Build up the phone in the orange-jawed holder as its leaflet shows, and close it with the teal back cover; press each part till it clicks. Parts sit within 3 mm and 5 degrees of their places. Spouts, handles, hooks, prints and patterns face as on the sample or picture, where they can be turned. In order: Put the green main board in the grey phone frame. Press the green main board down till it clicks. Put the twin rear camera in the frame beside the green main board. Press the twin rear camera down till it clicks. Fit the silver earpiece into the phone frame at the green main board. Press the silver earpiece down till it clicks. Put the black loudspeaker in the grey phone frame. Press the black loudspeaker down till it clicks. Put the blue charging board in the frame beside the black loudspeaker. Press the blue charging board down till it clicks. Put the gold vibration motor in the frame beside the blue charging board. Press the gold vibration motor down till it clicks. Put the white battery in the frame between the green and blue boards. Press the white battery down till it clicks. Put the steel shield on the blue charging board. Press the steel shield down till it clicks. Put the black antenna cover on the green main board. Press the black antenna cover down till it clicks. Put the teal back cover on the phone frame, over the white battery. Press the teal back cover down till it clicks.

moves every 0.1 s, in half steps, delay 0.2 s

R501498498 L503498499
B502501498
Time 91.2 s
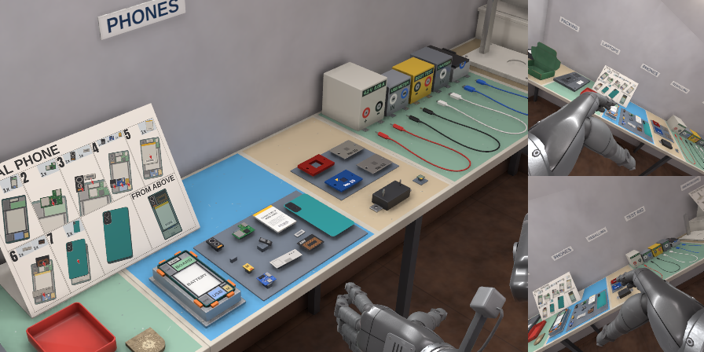C534 R637684544408539493487486598096t515488623i521606624m504606625r487607622l472604602e712735557 L540668427521540589596509474096t515512623i521394624m504394625r487393622l472396602e555722343

R503498499 B509504494
B518508487
L494502498 B527512481
B535515475
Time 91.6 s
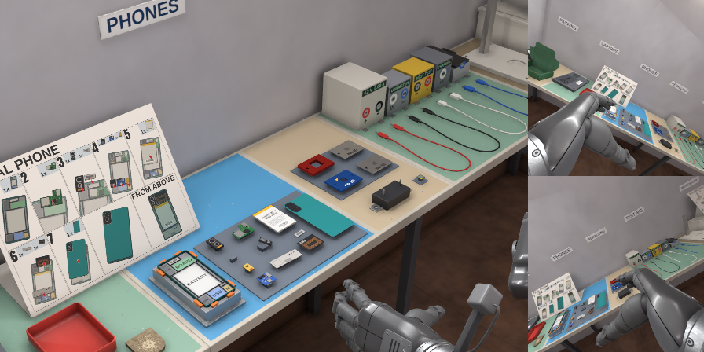C534 R636684544408538495489486598096t515488623i521606624m504606625r487607622l472604602e710735556 L537667429522540589596509472096t515512623i521394624m504394625r487393622l472396602e549722344

B543518469
B549521465
B556523460
B560524458
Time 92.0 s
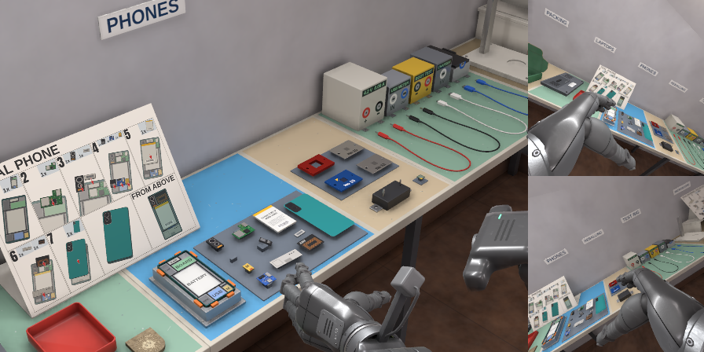C534 R627684546408539503497486599096t515488623i521606624m504606625r487607622l472604602e702735551 L518668440530540587593509464096t515512623i521394624m504394625r487393622l472396602e523722354

B563526455
B565527454
B566526453
B565526453
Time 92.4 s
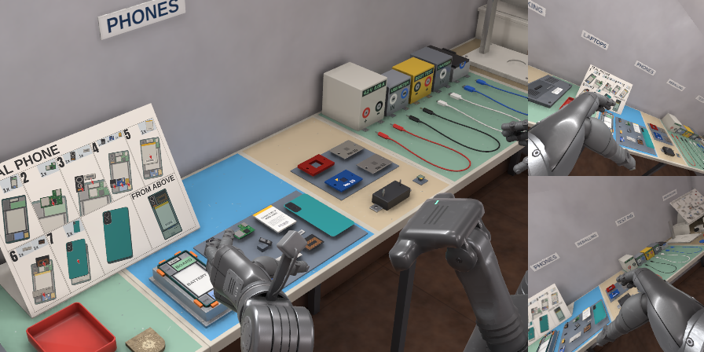C534 R613684550409539515510486599096t515488623i521606624m504606625r487607622l472604602e689735545 L491668459541540582587509452096t515512623i521394624m504394625r487393622l472396602e486722374

B563525454
B559524457
B555523461
B549521465
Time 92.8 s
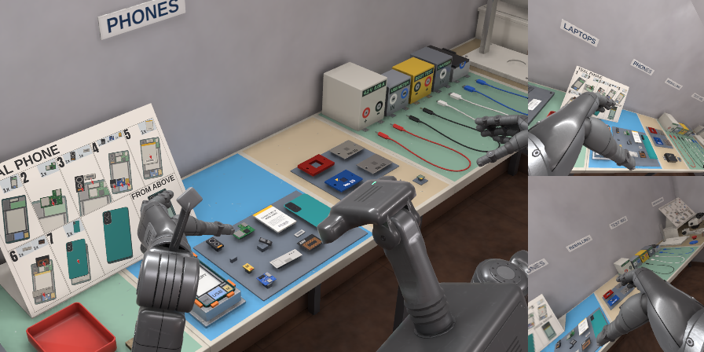C534 R600684556412539527523486596096t515488623i521606624m504606625r487607622l472604602e675735541 L467668483552540576580509440096t515512623i521394624m504394625r487393622l472396602e451722399

B543518469
B535515475
B527512481
B518508487
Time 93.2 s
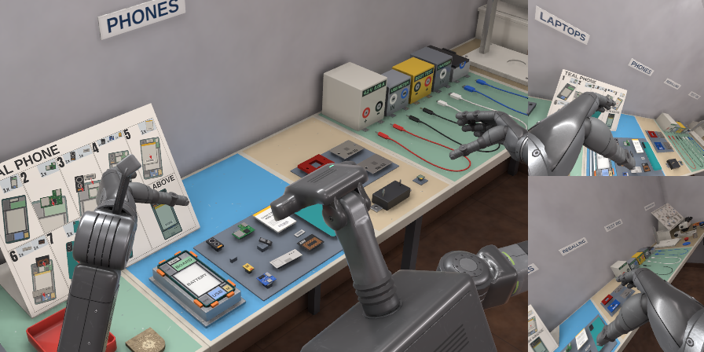C534 R592684561415539535532486594096t515488623i521606624m504606625r487607622l472604602e665735539 L452668501559540570574509433096t515512623i521394624m504394625r487393622l472396602e428722419

B509504493
hold
hold
hold
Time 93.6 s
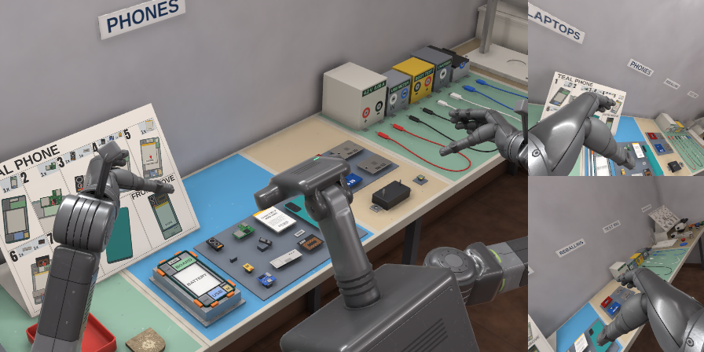C534 R590684563416539537535486593096t515488623i521606624m504606625r487607622l472604602e662735539 L449668505561540569572509431096t515512623i521394624m504394625r487393622l472396602e422722424

hold
hold
hold
hold
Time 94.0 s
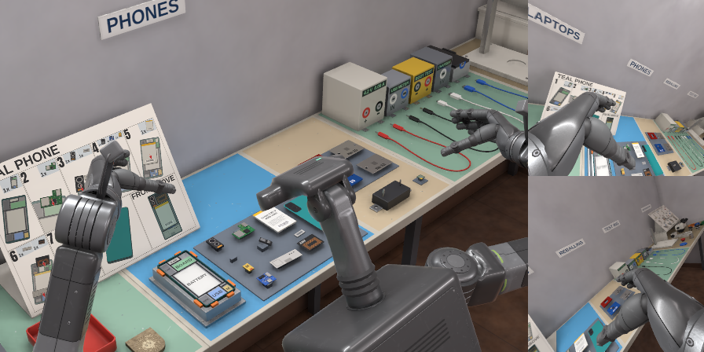C534 R590684563416539537534486593096t515488623i521606624m504606625r487607622l472604602e662735539 L449668505560540569572509431096t515512623i521394624m504394625r487393622l472396602e423722424

hold
R502494497 L502492497
R503484495502500501500e508488484 L504480493502500501500e502488504
R507468493e515474472 L507466493e508474503
R508456491e520458468 L509452489e511460498
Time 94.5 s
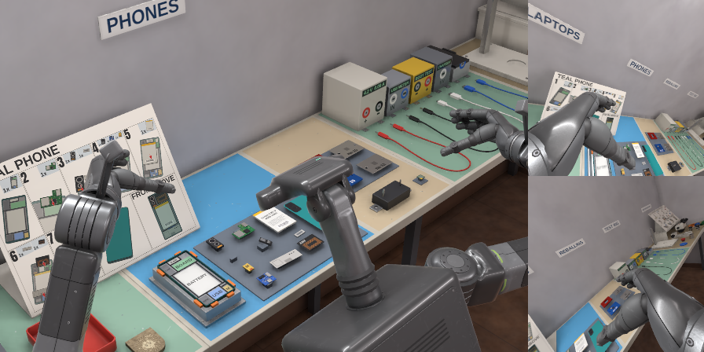C534 R590684563416539537534486593096t515488623i521606624m504606625r487607622l472604602e663734538 L449667505560540569572509431096t515512623i521394624m504394625r487393622l472396602e423721425

R507448493502500501500e520446468 L507446493502500501500e513452501
R502442497e522438469 L502440497e515446502
R501442498e521436471 L500442500e515446498
R498450499e519442474 L501450498e514450492
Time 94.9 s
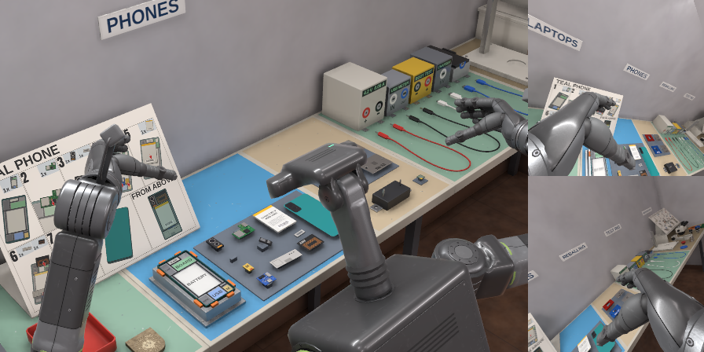C534 R592674561415537538535485593096t515488623i521606624m504606625r487607622l472604602e667724531 L450657504560540569572511432096t515512623i521394624m504394625r487393622l472396602e425712425

R500462500e516454479 L500462500e514460490
R500460500e517452480 L500460500e514460490
R501456498e519448477 L501456498e516456489
R501450498e519438474 L501452498e515450491
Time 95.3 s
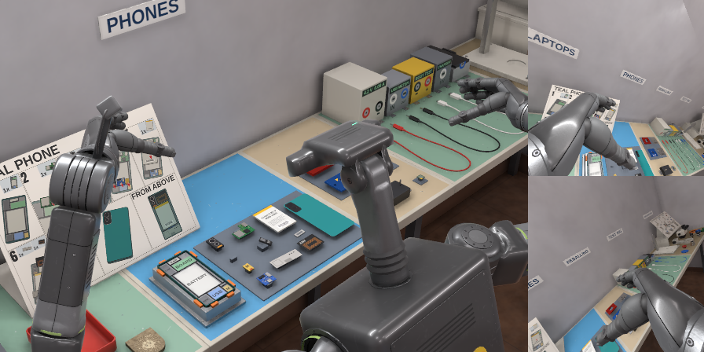C534 R591665562415538538534485593096t515488623i521606624m504606625r487607622l472604602e671713527 L450647504560539569572510431096t515512623i521394624m504394625r487393622l472396602e428703423

R501454498e518442476 L498456499e514454492
R498456499e517444477 L497458501e514456492
R497458501e516444479 L497458501e513456494
R499460502e516446479 L499462502e513458494
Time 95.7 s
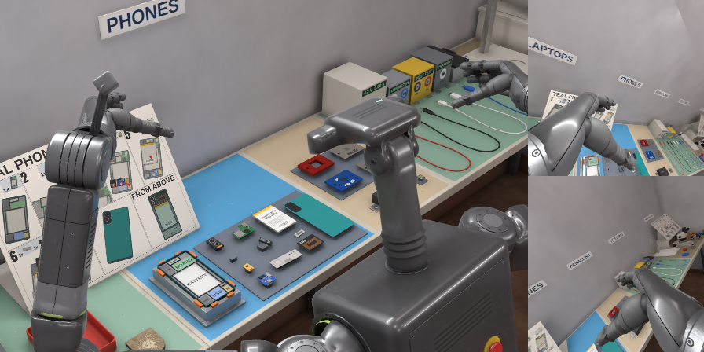C534 R592656561415537538535485593096t515488623i521606624m504606625r487607622l472604602e674701522 L450638504560540569572510431096t515512623i521394624m504394625r487393622l472396602e431693421

R499456502e517440477 L499458502e514456497
R497454501498500499500e518434476 L499456502e514452497
R497456501e515436476 L496458502498500499500e513456499
R498462503e513444480 L495466504e512462500
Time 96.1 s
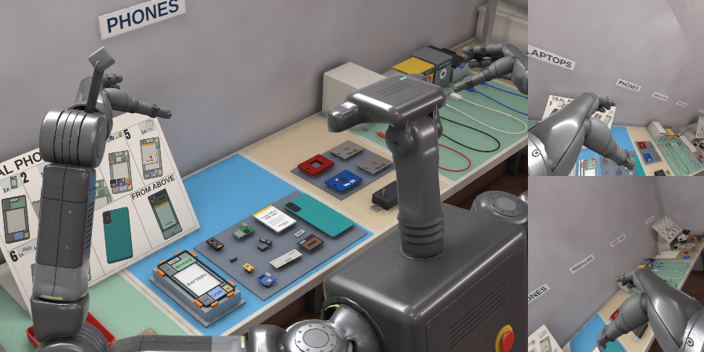C534 R591647562415537538534485593096t515488623i521606624m504606625r487607622l472604602e678689517 L450630504560539569572511431096t515512623i521394624m504394625r487393622l472396602e434685421

R497466505e515446476 L495468504e512464500
R495472504e517448470 L495476504e512472496
R496486502498500499500e511462471 L495488504498500499500e507484500
Re505480482 L496498502e501496506
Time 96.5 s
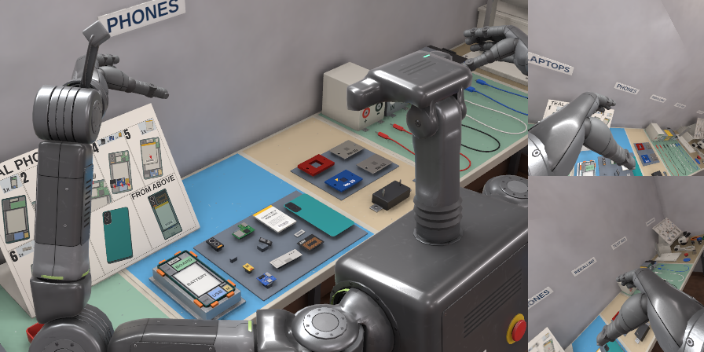C534 R591640563415538537534486593096t515488623i521606624m504606625r487607622l472604602e681678512 L450623505561540569572510431096t515512623i521394624m504394625r487393622l472396602e436677420

hold
hold
hold
hold
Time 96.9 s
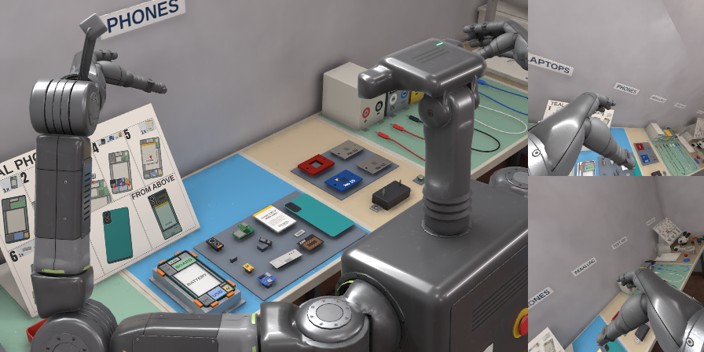C534 R590639563416539537534486593096t515488623i521606624m504606625r487607622l472604602e681675510 L449623505561540569572509431096t515512623i521394624m504394625r487393622l472396602e437677421

L500498500
R497498501
R493498507501498498500
R487500513502496494500
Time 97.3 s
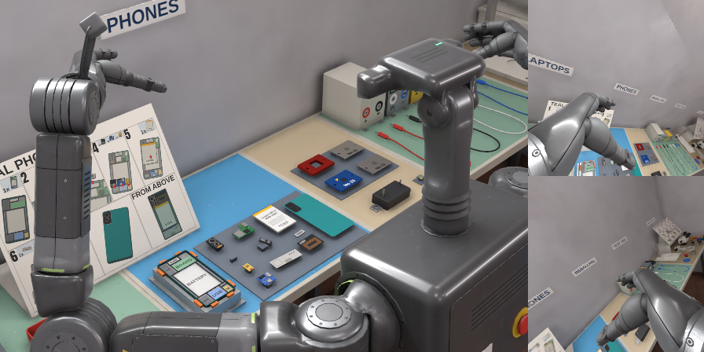C534 R590639563416539537534486593096t515488623i521606624m504606625r487607622l472604602e681675510 L449622505561540569572509431096t515512623i521394624m504394625r487393622l472396602e437677421

R478500519502494489500e492486535
R468504527504490486500e487488551
R461508535504488483500e481488564
R454512542503486481500e476488572
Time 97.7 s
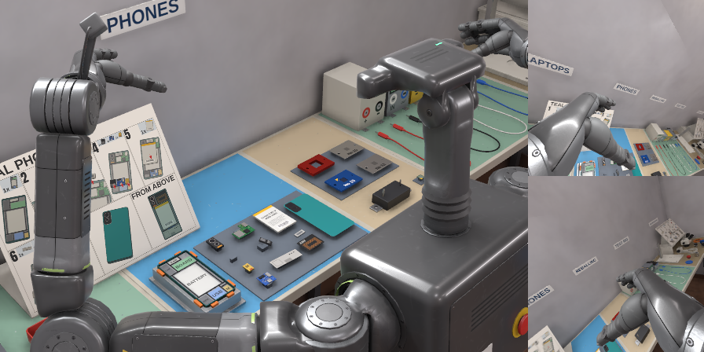C534 R587639565416543535531483594096t515488623i521606624m504606625r487607622l472604602e680673517 L449622505561540569572509431096t515512623i521394624m504394625r487393622l472396602e437677421

R444516547504484479500e469486580
R434526553505482477500e460490586
R425536554505480477500e449498591
R418546555503480476500
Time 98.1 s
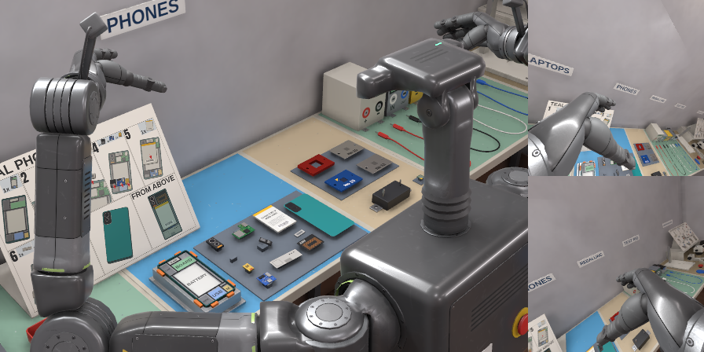C534 R579642573419552528520479596096t515488623i521606624m504606625r487607622l472604602e676671528 L449622505561540569572509431096t515512623i521394624m504394625r487393622l472396602e437677421

R409556554503478473500
R403570552503478473500
R397582546503476473500
R395594538503476473500
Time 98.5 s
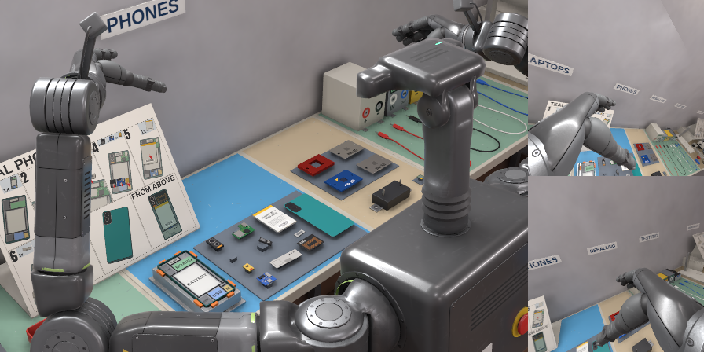C534 R561654585427567517498474597096t515488623i521606624m504606625r487607622l472604602e660674552 L449622505561540569572509431096t515512623i521394624m504394625r487393622l472396602e437677421

R392604529503474473500e403560571
R392612517502476475500e403572559
R395618505501476477500e403576545
R399620491501476477500e404578532
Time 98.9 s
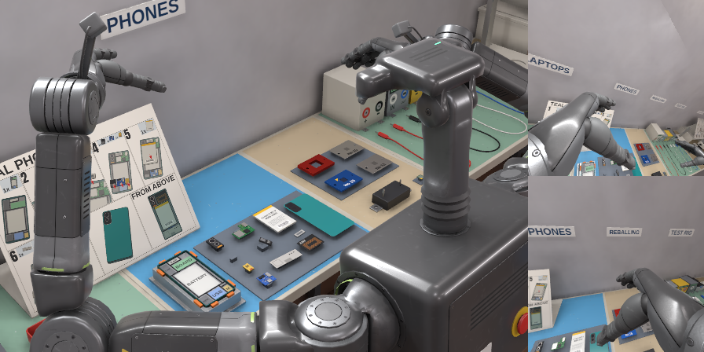C534 R542671591438578507479475595096t515488623i521606624m504606625r487607622l472604602e646681563 L449622506561540569572509431096t515512623i521394624m504394625r487393622l472396602e437677421

R405622478501476479500e408582518
R413618469500478481500e415582507
R420614461500478481500e419580496
R430604458501480484500e425574488
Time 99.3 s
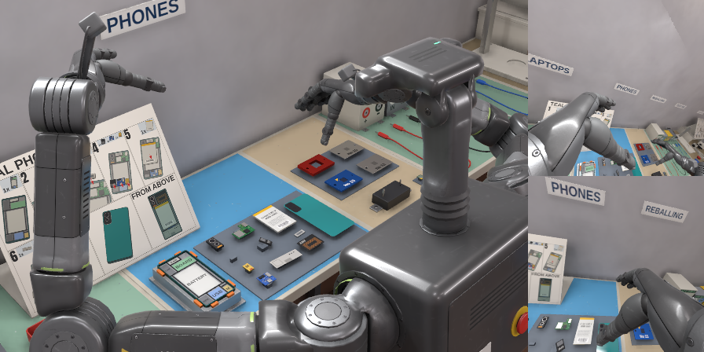C534 R520700590452588496457481588096t515488623i521606624m504606625r487607622l472604602e622701571 L449623506561540569572509431096t515512623i521394624m504394625r487393622l472396602e437677421

R439592454501482487500e435568483
R447584452500484488500e445560479
R457570456499486490500e452552479
R467554462500488493500e462542478
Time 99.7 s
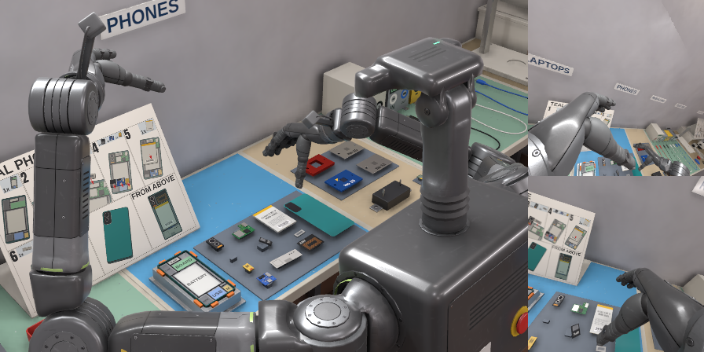C534 R506721581463593490443486581096t515488623i521606624m504606625r487607622l472604602e608715568 L449623505561540569572509431096t515512623i521394624m504394625r487393622l472396602e437677421

R475542468500490493500e471532482
R484526476500492496500e480520487
R492512486
hold
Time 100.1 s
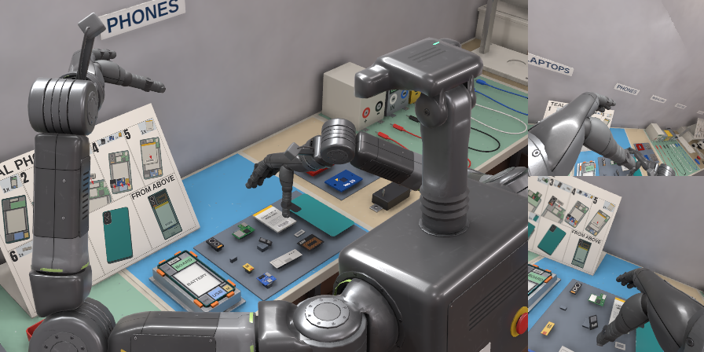C534 R499732573470594487436490576096t515488623i521606624m504606625r487607622l472604602e602722564 L449622505561540569572509431096t515512623i521394624m504394625r487393622l472396602e437677421

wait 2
R503498499
hold
R503498499
R503496499
hold
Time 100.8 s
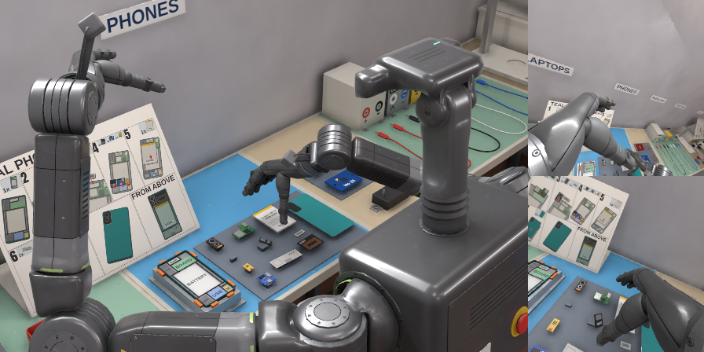C534 R499733572470595487435490576096t515488623i521606624m504606625r487607622l472604602e602723564 L449622505561540569572509431096t515512623i521394624m504394625r487393622l472396602e437677421

R503496499
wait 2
L500526504501500503500
L497556512501504506500
L494582517503510514500
L492592521505516522500
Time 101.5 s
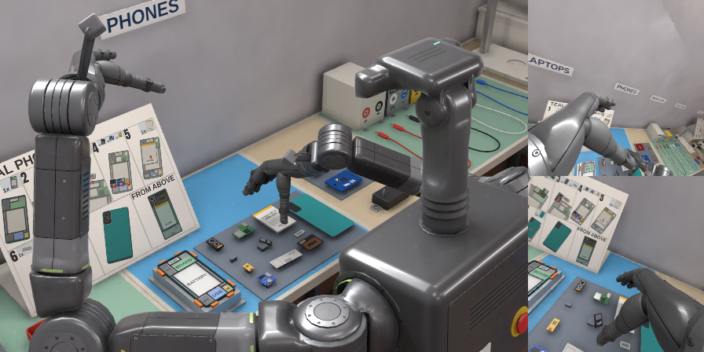C534 R499733572470595487435490576096t515488623i521606624m504606625r487607622l472604602e602723564 L448626506560541569572510431096t515512623i521394624m504394625r487393622l472396602e437681419

L492594521505520529500
L494588520505522529500
L495584518505522529500
L494584520505522529500
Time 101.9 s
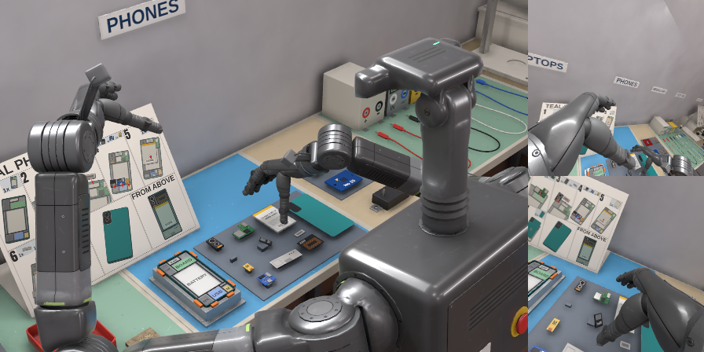C534 R499733572470595487435490576096t515488623i521606624m504606625r487607622l472604602e602723564 L446645510561548563561523424096t515512623i521394624m504394625r487393622l472396602e438694417

L494584520506524532500
L494584520506524532500
L494584520506522532500
L495586518506522532500
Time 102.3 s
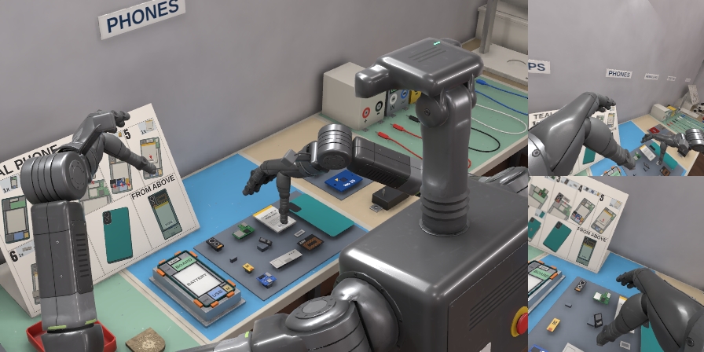C534 R499733572470595487435490576096t515488623i521606624m504606625r487607622l472604602e602723564 L445660513560557556544535417096t515512623i521394624m504394625r487393622l472396602e440702417

L495586518506522532500
L495584518506524532500
L494584520506524532500
L494584520506522532500
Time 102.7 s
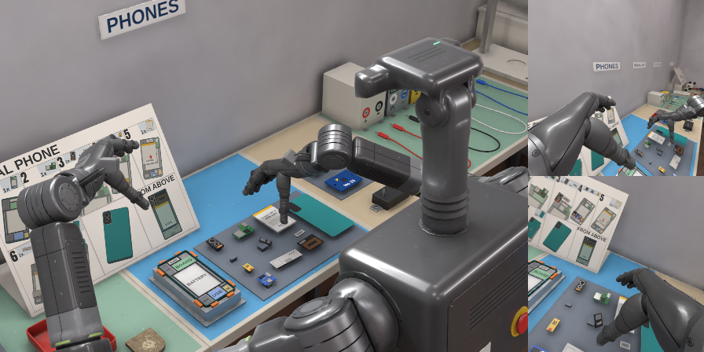C534 R499733572470595487435490576096t515488623i521606624m504606625r487607622l472604602e602723564 L443681518554569549519547414096t515512623i521394624m504394625r487393622l472396602e444712420

L495584518506522532500
L495584518506522532500
L495584518506524532500
L495586518506522532500
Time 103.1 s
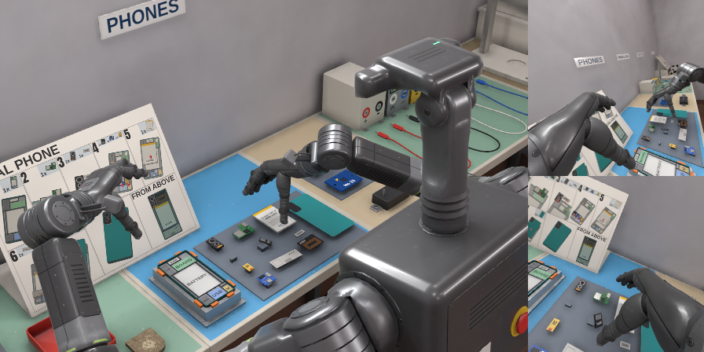C534 R499733572470595487435490576096t515488623i521606624m504606625r487607622l472604602e602723564 L441696521546577544498551414096t515512623i521394624m504394625r487393622l472396602e446716423

L494586517506522532500
L494586517507522530500
L491590518505522529500
L490596520504518527500
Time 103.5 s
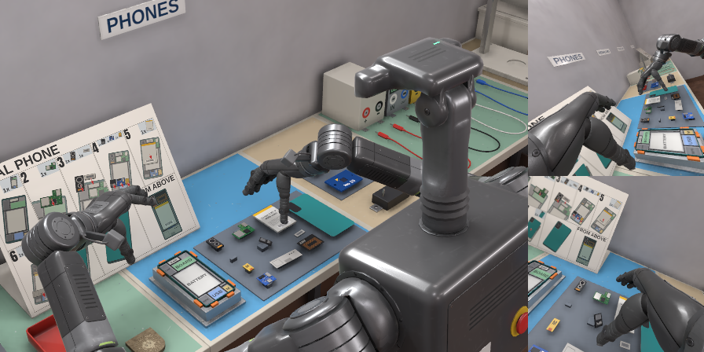C534 R499733572470595487435490576096t515488623i521606624m504606625r487607622l472604602e602723564 L440715525535584541473551419096t515512623i521394624m504394625r487393622l472396602e449720427

L488588516503512518500
L491570511502506508500
L495538504
hold
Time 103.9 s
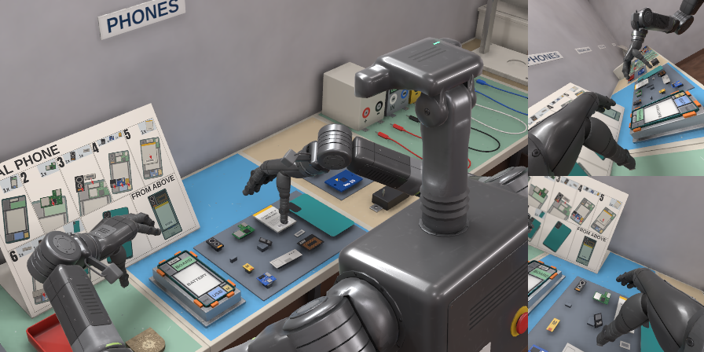C534 R499733572470595487435490576096t515488623i521606624m504606625r487607622l472604602e602723564 L436735529526588540454547425096t515512623i521394624m504394625r487393622l472396602e453724433

L500496500499500502500
hold
hold
Lt505497501i500497499m500499500
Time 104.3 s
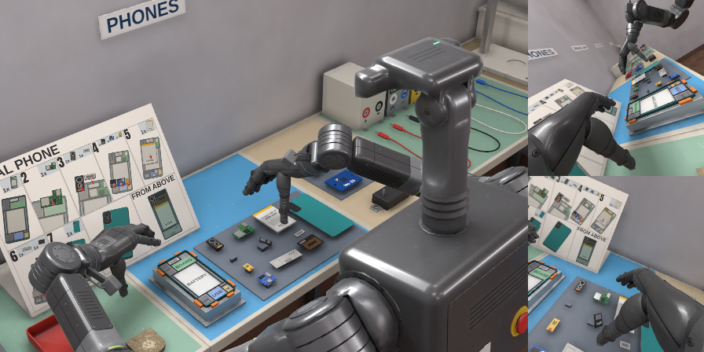C534 R499733572470595487435490576096t515488623i521606624m504606625r487607622l472604602e602723564 L436739530525588539453547425096t515512623i521394624m504394625r487393622l472396602e453725434

Lt534476501i501487494m500492499r500497499
Lt557446489i503478488m500478495r499488496l498496497
Lt552420469i505469477m500465486r497476488l494493495
Lt515412454i504475479m500469484r496473484l491487489
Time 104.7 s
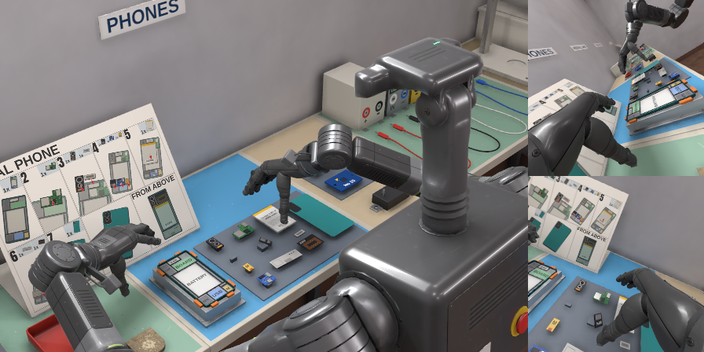C534 R499733572470595487435490576096t515488623i521606624m504606625r487607622l472604602e602723564 L436739530525588539453547425096t536500625i522387621m504389625r487391621l472396602e453725434

Lt484434462m501480487r497481487l490484486
Lt477465480i501494493m501490491r498490492l494489489
Lt488491496i499500500m500496496l497495494
Lt496505505i494521516m499521513r500507505l499499499
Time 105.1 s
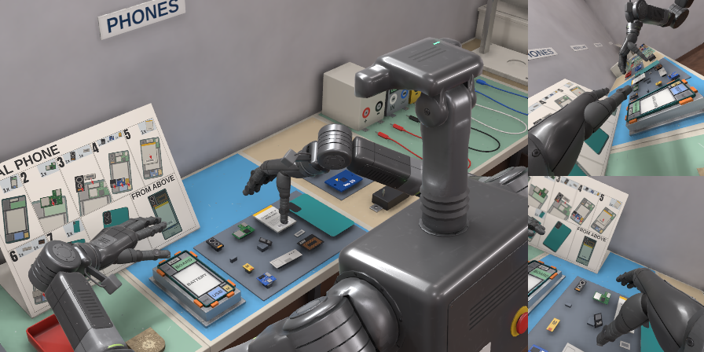C534 R499733572470595487435490576096t515488623i521606624m504606625r487607622l472604602e602723564 L436739530525588539453547425032t566403578i526361603m504352608r484362605l463383592e453725434

Lt495520512i491553526m499572516r502543517l501520511
Lt485533512i493577519m501599483r505586499l509559508
Lt472542502i498567505m503577453r506585462l515576480
Lt471538495i501538497r505551447l513554458
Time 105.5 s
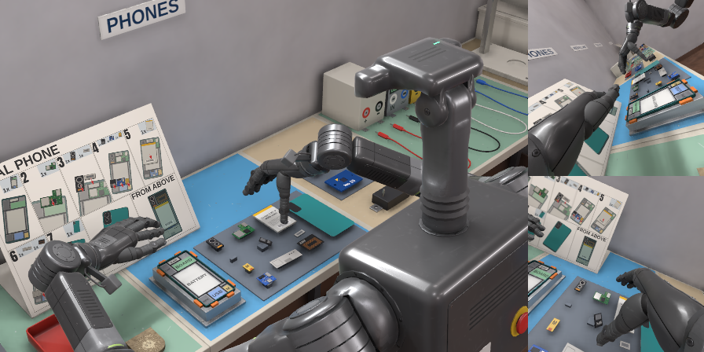C534 R499733572470595487435490576096t515488623i521606624m504606625r487607622l472604602e602723564 L436739530525588539453547425000t555411586i518397625m503401625r484389618l462394599e453725433

Lt479526492i501514497r502514463l509520464
Lt491511497i500505499m500501494
Lt496503497l501500495
Rm500499500 Lt498502499i500502499r500500499l500500497
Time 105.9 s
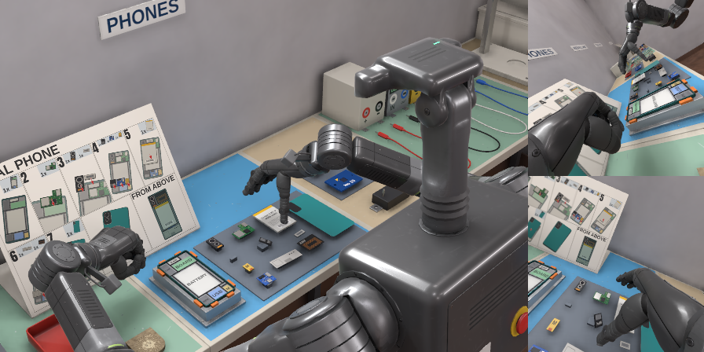C534 R499733572470595487435490576096t515488623i521606624m504606625r487607622l472604602e602723564 L436739530525588539453547425000t524453582i517449626m506456576r490459568l478461564e453725433

Ri498500500m500485500r500492501l500499501 Li500501500
Ri496500500m500453485r500462496l502480507 Lt499501499
Ri495500500m501445465r502437471l505448498
Rm502459453r502447450l507438471
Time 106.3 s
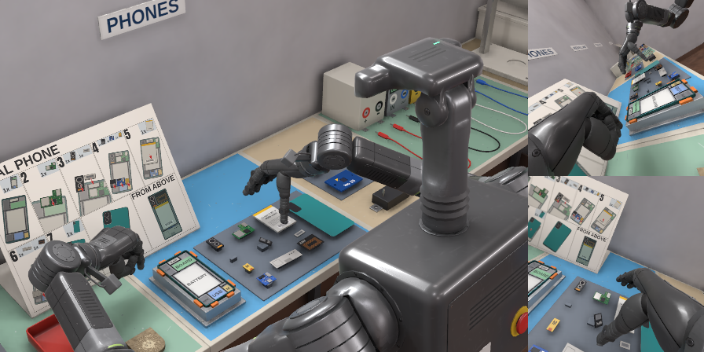C534 R499733572470595487435490576096t515488623i520606624m504596625r487601622l472603603e602723564 L436739530525588539453547425000t522456581i517452625m506456574r490460566l478462560e453725433

Ri498500500m502483465r502474452l505459452
Rm501495483r501496473l502486462
Rl500500483
hold
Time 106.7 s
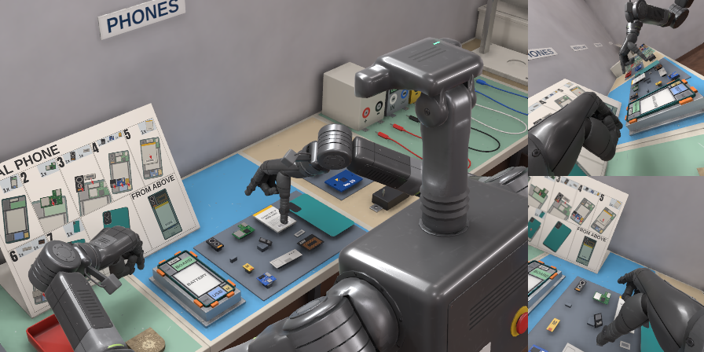C534 R499733572470595487435490576072t515488623i516605624m506545577r489540572l479538569e602723564 L436739530525588539453547425000t521456580i517452625m506456574r490460566l478462560e453725433

R501500498t500505501i500495501m500500499r500500499l501501498
R498502499t500511501i500489501r500500499
R496506500t500512501i500488501
R493506500t500511499i500487495l500500499
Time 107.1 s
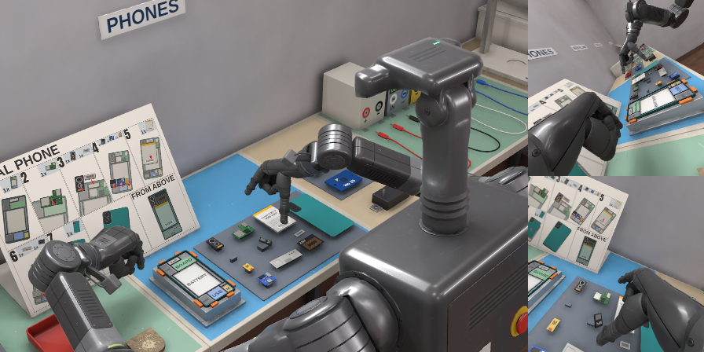C534 R499733572470595487435490576067t515491624i516602625m506544575r490540567l479539561e602723564 L436739530525588539453547425000t521456580i517452625m506456574r490460566l478462560e453725434

R493508500497500501500t500510494i500487487
R493510500t500512486i500487483
R493512500497498501500t501511484i501490488
R490512501496498500500t501510488i501490495
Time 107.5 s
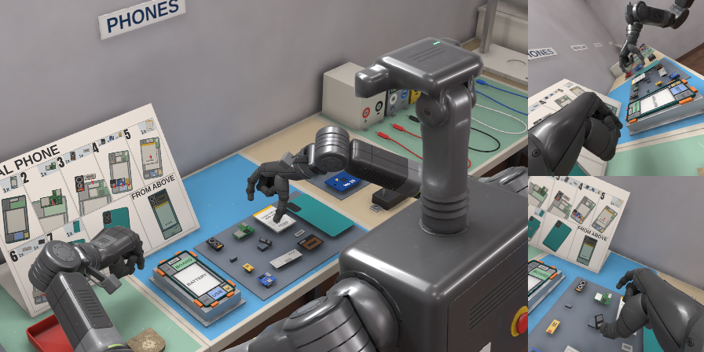C534 R498735572470594486435491576045t515505623i516585620m506544574r490540566l479539560e601723563 L436739530525588539453547425000t521456580i517452625m506456574r490460566l478462560e453725434

R489514502t501511494i501491499
R487514501496498500500t501510498i501495500
R487516501496498500500t500504500i500497500
R487516501494498501500i500498500
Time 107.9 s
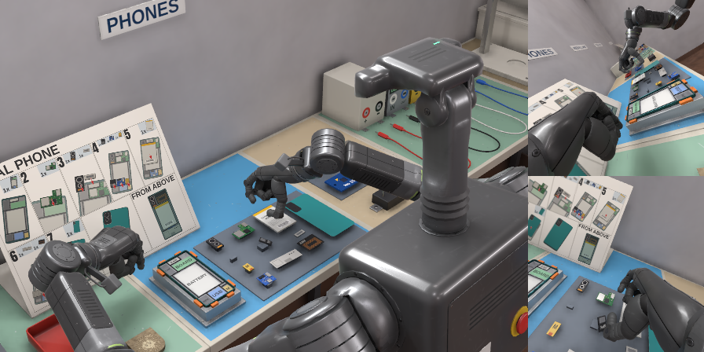C534 R495738573471594483435493575021t517521607i517570608m506544574r490540566l479539560e599725562 L436739530525588539453547425000t521456580i517452625m506456574r490460566l478462560e453725434

R487518501494500501500t500499500
R487518501494500501500t500503500
R487514501496498500500t500503499i501496499m500500499r500500499
R489514502496498500500t500502500i500500499m500499500r500500499
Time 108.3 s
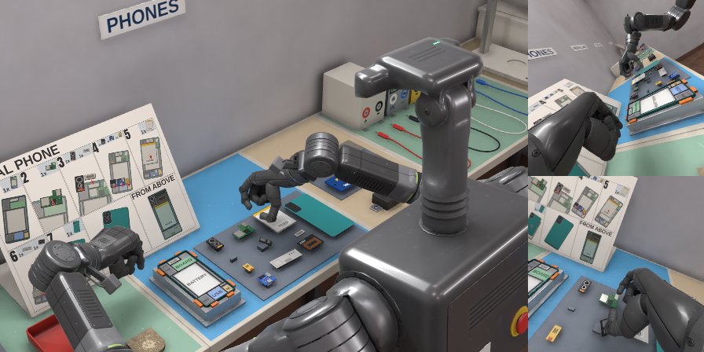C534 R492742573471593479434496575017t517523607i517568608m506544574r490540566l479539560e597726561 L436739530525588539453547425000t521456580i517452625m506456574r490460566l478462560e453725433

R490512501i500501500m500500501r500500501
R490512501497500501500m500500501r500500501
R493508500497500501500
R494508501497500501500
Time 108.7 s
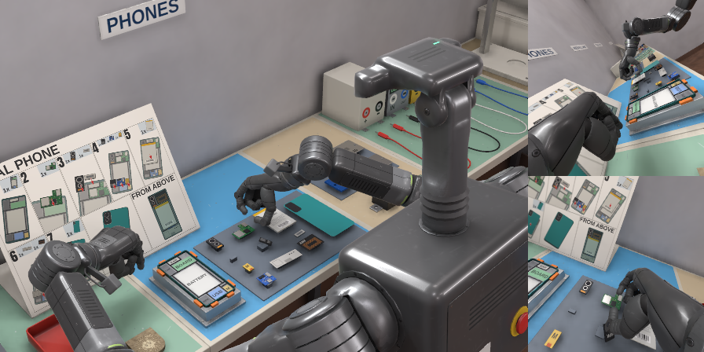C534 R490745574471593476433498574014t517526607i517567607m506543574r490540566l479539559e596726561 L436739530525588539453547425000t521456580i517452625m506456574r490460566l478462560e453725433

R494508501
R494506501497498501500
R496504500
R496504500500500500500
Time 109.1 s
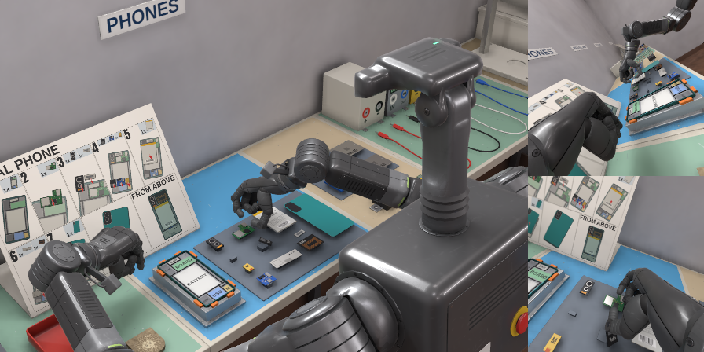C534 R488748574471592475433499574015t517526607i517568608m506543575r490540566l479539559e594727560 L436739530525588539453547425000t521456580i517452625m506456574r490460566l478462560e453725433

R496504500
hold
hold
hold
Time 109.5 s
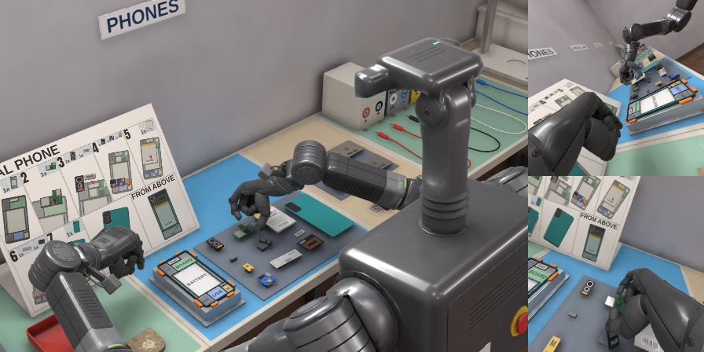C534 R487749574471592474433500574015t517526607i517568608m506543575r490540566l479539559e593727560 L436739530525588539453547425000t521456580i517452625m506456574r490460566l478462560e453725433

R498508503
R496518507
R496528507
R498526503
R499522502
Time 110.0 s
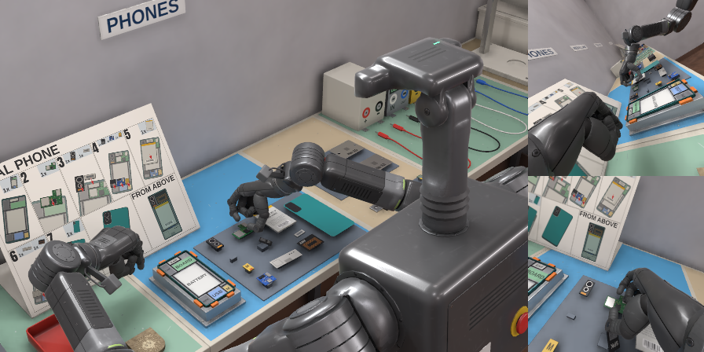C534 R486751575471592474433500574015t517526607i517568608m506543575r490540566l479539559e593728559 L436739530525588539453547425000t521456580i517452625m506456574r490460566l478462560e453725433

R500516500
hold
R503502499
hold
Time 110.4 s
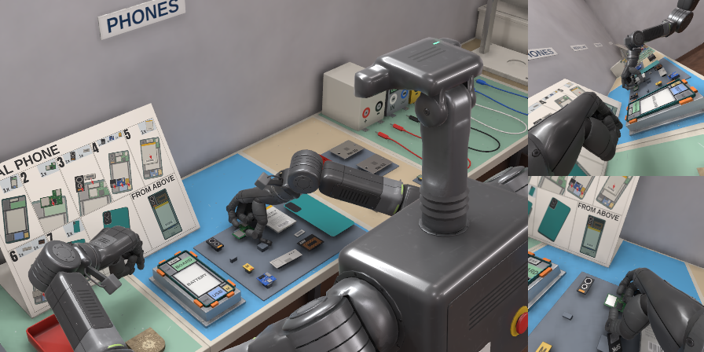C534 R485756575471592474433500574015t517526607i517568608m506543575r490540566l479539559e593729558 L436739530525588539453547425000t521456580i517452625m506456574r490460566l478462560e453725433

hold
R501498498
hold
Rt501505500i501495500
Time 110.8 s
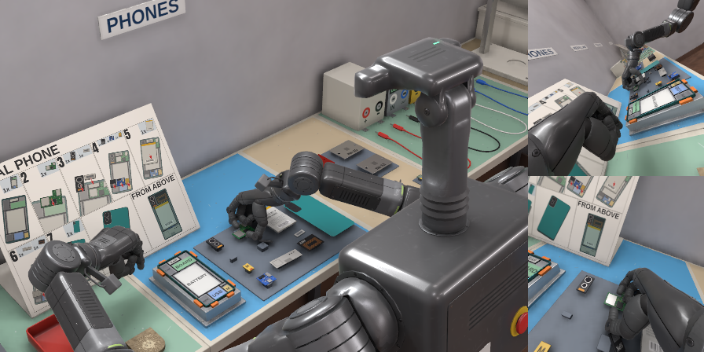C534 R486756575471592474433500574015t517526607i517568608m506543575r490540566l479539559e593730558 L436739530525588539453547425000t521456580i517452625m506456574r490460566l478462560e453725433

hold
Ri500495500
Rt500499500i500499500
Rt500500498i500497498m500500498r500500499l500500499
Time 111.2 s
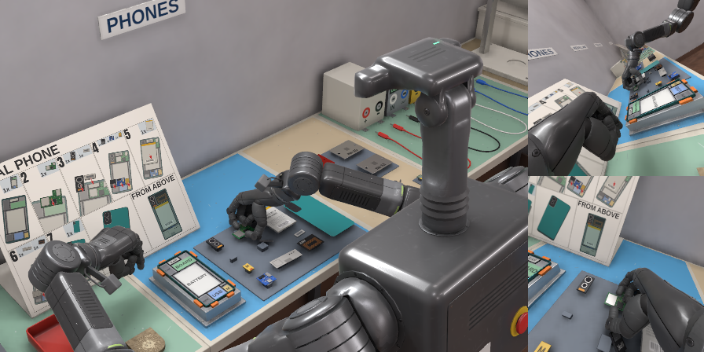C534 R486756575471592474433500574010t517529607i518565608m506543575r490540566l479539559e593730558 L436739530525588539453547425000t521456580i517452625m506456574r490460566l478462560e453725433

Rt500502498i501496498m500500497r500500497l501500497
R501492498m500500497
R501482498t500504499m500500497r500500497
R492464490t500503499m500500497r500500497l500500497
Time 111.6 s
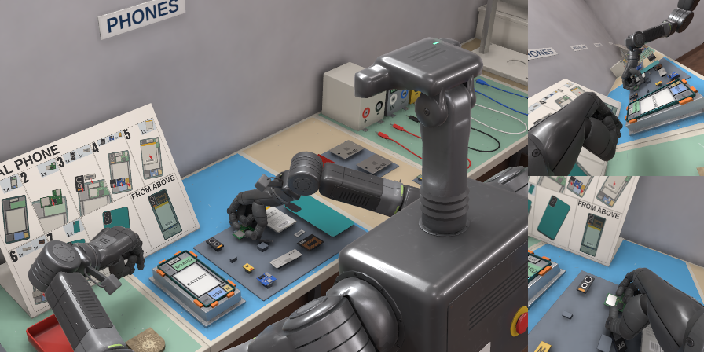C534 R486756575471592474433500574010t517528606i518564607m506543573r490540565l479539558e593730558 L436739530525588539453547425000t521456580i517452625m506456574r490460566l478462560e453725433

R478452474t500502499i500497499m500500497r500500497
R457452452m500500497l500501498
R440468431r500501499
R430484420e426500479
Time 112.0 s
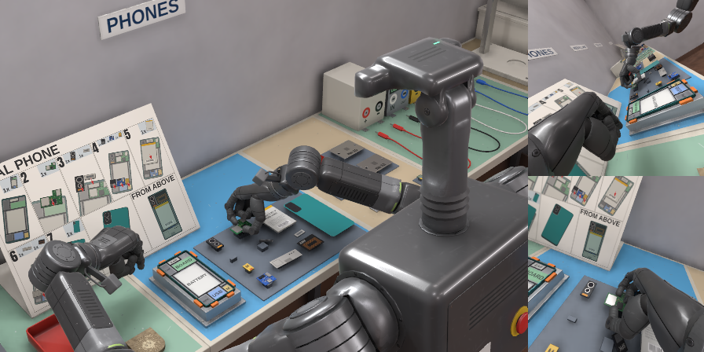C534 R483749572471592474433500574010t518529607i518564608m506543569r490540561l479539555e587728558 L436739530525588539453547425000t521456580i517452625m506456574r490460566l478462560e453725433

R425494417r500502499e424500473
R427500418
R430502420m500500501r500501500
R441502432l500500501
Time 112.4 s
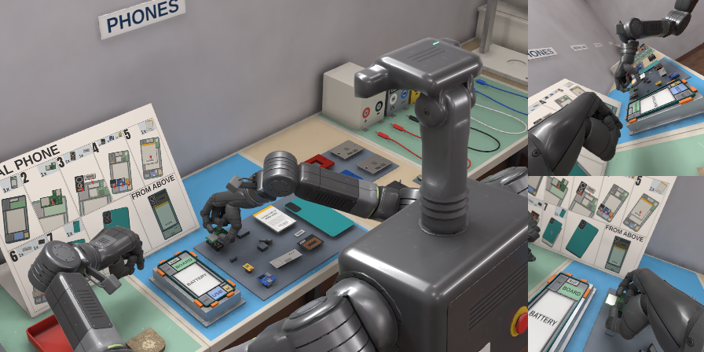C534 R468747556471592474433500574010t518529607i518564608m506543567r490541560l479540554e572728553 L436739530525588539453547425000t521456580i517452625m506456574r490460566l478462560e453725433

R455500448
R473500468 L503498499
R488498485
hold
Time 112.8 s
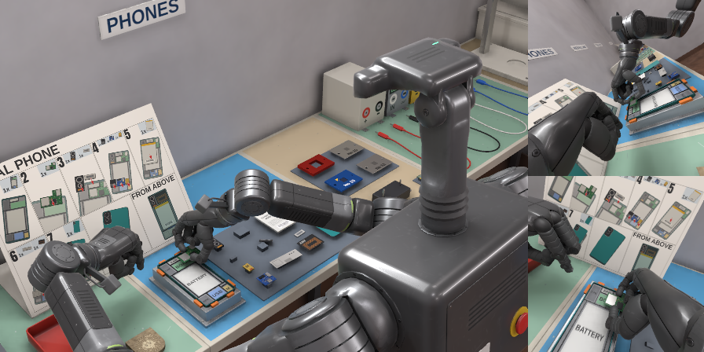C534 R457748545472592474433500574010t518529607i518564608m506543568r490542560l479540555e563728548 L436739529525588539453547425000t521456580i517452625m506456574r490460566l478462560e453725433

hold
hold
R503504499504498498500
R503508499505498496500
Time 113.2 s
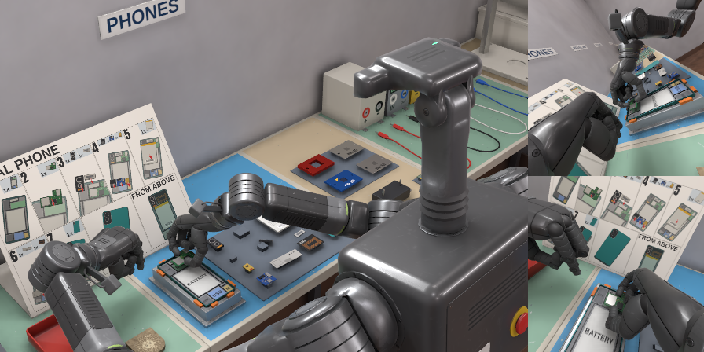C534 R456748543471592474433500574010t518529607i518564608m506543568r490542560l479540555e561728546 L436739530525588539453547425000t521456580i517452625m506456574r490460566l478462560e453725433

R503510499
R503508499501500498500
R503506499501500498500
R502500501
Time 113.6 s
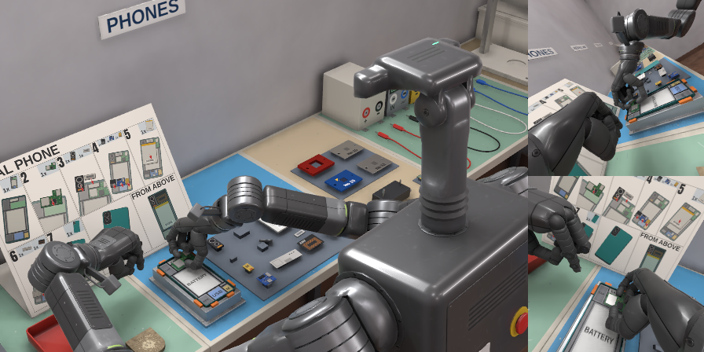C534 R456750543474593476432500573010t518529607i518564608m506543568r490542560l479540555e561729546 L436739529525588539453547425000t521456580i517452625m506456574r490460566l478462560e453725433

hold
hold
Rt499501499i500499499 L510498506
Rt499500500i500500501 L520498513
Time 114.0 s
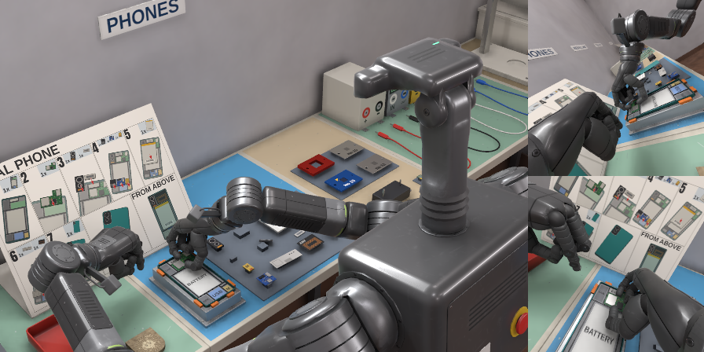C534 R456750543474594476432500573010t518529607i518564608m506543568r490542560l479540555e561728546 L436739529525588539453547425000t521456580i517452625m506456574r490460566l478462560e453725433

Rt500499500i500501500 L532500520
R503496499t500498500i500502500 L538502526e506506506
R504486500t500497500i499503500 L546502532
R509474508t500497500i499504500 L549502536
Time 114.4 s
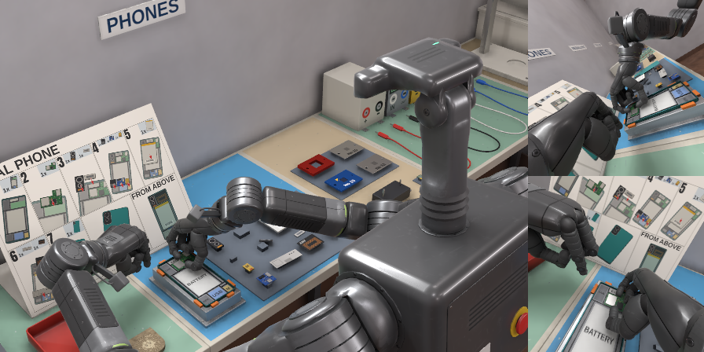C534 R456750543474594476432500573011t517528607i518564607m506543568r490542560l479540555e561728546 L441739533525588539453547425000t521456580i517452625m506456574r490460566l478462560e454726435

R528474534499500502500t499492501i499509500m500500502r500500502l500500502e523490527 L553502536
R551484561498500503500t499493500m500500504r500498503l500499502e550496537 L550504534
R567496581497502505500m500500505r500498503l500499503e570500539 L543508530
R568502579495500504500t500499499r500499503e573502534 L531510522
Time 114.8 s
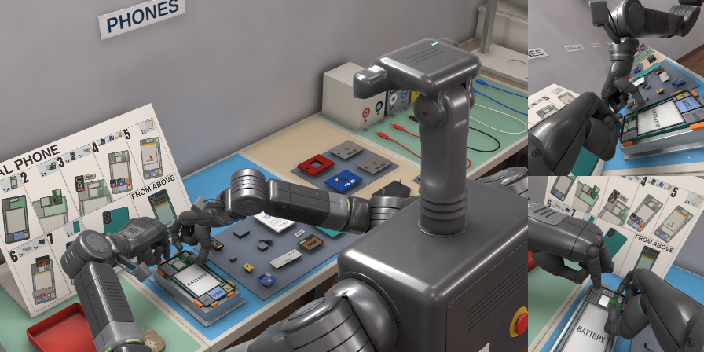C534 R459747547474593476432500573020t517522607i517571608m506543569r490542561l478540556e562727548 L449740539525588539453547425000t521456580i517452625m506456574r490460566l478462560e456727437

R557508567496500502500m500500502 L520514513
R542510550m500500501r500500502l501500502 L511516505
R523506527 L504514500
L501514498
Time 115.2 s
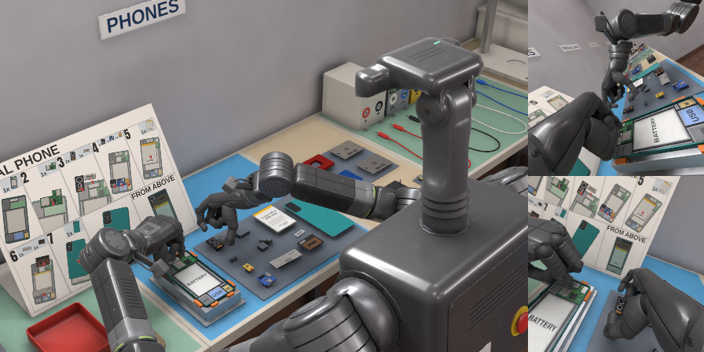C534 R471748562471592474432500574025t517519606i516575608m506543573r491540565l478539558e576728555 L455743544525588539453547425000t521456580i517452625m506456574r490460566l478462560e458729440

L500520496
L500528496
L502536494
L503548492
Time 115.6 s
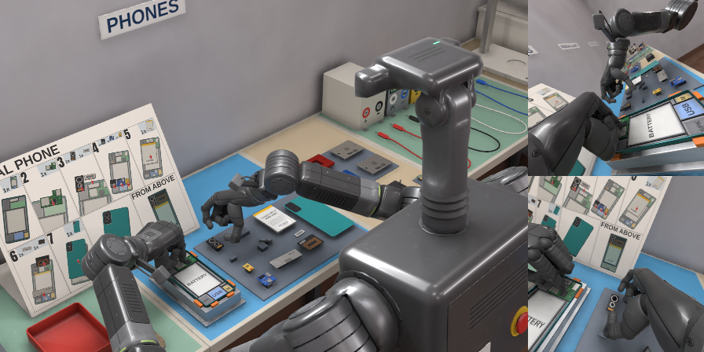C534 R473748564471592474432500574025t517519606i516575608m506543574r491540566l479539560e579728556 L455746543525588540453548426000t521456580i517451625m506456574r490460566l478462560e459731439

L503550495i500503499
L504548498494500501500
L500502504500500500500i501506498
hold
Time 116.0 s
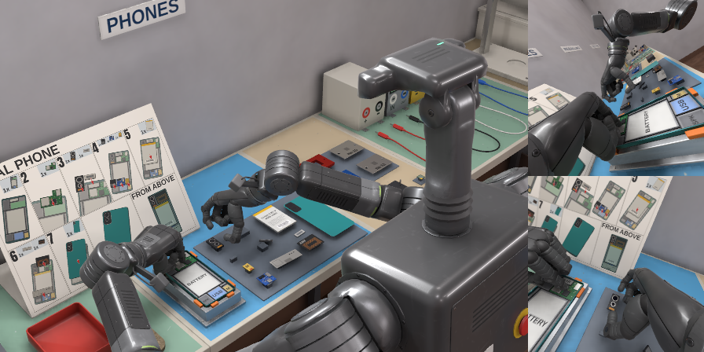C534 R473748563471592474432500574025t517519606i516575608m506543574r491540566l479539560e579728556 L454747542526587543454550427000t521456580i516446626m506456574r490460566l478462560e460732438

hold
L501504498
Li500503499
R501498498
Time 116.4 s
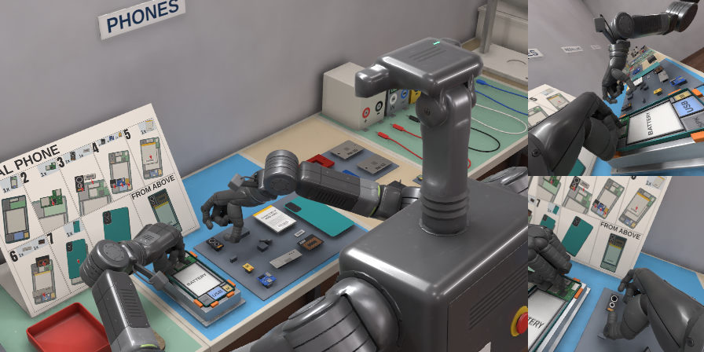C534 R473748565471592474433500574025t517519606i516575608m506543574r491540566l479539560e579728556 L454746543526586543454550427000t521456580i517450625m506456574r490460566l478462560e460732439

R499504502 L496494495
R495514504 L487474487497500501500i501505499
R492522505 L468462475497500501500i501505498
R495526504 L447464457496500502500
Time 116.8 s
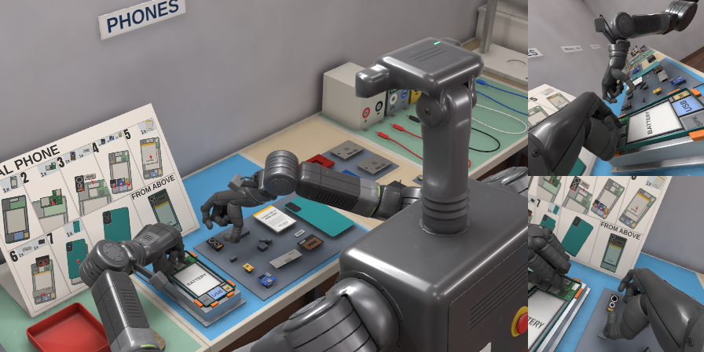C534 R472750565471592474432500574025t517519606i516575608m506543574r491540566l479539560e579728556 L453745542526587542454549426000t521456580i517452624m506456574r490460566l478462560e459731438

R498524503 L428476442i500499500
R500522500 L422482436497500501500i499496501
R501514498 L426486441497500501500
R501506498 L435488449i500498501
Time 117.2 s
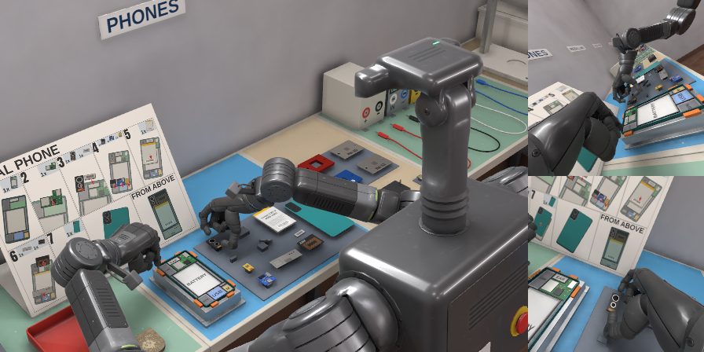C534 R471755566471592474432500574025t517519606i516575608m506543574r491540566l479539560e579730555 L440740532525588540453547425000t521456580i518455623m506456574r490460566l478462560e454726433

L454490461
L477492481
Li499499500
hold
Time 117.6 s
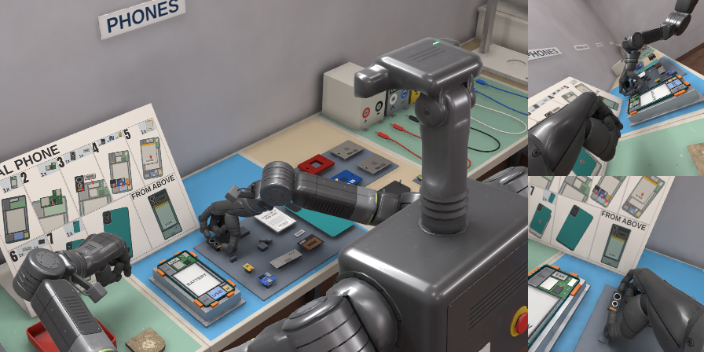C534 R471756565472592474432500574025t517519606i516575608m506543574r491540566l479539560e579730554 L430738524525588540453547425000t521456580i518453624m506456574r490460566l478462560e451723431

L504500500
L503500499499500502500
L503498499i500498501
hold
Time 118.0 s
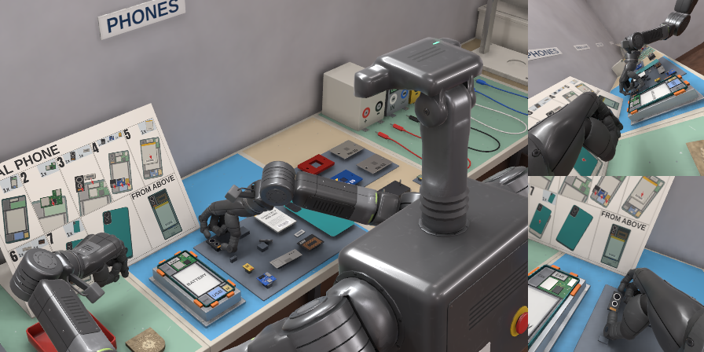C534 R471756566471592474432500574025t517519606i516575608m506543574r491540566l479539560e579730554 L430738524525589539453546425000t521456580i518454624m506456574r490460566l478462560e451723431

R500498500
L503498499
hold
hold
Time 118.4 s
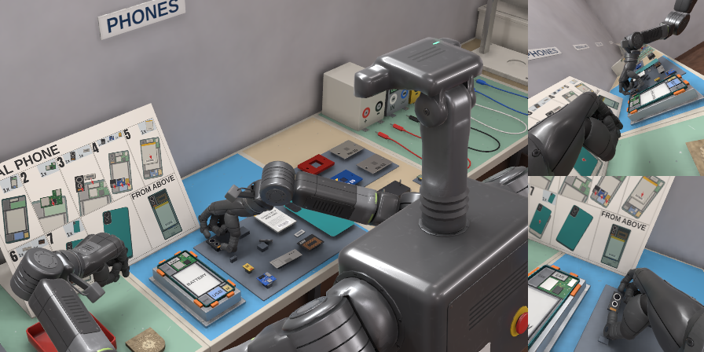C534 R471756566471592474432500574025t517519606i516575608m506543574r491540566l479539560e579730554 L430738524524589539453546425000t521456580i518453624m506456574r490460566l478462560e451723431

Rt500504500i500495500
hold
Ri500495500
Rt500501500i501495500
Rt499499499i500498499l500500499
Rt500502499i501497498m500500497r500500498l500500498
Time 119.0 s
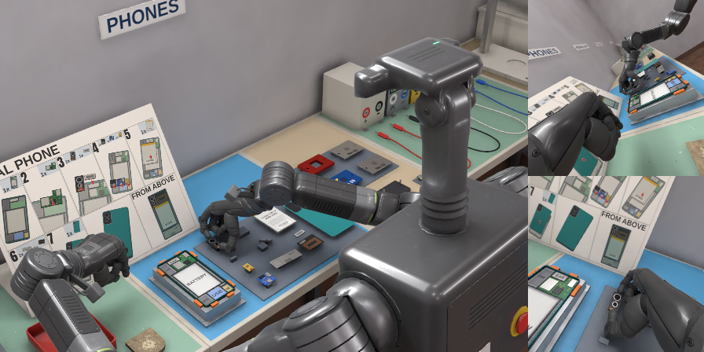C534 R471756566471592474432500574020t517522607i517570608m506543574r491540566l479539560e579730554 L430738524524589539453546425000t521456580i518453624m506456574r490460566l478462560e451723431

R503494499r500500497l500500497
R503482499t501505499i501496499m500500497
R495464490t500504499i500495499m500500497r500500497l501500497
R477450469m500500497r500500497
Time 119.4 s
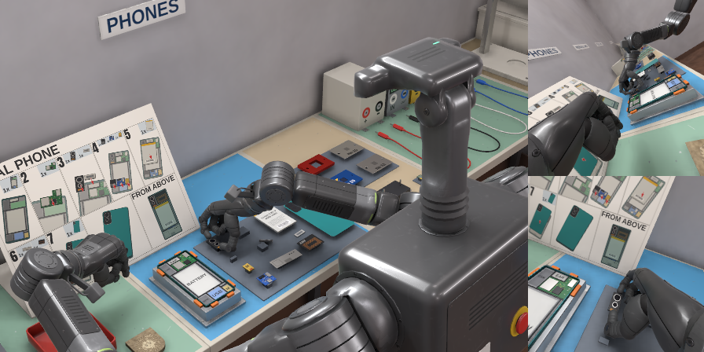C534 R471756565472592474432500574020t517522607i517570607m506543572r491540564l479539558e579730554 L430738524524589539453546425000t521456580i518453624m506456574r490460566l478462560e451723431

R456450446m500500497l501501498
R440468426m500500497r499501497l500501498
R430488416e427490466
R428496412m500501498l500501498
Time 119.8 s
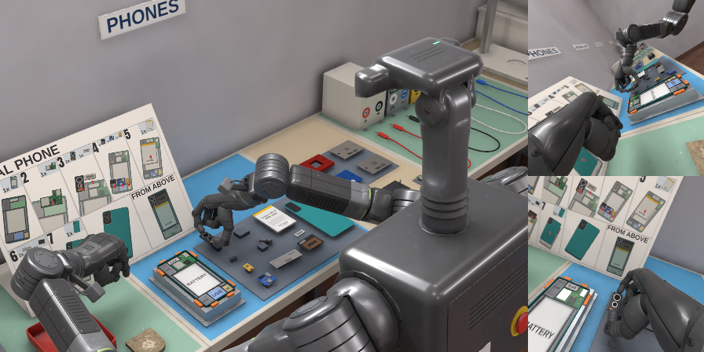C534 R465747558471592474432500574020t517522607i517570608m506543568r491540560l480539555e569727552 L430738524524589539453546425000t521456580i518453624m506456574r490460566l478462560e451723431

R436500422
R451502438m500501498r500501499l500501499
R471502460
R488500481
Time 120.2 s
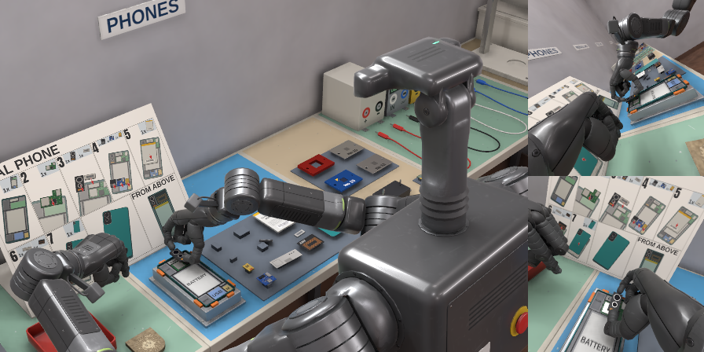C534 R452746543472592474432500574020t517522607i517570608m506544565r490541558l479541553e558726546 L429738524524589539453546425000t521456580i518453624m506456574r490460566l478462560e451723431

hold
hold
hold
R503504502501498503500
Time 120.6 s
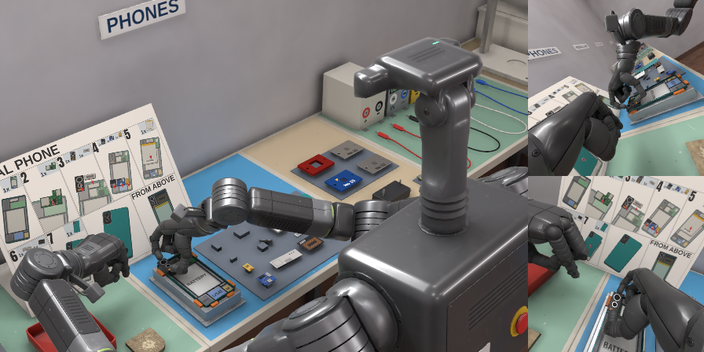C534 R448747538472592474432500574020t517522607i517570608m506545564r490541558l479541552e554726542 L430738524524589539453546425000t521456580i518453624m506456574r490460566l478462560e451723431

R502510504
R502512504501498503500
R502508501
hold
hold
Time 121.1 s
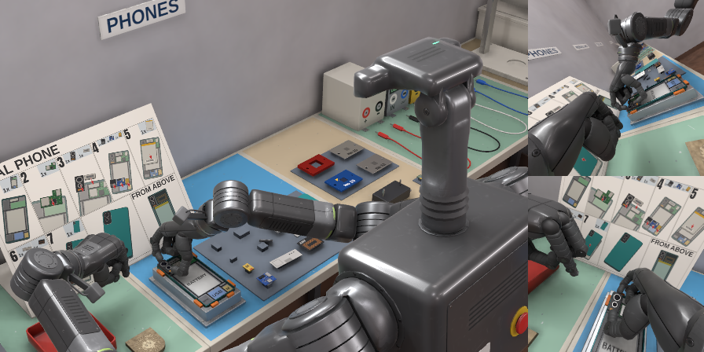C534 R448749539470592474432499573020t517522607i517570608m506545564r490541558l479541552e556727542 L430738524524589539453546425000t521456580i518453624m506456574r490460566l478462560e451723431

Rt500503499i501496499r500501500 L512500507
Rt500501500i500499500 L523500517
Rt500499500i500501500r500499500 L535502527
R503498499t500498500i500502500r500499500 L543504532
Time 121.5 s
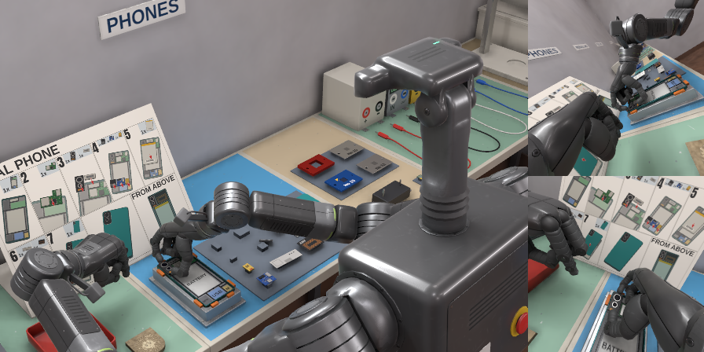C534 R448749539470592474432498573020t517522607i517570608m506545564r490542558l479541552e556727542 L431739525524589539453546425000t521456580i518453624m506456574r490460566l478462560e452723431

R504486500t500497500i500503500 L552506538e510510514
R511472505t500499500 L555504540
R541470521502500501500m500499502r500500502l500499501 L550506537
R574482537503500499500m500499505r500499504l500498503 L542512531
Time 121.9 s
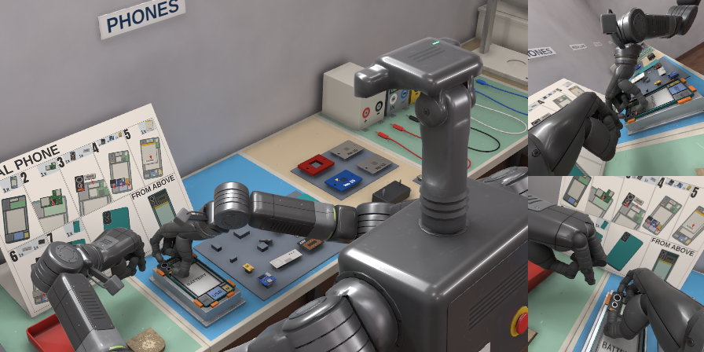C534 R448748539470592474432499573024t517519607i517572607m506545564r490541558l479541552e556726543 L439740532524589539453546425000t521456580i518453624m506456574r490460566l478462560e454725434

R595490548502500497500t500501499m500499507l501497503e577510547 L529514521
R600490552503500495500m500500506r500498503l500499505e582504547 L519516512
R602490553503500495500m500500505r500500502e584502544 L508516503
R600492552503500495500r500500502l500501503e585502537 L503516499
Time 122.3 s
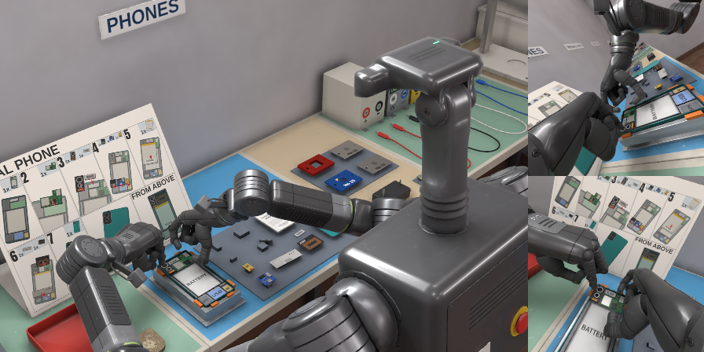C534 R462745546471593476432498573023t517520607i517573607m506543570r490540561l479538555e570728551 L446743537524589539453546425000t521456580i518453624m506456574r490460566l478462560e456728436

R602492553502500494500m500500502r500500502e587496534 L501520498
R602492553504500493500r500500502l501500501e589490531 L502526497
R603492554504500493500e592486527 L502538494
R600494552503500495500r500501501e592484523 L501550491
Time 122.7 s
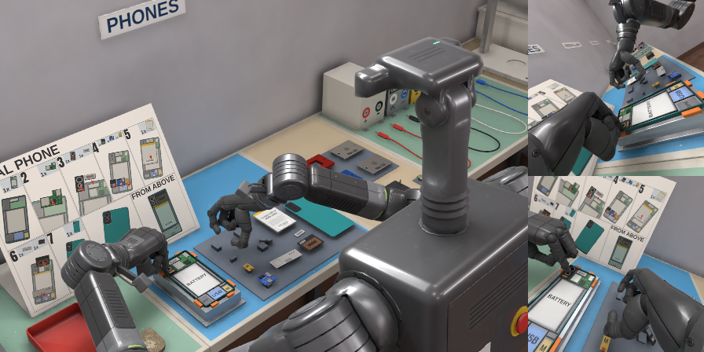C534 R483743557474594478432499573023t517520606i517573607m506543574r490539564l478539559e588728558 L447746538525588540453547425000t521456580i518452625m506456574r490460566l478462560e457729436

R597494552502502494500r500501501 L502550494
R598496555503502492500 L502550497i500503499
R597494557 L504548500
R592496553503500495500 L505542503i500506498
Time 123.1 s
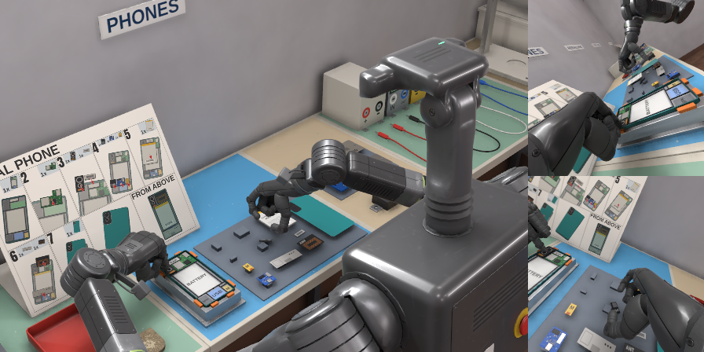C534 R504742567478596481433499574023t517520606i517573607m506543574r490540566l479539559e607724562 L446747536525587542453549426000t521456580i517447626m506456574r490460566l478462560e458730435

R462504485499500502500 L498502503500500500500i501507498
Li501507498
R438502468 L494506501i501506498
Li501505498
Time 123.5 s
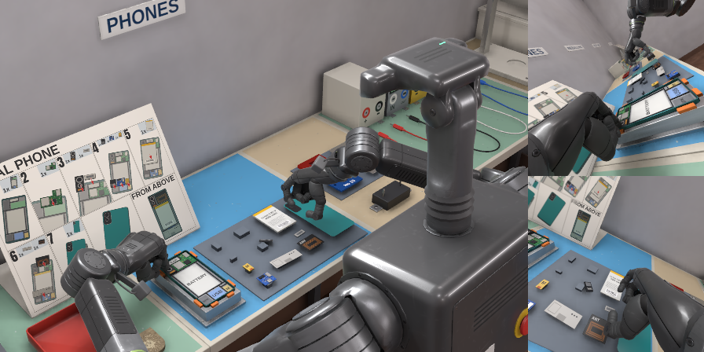C534 R514742574479596482433499574023t517520606i517573607m506543574r490540566l479539559e615722562 L447746537525587542453549426000t521456580i517450625m506456574r490460566l478462560e458730435

R502496497500500500500 Li501506498
R506496502 L496498495
R516494508 L490480494496500502500
R540492519501500498500 L474466486494500501500i501506498
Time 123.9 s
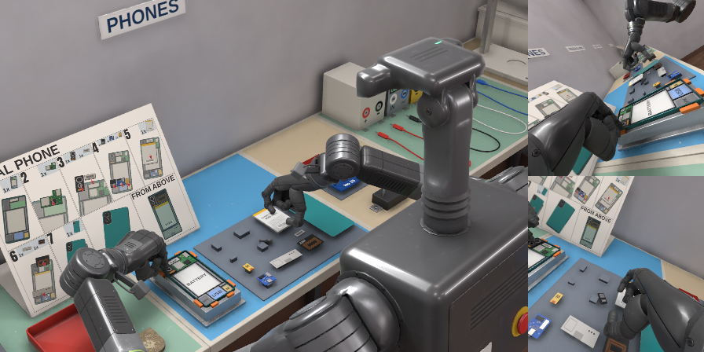C534 R507742570479596481433500574023t517520606i517573607m506543574r490540566l479539559e608724562 L446746537525587543454550427000t521456580i517451625m506456574r490460566l478462560e458730435

R564492529 L453460473494500501500i500502499
R574492533502500497500 L443470466i500499500
R568494531 L444478469497500501500
R544496521501498498500e547474501 L462488478497500501500
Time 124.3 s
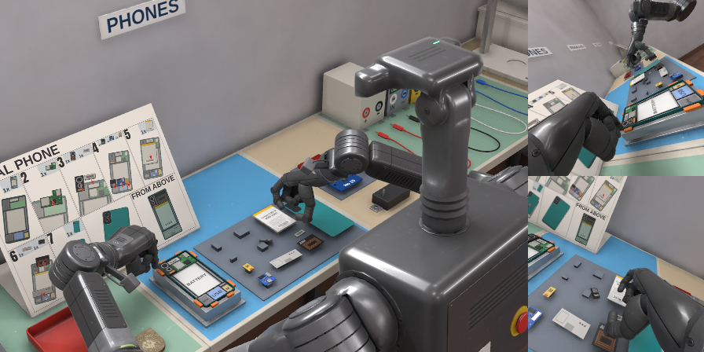C534 R514742573480596482433500574023t517520606i517573607m506543574r490540566l479539559e615722562 L441742534525588540453547425000t521456580i518456623m506456574r490460566l478462560e455726435

R521498511 L481494488i500498501
hold
hold
Li499498501
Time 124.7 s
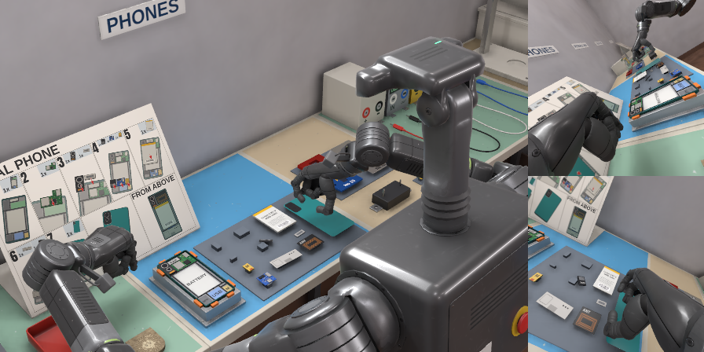C534 R523741578481597482432500573023t517520606i517573607m506543574r490540566l479539559e625717563 L433739530524589539453546425000t521456580i518455624m506456574r490460566l478462560e452722435

hold
L501498498
L499496497
hold
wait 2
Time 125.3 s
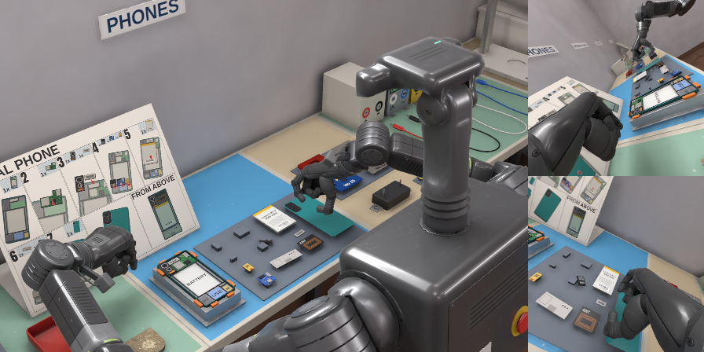C534 R523741578481597482432500573023t517520606i517573607m506543574r490540566l479539559e625717563 L433738530524589539453546425000t521456580i517453624m506456574r490460566l478462560e452722435

Ri499501500
Rt512507503i499509504m500500506r500500501
Rt536525501i500529509m498510532r499500517l500498505
Rt548545490i505554500m497553551r496526548l496507529
Rt537558475i508553489m498597528r490578546l487540544
Rt508559466i508538481m500597494r493598515l479577523
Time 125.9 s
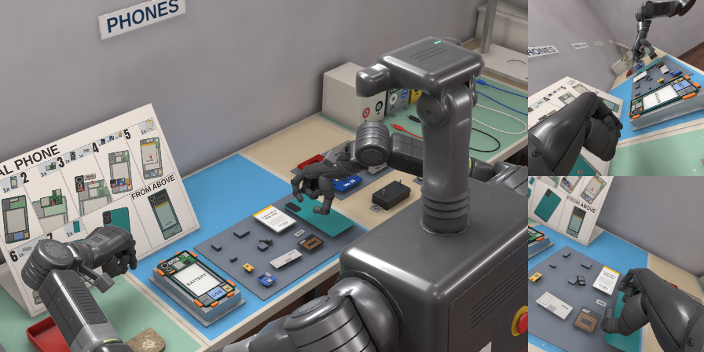C534 R523741578481597482432500573020t542534610i516593616m505546596r490539577l479538563e625717563 L432738530524589539453546425000t521456580i517453624m506456574r490460566l478462560e452722435

Rt489542474i506515489r496576484l483571500
Rt490520487m501511492r501525487l496544483
Rt496503499i499495506m500492506r501504497l501511492
Rt498486510i492465524m499455520r501480512l501497502
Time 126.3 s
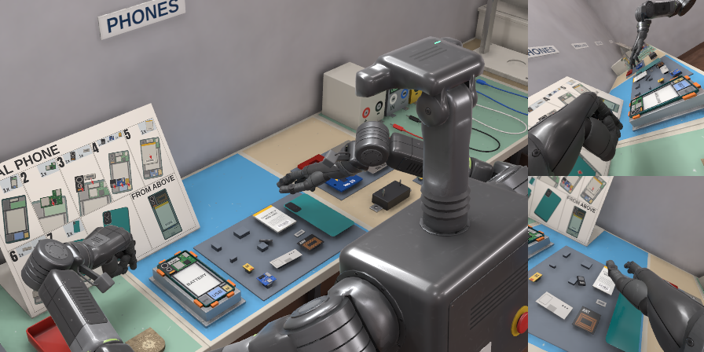C534 R523741578481597482432500573033t565596578i525640600m504648608r482633608l460607598e625717563 L432738530524589539453546425000t521456580i517453624m506456574r490460566l478462560e452722435

Rt488471514i491433528m500414500r504430510l506460515
Rt475459509i495419516m502410463r507407475l514428496
Rt467458496m503444454r506430451l516431467
Rt476470494i501474497r503473454l505461458
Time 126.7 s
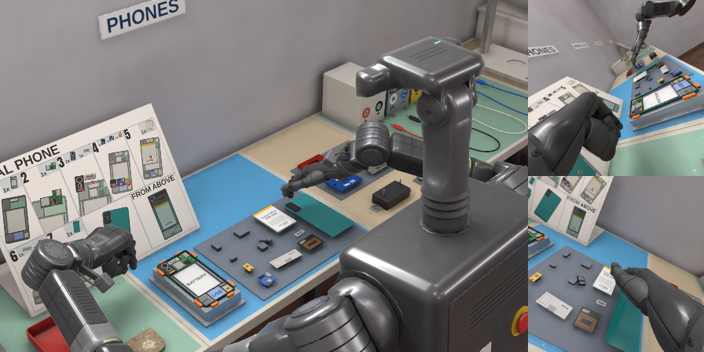C534 R523741578481597482432500573000t555589586i518607623m503599625r484610618l462607598e625717563 L433738530524589539453546425000t521456580i517453624m506456574r490460566l478462560e452722435

Rt487484494i500494499m501497491r501497480l504491473
R501498498t495495497i500498499m500499494r500500494l503501491
R501500498502498501500t497497498i500495499m500500495l501501497
R497504498503488502500
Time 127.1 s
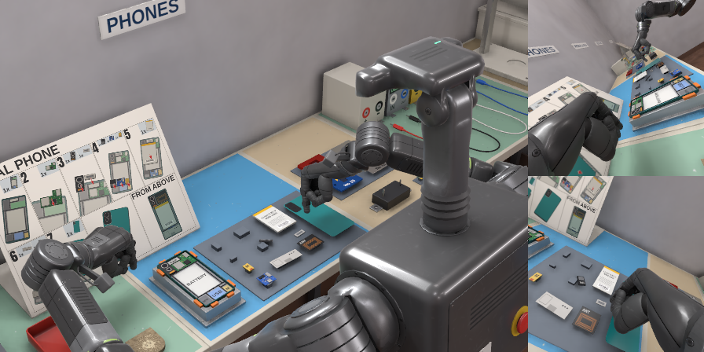C534 R523741578481597482432500573000t524547583i517553626m506543580r490540568l476538563e625717563 L433738530524589539453546425000t521456580i517453624m506456574r490460566l478462560e452722435

R494508498504474505500t499499499r500500499l501500499
R494510498505466508500
R496508500505464508500
R495506497505464508500
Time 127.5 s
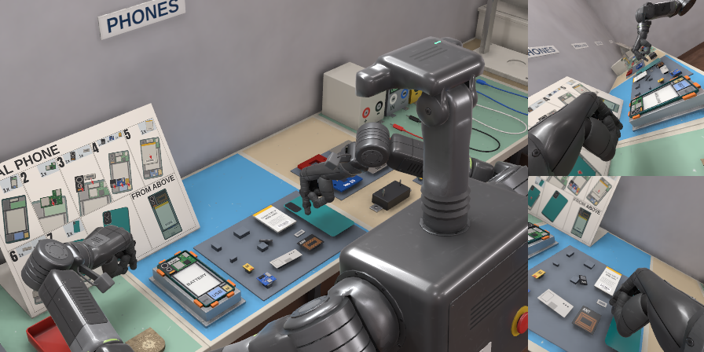C534 R523742578481597482426498567000t521544581i517548624m506543575r490540567l477539560e626717562 L433738530524589539453546425000t521456580i517453624m506456574r490460566l478462560e452722435

R494506498505464508500
R494506498504464509500
R496506500504464509500
R497506498505464508500
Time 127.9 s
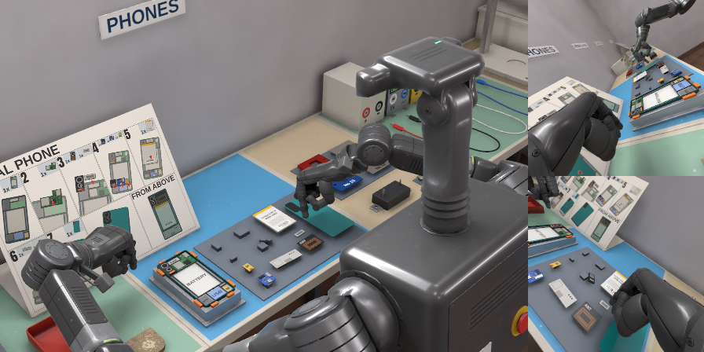C534 R521744578481596480412492547000t521544580i517548624m506543575r490540566l478539560e628716562 L433738530524589539453546425000t521456580i517453624m506456574r490460566l478462560e452722435

R495506497505464508500
R495506497505462508500
R497508498506462509500
R497506498506464509500
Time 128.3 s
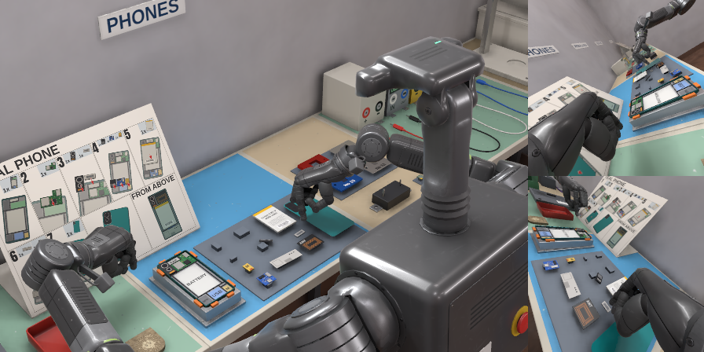C534 R520746578481596478403485520000t521544580i517548624m506543575r490540566l478539560e626717563 L433738530524589539453546425000t521456580i517453624m506456574r490460566l478462560e452722435

R497508498505464508500
R497508498505464508500
R496508500505464508500
R496508500505464508500
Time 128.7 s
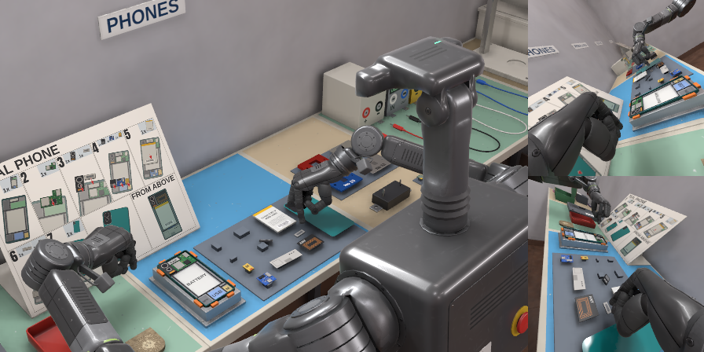C534 R519748578481595476402479494000t521544580i517548624m506543575r490540566l478539560e621719563 L433738530524589539453546425000t521456580i517453624m506456574r490460566l478462560e452722435

R498510499505464508500
R499518497504476505500
R499522497503488502500
R501522498
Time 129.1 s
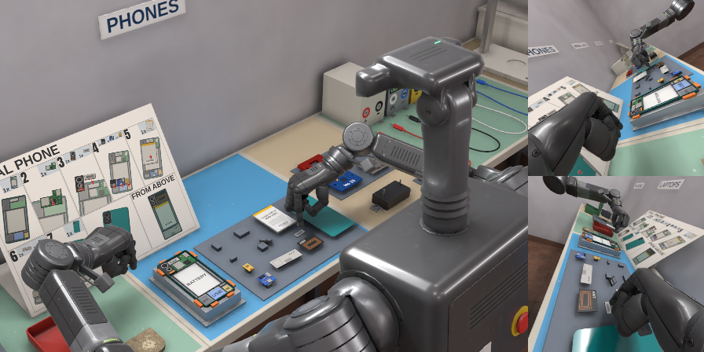C534 R519750578482595474408474470000t521544580i517548624m506543575r490540566l478539560e615721563 L432739530524589539453546424000t521456580i517453624m506456574r490460566l478462560e452722435

R501516498
R506508499
R513502499
R520502498 L501498498
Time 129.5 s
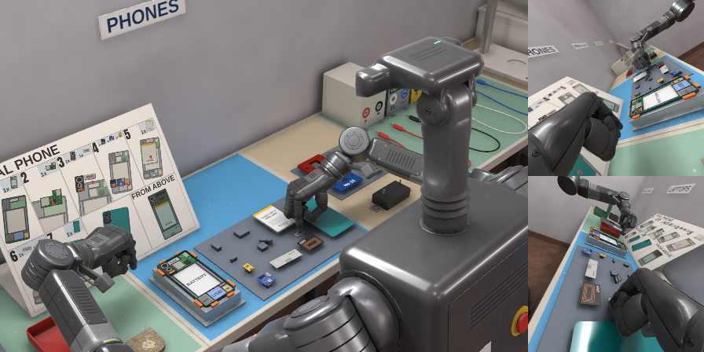C534 R518754578482595475409474467000t521544580i517548624m506543575r490540566l478539560e614722563 L433738530524589539453546425000t521456580i517453624m506456574r490460566l478462560e452722435

R523502498i500499500
R525502497
R525500497i500498499
R523500498
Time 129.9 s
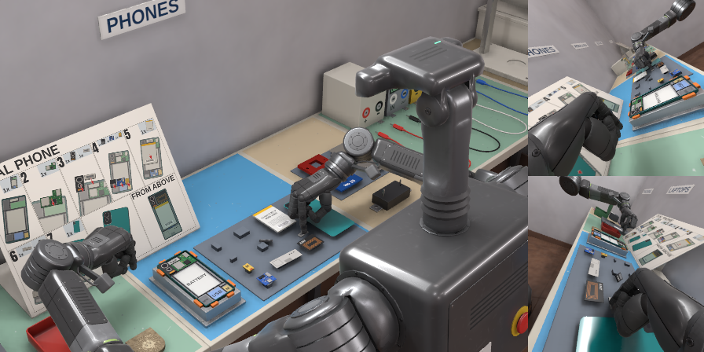C534 R522754578482595475409474467000t521544580i517549625m506543575r490540566l478539560e618722562 L433738530524589539453546425000t521456580i517453624m506456574r490460566l478462560e452722435

R517500499
R510500499
R504498498
R501488498 L501498498
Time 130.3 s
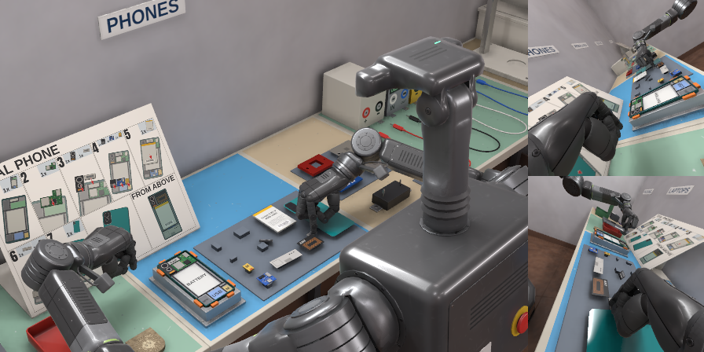C534 R526754578482595475409474467000t521544580i518545624m506543575r490540566l478539560e621721561 L433738530524589539453546425000t521456580i517453624m506456574r490460566l478462560e452722435

R501476498
R503464499498510499500
R504464498496522495500
R504474498495532492500e532478501
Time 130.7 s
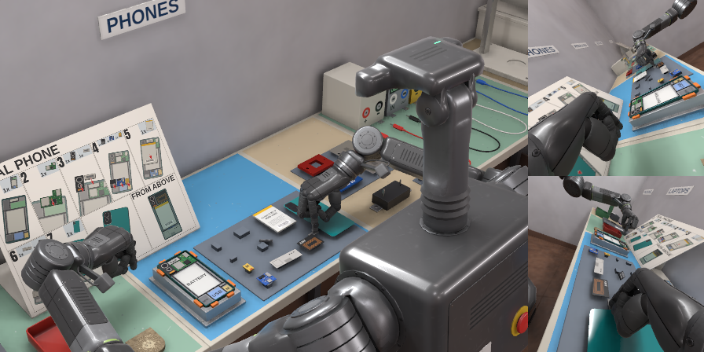C534 R526752578483595475409475468000t521544580i518545624m506543575r490540566l478539560e622720562 L433739530524589539453546425000t521456580i517453624m506456574r490460566l478462560e452722435

R503482499495536492500
R504488500495538492500
R506490499495538492500
R506490499495538492500
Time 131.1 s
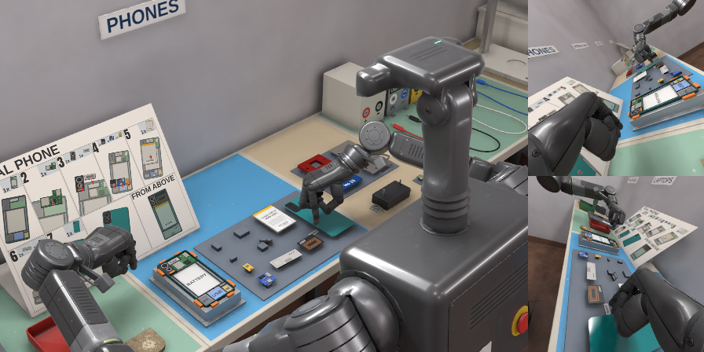C534 R526747578482595476403479489000t521544580i518545624m506543575r490540566l478539560e628716562 L433738530524589539453546425000t521456580i517453624m506456574r490460566l478462560e452722435

R506488499495538492500
R506490499495538492500
R507490500495538492500
R507490500495538492500
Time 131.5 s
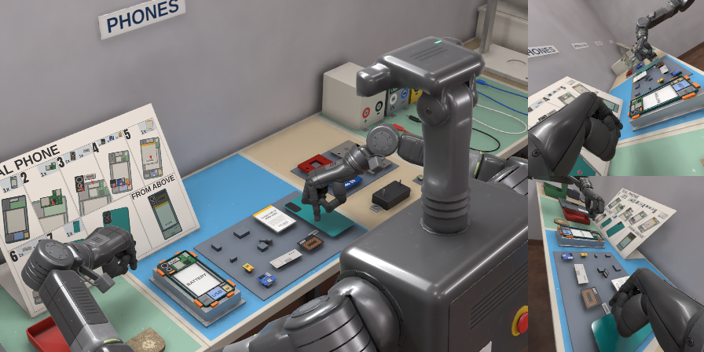C534 R527746578481596477402484513000t521544580i518545624m506543575r490540566l478539560e633713561 L433739530524589539453546424000t521456580i517453624m506456574r490460566l478462560e452722435

R507490500495538492500
R507490500495540492500
R507490500495540492500
R507490500494538491500
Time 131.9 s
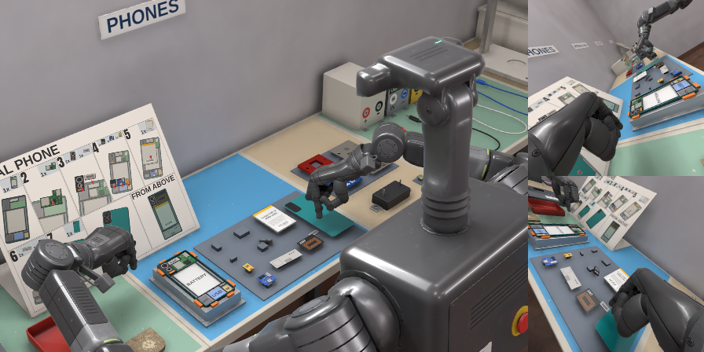C534 R529744578480596480409490541000t521544580i518545624m506543575r490540566l478539560e636711561 L433738530524589539453546425000t521456580i517453624m506456574r490460566l478462560e452722435

R507490500494538491500
R507488500495536492500
R509486501497534493500
R507490500498522496500
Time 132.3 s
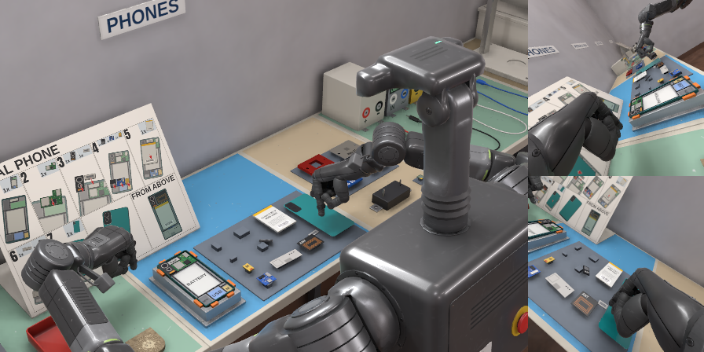C534 R530743579481596481422497562000t521544580i518545624m506543575r490540566l478539560e636711561 L433738530524589539453546425000t521456580i517453624m506456574r490460566l478462560e452722435

hold
hold
hold
hold
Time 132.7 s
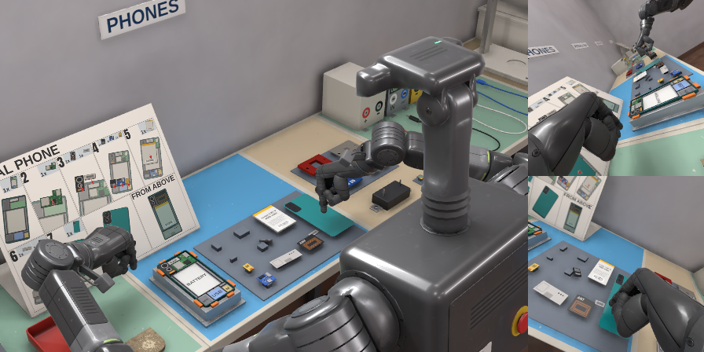C534 R531741579481596482432500574000t521544580i518545624m506543575r490540566l478539560e635711561 L433738530524589539453546425000t521456580i517453624m506456574r490460566l478462560e452722435

hold
R499498497
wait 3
Rt500501502i499505502
Rt499499516i498519505
Rt497483537i497540504
Rt495455541i498550500
Rt496450526i500541496l501500500
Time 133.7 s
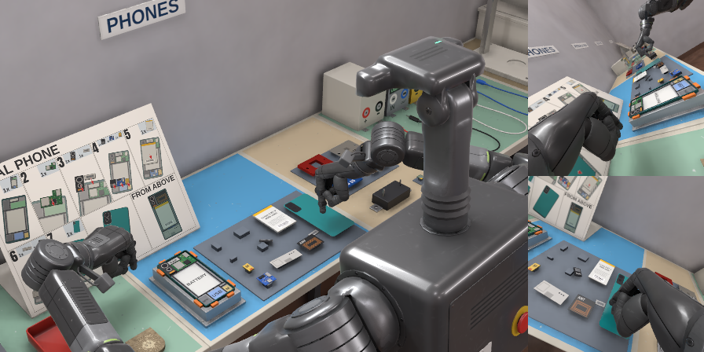C534 R531741579481596482432500574000t521544590i516557627m506543575r490540566l478539560e634712562 L433738530524589539453546425000t521456580i517453624m506456574r490460566l478462560e452722435

Rt497461506
Rt499481497
hold
hold
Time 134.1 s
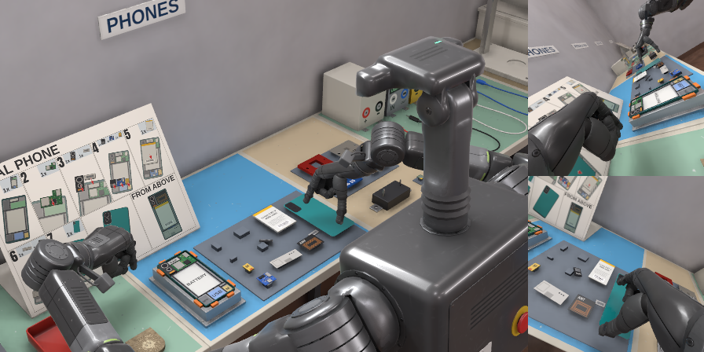C534 R531741579481596482432500574065t515493624i515603625m506543575r490540566l478539560e634712562 L433738530524589539453546424000t521456580i517453624m506456574r490460566l478462560e452722435

Rt500499500i500502499
Rt500504501i500499500
R499498497t500513502i500494501
R498498496t500516500i500490500
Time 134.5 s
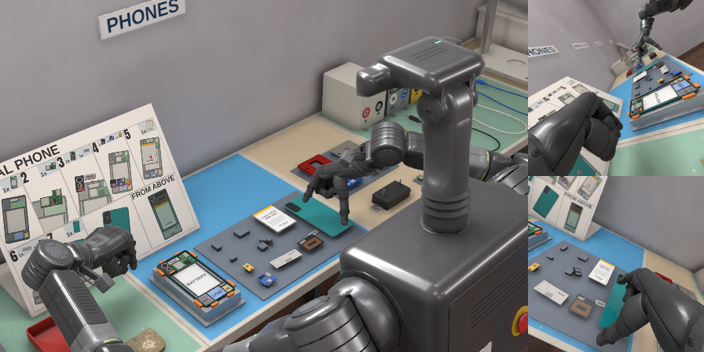C534 R531741579481596482432500574071t515488623i516603625m506543575r490540566l479539560e634712562 L433738530524589539453546425000t521456580i517453624m506456574r490460566l478462560e452722435

R495498497t500514496i500492499
R495498497t500511490
Rt500512484i499493490
R498498496t500510487i500489483
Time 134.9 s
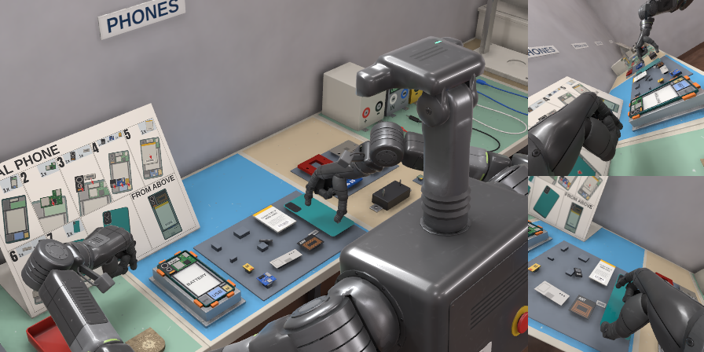C534 R530741579481597482432500574044t515507620i516590625m506543575r490540566l479539560e634712562 L433738530524589539453546424000t521456580i517453624m506456574r490460566l478462560e452722435

R495498497t501511492i501489484
Rt501510497i501491491
R497498498t501511499i501490498
R497498498t501509499i501489499
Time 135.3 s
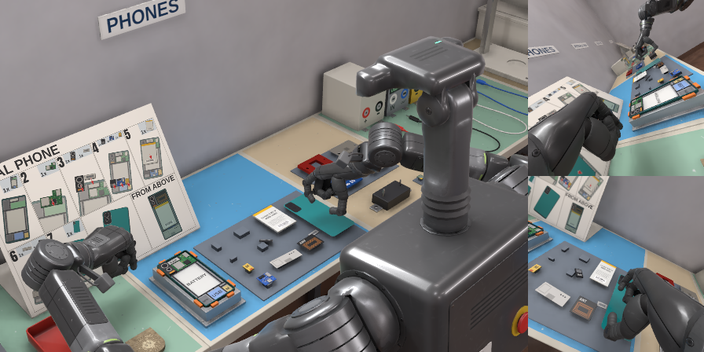C534 R530741578481596482432500574026t516519607i516577609m506543575r490540566l479539560e633713562 L433738530524589539453546425000t521456580i517453624m506456574r490460566l478462560e452722435

R495498497i502488500
Ri501495500
R498498496t500503500i500495500
R498498496t500496500i500498499m500500499r500500499l500500499
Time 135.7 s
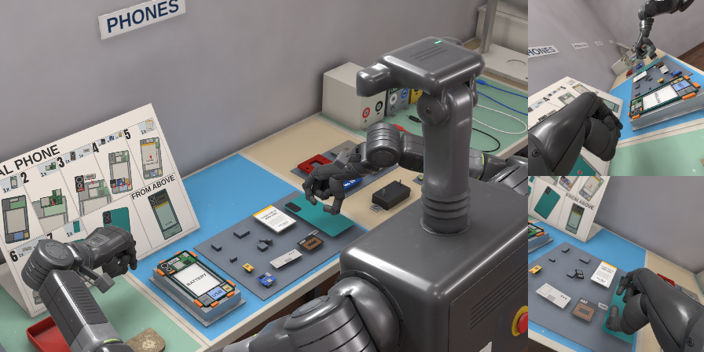C534 R529741578481596482432500574009t517530606i518564608m506543575r490540566l479539560e632713562 L433738530524589539453546425000t521456580i517453624m506456574r490460566l478462560e452722435

R495498497i500499500
R495498497t500502500i500499500r500500501l501500500
Rt500504500m500500501r500500501l501500501
R498500496
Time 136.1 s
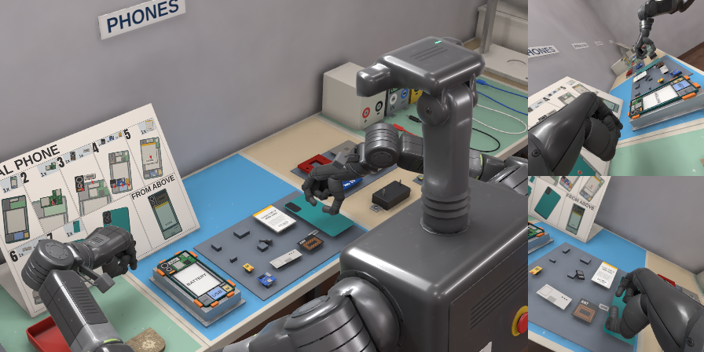C534 R528742578481597482432500574009t517528606i518562608m506543574r490540565l478539559e631714562 L433738530524589539453546425000t521456580i517453624m506456574r490460566l478462560e452722435

R495498497t500500499i500498499m500501500
R495498497t500499500i500499500
R497510498t500499500
R499528497501498498500t500503499i500497499m500500499r500500498l500501498
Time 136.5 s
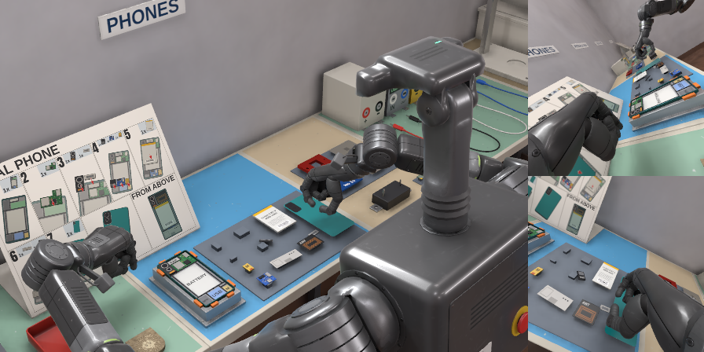C534 R527742578481596482432500574006t517531606i518561607m506544574r490540566l479539560e630714562 L433738530524589539453546425000t521456580i517453624m506456574r490460566l478462560e452722435

R499542497501496498500i501496498m500500497r500500497l501500497
R499550497500494500500t500501500i500501500m500500501r500500501l500500501
R499552497500494500500t500500501r500500502l500500502
R498550499m500500502
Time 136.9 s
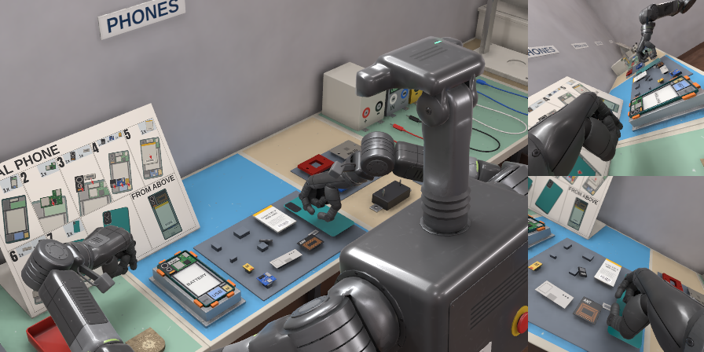C534 R526749577482597482431500572003t517533605i519558607m506544572r490540564l479539558e630717561 L433738530524589539453546425000t521456580i517453624m506456574r490460566l478462560e452722435

R498538499502498501500m500500501
R501528498
R503514499
hold
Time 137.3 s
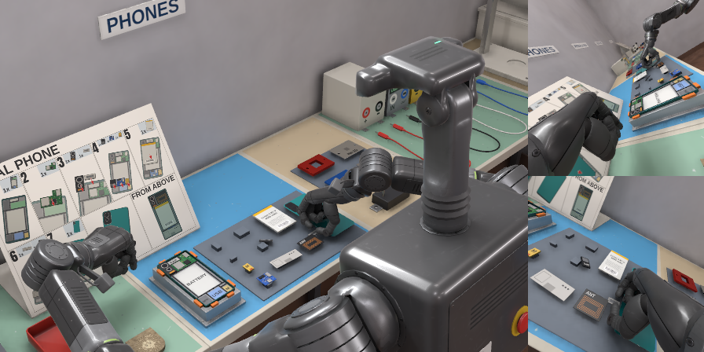C534 R526758577482597482429500570004t517533606i518561608m506544574r490540566l479539560e631720559 L433739530524589539453546424000t521456580i517453624m506456574r490460566l478462560e452722435

hold
R501498498
hold
Rt500504500i500496500
Rt500505500i500495500
hold
Rt500499500
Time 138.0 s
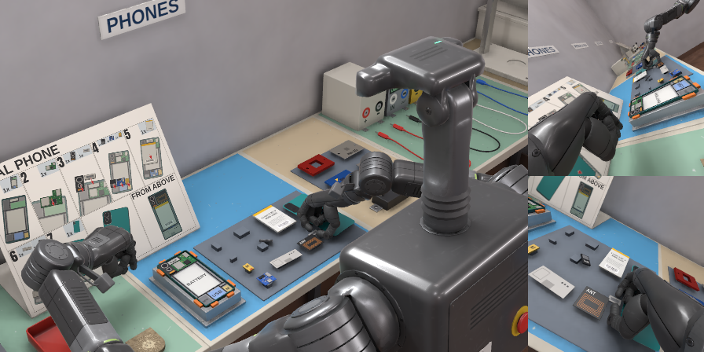C534 R526759577482597482429500570002t517535606i518559608m506544574r490540566l479539560e631720558 L433738530524589539453546424000t521456580i517453624m506456574r490460566l478462560e452722435

Rt500499499i500498499m500500499r500500499l500500499
Rt501501498i501496498m500500497r500500497l500500497
R501494498l501500497
R501484498t501504498i501496498m500500497r500500497
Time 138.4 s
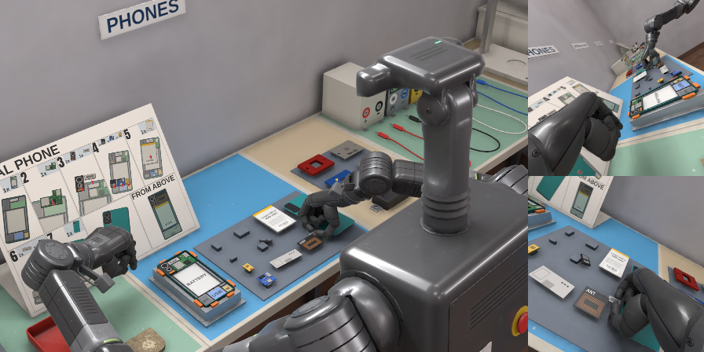C534 R526759577482597482429500570000t517535606i518557608m506544574r490540566l478539559e631720558 L433739530524589539453546424000t521456580i517453624m506456574r490460566l478462560e452722435

R493468496m500500497r500500497l501501497
R473450487m500500497
R448442477m500500497r500500497l500500498
R421454464t500504498m500500497r500500497l500500498e412518520
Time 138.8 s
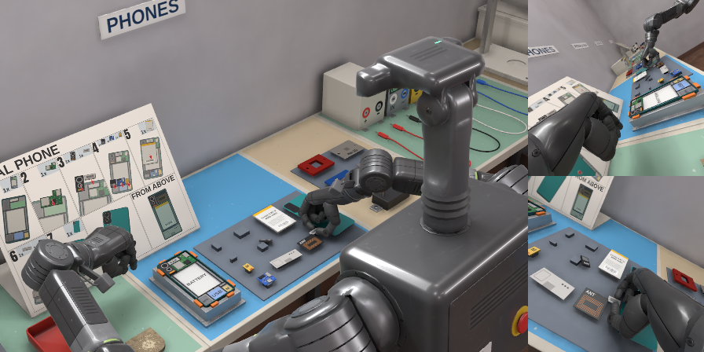C534 R525755577482597482429500571000t518535606i519557608m506544570r490540562l479540556e628720560 L433738530524589539453546425000t521456580i517453624m506456574r490460566l478462560e452722435

R404472458e393524512
R394484454500502500500m500500497r500501498l500501498e382528503
R392488453e380524495
R393494451500504500500e383518487
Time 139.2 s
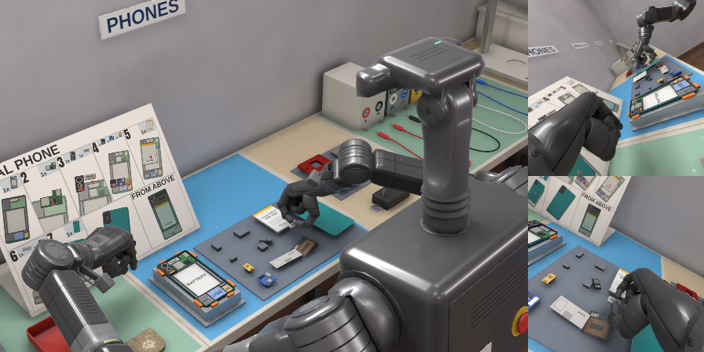C534 R509747570482597482429500570000t518535606i519557608m506544566r490540559l479540553e608724562 L433739530524589539453546424000t521456580i517453624m506456574r490460566l478462560e452722435

R395496452m500501499r500501499
R395498452
R395500452500502500500
R394500454
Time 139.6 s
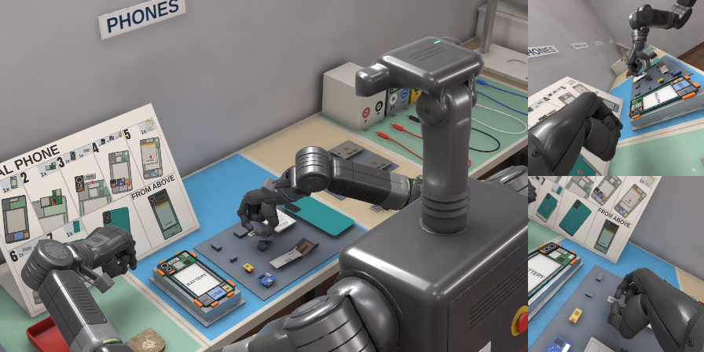C534 R487747561482597482430501572001t518535606i519557608m506544564r490541558l478541552e585727559 L432738530524589539453546425000t521456580i517453624m506456574r490460566l478462560e452722435

R394500454502502501500
R400500456
R410500459501502503500e415478463
R428500468
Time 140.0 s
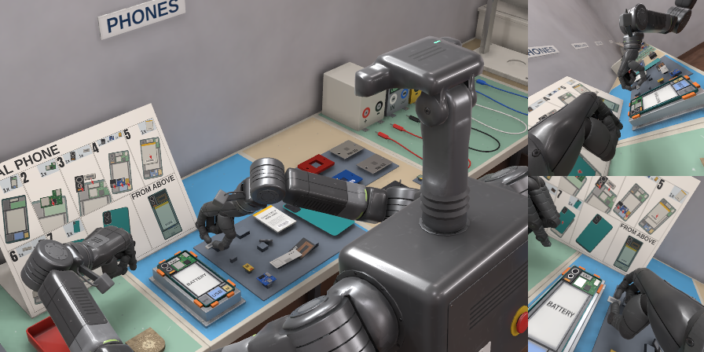C534 R468747553482597482431501573001t518535606i519557608m506545564r490542557l478541552e569726553 L432739530524589539453546424000t521456580i517453624m506456574r490460566l478462560e452722435

R450500478
R478498491
R495496497
hold
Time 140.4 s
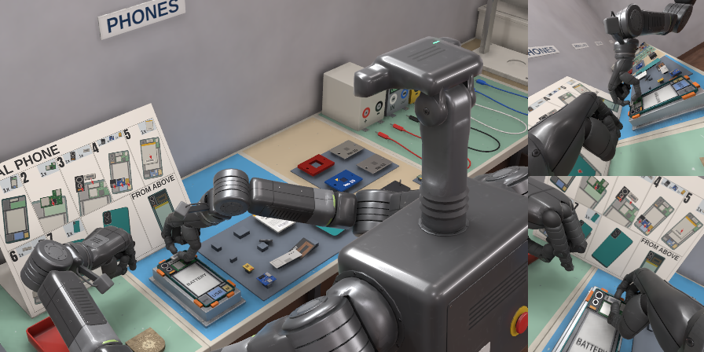C534 R452748546482597482432500573001t518535606i519557608m506545564r490542557l478541552e555722546 L432739529524589539453546425000t521456580i517453624m506456574r490460566l478462560e452722435

R504498500500500500500
hold
R502502501500506500500
R503506502500512500500
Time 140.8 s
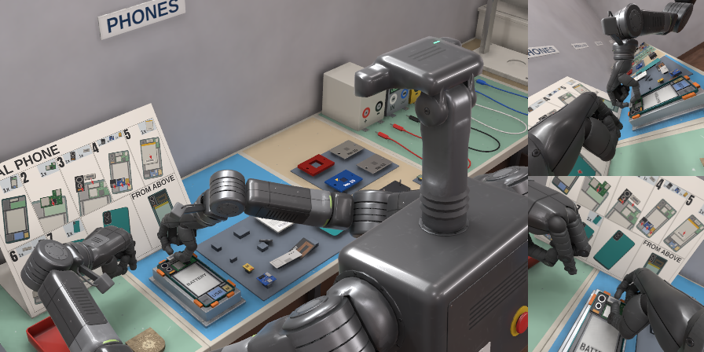C534 R451748545481597483432500573001t518535606i519557608m506545564r490542557l478541552e554721546 L432739529524589539453546425000t521456580i517453624m506456574r490460566l478462560e452722435

R503510502501510498500
R502510501501506498500
hold
R503502499
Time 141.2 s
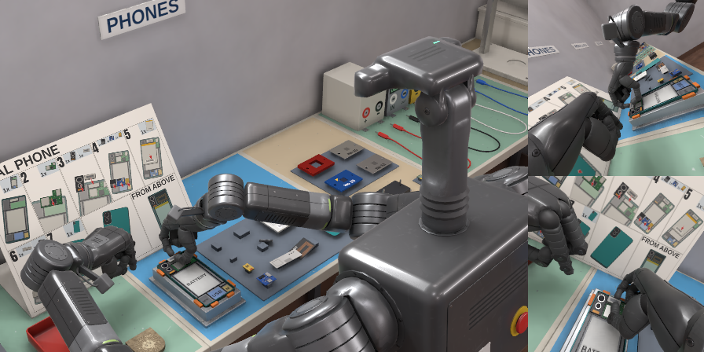C534 R451749546481597484436500577001t518535606i519557608m506545564r490542557l478541552e553722545 L432739529524589539453546425000t521456580i517453624m506456574r490460566l478462560e452722435

hold
R503500499
hold
Rt500503499i500498499 L506498502
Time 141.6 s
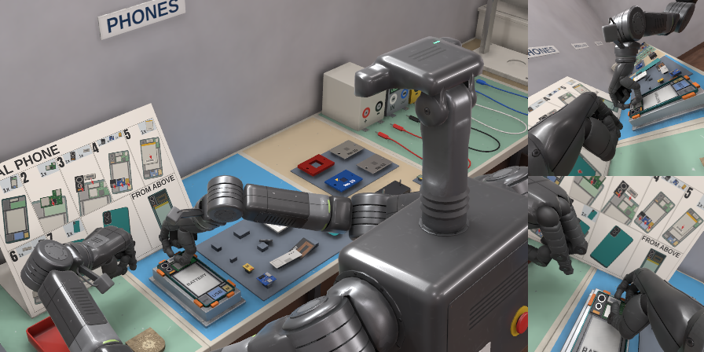C534 R451750546481597484437500577001t518535606i519557607m506545564r490542557l478541552e553722544 L432739529524589539453546425000t521456580i517453624m506456574r490460566l478462560e452722435

Rt500501500i500499500 L512498507
Rt500499500i500501500 L519500515
Rt500498500i500502500 L528500523
R503496499t500497500i500503500 L536502530
R503484499t500497500i500503501 L542502534
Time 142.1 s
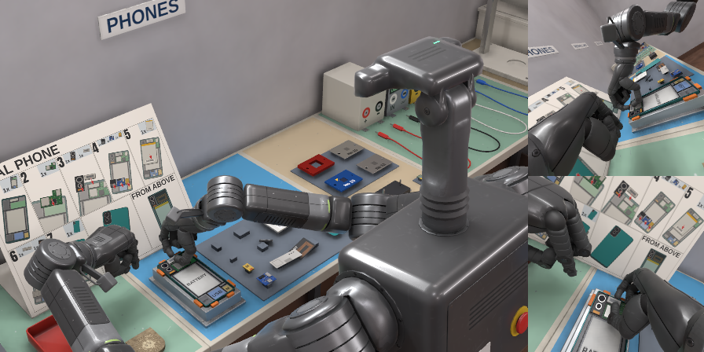C534 R451750546481597484437500577001t518534606i519557607m506545564r490542557l478541552e553722544 L434739531524589539453546425000t521456580i517453624m506456574r490460566l478462560e452723435

R513474499t500493500i499509501m500499503r500500502l500500502 L545504538502502501500
R542472493t499491500i498511500m500499505r500498503 L547504537
R571480488t499493500i498509500m500500506r500499506l500499505 L544506535
R592484485499498502500i499504500m500500506e568526531 L537508528501500498500
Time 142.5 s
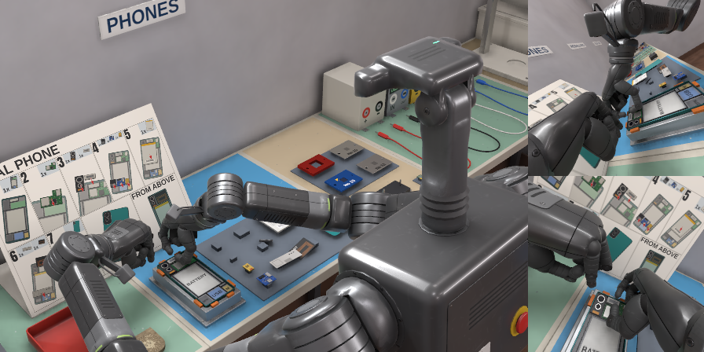C534 R452748546481597484437500577008t518530606i519561608m506545565r490542558l478541553e553722545 L441740538525589539453546425000t521456580i517453624m506456574r490460566l478462560e455725439

R601488483499496502500m500500505r500500504l500500503 L525512521
R603490483500496500500l500500502 L515514510
R604490481498496499500m500500502r500500502 L508514505
R603490480498496499500l501499502 L504514500
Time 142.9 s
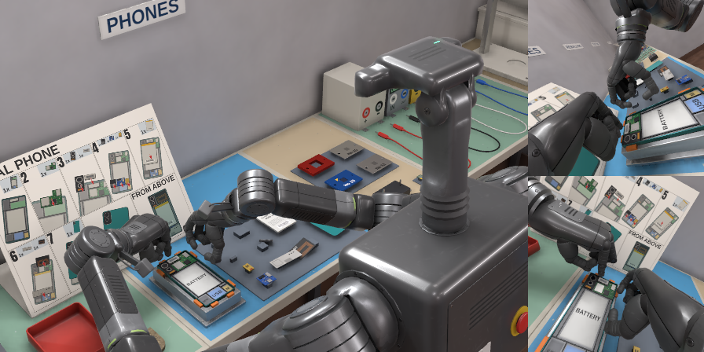C534 R468744543480597484436500577018t517524606i517570607m506544572r490540564l478540557e566727550 L448742544525588539453547425000t521456580i517453624m506456574r490460566l478462560e457727442

R602490482498496499500 L503514499
R601490483500496500500e580506520 L501520498
R593490483500496500500 L500526496
R577492487 L502536494
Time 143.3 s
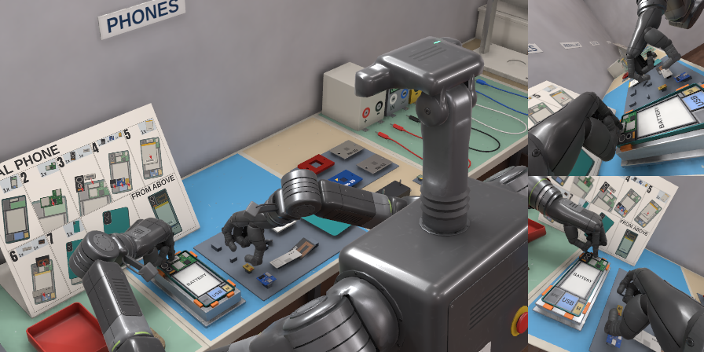C534 R491742539480597483434500575018t517523606i517570607m506544574r490540566l479539560e585731555 L449746544525588539453547425000t521456580i517453624m506456574r490460566l478462560e459728443

R553496491498498499500 L501546491e505510492
R527498496 L502546494i500499500
R507500500
hold
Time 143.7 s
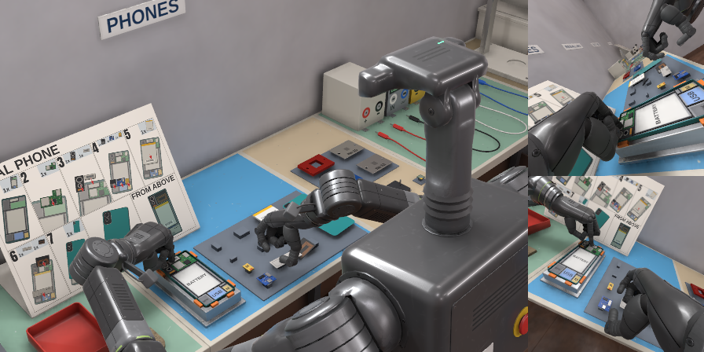C534 R505741536480597483433499574018t517523606i517570607m506544574r490540566l479539560e595732556 L449747543526587542453549427000t521456580i517449625m506456574r490460566l478462560e459729441

L498502503500500500500
Li500503499
hold
Li500501500
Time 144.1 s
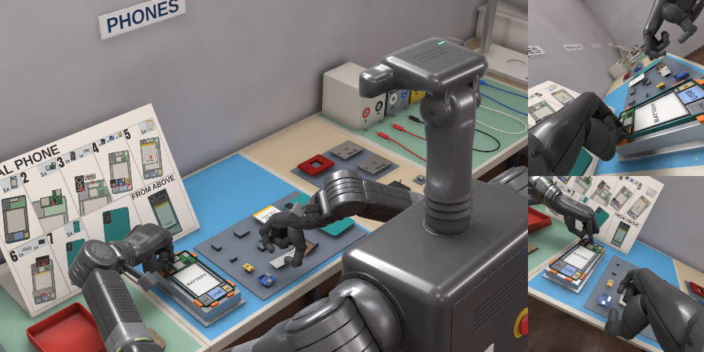C534 R505742536481597482433500574018t517523606i517570607m506544574r490540566l479539560e595732556 L449747543526587543453550427000t521456580i517450625m506456574r490460566l478462560e459729441

hold
R499500502500498500500 L498502496i500501500
R497504519499490502500 L492484490497500501500
R496508540497482501500 L483468478i500503499
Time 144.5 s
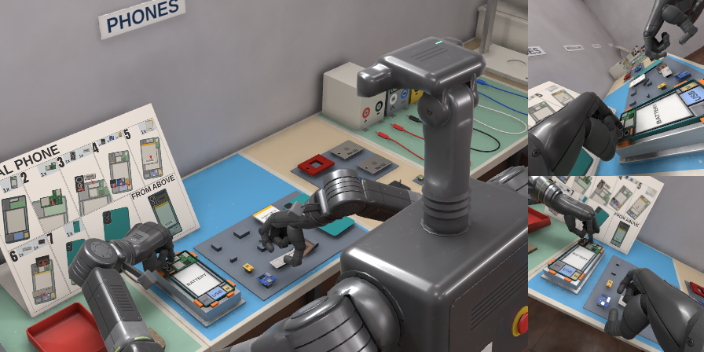C534 R505741537481597482432500574018t517523606i517570607m506544574r490540566l479539560e595732556 L449746544526587543453550427000t521456580i517451625m506456574r490460566l478462560e459729441

R496508547496474502500 L471462453497500501500i500501499
R497506546495468504500 L461472430496500502500i500499500
R497506546495466504500 L451480417
R495508544495466504500 L452484420497500501500
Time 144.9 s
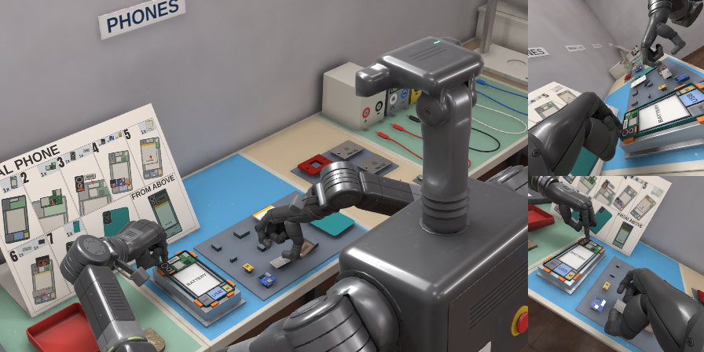C534 R504743544483596478423501563018t517523606i517570607m506544574r490540566l479539560e602728559 L444742538526588541453548426000t521456580i518454624m506456574r490460566l478462560e455727436

R494508546495466504500 L456486432497500501500
R495508544495466504500 L468490446
R495508544493466503500 L482494469
R494510543494464501500
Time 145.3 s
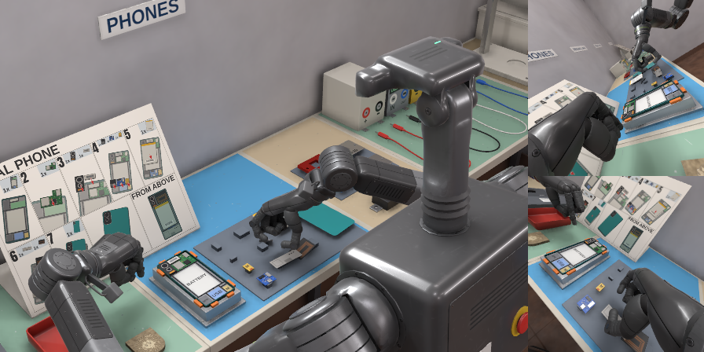C534 R503745553487595471410501543018t517523606i517570607m506544574r490540566l479539560e606724562 L435739523525589540453547425000t521456580i518455624m506456574r490460566l478462560e452725426

R494510543496466502500
R497512543495468504500 L503498499
R497514543495472504500
R496512540498480503500
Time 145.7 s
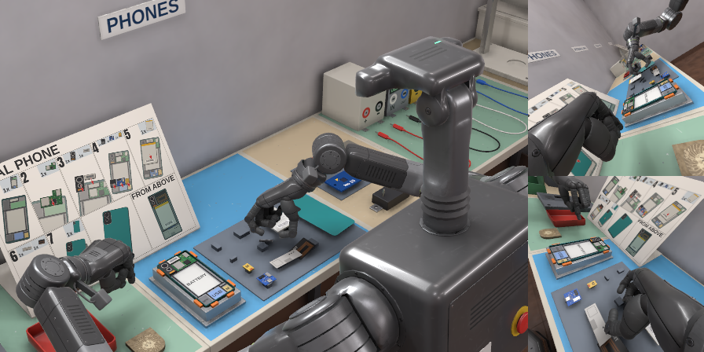C534 R501747562494593465402501520018t517523606i517570607m506544574r490540566l479539560e603721564 L433739520525589539453546425000t521456580i518455624m506456574r490460566l478462560e452725426

R497506524501490503500
R500502507502496501500
R503498499
hold
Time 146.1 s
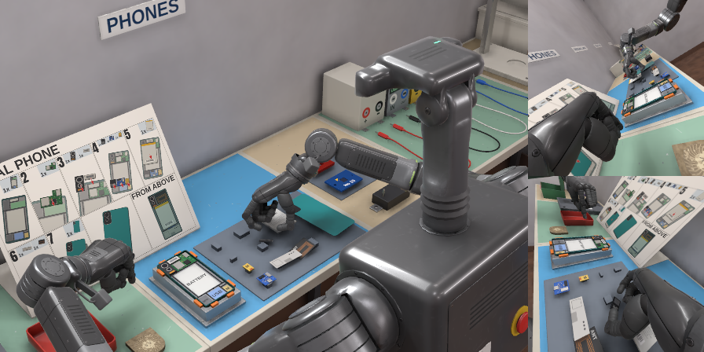C534 R501749568496592462400499508018t517523606i517570607m506544574r490540566l479539560e600721565 L433739520525589539453546425000t521456580i518455624m506456574r490460566l478462560e452725425

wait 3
R502498501
hold
hold
R500500500
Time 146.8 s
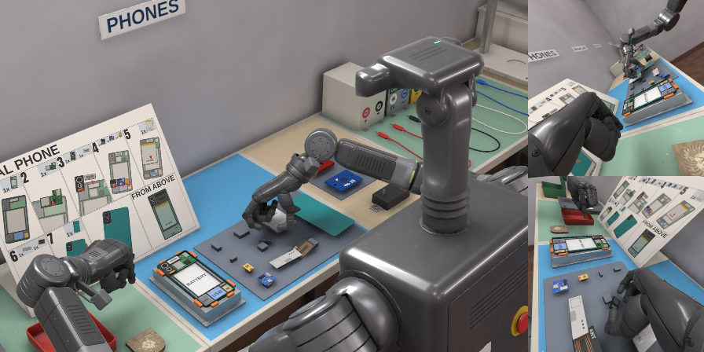C534 R501749569496593463400499508018t517523606i517570607m506544574r490540566l479539560e600721565 L433739520525589539453546425000t521456580i518455624m506456574r490460566l478462560e452725425

R496510500
R492520502501498498500
R492528502
R493528500503498499500
R498524499
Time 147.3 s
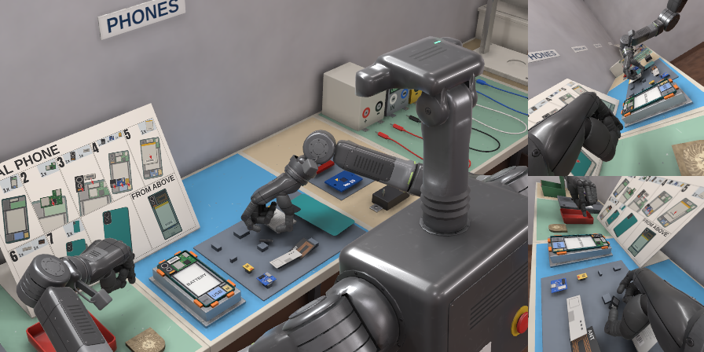C534 R500752569497593463400500507018t517523606i517570607m506544574r490540566l479539560e598722564 L433739520525589539453546425000t521456580i518455624m506456574r490460566l478462560e452725425

R501516498
R503508499
hold
hold
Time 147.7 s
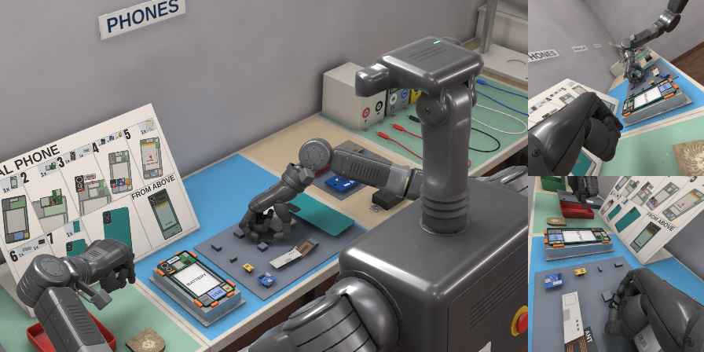C534 R499757569498593464400500507018t517523606i517570607m506544574r490540566l479539560e597723563 L433738520525589539453546425000t521456580i518455624m506456574r490460566l478462560e452725425

hold
hold
hold
R501496498
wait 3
Rt501505500i501495500
hold
Ri500495500
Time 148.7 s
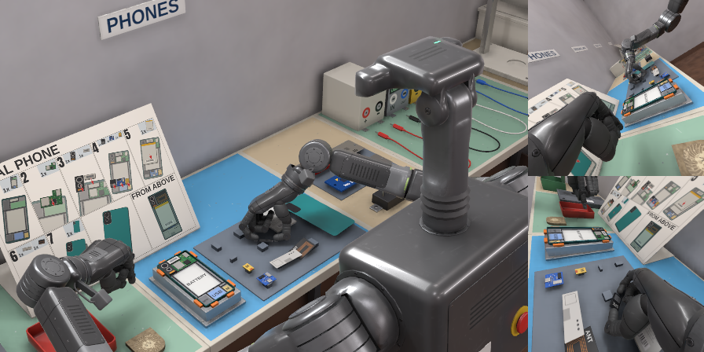C534 R499757569498593464400500507017t517524606i517569607m506544574r490540566l479539560e597723563 L433739520525589539453546425000t521456580i518455624m506456574r490460566l478462560e452725425

Rt500499500i499500500
Rt500501499i500497499m500500499r500500499l500500499
Rt500502498i501496498m500500497r500500497l500500497
R501494498t500502499
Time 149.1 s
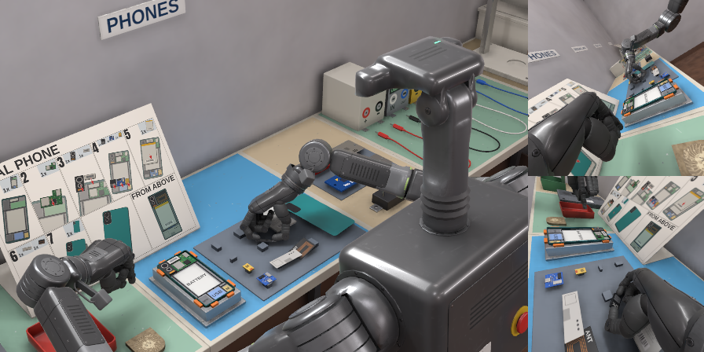C534 R499757569498593464400500507014t517526606i517566608m506544574r490540566l479539560e597723563 L433739520525589539453546425000t521456580i518455624m506456574r490460566l478462560e452725425

R501486498t500504499i501495499m500500497r500500497l501500497
R501474498m500500497r500500497l501501498
R503464499m500500497l501501498
R503466499m500500497r500500497l500500498
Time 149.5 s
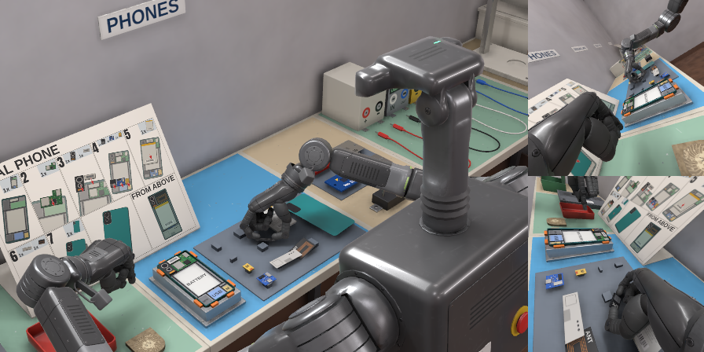C534 R499755569498593464400500507013t518526607i518566608m507544571r491540562l479539556e597723563 L433739520525589539453546425000t521456580i518455624m506456574r490460566l478462560e452725425

R500478500
Rm500500497r499501498l500500498
R501498498
hold
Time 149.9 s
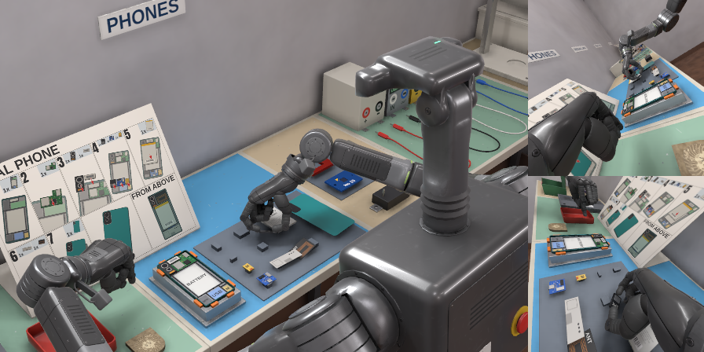C534 R499750569498593464400500507013t518526607i518566609m507544567r490540559l479540554e597721565 L433739520525589539453546425000t521456580i518455624m506456574r490460566l478462560e452725425

R501498498502498501500m500501499r500501499l500501499
R500498496507488504500
R496500491515478507500
R498500489519474507500
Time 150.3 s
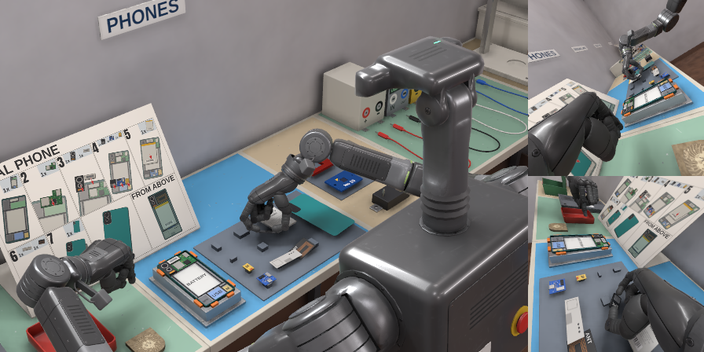C534 R499750569498594465400499504014t518527607i518566609m507545565r490542558l478541552e597721564 L433739520525589539453546425000t521456580i518455624m506456574r490460566l478462560e452725425

R498500489522472507500
R499498490522470507500
R498498489522470509500e495492504
R498498489522470509500
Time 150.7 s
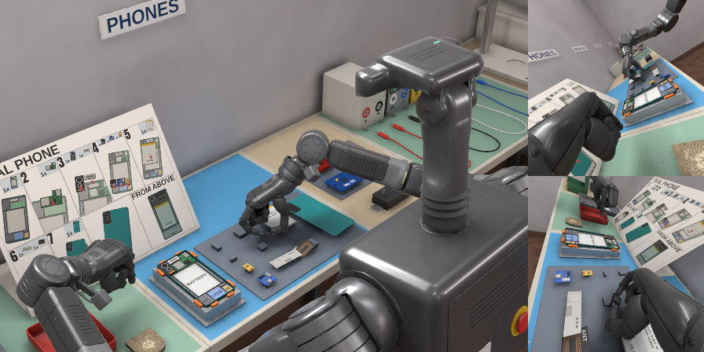C534 R498751568499597477401495487014t518527607i518566609m507545565r490542558l478541552e596721565 L433739520525589539453546425000t521456580i518455624m506456574r490460566l478462560e452725425

R499500490521472508500
R501502491521472508500
R501502491521470508500
R501502491522470507500
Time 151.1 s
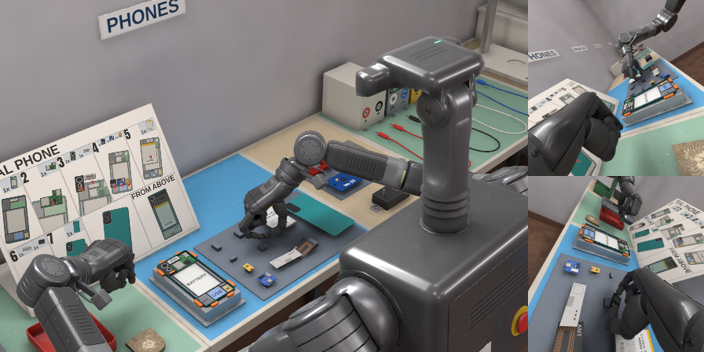C534 R497752566495600493407493463014t518527607i518566609m507545565r490542558l478541552e595719565 L433739520525589539453546425000t521456580i518455624m506456574r490460566l478462560e452725425

R501502491522472507500
R501504491521472508500
R502504494519472507500
R502508494517474506500
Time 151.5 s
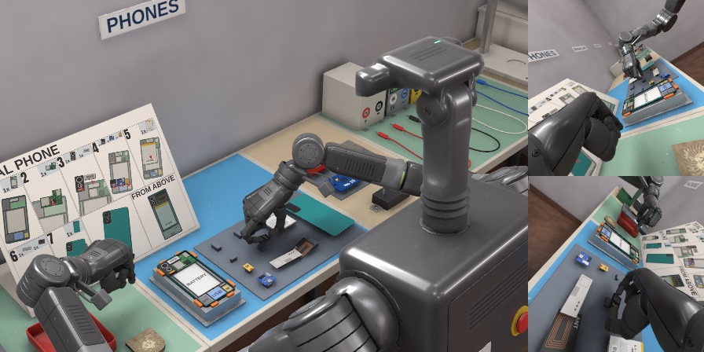C534 R497752565490599507417495444014t518527607i518566609m507545565r490542558l478541552e595719565 L433739520525589539453546425000t521456580i518455624m506456574r490460566l478462560e452725425

R502510494516478505500
R500512496510488504500
R501510498
R503508499
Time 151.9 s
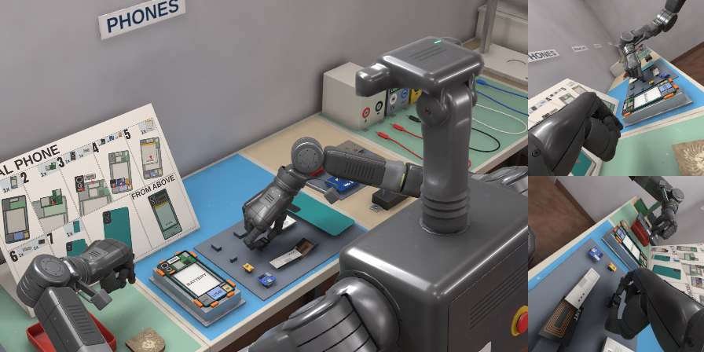C534 R497755565485598515426499432014t518527607i518566609m507545565r490542558l478541552e595720565 L433739520525589539453546425000t521456580i518455624m506456574r490460566l478462560e452725425

R503502499
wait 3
Rt500502499i500496498
Rt500501500i500499500
Rt500499500i500501500
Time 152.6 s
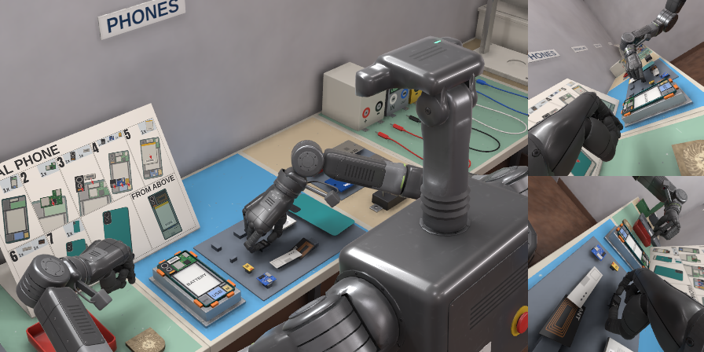C534 R497756565485598515426499432014t517527607i518566609m507545565r490542558l478541552e595720565 L433739520525589539453546425000t521456580i518455624m506456574r490460566l478462560e452725425

Rt500498500
Rt500497500i500503500
hold
Rt500499500i500502500m500499503r500500502l500500502
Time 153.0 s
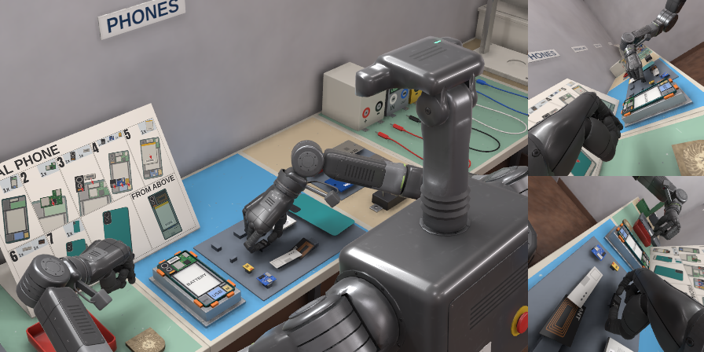C534 R497756565485598515426499432016t517525607i517567609m507545565r490542558l478541552e595720565 L433739520525589539453546425000t521456580i518455624m506456574r490460566l478462560e452725426

R501498498t500501500m500499505l500499504
Ri500500499m500500506r500497504l500499503
Rm500500506r500497504
R500496500l500500502
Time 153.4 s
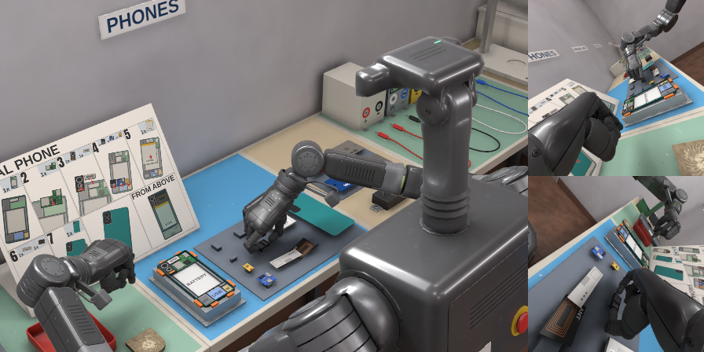C534 R497756565485598515426499432018t517524607i517569609m507544567r490542559l478541554e595720565 L433739520525589539453546425000t521456580i518455624m506456574r490460566l478462560e452725426

R503484499m500499503r500500502
R503472499500502500500
R503474499497514501500r500501501l500500502
R503486499494528501500r500501501
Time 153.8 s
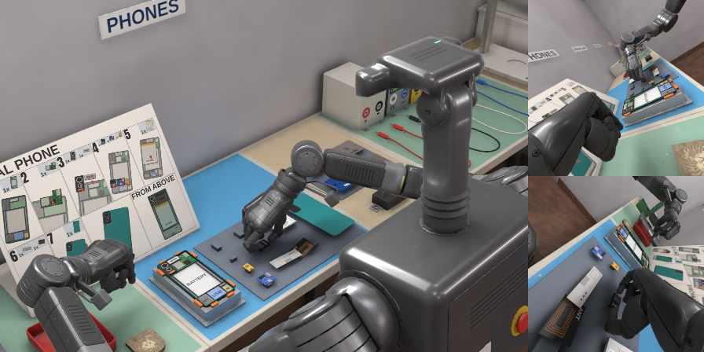C534 R497754565485598515426499433016t517525607i517569608m507543574r490539564l478540557e595719565 L433739520525589539453546425000t521456580i518455624m506456574r490460566l478462560e452725425

R503494499493536500500r500501502l501500501
R503496499493536500500l501500501
R500496500493536500500l501499501
R501496498492536502500
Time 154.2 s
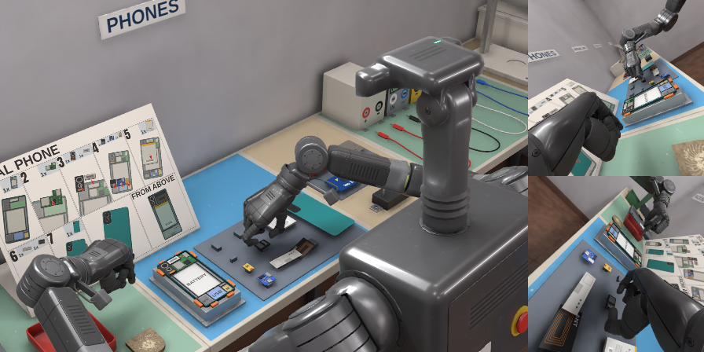C534 R497752564487598514417497445016t517525607i517569608m507543574r490540565l478540559e597720565 L433739520525589539453546425000t521456580i518455624m506456574r490460566l478462560e452725425

R503496499490536501500
R503496499491536499500
R502496501493536500500
R501496498493536500500
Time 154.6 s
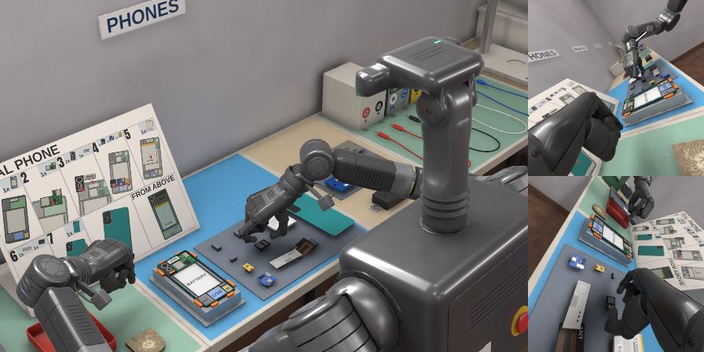C534 R497751564491599511404494471016t517525607i517569608m507543574r490540566l479539560e600722564 L433739520525589539453546425000t521456580i518455624m506456574r490460566l478462560e452725425

R503496499493538500500
R503496499493538500500
R503496499493536500500
R501496498493536500500
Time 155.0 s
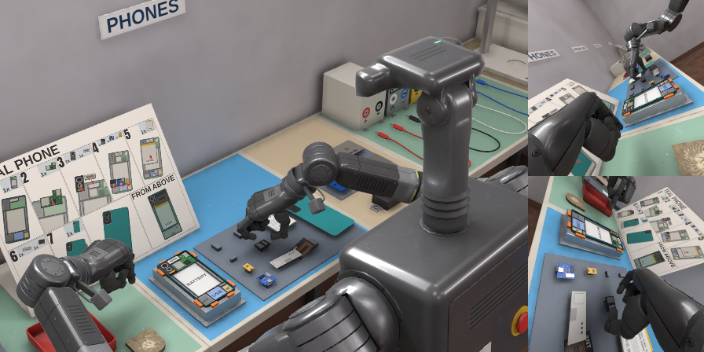C534 R497751564493599508400493493016t517525607i517569608m507543574r490540566l479539560e600724563 L433739520525589539453546425000t521456580i518455624m506456574r490460566l478462560e452725426

R503496499493536500500
R503496499493536500500
R503496499493536500500
R504498498493536500500e490508494
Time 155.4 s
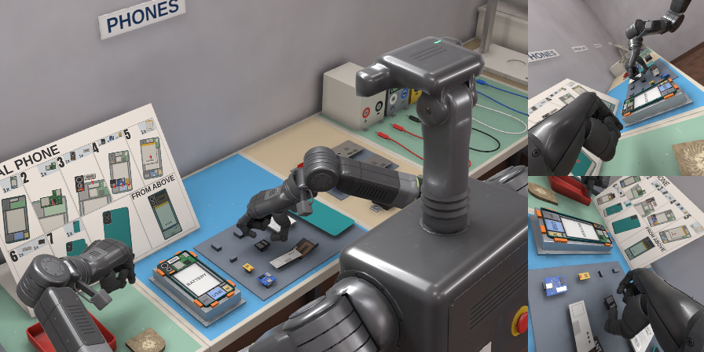C534 R498751564494600504403494522016t517525607i517569608m507543574r490540566l479539560e599727560 L433739520525589539453546425000t521456580i518455624m506456574r490460566l478462560e452725426

R506498499493536500500
R504496500493536500500
R503498499491536499500
R503496499491536499500
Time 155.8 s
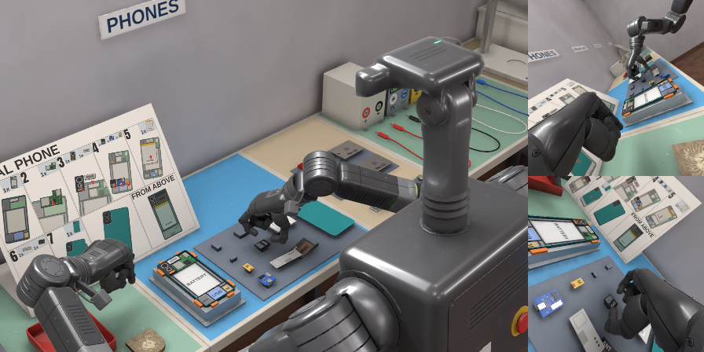C534 R498751564495600500412495547016t517525607i517569608m507543574r490540566l479539560e597729558 L433739520525589539453546425000t521456580i518455624m506456574r490460566l478462560e452725426

R504496498493536500500
R506494499494534501500
R506496499496522500500
R503498499
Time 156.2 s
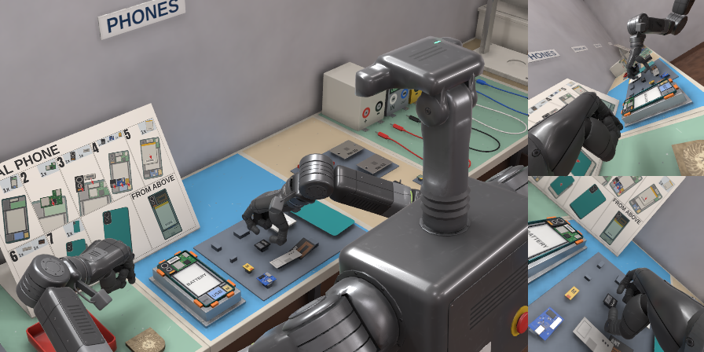C534 R499750564494600495426499568016t517525607i517569608m507543574r490540566l479539560e593732556 L433739520525589539453546425000t521456580i518455624m506456574r490460566l478462560e452725426

hold
hold
hold
R498506503t500501499i500499500
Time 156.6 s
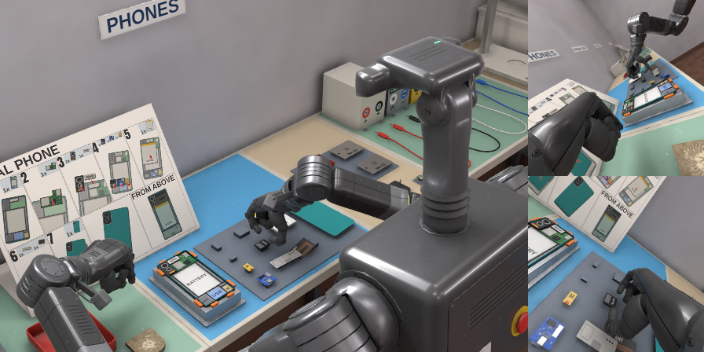C534 R499750564494600494431500572016t517525607i517569608m507543574r490540566l479539560e592732555 L433739520525589539453546425000t521456580i518455624m506456574r490460566l478462560e452725426

R496514507t500504499i500497499m500500498r500500498l500500498
R496522507500502500500t500501500i500499500m499500500r499500500l500500499
R497522505t500503499i500497499m500500499r500500499
R499518502t500499500i500500501m500500501r500500501l500500501
R500512500t500502499i500497499m500500499r500500499l501500500
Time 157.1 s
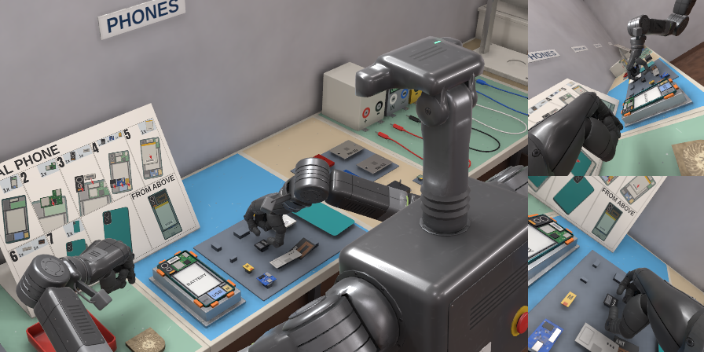C534 R498753565494600494431500573013t517527606i517567607m506543573r490540565l479539558e592733555 L433739520525589539453546425000t521456580i518455624m506456574r490460566l478462560e452725426

R501506498t500499501i500500501m500500501r500500501l500500501
hold
hold
R503498499
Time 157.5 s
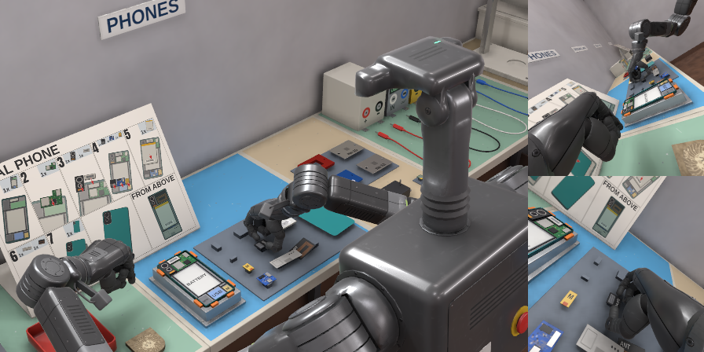C534 R497756565494600494432500573011t517528606i518565607m506543573r490540565l479539559e592734554 L433739520525589539453546425000t521456580i518455624m506456574r490460566l478462560e452725426

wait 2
R502498501t500503500i500497500
Rt500505500i500495500
Ri501495500
Rt500503500i501494500
Rt500500499i500498499
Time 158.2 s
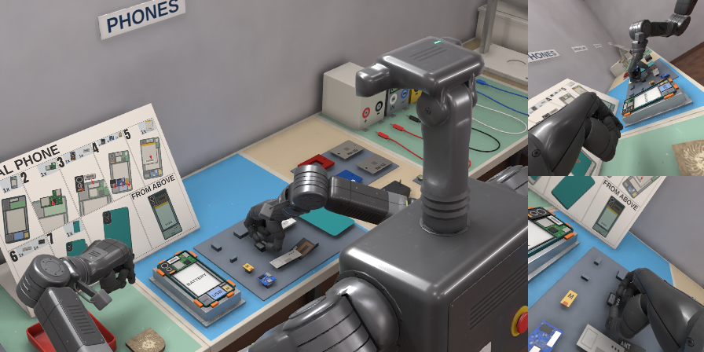C534 R497756565494600494432500573008t517530607i518563608m506543574r490540566l478539560e592734554 L433739520525589539453546425000t521456580i518455624m506456574r490460566l478462560e452725426

Rt500502497i500496497m500500497r500500497l501500498
R501498498
R501486498t501505498i501495498m500500497r500500497l501500497
R500474496m500500497r500500497l501500497
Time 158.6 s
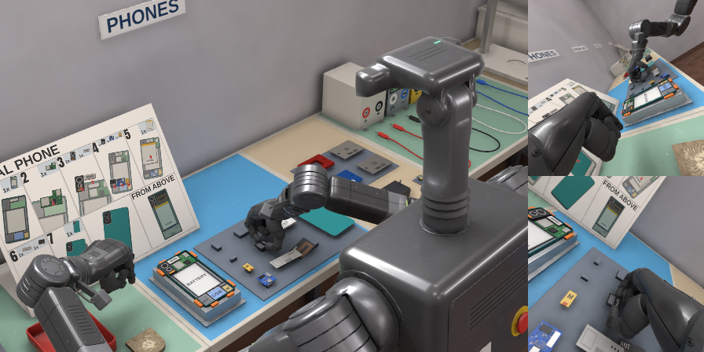C534 R497756565494600494432500573008t517530606i518562608m506543572r490540565l479539559e592734554 L433739520525589539453546425000t521456580i518455624m506456574r490460566l478462560e452725426

R492460483501492503500m500500497r500500497
R483454468499482502500t500504498m500500497r500500497l500500498
R478464460500472500500
R480478461501466498500m500500497r500501498l500501498
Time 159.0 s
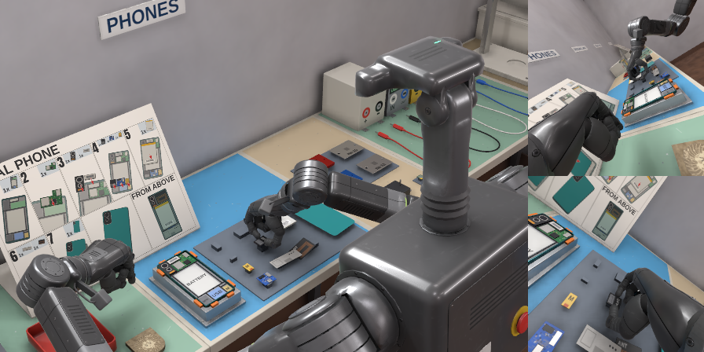C534 R496751563493600494429499571008t518530607i518562608m506543569r490540561l479539555e590732555 L433739520525589539453546425000t521456580i518455624m506456574r490460566l478462560e452725426

R481490462500462500500
R482492465500462500500
R481496467500462500500m500501499r499501499l500501499
R482496465499462502500
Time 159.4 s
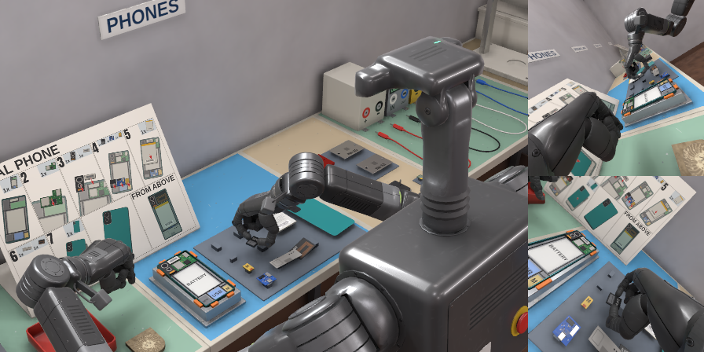C534 R492747555496600493415500552008t518530607i518562608m506543566r490540559l479540553e587730556 L433739520525589539453546425000t521456580i518455624m506456574r490460566l478462560e452725426

R482494465499462502500
R483494468500462500500r500501499
R481496467500462500500
R482498465500462500500
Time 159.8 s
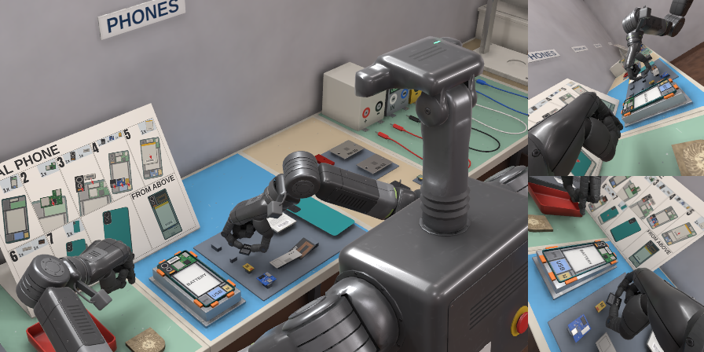C534 R488746548497600492404500528008t518530607i518562608m506544565r490541558l478541553e584729557 L433739520525589539453546425000t521456580i518455624m506456574r490460566l478462560e452725426

R482498465499462502500
R483498468500462500500
R482498465500460500500
R482498465500462500500
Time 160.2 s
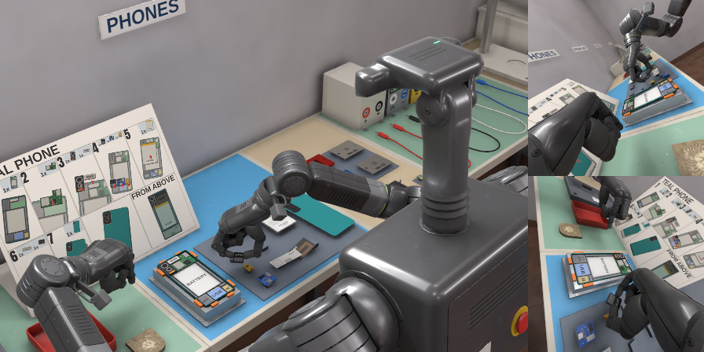C534 R484746542500600492400500501008t518530607i518562608m506544565r490542557l478541552e579727557 L433739520525589539453546425000t521456580i518455624m506456574r490460566l478462560e452725425

R482498465499462502500
R482498465499462502500
R484498466500462500500
R484498466500462500500
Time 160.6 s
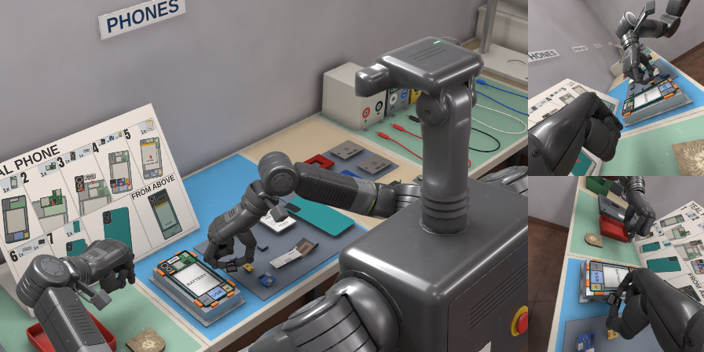C534 R480746535502600492403500477008t518530607i518562608m506544565r490542557l478541552e575725556 L433739520525589539453546425000t521456580i518455624m506456574r490460566l478462560e452725425

R483498468500462500500
R482500465500462500500
R479498458500462500500
R476500452500464500500
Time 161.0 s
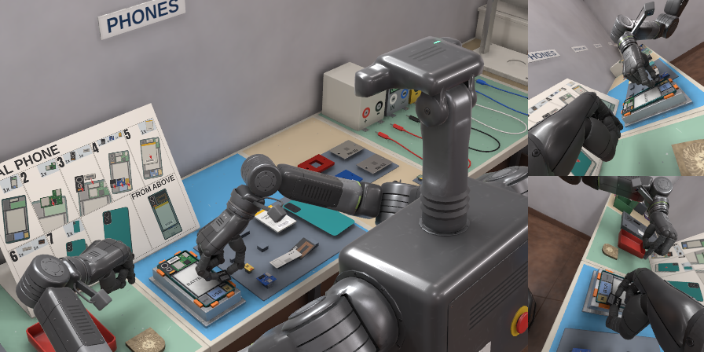C534 R476747528504600493414500449008t518530607i518562608m506544565r490542557l478541552e565722554 L433739520525589539453546425000t521456580i518455624m506456574r490460566l478462560e452725425

R473500452500476500500
R477500457
R488500474499498502500
R496498491
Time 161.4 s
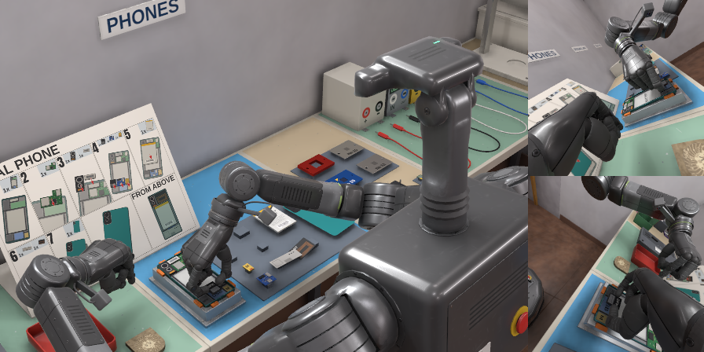C534 R471747519506600494426501432008t518530607i518562608m506544565r490542557l478541552e556720549 L433739520525589539453546425000t521456580i518455624m506456574r490460566l478462560e452725425

hold
R502496501500500500500
hold
R503498499
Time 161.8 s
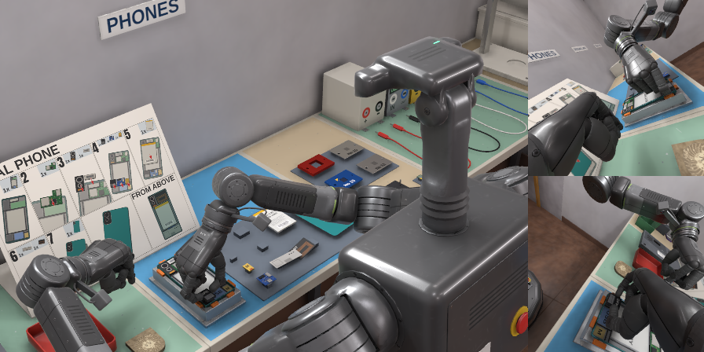C534 R469747516505600494427500432008t518530607i518562608m506544565r490542557l478541552e556721548 L433739520525589539453546425000t521456580i518455624m506456574r490460566l478462560e452725425

hold
hold
R504498500
hold
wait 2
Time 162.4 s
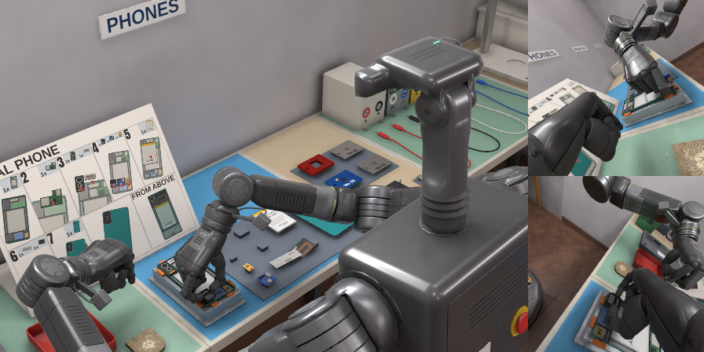C534 R469747516506600494427500432008t518530607i518562608m506544565r490542557l478541552e556721548 L433739520525589539453546425000t521456580i518455624m506456574r490460566l478462560e452725425

R500504500498498499500
R499508502496496495500
R499510502
R502508501498498499500
R503504499
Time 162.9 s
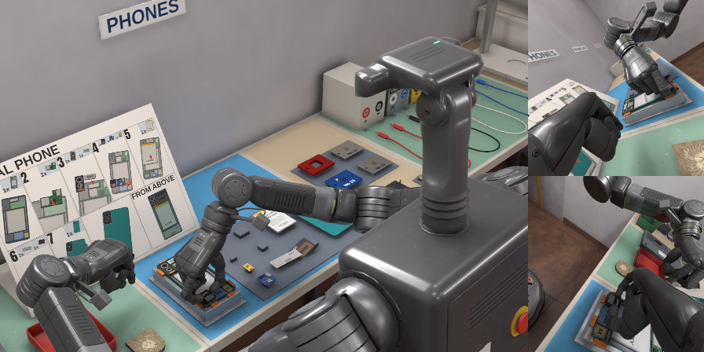C534 R469749516507599493428500431008t518530607i518562608m506544565r490542557l478541552e555721548 L433739520525589539453546425000t521456580i518455624m506456574r490460566l478462560e452725425

hold
hold
Rt500502499i501497499 L507498500
Rt500501500i500499500 L514498500
Rt500499500i500501500 L521498497
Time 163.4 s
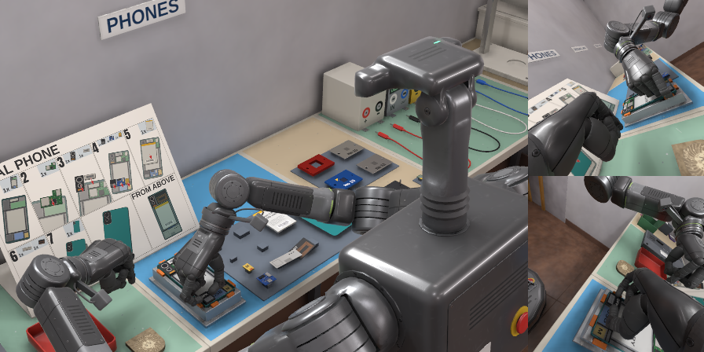C534 R469749517508599492428500430008t518530607i518562608m506544565r490542557l478541552e555721547 L433739520525589539453546425000t521456580i518455624m506456574r490460566l478462560e452725425

R504498500t500498500i500502500 L527498496
R504486500t500497500i500503500e497488508 L531500496
R506474502500502500500t500496500i499504500 L535500496e506506480
R519472512498510499500t499495500i499507500m500499504r500500502l500499502 L541500495
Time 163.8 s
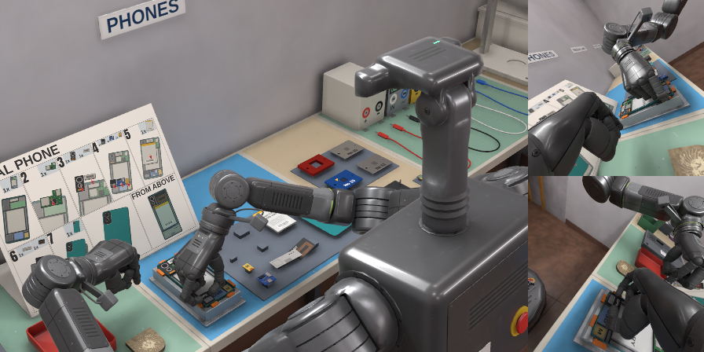C534 R469749517508599492428500430009t518529607i518563608m506544565r490542557l478541552e555721547 L437739519525589539453546425000t521456580i518455624m506456574r490460566l478462560e453726424

R535482520496522500500i499505500m500500506r500500504l501498503 L544500495
R537492524493532500500t499499500m500500506r500499503l501497503 L546500494
R532496520492536502500m500500505l501498503 L545500496
R525500516493536500500t500501499r500500502l500500502 L544500495
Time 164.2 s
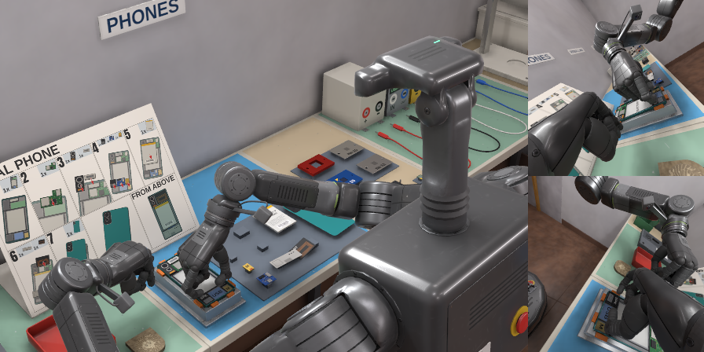C534 R473745519507599490422499438018t517523607i517570608m506544569r490541560l479539555e562721552 L445739519525589539453546425000t521456580i518455624m506456574r490460566l478462560e455729418

R523500512493536500500m500500502r500500502l500500502 L545502493
R523498512493536500500m500500501r500500502 L545500493
R525500513493538500500m500500501r500500502l500500502 L545500493
R524498515493538500500r500500502 L544500495
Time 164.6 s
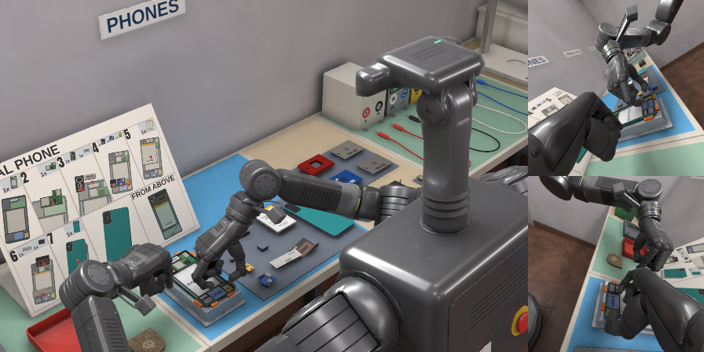C534 R478745522503598483408496460018t517524606i517570608m506543573r490541563l479538557e571726554 L454740517525589539453546425000t521456580i518455624m506456574r490460566l478462560e457731414

R524500515493538500500r500500502 L544502495
R525500513494536501500 L538502496
R523500512493536503500r500499501 L534504495
R523500512492536502500 L528504497
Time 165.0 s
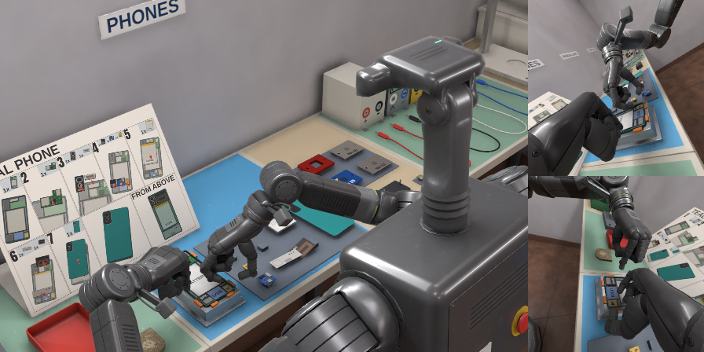C534 R482746525498597478401495486017t517524606i517570608m506543574r490541565l478538559e579730554 L462741516525589539453546425000t521456580i518455624m506456574r490460566l478462560e460733411

R525500513493538500500 L524506496
R525500513493538500500 L517508499
R523500512493536500500 L510510499
R525502513493536500500 L507510500
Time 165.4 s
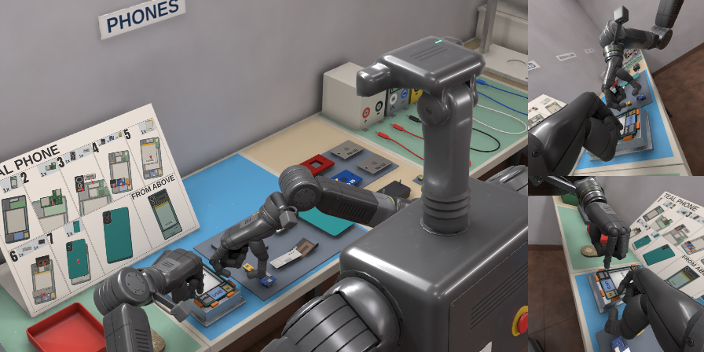C534 R486746527491596474401494512017t517524606i517570608m506543574r490540566l478538559e586734552 L467742516525589539453546425000t521456580i518455624m506456574r490460566l478462560e461735410

R525502513493536500500 L503508499
R523500512493538500500 L503508499
R523502512493538500500 L501508498
R524502511493536500500 L501516498
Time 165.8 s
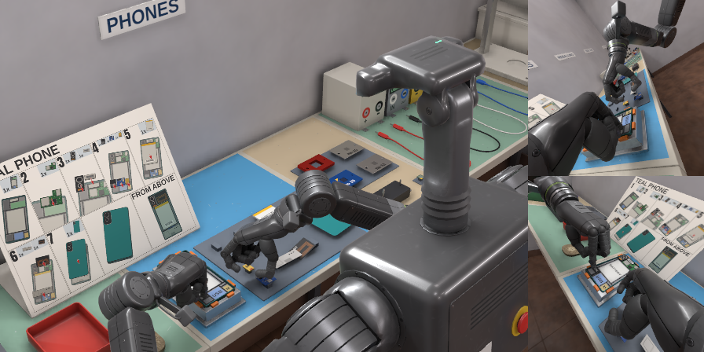C534 R491746530483595472407494537017t517524606i517570608m506543574r490540566l478538559e591738549 L468744516525589539453546425000t521456580i518455624m506456574r490460566l478462560e462735410

R524504511493536500500 L502522497
R523504512493538500500 L502530494
R523506512493536500500 L503540492
R530506517496532500500 L503540495i499498501
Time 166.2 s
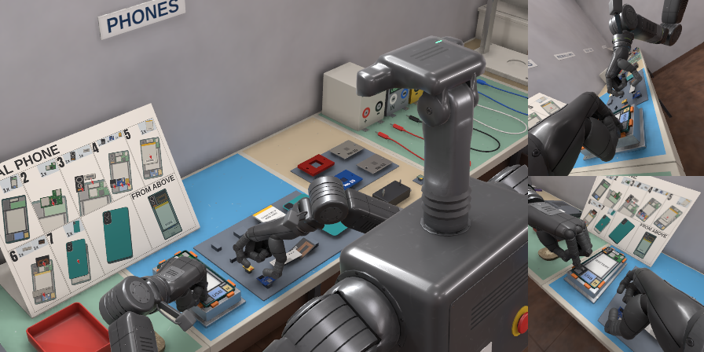C534 R494747532477593473418497558017t517524606i517570608m506543574r490540566l478538559e594740546 L468746515525588540453547425000t521456580i518454624m506456574r490460566l478462560e463736409

R530508519496526500500 L504538498496502500500i499498501
R520506517497516501500 L504538500
R506504509498506499500 L505534503i500502499
L506510509i501504499
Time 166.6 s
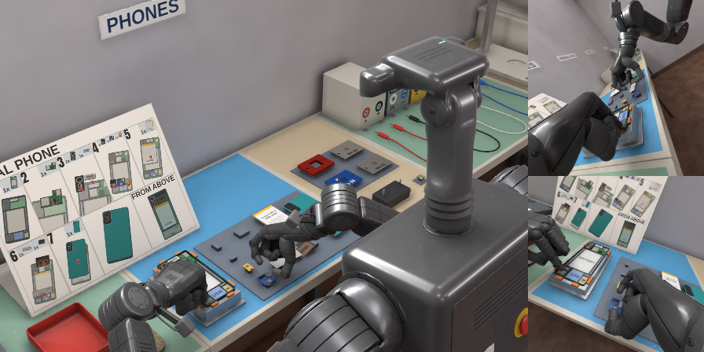C534 R500748535470592475435499576017t517524606i517570608m506543574r490540566l478538559e599744542 L467747514526587542453549427000t521456580i517448626m506456574r490460566l478462560e464737408

L507488511i500503499
L507484511
L504486505i501503499
R503496499 Li500501500
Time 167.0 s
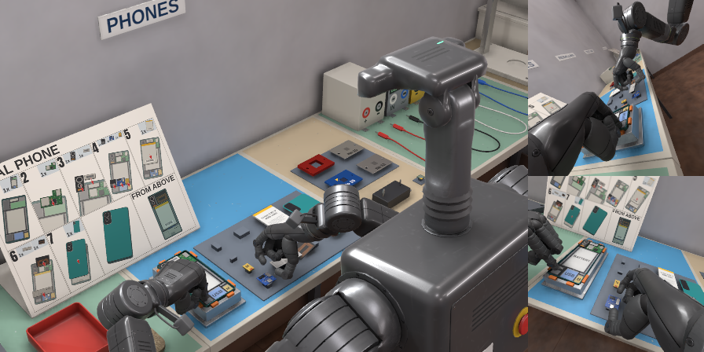C534 R500749536470592475436500577017t517524606i517570608m506543574r490540566l478538559e599744542 L468746515526588540453547426000t521456580i517452625m506456574r490460566l478462560e462736410

Li500499500
hold
hold
hold
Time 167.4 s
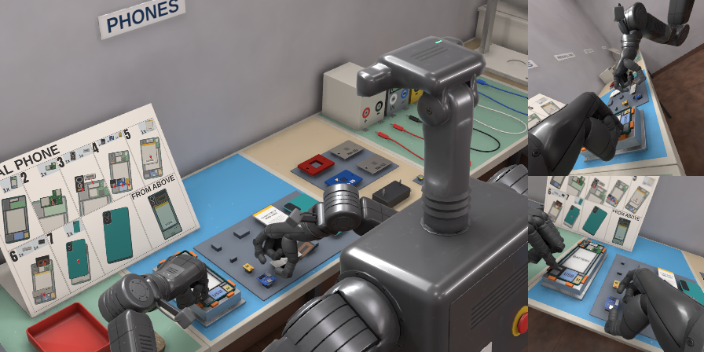C534 R501749536470592475436500576017t517524606i517570608m506543574r490540566l478538559e599744542 L468745515526588539453547426000t521456580i517453624m506456574r490460566l478462560e462736410

R500500500
hold
hold
hold
R498508503 L489482498
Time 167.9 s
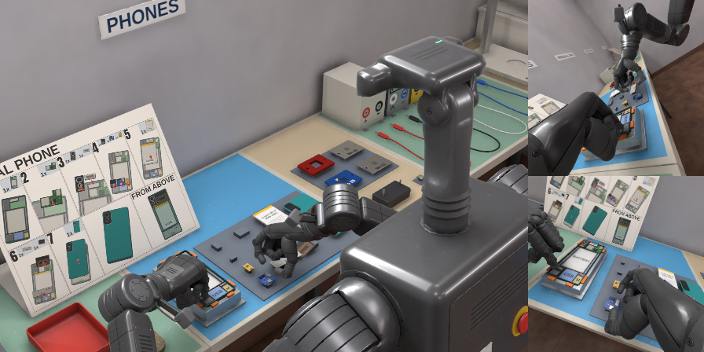C534 R500749536470592475436500576017t517524606i517570608m506543574r490540566l478538559e599744542 L468745515526588539453547426000t521456580i517452624m506456574r490460566l478462560e462736410

R496520507 L473468497
R496528507 L447464495
R498528503 L429474493
R499522502 L425482491
R500516500 L439486492
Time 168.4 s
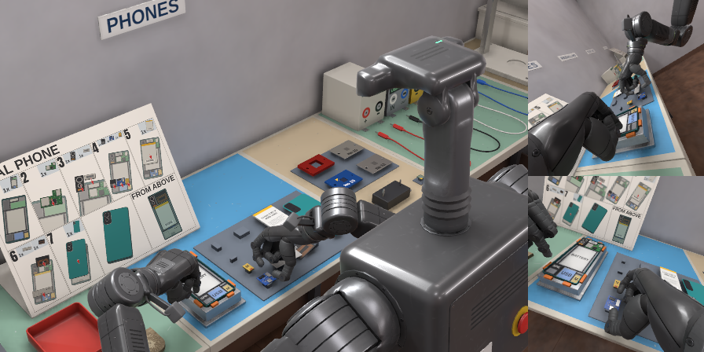C534 R499753538470592475436500576017t517524606i517570608m506543574r490540566l478538559e600745541 L461740515525588539453547425000t521456580i517452624m506456574r490460566l478462560e458732411

R503508499 L465492495
hold
hold
hold
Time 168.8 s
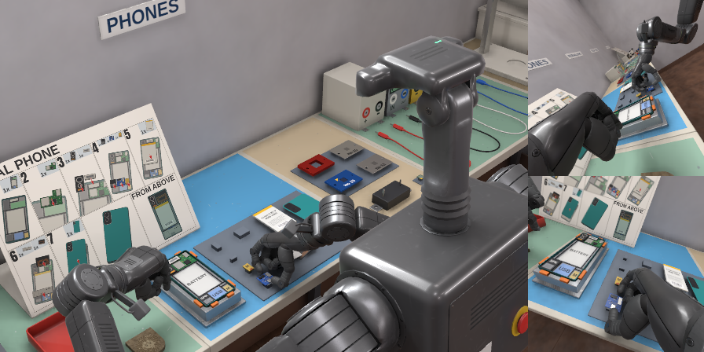C534 R499756538470592475436500576017t517524606i517570608m506543574r490540566l478538559e601745540 L450738513526588539453547426000t521456580i517452624m506456574r490460566l478462560e456730413

hold
hold
hold
L502498501
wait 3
Rt501505501i501495500
hold
Rt500504500i500495500
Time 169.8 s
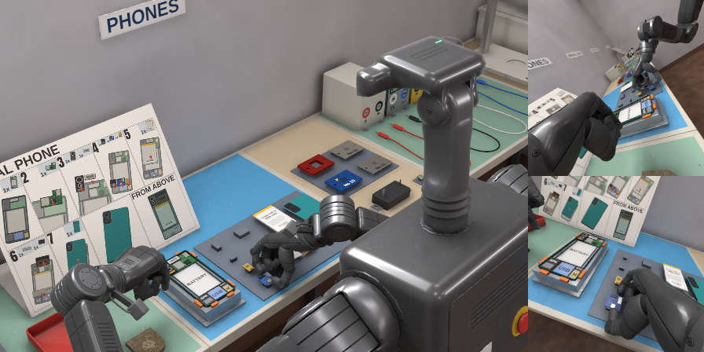C534 R499756538470592475436500576017t517524606i517570608m506543574r490540566l478538559e601745540 L450738514526588539453547426000t521456580i517452624m506456574r490460566l478462560e456730413

Rt500498499i500499499
Rt499501498i500497498m500500499r500500499l501501499
Rt500502498i501496498m500500497r500500497l501501498
R501494498t500504499l501501497
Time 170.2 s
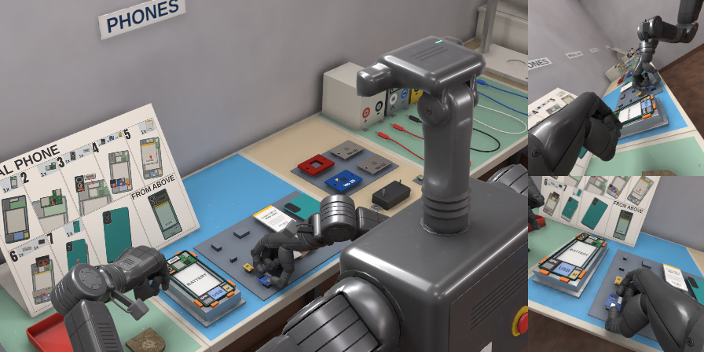C534 R499756538470592475436500576013t517526607i517566608m506543574r490540566l478538559e601745540 L450738514526588539453547425000t521456580i517452624m506456574r490460566l478462560e456730413

R501484498i501495499m500500497r500500497e495494511
R494468494500498500500m500500497r500500497l500500498
R482452487m500500497r500500497l500500498
R459450472500496500500m500500497r500500497l500500498
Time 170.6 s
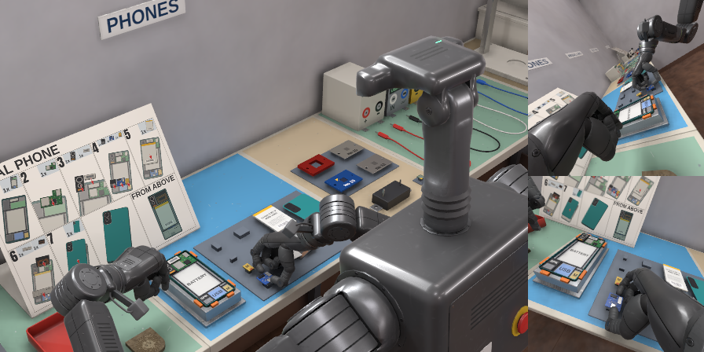C534 R499754537470592475435500576013t517527607i518566608m506543570r490540562l479540556e599744542 L450738514526588539453547426000t521456580i517452624m506456574r490460566l478462560e456730413

R435464454500496500500 L503498499
R421484445500496500500m500500497r500501498l500501498
R420494442500496500500e416486487
R432500450502496501500e434476503
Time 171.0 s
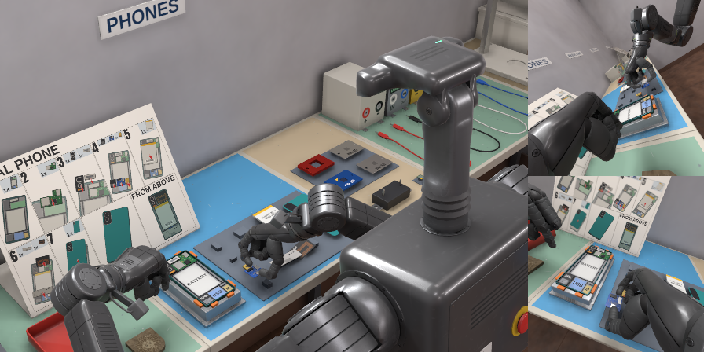C534 R489747531471592474433500575013t517527607i518566608m506544567r490540559l479540554e583744540 L450738514526588539453547425000t521456580i517452624m506456574r490460566l478462560e456730413

R450502463m500501499r499501499l500501499
R469502478
hold
hold
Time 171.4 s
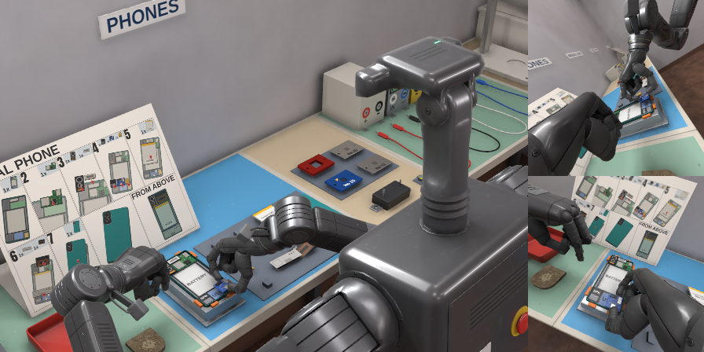C534 R476747522472592474432500573013t517527607i518566608m506544565r490541558l478541552e572740539 L450738514526588539453547425000t521456580i517452624m506456574r490460566l478462560e456730413

hold
hold
hold
hold
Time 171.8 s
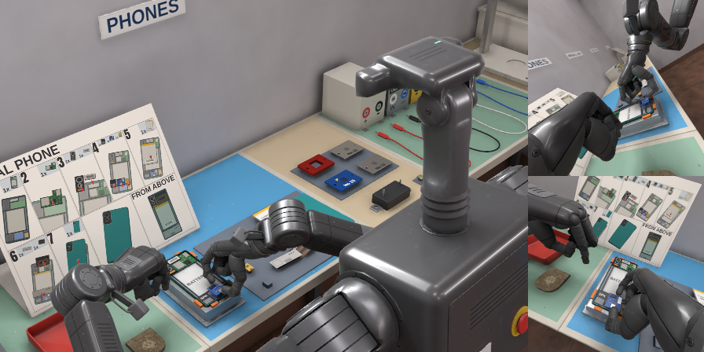C534 R475747521471592474432499573014t517527607i518566608m506544565r490541558l478541552e572740539 L450738514526588539453547426000t521456580i517452624m506456574r490460566l478462560e456730413

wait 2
R503502499503502499500
R502506501
R503508499503502499500
R503508499
hold
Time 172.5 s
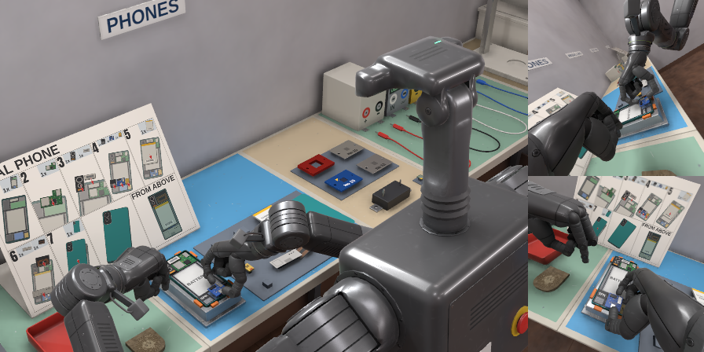C534 R475748521472593476433499574014t517527607i518566608m506544565r490541558l478541552e572741538 L450738514526588539453547426000t521456580i517452624m506456574r490460566l478462560e456730413

R502502501
R502500501
hold
hold
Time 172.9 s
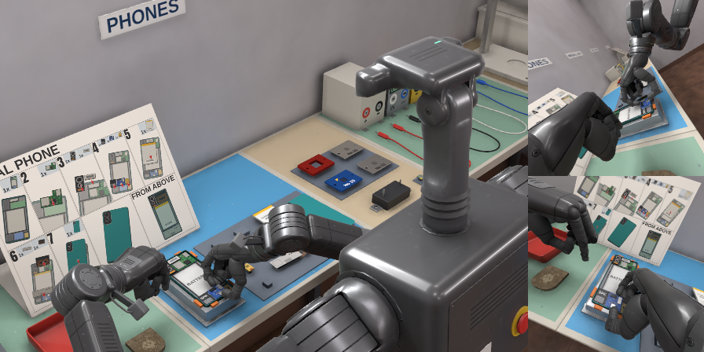C534 R475749521472593476433498574014t518527607i518566608m506544565r490541558l478541552e573741538 L450738514526588539453547426000t521456580i517452624m506456574r490460566l478462560e456730413

Rt500502499i500498499 L514498504
Rt499500500i500499500 L528500508
Rt500499500i500501500 L546504513
R503496499t500498500i500502500 L560504514
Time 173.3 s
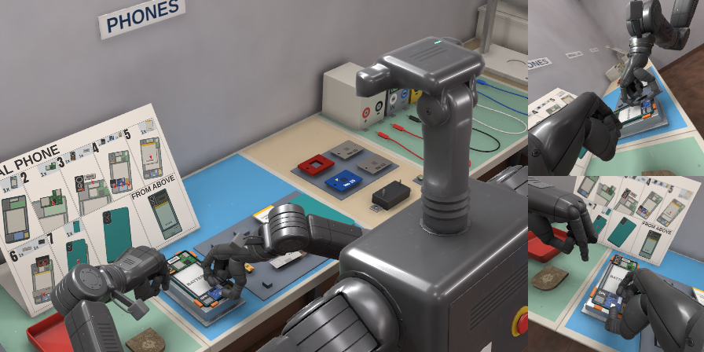C534 R475749521472593476433499574014t518527606i517566608m506544565r490541558l478541552e573741538 L451738514526588539453547425000t521456580i517452624m506456574r490460566l478462560e457730413

R503484502t500497500i500503500 L569506518
R509472508 L572506517
R527476536t500499500m500499504r500499502l501498502 L566508516
R550490567499500502500t499501500m500500506r501498503l501498503 L555510514
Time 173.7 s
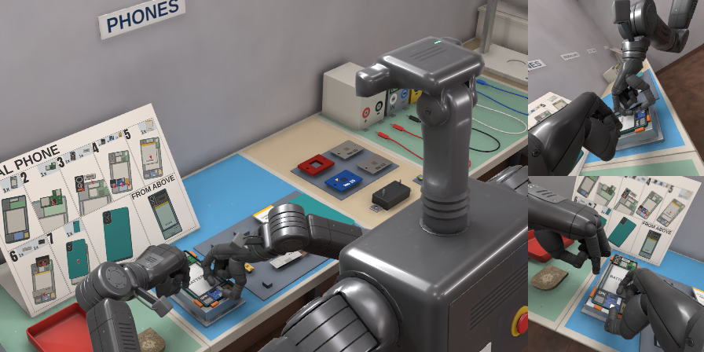C534 R475749521472593476433499574016t518525606i517568609m506544565r490541558l478541552e572741538 L461739517525588539453547425000t521456580i517452624m506456574r490460566l478462560e459733413

R563502587497500501500t499501500i499500499m500499507r500499506l500499502e582492547 L540514511
R565506588496498502500m500500505l500499505e585490545 L526518507
R554510575497498501500i500500499m500500504e574490533 L511518502
R541512555r500500502e556494519 L503518499
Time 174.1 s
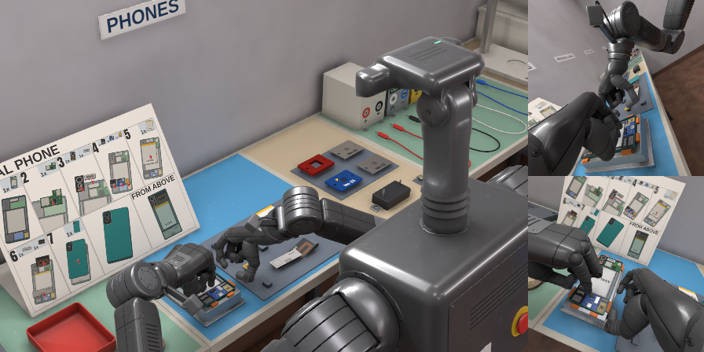C534 R485746535471593475433499574017t517525606i517569608m506543571r490540562l478540555e586739547 L473742520526588539453547425000t521456580i517452624m506456574r490460566l478462560e462736414

R521506527r500500502l501500502 L499520497
R508504510 L502526494
L502530494i499497501
L503540492i499497501
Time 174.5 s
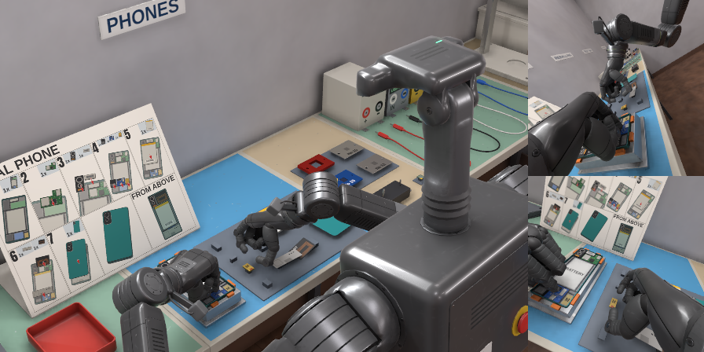C534 R491748545471592474432499574016t517525606i517569607m506544574r490540565l479539559e593738549 L473746520526588540453547426000t521456580i517452624m506456574r490460566l478462560e464738413

L505540496i500498501
R501500503 L506538499494500501500
Li501503499
L508532505i501506498
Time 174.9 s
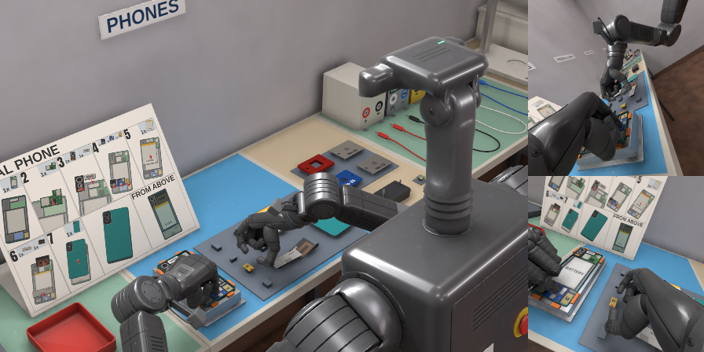C534 R491748544471592475432499574016t517525606i517569607m506544574r490540566l479539559e593738549 L472747518526587542453549427000t521456580i516446626m506456574r490460566l478462560e465738411

L508508510
L507486511i501507498
L506482509i501507498
Li501507498
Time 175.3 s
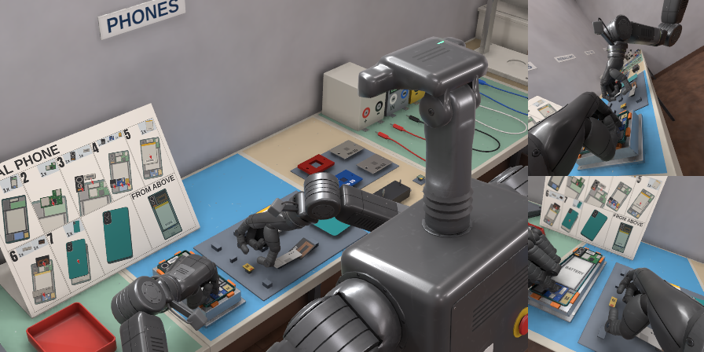C534 R492749544471592474432499574016t517525606i517569607m506544574r490540566l479539559e593738549 L473747519526588541453548426000t521456580i517449625m506456574r490460566l478462560e464738413

Li500501500
Li500498501
hold
hold
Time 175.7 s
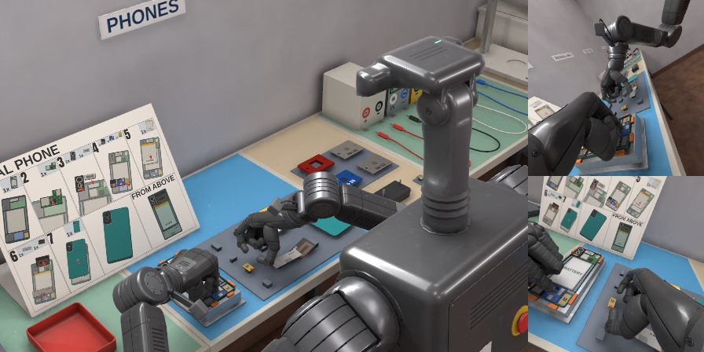C534 R491748545471592474432499574016t517525606i517569607m506544574r490540566l479539559e593738549 L473745520525588540453547425000t521456580i518454624m506456574r490460566l478462560e463737413

L502498501
R499500497
hold
hold
hold
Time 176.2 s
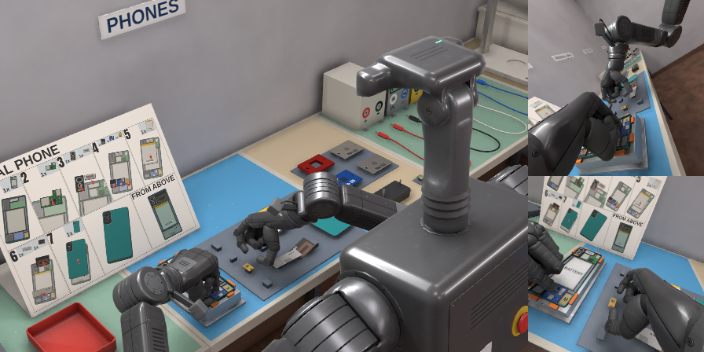C534 R491748545471592474432499574016t517525606i517569607m506544574r490540566l479539559e593738549 L473745520525588539453547425000t521456580i518452625m506456574r490460566l478462560e463737413

R498510503t500502500i500498500 L483482494
R495520508 L461468487
R495528508 L432466480
R496526507500498500500i500499500 L413474476
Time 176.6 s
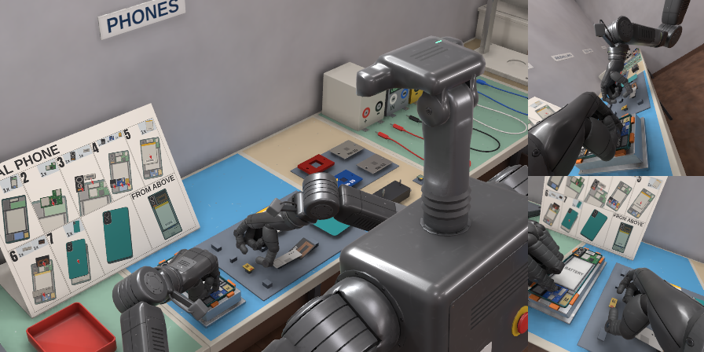C534 R491749545471592474432499574016t517525606i517569607m506544574r490540566l479539559e593738549 L472744520525588539453547425000t521456580i518452625m506456574r490460566l478462560e463737413

R499522502t500503499i500497499m500500497r500501498l500501498 L413482476
R502518501t500499500i500499500m499500500r500500501l500501500 L427486477
Rt500502499i500497499m500500499r500500499l500500499 L459492486
Rt500499501i500501501m500500502r500500501l500500501 L484496495
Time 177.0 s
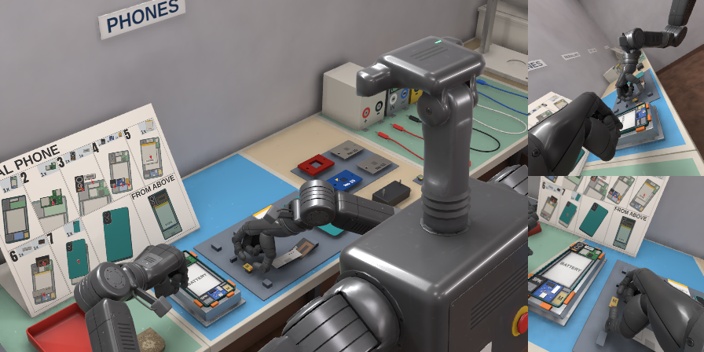C534 R490755546472592474432500573012t517528606i517566607m506544573r490540565l479539558e594740548 L455738515525588540453547425000t521456580i518452625m506456574r490460566l478462560e457731413

hold
hold
hold
hold
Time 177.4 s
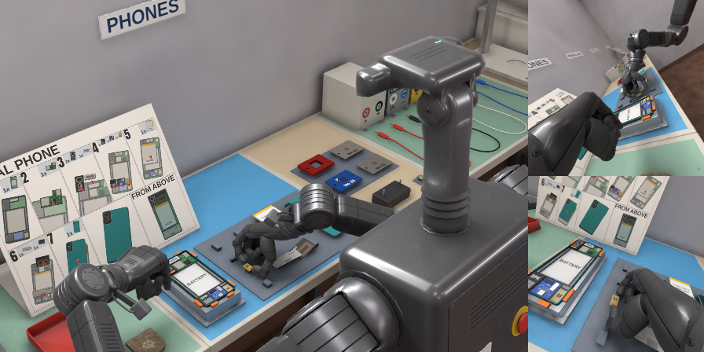C534 R490756546472592474432500573013t517527607i517567608m506544574r490540566l478539559e595740547 L451738514525588540453547425000t521456580i518452625m506456574r490460566l478462560e456730413

hold
hold
R503496499
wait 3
R500500500
hold
hold
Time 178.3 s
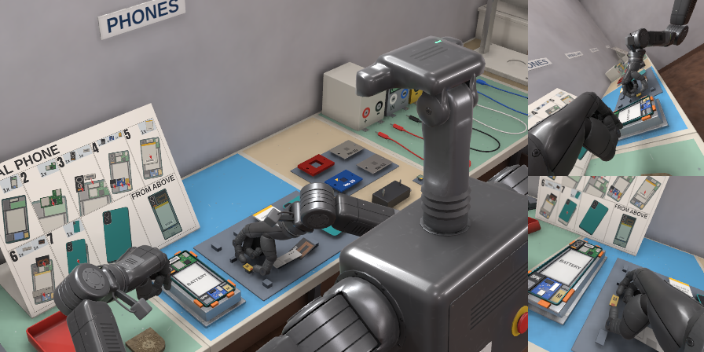C534 R490756546472592474432500573013t517527607i517567608m506544574r490540566l478539559e595740548 L451738514525588540453547425000t521456580i518452625m506456574r490460566l478462560e456730413

hold
Rt500505500i500495500
hold
Ri501495500
Rt500499499i500499499
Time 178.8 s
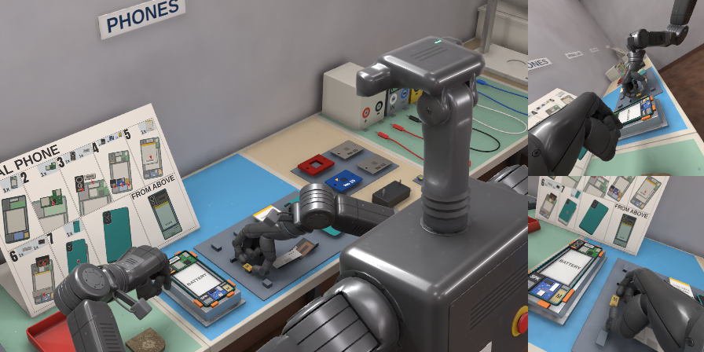C534 R490756546472592474432500573009t517530607i517564608m506544574r490540566l478539559e595740547 L451738514525588540453547425000t521456580i518452625m506456574r490460566l478462560e456730413

Rt501500498i501497498m500500499r500500499l501500499
Rt501502498i501496498m500500497r500500497l501500497
R503492499
R503480499t500504499i500496499m500500497r500500497
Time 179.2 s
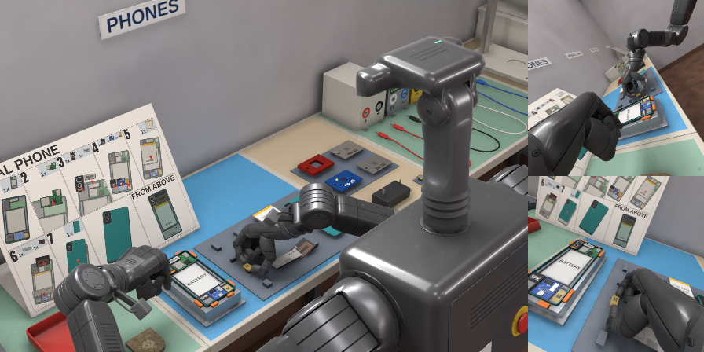C534 R490756546472592474432500573009t517529606i518563607m506544574r490540565l479539559e595740547 L451738514525588540453547425000t521456580i518452625m506456574r490460566l478462560e456730413

R496462488m500500497r500500497l500500498
R486448465m500500497l500500498
R474450436m500500497r500500497l500501498
R463470413t500502499i501497499m500500497r500501498l500501498
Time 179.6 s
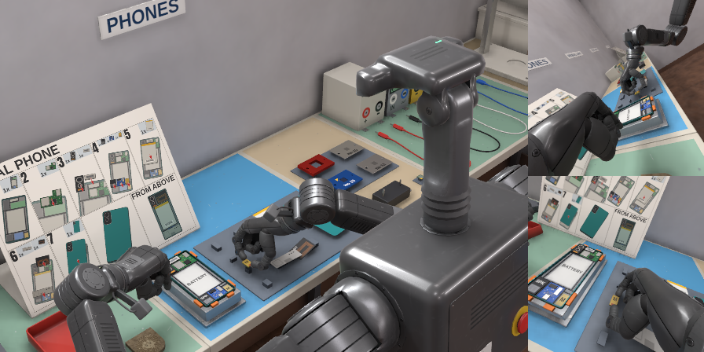C534 R489750543472592474432500573008t518530607i518563608m506544569r490540561l479540555e591739548 L451738514525588539453547425000t521456580i518452625m506456574r490460566l478462560e456730413

R462490410l500501499e437508469
R470500429m500501500r500501500
R483502456m500500501l501500501
R494502480 L504496500
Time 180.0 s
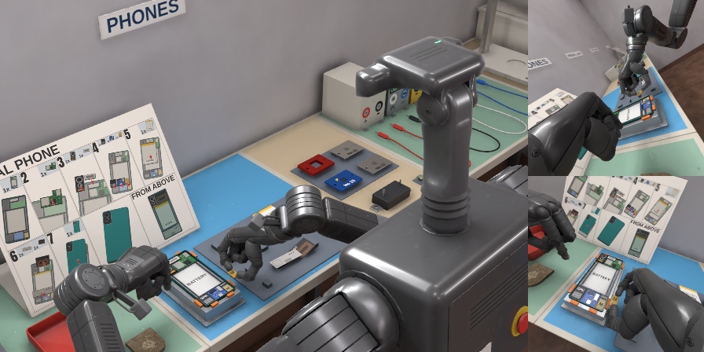C534 R482746529472592474432500573008t518530607i518563608m506544566r490541559l478541554e581740544 L451738514525588540453547425000t521456580i518452625m506456574r490460566l478462560e456730413

hold
hold
hold
R502504501501502498500
R502508501
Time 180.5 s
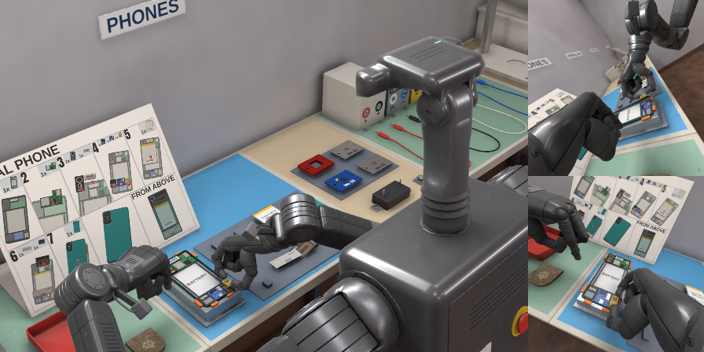C534 R480747525472592474432500573008t518530607i518563608m506544567r490541560l479541554e577741541 L451738514525588540453547425000t521456580i518452625m506456574r490460566l478462560e456730413

R502510501501500498500
R503508502501500498500
R504506500
hold
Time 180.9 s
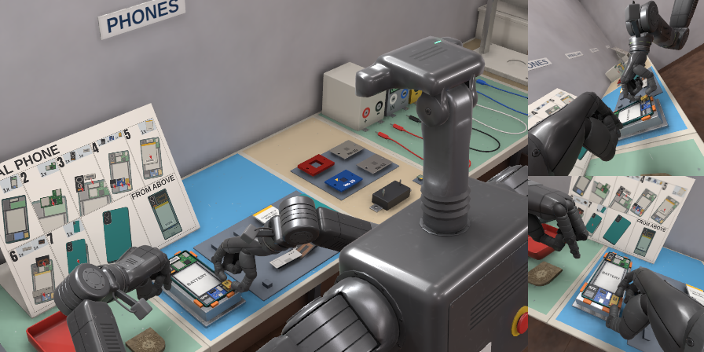C534 R480749525473593475432500574008t518530607i518563608m506544567r490541560l479541554e577741541 L451738514525588540453547425000t521456580i518452625m506456574r490460566l478462560e456730413

R503500499
Ri500496498r500500501
hold
Rt499501500i500498499r499500500 L512498503
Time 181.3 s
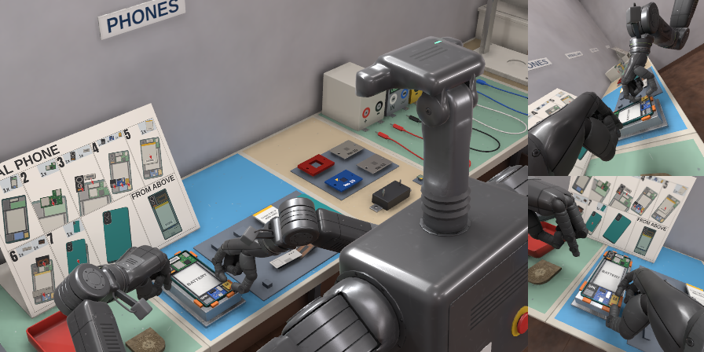C534 R480749525473593475432500574008t518530606i518563609m506544567r490541560l479541554e577741541 L451738514525588540453547425000t521456580i518452625m506456574r490460566l478462560e456730413

Rt501500500i501500500r500500499 L530500509
Rt500499500i500501500 L554504520
Rt500498500i500502500 L573506527
R503492499t500497501i500503500 L588508530
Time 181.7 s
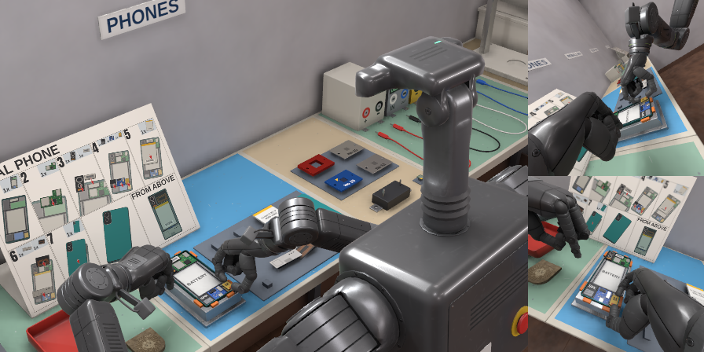C534 R480749525473593475432500574008t518530606i518563609m506544567r490541560l479541555e577741541 L453738515525588540453547425000t521456580i518452625m506456574r490460566l478462560e457731413

R503478499t499496501i500503500 L594508531
R508464514t498491500i499509499m500500503r500500502l500500502 L582510528
R518458542t497487502i498513499m500500505 L564516522
R530466571t496484509i497516507m500500505l500500502 L541520514
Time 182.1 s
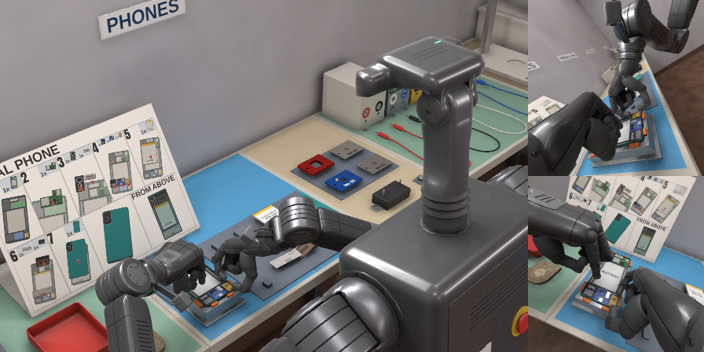C534 R481748525473593475432500574012t518528607i518566609m506544567r490541560l479541554e577741541 L469740520525588539453547425000t521456580i518452625m506456574r490460566l478462560e460735415

R539480588t498485514i498516516r500500502l500500502 L519522507
R542494595t499482514i499515515m500500502e558480544 L506524502
R544498599501500498500t502482509i500516508r500500502 L502526497
R543498601t501487504i500509503r500500502l500499501 L502528494
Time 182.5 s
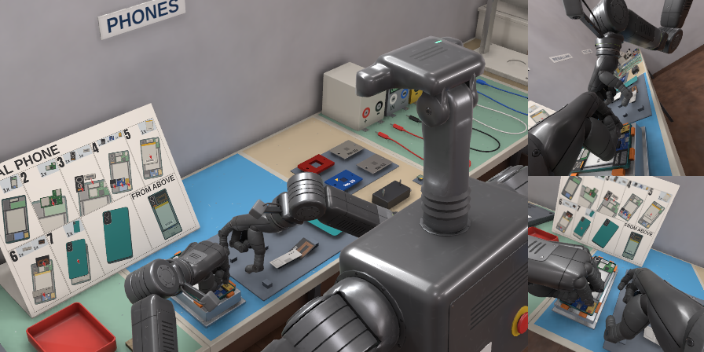C534 R486742539473593475432500574043t514508618i515588621m506544573r490541563l479541557e585737549 L478745524525588539453547425000t521456580i518452625m506456574r490460566l478462560e464738416

R542496598503500499500t500494500i500506500 L500534493
R541500599 L502540494i500501500
R541504599r500499501l500499501 Li500503499
R538510600501500498500 Li500505498
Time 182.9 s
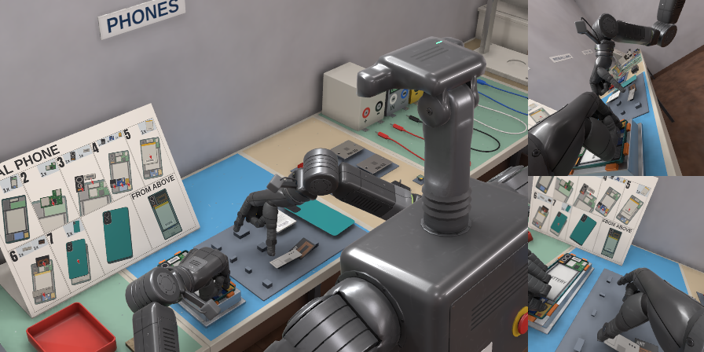C534 R495742559474594476432500574064t515493624i515601625m506544574r490541565l478540558e596732556 L478747523526587542453549426000t521456580i517449626m506456574r490460566l478462560e465739415

R538514600l501500501
R532512587 L503522502
R527510569 L503496507
R517506544 L503484507i501505499
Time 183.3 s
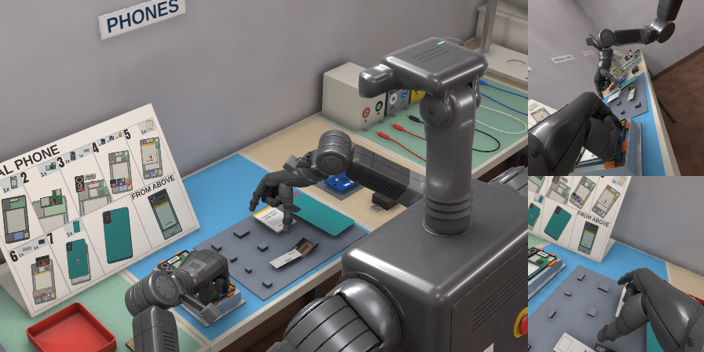C534 R503744579475594477432500573065t515492624i515601625m506544574r490540566l479539559e604728559 L478747523526587542454549427000t521456580i517449625m506456574r490460566l478462560e465740415

L502484504
R503496502 Li500501500
Li500499501
Li500498501
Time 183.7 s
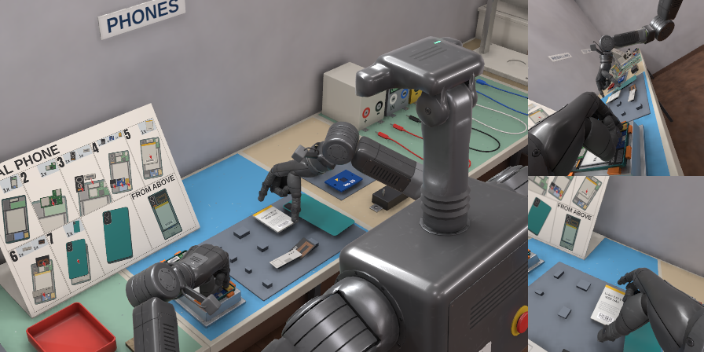C534 R506745587475594476432500574065t515492624i515601625m506544574r490540566l479539560e606727560 L478745524525588539453547425000t521456580i518454624m506456574r490460566l478462560e464739417

hold
hold
R499500497 L498496499
R498500496
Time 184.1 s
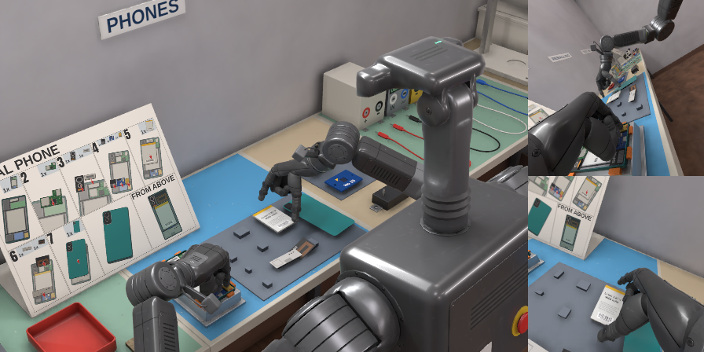C534 R506745587475594477432500574065t515492624i515601625m506544574r490540566l479539560e606727560 L478745524525588539453547425000t521456580i518452625m506456574r490460566l478462560e464738416

hold
hold
hold
R498508503 L479484496
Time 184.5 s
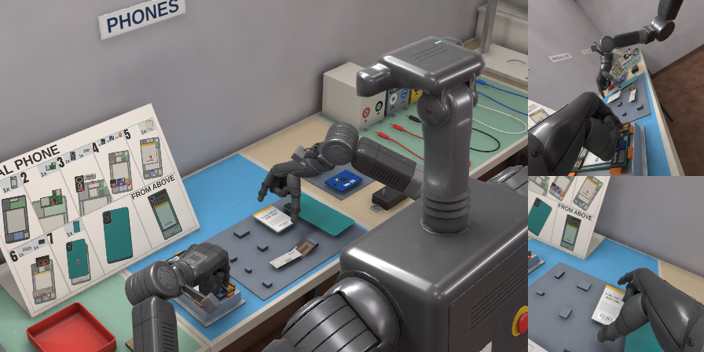C534 R506745587475594477432500574065t515492624i515601625m506544574r490540566l479539560e606728560 L478745524525588539453547425000t521456580i518452625m506456574r490460566l478462560e464738417

R495520508 L454470494
R493528507 L423470491
R495528504 L403480488
R499524502 L392486488
R500518500 L392486488
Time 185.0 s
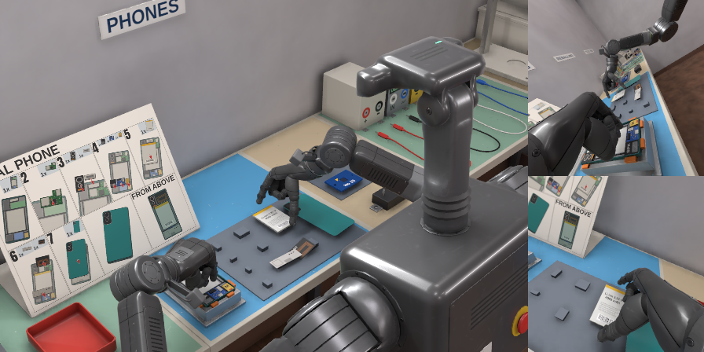C534 R505749588475594477432500574065t515492624i515601625m506544574r490540566l479539560e605728559 L469741523525588540453547425000t521456580i518452625m506456574r490460566l478462560e461735417

R501508498 L402488490
L418490491
L454494494
L485496498
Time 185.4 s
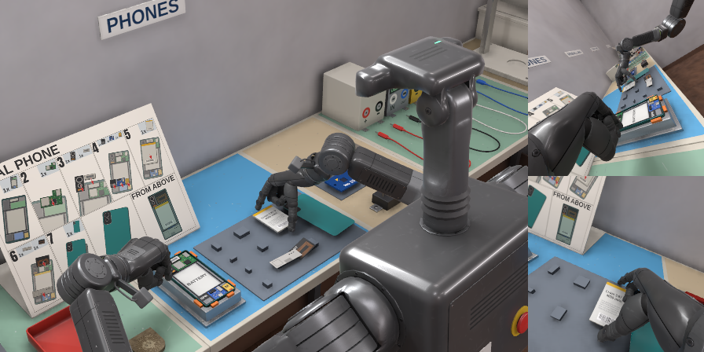C534 R504753588475594477432500574065t515492624i515601625m506544574r490540566l479539560e605730558 L448738521526588540453547425000t521456580i518452625m506456574r490460566l478462560e455729420

hold
hold
hold
hold
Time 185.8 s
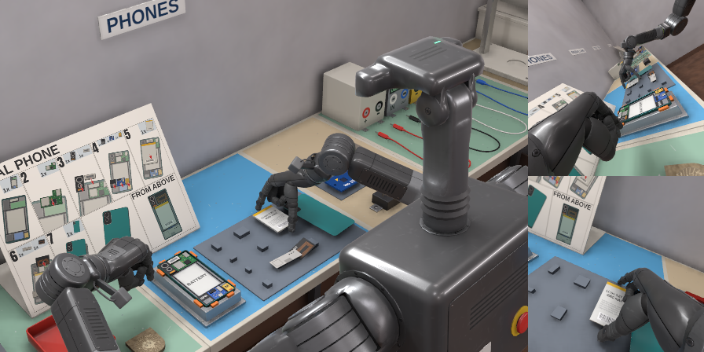C534 R504753588475594477432500574065t515492624i515601625m506544574r490540566l479539560e606730558 L442738520525588540453547425000t521456580i518452625m506456574r490460566l478462560e454727422

hold
R502498501 L501498498
hold
R503496499
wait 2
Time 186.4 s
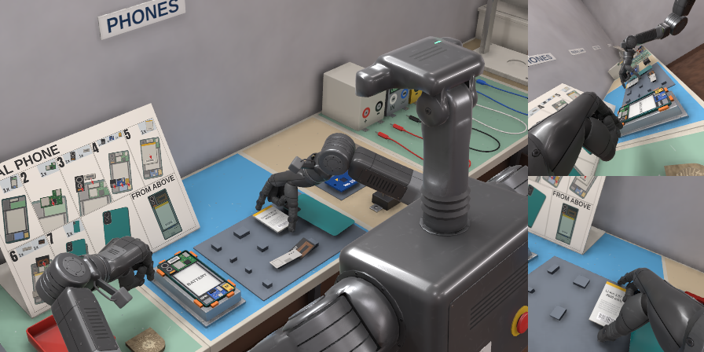C534 R504753588475594477432500574065t515492624i515601625m506544574r490540566l479539560e606730558 L442738520525588539453547425000t521456580i518452625m506456574r490460566l478462560e454727422

hold
R501500498
hold
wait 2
Rt500504500i500495500
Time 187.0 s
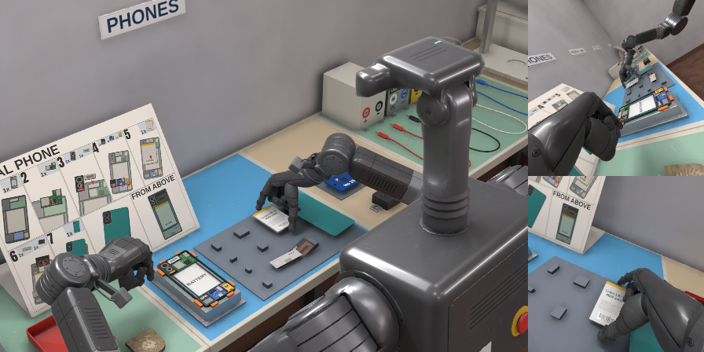C534 R504753588475594477432500574065t515492624i515601625m506544574r490540566l479539560e606730558 L442738520525588539453547425000t521456580i518452625m506456574r490460566l478462560e454727422

Rt500506500i500493500
Rt500506500i500494500
Rt500506500i500494500
Rt500503501i500496501
Rt500507501i500492501m500500499r500500499l500500499
Rt500512501i500488501m500500497r500500497l500500497
Rt500514501i501487501
Ri501487501m500500497r500500497l501500497
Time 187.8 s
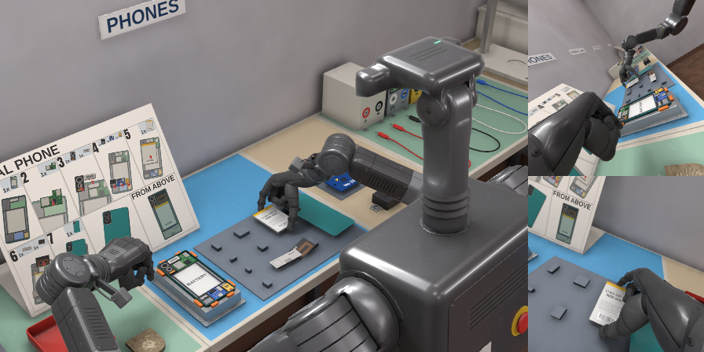C534 R504753588475594477432500574056t515498624i515594625m506544574r491540566l479539559e606730558 L442738520525588539453547425000t521456580i518452625m506456574r490460566l478462560e454727422

R501488498m500500497r500500497l501500498
R499474494m500500497l500500498
R485456479m500500497r499500497l500500498
R470446457 L501498498
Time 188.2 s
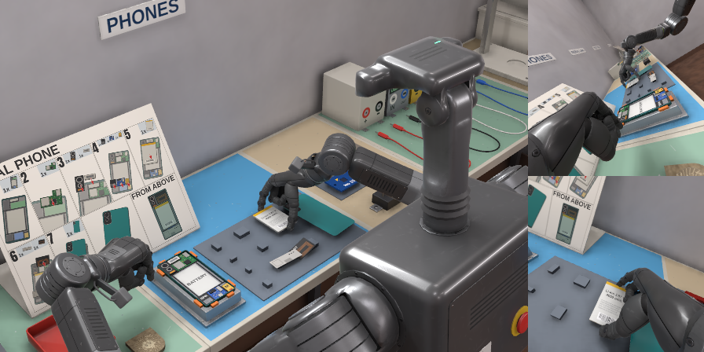C534 R504752588475594477432500574055t515499624i515593625m506544569r491540561l479539556e605729558 L442738520525588539453547425000t521456580i518452625m506456574r490460566l478462560e454727422

R453456432t501513501m500500497r500501497l500501498e454496502
R443472414
R435486404m500500497r500501498l500501498
R435492404
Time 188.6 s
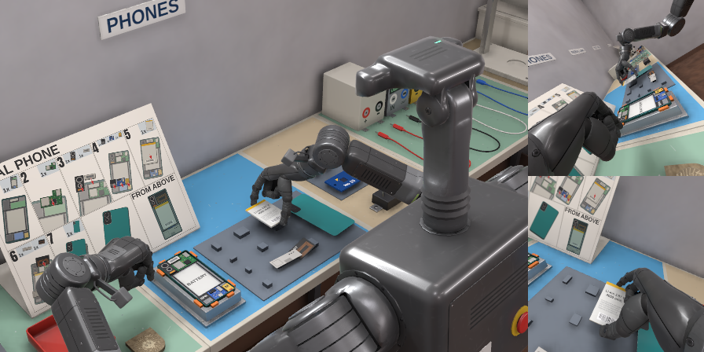C534 R497744578475594477432500574055t515499624i515593625m506544566r490540558l479540553e597729558 L442738520525588539453547425000t521456580i518452625m506456574r490460566l478462560e454727422

R436494407
R439498407m500501499r500501499l500501499
R437498405
R437500405
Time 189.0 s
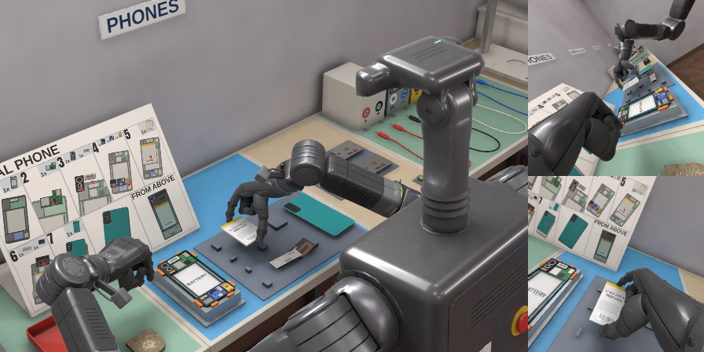C534 R484743559475594477432500574055t515499624i515593625m506544564r490541557l478541552e583732553 L442738520525588539453547425000t521456580i518452625m506456574r490460566l478462560e454727422

R437500408r499502499e428502464
R441502413
R454500431
R467500451
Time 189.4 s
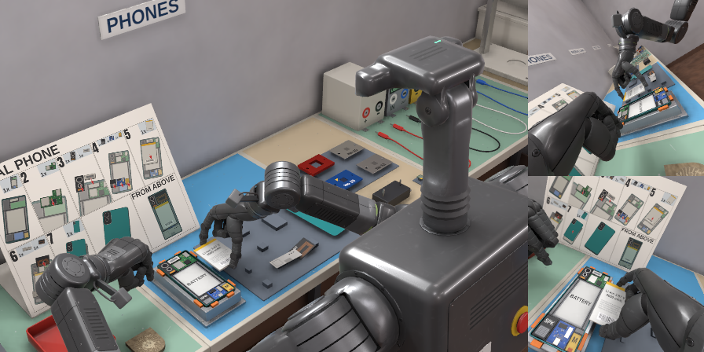C534 R471743541475594477432500574055t515499624i515593625m506545563r490543556l478542551e569733545 L442738520525588539453547425000t521456580i518452625m506456574r490460566l478462560e454727422

R486498474
hold
hold
hold
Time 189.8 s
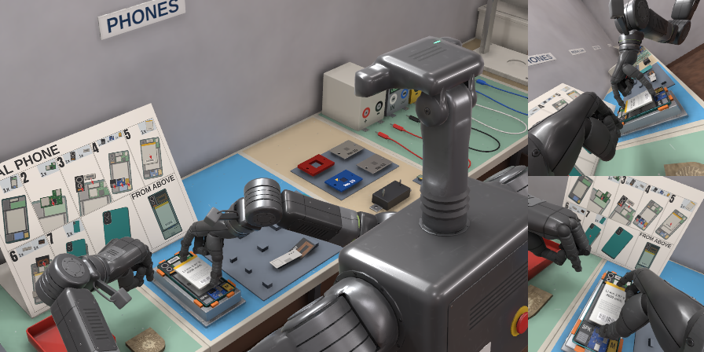C534 R465743532475594477432500574055t515499624i515593625m506545563r490543556l478542551e564733542 L442738520525588540453547425000t521456580i518452625m506456574r490460566l478462560e454727422

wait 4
R504498500
hold
hold
Rt502514501i500487501
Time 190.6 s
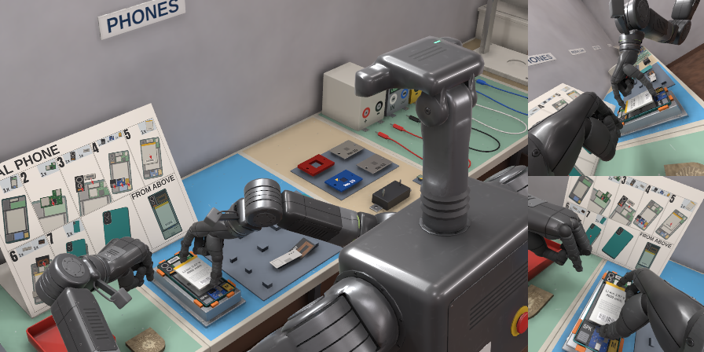C534 R465743532475594477432500574055t515499624i515593625m506545563r490543556l478542551e564733542 L442738520525588540453547425000t521456580i518452625m506456574r490460566l478462560e454727422

hold
R500500500
R500506500502500501500
R500510500
R502510501
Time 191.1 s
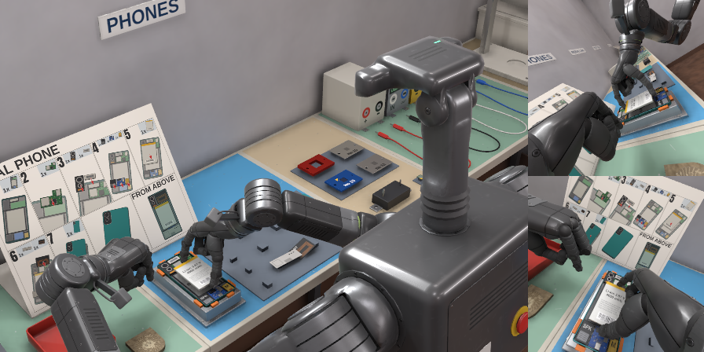C534 R465744532475594477432500574055t516499624i514594625m506545563r490543556l478542551e564734542 L442738520525588540453547425000t521456580i518452625m506456574r490460566l478462560e454727422

R502506501
Rt499513501
hold
hold
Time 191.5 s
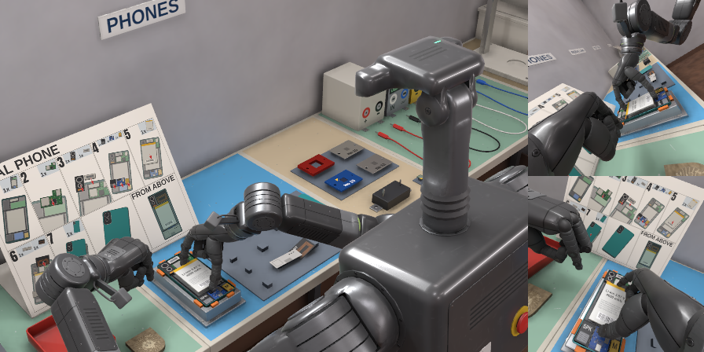C534 R465745532474594477432499574055t517499624i514593625m506545563r490543556l478542551e564734541 L442738520525588540453547425000t521456580i518452625m506456574r490460566l478462560e454727422

Rt499507501i500494501 L510498504
Rt501500500i501500500 L518500509
Rt500499500i500501500 L527502513
Rt500498500i500501500 L533502516
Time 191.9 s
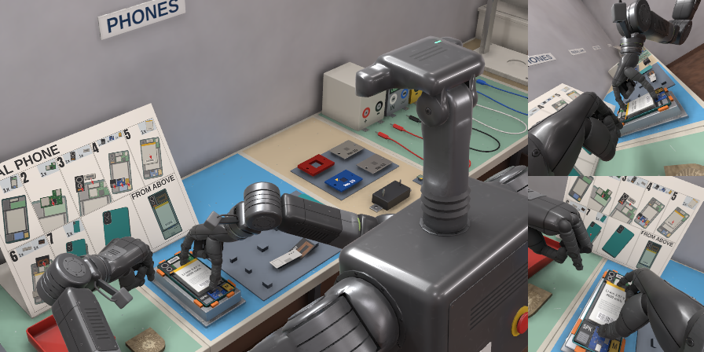C534 R465745532475594477432500574056t517498624i514594625m506545563r490543556l478542551e564734541 L443738521525588540453547425000t521456580i518452625m506456574r490460566l478462560e454728422

Rt500498500i500502500 L540502519
Rt500497500i500502500 L548502521
R504488498t498493499i500506499m500499504r500498504l500499503 L552502523
R509474501501502503500t498492499i501505500m500498507 L552504523
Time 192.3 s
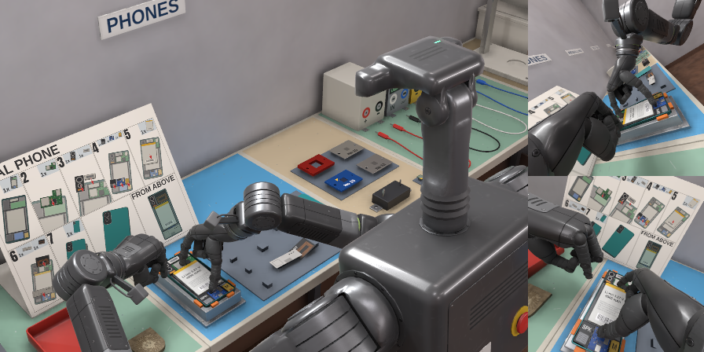C534 R465746532475594477432500574059t517497624i514597625m506545563r490543556l478542551e564734541 L451739525525588539453547425000t521456580i518452625m506456574r490460566l478462560e456730423

R538470515500502504500t498496499m500498507r500498507l501498506 L545506522
R572482532498504503500t499501500m500500506l501499503 L540508519
R596496542495504504500m500501504r500500504l500500503e590518533 L532510513
R605500543494504506500t500502501m500501503r500500502l500500502e606518531 L525510509
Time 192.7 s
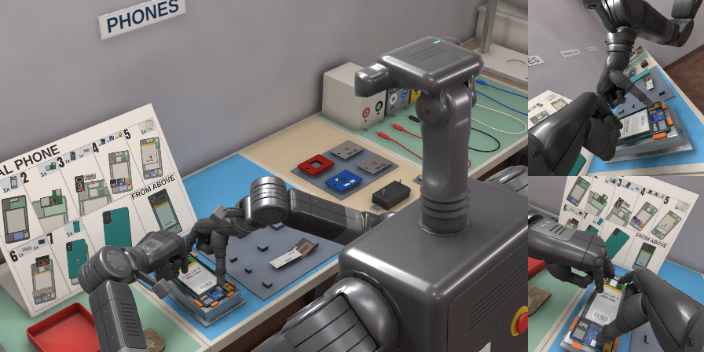C534 R471742535473593477433499575068t515490623i515602625m506543571r490541562l478540556e569735544 L459741529525588539453547425000t521456580i518452625m506456574r490460566l478462560e459733425

R610502544493506507500r500500502e617516525 L513512506
R607504544493506507500m500500501r500500502 L507512504
R604508545493506507500l501500501 L503512499
R601512543494506506500 L501512498
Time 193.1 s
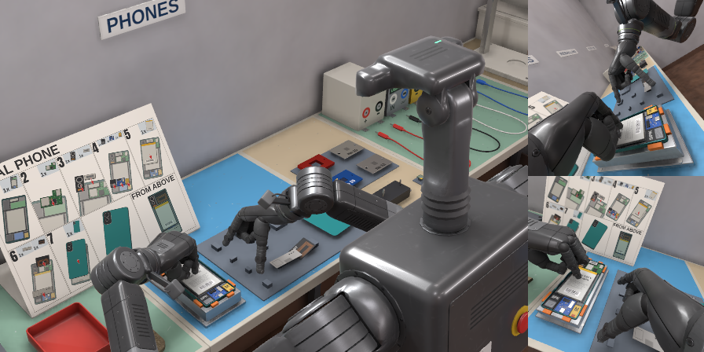C534 R490742543468591475436499577066t515492624i515602625m506544574r490541565l478540558e586738548 L462743531525588539453547425000t521456580i518452625m506456574r490460566l478462560e460734426

R583512534495504504500 L502518497
R563510524l500499501 L500524496e503504492
R535504513 L502532494
R513502506500500500500 L500542493i500501500
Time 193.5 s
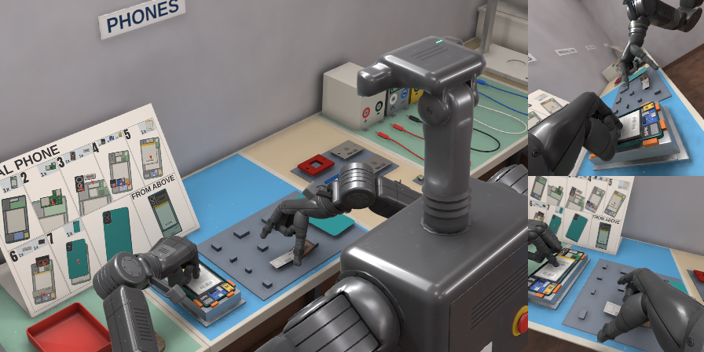C534 R508744550463589472439499579066t515492624i515602625m506544574r490541566l479540559e610738549 L463746531525588540453547425000t521456580i518452625m506456574r490460566l478462560e461735425

R499500502 L502544494i500503499
hold
hold
L503534502i501507498
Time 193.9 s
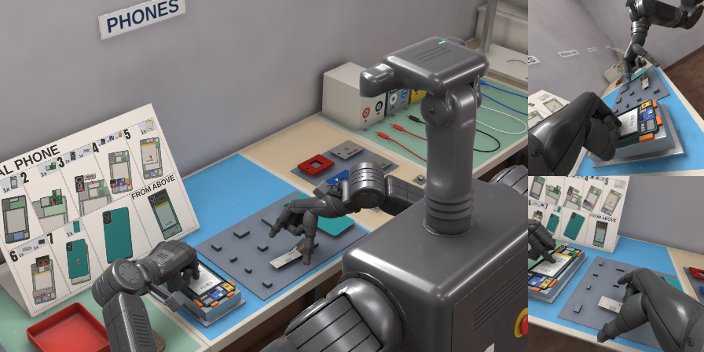C534 R511745551463589472439499579066t515492624i515602625m506544574r490541566l478539560e615737549 L462747529526587542454550427000t521456580i516447626m506456574r490460566l478462560e461735424

L503510507
L504488509i501508497
L504484509i501509497
L502486504
Li500500501
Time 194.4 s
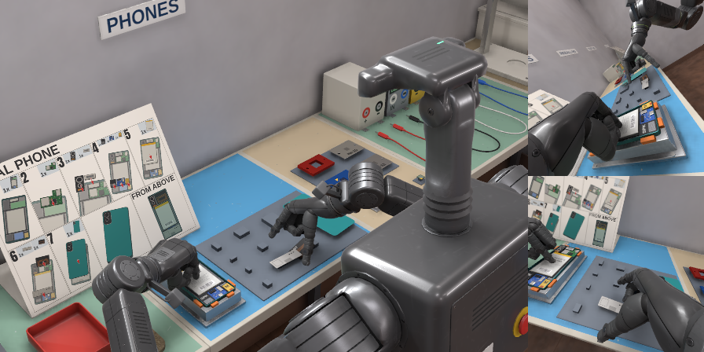C534 R511745552463589472439499579066t515492624i515602625m506544574r490541566l478539560e615737549 L463746530526588540453548426000t521456580i517451625m506456574r490460566l478462560e461735425

Li499497501
hold
hold
Li500498501
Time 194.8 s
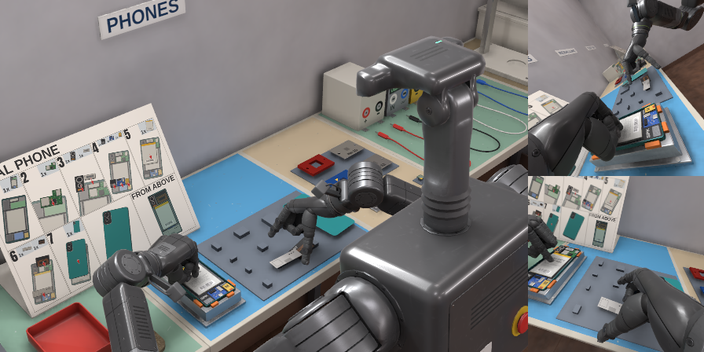C534 R511745552463589472439499579066t515492624i515602625m506544574r490541566l478539560e615737549 L463745531525588539453547425000t521456580i517454624m506456574r490460566l478462560e460734425

R501500498
hold
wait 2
R500500500t500506500i500495500 L487482487
Rt500511500i500489500 L471468472
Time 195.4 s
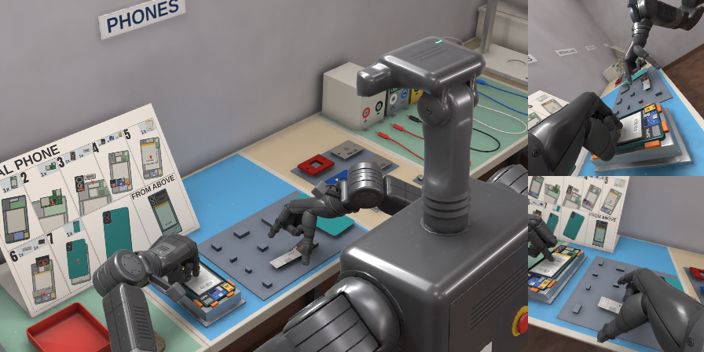C534 R511745552463589472439499579066t515492624i515602625m506544574r490541566l478539560e615737549 L463744531525588539453547425000t521456580i517452625m506456574r490460566l478462560e460734425

R499498502t500511499i500488497 L449466453
Rt500509494i500488490 L436476440
R499498502t500510488i500488483 L436484440
Rt501511484i501489486 L447486450
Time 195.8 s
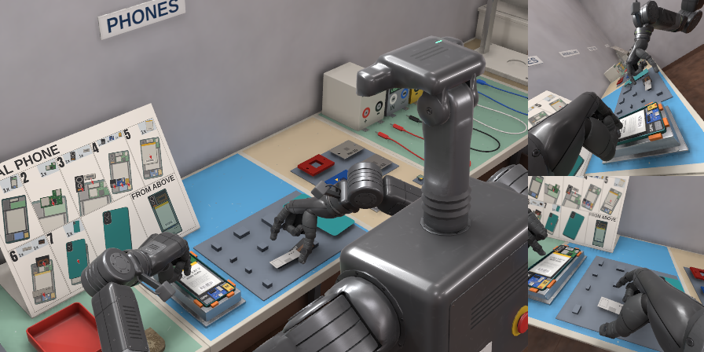C534 R511745552463589472439499579048t515503624i515589624m506544574r490541566l478539560e615737549 L456740524525588540453547425000t521456580i517452625m506456574r490460566l478462560e457731420

Rt501510487i501490492 L470492469
R500500500t501512493i501490498 L489496488
R501500503t501510498i501495500
Rt500504499i500496500
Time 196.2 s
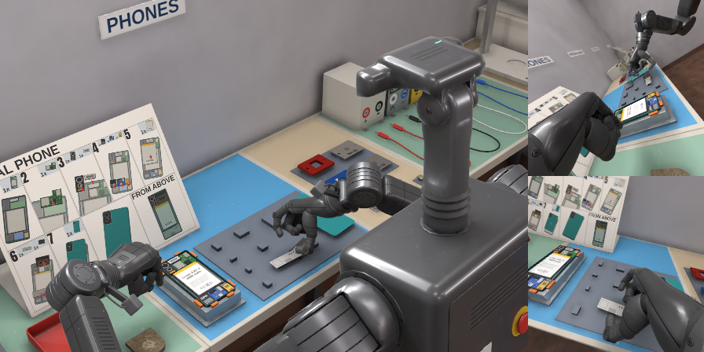C534 R510745552463589472439499579027t517517608i516574608m506544574r490541566l478539560e615737549 L446738516525588540453547425000t521456580i517452625m506456574r490460566l478462560e455729416

R501498503i500498500 L503498499
Rt500499500
R500498500t500502500
R500498500t500501500i500498500
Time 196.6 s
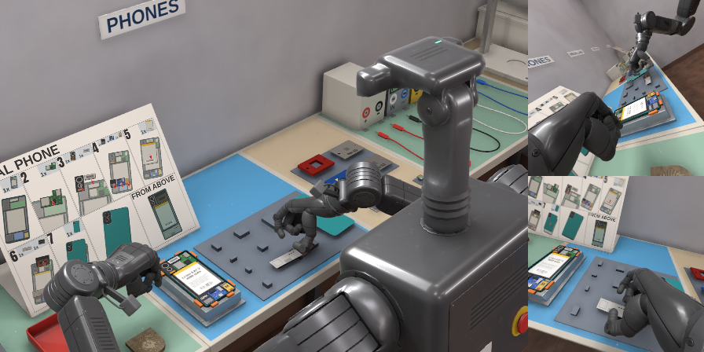C534 R510745553463589472439499579018t517523606i517569608m506544574r490541566l478539560e615737549 L446738516525588540453547425000t521456580i517452625m506456574r490460566l478462560e455729416

Rt500503499i501496499m500500498r500500498l501501498
R500498500t500501500i500499500m500500501r500499500l501500500
R502498501i500502500m500500501
R501502503r500500501l500500501
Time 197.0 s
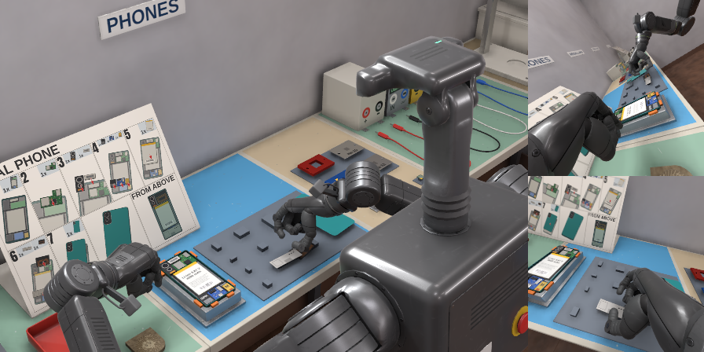C534 R510745553463589472439499579014t517525606i518566607m506544573r490541565l479539559e614737549 L446738516525588539453547425000t521456580i517452625m506456574r490460566l478462560e455729416

R501516503
R500530500
R501540498
R502540501499498502500
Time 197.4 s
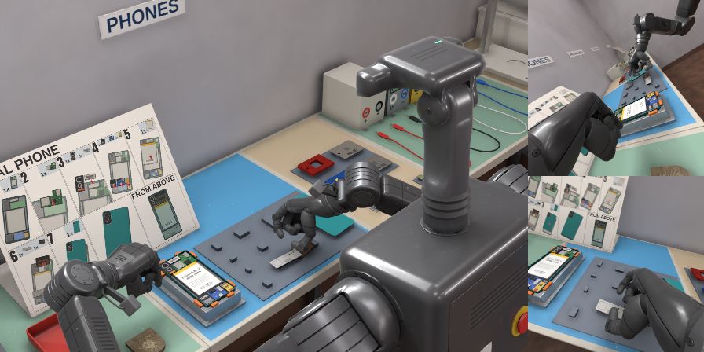C534 R509748554463589472439499579015t517525606i517568608m506544574r490540566l479539560e615738548 L446738516525588539453547425000t521456580i517452625m506456574r490460566l478462560e455729416

R502534501
R502524501
R501512498
hold
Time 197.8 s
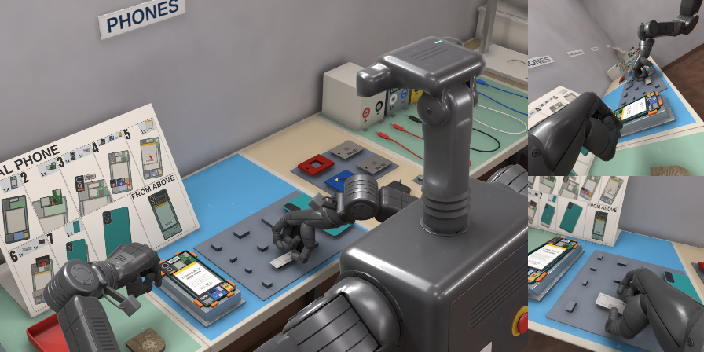C534 R509755554463588471438500578016t517525606i517568608m506544574r490540566l479539560e618739546 L446738516525588539453547425000t521456580i517452625m506456574r490460566l478462560e455729416

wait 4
R501496498
hold
hold
hold
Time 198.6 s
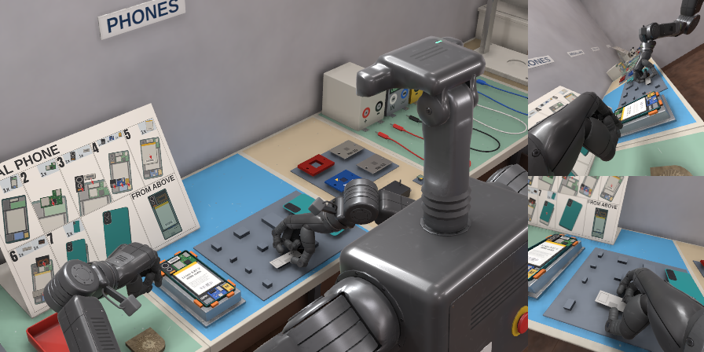C534 R509756554463588471438499578016t517525606i517568608m506544574r490540566l479539560e618740545 L446738516525588539453547425000t521456580i517452625m506456574r490460566l478462560e455729416

Rt501505500i501495500
hold
Ri500495500
Rt500501500
Rt500500499i500498499m500500499l500500499
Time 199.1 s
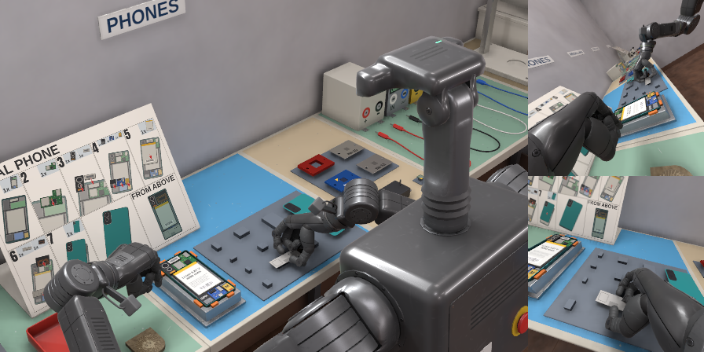C534 R509756554463588471438499578010t517529607i518565608m506544574r490540566l479539560e618740545 L446738516525588539453547425000t521456580i517452625m506456574r490460566l478462560e455729416

Rt500502498i501496498m500500497r500500497l501500497
R503492499
R503480499t500504499i501495499m500500497r500500497
R490462489m500500497r500500497l500500498
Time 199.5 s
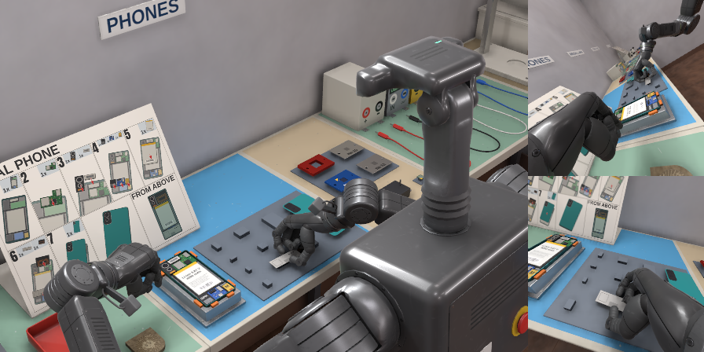C534 R509756554463588471438500578010t518528606i518564608m506544572r490540564l479539557e618739546 L446738516525588539453547425000t521456580i517452625m506456574r490460566l478462560e455729416

R470450469m500500497l500500498
R446452447500496500500i500495498m500500497r500500497l500500498e419508508
R426468430500494500500m500500497r500500497l501501498e402512497
R418484420500494500500e396514484
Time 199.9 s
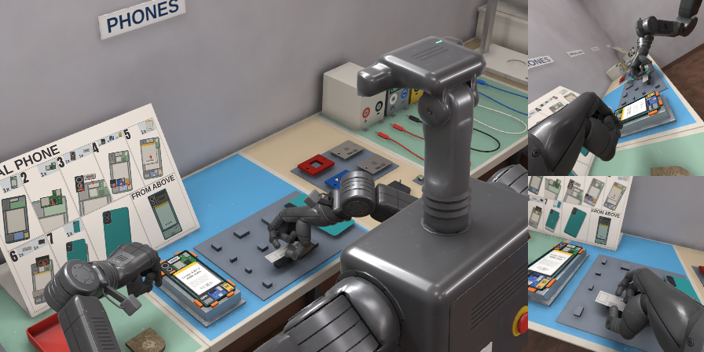C534 R504748548463588471437499578010t518528607i518564609m506544568r490540561l479539555e609740547 L446738516525588539453547425000t521456580i517452625m506456574r490460566l478462560e455729416

R416494416500494500500m500500497r500501498l500501498
R418498417500494500500
R418500420500492500500
R428502431m500501500r500502499l500501499
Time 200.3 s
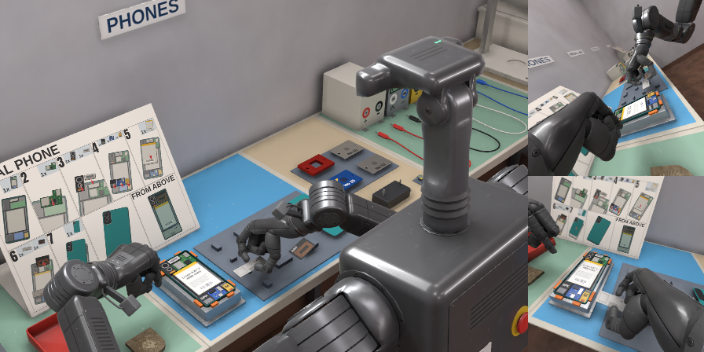C534 R487746532465589469434500575010t518528607i518564608m506544565r490541558l479541553e588743542 L446738516525588539453547425000t521456580i517452625m506456574r490460566l478462560e455729416

R446502447
R469500466
R488498485
hold
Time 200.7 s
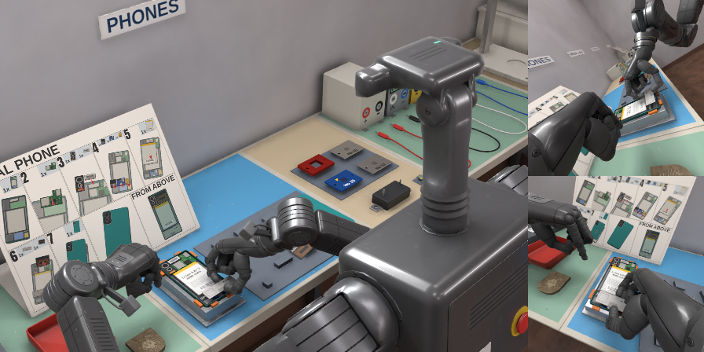C534 R475747520466589469432500574011t518528607i518564608m506545565r490543557l478541552e575744536 L446738516525588540453547425000t521456580i517452625m506456574r490460566l478462560e455729416

hold
hold
hold
hold
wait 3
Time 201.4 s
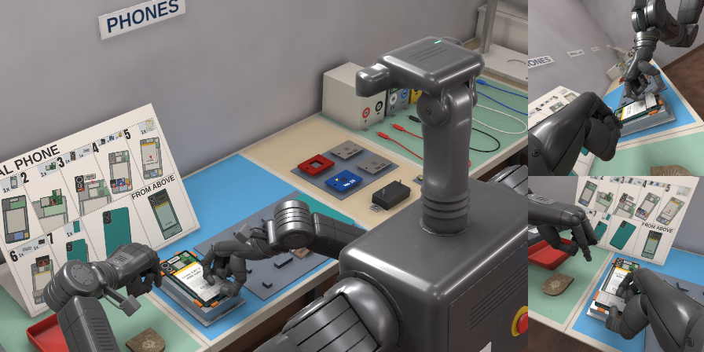C534 R474747520466588469432500574011t518528607i518564608m506545565r490543557l478541552e575744536 L446738516525588540453547425000t521456580i517452625m506456574r490460566l478462560e455729416

R503504502500496504500
R503508502498494506500
R503510502498496506500
R503508499
R503506499
hold
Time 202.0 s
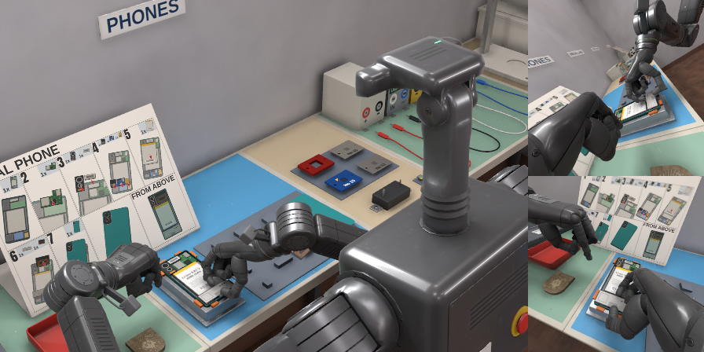C534 R475749520464587467430498572011t518528607i518564608m506545565r490543557l478541552e578745536 L446738516525588540453547425000t521456580i517452625m506456574r490460566l478462560e455729416

hold
Rt499502499i500497498 L511498502
Rt499500500i500499500 L522500502
Rt500499500i500501500 L534502503
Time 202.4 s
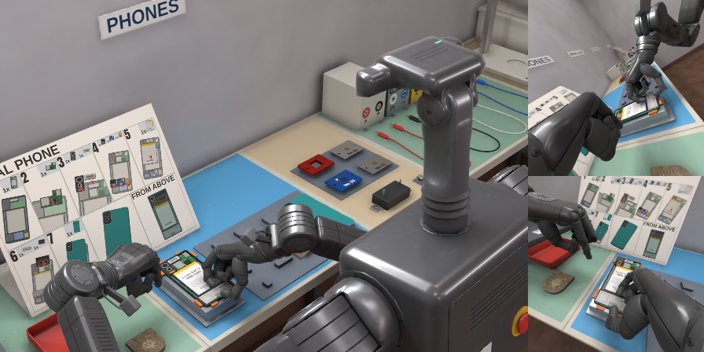C534 R475749520463587467430498572011t518529607i517564609m506545565r490543557l478541552e578745536 L446738516525588540453547425000t521456580i517452625m506456574r490460566l478462560e455729416

Rt500498500i500502500 L542502505
Rt500497500i500503500 L551500506
R503498499t499496501i499503500 L558502506
R504486500t498490502i498510500m500499504r500499502l500499501 L560502507
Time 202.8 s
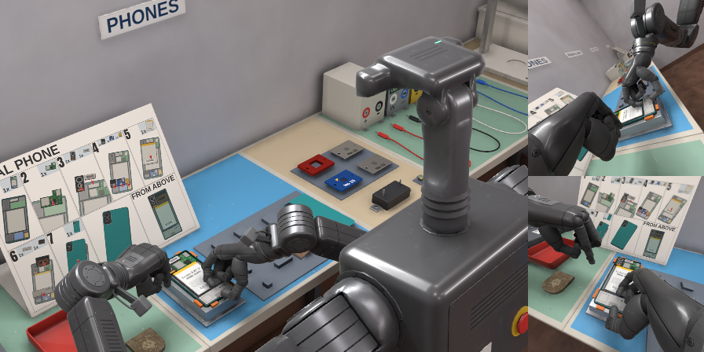C534 R474749520463587467430498572012t518528606i517565608m506545565r490543557l478541552e578745536 L453739517525588539453547425000t521456580i517452625m506456574r490460566l478462560e457731415

R508474505t497488502i499511499m500500506r500500504l500500503e496490517 L561504508
R532474528503500499500t499494500i500507499m500500506r500500504l500499504 L560504507
R559486552506500494500t500500498i500501499m500500505r500500504 L553506505
R578494568509500489500 L543508503
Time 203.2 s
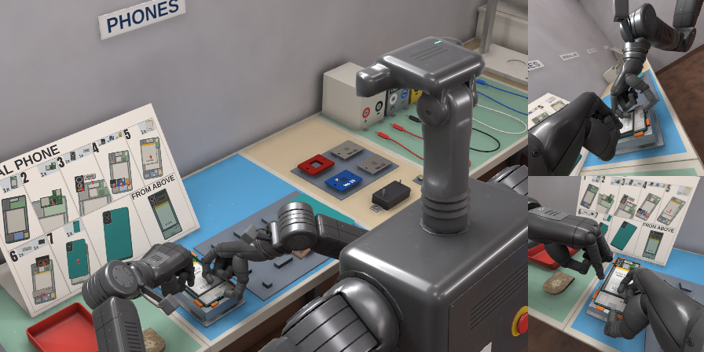C534 R475746521463587467430498572027t516517608i516575608m506544569r490542560l478541554e579743538 L464740518525588540453547425000t521456580i517452625m506456574r490460566l478462560e460734413

R583498571511500486500t500502499m500499502l501498503 L533510504
R584500572512502484500i500499500r499500502 L521514501
R583500571512502484500m500500501l501499503 L512514500
R583500571512502484500e571468541 L504514500
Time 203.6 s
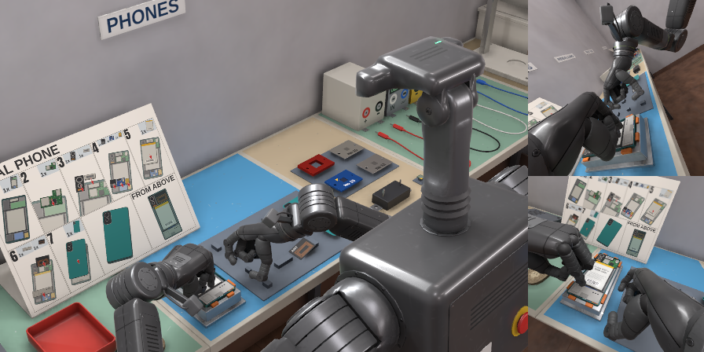C534 R491746535470592473431498572025t516519606i516575607m506543573r490542563l479539557e592740547 L472742519525588539453547425000t521456580i517452625m506456574r490460566l478462560e462736413

R583502571512502484500r500499501 L503514499
R581506570514502485500 L501518498
R578512568512500484500 L500524496
R565514555509500489500r500499501 L502528494
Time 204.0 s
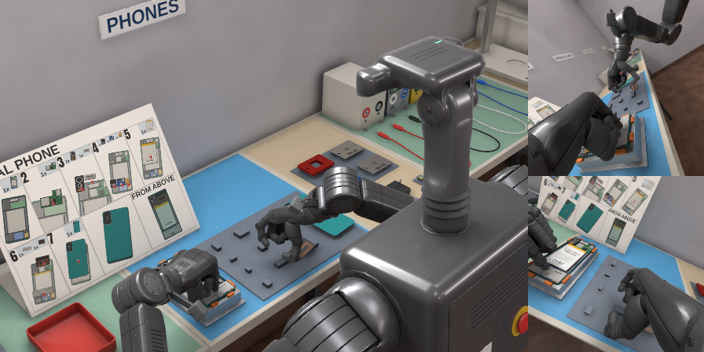C534 R508747550480596482432499573024t516520606i516574607m506544574r490541565l479539559e607734553 L473745519525588540453547425000t521456580i517452625m506456574r490460566l478462560e463737412

R549512543 L502540494i500501500
R525506523501500498500 L502540494
Li500504499
L503536502
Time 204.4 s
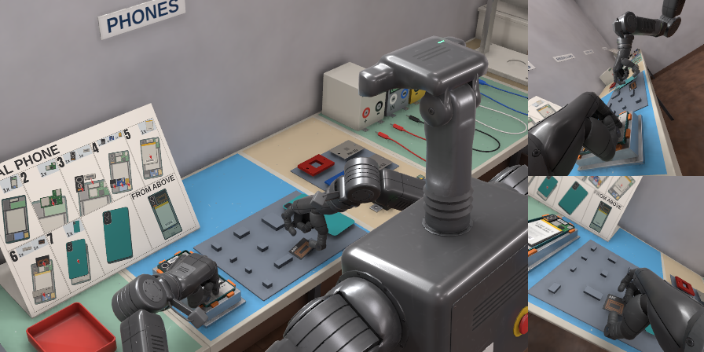C534 R519749559485598487432499573024t516520606i516574607m506544574r490540566l479539559e617731555 L473746518525587542453549426000t521456580i517449626m506456574r490460566l478462560e464738411

L503532502i501507498
L503508507
L504486509i501508497
L504482509i501509497
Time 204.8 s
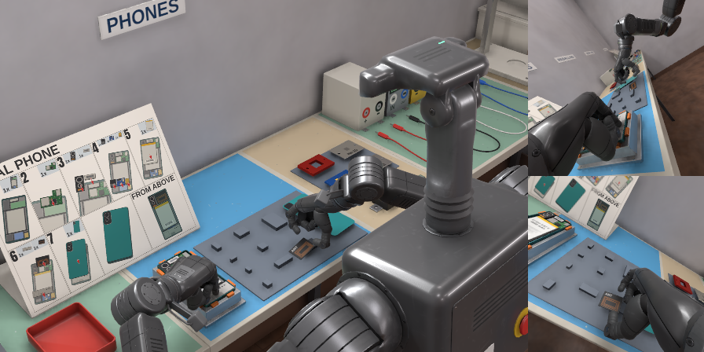C534 R520749560486598487432499573024t516520606i516574607m506544574r490540566l479539559e618730555 L473747518526587542454549427000t521456580i516447626m506456574r490460566l478462560e465738410

Li501507498
Li500500501
Li499497501
L501496498
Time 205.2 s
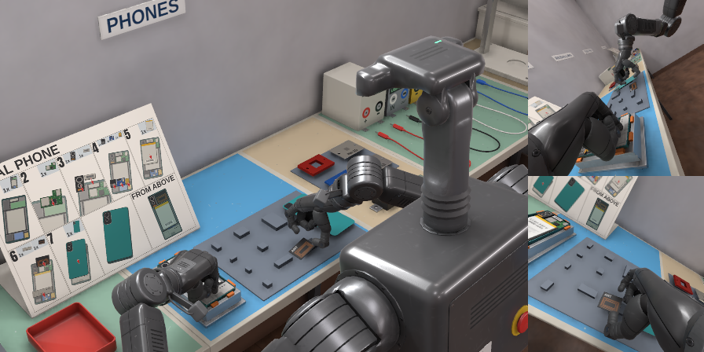C534 R520749561486598487432500573024t516520606i516574607m506544574r490540566l479539559e618730555 L473745519525588539453547425000t521456580i518456623m506456574r490460566l478462560e463737412

hold
hold
R501500498
R499502497
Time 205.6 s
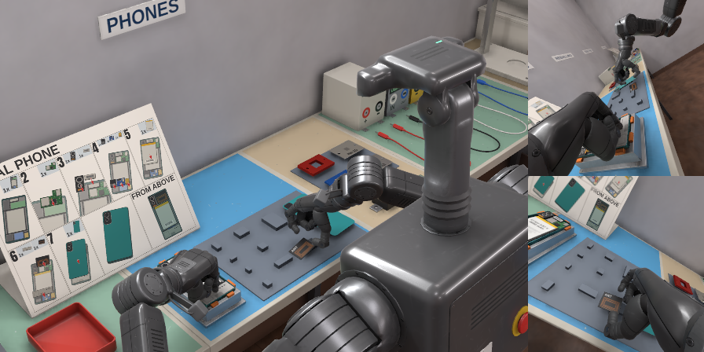C534 R520749561486598487432500573024t516520606i516574607m506544574r490540566l479539559e618730555 L473744519525588539453547425000t521456580i517453624m506456574r490460566l478462560e463737412

hold
hold
hold
R500508504 L477484507
R496518510500502500500 L451472514
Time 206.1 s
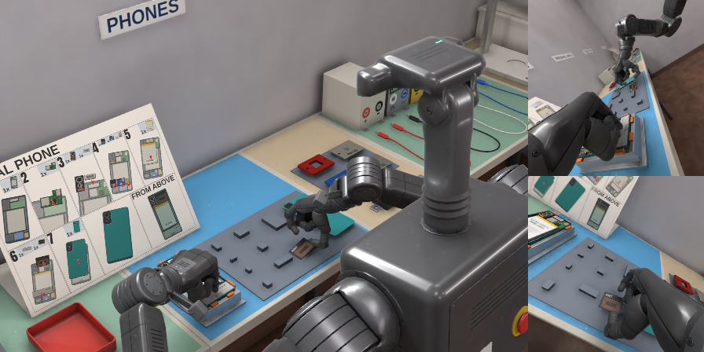C534 R520750561486598487432500573024t516520606i516574607m506544574r490540566l479539559e618730555 L473744519525588539453547425000t521456580i517453624m506456574r490460566l478462560e463737412

R494526510 L418470524
R496528507 L401482529
R499524502 L388486531
R501518498 L391488530
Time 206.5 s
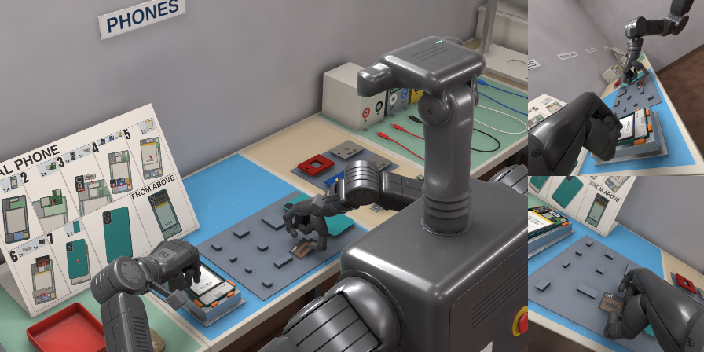C534 R519754563486598487432500574024t516520606i516574607m506544574r490540566l479539559e618732554 L458740524525588539453547425000t521456580i517453624m506456574r490460566l478462560e458732420

L402488528
L420490522
L452492512
L482496505
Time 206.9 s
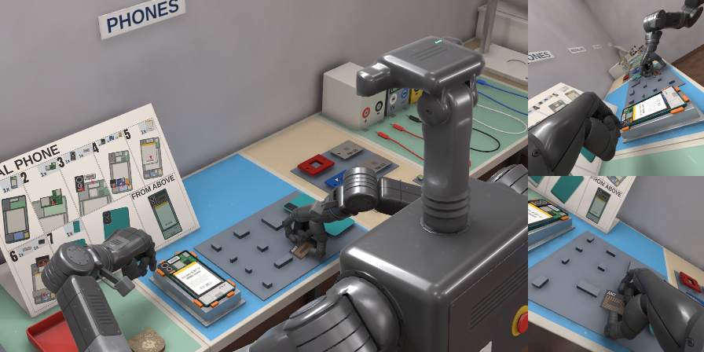C534 R519757563486598487432500574024t516520606i516574607m506544574r490540566l479539559e618732553 L438738529526588539453547426000t521456580i517453624m506456574r490460566l478462560e453725432

hold
hold
hold
hold
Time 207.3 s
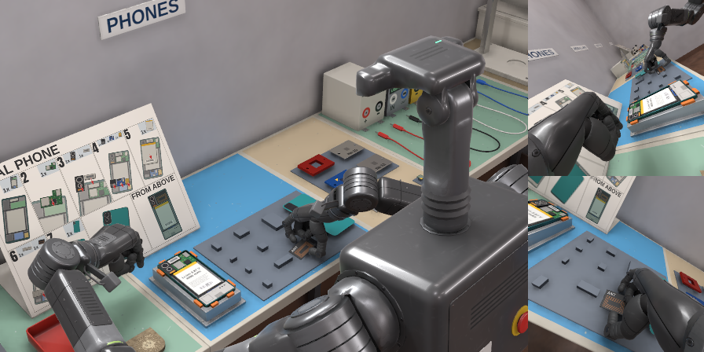C534 R519757563486598487432500574024t516520606i516574607m506544574r490540566l479539559e618732553 L436738530525588539453547425000t521456580i517453624m506456574r490460566l478462560e452723434

Rt500502500i500497500
Rt501504500i501495500
hold
Ri501495500
Rt500497500i500499500
Rt499500500i500497499m500500499r500500499l500501499
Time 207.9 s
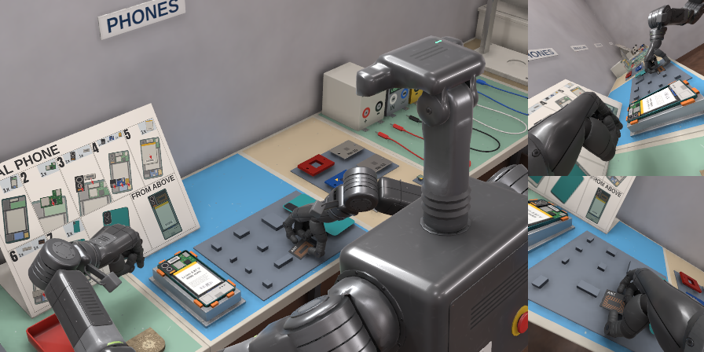C534 R519757563486598487432500574020t517522606i517571608m506544574r490540566l479539559e618732553 L436738530525588539453547425000t521456580i517453624m506456574r490460566l478462560e453723434

Rt499502499m500500497r500500497l500500497
R501486498t500504499i500496499l501500497
R501472498m500500497r500500497l501500497
R500456500i501495498m500500497r500500497l501501497
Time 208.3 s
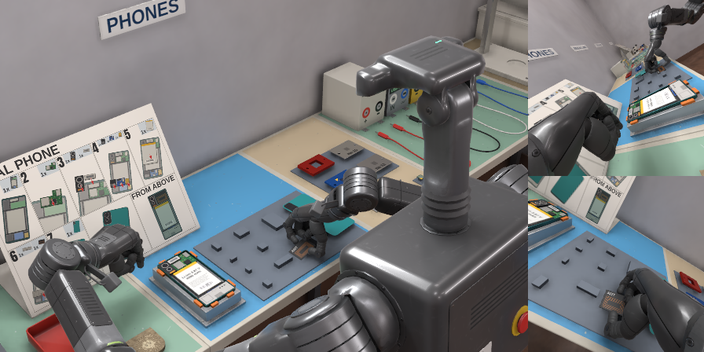C534 R519757563486598487432500574020t516522607i517570608m506544572r490540564l479539558e618732553 L436738530525588539453547425000t521456580i517453624m506456574r490460566l478462560e452723434

R501452498i501494498m500500497
R501466498501500498500m500500497r500500497l500501498
R501484498
R501496498i501495498m500500497r500501498l500501498
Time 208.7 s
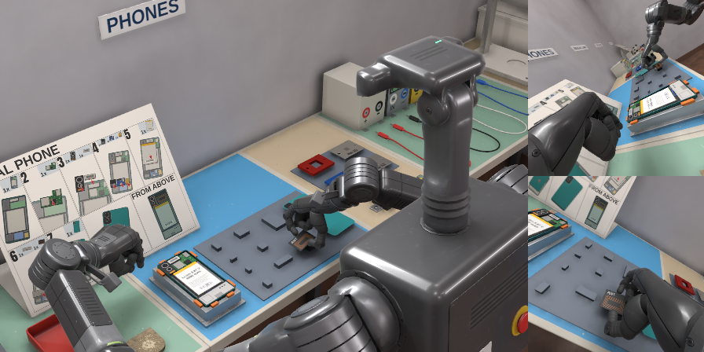C534 R519749563486598487432500574020t517522607i517570608m506544569r490540561l479540554e616730556 L436738530525588539453547425000t521456580i517453624m506456574r490460566l478462560e452723434

hold
hold
Rm500501499r500501499
R497496498
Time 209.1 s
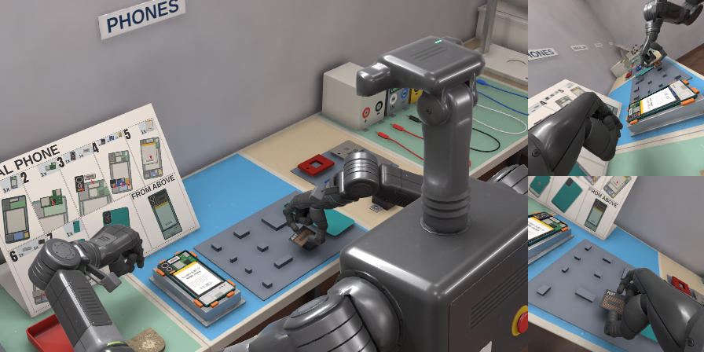C534 R519748563487598488432500574020t517522607i517570608m506544565r490541558l479541552e616730556 L436738530525588539453547425000t521456580i517453624m506456574r490460566l478462560e452723434

R477494492499500502500
R450492485498500503500
R422490477496502507500
R406488473492502509500
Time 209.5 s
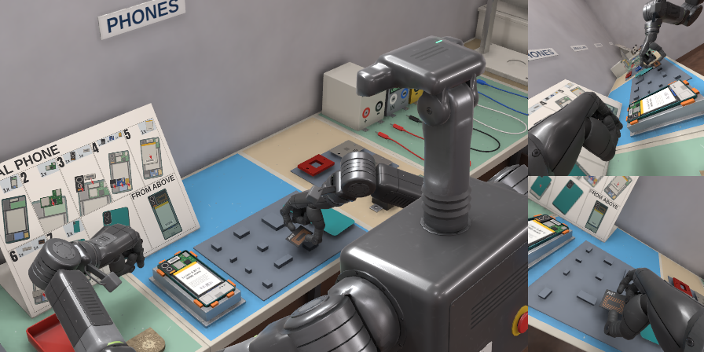C534 R514748561485598487432500574020t517522607i517570608m506545565r490542558l479541552e610731556 L436738530525588539453547425000t521456580i517453624m506456574r490460566l478462560e453723434

R398490471491500511500e407510490
R398492471491500511500e410506488
R399496472491500511500e415504481
R399500472491502511500e416504475
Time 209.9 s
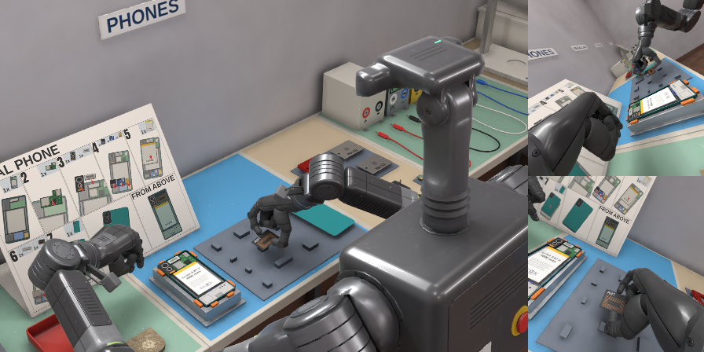C534 R494746556479596481433500574020t517522607i517570608m506545565r490542558l479541552e592734554 L436738530525588539453547425000t521456580i517453624m506456574r490460566l478462560e452723434

R399500472491502511500
R401500470493502512500
R404500472493500512500
R411500477494500510500
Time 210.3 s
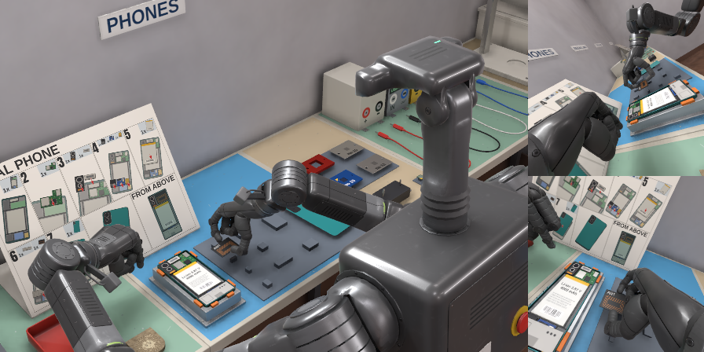C534 R472746550473593475433501575020t517522607i517570608m506545565r490542558l479541552e575734548 L436738530525588539453547425000t521456580i517453624m506456574r490460566l478462560e452723434

R427500480
R449500484
R477500492
R494498498 L503496499
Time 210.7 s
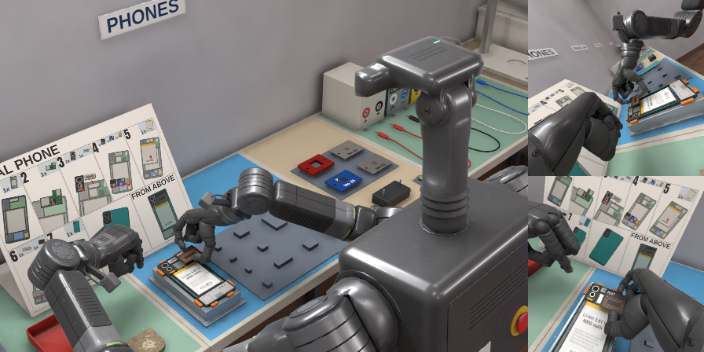C534 R457747545469591472433500574020t517522607i517570608m506545565r490542558l479541552e563732543 L436738530525588540453547425000t521456580i517453624m506456574r490460566l478462560e452723434

R502498501
hold
hold
hold
hold
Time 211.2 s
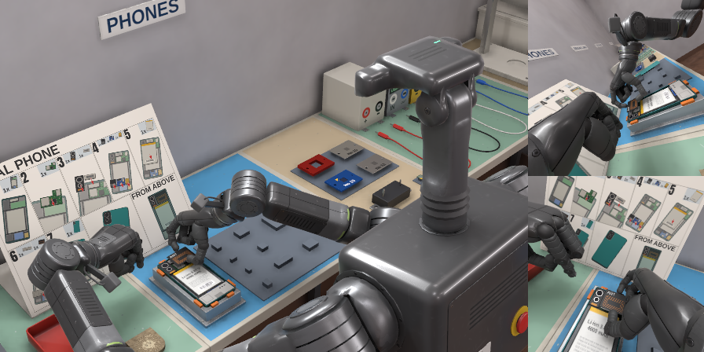C534 R455747545469591472433500575020t517522607i517570608m506545565r490542558l479541552e562731542 L436738530525588540453547425000t521456580i517453624m506456574r490460566l478462560e452723434

R504496500
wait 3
R503502499496500502500
R502508501
R502512501496502502500
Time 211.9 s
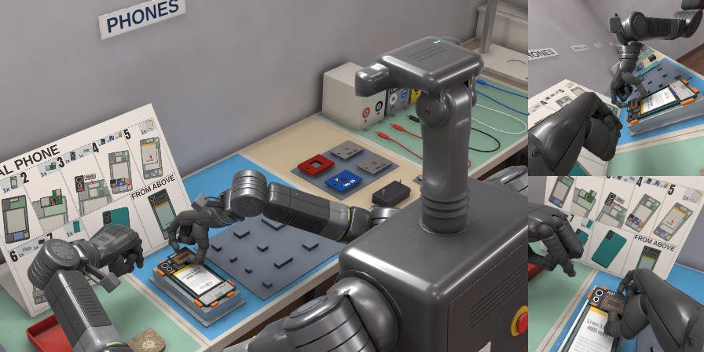C534 R456747545469591472433500575020t517522607i517570608m506545565r490542558l479541552e562732542 L436738530525588540453547425000t521456580i517453624m506456574r490460566l478462560e452723434

R502508501
R503504499
hold
hold
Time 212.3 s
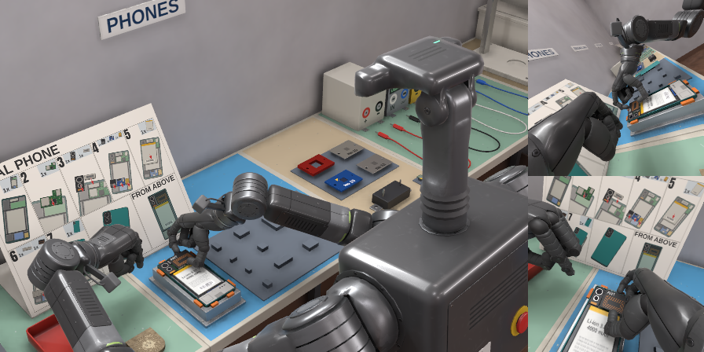C534 R455749545467590470434501575020t517522607i517570608m506545565r490542558l479541552e563733542 L436738530525588540453547425000t521456580i517453624m506456574r490460566l478462560e452723434

Ri500496499 L510498506
Rt500501500i500499500 L519500512
Rt500499500i500501500 L529502521
Rt500498500 L535502527
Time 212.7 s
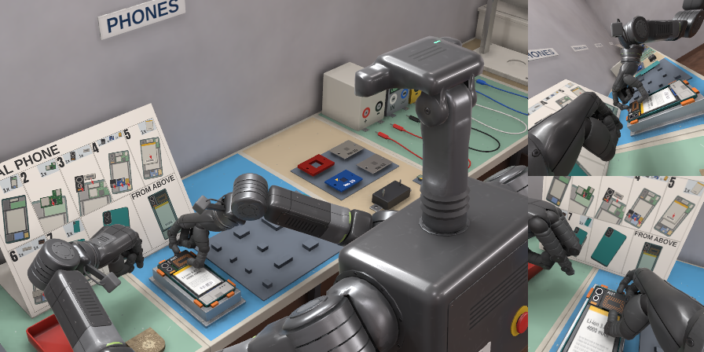C534 R455749545467590471434501575020t517522607i517570608m506545565r490542558l479541552e563733542 L437738531525588540453547425000t521456580i517453624m506456574r490460566l478462560e453724434

Rt500497500i500502500 L545502533
R503496499t500497500i500503500 L549504536
R504482500t499495500i499508500m500500502r500500501l500500501 L550504537e511508516
R510468504502498501500t498490508i497515507m500499505r500499504l500499502 L547506534
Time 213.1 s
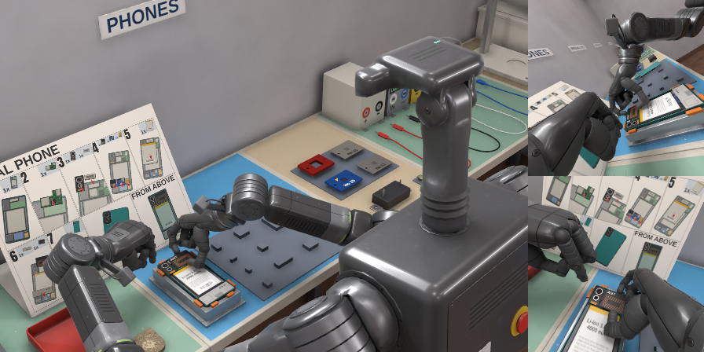C534 R456749545467590471434501575022t517520607i517571608m506545565r490542558l479541552e563733542 L443739535525588539453547425000t521456580i517453624m506456574r490460566l478462560e455725436

R534460521506490502500t499488514i498516515m500500506r500499504l500498505 L539508527
R559466537512482500500t499485515i499513515m500500506r500500504e549488545 L529510521
R566476545514474500500t502486510i501508510m500500504r500501503l500499504 L520514513
R559488537517470499500t502491504i501507503m500499503r500500502 L512514507
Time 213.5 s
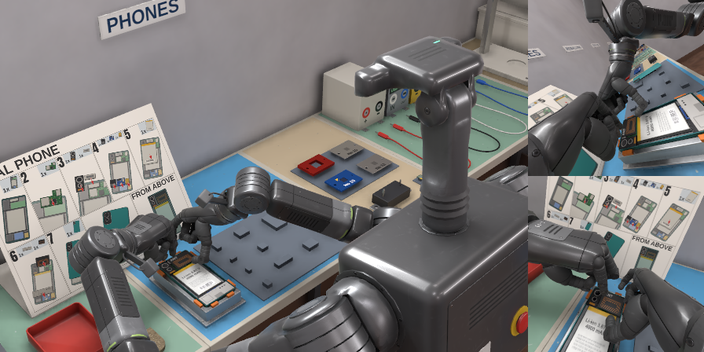C534 R460744548468591472431498572043t516508618i514589620m506544570r490541562l478539556e567731547 L452741543525588539453547425000t521456580i517453624m506456574r490460566l478462560e457728440

R552496530519466500500t500496501i500504501r500500502 L506516502
R550498529522466500500t498499500l501500501 L501514498
R550498529522466500500r500499502 L500518496
R549496531522466500500 L500524496
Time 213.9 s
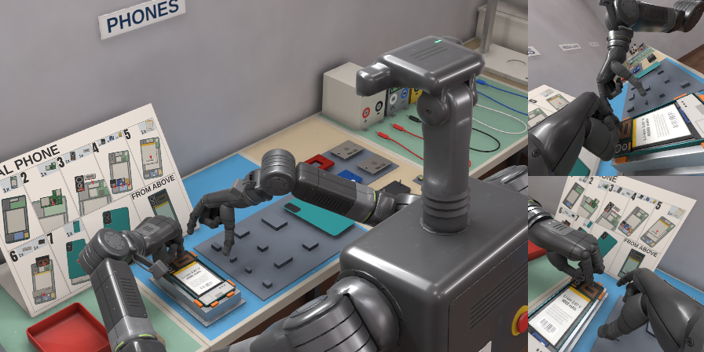C534 R470742555473593476419492558058t517497625i515597625m506543574r490541564l478539558e576730553 L454744544525588539453547425000t521456580i517453624m506456574r490460566l478462560e459729440

R550496529519466500500 L502532494
R549498531519466500500 L502546494
R546500532519466500500 L503546495
R548500533522466500500
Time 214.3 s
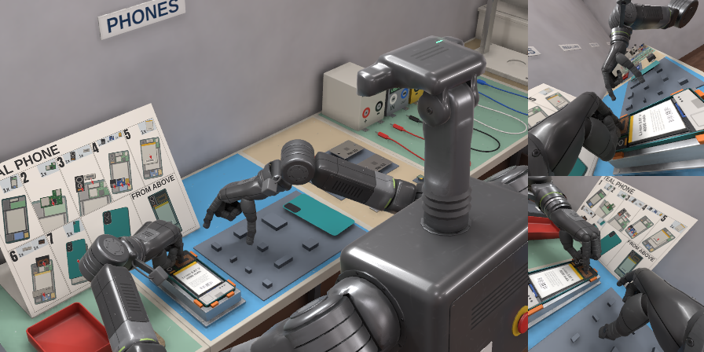C534 R480742561478596485408485535059t515497625i515597626m506543574r490540566l479539559e587726559 L454746544525588541453548426000t521456580i517451625m506456574r490460566l478462560e459730440

R548500533522466500500
R548500533520466498500 L506538502
R548500533520466498500 L506512506i501506498
R547500534519466500500 L505488510i501507498
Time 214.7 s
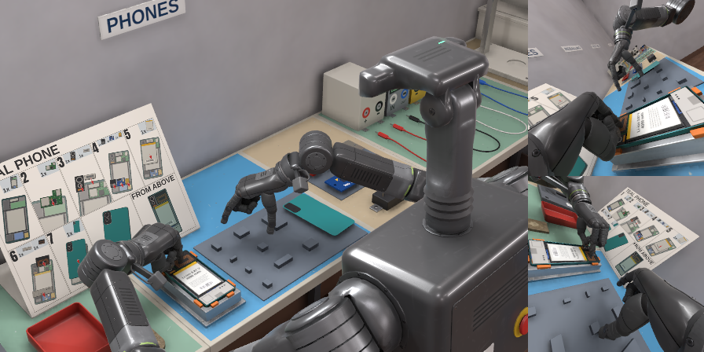C534 R490742567481598495402481510059t515497624i515597626m506543574r490540566l479539559e597723563 L453746543526587542454550427000t521456580i516447626m506456574r490460566l478462560e460730439

R548498533521466501500 L506482509
R550496529522466500500 Li501506498
R552496526522466500500 Li500501500
R552498526522466500500 Li500498501
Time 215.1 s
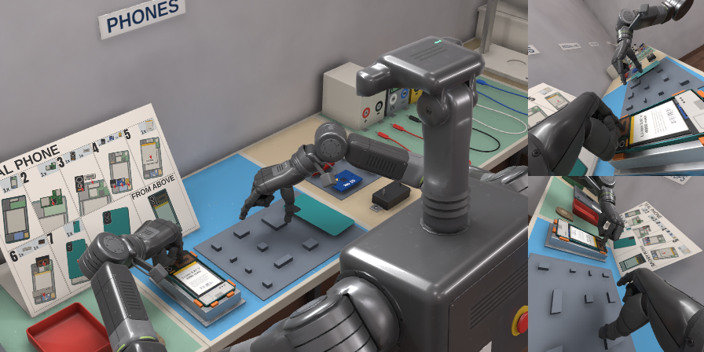C534 R501742576481598505403482481059t515497624i515597626m506543574r490540566l479539559e608718566 L454745545526588539453547425000t521456580i517454624m506456574r490460566l478462560e459729441

R551504528520466498500 L499498497i500498501
R550508529520466498500 Li500498501
R550510529520466498500
R550510529522466500500
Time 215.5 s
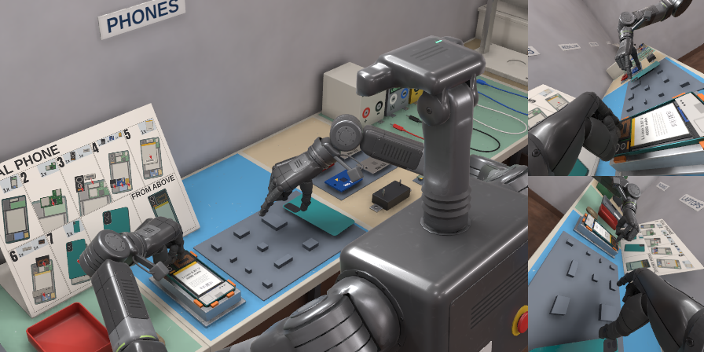C534 R511743582479597515411487456059t515497624i515597626m506543574r490540566l479539559e615715567 L454744544525588539453547425000t521456580i518453624m506456574r490460566l478462560e459729441

R555512533522466500500
R560512536519468500500
R560510536514478500500
R552508530510486499500e532484499
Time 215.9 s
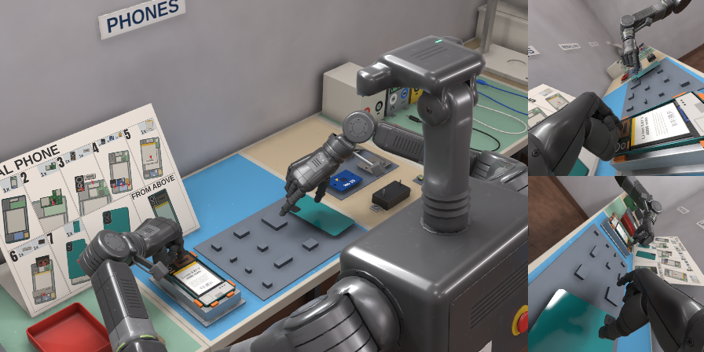C534 R522745589474594523424495435059t515497624i515597626m506543574r490540566l479539559e621712566 L454744544525588539453547425000t521456580i518452625m506456574r490460566l478462560e459729441

R533506519
hold
hold
hold
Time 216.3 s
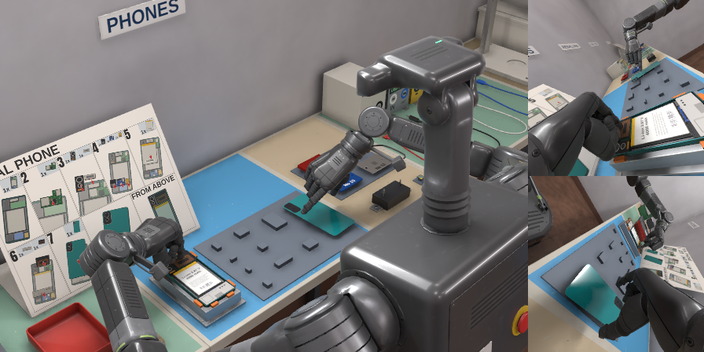C534 R530747594472592526430499429059t515497624i515597626m506543574r490540566l479539559e626710566 L454744544525588539453547425000t521456580i518452625m506456574r490460566l478462560e459729441

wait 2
R498498496
hold
R498498496
hold
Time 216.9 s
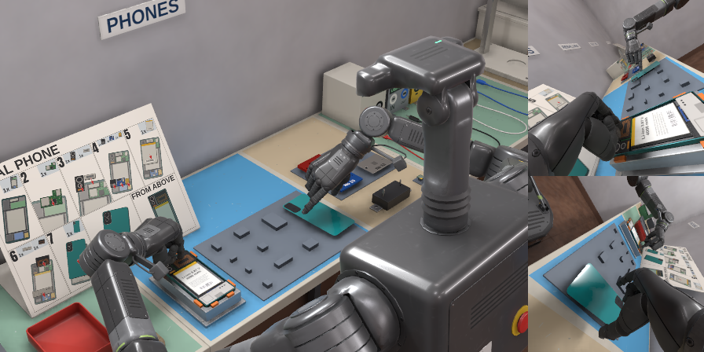C534 R530747594472593526430499429059t515497624i515597626m506543574r490540566l479539559e626710566 L454744544525588539453547425000t521456580i518452625m506456574r490460566l478462560e459729441

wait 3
Rt500498500i500503500
Rt500495499i500506499
Rt500493499i500507498
Rt500493499
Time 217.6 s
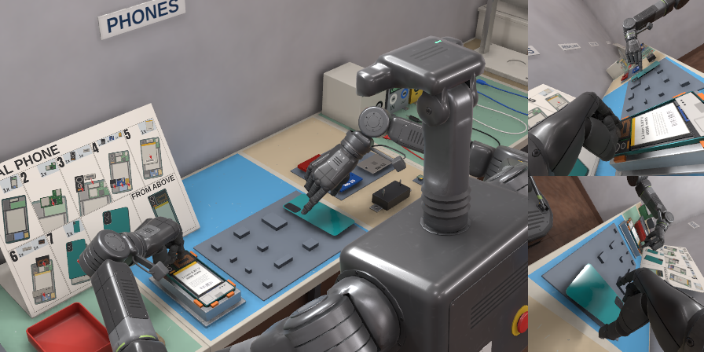C534 R530747594472593526430499429060t515496624i515598626m506543574r490540566l479539559e626710566 L454744544525588539453547425000t521456580i518452625m506456574r490460566l478462560e459729441

hold
hold
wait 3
R497508493t500505501i500499500 L489484484
R495518490500498500500t500507502i500496501 L475470465
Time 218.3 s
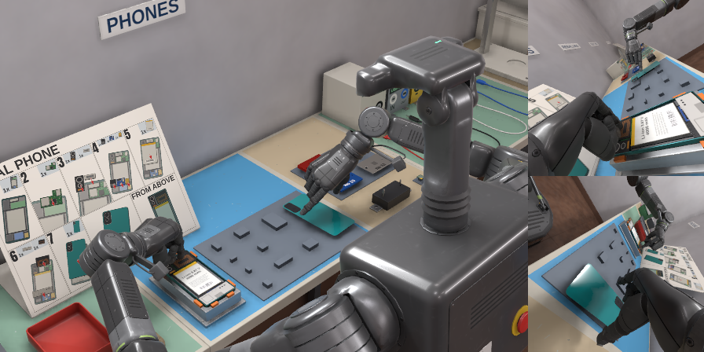C534 R530747594473593526430499429070t515488623i515602625m506543574r490540566l479539559e626710566 L454744544525588539453547425000t521456580i518452625m506456574r490460566l478462560e459729441

R493526489t500509502i500495501m500500499r500500499 L455470441
R496526491t500504500i500502499m500500501r499500500 L445480422
R499524494t500501500 L439488414
R499516497t500504501i500501500m500500499r500500499l500501499 L439488416500500500500e480484442
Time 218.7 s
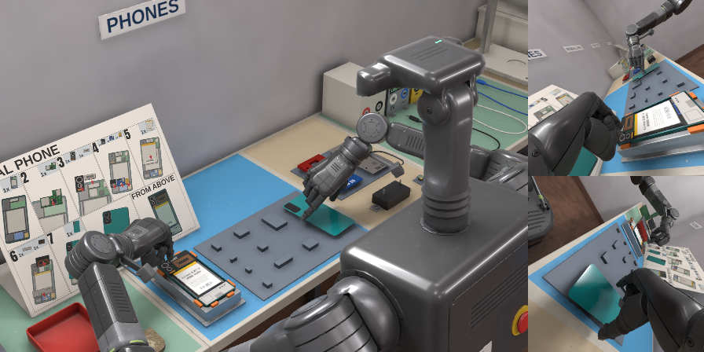C534 R529752593472593526430499428057t515497625i515594627m506543573r490540566l479539559e625712565 L446740534525588540453547425000t521456580i518452625m506456574r490460566l478462560e455727433

Rt500500499i500503499m500501500r501500500l500500501 L446488425
R501502498t500503500l500500501 L456490439
Rt500505500i500499500m500500497r500501498l500500498 L476494463
Rt500498500i500506499m500499500r499500500l500501500
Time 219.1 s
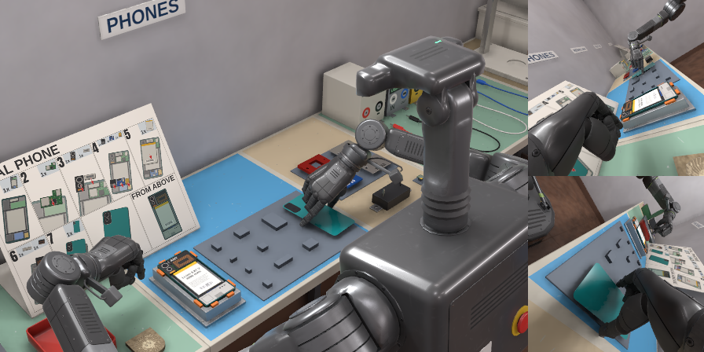C534 R529754592472593526430499428056t515498625i515594627m506544574r491540566l479539560e625713565 L435738519525588540453547425000t521456580i518452625m506456574r490460566l478462560e452725423

Rt500499500l500500501
Rt500503500i500503499m500500501r499500500l501500500
Rt500506501i500498501m500500497r500500497l501500497
R501496498t500500499i500504499m500500501r500500501l501500500
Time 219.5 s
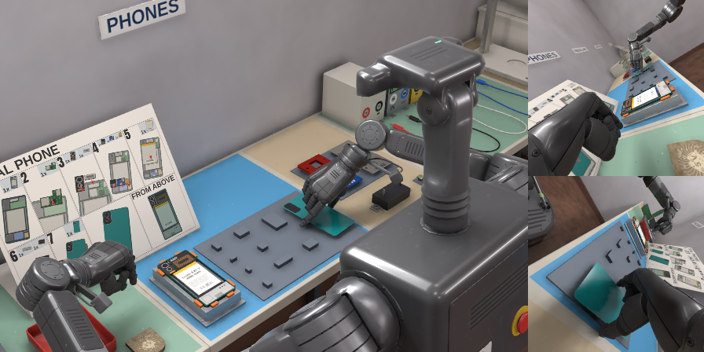C534 R529754592472593526430499428055t515499625i515596627m506543574r490540565l479539559e625713565 L434738518525588540453547425000t521456580i518452625m506456574r490460566l478462560e452724422

Rt500502499i500501498m500500502l500500501
Rt500502499i500495498
Rt500505500i500491499r500500501l500500501
Rt500502500i500498500
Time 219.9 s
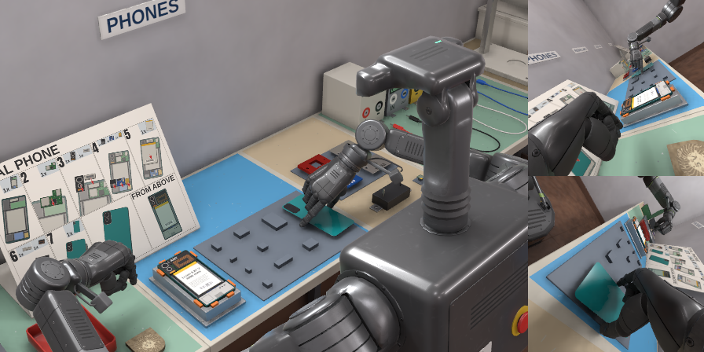C534 R529754592472593526430499428052t515502624i515595626m506543574r490540566l479539559e625713565 L434738518525588539453547425000t521456580i518452625m506456574r490460566l478462560e452724422

Rt500507500i500499501m500500498r500500498l500500499
R501492498m500500497r500500497l500500497
R501480498i500496500m500500497
R494462491i500494500m500500497r500500497l501500497
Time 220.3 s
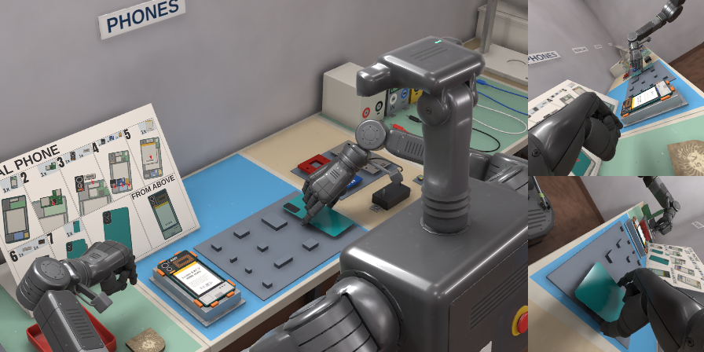C534 R529754592472593526430499428048t515505624i515593626m506543573r490540565l478539559e625713565 L434738518525588539453547425000t521456580i518452625m506456574r490460566l478462560e452724422

R480444480m500500497r500501498l501501498
R459442460i500496501r500501498
R436456440
R421474426
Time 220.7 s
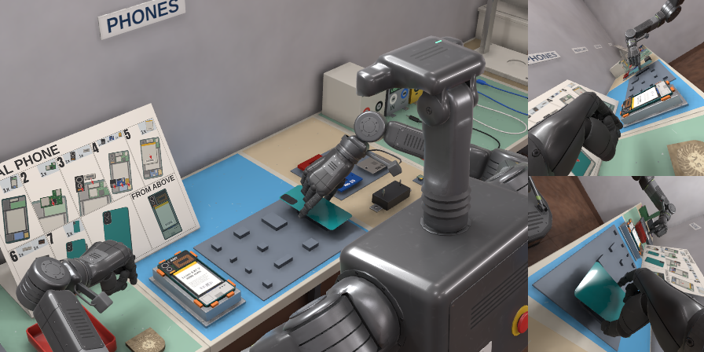C534 R525745589472593526430499428047t515506624i515592625m506543569r490540562l479540555e623711566 L434738518525588539453547425000t521456580i518452625m506456574r490460566l478462560e452724422

R417484421500502500500
R417488421
R418494420499502502500
R418496420499502502500
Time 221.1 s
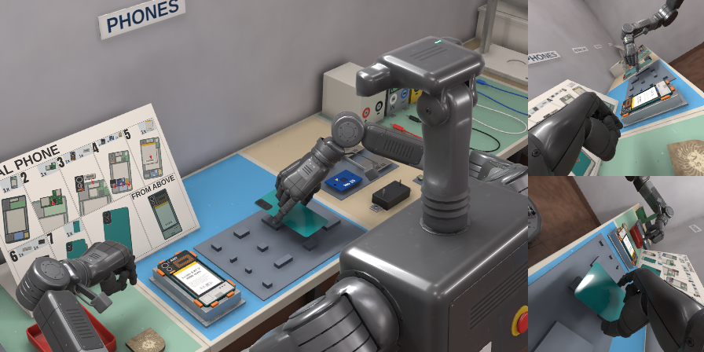C534 R511742576473593526430499429047t515506624i515593626m506543569r490541561l479540555e614713567 L434738518525588539453547425000t521456580i518452625m506456574r490460566l478462560e452724422

R418498420
R417498421502502501500
R419502423502504501500
R419500423e415506481
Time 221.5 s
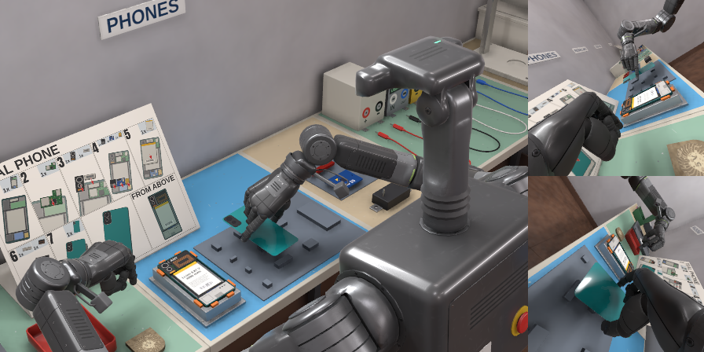C534 R492741558473593526429499430047t515506624i515593626m506543569r490541561l479540555e594718566 L434738518525588539453547425000t521456580i518452625m506456574r490460566l478462560e452724422

R419500423499502502500
R419500423
R422504425500502500500
R434504437
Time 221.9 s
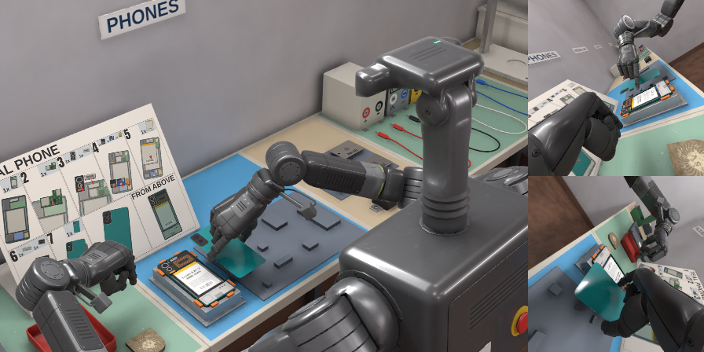C534 R475742542473593526427499431047t515506624i515593626m506543569r490541561l479540555e576719561 L434738518525588540453547425000t521456580i518452625m506456574r490460566l478462560e452724422

R450506452
R472504470
R488500485
hold
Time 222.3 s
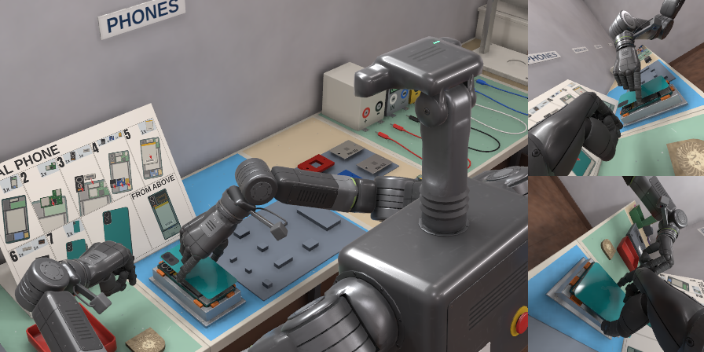C534 R464744532474593527427500432047t515506624i515593626m506543569r490541561l479540555e564720555 L434738517525588540453547425000t521456580i518452625m506456574r490460566l478462560e452724422

hold
hold
hold
hold
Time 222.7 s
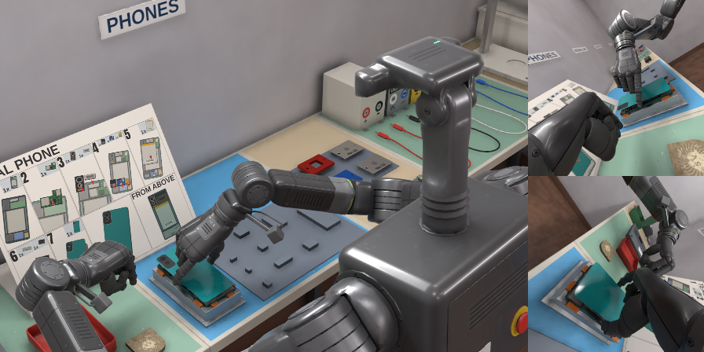C534 R463744531474593527427499432047t515506624i515593626m506543569r490541561l479540555e564720555 L434738518525588540453547425000t521456580i518452625m506456574r490460566l478462560e452724422

R504498500
R505498503
hold
hold
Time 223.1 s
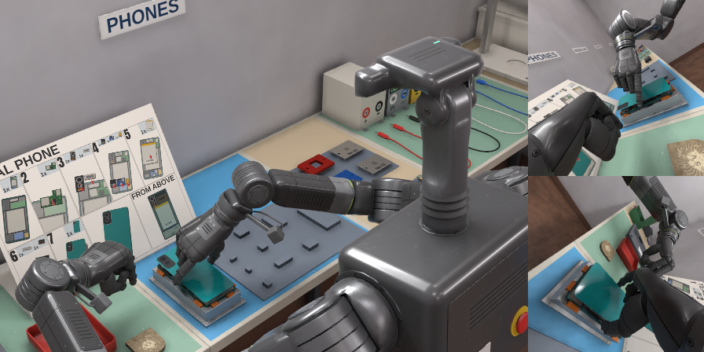C534 R463744532474593527427499432047t515506624i515593626m506543569r490541561l479540555e564720555 L434738517525588540453547425000t521456580i518452625m506456574r490460566l478462560e452724422

R503496499
hold
R503498499499502502500
R505508503497506505500
R507518504495512508500
R507520504495512508500
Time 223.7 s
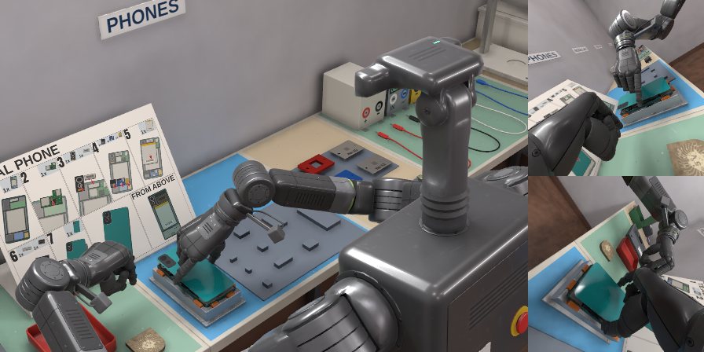C534 R464744532473593527426498432047t515506624i515593626m506543569r490541561l479540555e565721555 L434738517525588540453547425000t521456580i518452625m506456574r490460566l478462560e452724422

R504514500
R503508499498502503500
hold
hold
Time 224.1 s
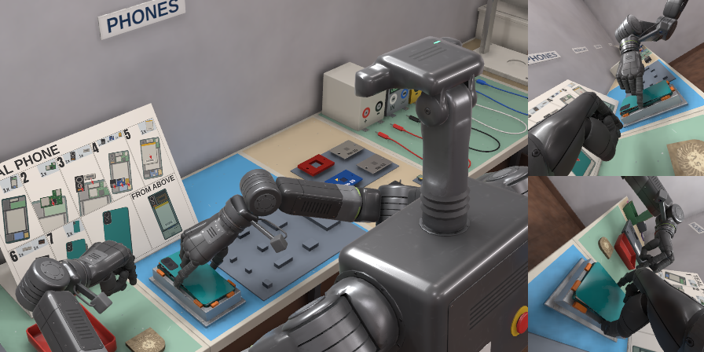C534 R464747532471592526422493437047t514506624i515593626m506543569r490541561l479540555e568724554 L434738517525588540453547425000t521456580i518452625m506456574r490460566l478462560e452724422

R502506501504496500500
R503508499506492502500
R503508499504492500500
hold
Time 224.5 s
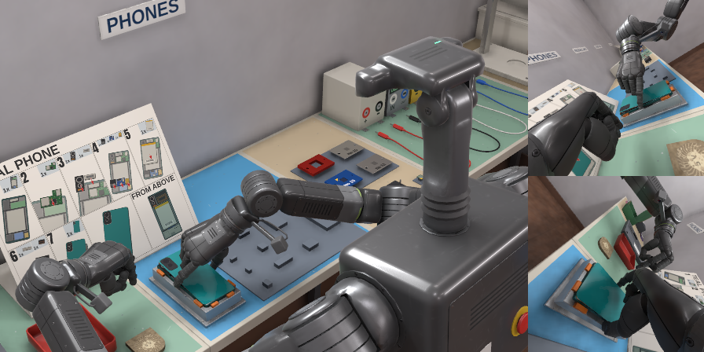C534 R464747532469591527423493436047t514506624i515593626m506543569r490541561l479540555e568724554 L434738517525588540453547425000t521456580i518452625m506456574r490460566l478462560e452724422

hold
Rt501504500i501497500 L507498504
Rt500501500i500499500 L513498506
Rt500499500i500501500 L519500507
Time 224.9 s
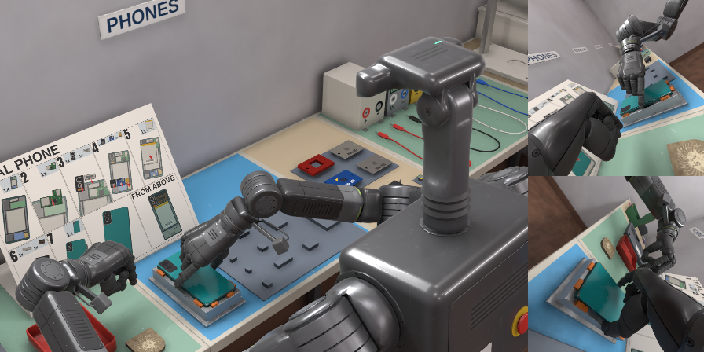C534 R464747532469591527425494434047t514506624i514593626m506543569r490541561l479540555e568724554 L434738517525588540453547425000t521456580i518452625m506456574r490460566l478462560e452724422

Ri500501500 L522500509
Rt500498500i500502500 L529500514
R503502502t500497500i500502500 L533498516
R503492502t501492500i500505500m500500501r500500501l500500501 L539500517
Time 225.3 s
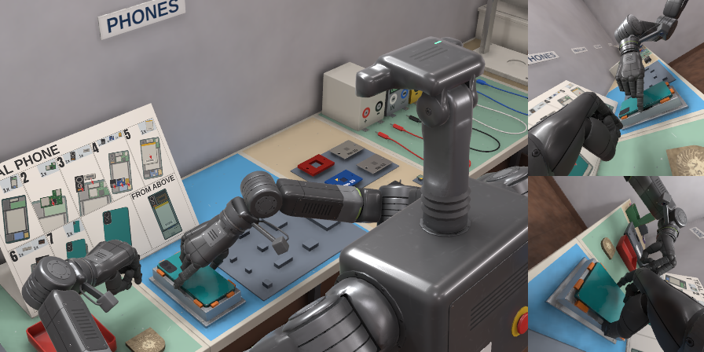C534 R464747532469591527425494434049t514505624i514594625m506543569r490541561l479540555e568724554 L437738519525588540453547425000t521456580i518452625m506456574r490460566l478462560e453726423

R507476504t501489500i500503500m500500503r500500502l500500502 L540500519
R520452510t502490500i501500500m500500504 L542500520
R538438522t501497500r500500502l500500502 L542498520
R564448538t500501501m500500502r500500502 L543500518
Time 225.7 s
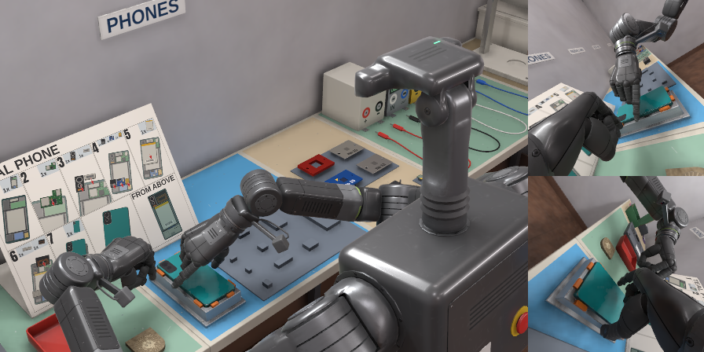C534 R465745533469591527425494434060t514496624i514599625m506543571r490541563l479540557e569722556 L445739523525588539453547425000t521456580i518452625m506456574r490460566l478462560e455728423

R582460550t500503501r500500502 L542502520
R592470556m500500501r500500502l500499501 L540502519
R592472556 L540500519
R591474555 L537502516
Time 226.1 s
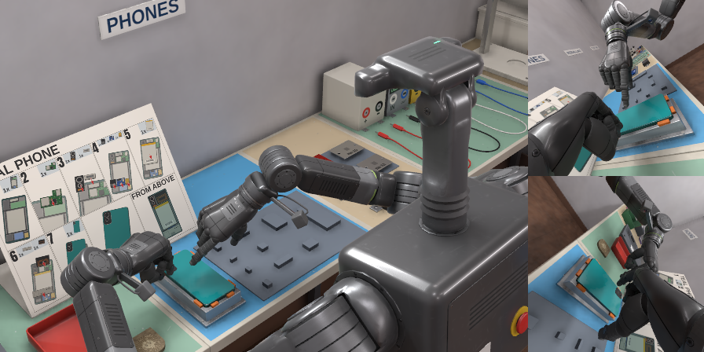C534 R478735541468591527425494434060t515496624i515597625m506543573r490541565l478540558e582719563 L453739527525588539453547425000t521456580i518452625m506456574r490460566l478462560e456730425

R587474553l501500501 L532502513
R572478543 L524504511
R553484532 L521506508
R528492515 L515510507
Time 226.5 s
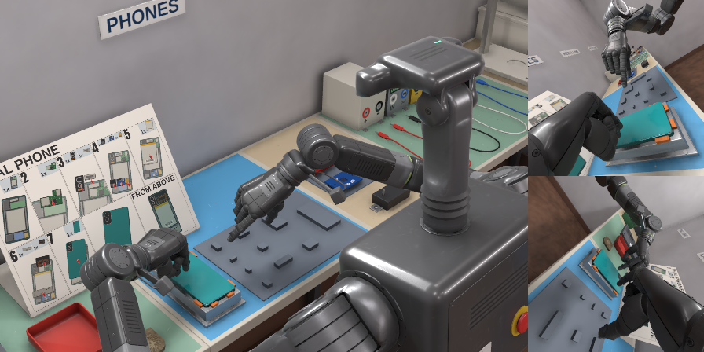C534 R493731551468591527425493434059t515496625i515597625m506543574r490540566l478539559e595717567 L459740530525588539453547425000t521456580i518452625m506456574r490460566l478462560e458732426

R511494505 L510512504
L504512500
L503510499
L501508498
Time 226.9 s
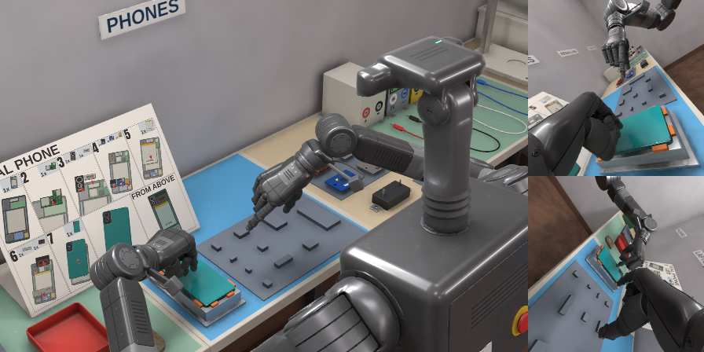C534 R501729555468591527425493434059t515496625i515597625m506543574r490541566l479539560e603715568 L462742532525588540453547425000t521456580i518452625m506456574r490460566l478462560e459733426

L501508498
L500514496
L500522496
L502532494
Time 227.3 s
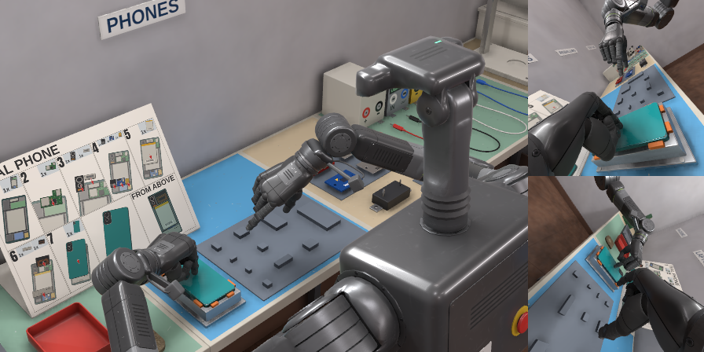C534 R501728555469591527425494434059t515496625i515597625m506543574r490541566l479539560e602715568 L462745532525588539453547425000t521456580i518452625m506456574r490460566l478462560e460734426

R500500500 L502542494
L502542494i500502499
L504540498i500504499
L504540500i500504499
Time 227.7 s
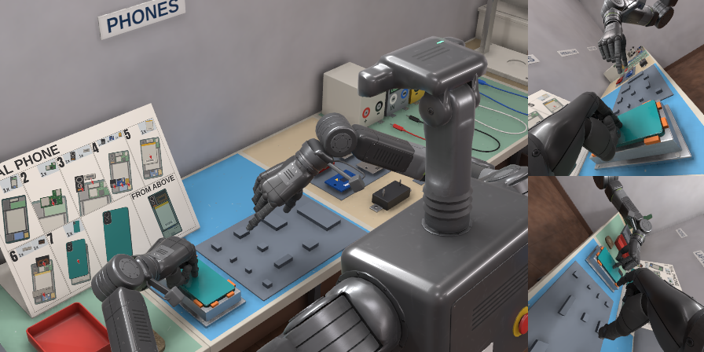C534 R501728554469591527425494434059t515496625i515597625m506543574r490541566l479539560e602715568 L462746530525587542453549426000t521456580i517448626m506456574r490460566l478462560e461735425

L505534503i501508498
L505510508i501509497
L505486510i501508498
L504482509i501507498
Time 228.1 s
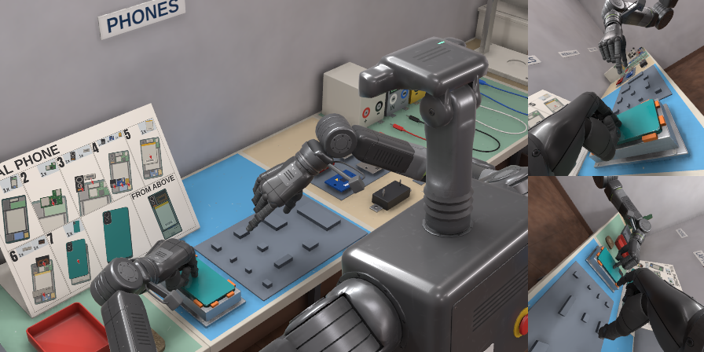C534 R501729554469591527425494434059t515496625i515597625m506543574r490541566l479539560e602715568 L462746530526587542454549426000t521456580i516447626m506456574r490460566l478462560e461735425

Li501506498
Li500501500
Li500498501
Li500498501
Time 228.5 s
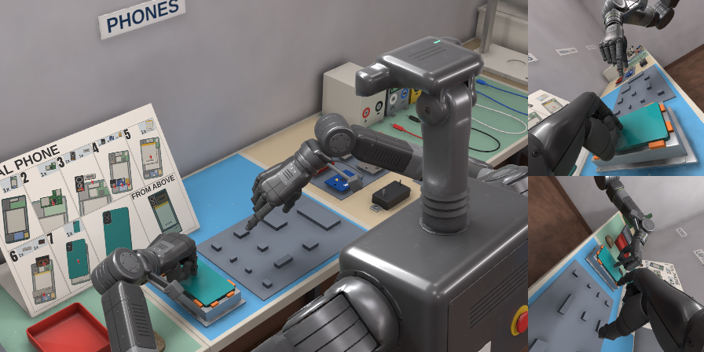C534 R500729555469591527425494434059t515496625i515597625m506543574r490541566l479539560e602715568 L462744532525588539453547425000t521456580i518455624m506456574r490460566l478462560e460734426

L501498498i500498501
hold
R499500497
hold
hold
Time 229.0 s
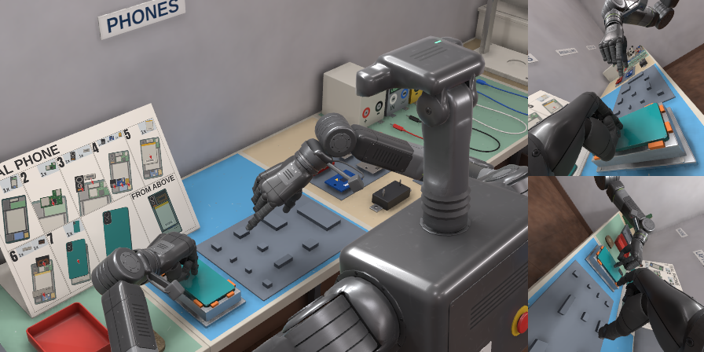C534 R500729555469591527425494434059t515496625i515597625m506543574r490541566l479539560e602715568 L462744532525588539453547425000t521456580i518452624m506456574r490460566l478462560e460734426

hold
L487480487
L471462472
L450452452
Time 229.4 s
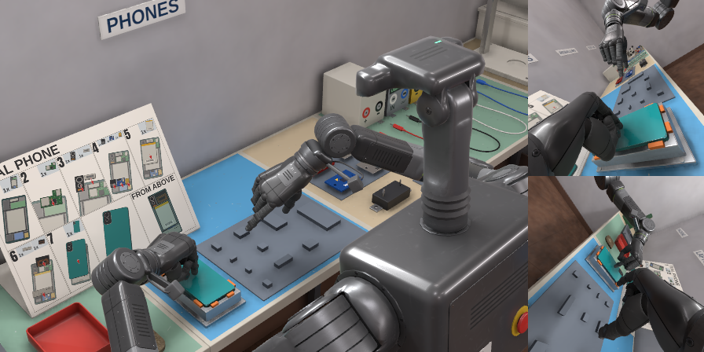C534 R500729555469591527425494434059t515496625i515597625m506543574r490541566l479539560e602715568 L462744532525588540453547425000t521456580i518452625m506456574r490460566l478462560e460734426

L437456439
L430460432
L431460433e474466462
L439464440
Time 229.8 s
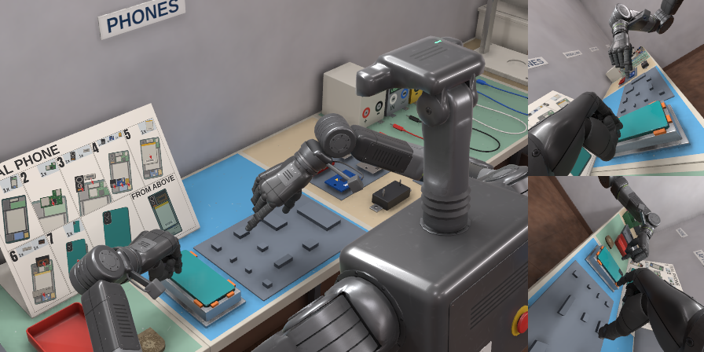C534 R500729555469591527425494434059t515496625i515597625m506543574r490541566l479539560e602715568 L453736523525588540453547425000t521456580i518452625m506456574r490460566l478462560e456730421

L448470451
L472482470
hold
L501498498
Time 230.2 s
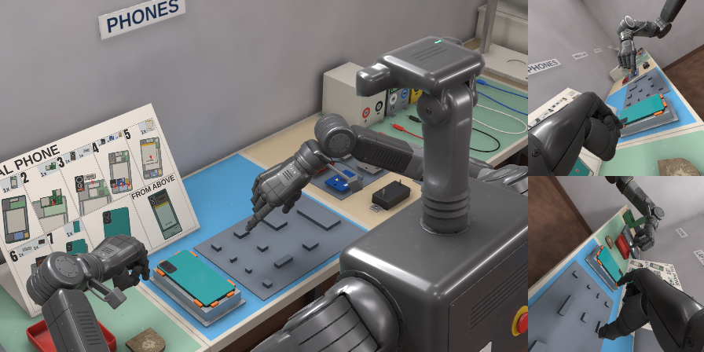C534 R500729555469591527425494434059t515496625i515597625m506543574r490541566l479539560e602715568 L440729511525588540453547425000t521456580i518452625m506456574r490460566l478462560e452724414

hold
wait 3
L504498500
hold
hold
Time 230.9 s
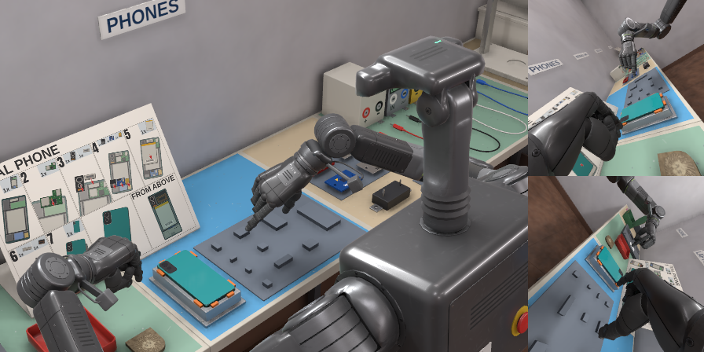C534 R500729555469591527425494434059t515496625i515597625m506543574r490541566l479539560e602715568 L439729510525588540453547425000t521456580i518452625m506456574r490460566l478462560e451723414

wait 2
Lt499500508i499491502m500500504r500500501
Lt498507527i499478504m499498520r500502513l501501505
Lt496530542i501458503m498477542r499493537l500499526
Lt495553534i503452498m498445545r498456553l497475546
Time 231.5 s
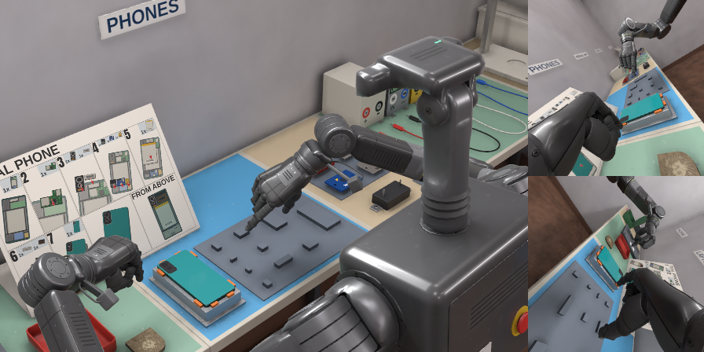C534 R500729555469591527425494434059t515496625i515597625m506543574r490541566l479539560e602715568 L439729510525588540453547425000t521456585i517448626m506457577r490460567l478462560e451723414

Lt496548516i504466496m499447529r498439541l493440537
Lt498528501i503483496m500465508r499448517l494438515
Lt499511497m500483499l498463497
Lt500504499m500491499r500487498l501488495
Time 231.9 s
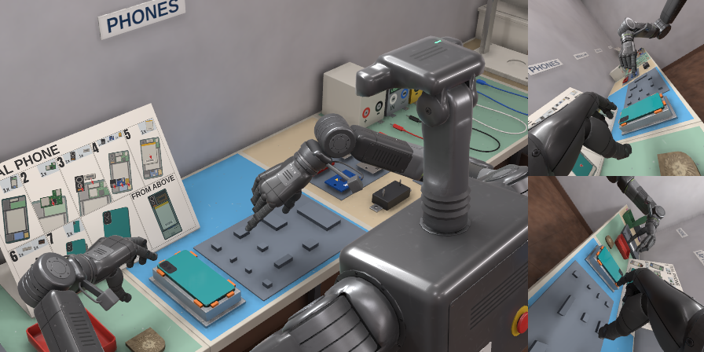C534 R500729555469591527425494434059t515496625i515597625m506543574r490541566l479539560e602715568 L439729510525588540453547425090t515506625i520398625m504405626r488413624l473422610e451723414

Lr500492498l500494497
hold
hold
hold
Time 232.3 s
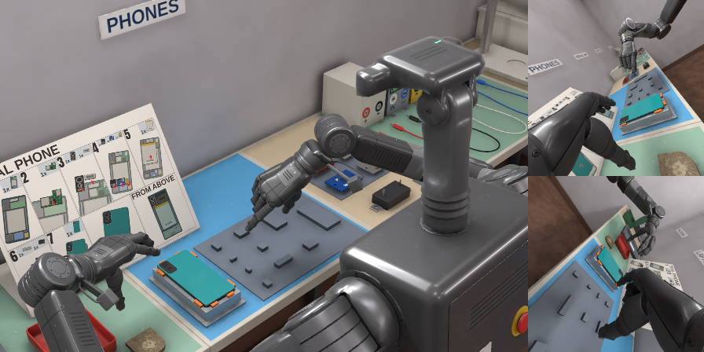C534 R500729555469591527425494434059t515496625i515597625m506543574r490541566l479539560e602715568 L439729510525588540453547425096t515513623i521395624m504394625r488395622l472398603e451723414

hold
hold
hold
hold
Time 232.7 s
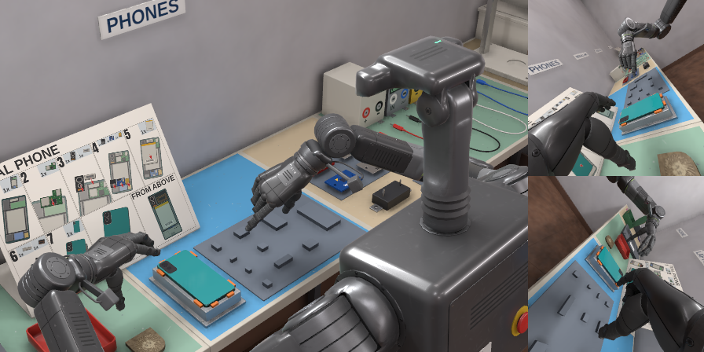C534 R500729555469591527425494434059t515496625i515597625m506543574r490541566l479539560e602715568 L439729510525588540453547425096t515513623i521395624m504394625r488393621l471395602e451723414

hold
hold
hold
hold
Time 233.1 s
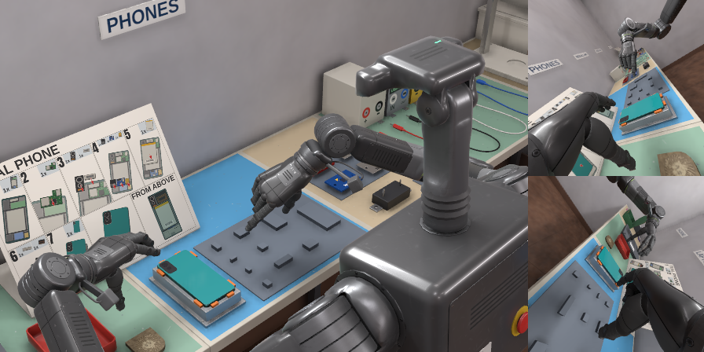C534 R500729555469591527425494434059t515496625i515597625m506543574r490541566l479539560e602715568 L439729510525588540453547425096t515513623i521395624m504394625r488393621l471395602e451723414

done
